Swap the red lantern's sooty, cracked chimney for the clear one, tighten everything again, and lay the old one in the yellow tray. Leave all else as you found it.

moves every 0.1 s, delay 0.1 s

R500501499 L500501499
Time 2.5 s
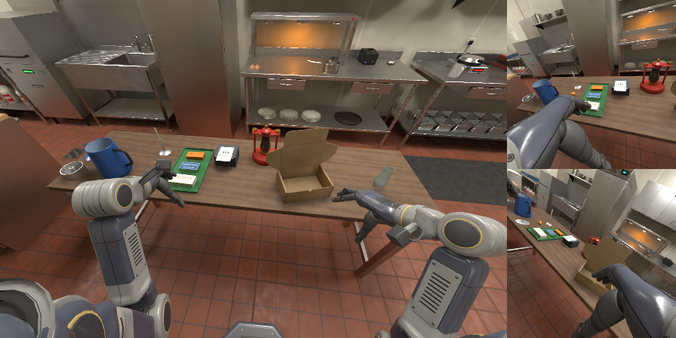C545 R563612318475596513475480595096t515488623i521606624m504606625r487607622l472604602e570631246 L440608340534591526547508412096t515512623i521394624m504394625r487393622l472396602e439631263 E504545

R500498499 L500498499
R500492499e500491500 L500492499e500491501
R500484499e499482500 L500483499e500482500
R500477499e502477501 L499477499e499477502
R500474499e506477503 L499474499e498477506
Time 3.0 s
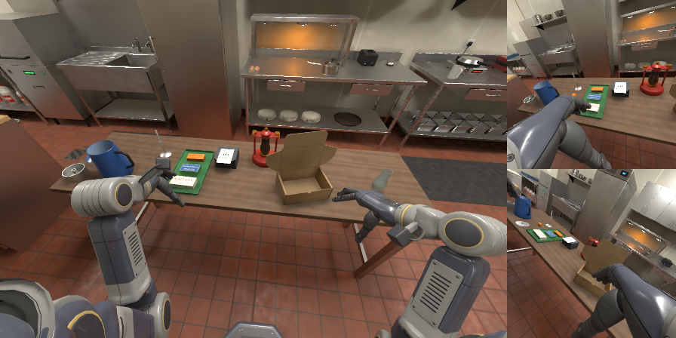C545 R563612318475596513475480595096t515488623i521606624m504606625r487607622l472604602e570632246 L440608340534591526547508412096t515512623i521394624m504394625r487393622l472396602e439632264 E504545

R500477499e503478502 L500477499e499478503
R500479499e501479501 L501480499e499479501
R499481499e500480500 L500481499e500480500
R499485499e496481497 L499484499e502481496
R500493499e493487495 Le503487492
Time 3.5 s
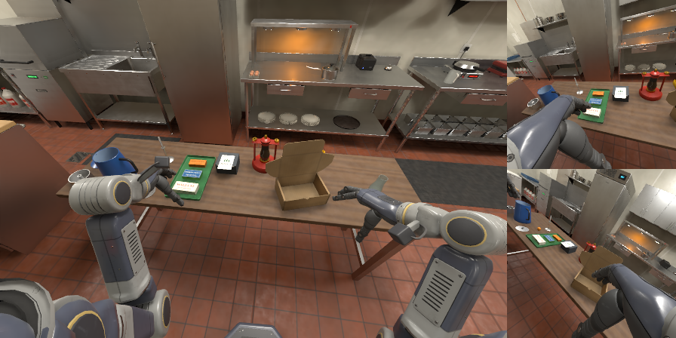C545 R563611318475596513475480595096t515488623i521606624m504606625r487607622l472604602e571631246 L440607340534591526547508412096t515512623i521394624m504394625r487393622l472396602e439631265 E504545

hold
L500501499
hold
hold
hold
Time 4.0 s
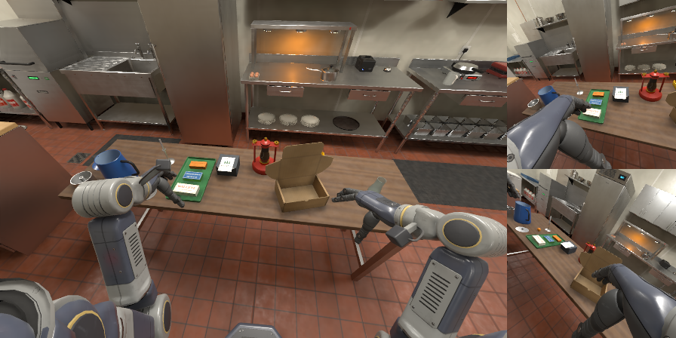C545 R563612318475596513475480595096t515488623i521606624m504606625r487607622l472604602e570631245 L440609340534591526547508412096t515512623i521394624m504394625r487393622l472396602e439631263 E504545

B503500500
B508500499
B516501498
B523502497
B530502497
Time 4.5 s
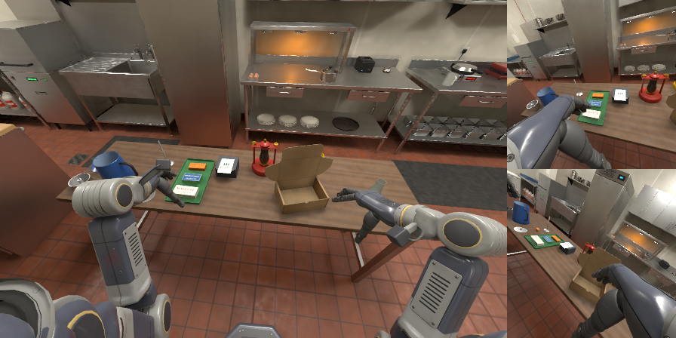C545 R563612318475596514475480595096t515488623i521606624m504606625r487607622l472604602e570631246 L440608341534590526547508412096t515512623i521394624m504394625r487393622l472396602e439631264 E504545

B536502497
B541502496
B545502495
B550502494
B554503494
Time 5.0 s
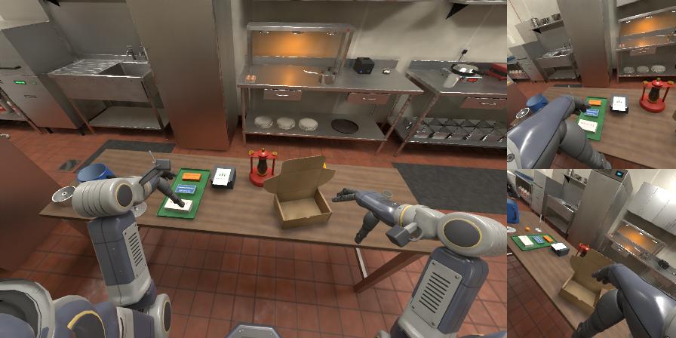C545 R563612318475596513475480595096t515488623i521606624m504606625r487607622l472604602e570631246 L440608341534590526547508412096t515512623i521394624m504394625r487393622l472396602e439631264 E504545

B556503494
B558503494
B559503494
B559503494
B558503494
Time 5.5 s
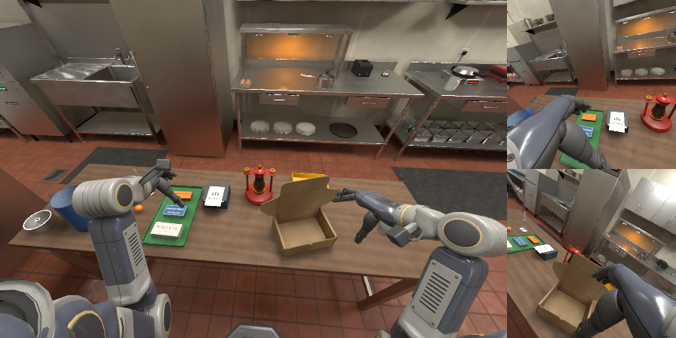C545 R563612318475596513475480595096t515488623i521606624m504606625r487607622l472604602e570631245 L440609340534591526547508412096t515512623i521394624m504394625r487393622l472396602e439631263 E504545

B557503494
B554503494
B551503494
B547503495
B542502496
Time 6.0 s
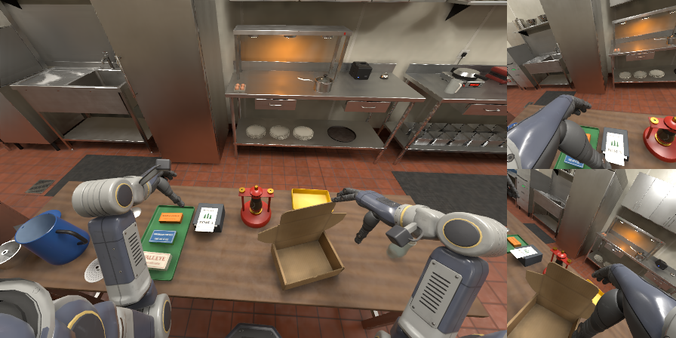C545 R563612318475596513475480595096t515488623i521606624m504606625r487607622l472604602e570631245 L440609340534591526547508412096t515512623i521394624m504394625r487393622l472396602e439631263 E504545

B536502496
R500500497 B531502497
B525501497
B518501498
B510501499
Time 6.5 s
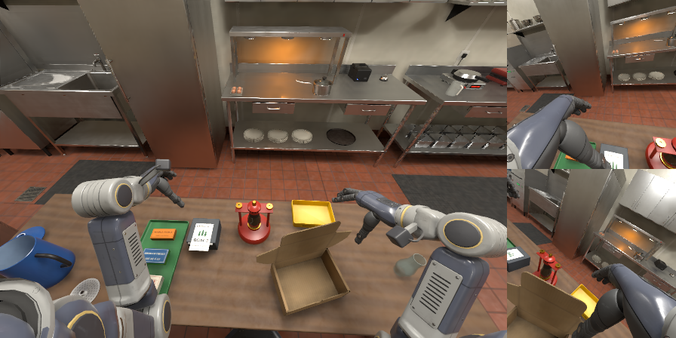C545 R563612317475596513475481595096t515488623i521606624m504606625r487607622l472604602e570631245 L440609340534591526547508412096t515512623i521394624m504394625r487393622l472396602e439631262 E504545

hold
hold
hold
hold
hold
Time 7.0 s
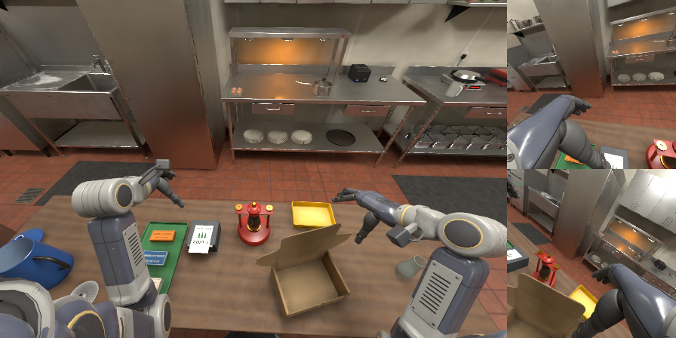C545 R563612318475596513475480595096t515488623i521606624m504606625r487607622l472604602e570631246 L440608341534591526547508412096t515512623i521394624m504394625r487393622l472396602e439631264 E504545

E499503
E494518
E488539
E484554
E485548
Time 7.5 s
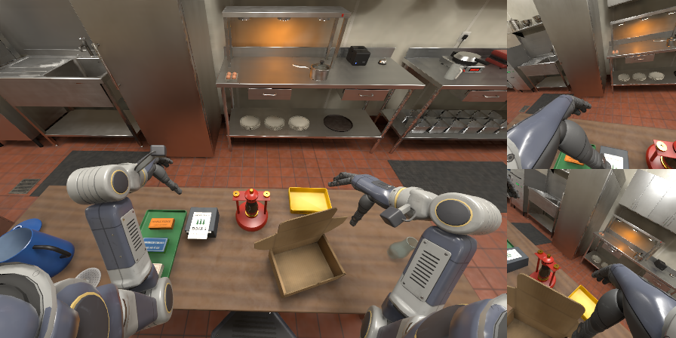C553 R560610322475596512471480594096t515488623i521606624m504606625r487607622l472604602e569629250 L436606340533591527550508414096t515512623i521394624m504394625r487393622l472396602e438629263 E502552

hold
hold
hold
hold
hold
hold
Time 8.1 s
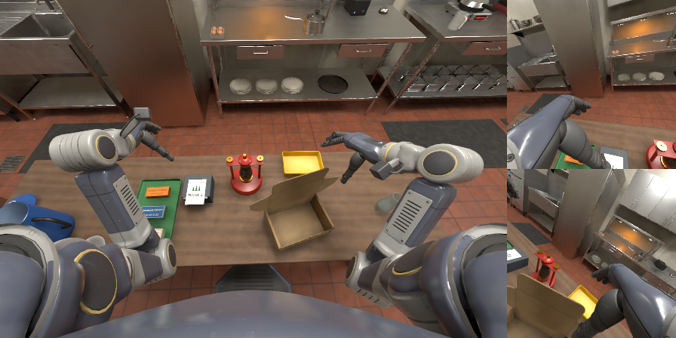C559 R557608326474596511468480593096t515488623i521606624m504606625r487607622l472604602e569627255 L432604340532591528553508416096t515512623i521394624m504394625r487393622l472396602e437627263 E500558

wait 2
Li501500500r500508501l500501501
Li502500500m501500500r500538496l502520507
Lm502500500r502563471l505552498
Li502500500r502553451l507562471
Lr502525452l505540452
Ll502513464
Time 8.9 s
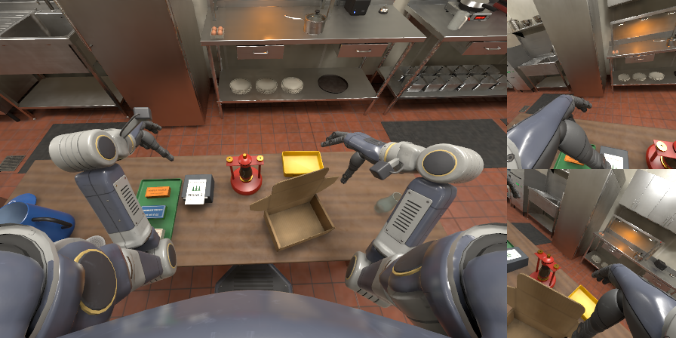C559 R557608326474596511468480593096t515488623i521606624m504606625r487607622l472604602e569627255 L432604340532591528553508416096t515512623i524395624m506394625r489459583l478458588e437627263 E500558

Lr501500491l500500483
hold
Lr500500499l500499497
Ri501500500r500492501l500499501
Ri502500500m501500500r500462496l502480507
Rm502500500r502437471l505448498
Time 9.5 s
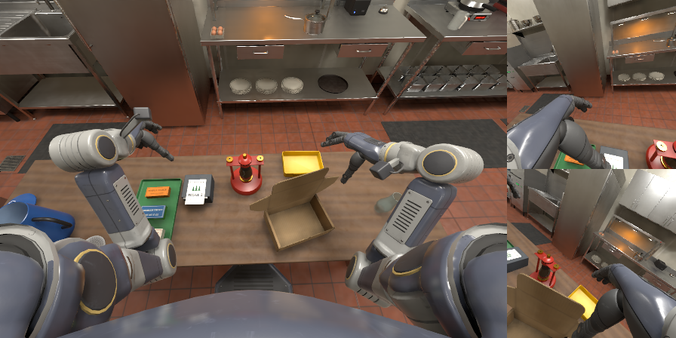C559 R557608326474596511468480593096t515488623i522605624m504606625r487601622l472603603e569627255 L432604340532591528553508416096t515512623i524395624m506394625r490460567l478461560e437627263 E500558

Rm502500500r502448450l507438471
Ri501500500r502475452l505460452
Rr501496474l502487464
Rl500500483
hold
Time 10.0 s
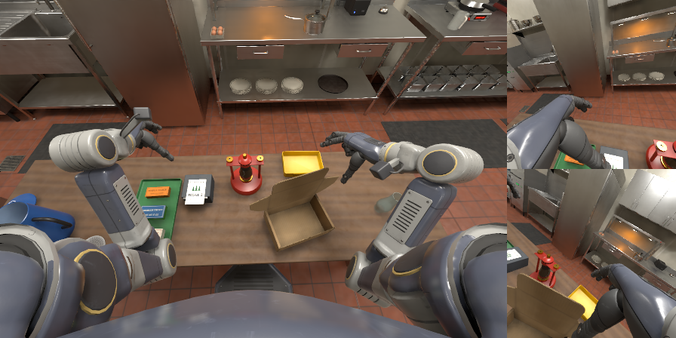C559 R557608326474596511468480593096t515488623i524605624m506606625r490540568l478538564e568627255 L432604340532591528553508416096t515512623i524395624m506394625r490460566l478461560e437627263 E500558

R498501501t500503501i500497501m500499500r500500498l500501497 L502503500501503501500t500497501i500503501m500501500
R494501505500501499500t500509503i500493502m500495501r500500497l501501498 L507506502501508502500t500490503i499507502m500505501r500499498l501500498
R491501508499502498500t500505501i500496501m500495500r500500499 L510509504502515502500t500495501i500504501m500505500r500500499l501500500
R489501511499502498500i500497501m500498500 L511510506503520503500t500495501i500505501l501500500
R488501514499502498500t500506501i500496500m500497500r500500499l500500499 L512511507503524504500t500500499i500501499r500500501l500500501
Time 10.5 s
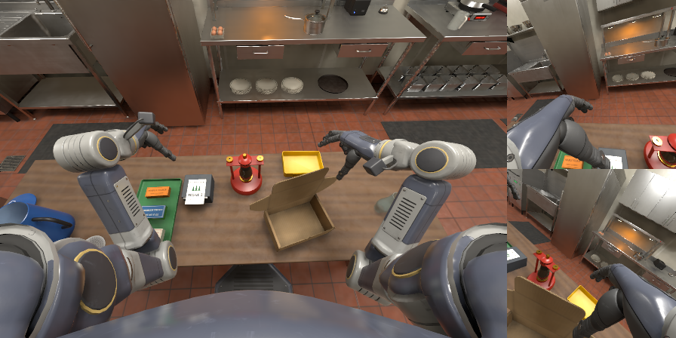C558 R554608328476596511469482593092t515494625i524600626m506602626r490540565l479539559e569627256 L435606341533591526542510410091t515505625i523400626m506398626r490460565l479461559e438627261 E500558

R487500515499502497500t500501500i500498500m500501500r500500501l500500501 L513511508504528505500t500498500i500501500m500501500
R486500516499502497500t500506501m500497500r500501500l500500499 L512510509505532506500t500492501i500503500m500505500r500500498l500500499
R486501517498503497500t500500499i500500499r500500501l500500501 L513511509505534507500t500497500i500504500r501500500l501500500
R485502516498503497500t500502499i500497499m500491499 L514512509505535507500t500497500m500505500r500500501
R484504516499503497500t500501499m500496499 L515512508505536506500t500499499i500503499m500505500r500500501l500500501
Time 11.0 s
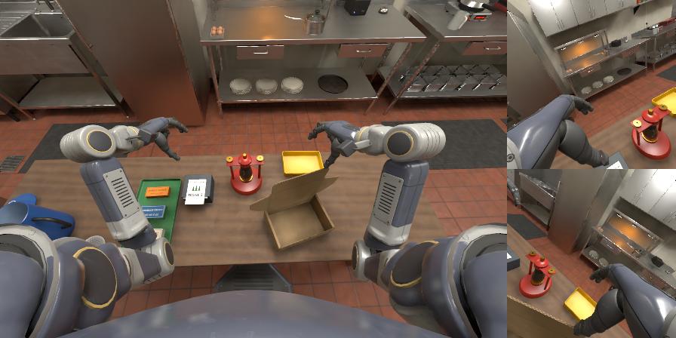C559 R547608338482598508473487595084t515499625i524597626m506599626r490540566l479539559e574623265 L442613346534593512481519404080t515500625i524405626m506403625r490460565l479461559e434626265 E500558

R482506515499503496500t500504500i500495500m500495500 L516513508505536506500t500498500i500504500m500505500
R481507514498503496500t500506500i500494500m500495500 L518513508505535507500t500497500i500504500m500505500
R479510513498504497500i500494500 L519514507505535507500t500496500i500505500m500505500
R476513513498504497500t500505500i500494500m500495500 L520515507505536507500i500504500m501505500
R473517512498503496500t500505500i500494500m500495500 L522516507505536506500t500497500i500505500m501505500
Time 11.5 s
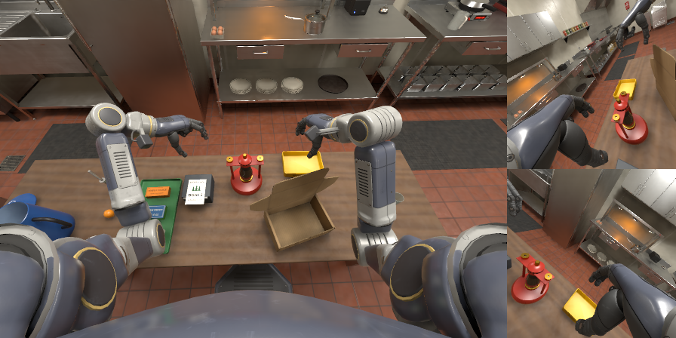C559 R536612346489599506478492597070t515505624i523589625m506590625r490540566l479539560e573621273 L451620350525597499423520440069t515496625i523412625m506411625r490460566l479461560e428619278 E500558

R471520511499503496500t500505500i500495500m500495500 L524517506505535506500t500497500i500504500m500504500
R469523510499503497500t500504500i500495500m500495500 L525518505505535507500t500497500i500505500m500505500
R467524510499503497500t500504500i500496500m500495500e492497510 L526518505505535507500t500497500i500504500m500505500
R467526509499502497500t500504500i500495500m500495500e492496512 L526518505505534506500t500491500i500505500m500505500
R468527509499502498500t500504500i500496500m500495500 L526518503505532505500t500496500i500505500m500504500
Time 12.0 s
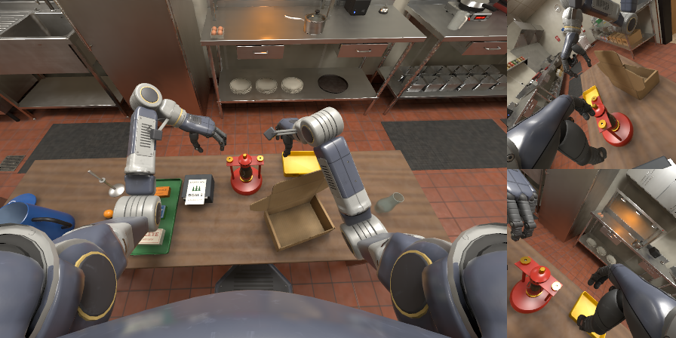C559 R522623352495600503483496598056t515511624i523581625m506583625r490540566l479539560e569620278 L463629353512599495401512497059t515492625i523418625m506418625r490460566l479461560e427612290 E500558

R471526507499502498500t500504500i500495500m500495500 L523517502504528505500t500491500i500505500m500505500
R476524505499502498500t500504500i500496500m500495500 L519516501504524505500t500496500i500505500m500505500
R482521503t500504500i500495500m500495500 L514513500503520503500i500505500m500505500
R487516502500501499500t500504500m500496500 L509510499502515502500t500496500
R492511501500501499500t500504500 L505506499502509502500t500498500i500501500m500501500
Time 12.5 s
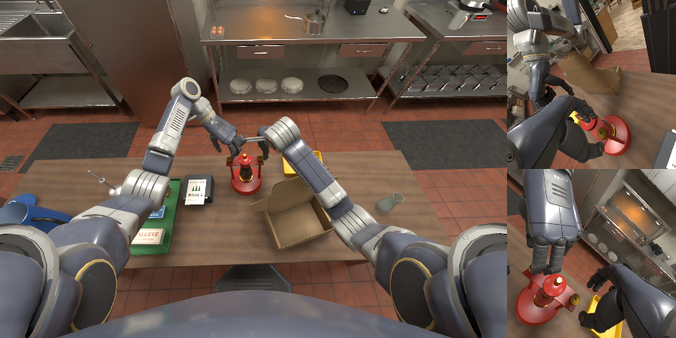C559 R507636356499600500486500599043t515517624i523574625m506575625r490540566l479539560e563619282 L474637355502600498411502546043t516483625i523426625m506426625r490460566l479461560e433603301 E500558

R497505500t500502500 L502503499501504501500t500491498i500504499m500504499r500500499l500500499
Rt500509498i500496499m500496499r500501498l500500498 Lt500496499i500502499m500502499r500500499
Rt500503500i500499500m500499500r500501500l500500499 L500500499t499499500i501500500m499500500r499500500l501500500
Rt500510498i500496499m500496499r500500498l500500498 Li500498501m500498501r500500501
Rt500497501i500502501m501502501r500500501l501500501 L500500499
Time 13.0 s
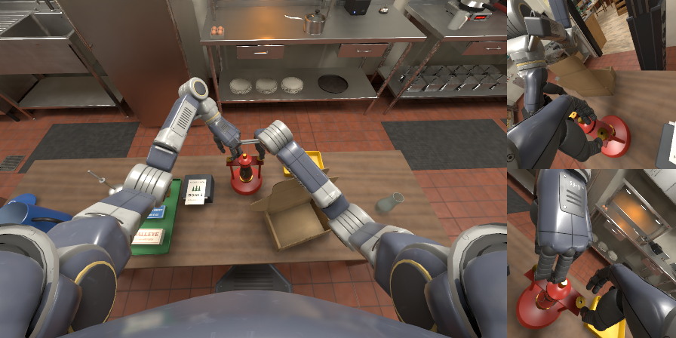C559 R505639357500600500487500599031t515524624i523570625m506571625r490541565l478539559e562619282 L475639355500600499416500554034t515478624i524429625m506428625r490460566l479461559e434602302 E500558

hold
R500501498m500503501 L500501498
hold
hold
hold
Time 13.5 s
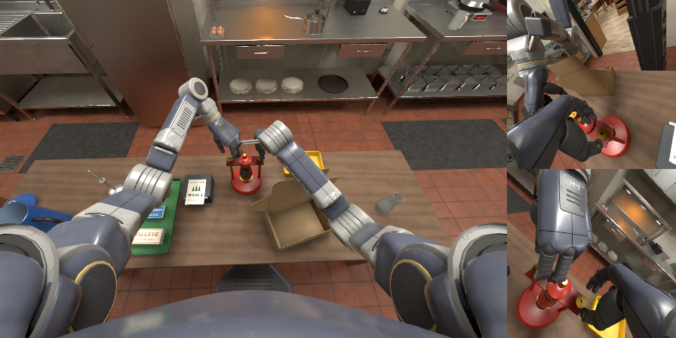C559 R505639356500600500487500599035t515522624i523572626m506572625r490541566l479539560e562619282 L475639355500600499416500554036t515479624i523428626m506427626r490460566l479461560e434602302 E500558

R500508499t500501500i500499500m500499500 L500508499501500500500t500499500i500502500m500502500
R500515499 L500515499i500501500m500501500
R500517499t500507499i500496499m500497499r500500499l500500499 L500517499t501493499i500504499m500503499r500500499l500500499
R500516500t500504500i500496500m500497500r500499500l499500500 L501516500t500497500i500504500m500504500r500500499l499500500
R500515499t500504500i500495500m500495500l500500501 L500514499t500496500i500505500m500505500r499500500
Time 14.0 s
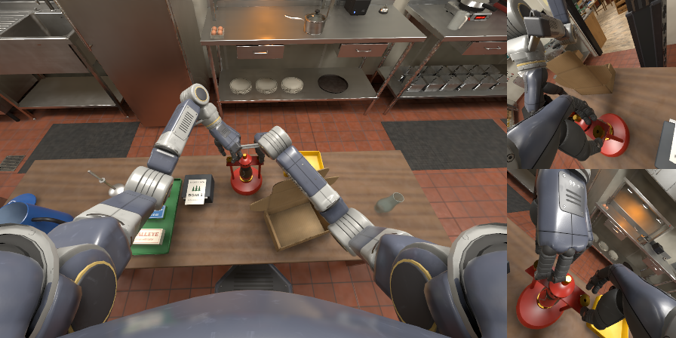C559 R505645357500600500487500599028t515526624i523568625m506570625r490540566l479539559e562621279 L475645355500600500416500554028t515474624i523431625m506430625r490460566l479461559e435603301 E500558

R500511499t500503500i500496500l500500501 L500511499t500497500i500504500m500505500r500500501
R500506499t500503500i500495500m500495500 L500507499t500496500i500505500m500505500l501500500
Rt500499500i500495500m500495500 Lt500496500i500505500m500505500
R501501499i500495500m500495500 Lt500501500i500505500m500505500
Ri500500499m500495500 Li500505500m500500499
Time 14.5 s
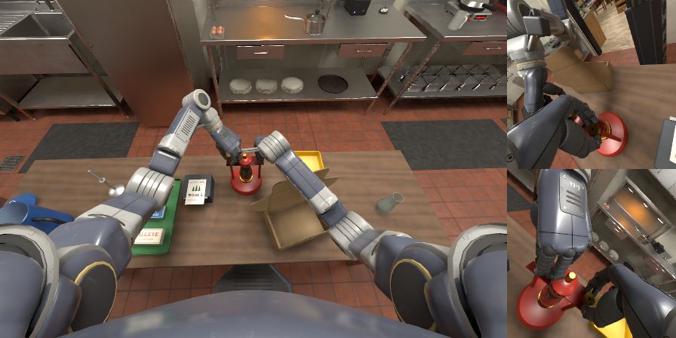C559 R505648357500600500487500599021t515527624i524563626m506564625r490540566l479539560e562622278 L475648355500600500416500554020t515472625i524437626m506436626r490460566l479461560e435604301 E500558

Rt500508499i499496499m500497499r500501499l500500499 Lt500492498i500503499m500504498r500500499
Rt501516496i499492498m500494497r500500497l501500497 Lt501483496i499506498m500507497r500500497l500500498
R500501498500498500500t501518495i499491497m500493496 L499500499500498500500t501481495i499507497m499509497l501500497
R500501499500489500500t502518494i499490496m500492496r500500497l501501497 L500500499500489500500t501481494i498508497r500500497
R499501499500478500500t502519494i498488496m500491496r500500497l501500497 L500500499501479500500t502480494i498510497m499511496r500500497l501499497
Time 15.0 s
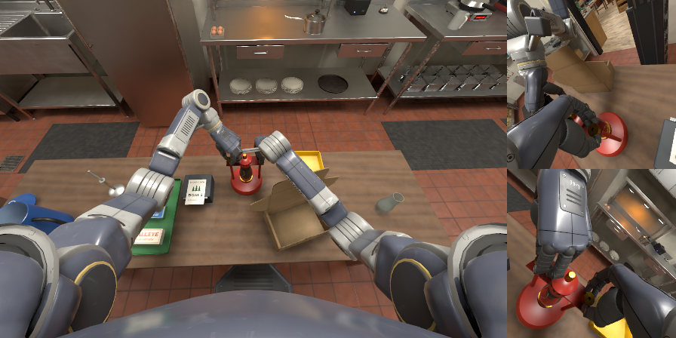C559 R505648357500600500480500598017t515529624i524562625m506561625r490540563l479539557e563622277 L475648355500600500412500548017t515470624i524439625m506437625r490460563l479461557e434605299 E500558

R499500498500473500500r500500497l501500498e514496502 L500500499501473500500i498510497r500500497
R499501498500471500500r500500497l500500498 L500500500500470500500t502479493r500500497l500500498
R499501498499461500500t502520493m499491496r500500497l500500498 L500501500500461500500i498511496m500512495r500500497l500500498e496523468
R499501498499450500500t503525491i498486495m499489495l500500498 L500501499501451500500t502478492l500500498
R500501498500446500500t503527490i497484494m499487494r500501498l500501498 L500501499500447500500t502475491i498513495m500513494r500499497l500499498
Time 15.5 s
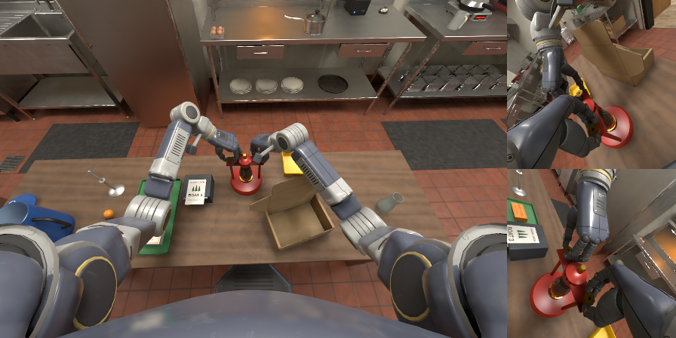C559 R505649357501600500423501564017t515530624i524562625m506561625r491540559l479539553e571617283 L475648355499600501402500482016t516470624i523439625m506437625r491460559l479460553e433618283 E500558

R500501498500445501500 L499501500500446500500t502472489i498514495m499514494
R500501498499445501500l500501499 L499501500500445500500l500499499
R500501499499445500500t504527490m500488495r499501499l500501499 L499501499500445500500t502473489r499499499l500499499
R499501499500445500500 L499501499500446500500
R499501498500446500500 L499501499500447501500
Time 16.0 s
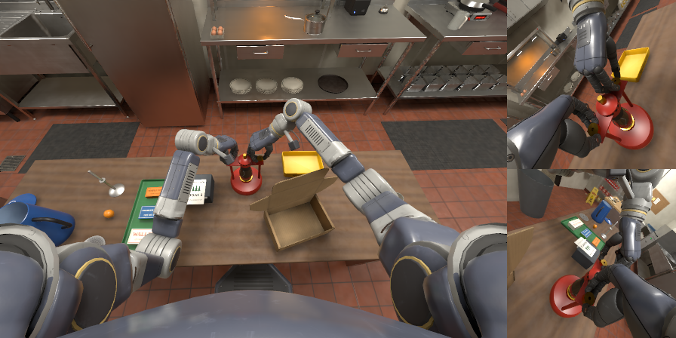C559 R505649357501600500403501477017t515530624i523562625m506561625r490541557l478541552e570604299 L475648355500600500455500411016t516469624i524439625m505437625r490459557l479459551e439626266 E500558

R500501498500451500500t503527490r500501499l500501499 L499501499500451501500r500498499
R500500498500458500500t502525491i498485495m499490496 L499500500500458500500
R500501498500463500500t501519494i499488496m499493497r500502499 L499500499500463500500
R500501499500469500500t501513496i499492497m500495498r500501500 L498500499500468501500t501482494i498509497m500510496
R500500499500481500500t500503499i499498499m501499499r500499500 L499500499500480501500t500496499i500502499m500502499r500501500
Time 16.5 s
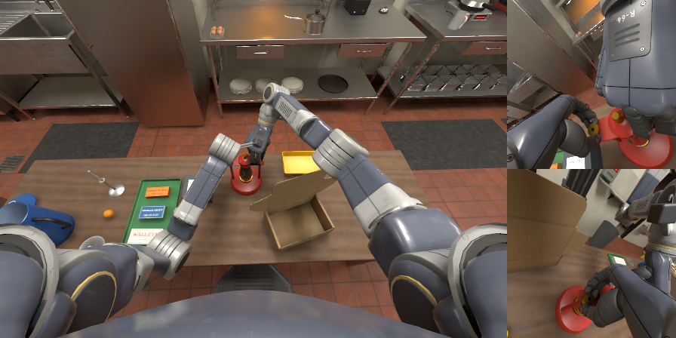C559 R505648357500600500455500411017t516529624i524562625m506561625r490543556l478542551e542582315 L475648355500600500538500408016t515469624i524439625m505437625r490457556l478459551e446626269 E500558

R500501498500496500500t500499500i499501500m501501500 L499500499500496500500t500501500i500499500m500499500
R500501498501514499500t500498500i499502500m500502500 L499501499500514500500t500502500i500497500m500497500
R501501499501527500500t500497500i500503500m500503500 L499501499500526500500t500502500i500497500m500496500
R501501499500532500500t500497500i500505500m500506500r500500501l500499501e544525489 L500501498500531500500t499504500i500494500m500495500r500500501l500500501
R500501499500537500500r500499504 L500500499500537500500r500501504l500500503
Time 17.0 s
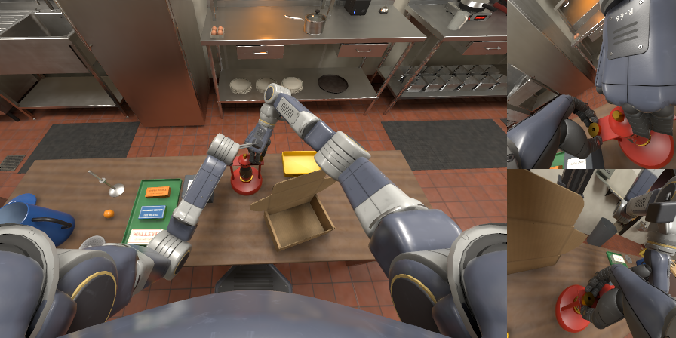C559 R505648357501600500432501426025t516525624i524566625m507565625r490541556l478542551e554589313 L475648355499600500514500401025t516474624i524435625m505433626r490458556l478459551e444627265 E500558

R500501498500544500500t499499500r500501505l501498505 L500500499500545499500t499502500i499496500m501498500l500501503
R501500499500550501500t499500500r500499506l501499504 L500500499500551499500r500501507l501502505e478496506
R500501500501554500500m499502501l501499506 L500500499500554500500l500501503e470491519
R499502500500556500500r500498503 L498501499500555500500r500501504l500500503
R498501499500555500500r500500502l500499503 L499501499500555499500t500499500r500500502l500500502
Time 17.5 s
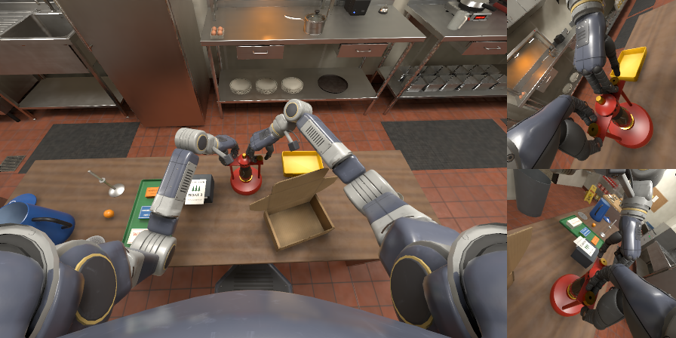C559 R505649357501600500401501511029t515524624i523568625m506568625r490540564l479540558e572608294 L475648356499600500428499431030t515476624i523431625m506431626r490460564l478460557e433624271 E500558

R499500499500554500500r500500502 L500501499500555499500
R499500498500554500500l500500501 L500500499500555499500r500500501
R500500498500554500500r500500501 L500500499500554499500l500500501
R499500499501554500500 L500500499500554500500
R500501500501554499500e470511492 L501501499500554500500
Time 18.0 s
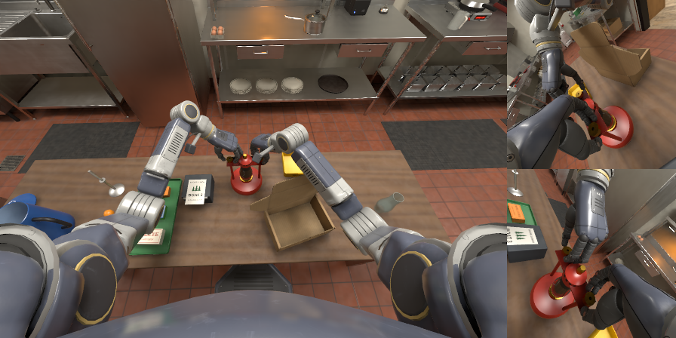C559 R505648357499600499457500590029t515524624i523568625m506569626r490540566l479539559e567620278 L475648356500600501403500525028t515475624i523431625m506433625r490460566l478460559e429609294 E500558

R500501499500556499500t500505500i500495500m500494500 L501502499500555500500t500495500i500505500m500504500l501501501
R500501498499558499500 L500501499500557500500m500505500
R500500499500546499500t500505500i500495500m500494500 L500500499500545500500t500495500i500506500m500505500
R500500499501523499500t500504500i500497500m500499499 L500500499500522500500t500501500i500506500
Rt501504499m500497498 Lt500501500i500506500m500499500
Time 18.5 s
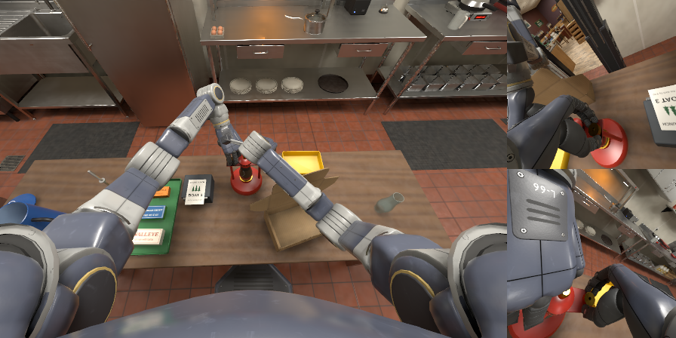C559 R505648357499600500537500593021t514528625i524564626m506564626r490540566l479539559e554620283 L475648355501600500453500588021t515472625i524436626m506436626r490460566l479461560e440591310 E500558

Rt502515496i499493498m500493497r500501498l500500498 Lt500489497i499505498m500505498r500500499l500500499
Rt503524491i498487495m499488495r500500497l501500497 L499501499t502478493i499507497m500510496r500500497l500500497
Rt503526490i498485495m499487495 Lt502481494i499505497m500508497l501500497
R500501499500496500500m500487495r500500497l501501497 L500500499500496500500t502481494i499507498m499509497r500500497
R500501499499475500500t504524491m500489495r500500497 L500501499500476500500t502483495r500500497l501499497
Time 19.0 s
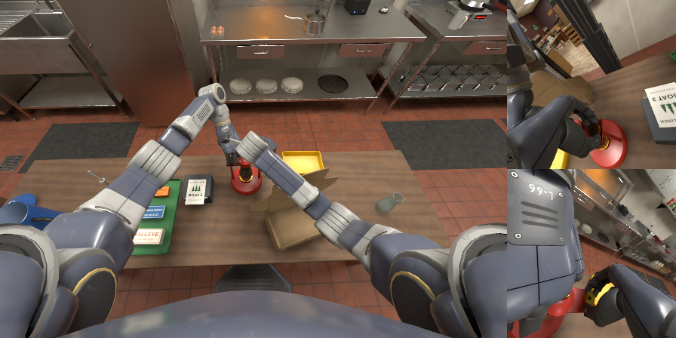C559 R505648357500600500536500593016t514531624i524562625m506562625r490540562l479540556e554620283 L475648355500600500451500587017t515470624i524438625m506437625r490460563l479461557e440592310 E500558

R500501499499454500500t504523492i497488496m500489496r500500497l500500498 L501501499500454500500m499509497e469531474
R500501499500445500500t503522492m500490496r500500497l500500498 L500501499500446500500r500500497l500500498
R500501499500445500500l500500498e525499495 L500501499500446500500t502480494i498508497m500509496r500500497l500500498
R499502499500446500500t501521493i498488496m500491497r500501498l500501498 L500501499500447500500t502479493i498509497m500510496l500500498
R499502499500446500500l500501498 L500501499500447500500r499499498l500499498
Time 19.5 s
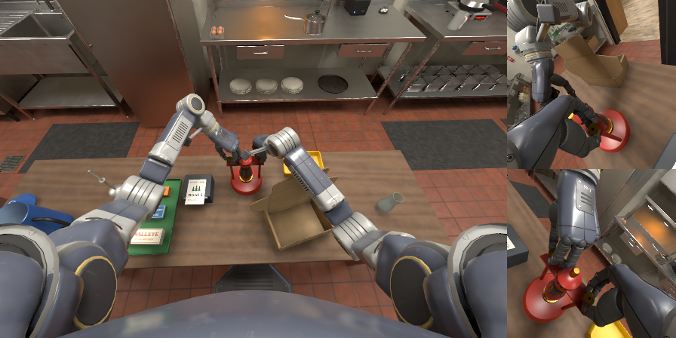C559 R505648357501600499454501589017t516530624i523563626m506561625r491540558l479540553e564621277 L475648356500600500403500523017t515469624i524438625m506437625r491460559l479460554e429607297 E500558

R500501498500446500500r499501498 L500501499500446500500
R500502498500445500500m500492497r499501499l500501499 L500501500500445500500l500499499
R500502498499444501500 L500501500500445500500r500499499l500499499
R500502498499443500500r500502499 L500501499500445500500
R500502498499443500500 L500501500500445500500
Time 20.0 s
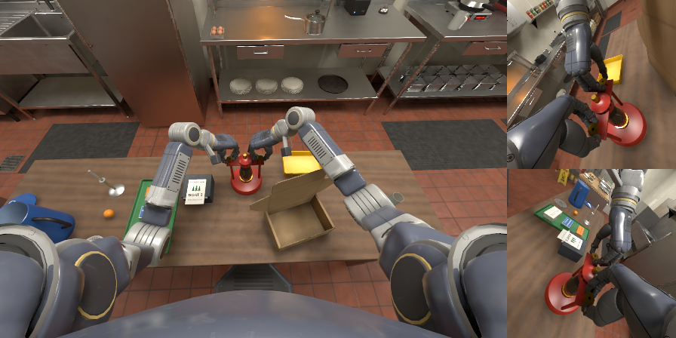C559 R505648357501600500400501496017t516530624i524563626m506561625r490542556l478542551e570606297 L475648356500600500438500422017t515469624i524438625m506437625r490459557l478459552e434625269 E500558

R500501498499445500500 L500501500500446501500r500499499l500499499e521507484
R499501498499448500500 L500501499500449501500
R500501498500455500500 L499501499500456501500
R500501498500461500500 L499501500500461500500
R500501498500465500500t500517495i499491497m500493497 L499500499500465500500t501484495i499507498m500508497r500499500
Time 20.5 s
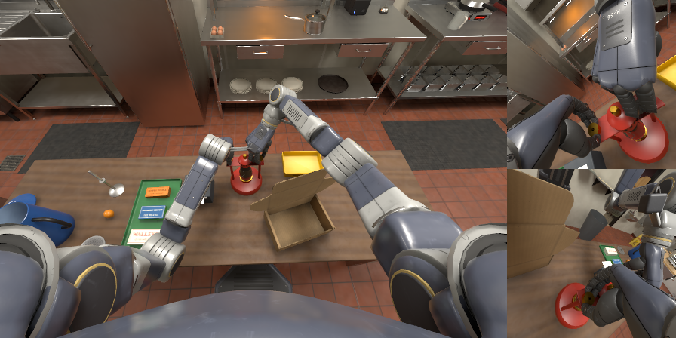C559 R505648357500600500441500419017t516530624i524563626m506561625r490543556l478542551e550587314 L475648356500600500521500402017t515470624i524438625m506437625r490458556l478458551e442626267 E500558

R500501498500476500500t500506498i499496499m500497499 L499500499500476501500t500494498i500503499m500503499
Rt500499500i500501500m500501500 Lt500501500i500499500m500499500r500501500
R500501499501509499500t500498500i500502500m500502500 L500501499500509500500t500502500i500498500m500498500r500501500
R500501499501525499500t500498500i500503500m500504500 L500501499500525500500t500502500i499496500m500497500
R501501498500533500500t500497500i500504500m500504500e545527489 L500501499500532500500t500503500i500496500m500496500
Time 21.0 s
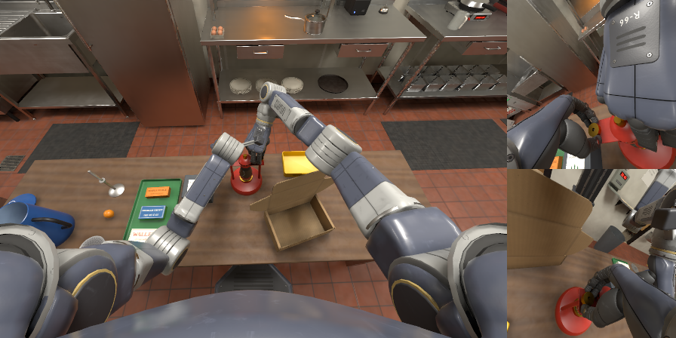C559 R505648357501600501450501414021t516528624i524565626m506563625r490543556l478542551e543583315 L475648356500600500530500405021t516472624i524436625m506435625r490458556l478458551e444625269 E500558

R501501499500538501500t500496500i500504500m500505500r500499502l500500502 L500500499500538500500t500503500
R500501499500545500500t499498500m500504500r500498506l500499503 L500500499500545499500i500498500m500498500
R500501499500552500500r500499504l501497504 L500500499500551499500t500501500i500498500m500499500r500501504l500501501e480497507
R500500499500555500500l501498505 L500500499501555500500l501502505
R499501499500556500500t500501500r500498504l500500503 L499501499500556500500r500501507l500502504
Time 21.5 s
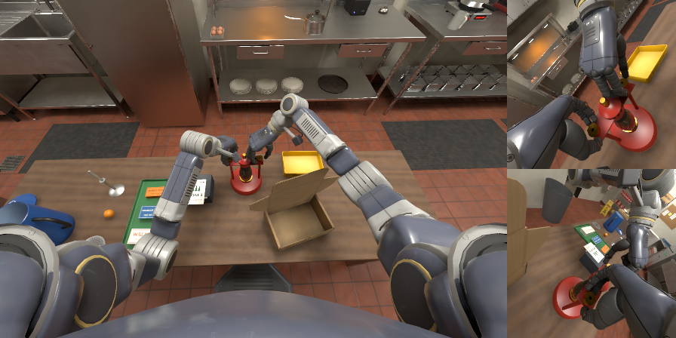C558 R505648357501600500401501489029t515524624i524569626m507568625r490541561l479539556e569605299 L475648356499600500442499418029t515475624i524432625m506431625r490459559l478459552e434625268 E500558

R498501500501557500500m500502501l500500503 L499501500500556499500l501502505
R499501499501557500500 L499501499500556499500r500500504l500501504
R499500498500555500500r500500502 L500500498500555500500l501501504
R499500498500554500500l500500501 L501500498500554500500r500500502l500500502
R499500499501554500500m500499500r500501501 L501500499500554500500l500500501
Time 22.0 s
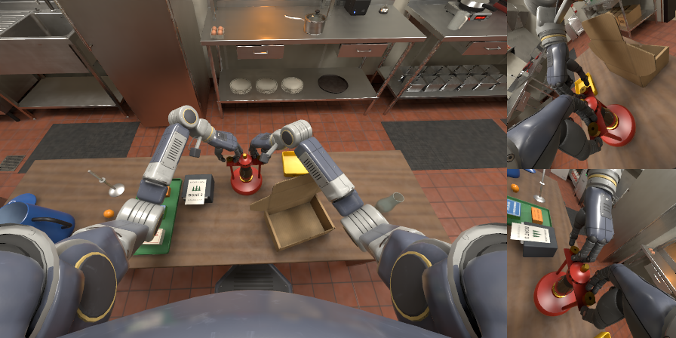C559 R505648357500600499441501581029t515525624i524569626m507569626r490539565l478539559e568620279 L475648356499600500400499508028t515475624i524431625m506433625r490460565l479461559e428612290 E500558

R500501499500554499500t500501500i500498500m500498500r500501501e473508493 L501501499500554500500t500499500i500501500m501500500
R500502499500555499500t500505500i500494500m500494500 L501501499500555500500t500495500i500505500m500504500
R500502499500557499500m500494500 L500501499500556500500
R500500499500544499500t500505500i500494500m500494500 L500500499500542500500t500495500i500505500m500505500
R500500499500521499500t500499500i500494500m500499500 L500500499500519500500t499501500i500505500m500504500
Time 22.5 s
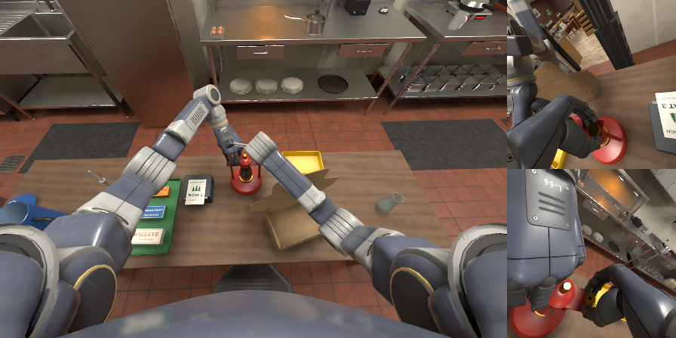C559 R505648357499600500533501594020t515528625i524563626m507564626r490540566l478539559e554620281 L475648355500600500450500586020t516472625i524435626m506437625r490460566l478461559e440592310 E500558

R500500498500505499500t500501500i499499500m500498499 L499501499t499499500i500501500m501500500
Rt501510497i499496498m499494497r500500499l501500499 L499501499500500500500t500491497i499505498m500503498r500500499l501500499
Rt502517495i498493497m499492497r500500497l501500497 L499501499t501482495i498508497m500507497r500500497l501500497
Rt502518494i498490496m499490496 Lt502479493i498511496m499510496
R500501499500484500500t502518494i498489496m500490496r500500497 L499501498500485500500r500500497l501500497
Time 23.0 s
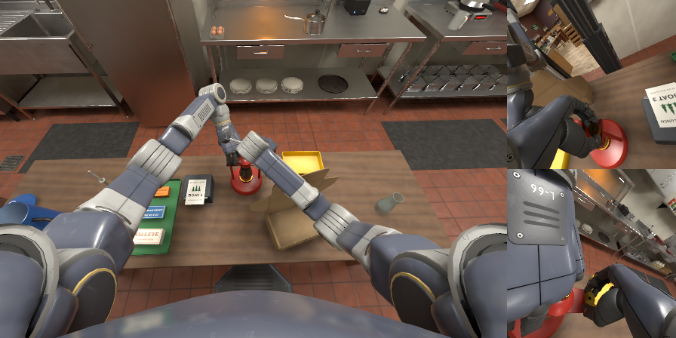C559 R505648357500600500537500593017t515530624i524562625m506562625r490540564l479539557e553620282 L475648356500600500453500588017t515469624i524437625m506438625r491460563l479461557e441591311 E500558

R500501499500461499500r500500497l501500498 L499501498500462500500r500500497l501500498e470526479
R500501498500448499500t501519494r500500497l501501498 L500501498500448500500t502484495i498509497m500508497l500500498
R499501498500445500500t500520493r500500497l500501498e529500493 L500501498500446500500t503482494i498510497m500509496r499500497l500500498
R499501498500445501500r500500497l500500498 L500501499500447500500t503480494l500500498
R500501498500446501500m500490496l500500498 L500501499500448500500m500510496r500499497l500499498
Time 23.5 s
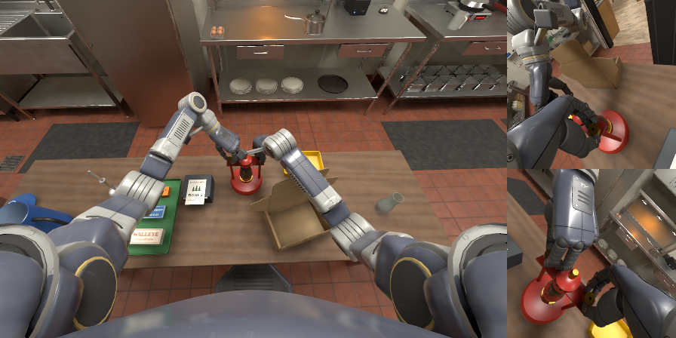C559 R505648357501600500451501587016t515530624i524561625m506562625r491540559l479540554e566621278 L475648356500600500402500521016t514469624i524437625m506438625r490460559l479461554e427609294 E500558

R500501499500446500500r500501498l500501498 L500501499500447500500r500499498
R500501499500445500500 L500501499500446500500
R500501499500444500500 L500501499500446500500r500499499l500499499
R500501499499443500500r499501499l500501499 L500501499500444500500
R500501499499442500500 L500501499500443500500
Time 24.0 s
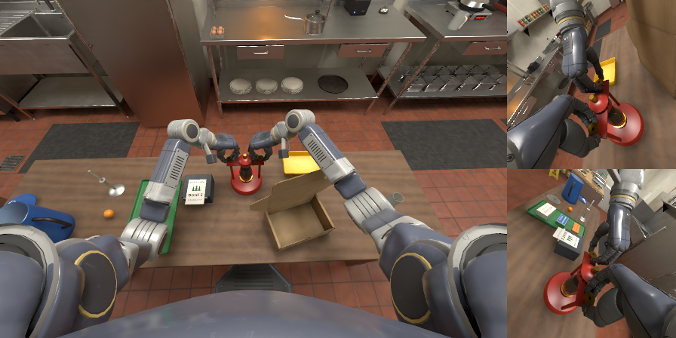C559 R505648357501600500400501503016t515530624i524561625m506562625r490541557l479541552e570608295 L475648356500600500431500428016t514469624i524437625m506438625r490459557l478459552e432624271 E500558

R500501499499443501500 L500501499500445500500r499499499l500499499
R499500498500446501500r500501499 L500501499500448501500
R499500498500452500500 L500501499500454501500
R499500499500458499500 L500501499500460501500
R499501499500462500500t500518494i498490497m500491496r500501499 L500501500500463500500t503483494m500509496r500499500
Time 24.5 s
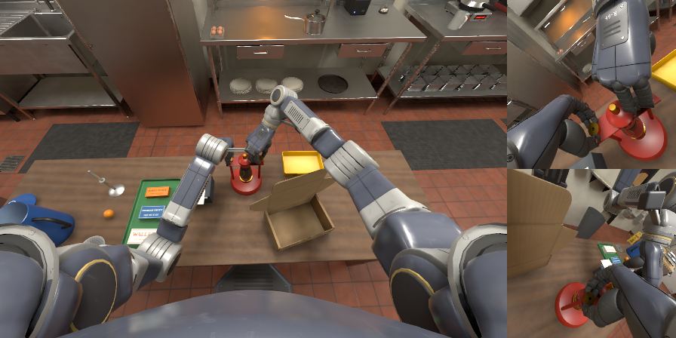C559 R505648357500600500439500421016t515530624i524562625m506562625r490542556l478542551e551588313 L475648355500600500514500401016t514469624i524437625m506438625r490458556l478458551e440626267 E500558

R499500498500473500500t500508498i499496499m500496499 L499501500500473500500t501492498i499504499m500504499
R499500498500487500500t500499500i500501500m500501500r500499500 L499501499500487500500t500501500i500499500m500499500r500501500
R500501499500505499500t500499500i500502500m500502500r500499501 L500501499500506500500t500501500i500498500m500498500r500501500
R500501499500522499500t499498500i500503500m500503500 L500501499500522500500t500502500i500497500m500497500
R500501498501532500500t499497500i500503500m500504500e548529489 L500501499500531500500t500503500i500496500m500496500
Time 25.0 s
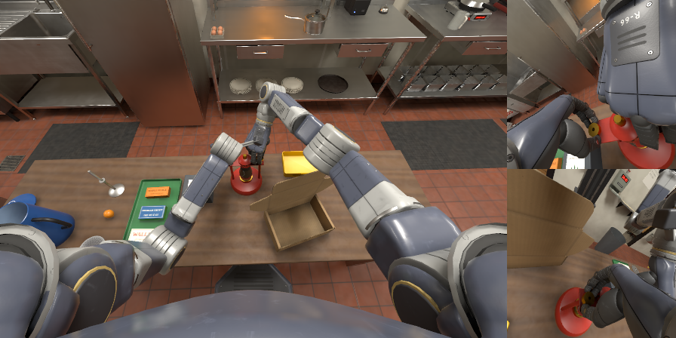C559 R505648357500600500447500415021t515528624i525565625m506564625r490542557l478542551e547585314 L475648355500600500524500403022t514472624i524435625m506436625r490458556l478458551e441626268 E500558

R501500498501537500500t500497500i500503500 L500501499500536500500i500496500m500496500
R501501498500544500500 L501501499500543500500t500502500i500498500
R500501499500551500500i500502500m500502500r500500501l500500501 L500500499500549500500i500499500r500501502l500501501
R499501499500554500500r500499502l500499503e534538461 L499500499501553500500r500502503
R499501499500556501500m500503500l500498502 L499500499501555499500t501501500r500501506l500501504
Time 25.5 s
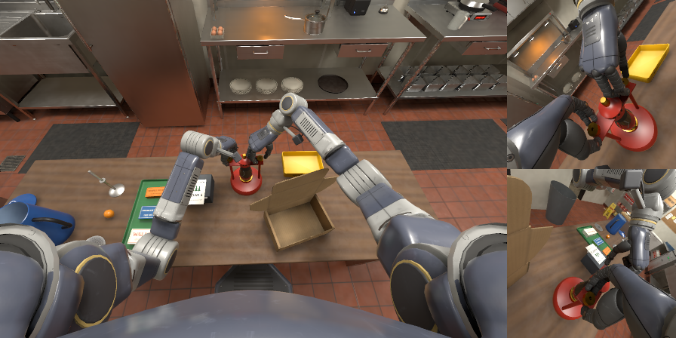C558 R505648357501600500401501485027t515525624i525568625m506567625r490541558l478542552e569604300 L475648356499600500444499417028t514475624i524432625m506432625r490460558l478459551e435625268 E500558

R499501499500557500500m500503500r500500502l501499502 L499500500500556499500m501499500l501501503
R499500499500556500500i499500500r500500502 L499500500500556500500r500500503l501501506
R499500499501555500500r500499503l501499502 L500500499500555500500r500500502
R499500498501554500500r500498503l500498503 L501500498500554500500r500500502l500501504
R499500499500554500500m500499500r500499503l500498503 L500500498500553500500r500500502l500500502
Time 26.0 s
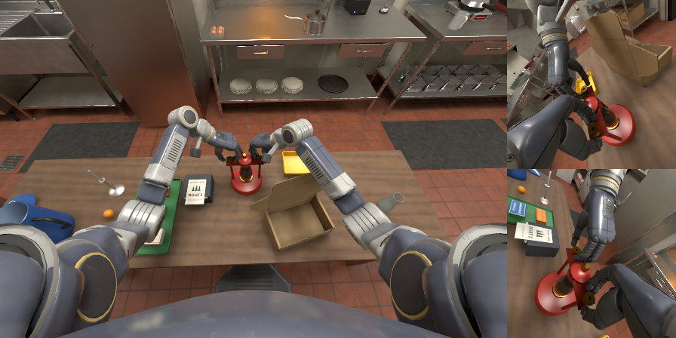C559 R505648357500600500438500578029t515525624i524568625m506569625r490540562l479539556e569619279 L475648356499600500400499506028t515475624i524431625m506432625r490460564l478461558e428612290 E500558

R499501499500554499500e470510491 L500501498499553500500r500500502
R500501499500555499500t500504500i500495500m500496500r500501504l500500503 L501502499499553500500t500495500i500505500m500503501r500500502
R500502498500557499500m500496500 L500501500500555500500
R500501499500548499500i500495500m500496500 L500500499500546499500t500495500i500505500m500505500
R499500499500525499500t500504500i500494500m500496500 L500499499500524499500t500501500i500505500m500505500
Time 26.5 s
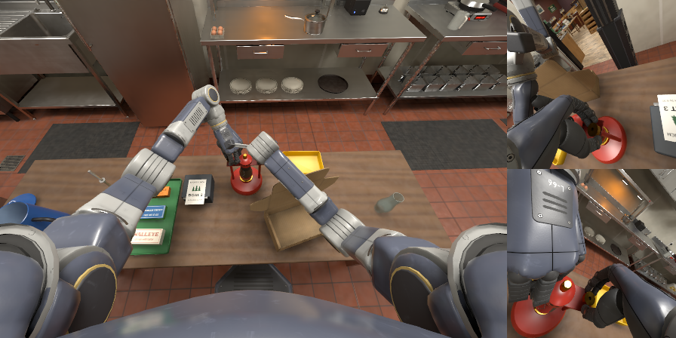C559 R505648357499600500531501595021t515528624i524564626m506565625r490540566l478538560e554620281 L475648355500600500448500585021t515472625i524436626m506436625r490460566l478461559e440592310 E500558

R500500499500507499500t500499500m500495500 Li500501500m500505500
R500500498500501499500i500498500m500499500 Lt500497499i499503499m500501499
Rt500508498i499496498m500498498r500500499l501501499 Lt501488497i499506498m500504497r500500498l501500499
Rt501516496i498492497m500494497r500500497l501501497 Lt502480494i498509497m499508496r500500497l501500497
R499501498499488500500t501518495i498490497m499492497 L500501499500489501500t501485496m499507497r500500497
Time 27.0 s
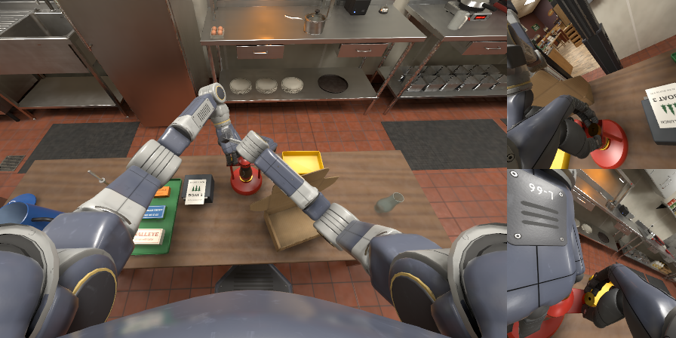C559 R505648357500600500537500593018t515529624i524561625m506563625r490540565l479539558e553620283 L475648355500600500453500588018t515470624i524437625m506437625r490460565l479461558e441591311 E500558

R500501498499465500500i498491497r500500497l501500497 L500502498500466501500r500500497l501500497
R500501498500449500500t502517495i498490497m500491497r500500497l500500498e526507482 L500502498501449500500r500500497
R500501498501445500500t502519494i498489496l500500498e528501490 L500501499501445500500t503484495i499509497m500507497r500500497l500500498
R500501498500446500500t501520494i498488496m500490496r500500497l500500498 L500501499500446500500t504481494i499510497m500509497r500500497l500500498
R500501498500446500500l500501498 L500501499500446500500t504480494i498511497l500500498
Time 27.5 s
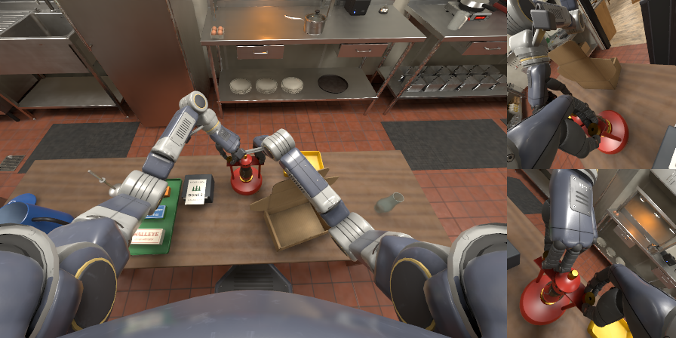C559 R505648357501600499455501589017t515530624i524561626m506563625r491540561l479540555e565621278 L475648356499600500403499524017t514470624i524438625m506438625r490460560l479461554e429609294 E500558

R500501498500446501500r499500497l500501498 L500501499500446500500r500499497l500499498
R500501499500445501500 L500501499500446500500l500499498
R500501499500444500500i498489496r500501498l500501498 L500502499501445500500i498511496m500509496
R500501499500444500500 L500502499501444500500
R500501499499444501500 L500501499500444500500r500499499l500499499
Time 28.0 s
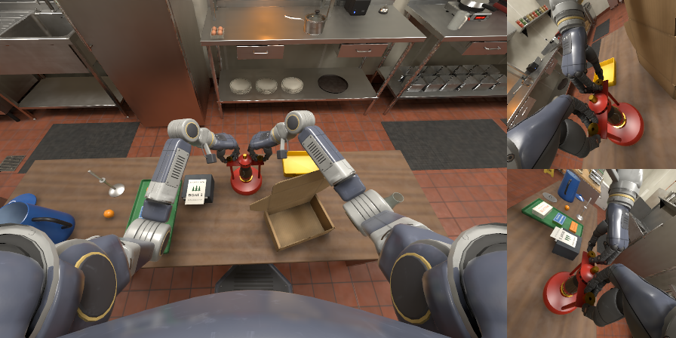C558 R505648357501600501400501507016t515530624i524560625m506563625r490541557l478541552e570609294 L475648356500600500430500429017t514470624i524437625m506438625r490459557l479460552e434624271 E500558

R500501499499444501500t502520493r500501499l500501499 L500501499500445500500
R499501499500445500500 L500502499500446501500
R499500499501451500500 L500501499500451501500r499498499
R499500499500458501500r499501499 L499501499500458500500
R499501499500462500500 L499501499500462500500
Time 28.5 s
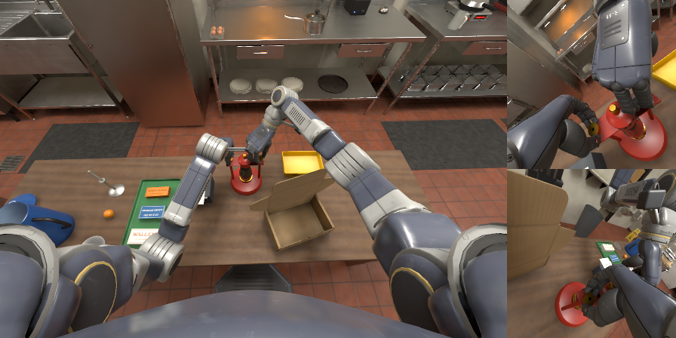C559 R505648357500600501430500428016t516530624i524560625m506562625r490542556l478542551e557593310 L475648355500600499508499400017t515470624i524438625m506438625r490458556l478459551e440626265 E500558

R499501499500469500500t500511497i499494498m500495498 L500501499500469501500t502489497i499506498m500505498
R499500499500483500500t500501500i500499500m500499500r501499500 L500501499500483501500t500499500i500501500m500501500r500501500
R499501498501500499500t500499500i500501500m500502500 L499501499500500500500t500501500i500499500m500499500
R500501499501519499500t499498500i500502500m500503500 L500501499500519500500t500502500i500497500m500497500
R501501499501532500500t499497500i500504500m500504500e547528490 L500501499500532500500t500503500i500496500m500496500
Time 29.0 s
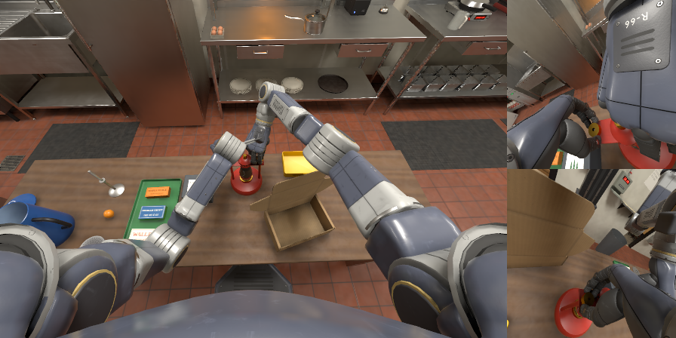C559 R505648357500600500449500414021t516527625i525562626m506564625r491542556l478542551e546585314 L475648356500600499531499405021t515472624i524436625m506437625r490458556l478459551e443626269 E500558

R501501499500537500500t499496499i499507499m500504500r500499502l500499501 L500501499500537500500t500503500i500496500m500496500
R500502498500544500500t499498500i499506499m500503500r499499503l500499503 L500501499500544499500m500497500r500500501
R500502499500551500500i499504500m500502500r499499507l501498506 L500500499500551499500m500498500r500500503l500501501
R500501499500555500500i500501500l500499504e536538461 L500500499501554499500r500500504e480494513
R500501500501556500500m500502501 L500500499501555500500m500499500r500501503l501502505
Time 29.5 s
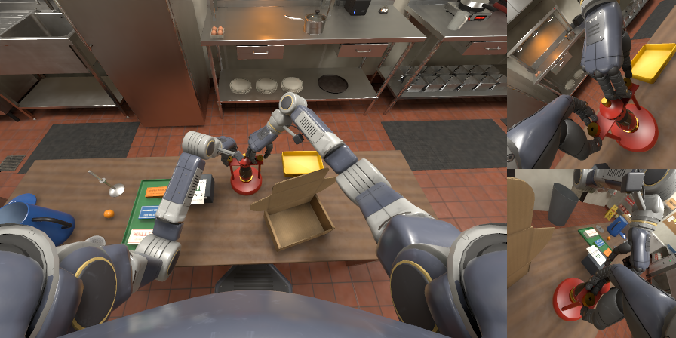C558 R505648357501600500404501473029t515524624i524570625m506567625r490540561l478540555e565600304 L475648356500600499458499409028t515475624i524432625m506432625r490458558l478459552e439626265 E500558

R499502499501556500500i500499500m500503501r500500502l500500502 L498501499500556500500r500501506l501501504
R499501499500556500500m500501500r500500502 L499500499500557499500
R499500499500556500500r500500502 L500500499500556499500r500501504l500500502
R499500499500555500500r500500502l500500501 L500500499500555500500r500500502
R499500499500554500500 L500500499500554500500l500500502
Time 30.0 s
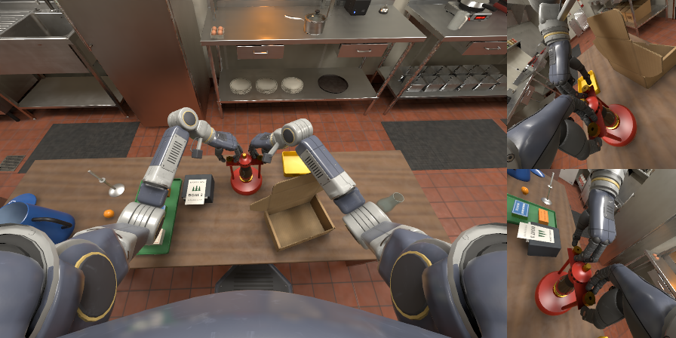C559 R505648357500600499436501577029t515524625i524569625m506569625r490540565l478540558e569619280 L475648356499600500400499501028t515475624i524432625m506433625r490460565l478461557e428613289 E500558

R499500499500554500500e471512489 L500501499500554500500m501498501r500500501
R500501499500555499500t500506500i500495500m500496500l501499501 L501501499500554500500t500495500i499505500m501503501l501500502
R501502498500557498500 L501501499500556500500
R500500499501550499500t500505500i500495500m500495500l501499501 L500500499500549500500t500495500i500506500m500505500
R499500499501528499500t500500499i500495500m500495500 L500500499500527500500t501500500i500506500m500506500
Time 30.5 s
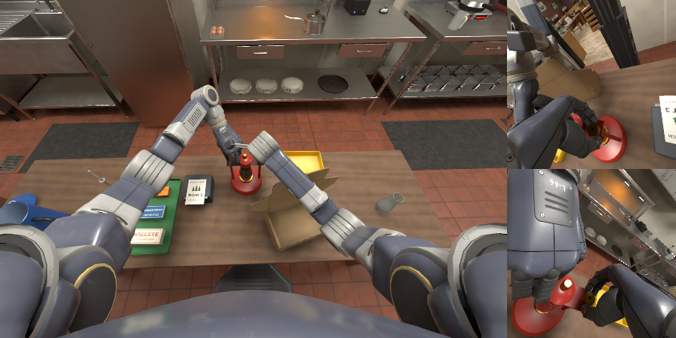C559 R505648357499600500530500595021t515528625i524564625m506565625r490540566l479539559e554620281 L475648356500600500447500585021t515472625i524436626m507436626r490460566l479461559e439592310 E500558

Ri500495500m500495500 Lt500499500i500501500m500501500
Ri500495500m500501500 Lt501492498i499504498m499503498r500500499
Rt501508499i499498499m500498499r500500499 L499501499t501483495i499507497m499506497r500500497l500500498
Rt501516496i498495497m500494497r500500497l500500498 Lt502477492i498511496m499509495
Rt501518495i498493497m500491496l501500497 Lm500509496r500500497l501500497
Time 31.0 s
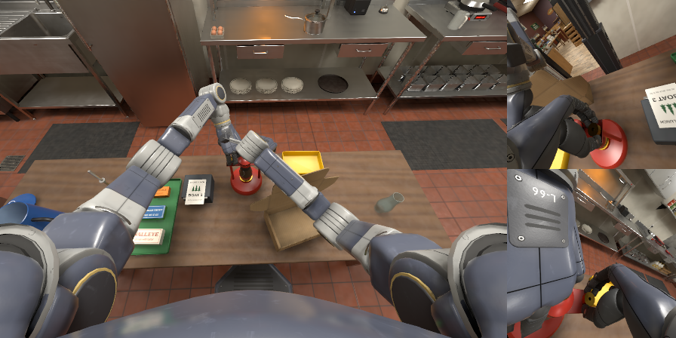C559 R505648357500600500537500593018t515530624i524562625m506564625r490540565l479539559e553620283 L475648356500600500453500588017t515470624i524437625m506438625r490460564l479461558e441591311 E500558

R500501497t501514496m500492497r500500497 Li498512496m500509496r500500497
Rt501514496r500500497l501501497 Ll501499498
Rt501515496i499492498m499491497r500500497 Lr500500497l500500498
Rt501517495i498490497m499490496r500500497l500500498
Rt502519494m499489495r500500497l500500498 Lr500499497l500500498
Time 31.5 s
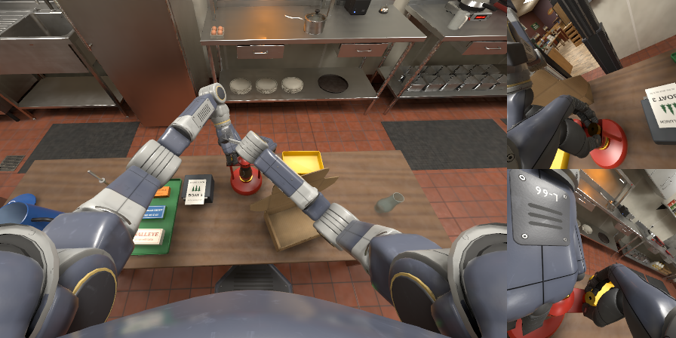C559 R505648356500600500537500593017t515531624i524562625m506564625r490540561l479540555e553620282 L475648355500600500453500588017t514470624i524437625m506438625r490460560l479460554e441591311 E500558

R500501498500498500500i498489496l500500498 L500500498500499500500
R500502498499480500500r500501497l500501498 L500500498500481500500
R500502498499457500500 L500500498500458500500r500499498l500499498
R500501498500446500500e527506483 L500500498501447500500e467539464
R500501498500445500500t500519494m500490496r500501499l500501499e529498494 L500500498501446500500
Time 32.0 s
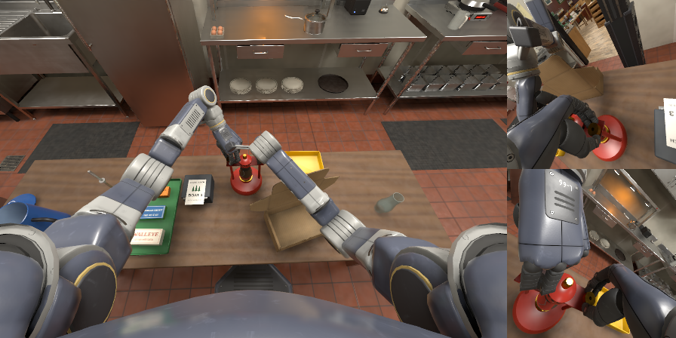C559 R505648357501600499486501599016t516531624i524561625m506563625r490541557l479540552e560622277 L475648355499600500416499554017t513470624i524438625m506438625r490459557l478459552e431602302 E500558

R500501498500446501500 L500500498500447499500t504479493r499499499l500499499
R500501498500446501500 L500500498500447499500
R500501498500446501500r499502499 L500500498500447500500
R500501499500445500500 L500500499500446500500
R500501499500444500500 L500500499501445500500
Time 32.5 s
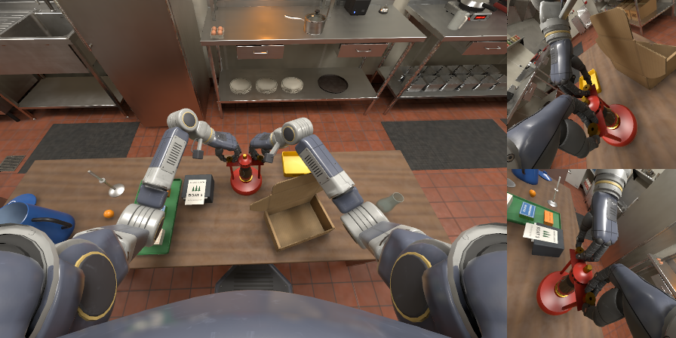C559 R505648356502600500408502540016t515530624i524561625m506563625r490543556l478541551e571614287 L475648355500600499409500458017t513470624i524438625m506438625r490458556l478458551e429620278 E500558

R500501499500444501500 L500500499501445501500t506479493r500499500
R500501499500444501500 L500500499500445501500
R499501499500445501500 L500500499500446500500
R499501499500447500500 L500500498501448501500e519505492
R499501498500452500500 L500500498501454501500
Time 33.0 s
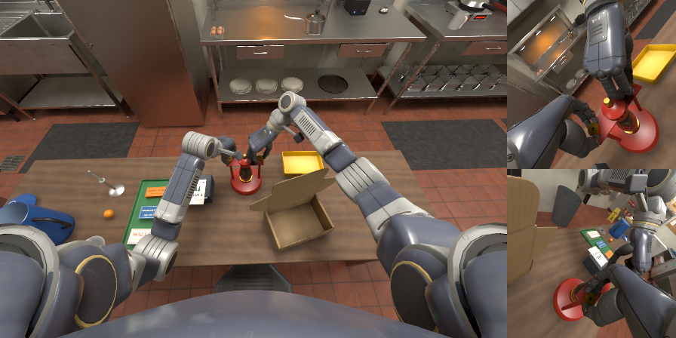C559 R505648357500600501418501442016t515530624i524561625m506563625r490543556l478541551e560595309 L475648355501600499488499401017t515469624i524437625m506438625r490457556l478458551e439627265 E500558

R498501498500458500500 L500500499500460501500
R498501498500463500500t500516495i499493498m500492497 L500500499500464501500t503484495i498510497m500507497
R498501498500475500500t500506498i499497499m500497499 L500500499500475501500t501494498i499504499m500503499
Rt500499500i500501500m500501500 Lt500501500i500499500m500499500
R499501498500509499500t499499500i500502500m500502500 L500500499500510500500t500501500i500498500m500498500
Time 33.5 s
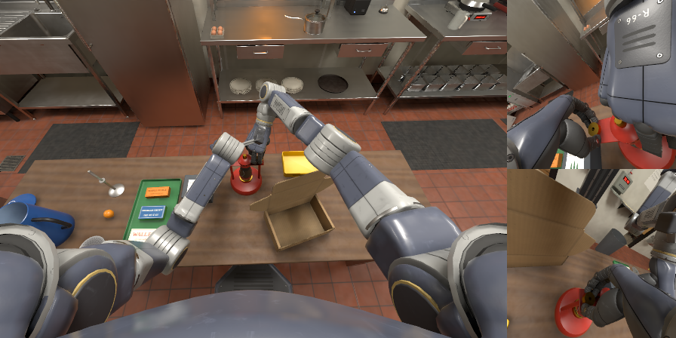C559 R505648357499600500459500409019t517529624i524562625m506563625r490543556l478541551e542582315 L475648355500600500540500408019t515471624i524437625m506437625r490457556l478458551e444625270 E500558

R499501498500526499500t499498500i500503500m500504500 L501500499500526500500t500502500i500497500m500496500
R500501498500534499500t499497500i500504500m500504500e545528487 L501500498500534500500t500503500i500496500m500495500
R501501498500541500500i500503500 L500501498500540500500
R500502498500548500500 L500501499500547500500r500500501l500500501
R500501499500553500500 L500500500501552500500r500502504l500501504e479494509
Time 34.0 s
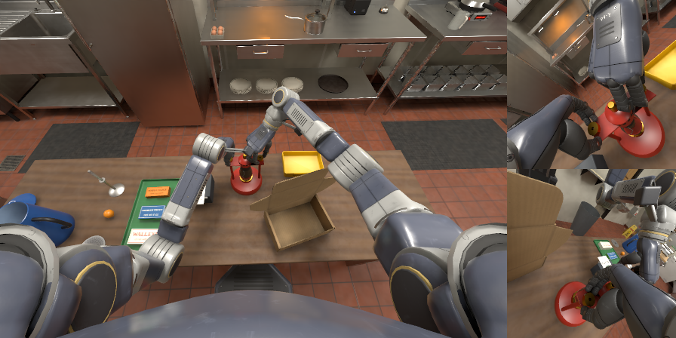C559 R505648356501600500411501454027t515525624i524566625m506567625r490543556l478541551e563598306 L475648355500600499475499403027t515474624i524432625m506432625r490457556l478458551e439627265 E500558

R500501500501555500500 L500500499501555499500r500501503l500501503
R499501500501556500500 L498501499500556500500r500502506l501502505
R499501499500557500500e510530459 L499501499500556500500m500499500l500500503
R499500499500556500500i500501500r500499504l500499502 L499501499500555499500r500500504l500500503
R499499498500555500500i500502500m500501500l501498505 L500500499500554499500r500500502
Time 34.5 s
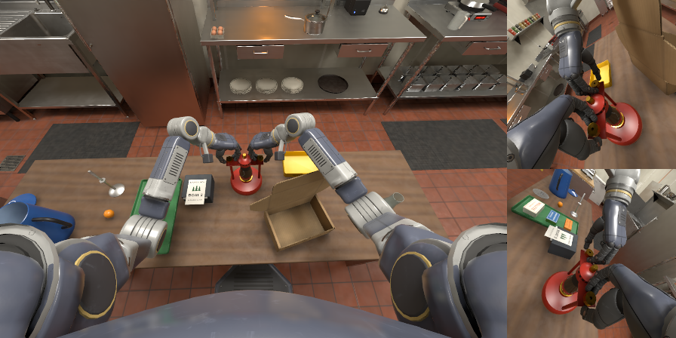C559 R505649357501600500411501545027t515525624i524566625m506567625r490543556l478541551e572613288 L475648355499600500407499463028t515475624i524432626m506431625r490460563l478460557e430621276 E500558

R499500498500554500500r501497504l500499504 L500500499500554500500r500500502l501500501
R499500499501554500500r500499505e473515485 L500501499500554500500r500500502l501500501
R500501499500554499500t500503500i500498500m500499500r500499506l501499505 L501501499500553500500t500498500i500503500m500501501l501501502
R501502499499556499500t500505500i500496500m500496500l501499504 L501501499500555500500t500495500i500506500m500504501r500500501
R501501499500557499500t500505500 L500500499500555500500
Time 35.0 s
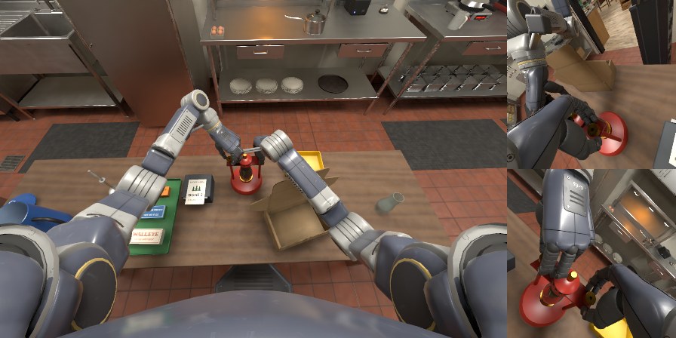C559 R505648357499600499502501600025t515527624i524566625m506567625r490540565l479539559e559621279 L475648355500600500426500567024t515473624i524434626m506433626r490459566l479461559e433598305 E500558

R500500499501540499500t500505500i500496500m500496500 L500499499500538500500t500496500i500506500m500505500
R499499499501516499500t500499500i500496500m500496501 L500500499500515500500t500501500i500506500m500506500
Ri500496500m500501500 L500501498i499501500m500506500
Rt500505499i499499500m500499500 Lt500492498i499504498m500503498
R500501498499498499500t501513497i498496499m500495498r500500498l500500499 L500502499500498500500t501482495i498507497m500504497r500500497l500500498
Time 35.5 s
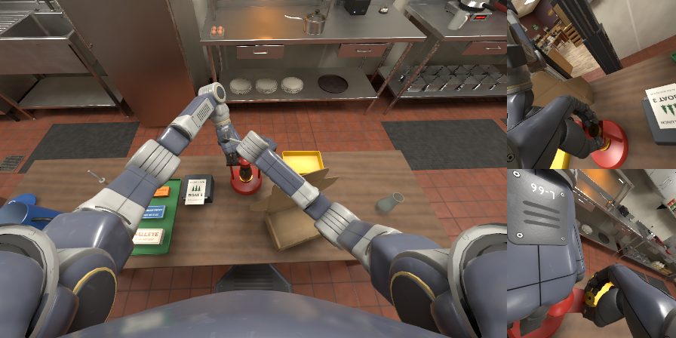C559 R505648357500600500537500593021t515528625i524563626m506565625r490540566l479539559e553620283 L475648355500600500453500588020t516474625i524438626m506439626r490460566l479461559e440591311 E500558

R500502499499480499500t501517495i498493497m500493497r500500497l501500497 L500502499500480500500t501479494i499508497m500505496l501500497
R500502499499457500500i499492497m500493497 L500502499500458501500t501483495r500500497
R501501498499446500500t501517495i499492497m500493497r500500497l501501497 L500501499500447500500t502482495i499509497m499507497r500500497l501499497e468538465
R500501499500445500500t501518494i499491497m499492497r500500497e527499493 L500501499501445500500t503480494i498509497m499510496r500500497
R500501499500446500500t501520494i498489497m499490497l500500498 L501501499500446500500t504479493i498510497r500500497l500500498
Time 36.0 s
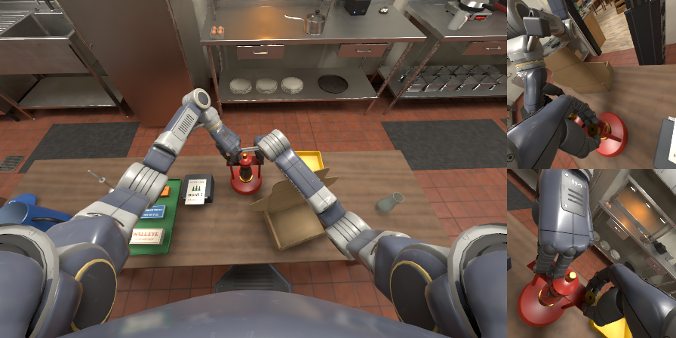C559 R505648357502600499466501594017t516531624i524563625m506564625r490540562l479540555e563621278 L475648356499600500407499536017t514470624i524439625m506437625r490460561l479460555e428606297 E500558

R500501499500446501500t501521493m499490496r500500497l500500498 L501501499500447500500t504481494i498509497r500500497l500500498
R500501499500446501500m500490496l500500498 L500501500500446500500t504479493i498510497l500500498
R500501499500445501500r500501497l500501498 L500501500501445500500r500499497l500499498
R500501499500444500500 L500501499501445500500l500499498
R500501499500444500500 L499501499500445500500
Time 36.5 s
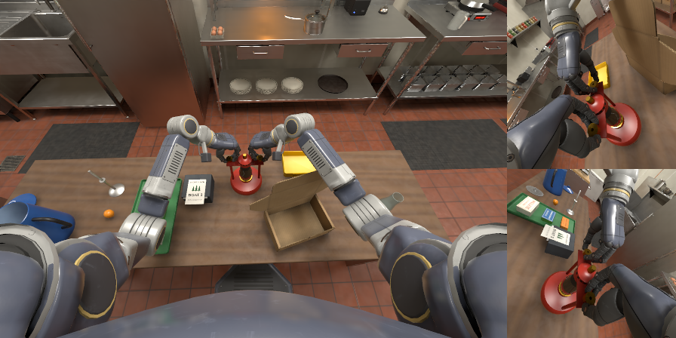C558 R505648357502600501402502520017t515531624i523562625m506563625r490541558l479540552e571611292 L475648356499600500421500439016t515470624i524439625m506437625r490459557l478459552e431623273 E500558

R499501499499444501500r500501498l500501499 L499501500500445500500
R499501499499445501500 L499501499500446500500m500511496r500499499l500499499
R499501499500446501500 L499501499500448500500e518504494
R499501498500452500500r499502499l500501499 L499501499500453501500
R499501498500458500500 L499501499500458501500r499498499
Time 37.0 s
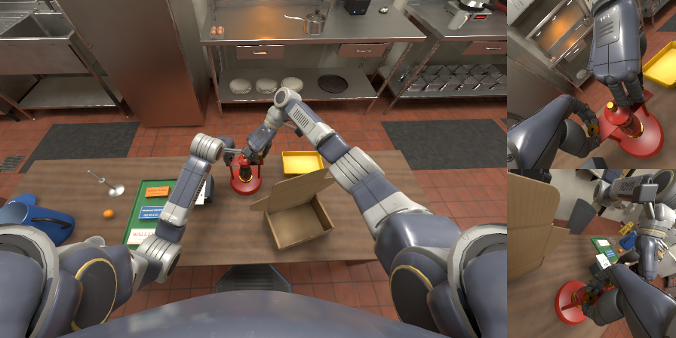C559 R505648357500600500430500429017t515531624i523562625m506563625r490542556l478542551e555591312 L475648355500600500505500400016t515470624i524439625m507437625r490458556l478458551e440626265 E500558

R498501498500462500500t500516495i499493498m500493498r500501500 L499501498500462500500t503485496i498508498m499508497r499499500
R498500498501475500500t500506498i500498499m500498499r500499500l500499500 L499501498500475500500t501495499i499503499m500503499r500501500
R498501497501492500500t500499500i500501500m500501500l500499501 L499501498499492500500t500501500i500499500m500499500
R499502498500513499500t499498500i500502500m500502500r500499500 L499501498499513500500t500502500i500498500m500498500
R500501498500529499500t499498500i500503500m500504500e540524491 L500501498500529500500t500503500i500497500m500497500
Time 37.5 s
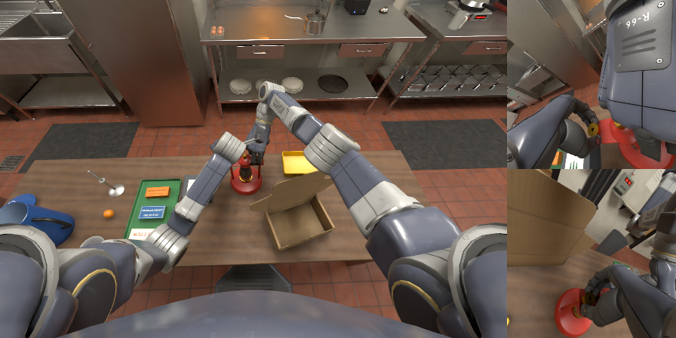C559 R505648357500600500452500412021t516527625i524563625m506564625r490542556l478541551e545584315 L475648355500600500534499406021t516472624i524437626m507435625r490459556l478458551e443625269 E500558

R501501498501538500500t499498500i500504500m500505500 L500501498500538500500t499504500i500497500m500496500
R501502498500544500500t500498500m500503500 L500501499500544500500i500494499r500501502l500502504
R501502499500550500500t500498500e543537468 L500500500501550500500t499501500i499495499r500501506l500501503e484498500
R500501499500554500500i500501500r500500502l501500501 L500499500501554499500i499497500r500501505l501502505
R499501499500556500500 L499500500500555500500i499500500l501501502e476489523
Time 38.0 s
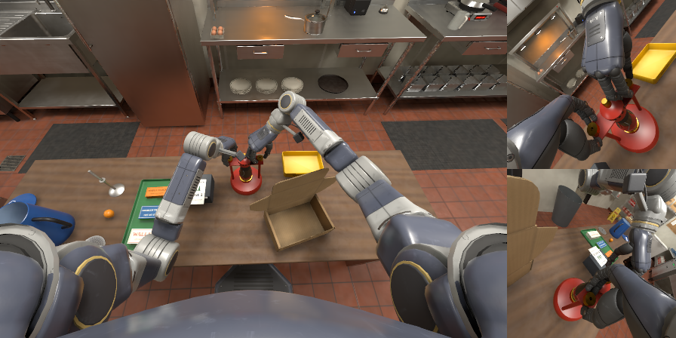C559 R505648357501600500402501478027t515525625i524567625m506567625r490542557l478541552e568603301 L475648355499600499451499413029t515475624i524430625m507432625r490460561l478460554e435625267 E500558

R499501499500557500500 L499501499500556500500i500501500r500499504l500500502
R499500499501557500500i500501500r500499502l500500501 L499500499500556499500l500500502
R499500499501556500500r500499504l500499504 L500500499500555499500r500499503
R499500498500555500500m500501500r500499504l500499503 L500500499500554499500r500500502l500500502
R500500499500554500500r500500504l500500503 L500500499500554499500l500500502
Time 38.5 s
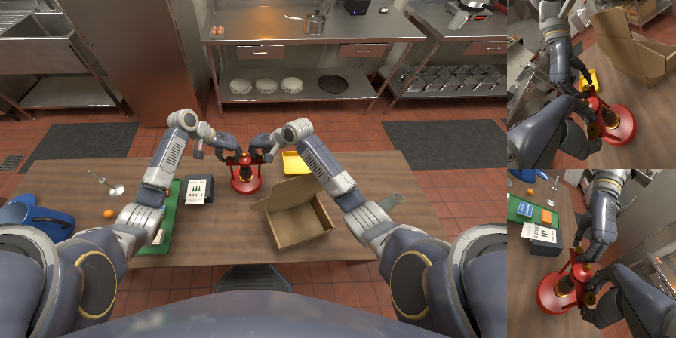C559 R505648357501600499433501574029t515525625i524569625m506568625r490540561l478540555e570619281 L475648355499600500400499497028t515475624i524431625m507432625r490459565l478460558e427613288 E500558

R499500500500554500500r500500504l500500502e472512488 L500500499500554500500r500501501
R500501499500554499500t500506500i500495500m500496500r500500504l501499504 L501501499500554500500t500495500i500504500m500504500l501501501
R500502498500556499500 L500501500500555500500
R500501499500553499500t500506500i500495500m500496500 L500500499500552500500t500495500i500504500m500505500
R500500499500533499500t500505500i500500499m500496500 L500499499500531500500t500501500i500505500m499500500
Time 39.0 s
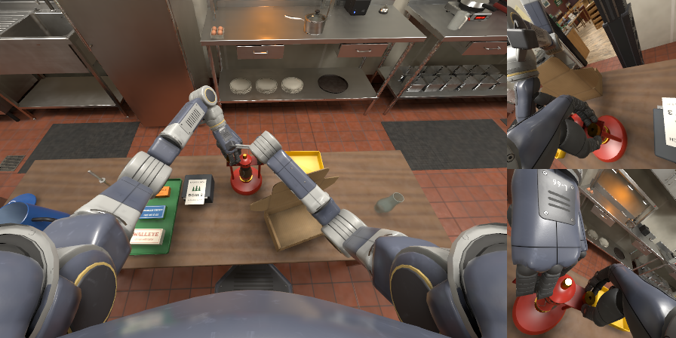C559 R505648357499600499519501598021t515529625i524565626m506565625r490540566l479539560e558621279 L475648355500600500438500578022t515472625i524434625m507436625r490460566l479461559e434596307 E500558

Rt500500499i500501500m500496501 L500500499500510500500
Rm500495500 Li500505500
R499501498500500499500t501509498i500497500m500498499r500500499l500500499 Lt500497500i500501500m500501500
Rt502518495i499492498m500495496r500500497l500500497 Lt501490498i499503499m500504499r500500498l500500499
Rt503524493i498489497m500491495 Lt501488497i499503498m500505498r500500497l500500497
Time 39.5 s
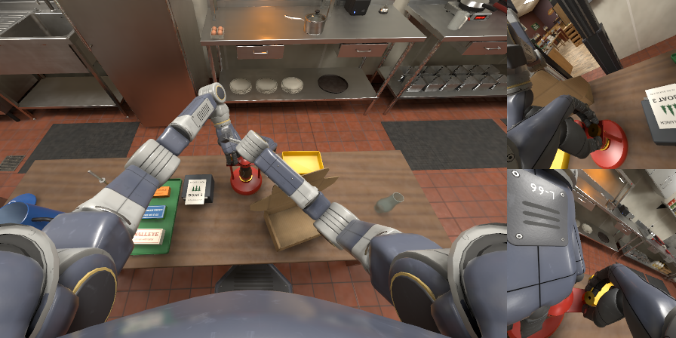C559 R505648357500600500537500593018t514530624i524564625m506564625r490540565l479539559e553620283 L475648355500600500453500588020t515472625i524438626m506437625r490460566l479461559e440591311 E500558

Rm499490495r500500497l501500497 Li499504498l501500497
Rr500500497l501501498 Lt500488497i499506498m500505498r500500497
R500501500500485500500m499490496r500500497l501501498 L501501499500485500500t501486496i499507498m500506498r500500497l501499498
R500501500500462500500r500500497l500500498 L501501499500461500500l500500498
R500500500500448501500r500500497l500500498 L500501499501447500500t501485496m500507498r500500497l500500498e465538465
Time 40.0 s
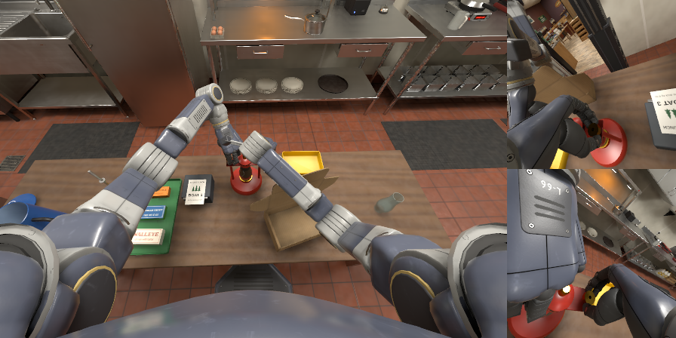C559 R505648357501600499512501599017t515532624i523564625m505562625r490540561l479540555e557621280 L475648356499600500431499572018t515471624i524439625m506437625r491460561l479461555e435596307 E500558

R499500500500445501500 L500501499500443499500t501483495i499507498m500508497l500500498
R499501500500445500500r500501497l500501498e524496502 L500501499500443499500t502480493i499509497m500509496r500500497l500499498
R499501499501445500500 L500501499500444500500t502482495i499507498m500508497r499499498l500499498
R499501499500445501500 L500501499500443500500t503479493i498509497m499510496r499499498
R499501499500444501500t502521492r499501499l500501499 L500501499500442500500l500499499
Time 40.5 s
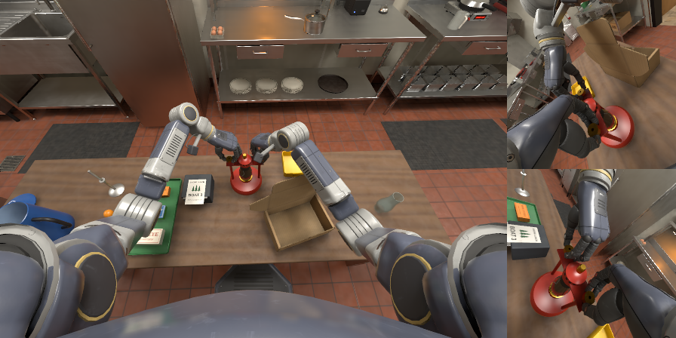C559 R505648357501600500421501562017t515531624i523564625m505562625r490541557l478541552e569618282 L475648356500600500403500474017t514470624i524440625m506437625r490460558l479460552e427617282 E500558

R498501498500444500500 L500501499500442500500r500499499
R498501498500444500500 L499501499500443500500l500499499
R499500498499445501500t501521493r500502499 L500501499500444501500
R499500498499447501500 L500501499500445501500r500499499e522507485
R499500497500449501500 L499501498500447501500
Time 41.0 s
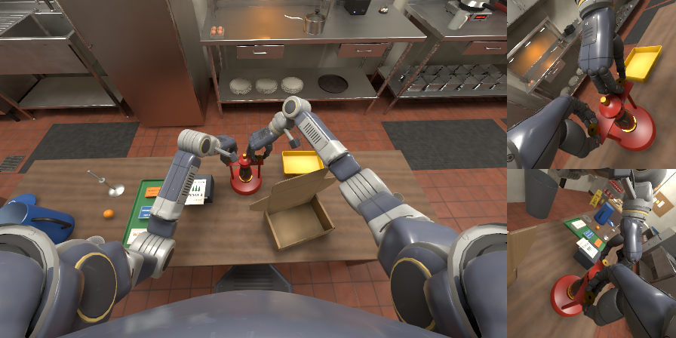C559 R505648357501600500407501464017t515531624i523564625m505562625r490543556l478542551e564600304 L475648355500600499475499403017t515470624i524439625m505437625r490459557l478459551e437626265 E500558

R499500497500453501500 L499501498500451501500
R499500498500456500500 L499501499500454501500
R499500498500465500500t500512497i500494498m500495498 L499501499500463500500t501489497i499505499m500506498r500499500
R499500497500480500500t500501500i500499500m500499500 L499500498500480500500t500499500i500501500m500501500r499500500
R500501497501500499500t500499500i500502500m500502500 L499500498500501500500t500501500i500499500m500499500r500501500
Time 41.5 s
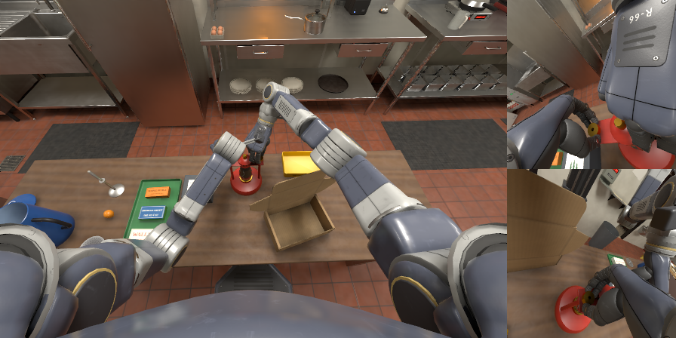C559 R505648357499600500451499413018t515530625i524564625m505561625r490543556l478542551e545584314 L475648355500600500545500410018t515471624i524438625m505437625r490458556l478459551e443625271 E500558

R501501498501523499500t500498499i499503500m500504500 L500501498500524500500t500502500i500498500m500497500
R501501498500538500500t500498499i500504500m500505500e545532483 L500501498500539500500t499503500i500496500m500496500
R501501498500545500500t501498499i500504500m500504500 L500501498500547500500t499503500m500496500r500499500
R501502499500550500500i500502500 L501500499501552500500e484500495
R501501500500553500500t500499500 L500500500501554499500i499499499e477495508
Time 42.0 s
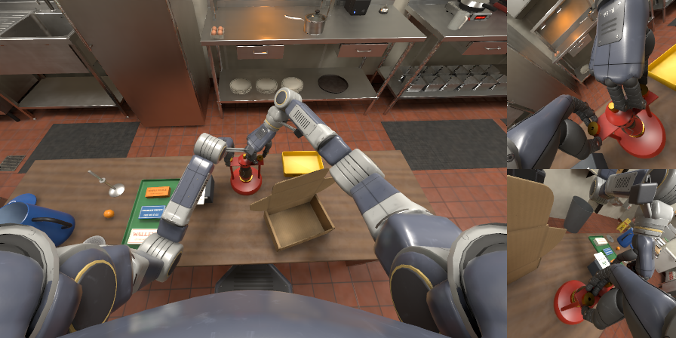C559 R505648357501600500407501463027t515526624i523569625m505566624r490543556l478542551e564600304 L475648355499600499477499403027t515475624i524434625m505432625r490458556l478459551e438626265 E500558

R500501499500554500500 L499500500500556499500r500501502l500501501
R499501499500555500500r500499502l500499501 L499500499500557499500i500498500l500501503
R499501499501556500500m500501500r500498503l501498503 L500500499501559499500m501499500r500501506l501503504
R500500499501556500500i501500500m501501501r500498506l501497504 L500500500501559499500r500501504l501501505
R500500499500555500500t501500500m501501501r500499504l501499505 L500499500500558499500t501500500
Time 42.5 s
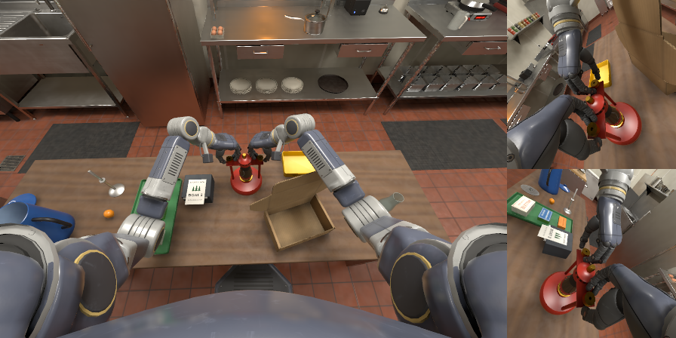C559 R505648357501600500421501561028t514525624i523569625m506568625r490541559l479540554e569618282 L475648355499600500403499474029t514475624i524432625m506431625r490460561l479461555e427617282 E500558

R500500499500555500500 L500499499499557499500r500500502l500500502
R499501499500555499500r500500502l500500503 L501500499499557499500r500500502l500500502
R499501499500555499500t500504500i500495500m500495500r500499504l500500503e478500507 L501501499500557499500t500495500i500504500m500504500r500500504l500500503
R500501499500556499500r500499504 L501500500501558500500
R501500499501550499500i500495500m500494500 L500500499500551500500t500495500i500504500
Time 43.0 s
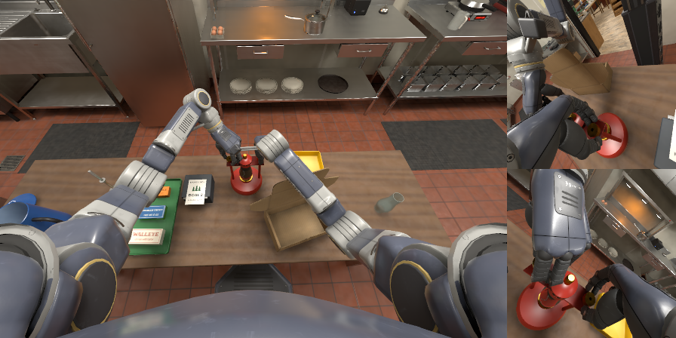C559 R505648357499600499512501599022t515527624i524565625m506565626r490540565l479539559e558621280 L475648355500600500432500573023t515472625i524435625m506435625r490460566l479461559e434596307 E500558

R500500499501529499500t500503500i500495500m500494500 L500499499500529500500t499500500i500504500m500504500
R499500498500510499500t500499500i500495500m500500499 L500500499500509500500i500504500m500501500
Ri500494500m500501499 Lt500498499i500501500
Rt501507499i499497499m500495498 Lt501489497i499503499m500503499r500500499l500500499
Rt502515496i498493497m500490497r500500497l500500498 L499501499t502481495i499506498m500507498r500500497l501500497
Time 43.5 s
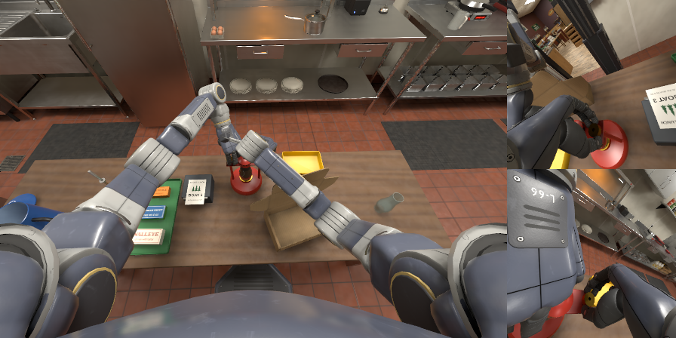C559 R505648357500600500537500593020t515527624i525562626m506563625r490540566l479539560e553619284 L475648355500600500453500588020t515472624i524437625m506437625r490460566l478461560e440590311 E500558

R500501498499499500500t502522493i497489495m499487495l501500497 L499501499500499500500t501484496
R500501498499482500500t502517495i498491496m499490496r500500497 L500501498501483500500t501485496i499507498m500507497r500500497l501499497
R500502498500458500500t501515496i498491497r500500497l501501497e524508483 L500501498501460500500r500500497l501500498
R500501497500446500500t501516495r500500497 L499501498500448500500t502484495i498508497m499508496l500500498e465537466
R500501497500446500500t500519494i499490497r500500497l500500498 L500501498500446500500t503481494i498508497m499509496r500500497l500500498
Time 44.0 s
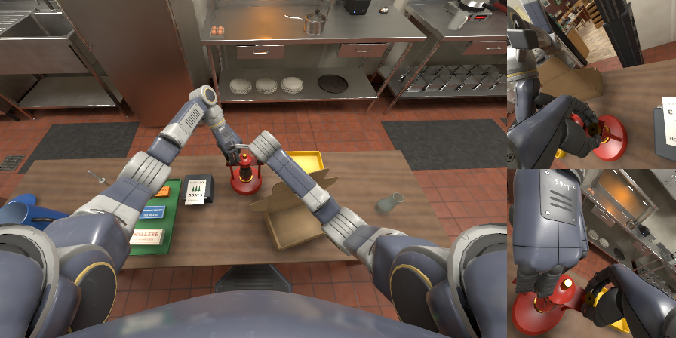C559 R505648357501600499487501599017t516530624i524562625m506561625r490540561l479540555e561621279 L475648356499600500417499556017t514470624i524438625m506437625r491460561l479460555e430600303 E500558

R500502498500446500500t500519494i498489496m500489496r500500497l500500498 L500501499500447500500t504479493i498509497m499511496l500500498
R500502498500446500500l500500498 L500501499500447500500m500510496r500500497l500499498
R500502498500446501500r500501498l500501498 L500501499500447500500r499499498l500499498
R501502499499445501500t500519494r500501498l500501498 L500501499500446500500l500499498
R501502499499444500500 L500501499500445500500
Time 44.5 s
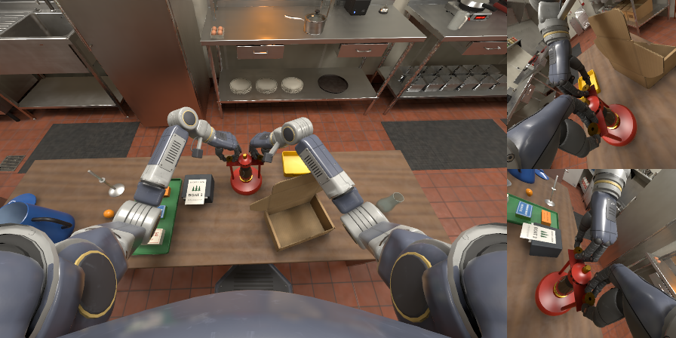C559 R505648357501600500409501542016t516530624i523561625m505561625r490541558l478541552e571614287 L475648356499600500408499460017t514469624i524438625m506437625r490459558l479459552e427619279 E500558

R501502499500442500500 L500501499500444500500r500499499l500499499
R501501499500442500500t499519494i499490497r499501499l500501499 L500501499500444500500
R500501499499444500500 L500501499500445500500
R500501499499446500500 L500501499500448501500i498510497r500499499
R500501499500453500500t498519493i498491497r500502500 L500501499500455501500
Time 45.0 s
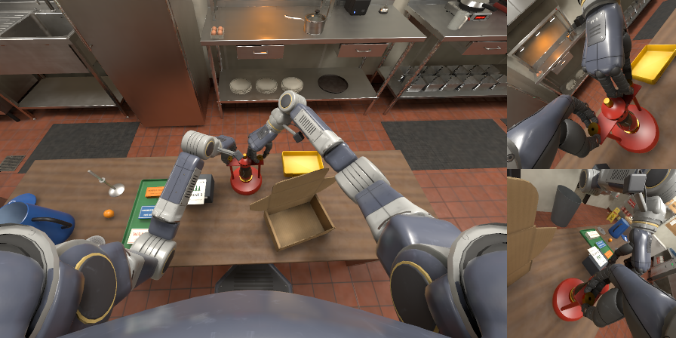C559 R505648357500600501419500442016t516530624i525561625m506561625r490542556l478542551e560595309 L475648356500600499486499401017t515469624i524438625m506437625r490458557l478458551e437626266 E500558

R500501499500459499500 L500501499500461501500
R499501499500463499500t498516495i498492498m500491496r500501500 L500500499500464501500t503483495i498509497m500508497r500499499
R499501499500474499500t499507498i499497499m500496498r500499500 L500500499500475500500t501493498i499504499m500504499r500499500e504495516
R499501499500489499500t500499500i500501500m500501500 L500501499500489500500t500501500i500499500m500499500r500501500
R499501499500507499500t500498500i500501500m500502500 L500501499500507500500t500502500i500498500m500498500r500501500
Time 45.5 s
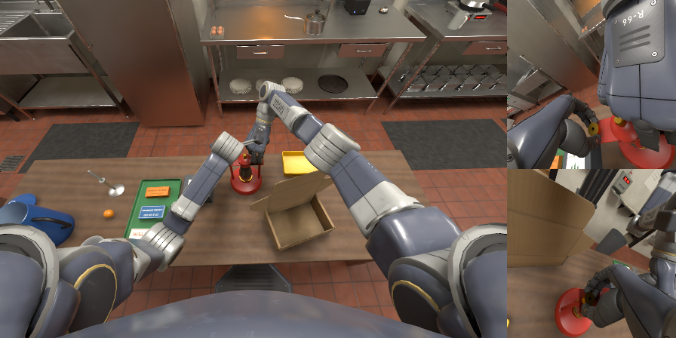C559 R505648357499600500459500409017t516529624i525562626m506562625r490542556l478542551e542582315 L475647356500600500537500407018t515470624i524437625m506437625r490457556l478458551e441625271 E500558

R500501499500524499500t500497500i500502500m500503500 L500501499500524500500t500502500i500497500m500497500
R500501498500533500500t500496500i500503500m500504500e546528488 L500501499500532500500t500503500i500496500m500496500
R501500498500539500500t500496500i499506499m500506500r500499502l500498503 L500500499500538500500m500498500
R500501498500546500500t500498500i499505499r500498506l500499503 L500500499500545500500t500502500
R500501499500552500500t499500500i499503500r500499506l501498506 L500500499500551500500i500499500m500499500r500500503l500500502
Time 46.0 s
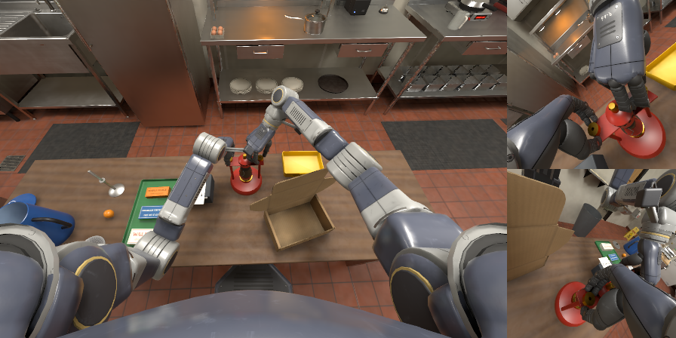C559 R505648357501600500413501451029t516524624i524568625m506568625r490541559l478541553e562597307 L475648355500600499477499403027t515474624i524432625m506433625r490458556l478458551e436626266 E500558

R500500499500554500500m501501500l501500503 L500500499501554500500r500501504l500501503
R499501499501556500500r500500502l500500503e522534458 L499501499501555499500r500501507l501503504
R499501499501556500500r500500502l500500502 L499501499500555499500i500499500l501502505
R499499499500556500500r500500502 L499500499500555500500r500501504l500500503
R499499499500555500500r500500502 L500500499500555500500r500500502l500500503
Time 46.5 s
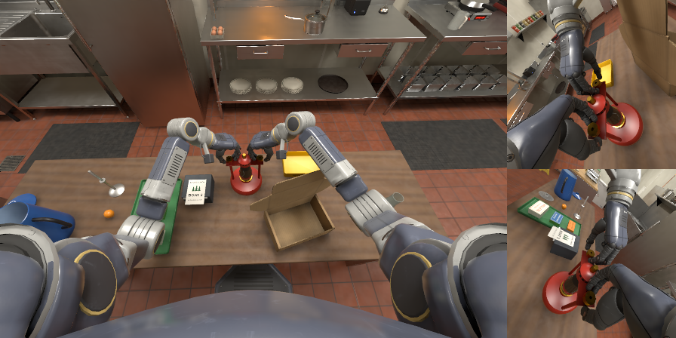C559 R505648357501600500414501550030t515524624i524569625m507569625r490540564l478540558e572615285 L475648355499600500405499469028t515475624i524431625m506432625r490460564l479460557e426618281 E500558

R499500499500554500500r500500502l500500501 L500500499499554499500r500500502
R499501499500554500500 L500500499499553499500
R499501499500554500500i500499500m500499500l501499501e470510493 L500501499500552500500t500499500i500501500l500500501
R500501498500555499500t500504500i500495500m500495500 L501501499501554500500t500495500i500505500m500504500
R500501498500557499500 L500500499500556500500
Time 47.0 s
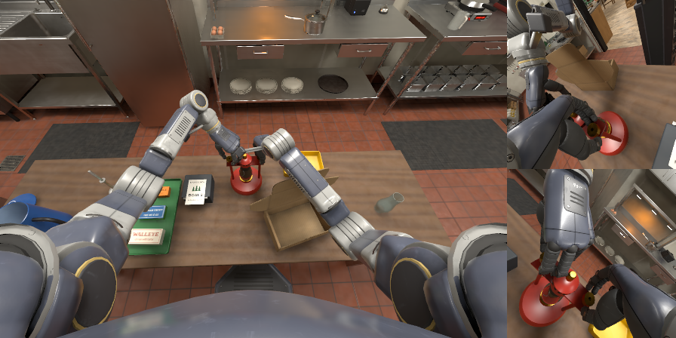C559 R505648357499600499487501599029t515525624i524569625m507568625r490540566l479539559e563621277 L475648355499600500417499556027t515474624i524432625m506432625r490460566l478461559e429602300 E500558

R500500499501544499500i500495500m500495500 L500499500500542499500t500496500i500505500m500505500
R499500499500521499500t500503501i500495500m500495500 L501500499500519499500t500501500i500505500m500505500
Rt500498500i500495500m499500500 Li500501500m500502500
Rt501500500i500499500m500499500 L499501498t500491498i499504499m500502499r500500499
Rt501509498i499496499m500495498r500500499l500500499 Lt501481495i498506498m500504498r500500497l501500497
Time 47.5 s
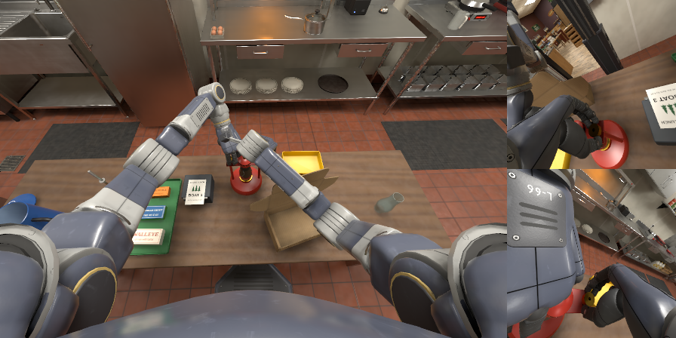C559 R505648357499600500537500593022t515527624i524563626m506564626r490540566l479539559e553620283 L475647355501600500453500588020t515473624i524437626m506438625r490460566l478461559e439590311 E500558

Rt501515496i499493497m500492497r500500497l500500497 Lm500504498
R500501498500494499500 L500501499500495501500i499507498m500506498r500500497
R500501498500474499500t501514496i499493497m499492497r500500497l501500497 L500501498500475501500i499508498r500500497l501500498e479515488
R500501498500454500500r500500497l501501498 L500502499500455501500t502485496l500500498
R500501498500446500500t501515496i498492498m500492497r500500497l501501498 L500501499500446500500t503484495i498508497m500507497r500500497l500500498
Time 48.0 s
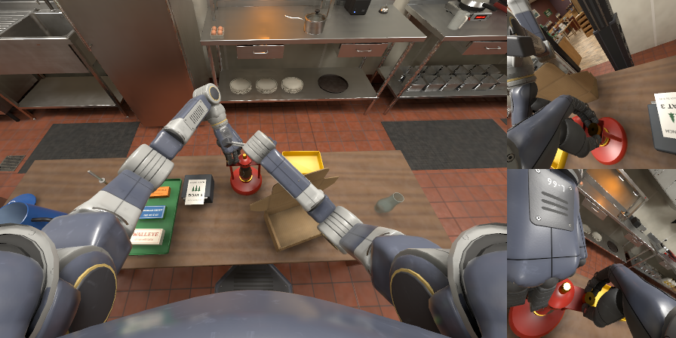C559 R505648357501600499511501599017t516530624i524562625m506563625r490540562l479539556e555621281 L475648355499600500432500574017t514470624i524438626m506437625r490460561l479461556e436593309 E500558

R500501498500445500500t501518494i498491497m500490496r500500497l500500498e524499494 L500501499501445500500t504481494i498510497m500509497l500500498
R500501499500445501500t501518494i498490497r500500497l500500498 L500501499501446500500t504479493i498511496m499510496r500499497l500499498
R500501499500445501500l500500498 L500501499500447500500l500499498
R500501499500445501500r500501498l500501498 L500501499500446500500t504479493l500499498
R500501499500444500500 L500501499500445500500m500509496r499499499
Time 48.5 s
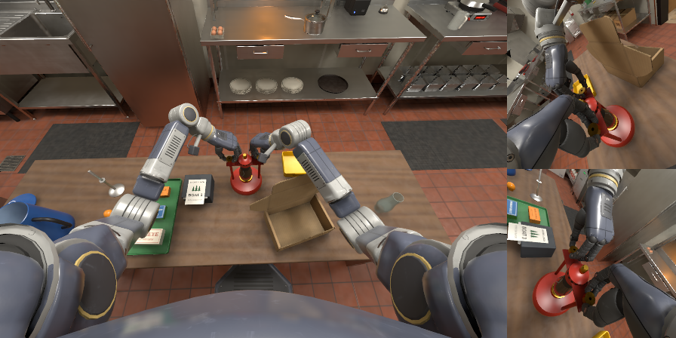C559 R505648357501600500421501561017t516530624i524561625m506563625r490540558l479540553e567619281 L475648356499600499402499482016t514469624i524438625m505438625r491459557l479460552e425613287 E500558

R500501499500443500500 L500501499500444500500
R500501499500443501500t500519494r499501499l500501499 L500501499500444500500
R500501499499444501500 L500501499500445500500r500499499l500499499
R500501499500445500500 L500501499500447500500
R499500499500450500500r500501499 L500501499500451501500
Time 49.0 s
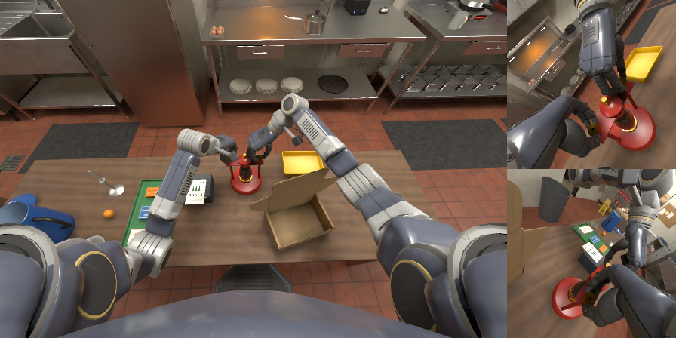C559 R505648357500600501412501452017t515530624i524561625m506563625r490541557l478542551e562598306 L475648356501600499475499403016t516469624i524438625m506438625r490458556l478458551e435626266 E500558

R499500499500455500500 L500501499500455501500e509498510
R499501499500461500500 L500501499500462501500
R499501499500477500500 L500501499501478501500
L500501499500492500500
hold
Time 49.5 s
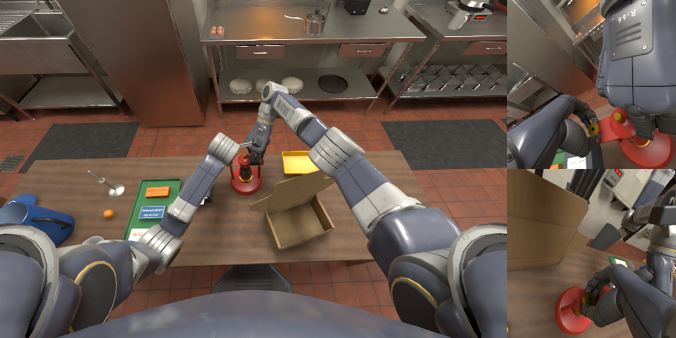C559 R505648357500600500450500413017t516530624i524561625m506562625r490542556l478542551e545584315 L475648356500600500529500404016t516469624i524438625m506438625r490458556l478458551e439625270 E500558

hold
R500501499
hold
L499501499
L499502499t501479493m500508497r500499500
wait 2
R499496499 L499497499
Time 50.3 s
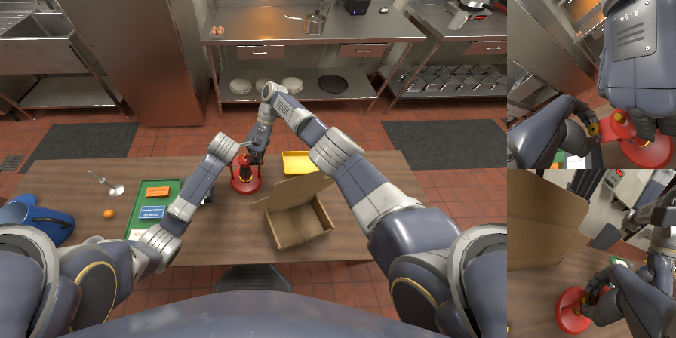C559 R505648357500600500450500414017t515530624i524561625m506562625r490542556l478542551e545584315 L475648356501600500529500404016t516469624i524438625m506438625r490457556l478458551e439625270 E500558

R500492499 L499493499
R500490499 L499491499
R500492498 L500491499
R500495498 L501494498
hold
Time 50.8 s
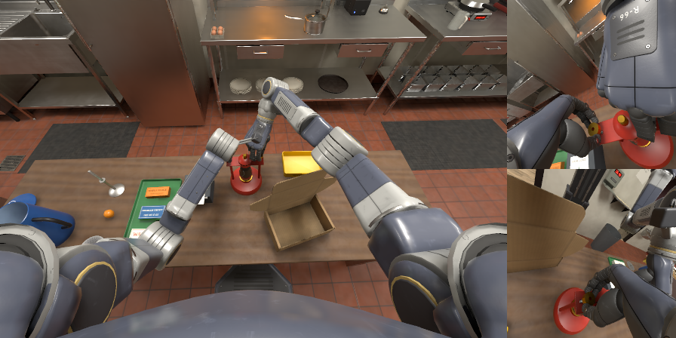C559 R505644357500600500450500414017t515530624i524561625m506562625r490542556l478542551e547584315 L475644355501600499529499404016t515469624i524438625m506438625r490457556l478458551e439624272 E500558

hold
Rt500519493r500501500
hold
hold
R500500499
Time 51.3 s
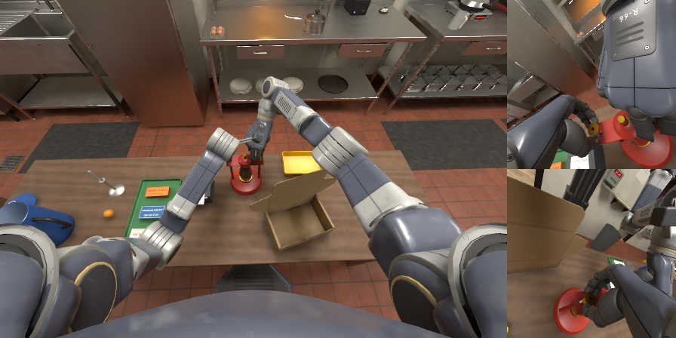C559 R505644357500600500450500414016t513531623i524561625m506563625r490543556l478542551e547584315 L475644355501600499529499404016t515469624i524438625m506438625r490457556l478458551e439624272 E500558

R501500500 L500500499
hold
R500500499
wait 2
Rt503518494m500489495 L492500505500505500500
L483502512500510500500
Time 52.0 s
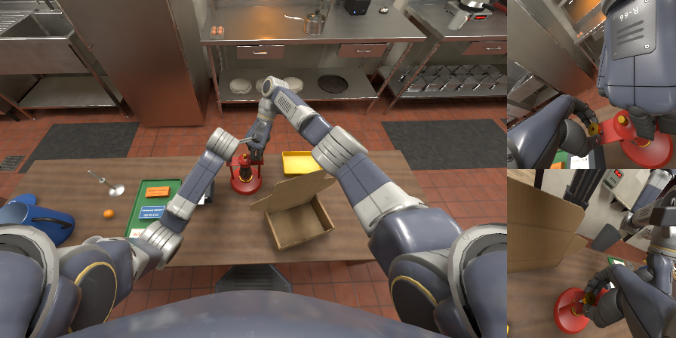C559 R505643357500600500450500414016t513531623i524561625m506563625r490543556l478542551e547584315 L475644356501600499528499404016t515469624i524438625m506438625r490457556l478458551e439624272 E500558

L473512520501515500500
R499499498500501500500 L468524527501520500500
R496493494500505500500 L470535528500524500500
R491486489500510500500 L476542527501527500500
R482482479500516500500e525520490 L486547521501530500500
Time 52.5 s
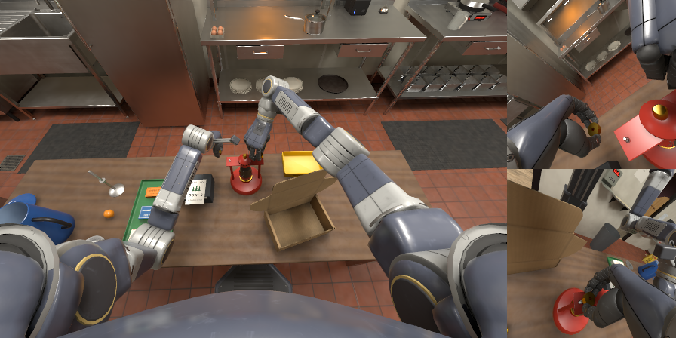C559 R504641356500600500445500416017t514530623i524561625m506563625r490543556l478542551e552587314 L460655369500600499492499400016t515469624i524438625m506438625r490457556l478458551e432623272 E500558

R474481470500520500500 L494550514501531500500
R469484462500523500500 L497551509501528499500
R465487459500526500500 L496551506501525499500
R464492456500529501500 L495543503501518500500
R464498455500531501500 L496533501501511500500
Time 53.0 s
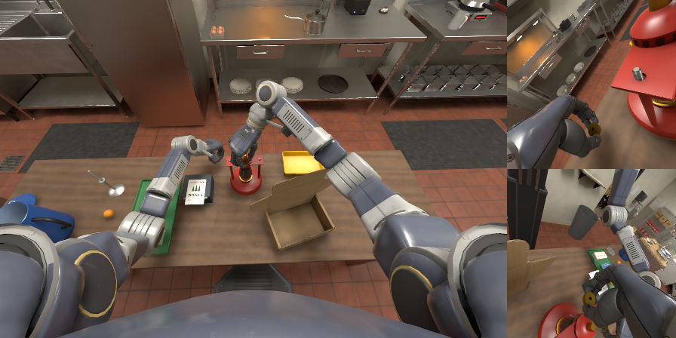C559 R488632338501600501416501446017t514530623i524561625m506563625r490543556l478542551e560603302 L456682376500600499445499417016t515469624i524438625m506438625r490457556l478458551e428618281 E500558

R465505456500532500500 L498524499501506500500e500494510
R467511457500533500500 L500517498
R470519460500535501500 L500514498
R473525464500536501500 L501512499
R478531470500536500500 L501508499
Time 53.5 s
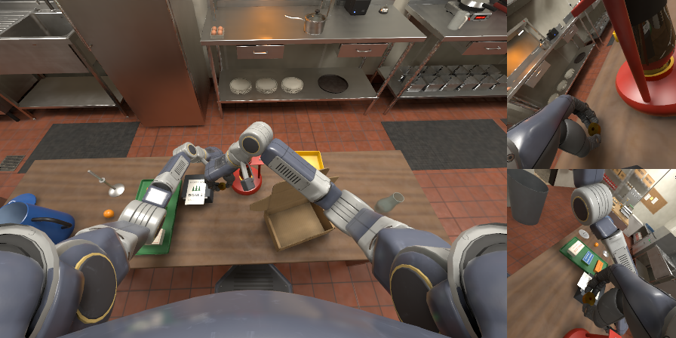C559 R470638316501600501400500506017t514530623i524561625m506563625r490543556l478542551e558619283 L455693376500600500439500421016t515469624i524438625m506438625r490457556l478458551e430616285 E500558

R482537475500535500500
R485542481500535501500
R488547486501536500500t503519494
R492551491501536499500
R495554496501535500500
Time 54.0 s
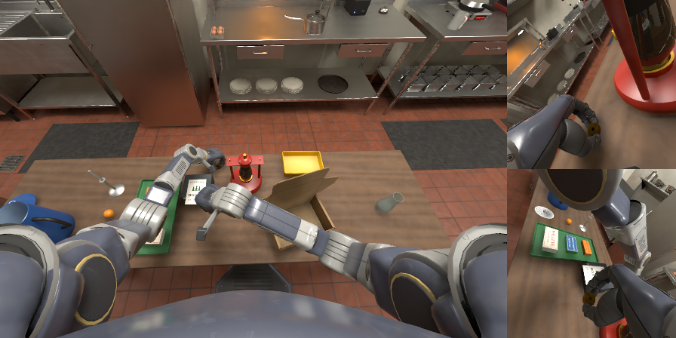C558 R461660305500600500425501566017t515530624i524561625m506563625r490543556l478542551e553627264 L455694376500600500439500421016t515469624i524438625m506438625r490457556l478458551e430616285 E500558

R497554502501533500500
R498551506501530500500e483495515
R499541507500522500500e484494516
R500531505500513500500
R501522502500506501500
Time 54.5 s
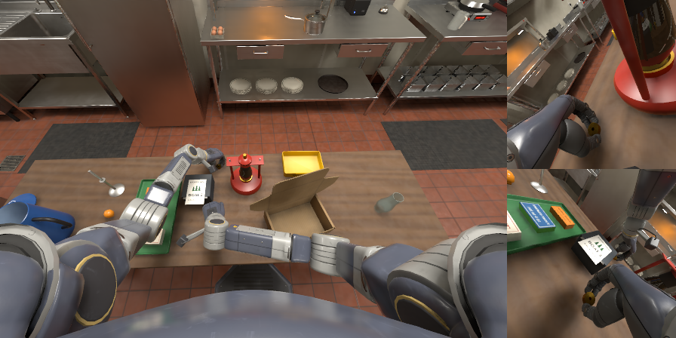C559 R460686306501600500467501594017t515530624i524561625m506562625r490543556l478542551e545626269 L455694376500600500439500421016t515469624i524438625m506438625r490457556l478458551e430616285 E500558

R501516500
R501513500
R501512500
R500508499
R500503499
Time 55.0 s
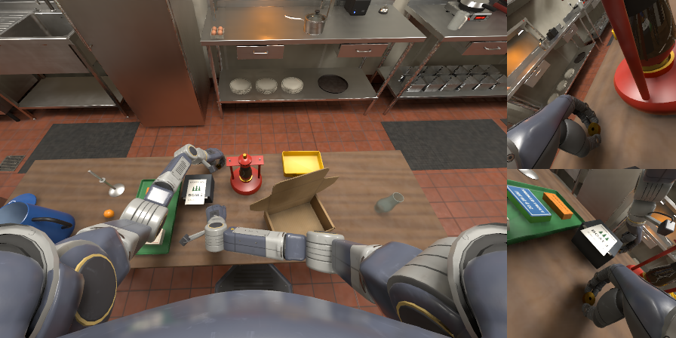C559 R460694307500600500470500595017t515530624i524561625m506562625r490543556l478542551e544625269 L455694376500600500439500421016t515469624i524438625m506438625r490457556l478458551e430616285 E500558

hold
hold
R500500499t501512497i499495499m500493498
R500499499t500502500i500499500m500499500
Rt500499500i500501500m500501500
Rt500498500i500502500m500502500
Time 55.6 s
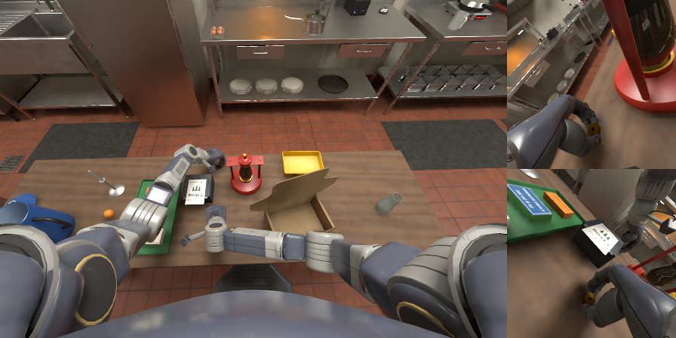C559 R459694307500600500470500595019t515528624i524562626m506564626r490543556l478542551e544625269 L455694376500600500439500421016t515469624i524438625m506438625r490457556l478458551e430616285 E500558

Rt500497499i500504499m500503499
R500499499t500495500i500507500m500506500r500499501l500499501 Lt501484495i498508497m500507497
R501492499m500505500r500498504 Lt500495499i499503499m500502499
R501484500i500505500m500504500r500499503l500498505 L501500500t500501500i500499500m500499500
R503476500502498499500r500499507l501499504 Lt500502500i500498500m500498500
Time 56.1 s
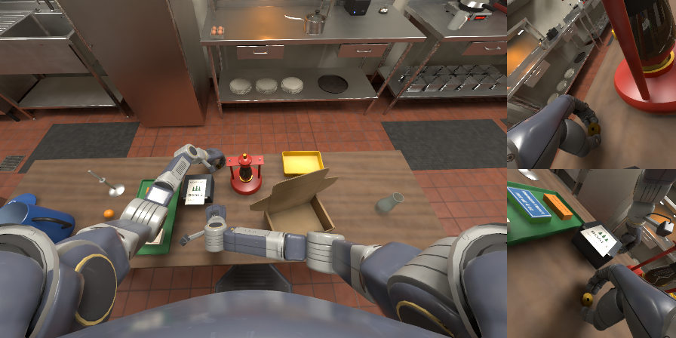C559 R459690307500600500470500595032t515523624i524570625m506570625r490541559l478540553e545626269 L455694376500600500439500421019t515471624i524437625m506437625r490457556l478458551e430616285 E500558

R506468502503495499500t500498500i500502500m500502500r500499505l501498504 Lt500503500i500497500m500497500
R511460506505493499500r500499505l501499503 L500500499t500504500i500496500m500496500
R515454511507491499500t500498500i500502500m500502500 L500498499t500506500i500495500m500494500r500502503l500501504
R516452515507489499500l500500502 L500491499t500504500r500501503l500501503
R516453520507488499500t500498500m500502500e512502492 L500482499i500497500m501496500r500502507l501502505
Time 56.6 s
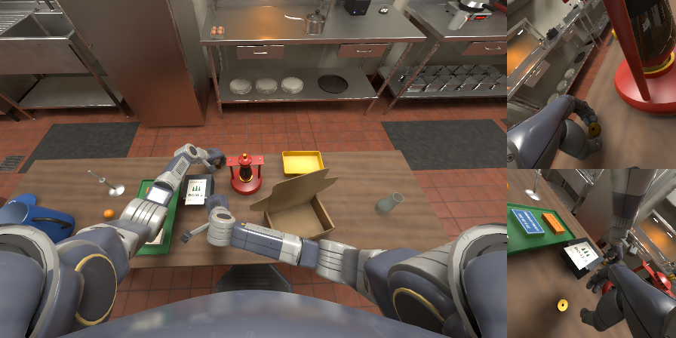C559 R465667312501600510456492590037t515521624i524573625m506573625r490540566l479538558e552628262 L455692376500600500439500421031t515477624i524430625m506430625r490458558l478459553e429616285 E500558

R515454523508488499500m500501500 L500473499500498498500t500501500i500498500r500500504l500500503
R514455523508488499500i500501500m500501500l500501501 L501464498499495496500t500503500i500496500m500496500r500500504l500500503
R515456524508487499500m500501500 L502455497498492493500m500497500r500500502l500500502
R517457525508487499500t500498500i500502500m500502500 L504448495497489491500t500504500i500497500m500497500r500500502
R520457525509487499500m500501500 L507446492496487489500t501504500i500497500m500497500l500500501
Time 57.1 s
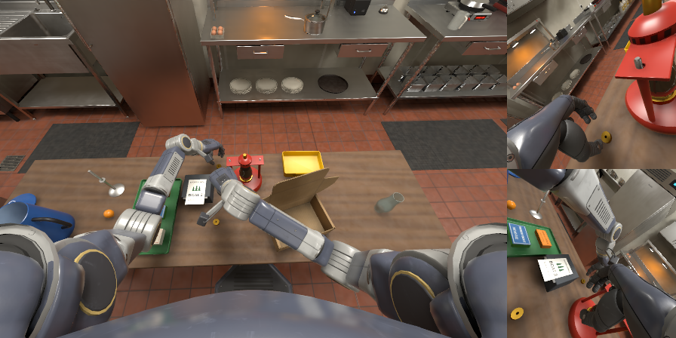C559 R474642326498597524437480575040t515519624i524574625m506575625r490540566l478539559e556627262 L456670375510600499448504414039t514480624i524426625m506426625r490459564l478460558e426619278 E500558

R523458523509486499500i500502500m500501500 L511447490495485488500t501504500i500497500m500497500r500501501l500500501
R527459519509486499500m500501500e513496510 L517450487495483486500t500504500i500496500m500496500r500501501e502505489
R531460515509486499500t501498500i500502500m500502500 L524454483495481485500t500504500e505507487
R537462510509487499500 L531462477495481484500t500505500i500496500m500496500r500500501
R541465505508487499500 L535471473495481484500m500497500l501501501
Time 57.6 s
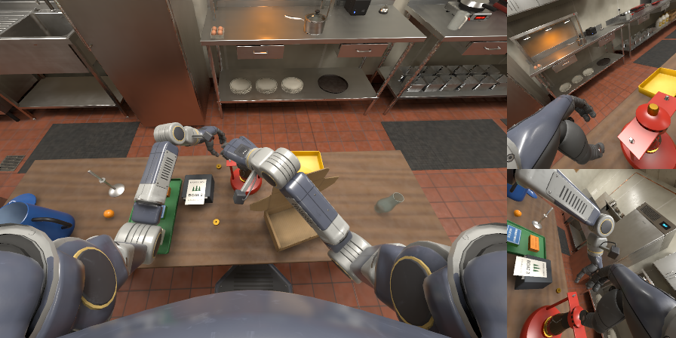C559 R489619337491592539420470552045t515517624i524577625m506577625r490540566l478539560e563626266 L468644367536593498480505402050t515486624i524421625m506421625r490460566l478460558e429623270 E500558

R543467500508488499500 L535484473495483486500t500505500i500495500m500495500
R545469496507489499500t500499500i500501500m500501499 L532496475495486489500t500503500
R545471494506491499500m500501499 L525504482497491492500t500504500i500496500m500496500
R544472494505492499500t500498500i500502500m500502500 L516507490499495495500
R538474496504493499500 L508506496
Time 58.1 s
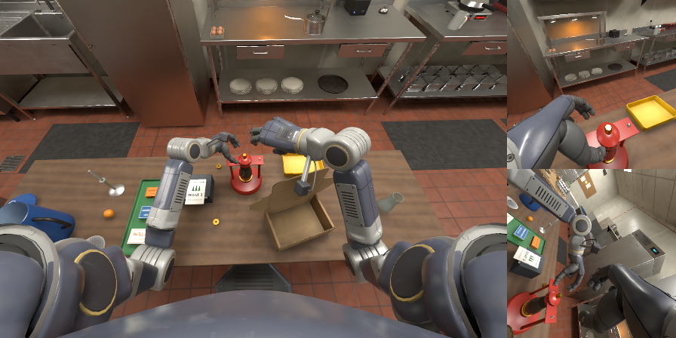C558 R513601336484586549412466532047t515516624i524578625m506578625r490540566l478539560e571624265 L483641357553585502503501400062t515492624i524415625m506415625r490459566l479461559e437628259 E500558

R531476498503494499500
R522482499501496499500 L500501499
R513488500
R506494500500499500500
hold
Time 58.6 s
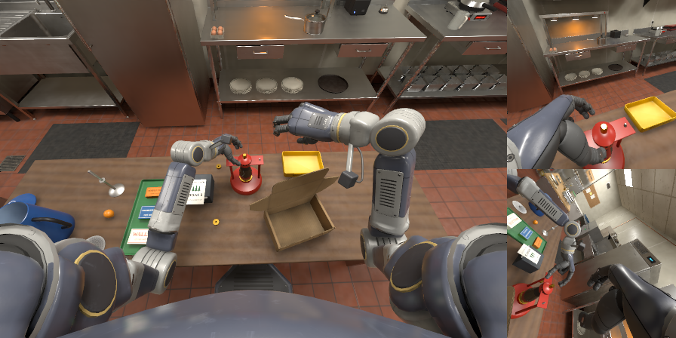C559 R524592336482585550409466524049t515515624i524579625m506579625r490540566l478539560e578620270 L484641356553585502504501400063t515492624i524415625m506414625r490459566l479461559e437628258 E500558

hold
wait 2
L504508499499499500500
L508515500t500499500m500501500
L510517499
L509516499t500495500i500504500m500504500
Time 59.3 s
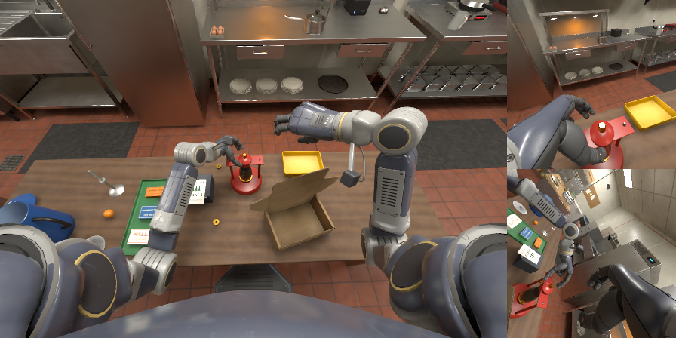C559 R524592336482585550409466524049t515515624i524579625m506579625r490540566l478539560e579620270 L486645357553585502504500400062t515492624i524415625m506415625r490459566l479461559e438628258 E500558

L508515499500499499500t500495500i500505500m500505500
L507512499t500495500i500505500m500505500
L504507499t500496500i500505500m500505500
Lt500496500i500505500m500505500
Lt500501500i500505500m500500501
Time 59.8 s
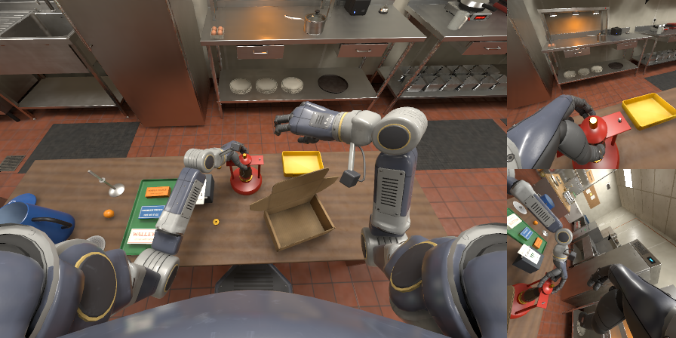C559 R524592336482585550409466524049t515515624i524579625m506579625r490540566l478539560e578620270 L490651357554584502505499400051t515487624i524420625m506420625r490459566l479461559e439628257 E500558

Lt500497500i499502500m500501500
Lt501488498i499504499m500505498r500500498l500500498
Lt501479497i499508499m500510498r500500497
R498500499 L500499499t501478496i499510498m500510497l501500497
R490500499 L500494499t501478496i499512498m500512497r500500497
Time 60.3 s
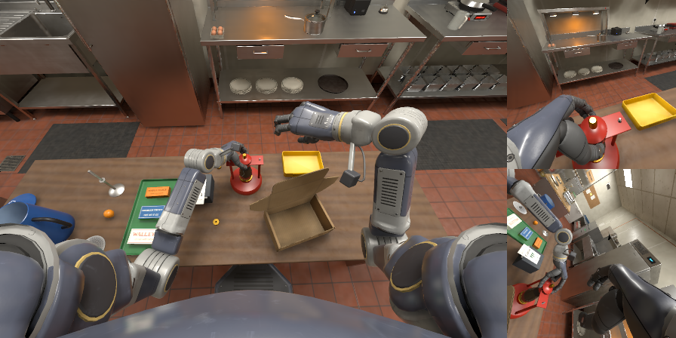C559 R523592336481585550409466524049t515515624i524579625m506579625r490540566l478539560e578620271 L490651356554584502505499400048t515485624i524423625m506422625r490460564l479461557e439628257 E500558

R480499500 L500489499t502478496r500500497l501499497
R467494505e501490523 L499486500
R457491511500503499500 L498484500r500500497l500500498
R452495520498511497500 L491483504l500500498
R452502527497520496500 L481483508r500500497l500500498
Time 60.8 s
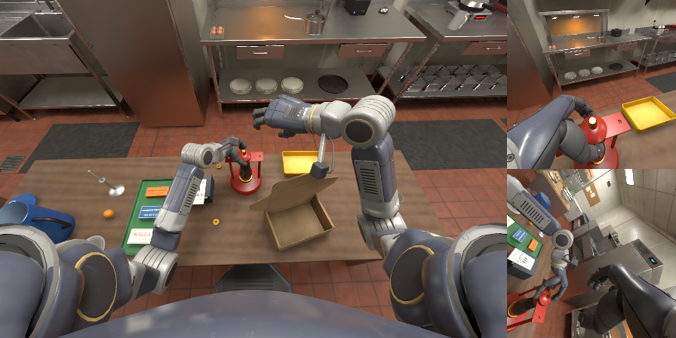C558 R505589342487586549410469531050t515515624i524579625m506579625r490540566l478539560e576613286 L488643357553584502505499400047t515485624i524423625m507422625r491460560l479460554e437627260 E500558

R455511532497527495500 L466484514
R460519533496531493500 L455485517
R467529531496533492500 L448488515r499499499l500499499
R473537528496533493500 L445492510500501500500e482494509
R479546522496533493500 L444499507
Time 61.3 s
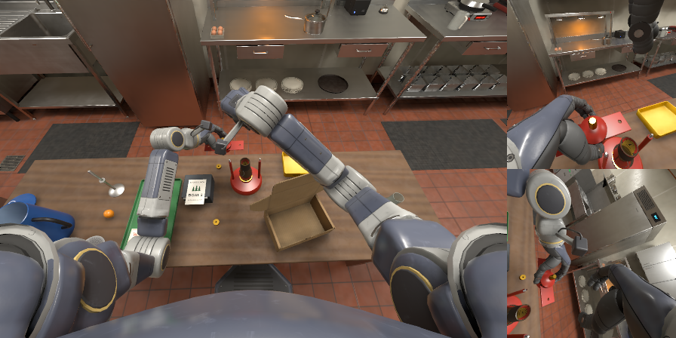C559 R487602358524589538438483577050t515515624i524579625m506579625r490540566l478539560e554603303 L464636365554584502505499400047t515485624i524423625m507422625r490459557l479459552e431625266 E500558

R484551517496533492500 L445504506501500501500r500499499l500499499
R488555510496532492500 L450506505
R492556505497530493500e459491498 L457506506
R496557499497528494500 L469504505r500498499
R499555494496526494500 L481503503
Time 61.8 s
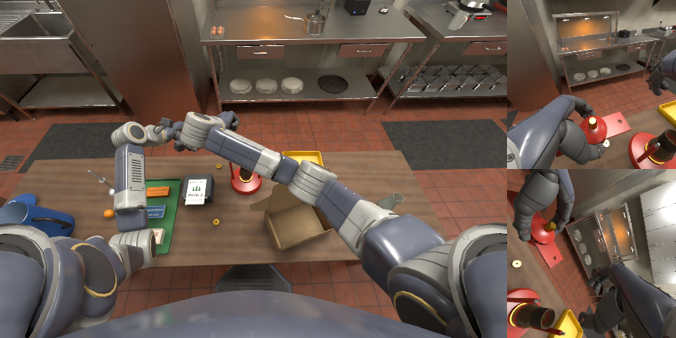C559 R481630363550586509489495599050t515515624i524579625m506579625r490540566l478539560e531599303 L439639369553585502504500400047t515485624i524423625m507422625r490458556l478458551e424622269 E500558

R502549490496522495500 L492501501
R504540490498518496500
R506530492499514497500
R505519494499509498500 L501500499
R504510496499504499500
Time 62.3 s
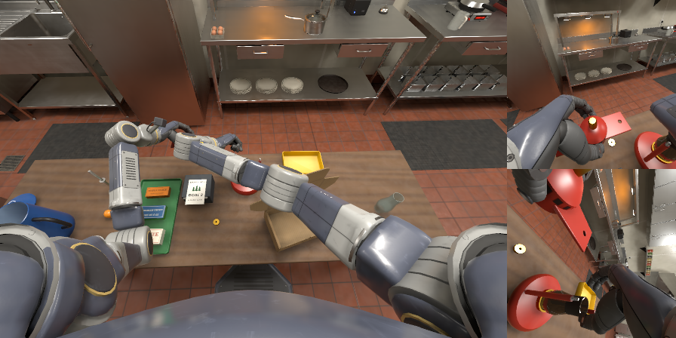C559 R483649358556582489520500598050t515515624i524579625m506579625r490540566l478539560e515595298 L437639369553585502505500400047t515485624i524423625m507422625r490457556l478458551e423622270 E500558

hold
hold
hold
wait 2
R501501500 L502500498
hold
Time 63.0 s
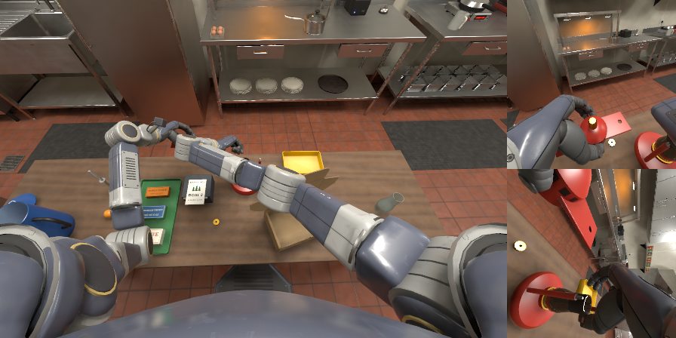C559 R483650358557582488521500598050t515515624i524579625m506579625r490540566l478539560e515594298 L437639369553585502505500400047t515485624i524423625m507422625r490457556l478458551e424622269 E500558

R501500499 L501500499
hold
hold
R506507498
R511514497500500501500t500501500i500499500m500499500
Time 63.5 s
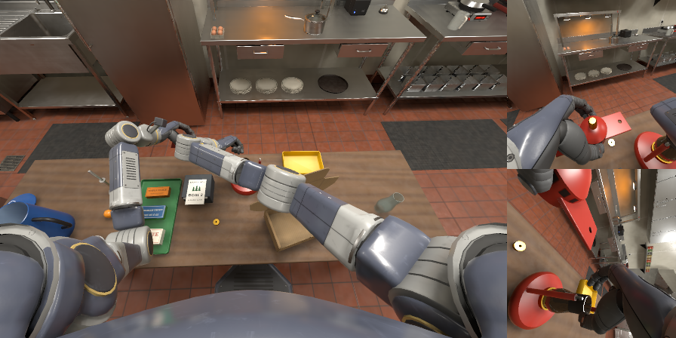C559 R483650358557582488521500598050t515515624i524579625m506579625r490540566l478539560e515594298 L437639369553585502505500400047t515485624i524423625m507422625r490457556l478458551e423622269 E500558

R513517496 Lt503477496m499511498
R512516496t500505500i500496500m500496500
R510515497i500495500m500495500
R508512497t500504500m500495500
R505507498t500504500i500496500m500495500
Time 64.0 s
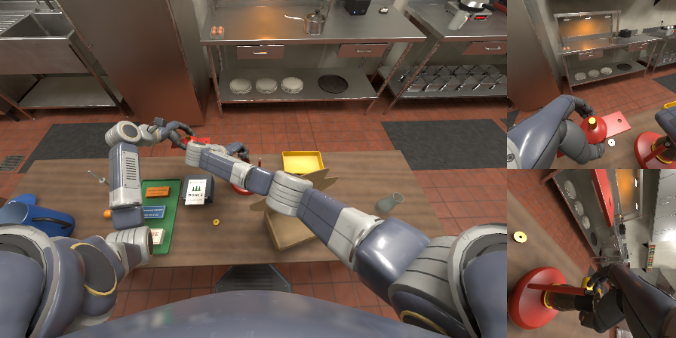C559 R489659357556582488521500598041t515519624i524575625m506575625r490540566l478539560e521601296 L437639369553585502505500400047t516485624i524423625m506423625r490457556l478458551e423622269 E500558

Ri500496500m500495500
Rt500503500i500496500m500495500
Rt500498500i500496500m500501500
Rt500501500i499500500m500499500
Rt500508499i499498500m500496499r500500499l501500499
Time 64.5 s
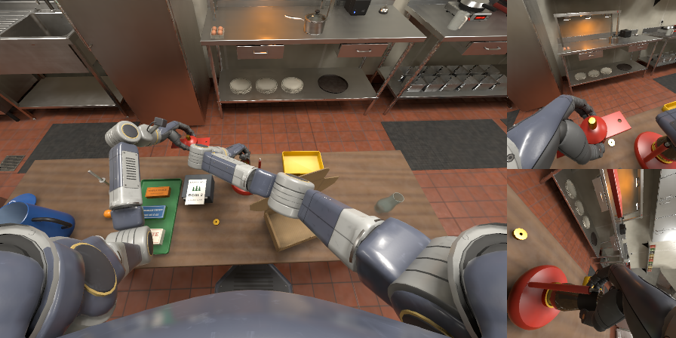C559 R490660357556582488521500598037t515519624i524570625m506571626r490540566l478539560e521601296 L437639369553585502505500400047t516485624i524423625m506423625r490457556l478458551e423622269 E500558

R501500498t501515498i499496499m500493498r500500497l501500497
R501495499t501511498i500496499m500495498
R502490499t501511498i500495499m500494498r500500497l501500497
R501484499r500500497l500500498
R501480499t500511498l500500498
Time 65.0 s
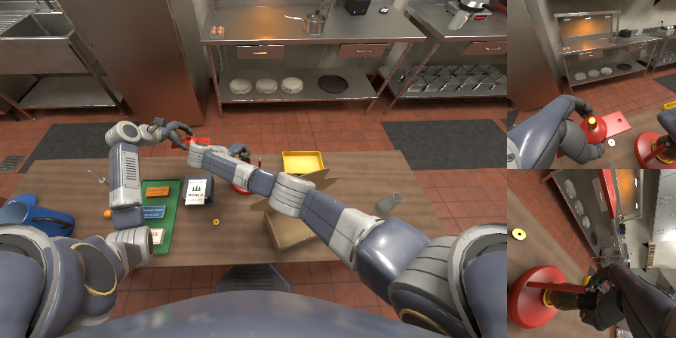C559 R490657356556582488521500598034t516522624i524571625m507571625r490540562l479539556e523601297 L437639369553585502505500400047t516485624i524423625m506423625r490457556l478458551e423622269 E500558

R502474500500498500500t500513498i499494499m499493498r500500497l500500498
R505469503500494500500t500514497m499492498l500501498 Lt501477496
R512464513500490500500t501516496i499493498m499491497r500501497l500501498e524498512
R520461523500486500500l500501498
R526462529500485500500t501518496i499491498m500489497l500501498
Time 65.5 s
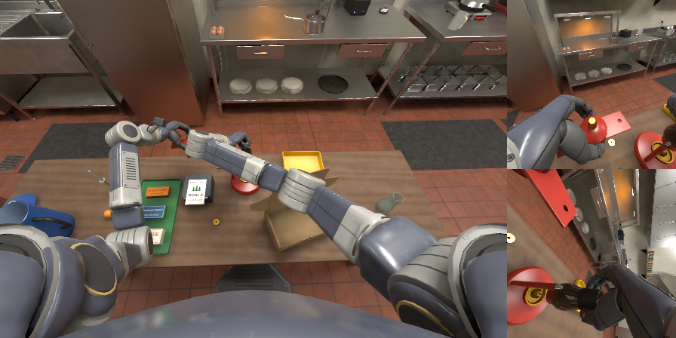C559 R493640361557582494510500600033t515522624i524570625m506570625r490540558l479540553e533601302 L437639369553585502505500400047t515485624i524423625m506423625r490457556l478458551e424622270 E500558

R530465530500485499500r499501499
R534467530500485499500
R538469528500485500500
R542471526501485500500m500490497r500501499
R545474524501486500500e540497501
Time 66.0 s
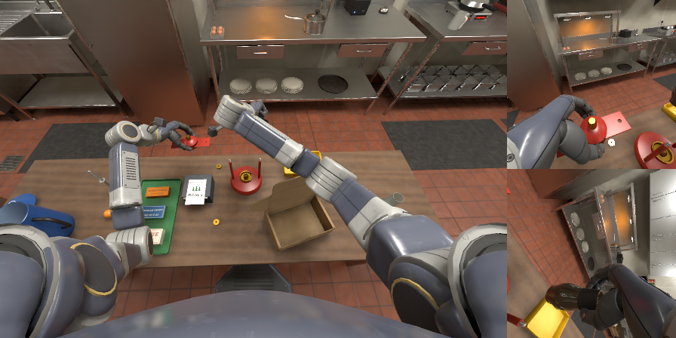C559 R511622378556582511481500598033t515522624i524570625m506570626r490541557l478541551e553600306 L437639369553585502505500400047t515485624i524423625m506422626r490457556l478458551e424622269 E500558

R548479520500486500500e541498497
R551483516500487500500e540501492
R554487512500488500500e538504487
R556490509500489500500e537504484
R557495504500490500500
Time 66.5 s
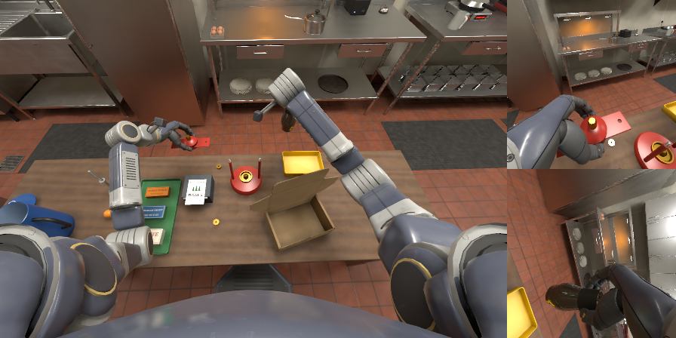C559 R535612388552582523459500591033t515522624i524570625m507570626r490542556l478541551e570600303 L437639369553585502505500400047t515485624i524423625m506422626r490457556l478458551e423622269 E500558

R557500500500491500500
R557505496500494500500
R556508492500496500500
R554513488
R553517485e517511471
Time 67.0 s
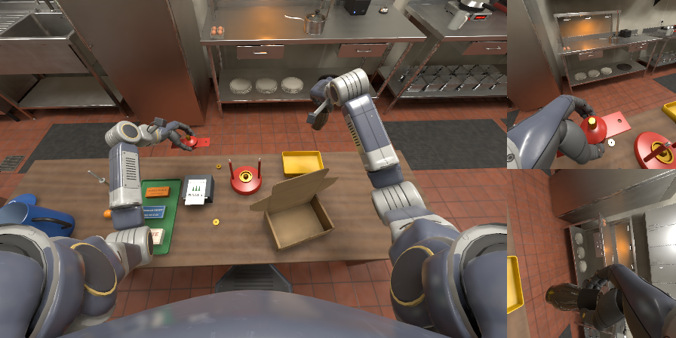C559 R569613388548582531446500584033t515522624i524570625m507570626r490542556l478541551e587606287 L437639369553585502505500400047t515485624i524423625m506422626r490457556l478458551e423622269 E500558

R550521482e514512469
R547525479
R543528476
R540531473
R536534471
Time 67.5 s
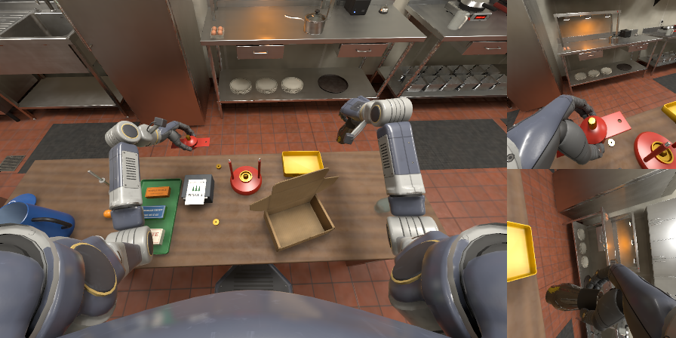C559 R595626378548582531447500584033t515522624i524570625m507570626r490542556l478541551e590614269 L437639369553585502505500400047t515485624i524423625m506422626r490457556l478458551e423622269 E500558

R533537470
R529539469 Lt500477495
R525541468
R519544468
R514545468
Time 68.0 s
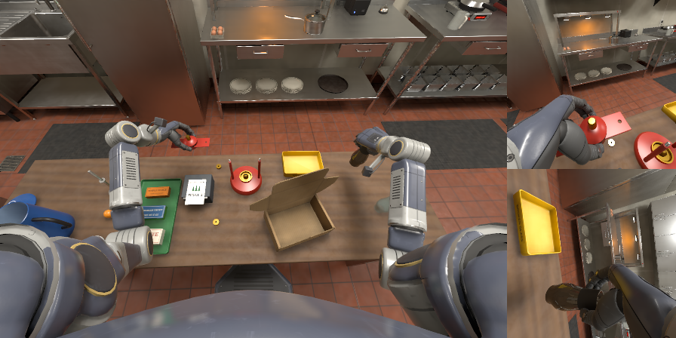C559 R611647361548582531447500585033t515522624i524570625m507570626r490542556l478541551e581623252 L437639369553585502505500400047t513485624i524423625m506422626r490457556l478458551e423622270 E500558

R508542472e478509480
R504538478 Lt503478496
R502530486
R500523493
R500516497
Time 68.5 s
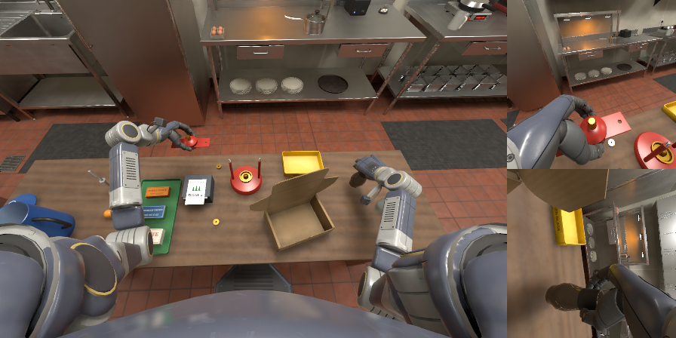C559 R615667350548582531447500585033t515522624i524570625m507570626r490542556l478541551e572626246 L437639369553585502505500400047t514485624i524423625m506422626r490457556l478458551e423622270 E500558

R500511499
R500506499
hold
hold
hold
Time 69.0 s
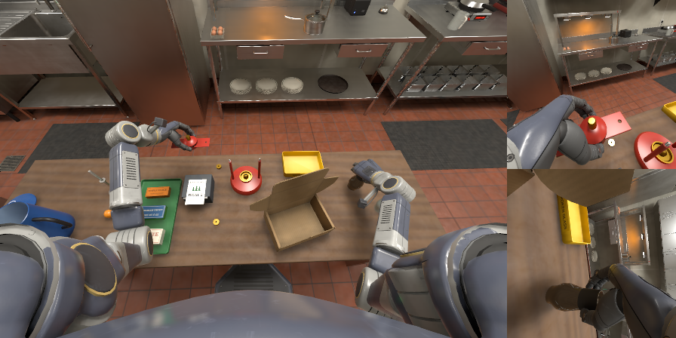C559 R615671350548582531447500585033t515521624i524569625m506570626r490542556l478541551e572627246 L437639369553585502505500400047t514485624i524423625m506422626r490457556l478458551e423622270 E500558

Rt501514497i499494499m499492497r500501500
R499501499t500505499i500498499m500497499
Rt500499500i500501500m500501500r500499500
Rt500498500i500502500m500502500r500499500
Rt500497500i500504500m500504500
R499499499t501496500i500505500m500504500
R497494497t501493500i500508500m500509500r500500503l500500503
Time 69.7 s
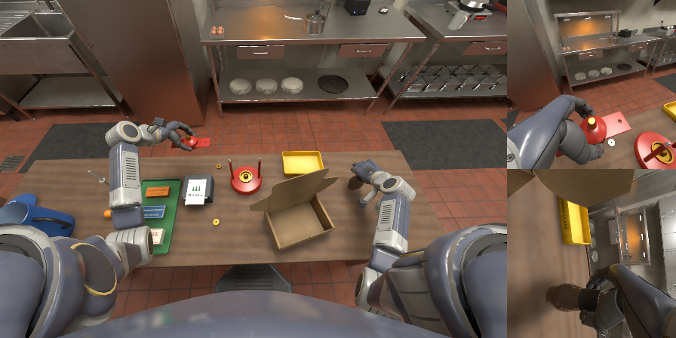C559 R614671350548582530447500585040t514518624i524573625m506573626r490542556l478541551e571627246 L437639369553585502505500400047t514485624i524423625m506422626r490457556l478458551e423622270 E500558

R493487494t500496500m500507500r500499504l500499503
R490482492t500498500r500499507l501498506
R489480491500501500500
R499478491500506500500r500500504l500500503
R512478490500513500500m500499499l500500502
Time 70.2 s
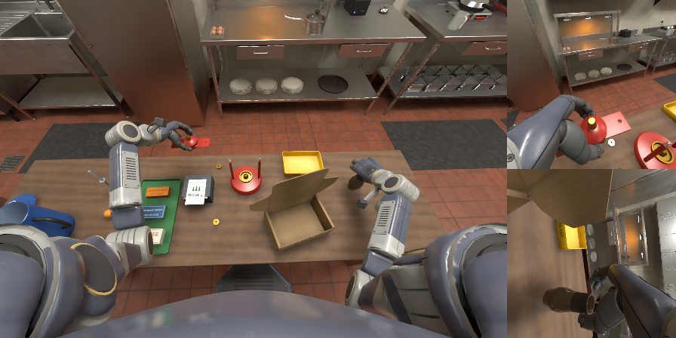C559 R611661346549582529450500586052t515513624i524580625m506581626r490541564l479539558e565628244 L437639369553585502505500400047t514485624i524423625m506422626r490457556l478458551e423622270 E500558

R526483488500521500500r500500502
R536489484500527500500t500501500m500499500
R535497478500531500500l500500501
R527504472500531500500
R517510469500527499500
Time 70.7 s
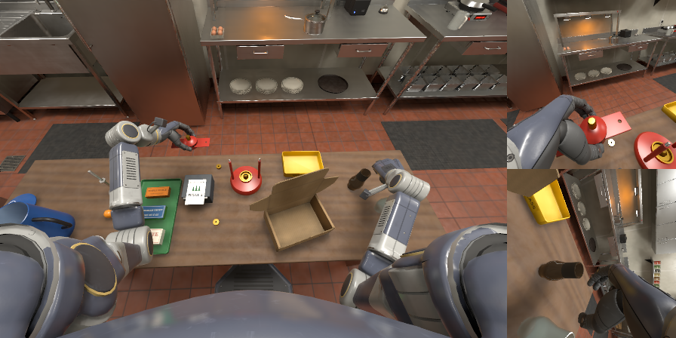C559 R627657335557582501497500600051t515514624i524580625m506580625r490541566l478539559e561629245 L437639369553585502505500400047t514485624i524423625m506422626r490457556l478458551e423622270 E500558

R510512470500522499500
R506512477500515500500
R505510485500508500500
R503507492
hold
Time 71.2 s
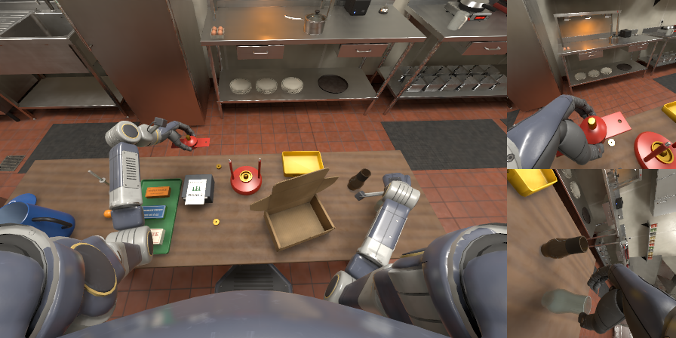C559 R631662324556582488521500598051t515514624i524580625m506579625r490541566l478539560e554629243 L437639369553585502505500400047t514485624i524423625m506422626r490457556l478458551e423622270 E500558

hold
Lt503478496
hold
hold
R505507498
R510513498500501500500t500501500m500499500
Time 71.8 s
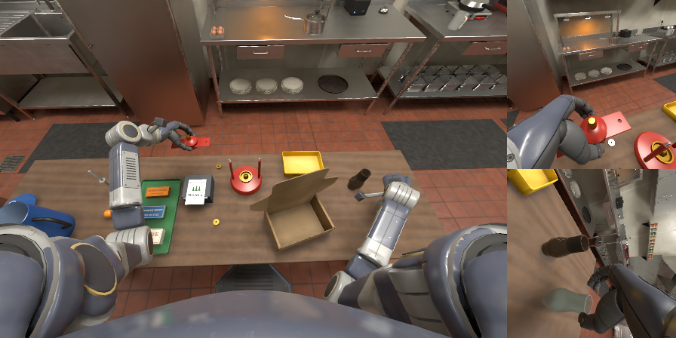C559 R631662325556582488521500598051t515514624i524580625m506579625r490541566l478539560e554629243 L437639369553585502505500400047t515485624i524423625m506422626r490457556l478458551e423622270 E500558

R512516497t500506499i500498500m500497499r500500499l501500499
R511516497t500503500i500497500m500497500r500499500l501500500
R510515496t500505500i500495500m500495500
R508512497i500495500m500496500r500500501
R504507498t500504500i500496500m500495500
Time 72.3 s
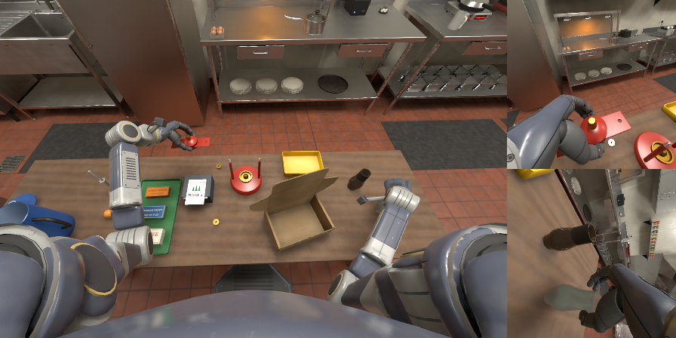C559 R637670323556582487522500598041t515519624i524576625m506575625r490540566l479539559e557629244 L437639369553585502505500400047t515485624i524423625m506422626r490457556l478458551e423622270 E500558

Rt500504500i500496500m500495500
Ri500496500m500495500
Rt500499500i500496500m500501500
Rt500504499i499500500m500498499r500500499
Rt501511498i499498499m500495498r500500497l500500498
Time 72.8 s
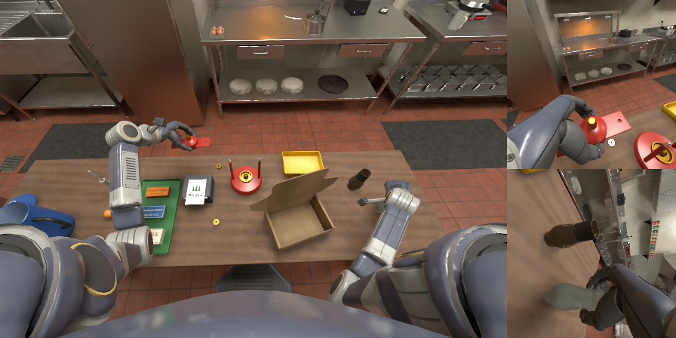C559 R638671323556582487522500598036t515520625i524571625m506571626r490540566l479539560e557629244 L437639369553585502505500400047t515485624i524423625m506422626r490457556l478458551e423622270 E500558

Rt501517497i499495499m500493498
Rt501515497r500500497l500500497
R500496499i500493499m500492498r500500497
R500489499t501514497i499492499m499491498r500500497l501500498
R501479500t501515497r500500497l501501498
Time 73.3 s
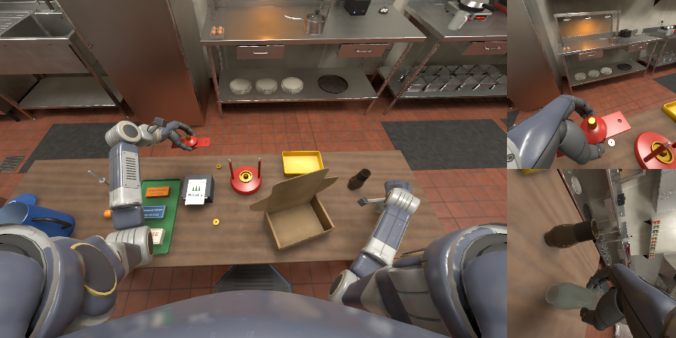C559 R637670323556582487522500598034t515523624i524572625m507571625r490540562l479539556e557629244 L437639369553585502505500400047t515485624i524423625m506422626r490457556l478458551e423622270 E500558

R501470501r500500497l501501498
R499461507t501516496i499492498m500491497l500500498e517499501
R497452515r500501497l500500498e528497504
R493450522l500500498e536494510
R487453529e538490517
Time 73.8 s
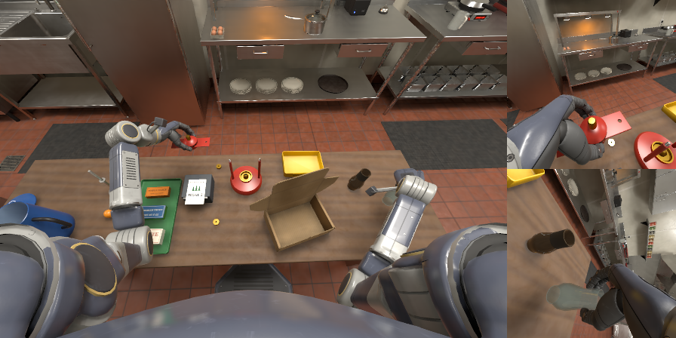C559 R637649328556582487522500598033t515522624i523571625m506570625r491541558l479540553e568627247 L437639369553585502505500400047t515485624i524423625m506422626r490457556l478458551e423622270 E500558

R481459534500500500500e537488523
R476464538r499501499l500501499e534485529
R471470540e528484533
R466475540e521483537
R462481540t500517496r500502499l500501499
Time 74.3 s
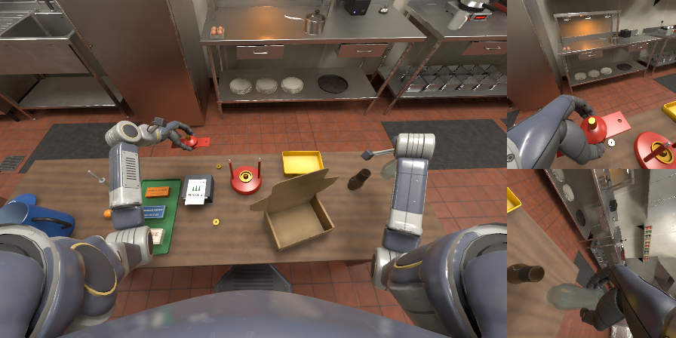C559 R626630346556582487522500598033t515522624i523571625m506570625r490542556l479541551e583621259 L437639369553585502505500400047t515485624i524423625m506422626r490457556l478458551e423622270 E500558

R460485539 Lt501478496m501511497
R458488537
R455491536
R453495534501499500500
R452498532
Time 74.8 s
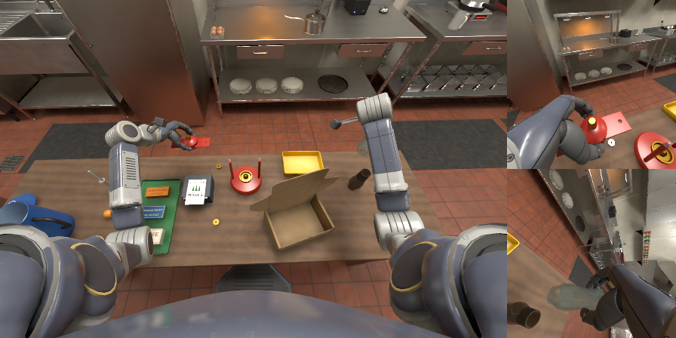C559 R601622370556582487522500598033t515522624i523571625m506570625r490543555l478542550e584611284 L437639369553585502505500400047t515485624i524423625m507422626r490457556l478458551e423622269 E500558

R450500529e484483533
R448503526
R446506522
R445507519
R444508516
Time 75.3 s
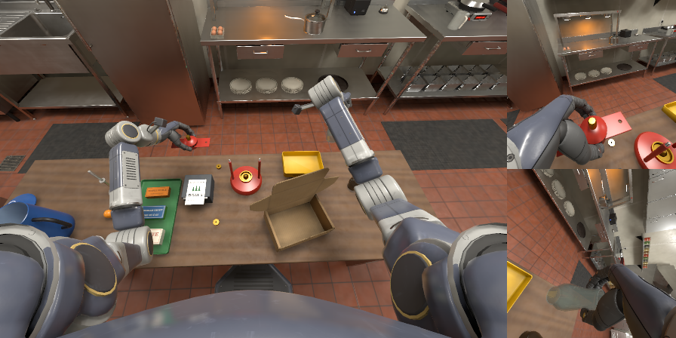C559 R573623385556582488521500598033t515522624i523571625m506570625r490543555l478542550e571603300 L437639369553585502505500400047t515485624i524423625m507422626r490457556l478458551e423622269 E500558

R444510512
R444511508
R444512503
R443514498
R444515493e464491507
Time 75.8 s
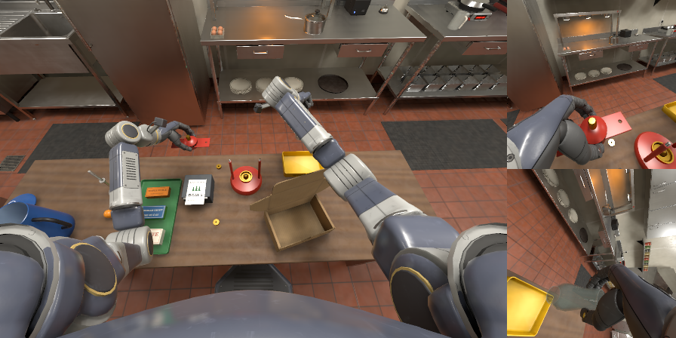C559 R542629390556582488521500598033t515522624i523571625m506570625r490543555l478542550e551597308 L437639369553585502505500400047t515485624i524423625m507422626r490457556l478458551e423622269 E500558

R445516487e466492503
R447516482
R449516476
R452516470
R455517465 Lt503477496m499511497
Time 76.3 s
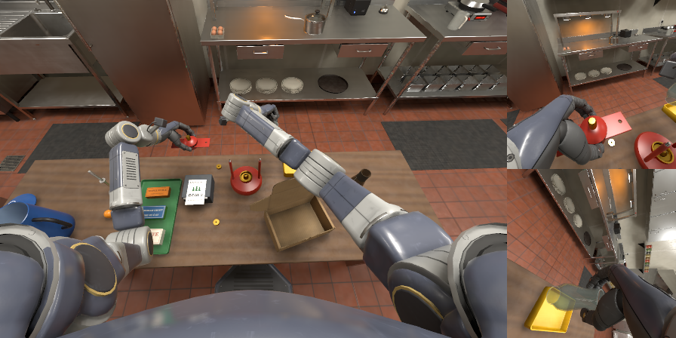C559 R512638381556582488521500598033t515522624i523571625m506570625r490543555l478542550e534596306 L437639369553585502505500400047t515485624i524423625m507422626r490457556l478458551e423622269 E500558

R459517462
R464515461
R471514461
R479513468
R487511478
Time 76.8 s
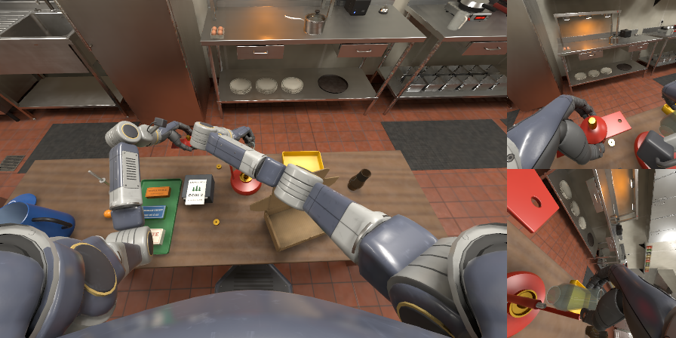C559 R492646361556582488521499598033t515522624i523571625m506570625r490543555l478542550e524600299 L437639369553585502505500400047t515485624i524423625m506423625r490457556l478458551e424622269 E500558

R494507488
R498504495
hold
R501500499
hold
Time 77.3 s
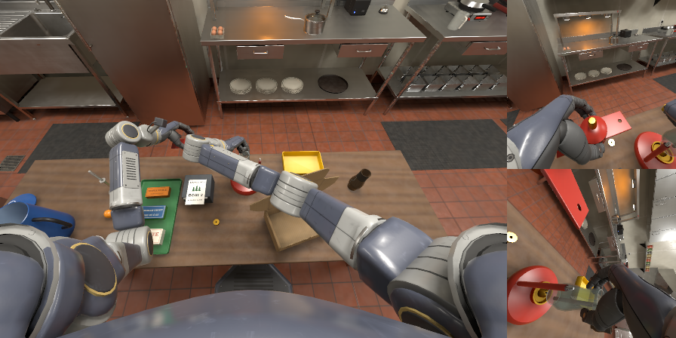C559 R490649357556582488521500598033t515522624i523571625m506570625r490543555l478542550e523601297 L437639369553585502505500400047t515485624i524423625m506423625r490457556l478458551e424622269 E500558

hold
R501507498500500502500
R501513498501500504500
R502517498
R501516499501500502500
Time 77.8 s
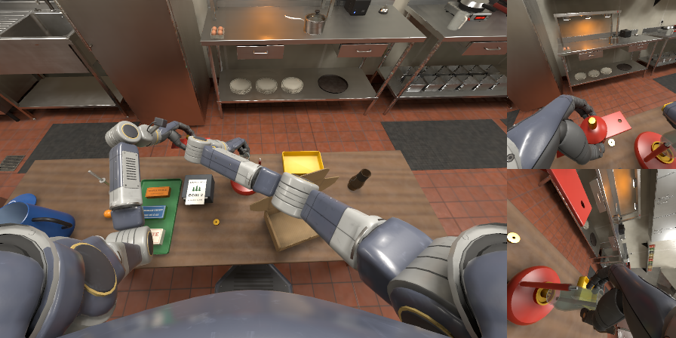C559 R490653356553584489521500598033t515522624i523571625m506570625r490543555l478542550e525603296 L437639369553585502505500400047t515485624i524423625m506423625r490457556l478458551e424622269 E500558

R500514499
R500511499500500500500
R501509498 Lt501477495
R501507499
R501505499
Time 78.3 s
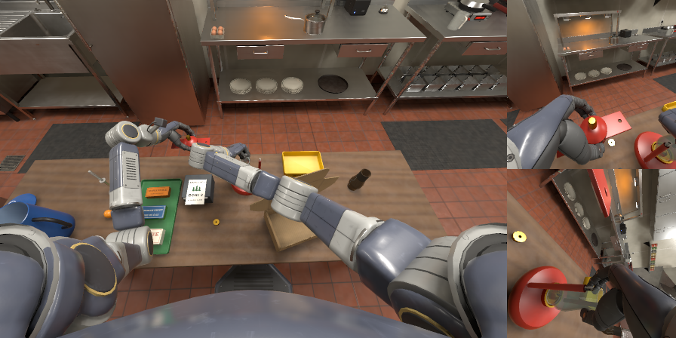C559 R490659356553584489521500598033t515522624i523571625m506570625r490543555l478542550e523604295 L437639369553585502505500400047t515485624i524423625m506423625r490457556l478458551e424622269 E500558

hold
hold
Rt501512498i500495499m500494498
R500499499t500504499i500498499m500498499
Rt500499500i500501500m500501500
Rt500498500i500502500m500502500
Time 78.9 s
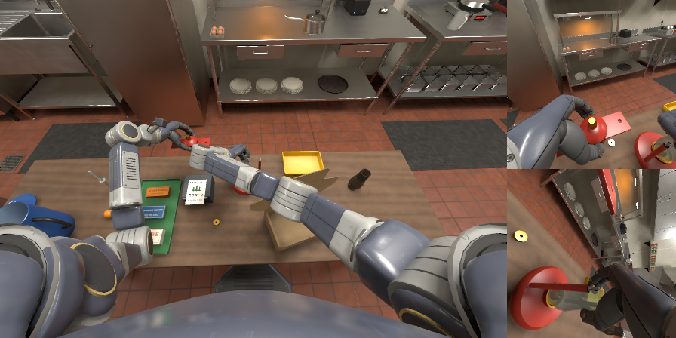C559 R490660356553584489521500598035t514521624i524571625m506571625r490543555l478542550e523604295 L437639369553585502505500400047t515485624i524423625m506422625r490457556l478458551e424622269 E500558

Rt500497500i500503500m500503500
R500499499t500496500i500504500m500504500
R496493500t500494500i500507500m500507500r500498504l500498504
R491486501m500506500l500499503
R488481502r500498507l501498505
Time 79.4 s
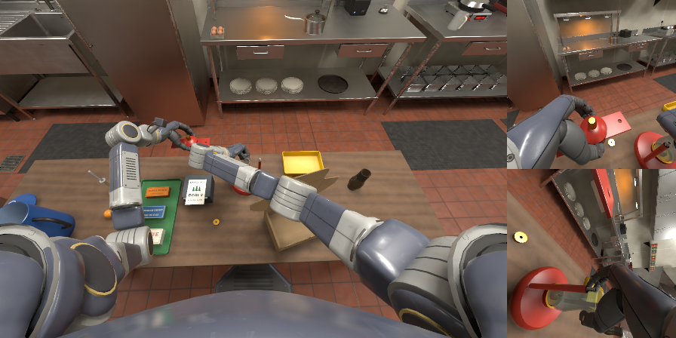C559 R488658357553584489521500598047t514515624i524578625m506578625r490542558l478541553e521602296 L437639369553585502505500400047t515485624i524423625m506422625r490457556l478458551e423622269 E500558

R486478501500499501500t501500500i500501500m500501500r500500504
R485475497500494507500r500500502l500500502
R486472493500488514500i500499500m500499500r500499504l500500504e527513504
R491476488499484519500t500501500r500499503
R495482482498481522500m500499500
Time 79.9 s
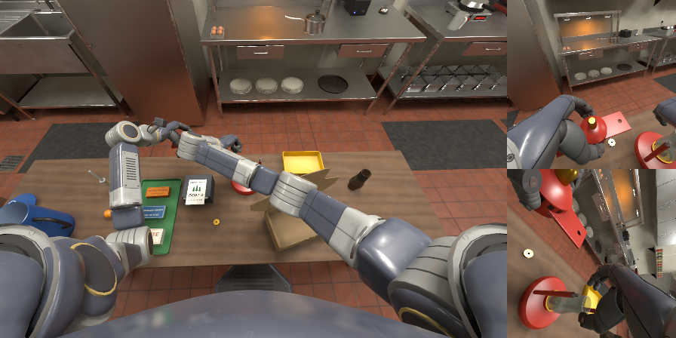C559 R480644356541591494509502600050t515515624i524579625m506580625r490540564l478540558e529605297 L437639369553585502505500400047t515485624i524423625m506422625r490457556l478458551e424622269 E500558

R496488476499480523500t500502500i500499500m500499500r500500501
R497493470499479524500t500509499i500496500m500496499r500500499l500500499
R495500462499482521500t500502500i500499500m500499500r500500501l500499500
R492509455500489513500t500508499i500496500m500495499r500500499l500500499
R487521452500495506500t500499500i500499500m501500500r500500501l501500500
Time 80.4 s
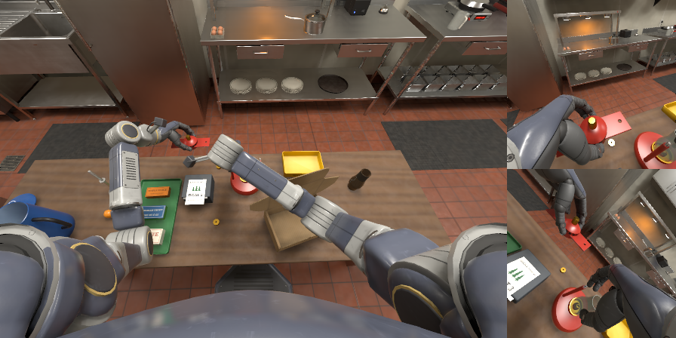C559 R475641340503600500473501596042t515520624i524577625m506577625r490540566l478539559e547621281 L437639369553585502505500400047t515485624i524423625m506422625r490457556l478458551e423622269 E500558

R484531455t500507499i500496499m500496499r500500499l501500499
R483537460t500500501i500499500m500500501r500500501l500500501 L505500498
R483541464500500500500t500507499i500497500m500496500r500500499l500500499 L514499496
R483543467t500498501i500501501m500500501r500500501l500500501 L528498493
R484546469t500496500i500500501m500499500e499503492 L543496490
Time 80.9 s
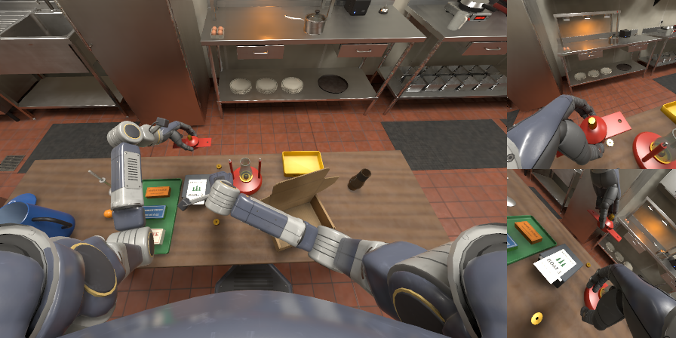C559 R467659318500600500470500596032t515526624i524573625m506573625r490540565l479539559e548626268 L441639368553585503505500400047t515485624i524423625m506422625r490457556l478458551e426623268 E500558

R486546474t500495501i500499500 L552495488
R490543483 L556497488
R494536489 L556502488500500501500
R496526493 L555508486
R498516495 L552512485499500501500
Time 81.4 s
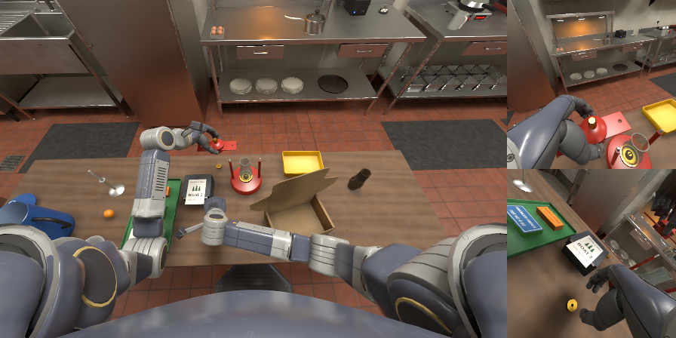C559 R460681308500600500471500596037t515521625i524572625m506573625r490540566l479539560e546626267 L469638363552585502505500400047t515485624i524423625m506422625r490457556l478458551e434626263 E500558

L546513485
L536512487
L525510490
L514507494501499501500
L506503497
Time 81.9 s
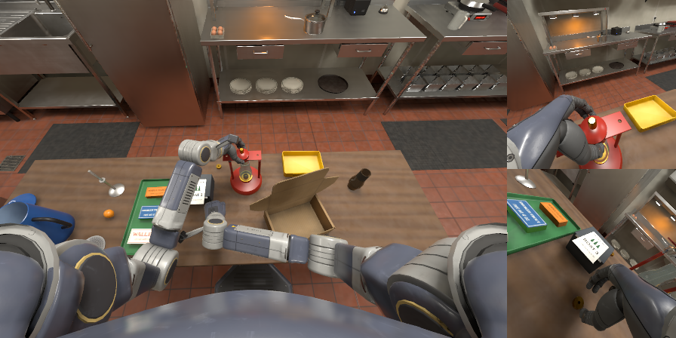C559 R460684308500600500471500596037t515521625i524572625m506573625r490540566l479539560e545626267 L489644356551586502505499400047t515485624i524423625m506422625r490457556l478458551e438628260 E500558

L501500499500500500500
hold
hold
hold
R500501499
hold
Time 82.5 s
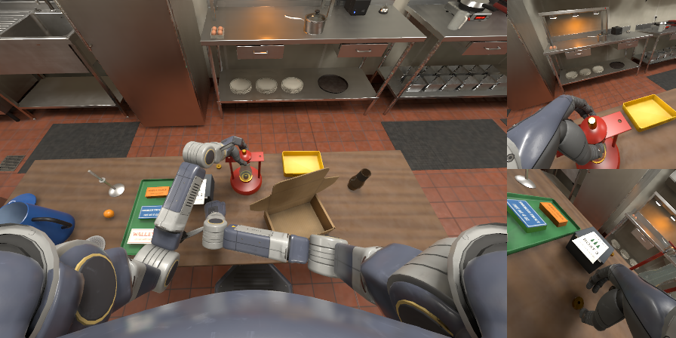C559 R460684307500600500471500596037t515521625i524572625m506573625r490540566l479539560e546626267 L490644356551586502505499400047t515485624i524423625m506422625r490457556l478458551e439628260 E500558

hold
L500505499
L500509500
L500510499
L500508499
L500507499
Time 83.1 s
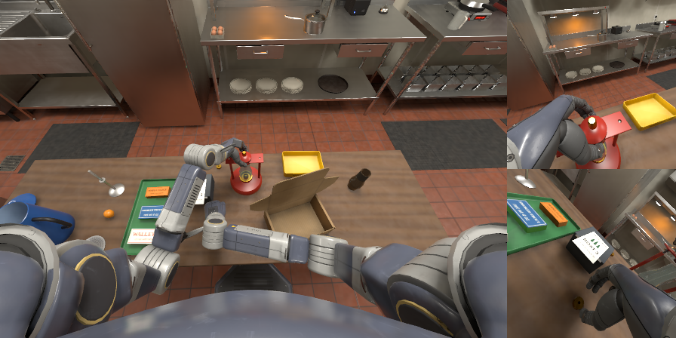C559 R460684308500600500471500596037t515521625i524572625m506573625r490540566l479539560e546626267 L490648357551586502505499400047t515485624i524423625m506422625r490457556l478458551e439628259 E500558

L500507499
L500507499
L500506499
L500504499
hold
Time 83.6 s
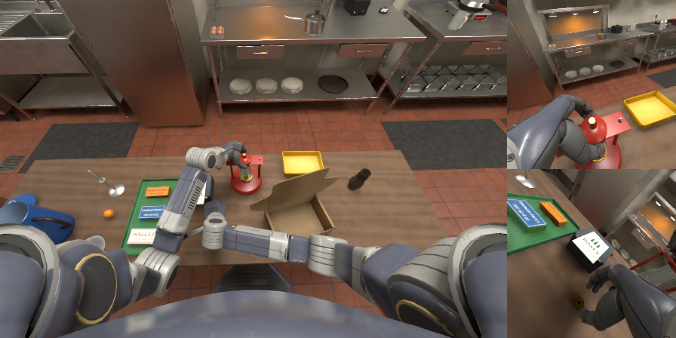C559 R460684308500600500471500596037t515521625i524572625m506573625r490540566l479539560e546626267 L489651357551586502505499400047t515485624i524423625m506422625r490457556l478458551e439628258 E500558

hold
L500502499t501489499i499506500m500506499
Lt500501500i500501500m500501500
Lt500501500i500499500m500499500
Lt500502500i500497500m500497500
Lt500503500i500496500m500496500
L500500499t500506500i500493500m500493500r500501502l500501501
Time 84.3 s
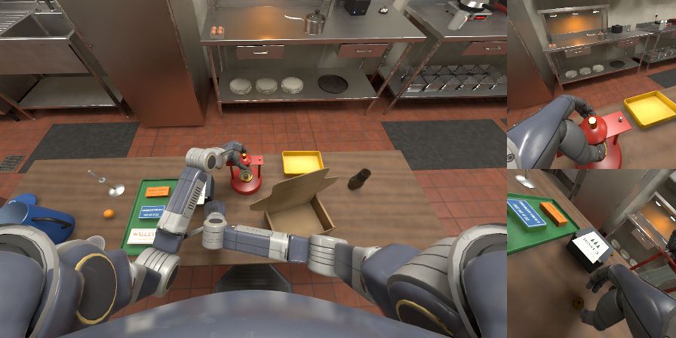C559 R460684308500600500471500596037t515521625i524572625m506573625r490540566l479539560e546626267 L489651357551586502505499400054t515488624i524420625m506419626r490457556l478458551e439628257 E500558

L497494499r500504504l500502505
L493486499t500503500r500501505l500501504e495499502
L489481498r500501503l501502504e494499503
L485479500501500501500t500498500i499500500m500501500r500500506l501501505
L479482508502504504500t500492500i499503500m500503499
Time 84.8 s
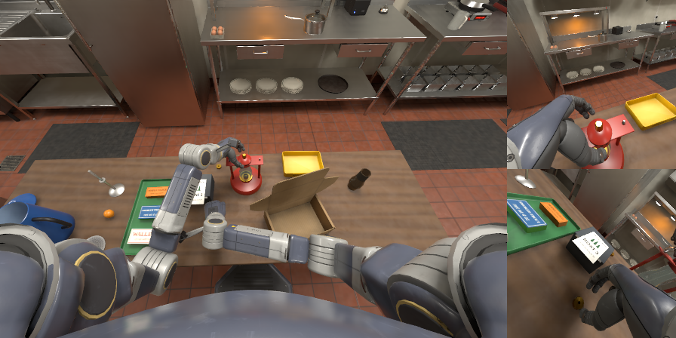C559 R460684308500600500471500596037t515521625i524572625m506573625r490540566l479539560e546626267 L485644357550586503506500400063t515493624i524414625m506414626r490459562l479461557e438628259 E500558

L472487517502510507500t500496500
L465496526503514510500t500496500
L462505530504517513500t500491500i500505500m500505500r500500498l500499498
L466519527505521515500t500497500r500500501l500500501
L473532521506523517500t500497500i500505500m500504501l500500501
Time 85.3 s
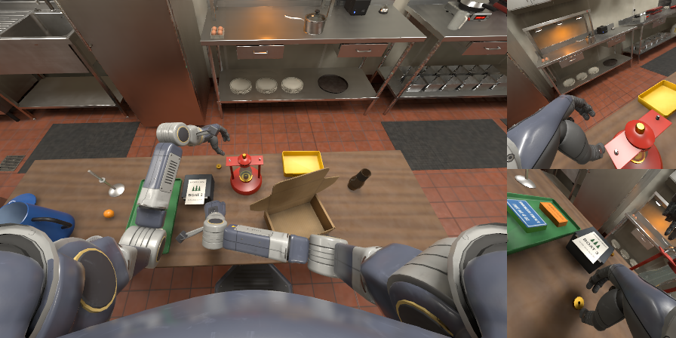C559 R460684307500600500471500596037t515521625i524572625m506573625r490540566l479539560e546626267 L466644369531595497477504403047t515483624i523421625m506420625r490459565l479461558e428621274 E500558

L481542514506522517500t500501500i500501500m500500501
L486548509506520515500t500494500i500502500m500502500r500500499l500500499
L490551506505516512500t500498500i500503500m500504500r500501500l501500500
L491551505504513510500t500497500m500503500e498495508
L494546502503509507500t500491498i500506499m500506498r500500498l500500498
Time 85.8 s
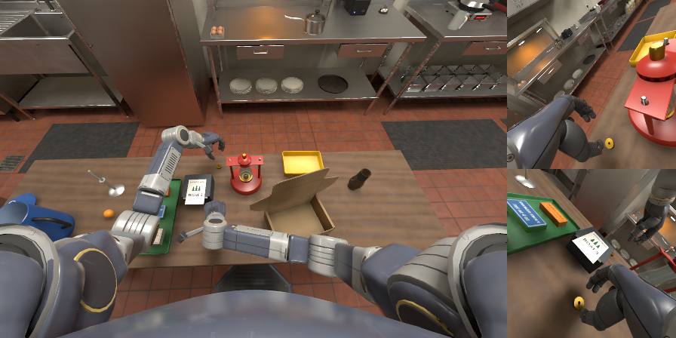C559 R460684307500600500471500596037t515521625i524572625m506573625r490540566l479539560e546626267 L457670375506600499444502417041t515480624i523425625m506424625r490460566l479461560e425618280 E500558

L496539501502506505500t500499500i500501500m500501500r500499500l500499500
L498528500501504503500t500494499i500503499m500504499r500499499l500500499
L499518500501502502500t500503501i500500501m500501501r500500501l500500501
L500509500t500495500i500503500m500503500
Lt500504501i500500501m500500501
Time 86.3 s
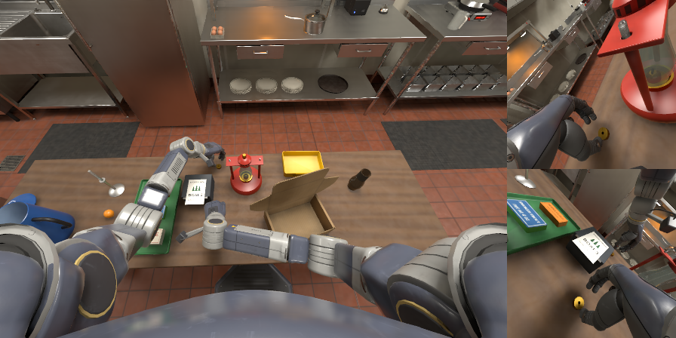C559 R460684307500600500471500596037t515521625i524572625m506573625r490540566l479539560e546626267 L455684376500600500439500421032t515475624i523428625m506428625r490460565l479461559e427617283 E500558

hold
Lm500499500
R500502499t500501500 L500502499t500501500i500501500m500501500
R500508498t500507499i500498500m500497500r500500499l500500499 L500508499t500499500
R499515498t500503500i500497500r499500500l501500500 L501515499i500502500m500501500
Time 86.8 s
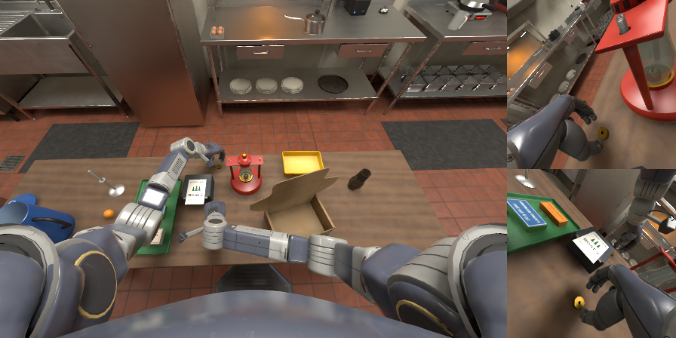C559 R460684307500600500471500596036t515521625i524572625m506573625r490540566l479539560e546626267 L455685376500600500439500421035t515478625i523428626m506428625r490460566l479461559e427617283 E500558

R499518498t500506499r500500499l500500499 L501518499t500493499i500504499m500503499
R500517498t500502500i500498500m500497500r500500501l500500501 L500517499t500495500i500505500m500504500
R500515498t500503500i500496500m500495500 L500514499t500495500i500506500m500505500
R500512499t500502500i500496500 L500511499t500497500m500504500
Rt500503500i500496500m500495500 L500506499t500496500i500506500m500505500
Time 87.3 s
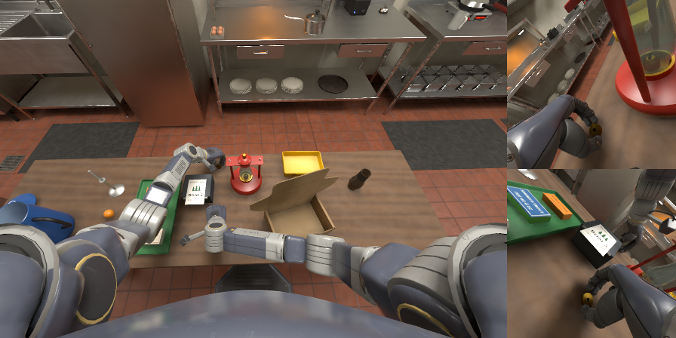C559 R460693307500600500470500596023t515528624i524566625m506566625r490540567l479539560e544626268 L455693376500600500439500421022t515472624i523435626m506434625r490460566l479461559e430616285 E500558

R501502499t500503500i500496500m500495500l500500499 Lt500498500i500501500m500505500
R500501499t500499500i500496500m500495500 Lt500501500m500505500
Ri500495500m500501500 Lt500494498i500504498m500501499
Ri500495500 Lt501486496i499508498m500504498r500500498l500500498
Rt500502500i499500500m500498500r500500499 Lm500503498r500500497l501500497
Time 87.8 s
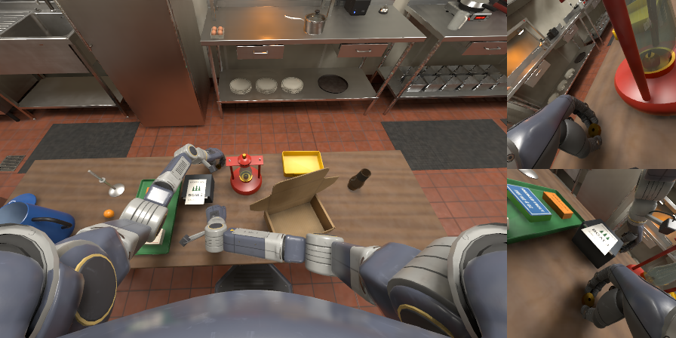C559 R459694307500600500471500596021t515526624i524561626m506564626r490540567l478539559e544626268 L455694376500600500439500421019t515471624i524437625m506437625r490460565l478461559e430616285 E500558

R501501499t501510498i499498499m500494498r500500498 Lt501486496i499508498m500505498
Rt501514497i499496498m500492497r500500497l501500497 Lt501485496m500506498r500500497l501499497
Rt501512497r500500497 Lt502484495i499509497m500507497r500500497
R500499499t500513496i499494498m499493497r500500497 Ll500500498
R500496499t500514496m499492497r500500497l501501498 Li498509497r500500497l500500498
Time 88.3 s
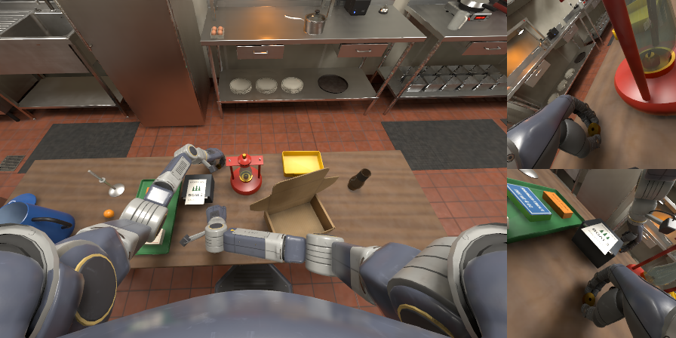C559 R460694307500600500471500596018t516529624i523561625m507562625r490540563l479539557e544626267 L455694376500600500439500421017t515470624i524438625m507437625r491460561l479460555e430616285 E500558

R500492499t500514496i499494498r500500497l501501498 Lt502484495i498509497m499507497l500500498
R501488499t500514496r500500497l500500498 Lt502483495i498510497r499499497l500499498
R501482500500498500500t500515496i499493498r500500497l500500498 Ll500499498
R500476500500497500500m500491497l500500498 Lm500508497
R499464501500493500500t500516495r500501498l500501498 Lt502482495r500499499l500499499
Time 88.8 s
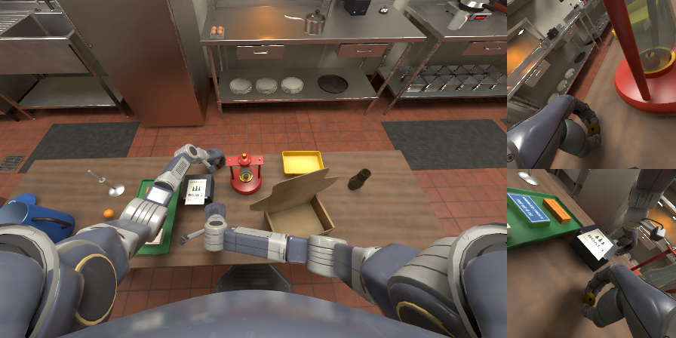C559 R459685307500600500468500595017t516529624i523560625m506562625r490540559l479540553e546626266 L455694376500600500439500421017t515470624i524438625m506437625r490459557l478459552e430616285 E500558

R499452503500489500500m500491496e508500503 Lt502482494i498510497
R500446505500484500500 Lt502481494r500498499
R502445508500480500500t501518494i499492497m500490495r499501499l500501499 Li498511497
R506446512500475499500t501519494m500489495 L501499499i498511496m500509496
R510447516500470499500r500501499 L501497499t502480493
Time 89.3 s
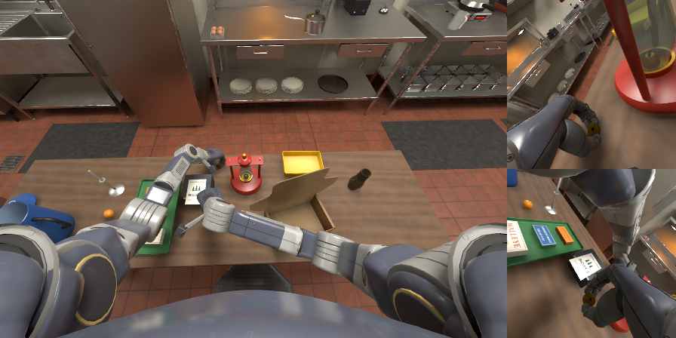C559 R460656311500600500439500579016t516530624i524560625m507562625r490541557l478541551e550626269 L455693376500600500439500421016t515469624i524438626m506437625r490457556l478458551e430616285 E500558

R515450519500467500500r500501499 L500492500i497512496
R519455523500466500500r500502499 L500488500
R525462527500465500500e515481538 L501484499500499500500
R530469530499464499500e517477539 L502478498500498500500
R535476533499463499500e516474537 L502466496500495500500
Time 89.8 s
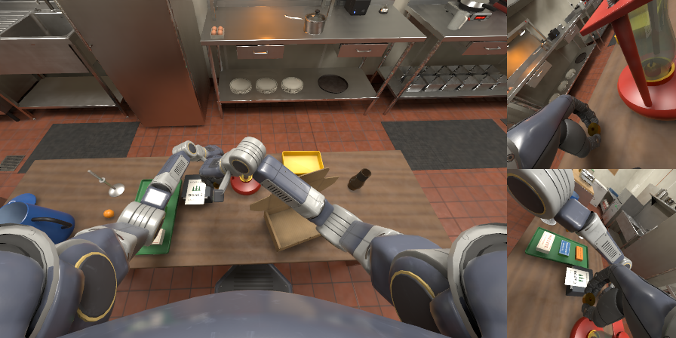C559 R470634323500600500406500534016t516529624i524560625m507562625r490543556l478542551e555620282 L456687376500600500440500420017t515469624i524438626m506437625r490457556l478458551e428617283 E500558

R537482535499464500500 L503456494500492500500
R540489536500465501500 L504450491500490500500
R541495537500466501500 L506447489500487500500
R541503538500467500500 L508448485499483500500
R539511537500469500500 L511450482499481500500e504505491
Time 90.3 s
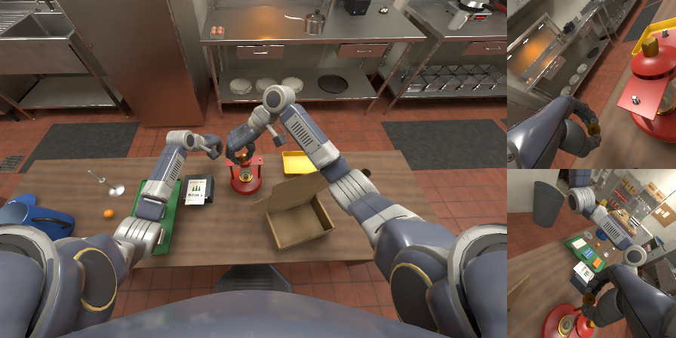C559 R493628345500600500407500463016t516529624i524560625m507562625r490543556l478542551e562602303 L458659371500600500459500409016t515469624i524438626m506437625r490457556l478458551e427621274 E500558

R532519530500473500500 L519456477500479500500e507505493
R525525523500478500500 L526462473500477500500
R516524513501485500500 L530471473499480500500
R508518506501491500500 L529480477499484500500
R503510502501496499500 L523491483499488500500
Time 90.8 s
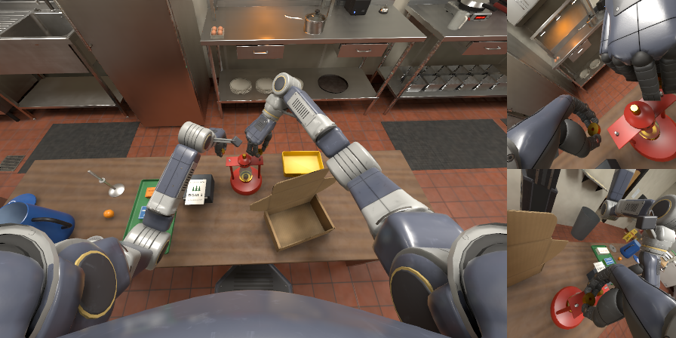C559 R505639357500600500426499433016t516529624i524560625m507562625r490543556l478542551e557592311 L471640358500600500496500400016t515469624i524438626m506437625r490457556l478458551e433623271 E500558

L516498489500491500500
L509501494
R500501499500500500500 L504501497500499500500
hold
hold
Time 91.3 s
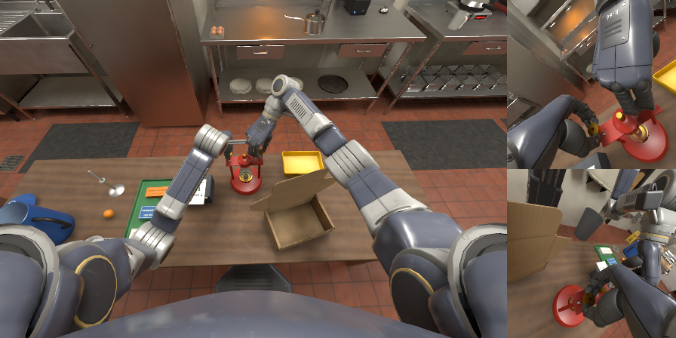C559 R505640357500600500426500432016t516529624i524560625m507562625r490543556l478542551e556591311 L475640356500600500504500400016t515469624i524438626m506437625r490457556l478458551e435624272 E500558

L500500499
hold
R500503498 L500503499
R500509497 L500509499
R500513497 L499513498
R500513498 L499513498
R500511499 L500511499
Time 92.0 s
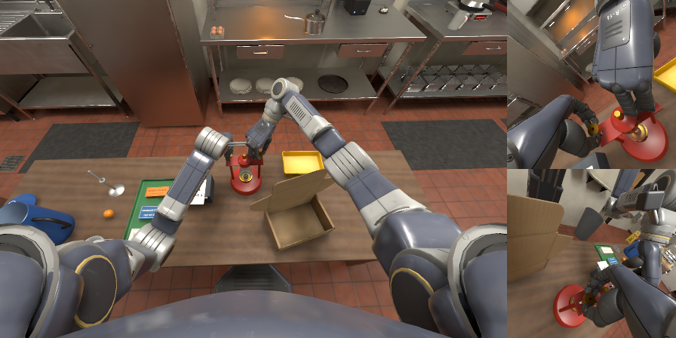C559 R505643356500600500426500432016t516529624i524560625m507562625r490543556l478542551e556593310 L475643355500600500504500400016t515469624i524438626m506437625r490457556l478458551e435625269 E500558

R500509499 L500509499
R500507499 L500507499
R500507498 L500507499
R500505498 L500506499
hold
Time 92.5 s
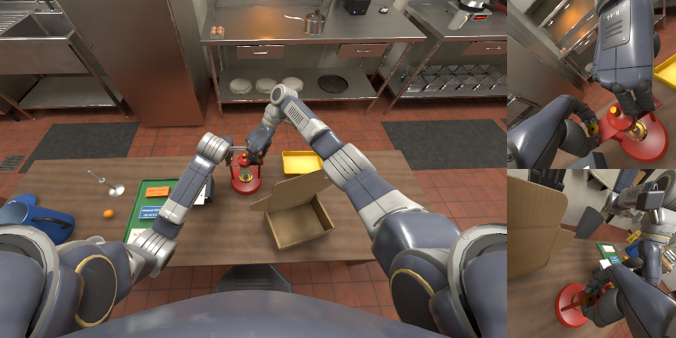C559 R505648356500600500426500432016t515529624i524560625m507562625r490543556l478542551e555593310 L475648356500600500504500400016t515469624i524438626m506437625r490457556l478458551e436625268 E500558

hold
R500500499500521500500 L499500499499521500500
R500499499500542500500 L499499499499542500500
R500499499501550500500e532538463 L500499499500550500500e480494507
R500500499501551500500 L500499499501552500500
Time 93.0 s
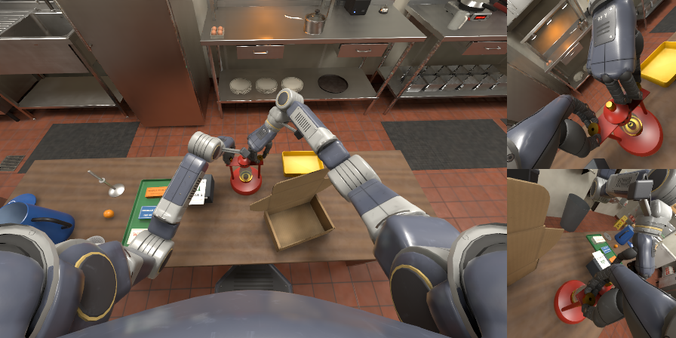C559 R505648356501600500406500466017t515530624i524560625m507562625r490543556l478542551e565605300 L475648356500600499465499406016t516469624i524438626m506438625r490457556l478458551e431624268 E500558

R500500499500551500500 L499499499500552499500
R500500500500551500500 L499499499500551499500
R500500500500551500500 L500500499500551500500
R500500499501551500500 L500500499501552500500
R500500499501551500500 L500499499500552499500
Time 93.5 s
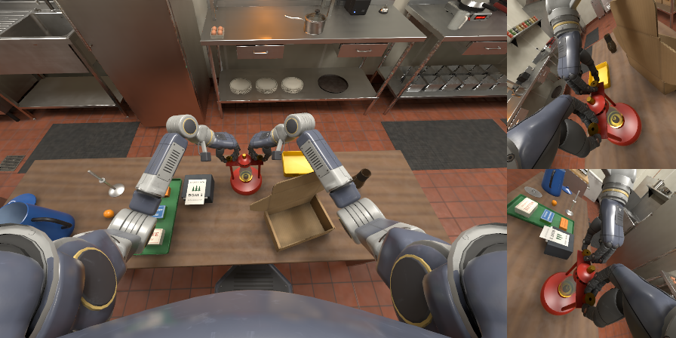C559 R505648357500600500418501558017t515530624i524560625m507563625r490543556l478542551e566620280 L475648356499600500403499474016t516469624i524438626m506438625r490457556l478458551e422613286 E500558

R500500499500551500500 L500499499500551499500
R501500499500551500500 L500499499500551500500
R501500499500551499500 L500499499500551500500
R501500499500551499500 L500500499500550500500
R501500499500548499500t501515495i499495498m499491496e479490522 L500500499500547500500t501485496i498510497m500506498
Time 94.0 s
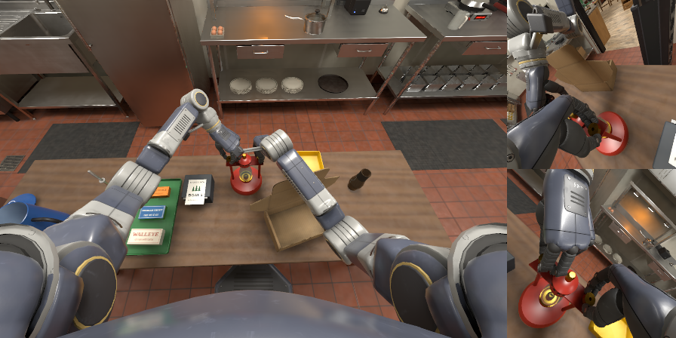C559 R505648357500600500499500600017t515530624i524560625m507563625r490543556l478542551e555622277 L475648355500600500424500565016t516469624i524438626m506438625r490457556l478458551e432594307 E500558

R501500498500531500500t500505499i500498500m500497499 L500500499500531500500t500495499i499503499m500502499
R501501498500509500500t500499500i500501500m500501500 L500501498501509500500t500501500i500499500m500499500
R501501498500480500500t500498500i500502500m500502500 L500501498501480500500t500502500i500498500m500498500
R501501498500456499500t500497500i500503500m500503500 L500502498500456500500t500503500i500497500m500497500e464528476
R500501498500446500500t499496500i500504500m500504500 L500501499500446500500t500503500i500496500m500496500
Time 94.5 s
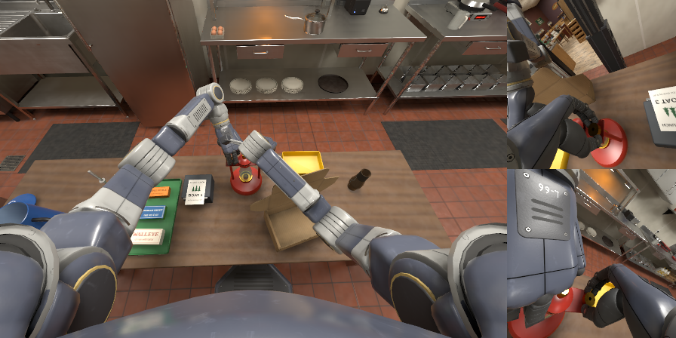C559 R505648357500600500523501597020t516528624i524562625m507564626r490543556l478542551e554621279 L475648355500600500441500581021t516472624i524436626m506436625r490457556l478458551e435592310 E500558

R499501499500445500500e526499496 L501500499500445500500t500503500
R500500499500445500500t500499500 L500500499500446500500t500502500i500496500r500501502l500501502
R501500499500445501500i500502500m500501500r500499502l500499501 L500501499500446500500i500498500r500500503l501502503
R500500499500444502500r500497503l500499504 L501501499500445500500m500499500r500500503
R500500499500442501500i499502500r500498506l500499503 L501500499501443500500t499500500r500500504l501502503
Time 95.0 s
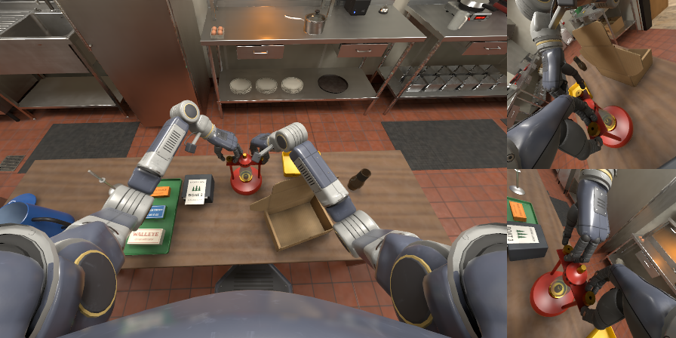C559 R505648357502600499431502572028t515525624i524566625m507568626r490543556l478541551e566620280 L475648356499600499400499493029t516475624i524431626m506432625r490458558l478459553e421611288 E500558

R500499500500441501500r500499504l501499505 L501500498501442500500l501502503
R500499500500442502500m499500500l500500503 L501500498500443500500i500501499
R500499500500443502500r500500502l500500503 L501500499500444500500r500502504l500500502
R499500499500445501500r500500502e474456544 L501501499500445500500e526509488
R498500499500448501500t500505500i500496500m500495500r500500504l501499502 L500501499500448501500t500495500i500504500m500504500r500501504l500499503
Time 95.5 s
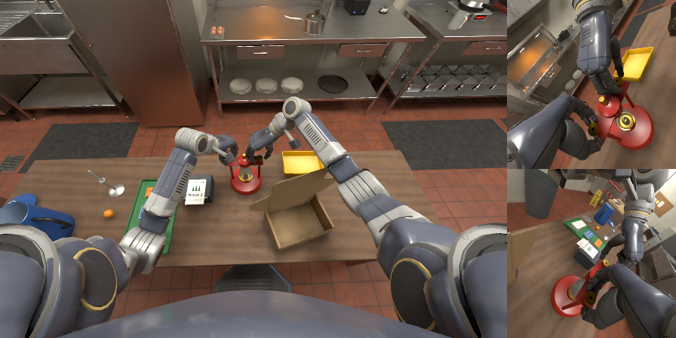C559 R505648357501600500404501473028t515525624i523568625m506567625r490540562l478540557e565603301 L475648356500600499459500409028t515475624i524432625m506432625r490459563l479462557e430624268 E500558

R500499500500457501500l501499502 L500501499500457501500r500500502
R500500499500464500500i500496500m500495500 L500501499500464501500t500495500i500504500m500504500
R500502499500467500500t500499500i500496500m500495500 L501501499500467501500t500501500i500504500m500504500
R500501499500476500500i500496500m500495500 L502501499500476501500i500504500m500504500
Rt500502500i501500500m500499500 L501501499500489501500t501498499i500499500m500499500
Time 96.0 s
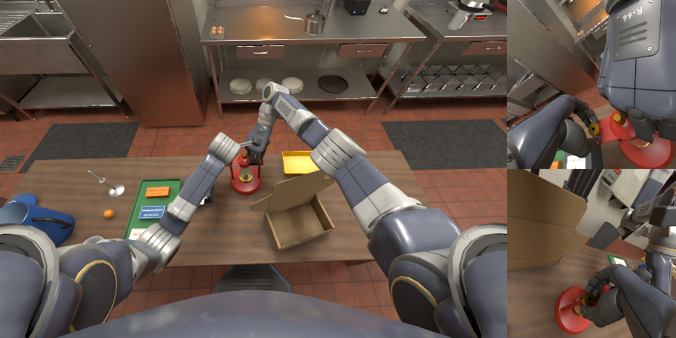C559 R505648357499600500456499410021t515526625i523563625m506561626r490540566l479539560e540581315 L475648356500600500540500408021t515473625i524437625m506437625r490460566l479461560e440624273 E500558

R502501499501498499500t500511498i500497499m500497498r500500499l500500499 Lt501489498i499503499m500503499r500500499l500500499
Rt501518495i499493497m500494496r500500497l500500497 Lt502482495i499506498m500506497r500500497l500500497
Rt501515496l501500497 Lt501484496i499508498l501500497
Rt502516495i498492497m500493496r500500497 L500500499m500507497r500500497
R501501498500509500500t502518494i498491497m500492496r500500497l501501497 L500500499500508500500t501485496i498508498r500500497l501499497
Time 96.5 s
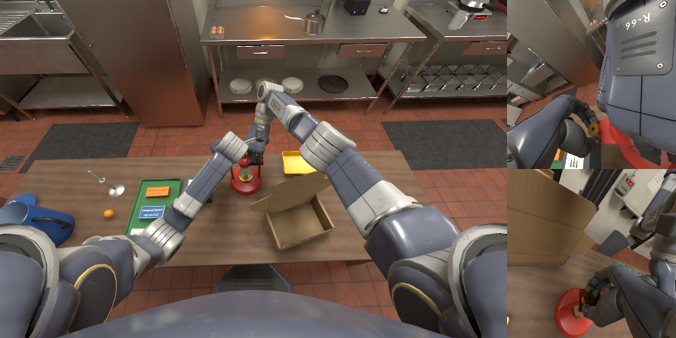C559 R505648357500600500461500408017t515529624i524563625m506560625r490540563l479539557e539580315 L475648356500600500545500411018t515470624i524438625m506438625r490460564l479461557e440624274 E500558

R502501498500522500500t502519494 L501500499500522500500r500500497
R502500498500530500500t503520493m499491496r500500497l500500498e543526491 L501500499500530500500t501484495r500500497l500500498
R502500498499534500500r500500497l500500498 L501500499500534500500t501483495i499508497r500500497l500500498
R502501498500541500500t505519494l500500498 L501500498499541500500i499509497m500507497l500500498
R502501498500549500500 L501500498500549500500t501482495r500499497l500499498
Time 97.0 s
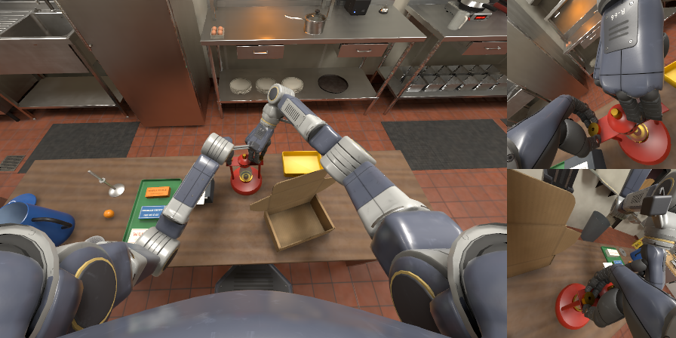C559 R505648357501600500423501436016t513530624i524563625m505560624r490540559l479540553e560595308 L475648356500600499499499400017t515470624i524438625m506438625r490460559l479460553e436625267 E500558

R502501498500554501500i498490497r500501498l500501498 L501500498500554499500t501482494i498510497m500508497e480494508
R501501498500556501500 L501500498500556499500t502480493m500509496l500499499
R501501498500557500500 L500501498500556500500i498511496r499499499l500499499
R501501498500556500500t505519494r499501499l500501499e506530459 L501501498500556500500
R500501498501555500500 L501500498500556499500r499499499
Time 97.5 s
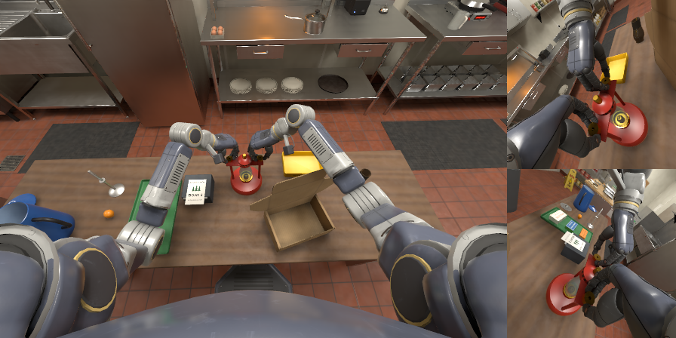C559 R505648357500600499405501531016t514531624i523563625m505561624r491541557l479541551e571614287 L475648356499600499415499448017t515469624i524437625m506437625r490459557l478459551e425618279 E500558

R500501498501555500500 L501500497500555499500
R500501498501554500500r500502499 L501500497500554500500
R500500498501554500500e474512487 L500500498500554500500
R500500498500554500500 L500500498500554500500
R499501498500555500500 L500500498500555500500
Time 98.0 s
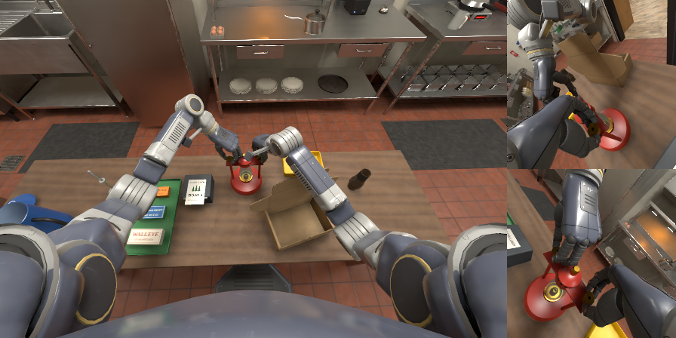C559 R505648357500600499476500597016t516530624i523564625m505560624r490543555l478542551e561622277 L475648356499600500411499546017t514470624i524438625m506438624r490458556l478458551e428599303 E500558

R499500499501551499500t502513496i499492498m501494498 L500500498500550500500t502486496i499507498m500507498r500499500
R499500499501532499500t500504499i500498499m500498499 L500500498500531499500t500496499i500502499m500502499
R499500499501508499500t500499500i500501500m500501500 L500500498500507500500t500501500i500499500m500499500r500501500
R499500499500478500500t501499500i500503500m499502500 L500500498500478501500t499501500i500497500m500497500r500501500
R500501498500455500500t501498500i500504500m500503500 L499501498500455500500t499502500i500496500m500496500e465529474
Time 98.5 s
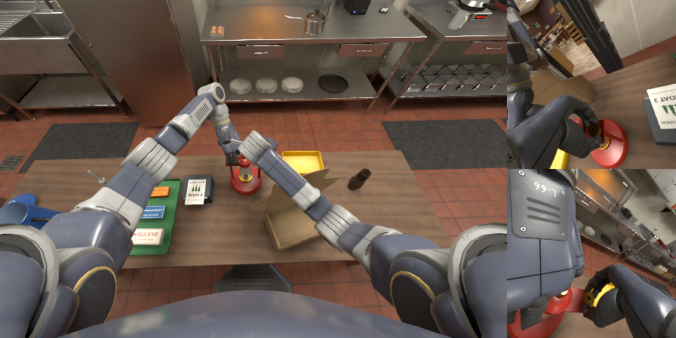C559 R505648357500600500528500596020t515528624i524564625m505561625r490543555l478542550e556621280 L475648356499600500446499584020t515472624i524437625m506437625r490458556l478458551e435592309 E500558

R500501498500447500500t500498500i500504500m500503500 L499501498500446500500t500502500i500496500m500496500
R499500499500446500500t500498500i500501500m500503500e525497498 L500500498500445500500i500498500
R500500499500446500500 L500501499501445500500
R501501499500446500500 L500501500501446500500r500500502l500501501
R501501499500445501500 L501500500500446500500
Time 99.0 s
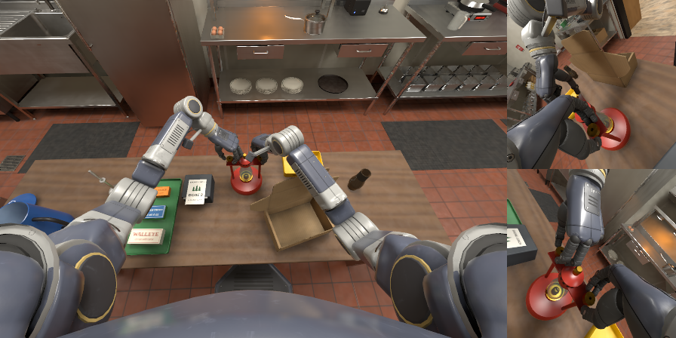C559 R505648357501600500435501576026t516526624i524567625m505566625r490543555l478542550e568619280 L475648356499600500400499500027t514474624i524433625m506433625r490459556l478459551e423613287 E500558

R501500500500445501500i500501500m500502500r500498504l500499503 L501500499500444500500i500499500m500499500l501502503
R501500499500444500500t499499500m501502500r500499503 L501500499500444500500t501501500r500500502l501501505
R500500499500443500500m501502500r500498506l501498506 L501500499500444500500m500499501r500501506l501501504
R500500499499444501500l500499503 L501501499501444500500
R499500499499445501500m501501500 L500501499501445500500i500499500r500501505l500500502
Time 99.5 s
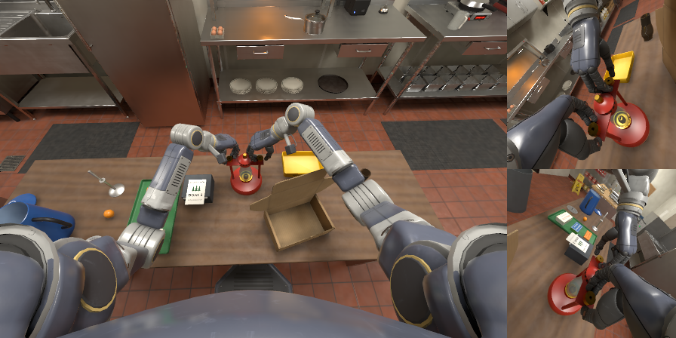C559 R505648357501600500402501482028t515525624i524568625m506567625r490541561l478540555e566602302 L475648356500600499450499413029t515475624i524432625m506431625r490459562l479461556e432625267 E500558

R499500499500449500500t500505500i500496500m501496500r500499505l501499504e463456538 L500501498500449501500t500494500i500504501m500505500r500500503l500500503
R499499499500457500500 L500501498500457501500m500506500
R500500500500465500500i500496500r500500503l501500503 L501501499500464501500i500505500m500506500
R500501499500468500500t500499500i500496500m500496500 L501501499500468501500i500507500m500506500
R501501498500475500500i500496500m500496500 L501500499500476500500t501496499i499503499m500503499
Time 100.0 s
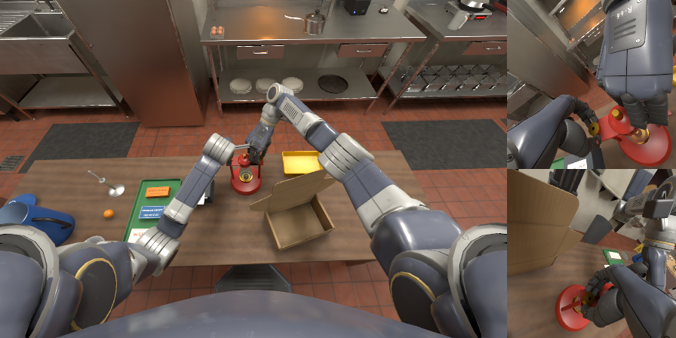C559 R505648357500600499446499416021t515528624i524564625m507564625r490540566l479539560e544583315 L475648356500600500530500405021t514471625i524436626m507436626r490460566l478461559e439624272 E500558

Rt500503499i500499500m499500500 L500501499500488500500t502488497i499505498m499506497r500500498l500500499
Rt501512497i499496498m499497498r500500498l500500498 Lt503483495i498507497m499508496r500500497l501500497
R502501499501500500500t502520494i498492497m499494496r500500497 L501500498t502483495
Rt502521494i498490497m500492497r500500497l501500497 Lm500507497r500500497l501499497
Rm500492497r500500497 Lr500500497
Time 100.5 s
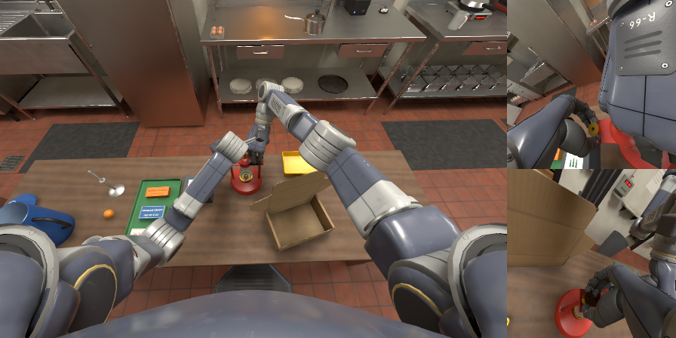C559 R505648357500600500461500408017t515530624i523563625m506562624r490540564l479539558e539580315 L475648356500600500546500411018t515470624i524437625m506437626r490460563l479461557e440624273 E500558

Rr500500497l501501497 Ll500500498
Rr500500497 Lr500500497l500500498
Rr500500497l500500498
R500501497r500500497l500500498 Li499507498r500499497l500499498
hold
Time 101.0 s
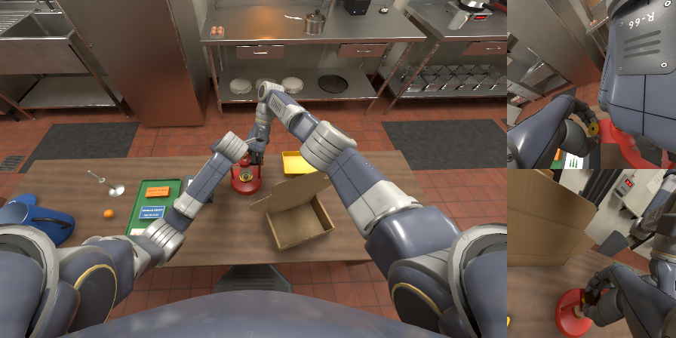C559 R505648357500600500461500408017t514531624i523563625m506561624r490540560l479540554e540580315 L475648355500600500545500411018t515470624i524437625m506437626r490460559l479460553e440624273 E500558

Rr500501498l500501498 L501500498
Lr500499498l500499499
hold
R501501497500502500500r499501499l500501499 L500500498500502500500
R501501497500514500500 L500500499499515500500t501485496r499498499
R501501498500527500500 L501500499499528500500
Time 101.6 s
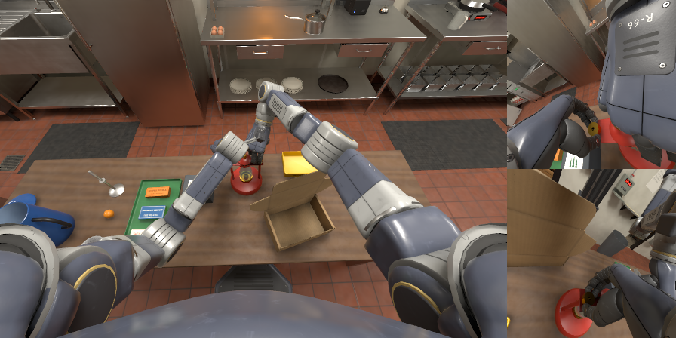C559 R505648357500600500457500410017t514530624i523563625m506561624r490541557l478541551e545583315 L475648355500600500542500409018t515470624i524437625m506437626r490458556l478458551e440624272 E500558

R501500498500534500500r500501499e545527488 L501500499500535500500
R501501498500540500500 L501500499501541500500
R501501498500547500500 L501500499500548500500
R501501498500552501500 L501500498500553500500t501484495e481495505
R501501498500554501500t506519494r500501500 L501500498500555499500t501482494i499509497m500509496
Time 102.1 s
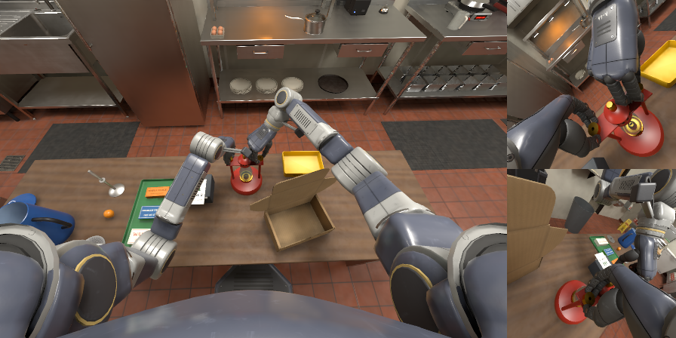C559 R505648357501600500408501461017t512530624i523563625m506562624r490542556l478542551e568601303 L475648356499600499467499406018t515470624i524437625m506437625r490457556l478458551e433625268 E500558

R501501498500556500500 L501500498500557499500t501479493i499510497m500510496
R501502498500557500500 L501501498500559499500
R501501498501557501500 L502500498500559499500
R501501497501556500500 L502500497500557499500
R500501497500555500500 L502500497500556499500e499463548
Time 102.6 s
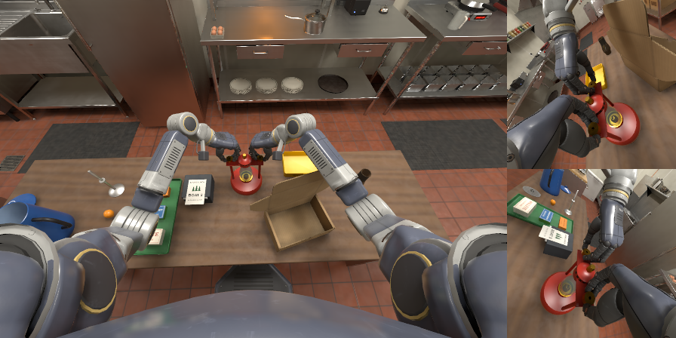C559 R506648356500600500420500560017t514531624i523563625m506562624r490543556l478542551e571618281 L475648356499600499401499484017t514470624i524438625m507437625r490457556l478458551e424612288 E500558

R500501498500555500500 L501500498500557499500
R500501498501555500500 L501501498500557499500
R500501498501557500500e476499510 L501501498500557500500t503479492m499511495
R500501498501551500500t503512497i499493498m500495498 L501500498500551500500t502486496i499505498m499507497
R500500498501531499500t500503499i500498499m500499499 L501500498500531500500t500496500i500501500m500501500
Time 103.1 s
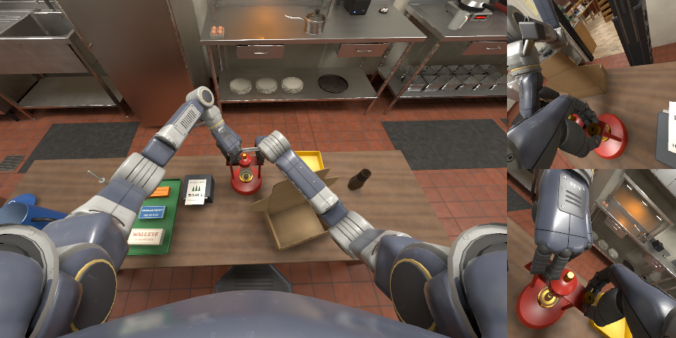C559 R505648356499600500509500600017t514531624i523564625m506562624r490543556l478542551e559620281 L475648356499600500438499578017t514470624i524438625m506438625r490457556l478458551e437590310 E500558

R500500498500505499500t500499500i500501500m500501500 L500500497500505500500t499500500i500499500m501498500
R500501498499475500500t500498500i500502500m500502500 L500501497501473500500t499501500i500498500m501497500
R500501498500453500500t500497500i500503500m500503500 L500502498501451500500t499502499i500496500m500496500e461533471
R500501498500445500500t500497500i500503500m500504500 L499501498500443500500t500503499i500495500m500495500r500501501l500500501
R500500499500444500500e526493502 L500501498500442500500t501503499i500496500r500502504l501502503
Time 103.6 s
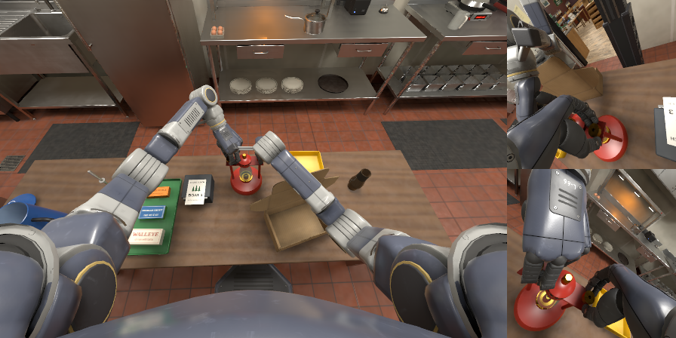C559 R505648356500600499480501598024t514528624i524567625m506566625r490543556l478542551e565621277 L475648356499600500417499555024t513474625i524435625m507434625r490457556l478458551e426601301 E500558

R500500500501445501500 L500501499500443500500t501501500m500498500r500501503l500501503
R501500500500445501500t500499500 L500501500500443500500t501500500i499499500m499498500r500501506l501502505
R501501500500444500500 L501501500500442500500
R501500500500443500500r500498503l500499501 L501500500500441500500l500500503
R500499499500444501500m500501500r500497504l501498505 L500500499500442500500r500500502l500500502
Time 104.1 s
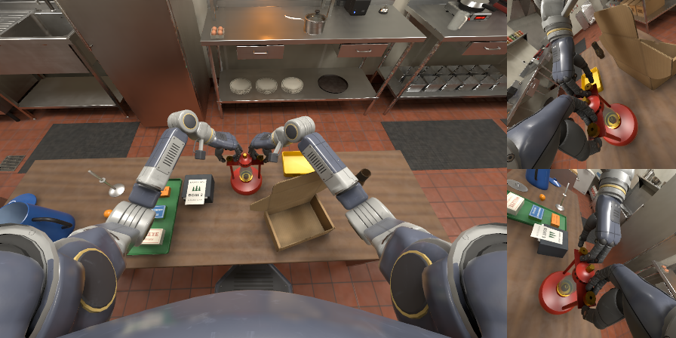C559 R505649356501600500409501542027t514526624i524569625m506567625r490543556l478542551e573614287 L475648356499600499407499462029t514476624i524432625m506431625r490459562l478461557e423617280 E500558

R500499499499445501500r500498506l500499504 L500500499501443500500r500500502
R499500499499446500500t501499500m500501501l500499503 L501500499501445501500t501500500r500500502l501500501
R499500499500447501500t501501500i500498500m501500501r500500506l500499505 L501501499500446501500t501499500i500501500m500501500r500501502l501500501e523507495
R499499499500453501500t501504501i500495500m501496501r500500504 L500502499500451501500t501496500i500505500m500504500
R500500499500460500500t500504500i500495500m500495500 L500501498500459501500
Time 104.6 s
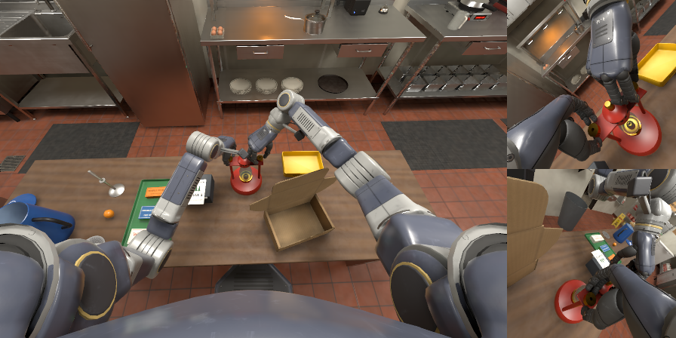C559 R505648356500600499423499437027t515526624i524568626m506568625r490540565l478539558e557591312 L475648356501600500497500400028t515475624i523432625m506431625r490460566l479461559e437625268 E500558

R500501499501464500500t500505500i500494500m500494500 L500501499500463501500t500496500i500505500m500504500
R500501499500472500500t500500499i500494500m500494500 L500501499500471500500t500497500i501500500m500504500
R499500499500486500500i500494500m500494500 L501500499500485500500t500502500m500504500
Rt499502499i500499499m500498499 Lt501500500i500502500m501500500
Rt499512498i499497499m500497498r500500499l501500499 Lt501492499i499505499m500503499r500500499l500500499
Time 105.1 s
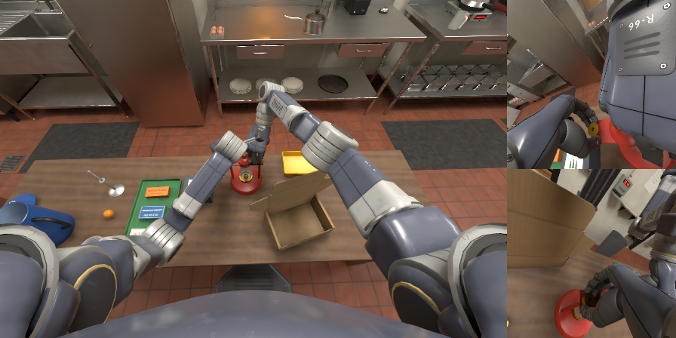C559 R505648356499600499460499408020t516526624i524560626m507561626r490540566l478539560e541580316 L475647356500600500545500411022t515473624i524435626m506436626r490460566l479461559e441624274 E500558

Rt500520495i498493497m499494496r500500497l501500497 L501501498t501487497i499507498m500505498r500500497l500500497
R501502499500506499500t501521494i498491497m499492496 L500501498500507500500t500490497i499506498l501500497
R501502499501520499500i499490497m499491496r500500497l501500497 L500501498500520500500t501489497i499507498m500506497r500500497
R501501499501532500500t501520494i499490497m500490496r500500497l501500497e550527491 L500501499500531500500t501487496i498508498m500507497r500500497l501499498
R501501499501538500500t501522493i498489496m500489495r500500497 L501502499500536500500t501485496i498509497l501500498
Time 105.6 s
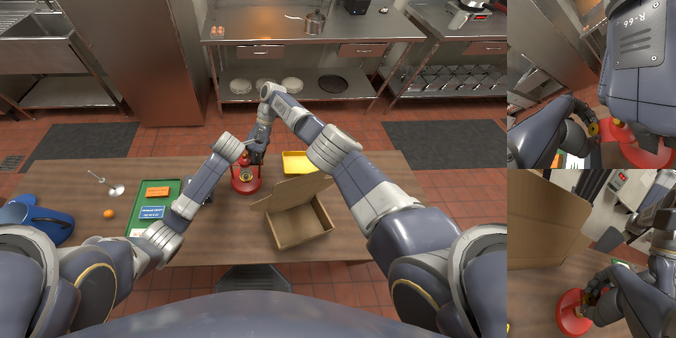C559 R505648357501600500449500414017t516529624i524561625m506561625r490540563l479539557e547584315 L475648356500600500533500405018t516470624i524437625m506437625r490460563l479461557e439624271 E500558

R501502499500545500500r500500497l500500498 L501502498500544500500t501483495i498510497m499508497r500500497l500500498
R501502500500553500500t503522493r500500497l500500498 L500502498500551500500t501481494i499511497l500500498
R501502500500557500500 L500501499500554500500m499509497r500499497l500500498e480493509
R502502500501557500500 L500501499500555500500l500499498
R502502500501556500500m499488495r499501498l500501499 L500502499500554499500i498509497m500509496r500499498
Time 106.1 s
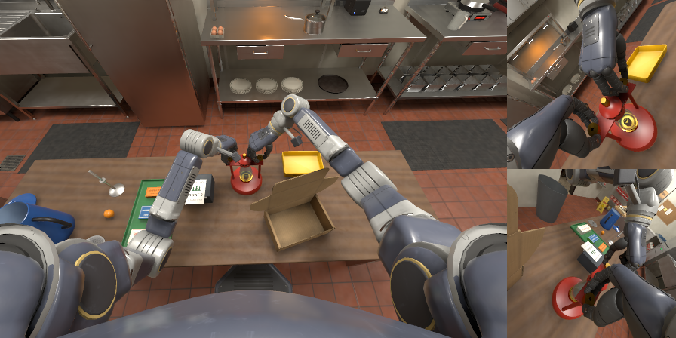C558 R505648357501600499400501495016t515530624i524560625m507562625r491540558l479539553e573607296 L475648356499600499442499419017t515470624i524438625m506437625r490460558l479460553e430623271 E500558

R502502500500555500500 L500502499500553499500
R502502500500554500500 L500501499500552500500r500499499l500499499
R502502499501554500500t504521493r500501499l500501499 L500501499500552500500
R502502499501554499500 L501501499500552500500
R502502499500554499500e479509494 L501501499500552500500r499499499
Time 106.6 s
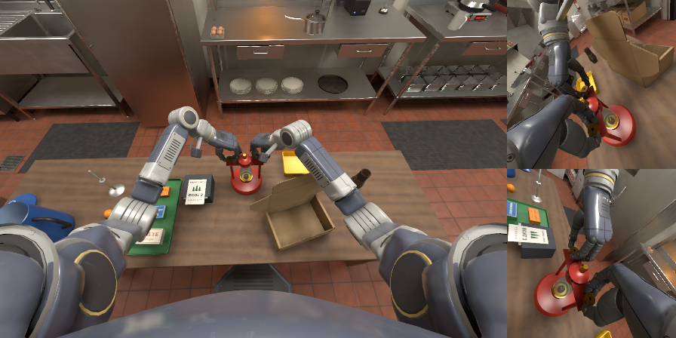C559 R505648357499600499443500582016t515530624i524561625m507563626r490541557l478541551e568620279 L475648356499600500400499504017t515470624i524438625m506437625r490458557l478459551e424609292 E500558

R502502499500555499500t504521493r500502499l500501499 L501501499500553500500
R502502499500557499500 L501501499500555500500
R502501498500550499500t502513496i499493498m499492497r500501500 L502501499500548500500t500488496i499506498m500505498
R502501498501529500500t499502500i500499500m500499500r500499501l500499501 L502501498500528500500t500498500i500501500m500501500
R502501498500502500500t499499500i500501500m500502500 L501501498500502500500t500501500i500499500m500499500
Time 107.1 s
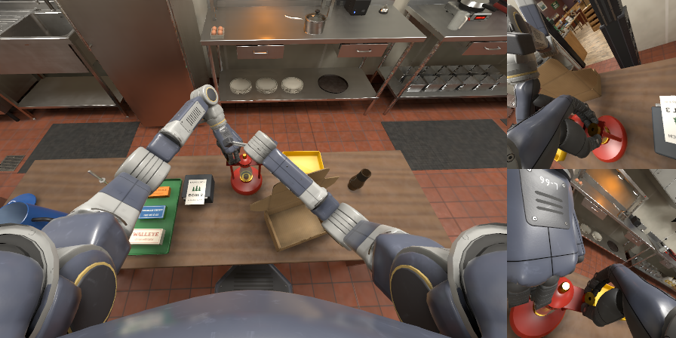C559 R505648357500600500534501594017t517529624i524561626m506562625r490543556l478542550e556619284 L475648356500600500442500582018t516471624i524438625m506438625r489458556l478459551e437591310 E500558

R501502498499471499500t499498500i500503500m500503500r500499500e519504490 L501502498500472500500t500502500i500497500m500497500
R501502498500450499500t499497500i500503500m500504500 L501502498501451501500t500502500i500496500m500496500e466534469
R500501498500443500500t499496500i499506500m500506500r500499501l501500501 L500501498500446501500t500502500
R499500498500443501500t499498500m500504500r500500504l501500503 L500500499500447499500i500498500m500498500
R500500499501444501500i499504499r500499504l501499503 L500501500501447499500
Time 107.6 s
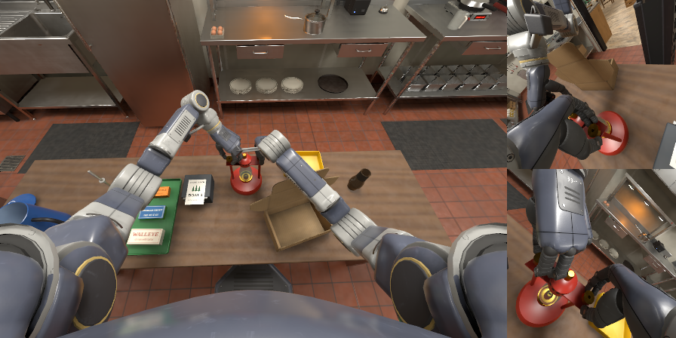C559 R506648356501600498467502594028t516525625i524568626m506568626r490541557l478541552e568620279 L475648356499600500404499529026t516475624i524434625m506434624r489458556l478459551e424607294 E500558

R500500500501445501500r500499506l501499506e524482520 L500501500500447500500t500500499
R500500500500445501500i500501500l500499504 L501501499500448500500
R501499500500445502500i500499500r500500504l500499504 L501501499500448500500i500498500m500499500r501501504l501502502
R500499500500445502500l500500502 L500500499500447500500t500500501l501502505
R499500500500444501500r500500502 L500500499500446501500m500499501r500501507l500500504
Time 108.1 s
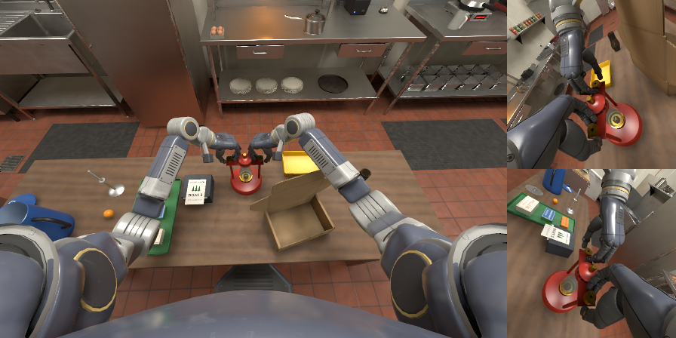C559 R506648356501600499402501521030t515524625i523570625m506569625r490540565l479539559e574607295 L475648356500600500423500436027t516475624i524432625m506433625r490459558l478460552e429623271 E500558

R499499500500444501500 L500501499500446501500r500501505l500501503
R499500499500445501500m500501500 L500501499500447500500m500499500r500501505l500500502
R499501499500449501500t500506500i500496500m500495500 L500501499500451500500t499494500i500505500m500505500l501501504
R500500499500457500500m500495500 L501501499500458501500e508496515
R501500499500463500500t500506500i500496500m500495500 L501501499500463501500t500494500i500505500
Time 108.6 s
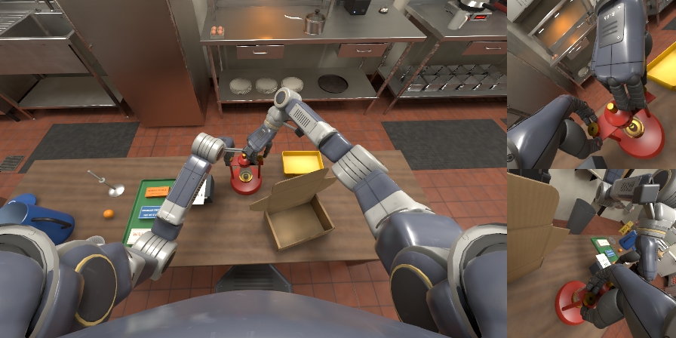C559 R505648357500600500429500429024t515527625i523567625m506566625r490540566l479539559e554588313 L475648356501600500509500400023t515472625i524434626m506434625r490460566l479461559e437625269 E500558

R501501499500468500500t499500500i500496500m500495500 L500501499500468501500t500499500i500505500m501500500
R500501499500481500500i500496500m500500499 L500500499500481501500t501494498i499503499m500503499
R500501499501493499500t499500499i500496500 Lt502486496i499506498m500507498r500499498l500500498
R501501499501499499500i500496500 L500501498500499500500t503478493i498509497m499510496r500500497
Rt500508498i500498499m500496499 Lt503478492i498511496l501500497
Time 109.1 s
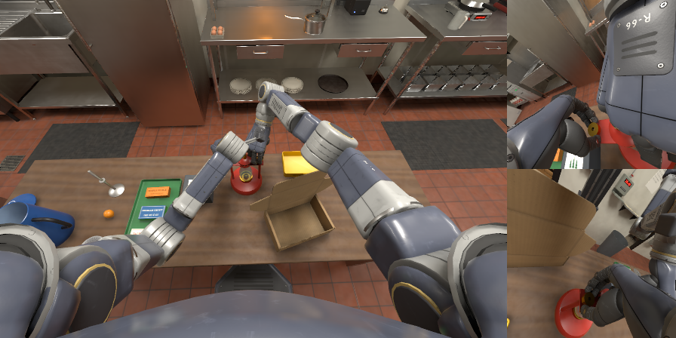C559 R505648357500600500461500408021t515527625i524562626m506564625r490540566l479539559e540580316 L475648356500600500544500410018t514470624i524436626m506437625r490460565l479461559e440623274 E500558

Rt501513497i499497498m500494499r500500497l500500498 L500500499t503485495i499508497m500506497r500500497
Ri499496498l501500497 Lr500500497l501499497
Rt501513497i499495498m500494498r500500497 Lr500500497
Rt501515496i499493498m500493497r500500497l501501497 Lm500505498r500500497l500500498
Rt501516496m499492497r500500497 Li498508498r500500497l500500498
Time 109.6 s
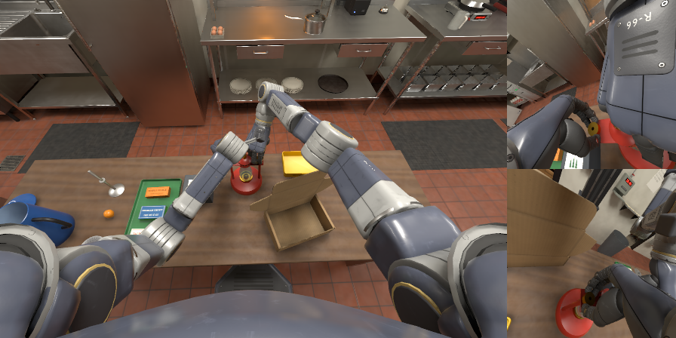C559 R505648357501600500460500408018t515529624i523562625m506563625r490540563l479539557e540580316 L475648356500600500545500410017t515469624i524436625m506437625r491460560l479460555e440624274 E500558

Rr500500497l500500498
Rr500500497l500500498
Rm500492497l500500498 Lr499499498l500499498
hold
R500501498500509500500r499501498l500501498 L500500500500509500500
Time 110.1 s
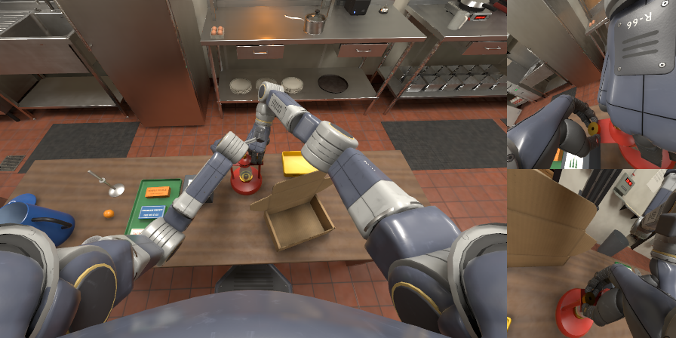C559 R505648357501600500460500408017t515530625i523562625m506563625r491540559l479540553e540580316 L475648356500600500544500410017t514469624i524436625m506437625r490459557l479460552e440624274 E500558

R500501499500524500500 L500500500500523500500r500498499l500499499
R500500499500533501500t501516495e549526490 L500500500500532500500
R500501499500538501500t502520493i499492497m500490496r500502499l500501499 L500500500500538499500t501482494i498510497m500506498
R500501499500545500500t501515495i499494498m500492497 L501500500500545499500
R500501499500552500500t502516495i499493498m500491497 L501500499500551500500
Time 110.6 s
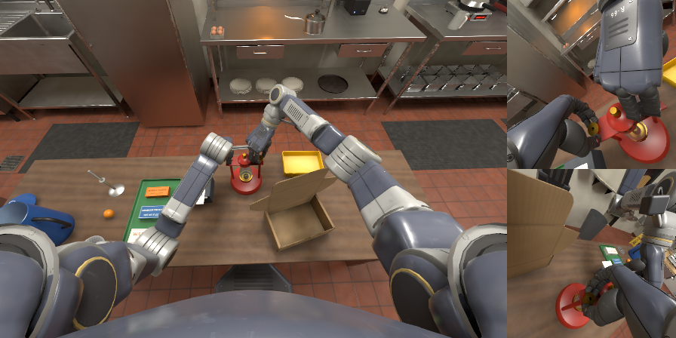C559 R505648357500600500419500441017t515530624i524561625m506563625r490542556l478542551e564594308 L475648356500600499494499400017t515469624i523436625m506438625r490458556l478458551e435625267 E500558

R501501499501555500500r500501499 L501500499500554500500t502479493m500506497e478490513
R501501499500555500500t502517495m499491496 L501500499500555500500i499511496m500507497
R501501499500555500500t502519494i498492497m499489495 L500500499500555499500
R501501499500554500500t503521493i498490497m499488495 L501500499500554499500
R501501499500553500500 L501500499500553499500
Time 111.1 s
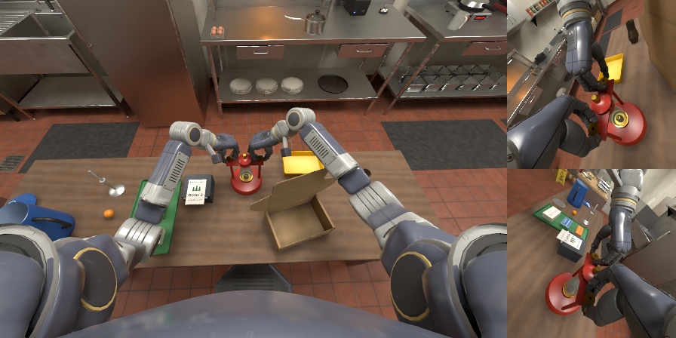C559 R505648357501600500408501538017t516530624i524562625m506563625r490543556l478542551e575613287 L475648356499600499412499452017t516469624i524436625m506438625r490458556l478458551e424617280 E500558

R501501499500553500500t502520493 L501500498500553500500
R501501499500554500500e481515485 L501500498500554500500
R501501499500554499500 L501500498500554499500
R501501499500555499500 L501500498500554500500
R501501499500557499500 L501500498500556500500
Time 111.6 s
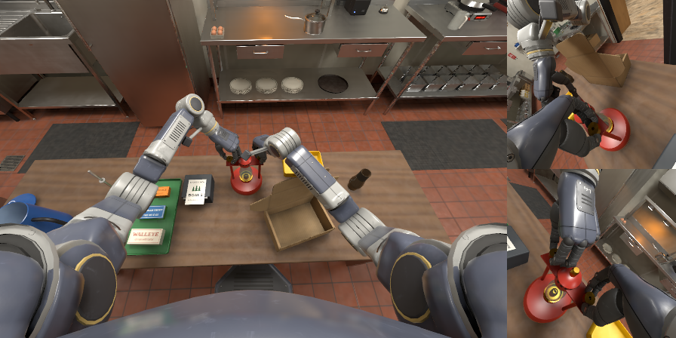C559 R505648356500600499482501598017t516531624i524562625m506563625r490543556l478542551e564620280 L475648356500600500412500548017t516469624i524436625m506438625r490458556l478458551e429598304 E500558

R501500499501548499500t501511497i499494498m500493497e473491521 L501499498500547500500t500488497i499506499m500504499
R501500499501527499500t500501500i500499500m500499500 L500499498500526500500t500499500i500501500m500501500
R501500498500499500500t500499500i500502500m500501500 L500500498500498500500t500501500i500499500m500499500
R501501498500468500500t500498500i500503500m500503500 L500500498500468500500t500502500i500497500m500497500
R501501498500448500500t500498500i500504500m500504500e531507481 L500501498500449500500t500503500i500496500m500496500e462535469
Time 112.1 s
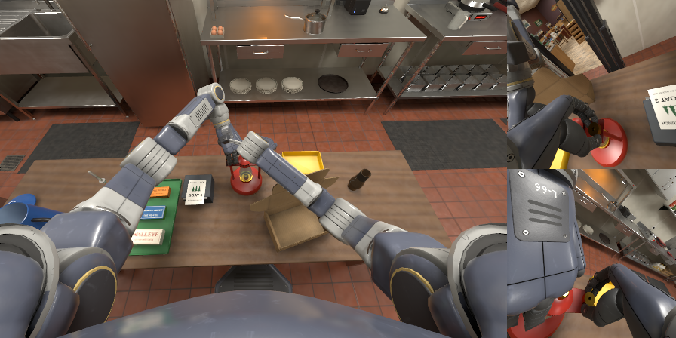C559 R505648356500600499526501597021t517528625i524564625m506564625r490543556l478542551e560619282 L475648356500600500440500580021t515471625i525435625m506436625r490458556l478458551e434594308 E500558

R500500499500443500500t499497500i500503500m500504500 L500501498500444500500m500496500
R499500499500444501500i500502500 L500500499500445500500i500499500
R500500499500445501500 L500500500500446500500t500501500r500500501l500500501
R501500500501445501500i500501500m500501500r500498504l500498504 L501501499500447500500
R501500500501445502500i500501500 L501501499500447500500r500501502l500501501
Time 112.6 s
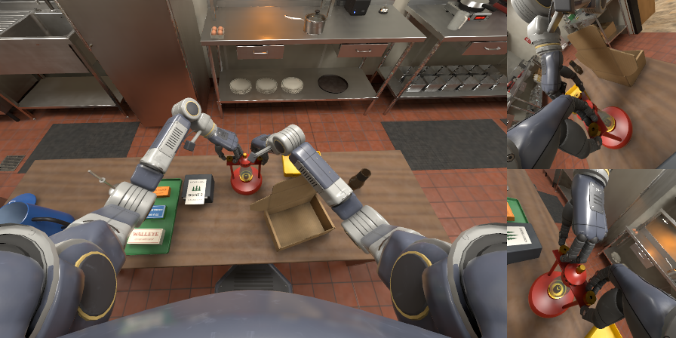C559 R506649356502600499431502572028t516525625i524568625m506568625r490543556l478542551e574615284 L475648356499600499400499491027t515474625i525432625m506432625r490458556l478458551e423614285 E500558

R500500500500445502500r500500503l500500503 L500500499501446500500t500501500m500499500r500503503l501502504
R499499499500445501500r500500502l501500502 L500500499501446500500i499499500r500502506l500501504
R499499499500444501500r500500502 L500501499500445500500l500501503
R500500500500444501500 L501501499500445500500l500500502
R499500500500445501500 L501501499500446501500r500500502
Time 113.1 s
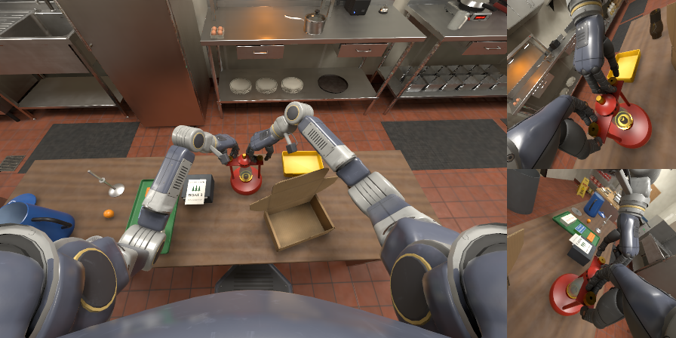C559 R505648357501600500403501477028t516525625i524568625m506567625r490541561l479540555e568599304 L475648356500600499456500410028t515475625i524431625m506431625r490460563l478460556e433625267 E500558

R499500499500450501500t499506500i500495500m500496501r500499505l500499504 L500501499500451501500t500494500i500505500m500504500r500500503l501501504
R500500499500458500500m500496500 L500501499500459500500
R501501499500464499500t499506500i500495500m500495500 L500501499500464500500t500494500i500505500m500504500
R501501499500469500500t500500499i500495500m500495500 L501501499500468501500t500500499i500506500m500505500
R500501499500481500500i500495500m500495500 L501500499500481501500i500501500
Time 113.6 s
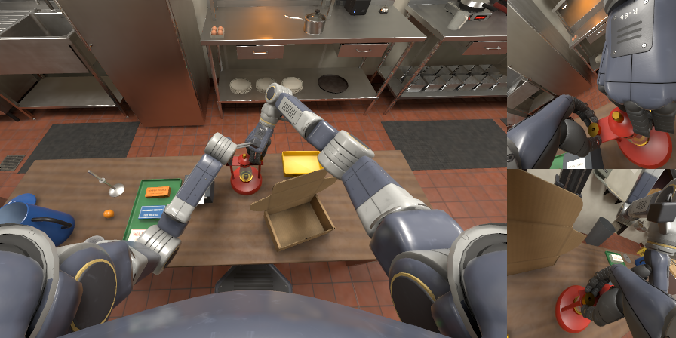C559 R505648357500600500451500413020t516528625i524563625m506564625r490540566l479539559e543582316 L475648356501600500535500406021t514471625i524436626m506435625r490460566l479461560e440624273 E500558

Ri500495500m500500499 L500500499t501492498i500502499m500502499
Rt499506499i499498499m500498499 Lt502482496i499505498m500504498r500499498l500499498
Rt500515497i499495498m500494498r500500498l500500498 Lt502477494i498509497m499506497r500500497l501500497
R502502500501504500500t501518495i498493497m500492497r500500497l501500497 L500501499500503500500t502483495i498508497m499505497r500500497l501500497
R501502500501516499500 L500501499500516500500m500506497r500500497l501500497
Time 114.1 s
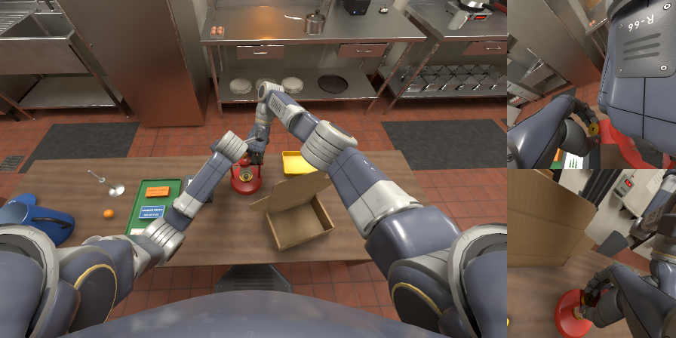C559 R505648357500600500460500408018t516528624i524561625m507562625r490540565l478539558e541581316 L475648356500600500544500410017t514469624i524437625m506437625r490460564l479461557e440624274 E500558

R501502499501529499500i499492497m499491496r500500497l501501497e547523493 L500501499500529501500t502483494i499509497m500507497r500500497
R502501499500535500500t502519495i498490497m499489496r500500497 L500501499500536501500t501480493i499511497m500508497r500500497l500500498
R502502500500541500500t502521493i498489496m499488495r500500497l500500498 L500501499500542500500r500500497l500500498
R502502500500549500500r500500497l500500498 L501501499500549499500t501479493l500500498
R502502500501554500500l500500498e544536464 L501501499500553500500r500499497l500499498e480495508
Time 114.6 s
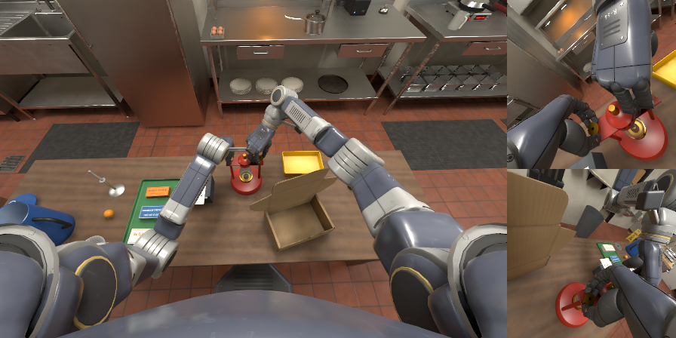C559 R505648357501600500415501447017t515530624i524561625m506562625r491540560l479540554e566596307 L475648356500600499484499401016t515468624i525437625m506437625r491460559l479461554e435625267 E500558

R502502500500555500500r500501497l500501498 L501501499500555500500
R502502500500555500500 L501501499500556500500
R502502500500555500500 L501501499500555499500t501480493m500509496r499499499l500499499
R502502499501554500500r499501499l500501499 L501501499500554499500
R502502499501553500500 L501501499500554500500
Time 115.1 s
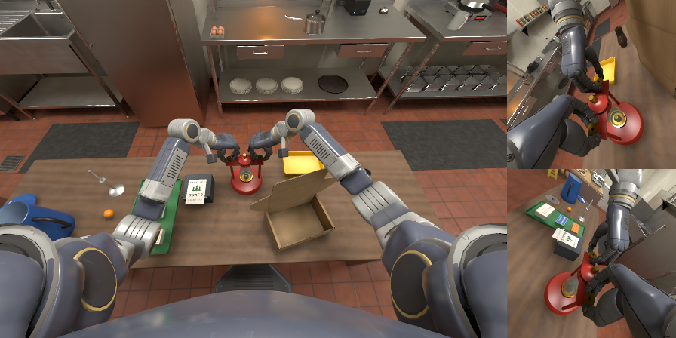C559 R505648357501600499410501544016t515530624i524561625m506562625r491541557l479541552e576612287 L475648356499600500407499462016t515468624i525437625m506437624r490459557l479459552e424616283 E500558

R502502499500553500500 L502501499500554500500i497511496r500498499l500499499
R502502499500555500500r500501499 L502501498500555499500e508460548
R502502499500556499500 L502501498500556499500
R502502499500557499500e472501511 L501501498500557500500
R502501499501555499500t502516495i499491497m500490496 L501501498500555500500t501484495i499508498m500506498
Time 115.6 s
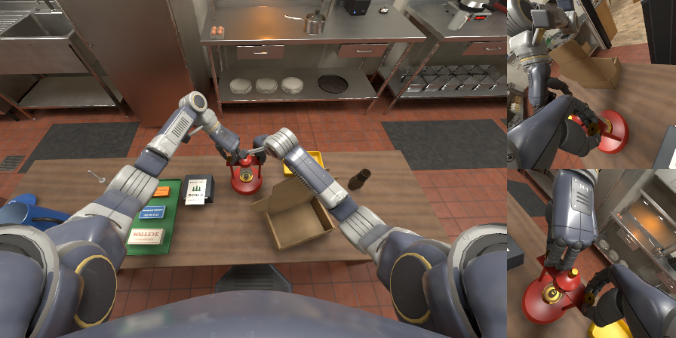C559 R505648357500600498490501599017t516530624i524561625m506562625r490542556l478542551e564619282 L475648356500600500420500560016t515469624i524438625m505437624r490457556l478458551e431595307 E500558

R502501498501536499500t501505499i500497499m500497499 L502500498500536500500t500494498i500503499m500502499
R501501498500511499500t499500500i500501500m500501500 L502500498500511500500t500501500i500499500m500499500
R501501498500480500500t500499500i499503500m500503500 L501501498500479500500t499502500i499498500m500498500
R501502498500455500500t500498500i499504500m500504500e528504484 L500502498501454500500t499502500i499497500m500496500e462531473
R501501498500445500500t499497500i500504500m500504500 L500501498501444501500t500502500i500496500m500496500
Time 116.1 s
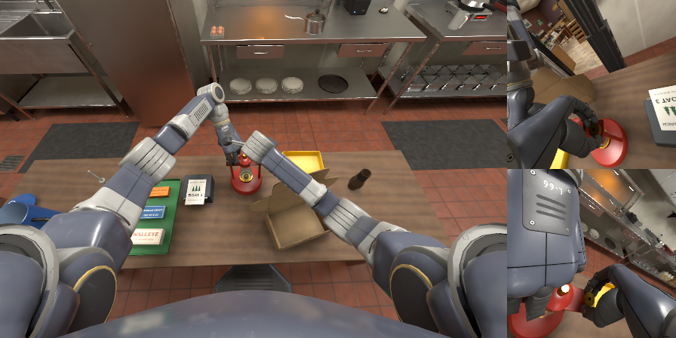C559 R505648357500600499510501600022t516527624i524563625m507564625r490542556l478542551e564619282 L475648356500600500433500575021t515472624i524435625m505436624r490457556l478458551e431595306 E500558

R500500499500443500500t499497500i500505500m500504500r500500503l500499501 L500501498500442500500t501502500m500498500
R500500499500444500500t499499500i500504500r500499504l500498505 L500501499500443499500
R500500499501445501500r500498507l500499504 L501501500500445500500
R500500500500446502500 L501502500500446500500
R501500500500446501500r500500504l501500502 L500501499500446500500t500501500m500499501r500501502l500501501e506528457
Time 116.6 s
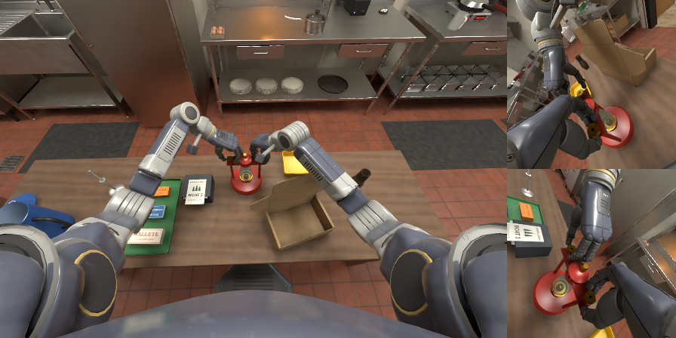C559 R506649357501600499420502560029t515525624i524570625m507568625r490540562l478540555e576612288 L475648356499600500402499479027t515474624i524432625m505433624r490457556l478458551e423616282 E500558

R500500499500446501500r500500502 L500500499500446500500r500502506l501502505
R499500499500445501500i500499500r500500502l500500502 L500500499500445500500m501498501r500502504l500502504
R499500500500445501500r500500502l500500502 L501501499500444501500r500503504l501501506
R499500500500446501500 L501501499500445501500r500502504e527510487
R499501499500449500500t500505500i500495500l501499502 L500501499500448501500t500494500i500505500m500505500r500500505l501500504
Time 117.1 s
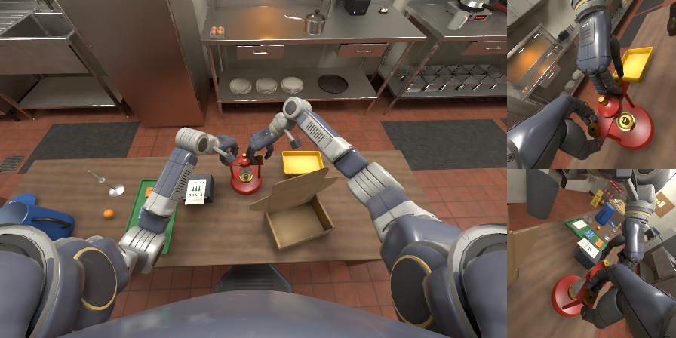C559 R506648357501600500407501463028t515525624i524569625m506567625r490540566l478540558e566595308 L475648356500600499468499405028t515475624i524432625m506431625r490460562l479461557e433625267 E500558

R500500499500455500500 L500501498500454501500
R501501499500461500500t500505500i500495500 L500501499500460501500i500505500m500506500
R501501499500466500500t500500499i500495500 L500501499500465501500t500501500i500505500m500505500
R501501499501479500500t500499500i500495500 L500501499500478501500t501496499i499502500m500502499
Lt501487496i499504498m500506497r500500498l500500498
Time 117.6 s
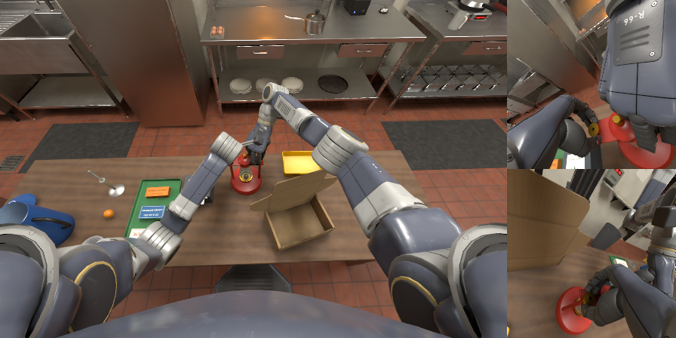C559 R505648357500600500458500409023t515528624i524563626m507568625r490540566l479539560e542580316 L475648356500600500542500409020t515472625i524438626m506436626r490460566l479461559e440624274 E500558

R501501499t500508498i499497498m500497499r500500499l500500499 Lt502478493i498507497m499509495r500500497
R501501499500500499500t501514496i499494497m499494498r500500497l500500497 Lt502478493i499509497m499510496l501500497
Rt501510498i499496499m500496499l501500497 Li498510497r500500497
Ri499495499r500500497 Lm500510496r500500497l501500498
R500500498500503500500t501511497i499493498m500497499r500500497l501501497 L500500499500502500500i498510497l500500498
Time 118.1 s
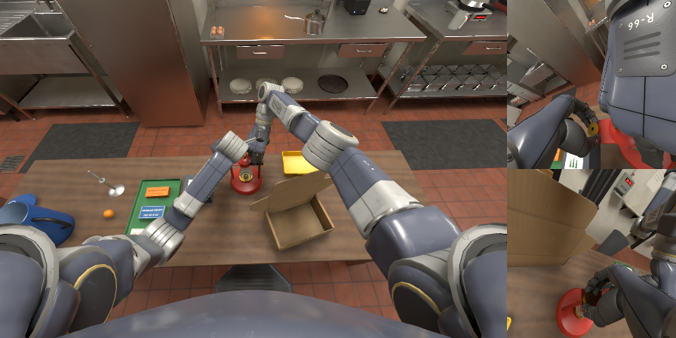C559 R505648357500600500460500408018t515530624i524562625m506565624r490540564l479539557e540580316 L475648356500600499544500410017t515469624i524438625m506437625r490460562l479460556e440623274 E500558

R500501499500515500500t501513496m500496498r500500497 L500501499500515500500r500500497l500500498
R500501499500528500500r500500497l500500498e546520493 L500501499500529499500
R499500498501535501500t502514496i498492497m500495498r500500497l500500498 L500501499500536499500r500499497l500499498
R499500498501541501500l500500498 L500501499500543500500
R499500499500548500500i498492498m499495499r500501497 L500501499501549500500e481498495
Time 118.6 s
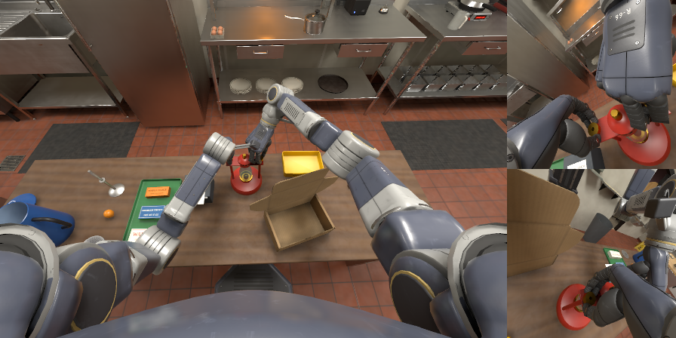C559 R505648357501600501425501433017t514531624i524561625m507565624r490540559l479540553e562591311 L475648356500600499502499400017t515469624i524438625m506437625r491459558l479460553e436625267 E500558

R499500499500552500500 L500501499501553499500t501479493r499499499l500499498
R500501499500554500500l500501499 L500501499500555500500
R500501500500554501500t503515496i498491497m500494498r499501499 L501501499500556500500
R500501500500553500500t503516495i498490497m500493498e515526465 L500501499500555500500r500499499
R500501500501552500500t503520494i498488496m500492497r499501499l500501499 L500501499500554499500
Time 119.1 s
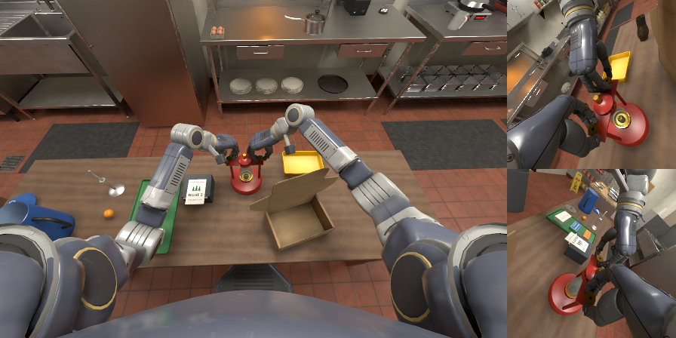C558 R505648357501600499403501525017t515531624i524562625m506565624r490542557l479541552e578609291 L475648356499600500417499445017t515469624i524438625m506437625r490458557l478459551e424618278 E500558

R500501500501552500500r500502499 L501501499499554499500
R500501500500552500500 L501501499499555500500
R500501500500553500500 L501501499500556500500e510459549
R501501500500554499500 L501501498500556500500
R501501500500556499500 L501501498500557500500
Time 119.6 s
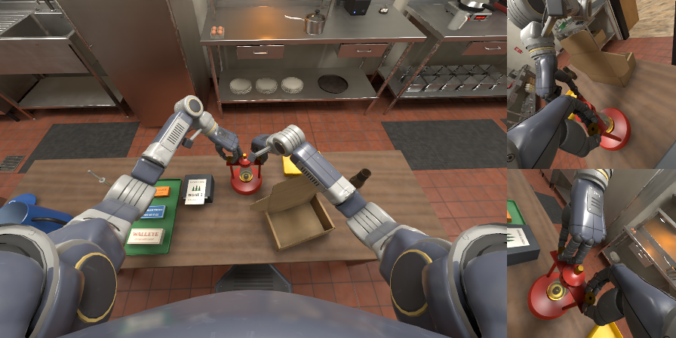C559 R505648357500600499458501591016t514531624i524561625m506565624r490543556l478542551e572617282 L475648356499600500406499533017t515469624i524438625m506437625r490458556l478459551e424603298 E500558

R502500500501554499500t503515495i498492497m500494497e469495518 L501501499500554499500t500485495i499507497m500507497r500499500
R502500500501536499500t501505499i499497499m500498499 L501500499500535499500t500495498i500502499m500503499r500499500
R502500500501511500500t500499500i500501500m500501500 L501500498500511500500t500501500i500499500m500499500r500501500
R502500499500480500500t500498500i500502500m500502500 L500501498500480501500t500502500i500498500m500498500r500501500
R501501499499455500500t500498499i500503500m500504500 L500502498500454501500t500502500i500497500m500496500
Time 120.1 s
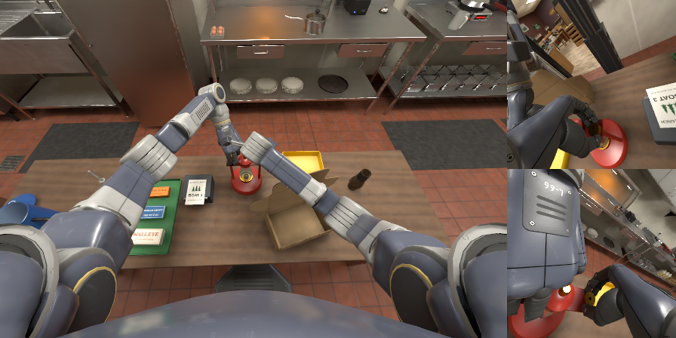C559 R505648357500600500524500597020t515529625i525562626m506565624r490543556l478542551e562618284 L475648356500600500448500585020t515472624i524437625m506436625r490458556l478459551e436591310 E500558

R500501498500444500500t499497500i500504500m500505501e532500488 L500501498501443500500t500503500i500496500m500495500e457539462
R500500499501443500500t499497500i500506500m500503501r500498503l500499504 L500500499501443500500t500503500m500497500
R500500499500445501500i499506500m500500501r500499503l500499503 L500500499500444500500
R500500499500446501500t500499500i499503500r500498506l501498505 L501502500500445500500t500501500
R501500500500446501500r500499503l500500503 L501502500500446500500m499498501
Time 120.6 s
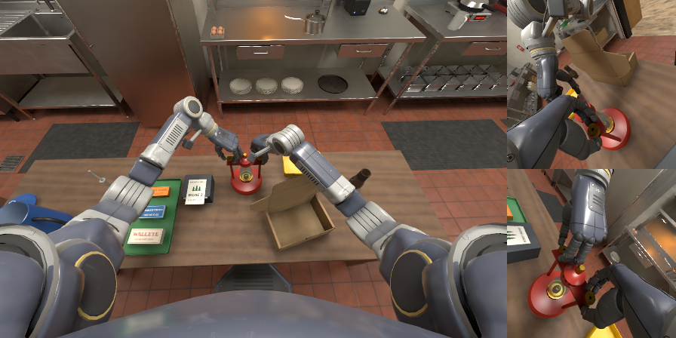C558 R505649357502600499432502573030t515525624i524570625m506569625r490542559l478540554e577613286 L475648356499600500400499500028t515475624i524432625m506432625r490458556l478459551e421611288 E500558

R501500500500447502500i500499500l500500503 L501501499500446500500i500499500m500499500r500500501l500501501
R500500499500446502500r500500502l500500503 L500501499500445500500r500502503l501503503
R500500499500445501500i500499500l500500502 L500500499500444500500r500501506l500502505
R500500500500446501500r500500502 L500500499500444500500
R499500499500447501500m500502500r500500502l501500501 L501501499500446501500r500500503l500500502
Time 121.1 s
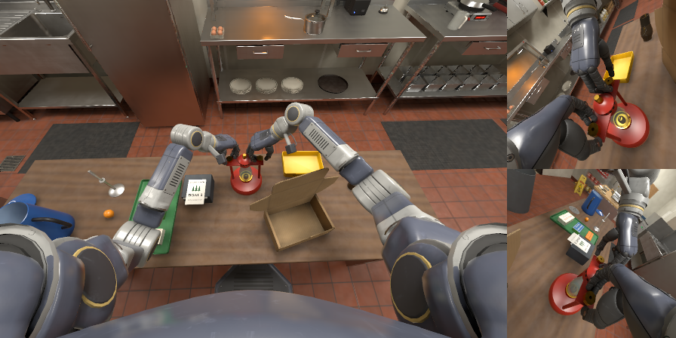C559 R506648357501600500402501481028t515525624i524569625m506567625r490541563l478540558e571598304 L475648356501600499449500414029t515475624i524431625m506431625r490460561l478461555e430624268 E500558

R499501499500449501500t500505500i500495500m500496500r500499503l501499501 L500502499500448501500t500495500i500505500m501504500r500500505l501500504e523505500
R499500500500456500500 L500501499500455501500
R500500499500463500500t500505500i500495500 L500501498500461501500t500495500i500505500m500505500
R501501499500467500500t500500499i500495500m500495500 L500501499500465501500t500501500i500505500m500505500
R501501499501478499500i500495500 L501501499500478501500i500505500m500505500
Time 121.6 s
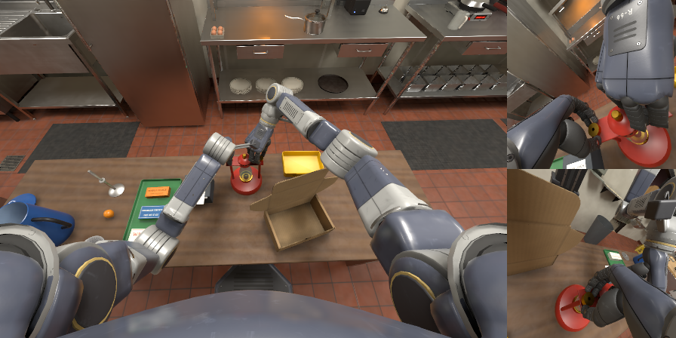C559 R505648357499600500448499414021t515528625i524564626m506563625r490540566l479539559e544581316 L475648356501600500532500405021t514472625i524436625m506436625r490459566l479461559e439624272 E500558

R501501499501492499500t500502499i500499499m500501500 L500501499500492501500t501496499i499501499m500501499
Rt501511498i499496498m500499499r500500499l500500499 Lt501486497i499503499m499504498r500500498l500500499
Rt502518495i499492497m500495497r500500497l500500497 L501501498t502478493i498506497m499507496r500500497l500500497
Rt503522493i498488496m500491496l501500497 Lt502478493i498509497m499509496l501500497
Rr500500497 Lt502479493i498510497m500511496r500500497
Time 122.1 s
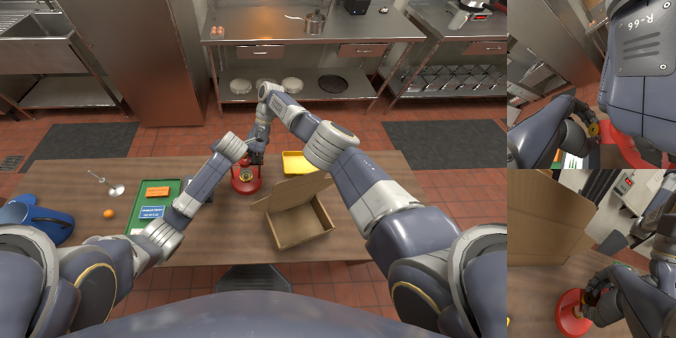C559 R505648357500600500460500408017t514530624i524563625m506562625r490540564l479539557e541580316 L475648356500600500544500410017t515470624i524438625m506437625r490459564l479461557e439623274 E500558

R501501498500507500500t503520494r500500497l501501498 L500500499500507500500r500500497l501499498
R501502498500520500500r500500497l501500498 L500501499500520500500m500510496l500500498
R502501498500531500500r500500497l500500498e548521492 L500501499500531500500t501479493r500500497l500500498
R502501498500537500500r500500497l500500498 L500501498500537501500l500500498
R502502499500544500500 L500501499500544500500t500479493r500500497l500499498e485501491
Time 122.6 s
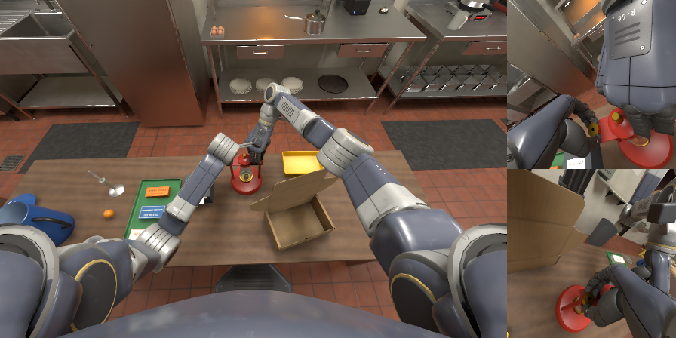C559 R505648357501600501432501426017t513530624i524562625m507562625r490540560l479539554e559588313 L475648356500600500512500401017t516470624i523438625m506438625r490460560l479461554e436625268 E500558

R501502499500551500500t506520494m499491496r500501498l500501498 L500501499499550500500
R502502498500554500500e543534463 L500501498500554500500e475491511
R502502498500555501500 L500501499500556499500r499499498l500499499
R501502499500555500500t506519494m500490496r499501499l500501499 L500501499500555499500
R501502499500553500500 L500501499500553499500
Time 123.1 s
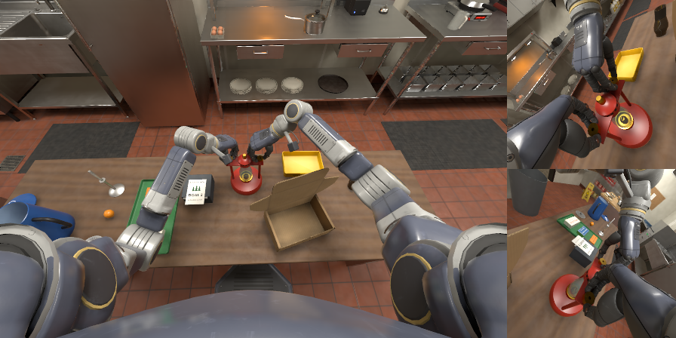C559 R506648357501600500401501513016t513531624i524563625m506562625r491541558l479540552e578606294 L475648356499600500425499433017t516470624i523438625m506437625r490459557l479459552e424619275 E500558

R501502498501552500500 L500501499500552500500t499480493r500498499l500499499
R500502498501551500500i498487496r500501499l500501499 L500501499500551500500
R500502498500551500500 L500501499499552500500
R500502498500552500500e477515491 L501501499499553500500e512461548
R500502499500554500500 L501501499499554500500
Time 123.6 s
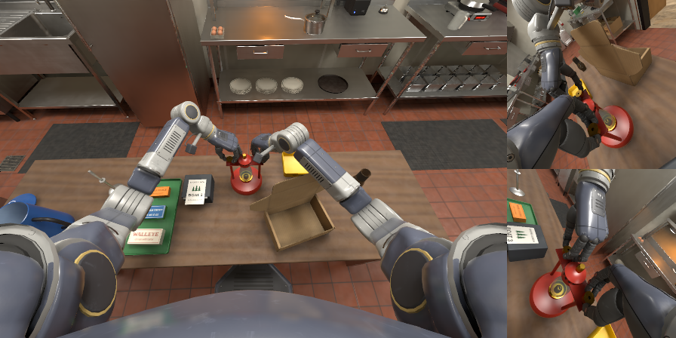C559 R505648357500600499454501589016t514531624i524563625m507562625r490542556l478542551e572617282 L475648356499600501403499524017t515470624i523438625m506437625r490457556l478458551e423603298 E500558

R500502499500556499500 L500501499500556500500
R500502499501554499500t504515496i498491497m499493497r500501500e465495519 L501501499500554500500t499484495i499507498m500507497
R500501499501536499500t501505499i499497499m500498499 L501501499499535500500t500495499i500502499m500503499
R500501499500512499500t500499500i500501500m500501500r500499500 L501500499499511500500t500501500i500499500m500499500
R500502499500480499500t500499500i500503500m500503500r500499500 L501501498500480501500t500502500i500498500m500498500
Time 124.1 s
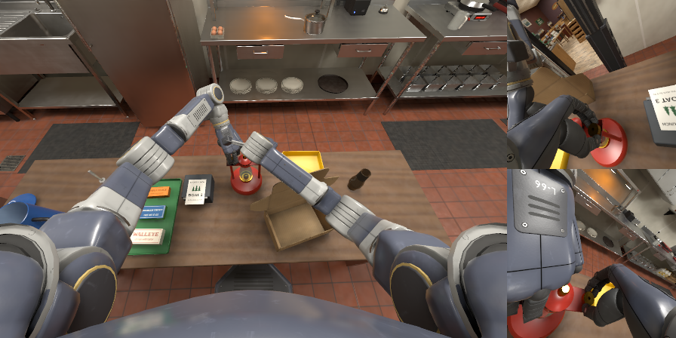C559 R505648357499600500534500594018t515529624i524563625m506561625r490543556l478542551e560616288 L475648356500600500451500587018t515471624i524438625m506437625r490457556l478458551e438588312 E500558

R500502499500454500500t500498500i500504500m500504500e530505483 L501502498501454501500t500503500i500497500m500497500e460529474
R500501498500445500500t500497499i500504500m500504500 L500501499500445500500t500503500i500496500m500496500
R500501498500445500500m500503500 L500501499500445499500
R500501499500447500500i500502500m500502500r500500501l500499501e529487505 L500501499500446500500i499497500
R501501500500448501500r500499502 L501501500500447500500i500499500
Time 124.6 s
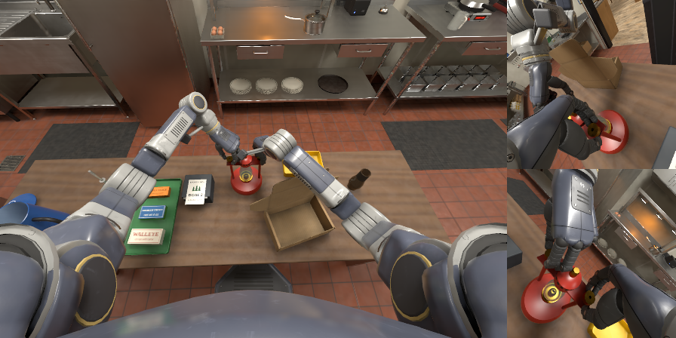C558 R505649357501600499453501588027t515525624i524568625m506567625r490542556l478542551e575615284 L475649356500600500402500522026t515475624i523433625m506434625r490457556l478458551e421606293 E500558

R501501500500448501500m500501500 L502502500500448500500m499497501
R501501500500448501500r500500501l501500501 L501501499500449500500i500501500
R500501499499447500500 L500501499500448501500i500499500r500501502l500501501
R499501499499446500500 L500501499500446501500l500501502
R499501499500445501500 L500501499500445500500m501500500r500502503l501501503
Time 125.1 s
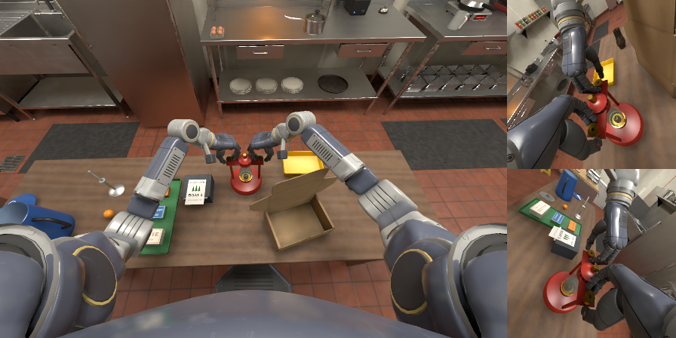C559 R506649357501600500401501510028t515525623i524569625m506568625r490541558l478541552e576601299 L475649356499600500428499431028t515475624i523432625m505431625r490458557l478459551e425621272 E500558

R499501499500445501500 L501500499500445500500r500500502l501501503
R499500498500446500500t500501501i500497500m500499501r500499508l500498507 L500501499500447501500t500497500i500503500m501504500r500501508l501502507e525507497
R499500498500453500500t500503501i500495500m500502501 L499501499500454501500t500495500i500504500m500505500
R499500499500462500500 L500501499500462501500i500505500m500505500
R500501499500467500500t500504500i500495500 L500501499500466501500t500496500i500505500m500506500
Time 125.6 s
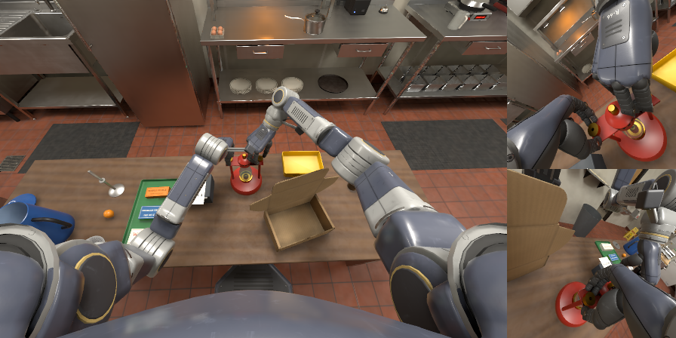C559 R505649357500600500434500425025t515527624i524566625m506567625r490540565l478539558e553585315 L475648356501600500514500401022t515472624i523435625m506435626r490460565l479461559e436624270 E500558

R501501499501473500500t500501500i500495500 L501501499500472501500t501501500i500505500m500506500
R500500499501485500500t500500499i500495500 L501501499500485501500t502497499i500501500m500502499
Rt500504499i499498499m500499499 L501501498500495500500t503487496i499504498m499504497r500500498l500499498
Rt501513497i498495498m500495498r500500498l501500499 Lt503479494i499507497m499507496r500500497l501500497
Rt502520495i498491497m500491498r500500497l501500497 Lt503478493i499509497m499510496r500500497l501500497
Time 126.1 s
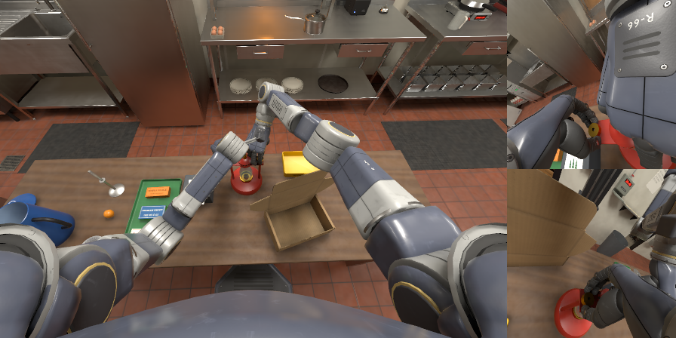C559 R505648357499600500460500408022t515528624i524563626m506568625r490540566l478539559e541580316 L475648356500600500545500411019t514471624i524437625m506437625r490459565l479461559e439623274 E500558

R501501499t503521493i498489496m500491497 Li499510497m500510496r500500497l501500497
R500501498500501499500i498487496r500500497l501500497 L500500499500502500500r500500497
R500501498500511499500t503515496i498489497m500497499r500500497 L500500499500513500500i498510497r500500497l500500498
R501501498500525500500r500500497l500500498 L501500500500526500500r500500497l500500498
R501501498500533500500t503517495i498489496m500497499r500500497l500500498e550522492 L501500500500533500500
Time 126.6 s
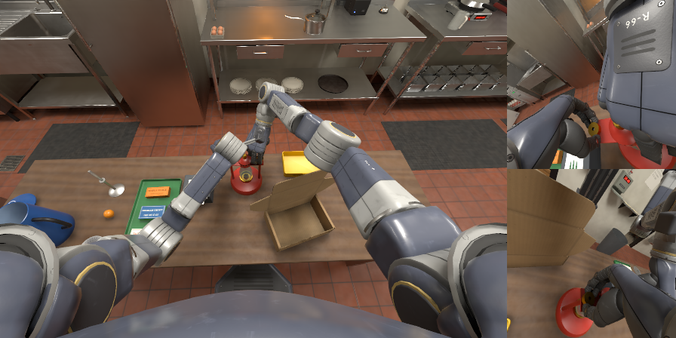C559 R506649357501600500450501414017t514530624i524562626m506563623r491540561l479539555e550584315 L475649356500600500533500405017t515470624i524437625m506439625r490460560l479461555e437624271 E500558

R501501499500539500500t504520494i498488496m500495499l500500498 L501501499500541500500t502479493r500499497l500499498
R501502499500546500500t505521493m500494498r500501497l500501498 L501501499500549500500e483499493
R501502499500551501500 L501501499500553500500
R501502499500552501500t506520494m499494498l500501499 L501501499500554500500t501479493r499499499l500499499
R501502499500552500500i498487496r499501499l500501499e532527464 L501501498500554499500
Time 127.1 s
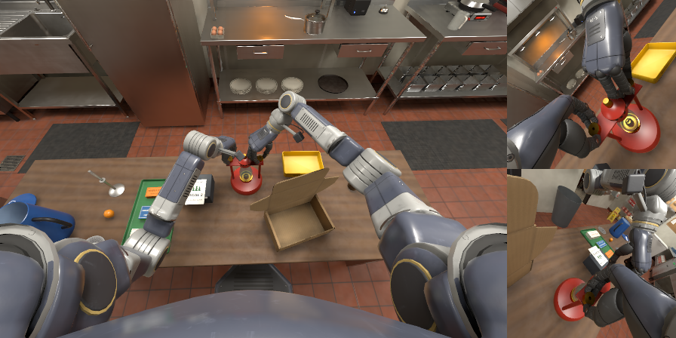C559 R506649357501600499402500478017t513531624i524562626m507563624r491541557l479540552e574599302 L475649356499600499450499413017t515470624i523437625m506439625r490459557l479460552e428623270 E500558

R501502499501551500500 L501501498500554499500
R501502499501550500500 L501501498500553499500r500499499l500499499
R501502499500549500500t506519494i497486495r500501499l500501499 L501501498500552500500
R500501499500548500500 L501500498500551500500
R500501499500542500500 L501500498500544499500
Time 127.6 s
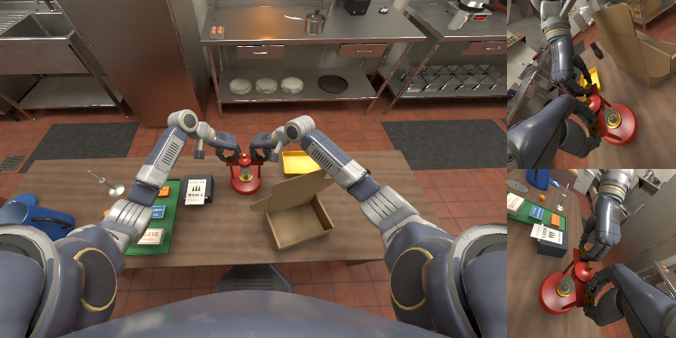C559 R505649357500600499424500565016t512532624i525562626m506563624r490542556l478542551e579612286 L475649356499600500400499494016t516469624i523437625m506439625r490458556l478458551e421609291 E500558

R500501499501536500500t509519494m500493497r500501500 L501500497500537499500
R501501499501533499500 L500500497500534500500t498480493i499512496m500506497r500499500
R501501499500531499500t511520494 L500500497500533501500
R500501499500531500500e483502506 L500500497500533501500
R500501499500529500500t508513496i497490497m500497499 L500500497500531500500
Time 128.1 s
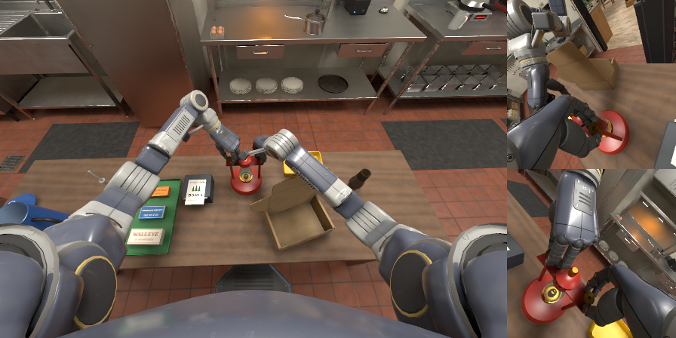C559 R505649356499600499479500598016t513531624i525562626m506562624r490543556l478542551e570617283 L475649356500600501418500558016t515469624i524436625m506439625r490457556l478458551e429596305 E500558

R500500499501518500500t509516495i497489496m500496498 L500500497500519500500
R500500499501507500500t509518494i497488496m500495498 L500500497500507501500
Rt509521493i497487495m500494497
hold
Rt507516495i498490496m500496498 Lt499485495i499509497m500506497
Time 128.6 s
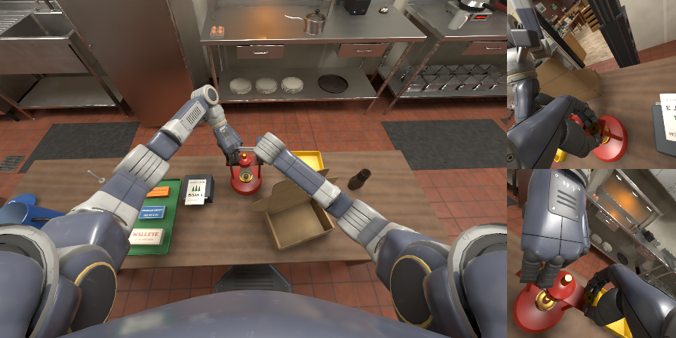C559 R505648356499600500501500600016t513531624i524562625m506562624r490543556l478542551e567617284 L475648356500600501434500575016t515469624i524437625m506439625r490457556l478458551e433593308 E500558

Rt503505499i499497499m500499500 Lt500495499i500503499m500502499
Rt500499500i500501500m500501500 L499499497t500501500i500499500m500499500
Rt500498500i500502500m500502500 Lt500502500i500498500m500498500
R500500499t500497500i500503500m500503500 Lt500502500i500496500m500497500
Rt501496500i500504500m500505500 L500501499500500500500t500503500i500496500m500496500
R500499499t502495500i500506500m500505501r500499502l500498504 L500500499t500505500i500496500m500492500r500502503l501502504
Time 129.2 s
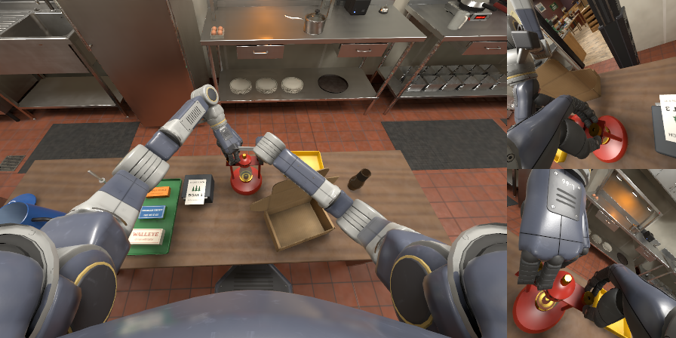C559 R505648357499600500501500600023t513527624i525565625m506565624r490543556l478542551e567617284 L475648356500600500434500575023t515473624i524433625m506436625r490457556l478458551e433593309 E500558

R500492499i499505500r500498506l500499503 L500492499t500504500m500494500r500501503l500501503
R500483499500499499500m500503501r500499504l501498506 L499484499500499500500i500497500m500496500r500502506l501502506
R501473497501497495500t501499500l500499503 L496478498501494498500t500502500i500497500m500497500r500501503l500501503e485500496
R504465495502495490500t501498500i500501500m500502500r500500502l500500503 L492476498502486495500t500504500i500496500m500497500l500500503e475506489
R512460493504492483500i500501500l500500502 L486477497502478492500i500496500m500496500r500500502l500500502
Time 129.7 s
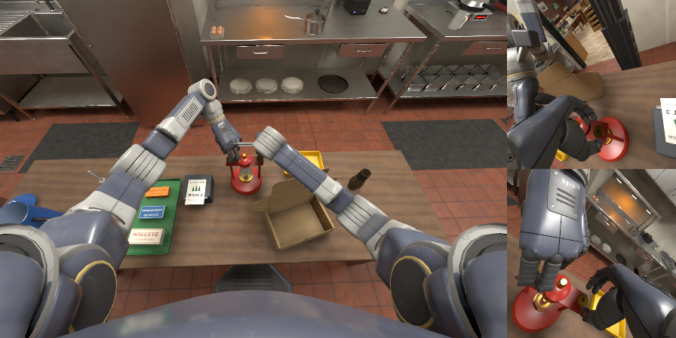C559 R506639356504600502498499600033t515523624i524571625m506571625r490541561l478540556e567613290 L474640356502600502429500571034t515477624i524428625m506428625r490459562l478461556e426594306 E500558

R523458491506489478500i500502500m500502500r500500502 L481480497503472490500t500504500m500497500
R533460490506488477500t500499500r500500502e519482514 L480484497504469489500t500504500i500497500m500497500r500500502
R539464490505489478500t500499500r500500502l501500501e525482510 L483486497504468489500t500504500i500497500m500497500r500500502l501500501
R543468491505490480500r500500502e529485503 L486489497503468489500t501504500i500497500m500497500r500500502
R545471492505491482500t500499500i500501500m500501500e532487496 L488491498503468489500i500497500m500497500
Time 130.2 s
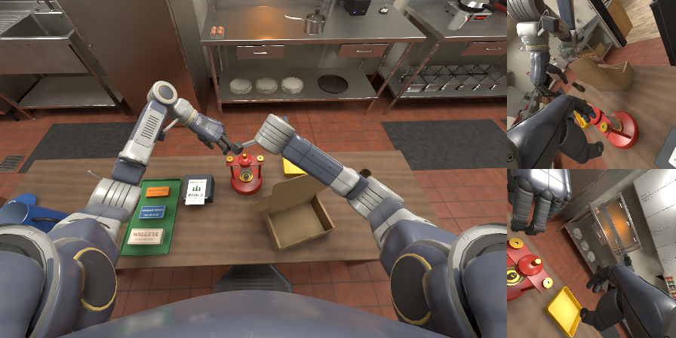C559 R523617353540590516477493597037t515521624i524573625m506573625r490541564l479540558e578604296 L465630356517598514404514524046t514484624i524423625m506423625r490459565l479461559e415609286 E500558

R547474493504491483500t500499500r500499501l500499501e535487490 L489492498504467489500t500503500i500497500m500497500r500501501
R549477493504492484500t500498500i500501500m500501500r500499501e537488485 L489492497504467489500t500503500i500496500m500496500
R550480493504493485500m500501500e539489478 L489492496504468489500t500504500i500496500m500496500
R551482493503493486500i500501500m500501500e540489471 L489491496504468489500m500497500
R553486494503493487500e539490461 L487489496504470490500t500504500i500496500m500496500
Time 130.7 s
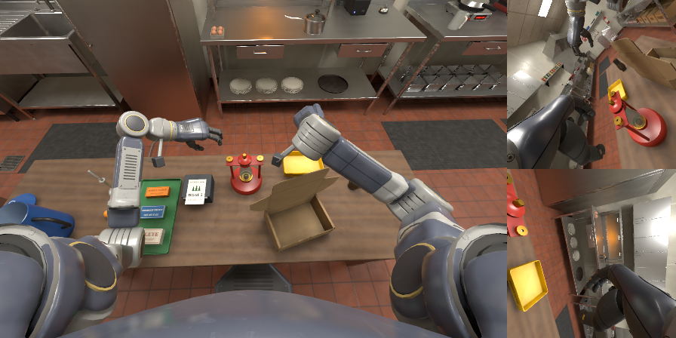C559 R550603350561572532460494591040t515519624i524574626m506574625r490540566l479539560e599598285 L459625355523591533413535466056t515488624i524418625m506417625r490460566l479460559e424624263 E500558

R554491494503493487500t500499500i500501500m500501500e538492451 L486488496503474492500t500504500
R555497493503494489500i500501500e533492442 L488490497502481494500i500497500m500497500
R555503494503495491500t500498500i500501500m500501500e526493436 L491493498502488496500t500502500
R554511494502497493500t500499500i500501500m500501500e517496435 L494496498501494498500
R551520494501498496500t500499500i500501500m500502500e507498438
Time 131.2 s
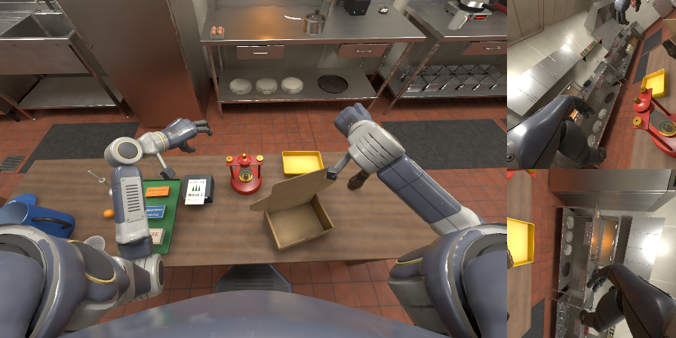C558 R580600348571557543449499586043t515518624i524576626m506576625r490540566l479539560e614594254 L452620355519587546436547439064t515493624i524414625m506414625r490460566l479460559e432628253 E500558

R546531495i500501500m500501500e499501444 L500501499
R540539496t500499500i500501500m500501500e494503454
R532545496i500501500e489508465
R525550496t500498500i500501500m500501500e485513473
R517554497i500501500e483516481
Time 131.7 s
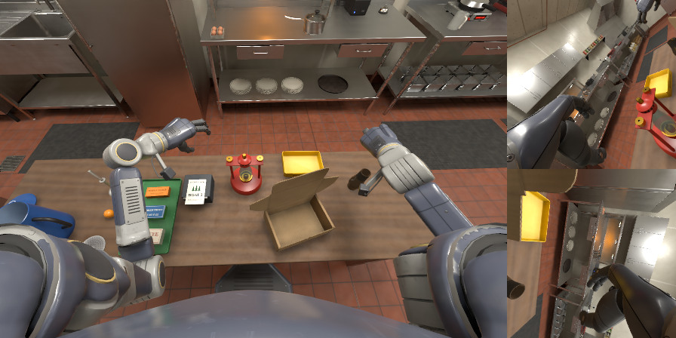C558 R602620346571555544448500585045t515517624i524577626m506577625r490540566l479539560e610598230 L452619355519587546436547439064t515493624i524414625m506413625r490460566l479460559e432628253 E500558

R512555498i500501500m500501500e487512489
R508556498i500501500e492508496
R506555498t500499500i500501500m500501500e493508501
R503550499i500501500e492510504
R502543500i500501500m500501500e491511506
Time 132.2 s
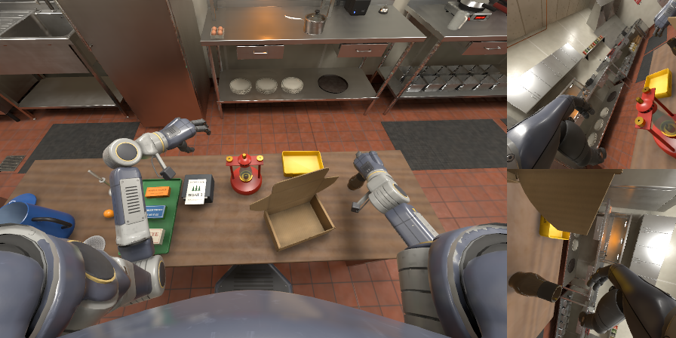C558 R608649345571555544448500585048t515515624i524578625m506578625r490540566l479539560e604604228 L452619355519587546436547439064t515493624i524414625m506413625r490460566l479460559e432628253 E500558

R501532501500500499500e494508506
R501521500e498504505
R501510500
hold
hold
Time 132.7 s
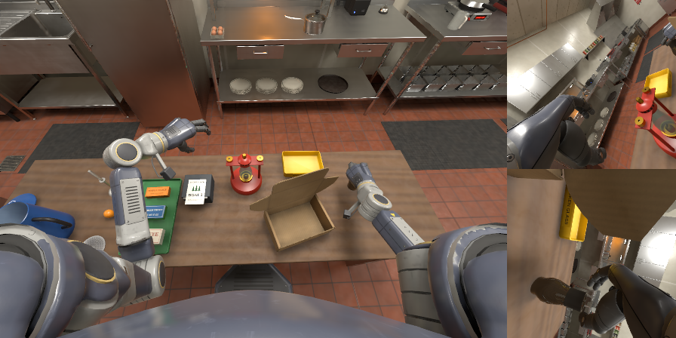C559 R609662346572554544448500585049t514515624i524579625m506579625r490540566l479539560e602607230 L452619355519587546436547439064t515493624i524414625m506413625r490460566l479460559e433628253 E500558

hold
R500500499
hold
R500500500
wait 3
R502506501e502499504
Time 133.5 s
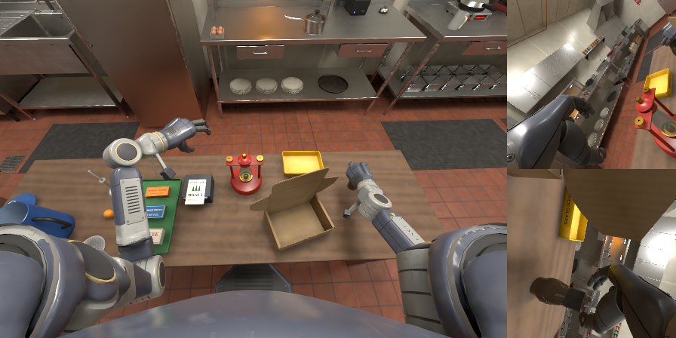C559 R609662346572554544448500585049t514515624i524579625m506579625r490540566l479539560e603607230 L452619355519587546436547439064t515493624i524414625m506413625r490460566l479460559e433628253 E500558

R505512504500500501500e502500507
R508515506e498504507
R508516506i500499500m500499500e492509506
R507516504e490510504
R507515503t501504500i500496500m500496500e490510503
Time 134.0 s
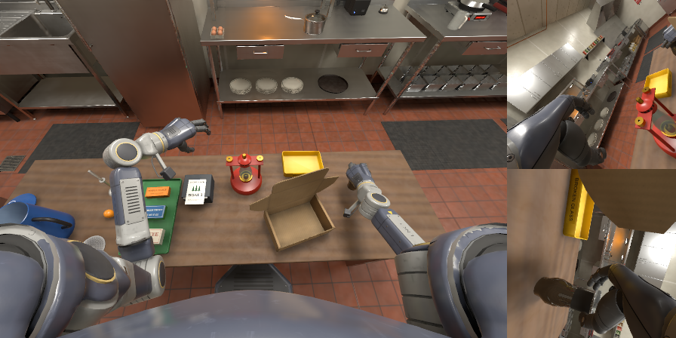C559 R612668349571555543448500585049t514515624i524579625m506579625r490540566l479539560e600610234 L452619355519587546436547439064t515493624i524414625m506413625r490460566l479460559e432628253 E500558

R506512503t501505500i500495500m500495500e490509503
R505510503i500495500m500495500e491507503
R503506501t500504500i500495500m500495500e495504501
Rt500504500i500495500m500495500e499501500
Rt500499500i500499500m500495500
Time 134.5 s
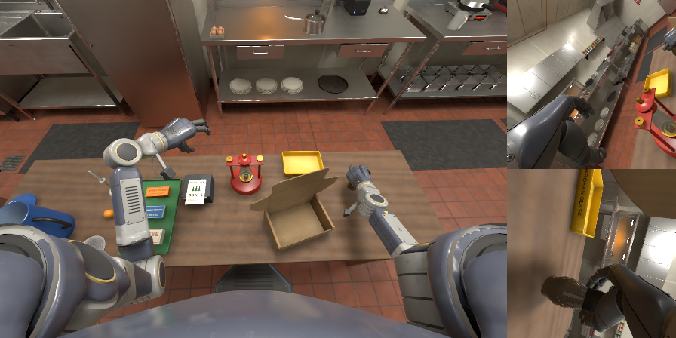C559 R615673350571555544448500585038t515519624i524573626m506572625r490540566l479539560e597613235 L452619355519587546436547439064t515493624i524414625m506413625r490460566l479460559e433628253 E500558

Rm500495500
R500501499t500507499i499496499m500498499
Rt501516497i499493498m500497498r500500497l501501498
R500499499t501521496i499491498m500495497
R500493499t502518496m499493498r500500497l501500497
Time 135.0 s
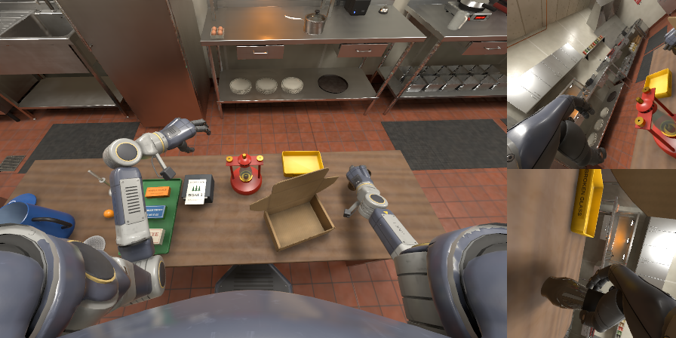C559 R615673350571555544448500585035t515520624i524571625m507570625r490540564l479539559e597613235 L452619355519587546436547439064t515493624i524414625m506413625r490460566l479460559e433628253 E500558

R500485500i499490498r500500497l501500497
R498476501500500501500r500500497e527476503
R497467501500500502500r500500497l500500498e534467506
R494457503499500504500t501517497r500500497l500500498
R491449505499500505500
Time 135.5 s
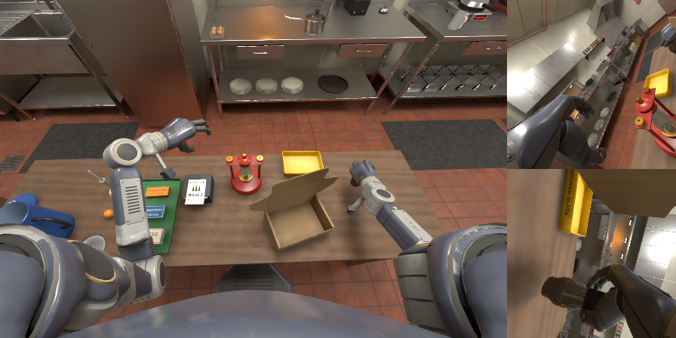C559 R614660351570557543448499585035t515521624i524571625m506570625r491540560l479539555e612598238 L452619355519587546436547439064t515493624i524414625m506413625r490460566l479460559e432628253 E500558

R483447508498500507500r500501498l500501498
R476449511497501509500
R468455514496501512500
R461462515496501514500t501517496r499501499l500501499e511458537
R455470514495501515500
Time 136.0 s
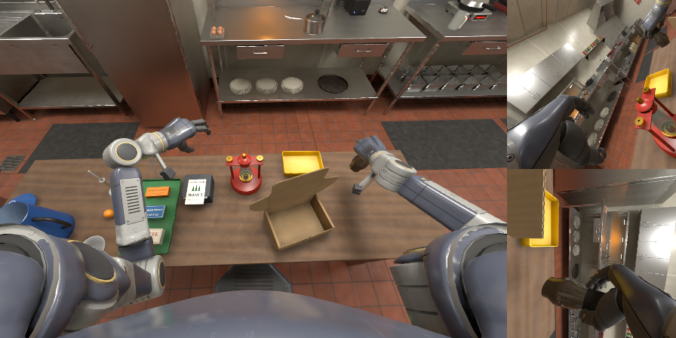C559 R601634357559570539449495586035t515521624i524571625m506570625r491541558l479540552e624572253 L452619355519587546436547439064t515493624i524414625m506413625r490460566l479460559e432628253 E500558

R452476512494501517500
R449483510494501519500r500501499l500501499
R447488507494501520500e494492529
R446493503494500521500e493500524
R446497500493501523500e492505521
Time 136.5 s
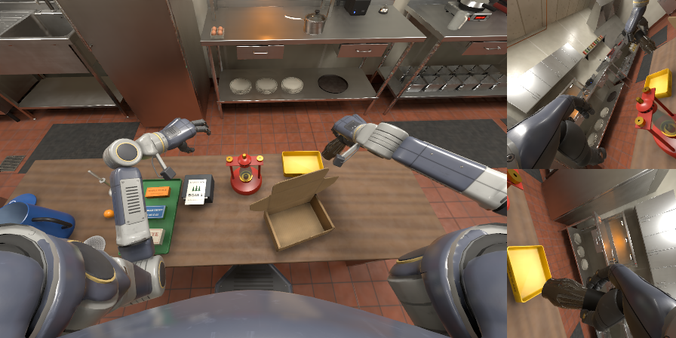C559 R573624362532590529453488588034t514521624i524571625m506570625r490542556l478542551e622566270 L452620355519587546436547439064t515493624i524414625m506413625r490460566l479460559e433628253 E500558

R446500498493501525500e491512517
R447502496492501525500e491516514
R448505495491501527500e490521511
R448507496491501529500e489524509
R448508501491501529500e486527510
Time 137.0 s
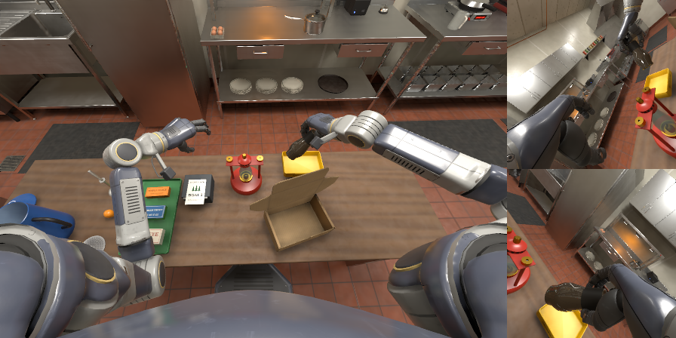C559 R542626361487598514463482591033t514522624i524570625m506569625r490542556l478542551e616575278 L452619355519587546436547439064t515493624i524414625m506413625r490460566l479460559e433628253 E500558

R449508506491502529500e483527513
R455506511492502526500
R462503513494501521500
R473500510496501515500
R482499506498500509500t504516497r500501500
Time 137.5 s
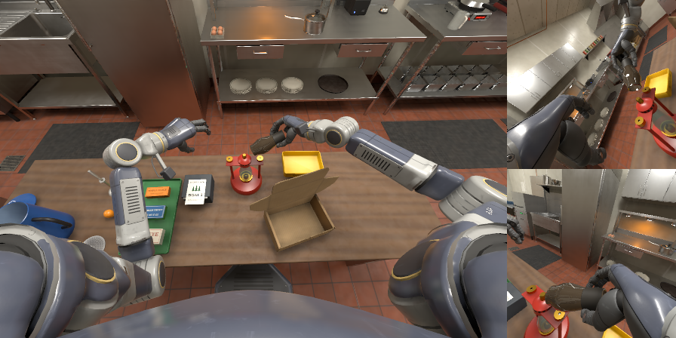C559 R516628365444583501474481595033t514522624i524570625m506569625r490542556l478542551e607587285 L452619355519587546436547439064t515493624i524414625m506413625r490460566l479460559e433628253 E500558

R491498502
R498499499500500501500
hold
hold
R500501499
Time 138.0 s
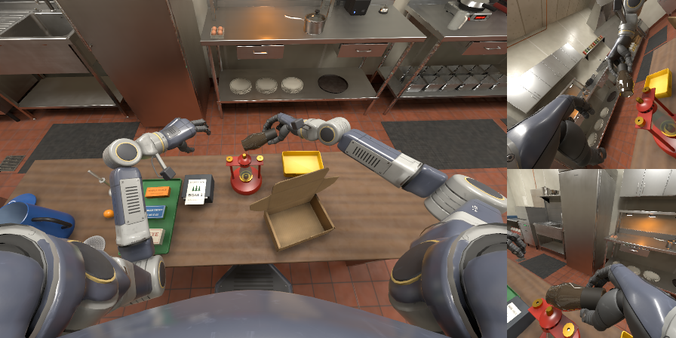C559 R513627366439579500475481595033t515522624i524571625m506568625r490543556l478542551e605588286 L452619355519587546436547439064t515493624i524414625m506413625r490460566l479460559e433628253 E500558

B501493500
B504481500
B508468500
B511457500
B513449500
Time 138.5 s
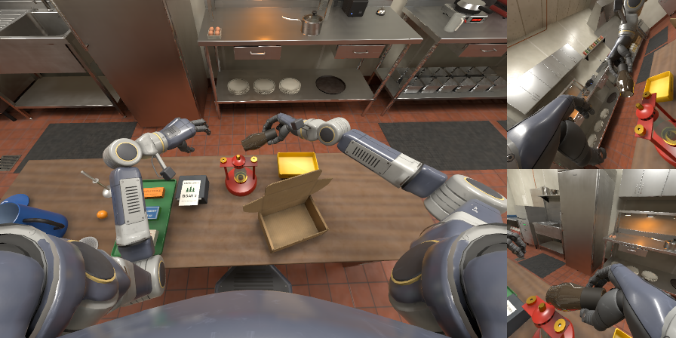C558 R513627367440580500475481595033t515522624i524571625m506568625r490543556l478542551e607588286 L453619355520587546436547439064t515493624i524414625m506413625r490460566l479460559e434628254 E500558

B514444500
B514444500
Rt501516496m501494498 B514447500
B512453500
B510461500
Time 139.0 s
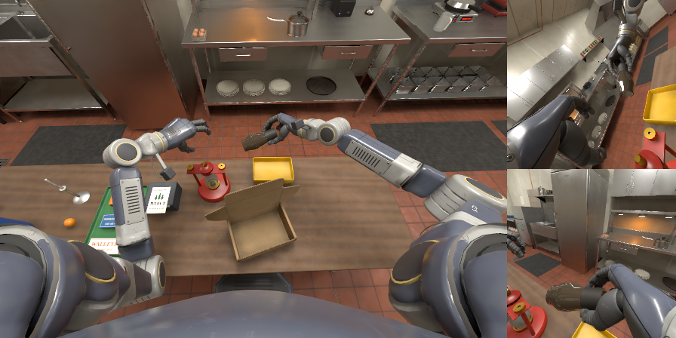C559 R512627366439579500475481595033t514522624i524570625m507568625r490543556l478542551e605588286 L452619355519587546436546439064t515493624i524414625m506413625r490460566l479460559e432628253 E500558

B507472500
B504485500
hold
hold
hold
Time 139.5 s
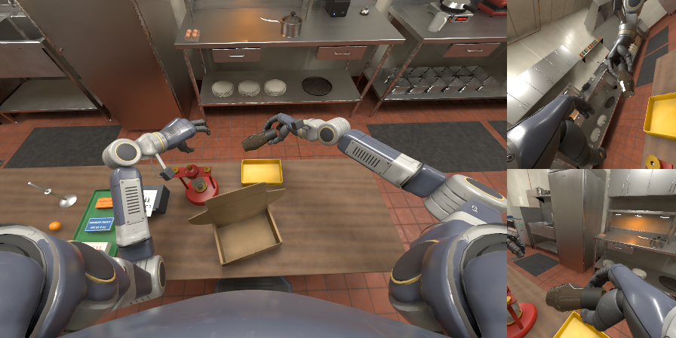C559 R512627366439579500475481595033t514522624i524570625m507568625r490543556l478542551e605588286 L452619355519587546436547439064t515493624i524414625m506413625r490460566l479460559e433628253 E500558

hold
hold
Rt503516497
hold
hold
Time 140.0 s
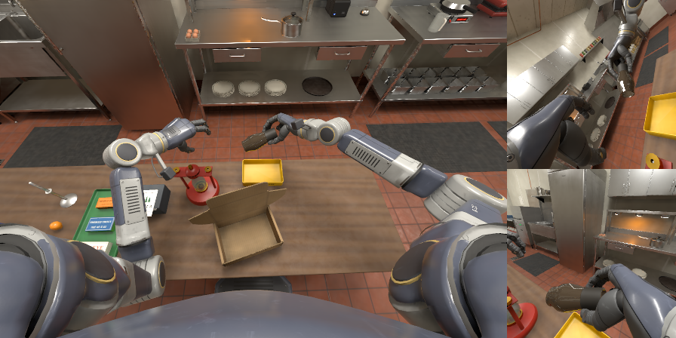C559 R512627366439579500475481595033t514522624i524570625m507568625r490543556l478542551e605588286 L452619355519587546436547439064t515493624i524414625m506413625r490460566l479460559e432628253 E500558

R499509498
R501520499
R502532499
R502541499e490519494
R501547498e487522493
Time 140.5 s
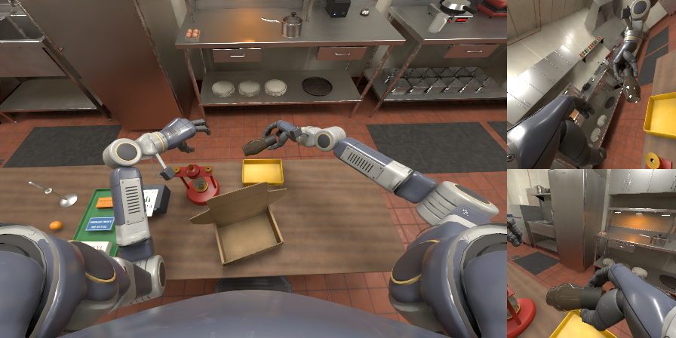C559 R513640366439579500475481595033t515522624i524570625m507568625r490543556l478542551e602595284 L452619355519587546436547439064t515493624i524414625m506413625r490460566l479460559e432628253 E500558

R501549498e483527490
R502549498e479531488
R502548499e475531487
R502548499e471529488
R501547499e470525490
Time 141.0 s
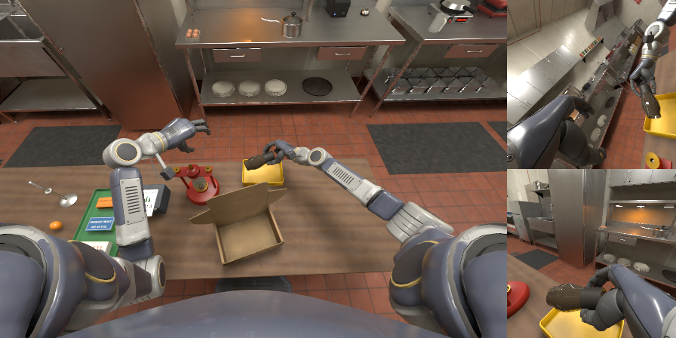C559 R514666366439579500475481595033t515522624i524570625m507568625r490543556l478542551e590611278 L452619355519587546436547439064t515493624i524414625m506413625r490460566l479460559e433628253 E500558

R501542499e472520494
R501536499e475514498
R501529499e480509501
R500522499
R500515499
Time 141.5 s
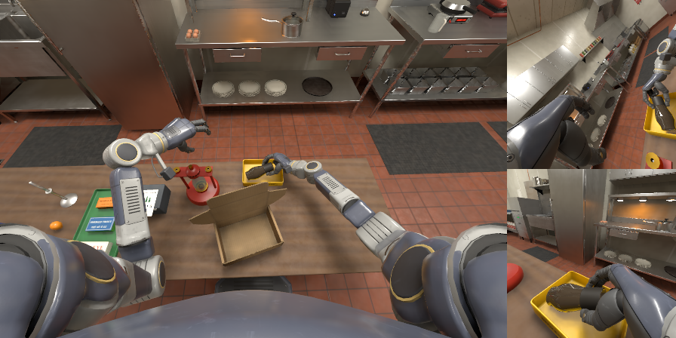C559 R514685366439579500475481595033t515522624i524570625m507568625r490543556l478542551e577618276 L452619355519587546436547439064t515493624i524414625m506413625r490460566l479460559e433628253 E500558

R500511499
R500510499
R500510499
R500507499
hold
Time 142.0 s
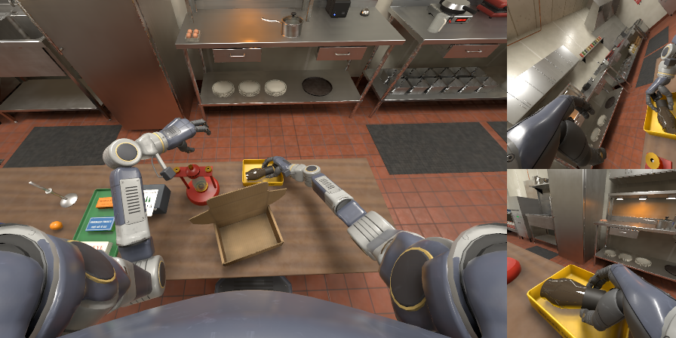C559 R514690366439579500475481595033t515522624i524570625m507569625r490543556l478542551e573619277 L452619355519587546436547439064t515493624i524414625m506413625r490460566l479460559e433628253 E500558

hold
R500500499t502512497i499493498m499495498
R500499500t501504499i500498499m500498499
Rt500499500i500501500m500501500
R500500500t500498500i500502500m500502500
Rt500497500i500503500m500504500
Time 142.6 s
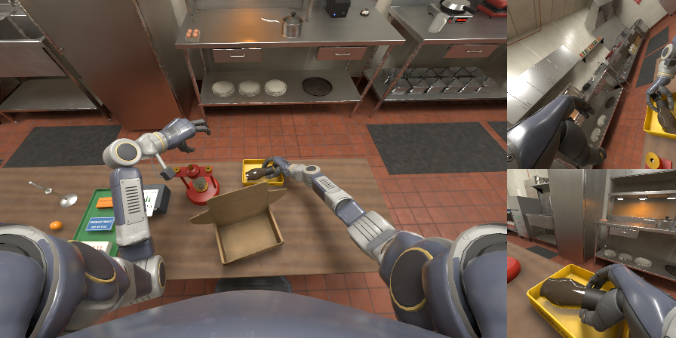C559 R514689366439579500475481595036t516520624i524571625m507570625r490543556l478542551e574619277 L452619355519587546436547439064t515493624i524414625m506413625r490460566l479460559e433628253 E500558

R500499499t500496500i500504500m500504500
R500492499t500494500i500506500m500508500r500499502l501498502
R500485499t500497500r500498506l500499502
R500479500r500499504l501498506
R500474499t500499500i500503500m500503500r500499503l500499504e521492499
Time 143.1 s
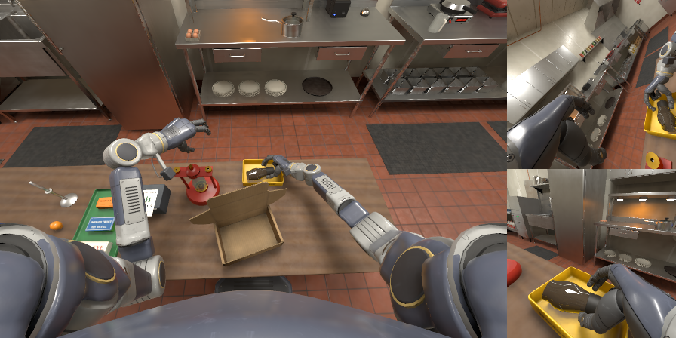C559 R514685366439580500475481595049t515514624i524578625m507579625r490541560l478541553e578618276 L452619355519587546436547439064t515493624i524414625m506413625r490460566l479460559e433628253 E500558

R501471499r500500502e524489501
R502467499t500497500i500504500m500503500l500500502e525486502
R502460500r500500502e528480505
R503453500t500496500i500503500m499503500r500500502e531474509
R502451500r500500502l500500502e531469512
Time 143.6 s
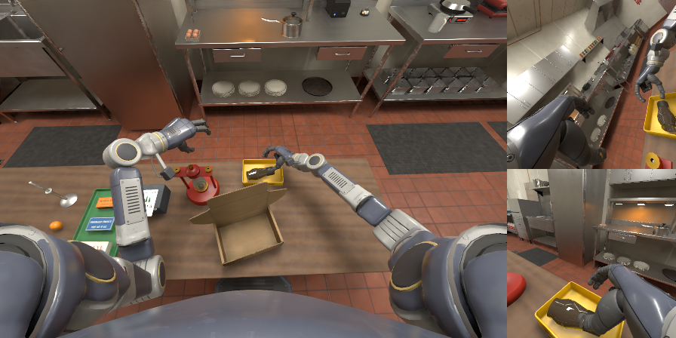C559 R515665366440580500475481595056t515512624i524582625m507582625r490541563l478540558e592609278 L452619355519587546436547439064t515493624i524414625m506413625r490460566l479460559e433628253 E500558

R500452499t500497500i500503500m500503500r500500502e527468514
R497457499m500503500e521471512
R496464498t500498500i500503500m500503500r500499501e514476510
R497475497e509483506
R499484498
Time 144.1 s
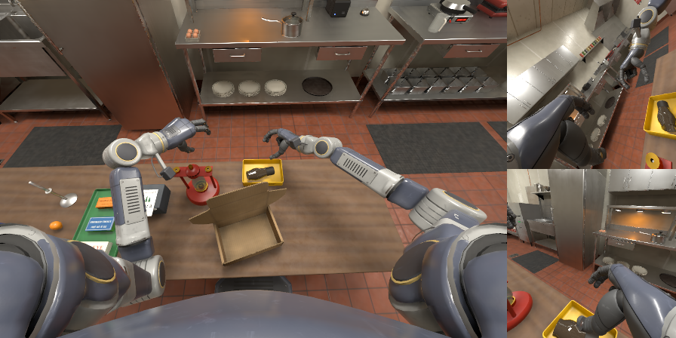C559 R514642366440580500475481595063t515508624i524586625m506586625r490540566l478539560e603594284 L452619355519587546436547439064t515493624i524414625m506413625r490460566l479460559e433628253 E500558

R499492499
hold
hold
hold
hold
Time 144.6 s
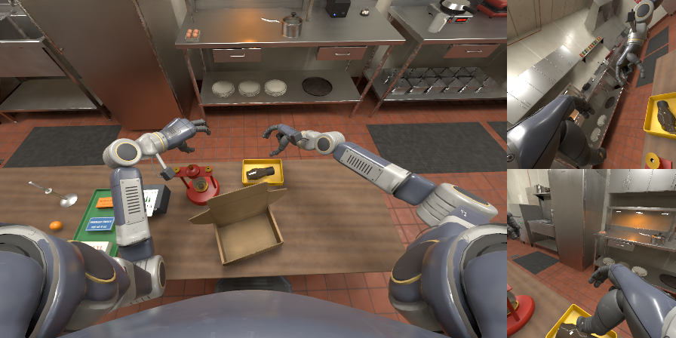C559 R514639366439580500475481595064t515507624i524587625m506587625r490540566l478539560e603593284 L452620355519587546436547439064t515493624i524414625m506413625r490460566l479460559e433628253 E500558

hold
hold
hold
hold
hold
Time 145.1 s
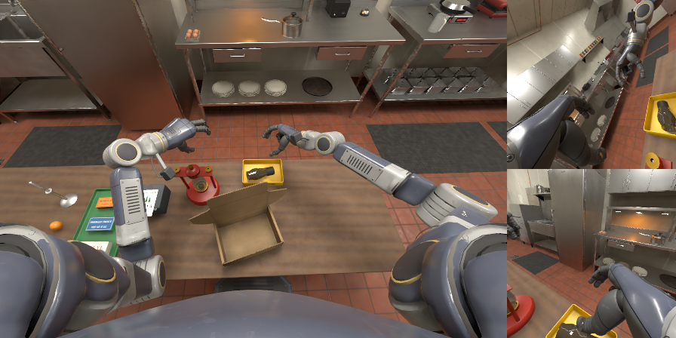C559 R514639366439579500475481595064t515507624i524587625m506587625r490540566l478539560e603593284 L452620355519587546436547439064t515493624i524414625m506413625r490460566l479460559e433628253 E500558

done
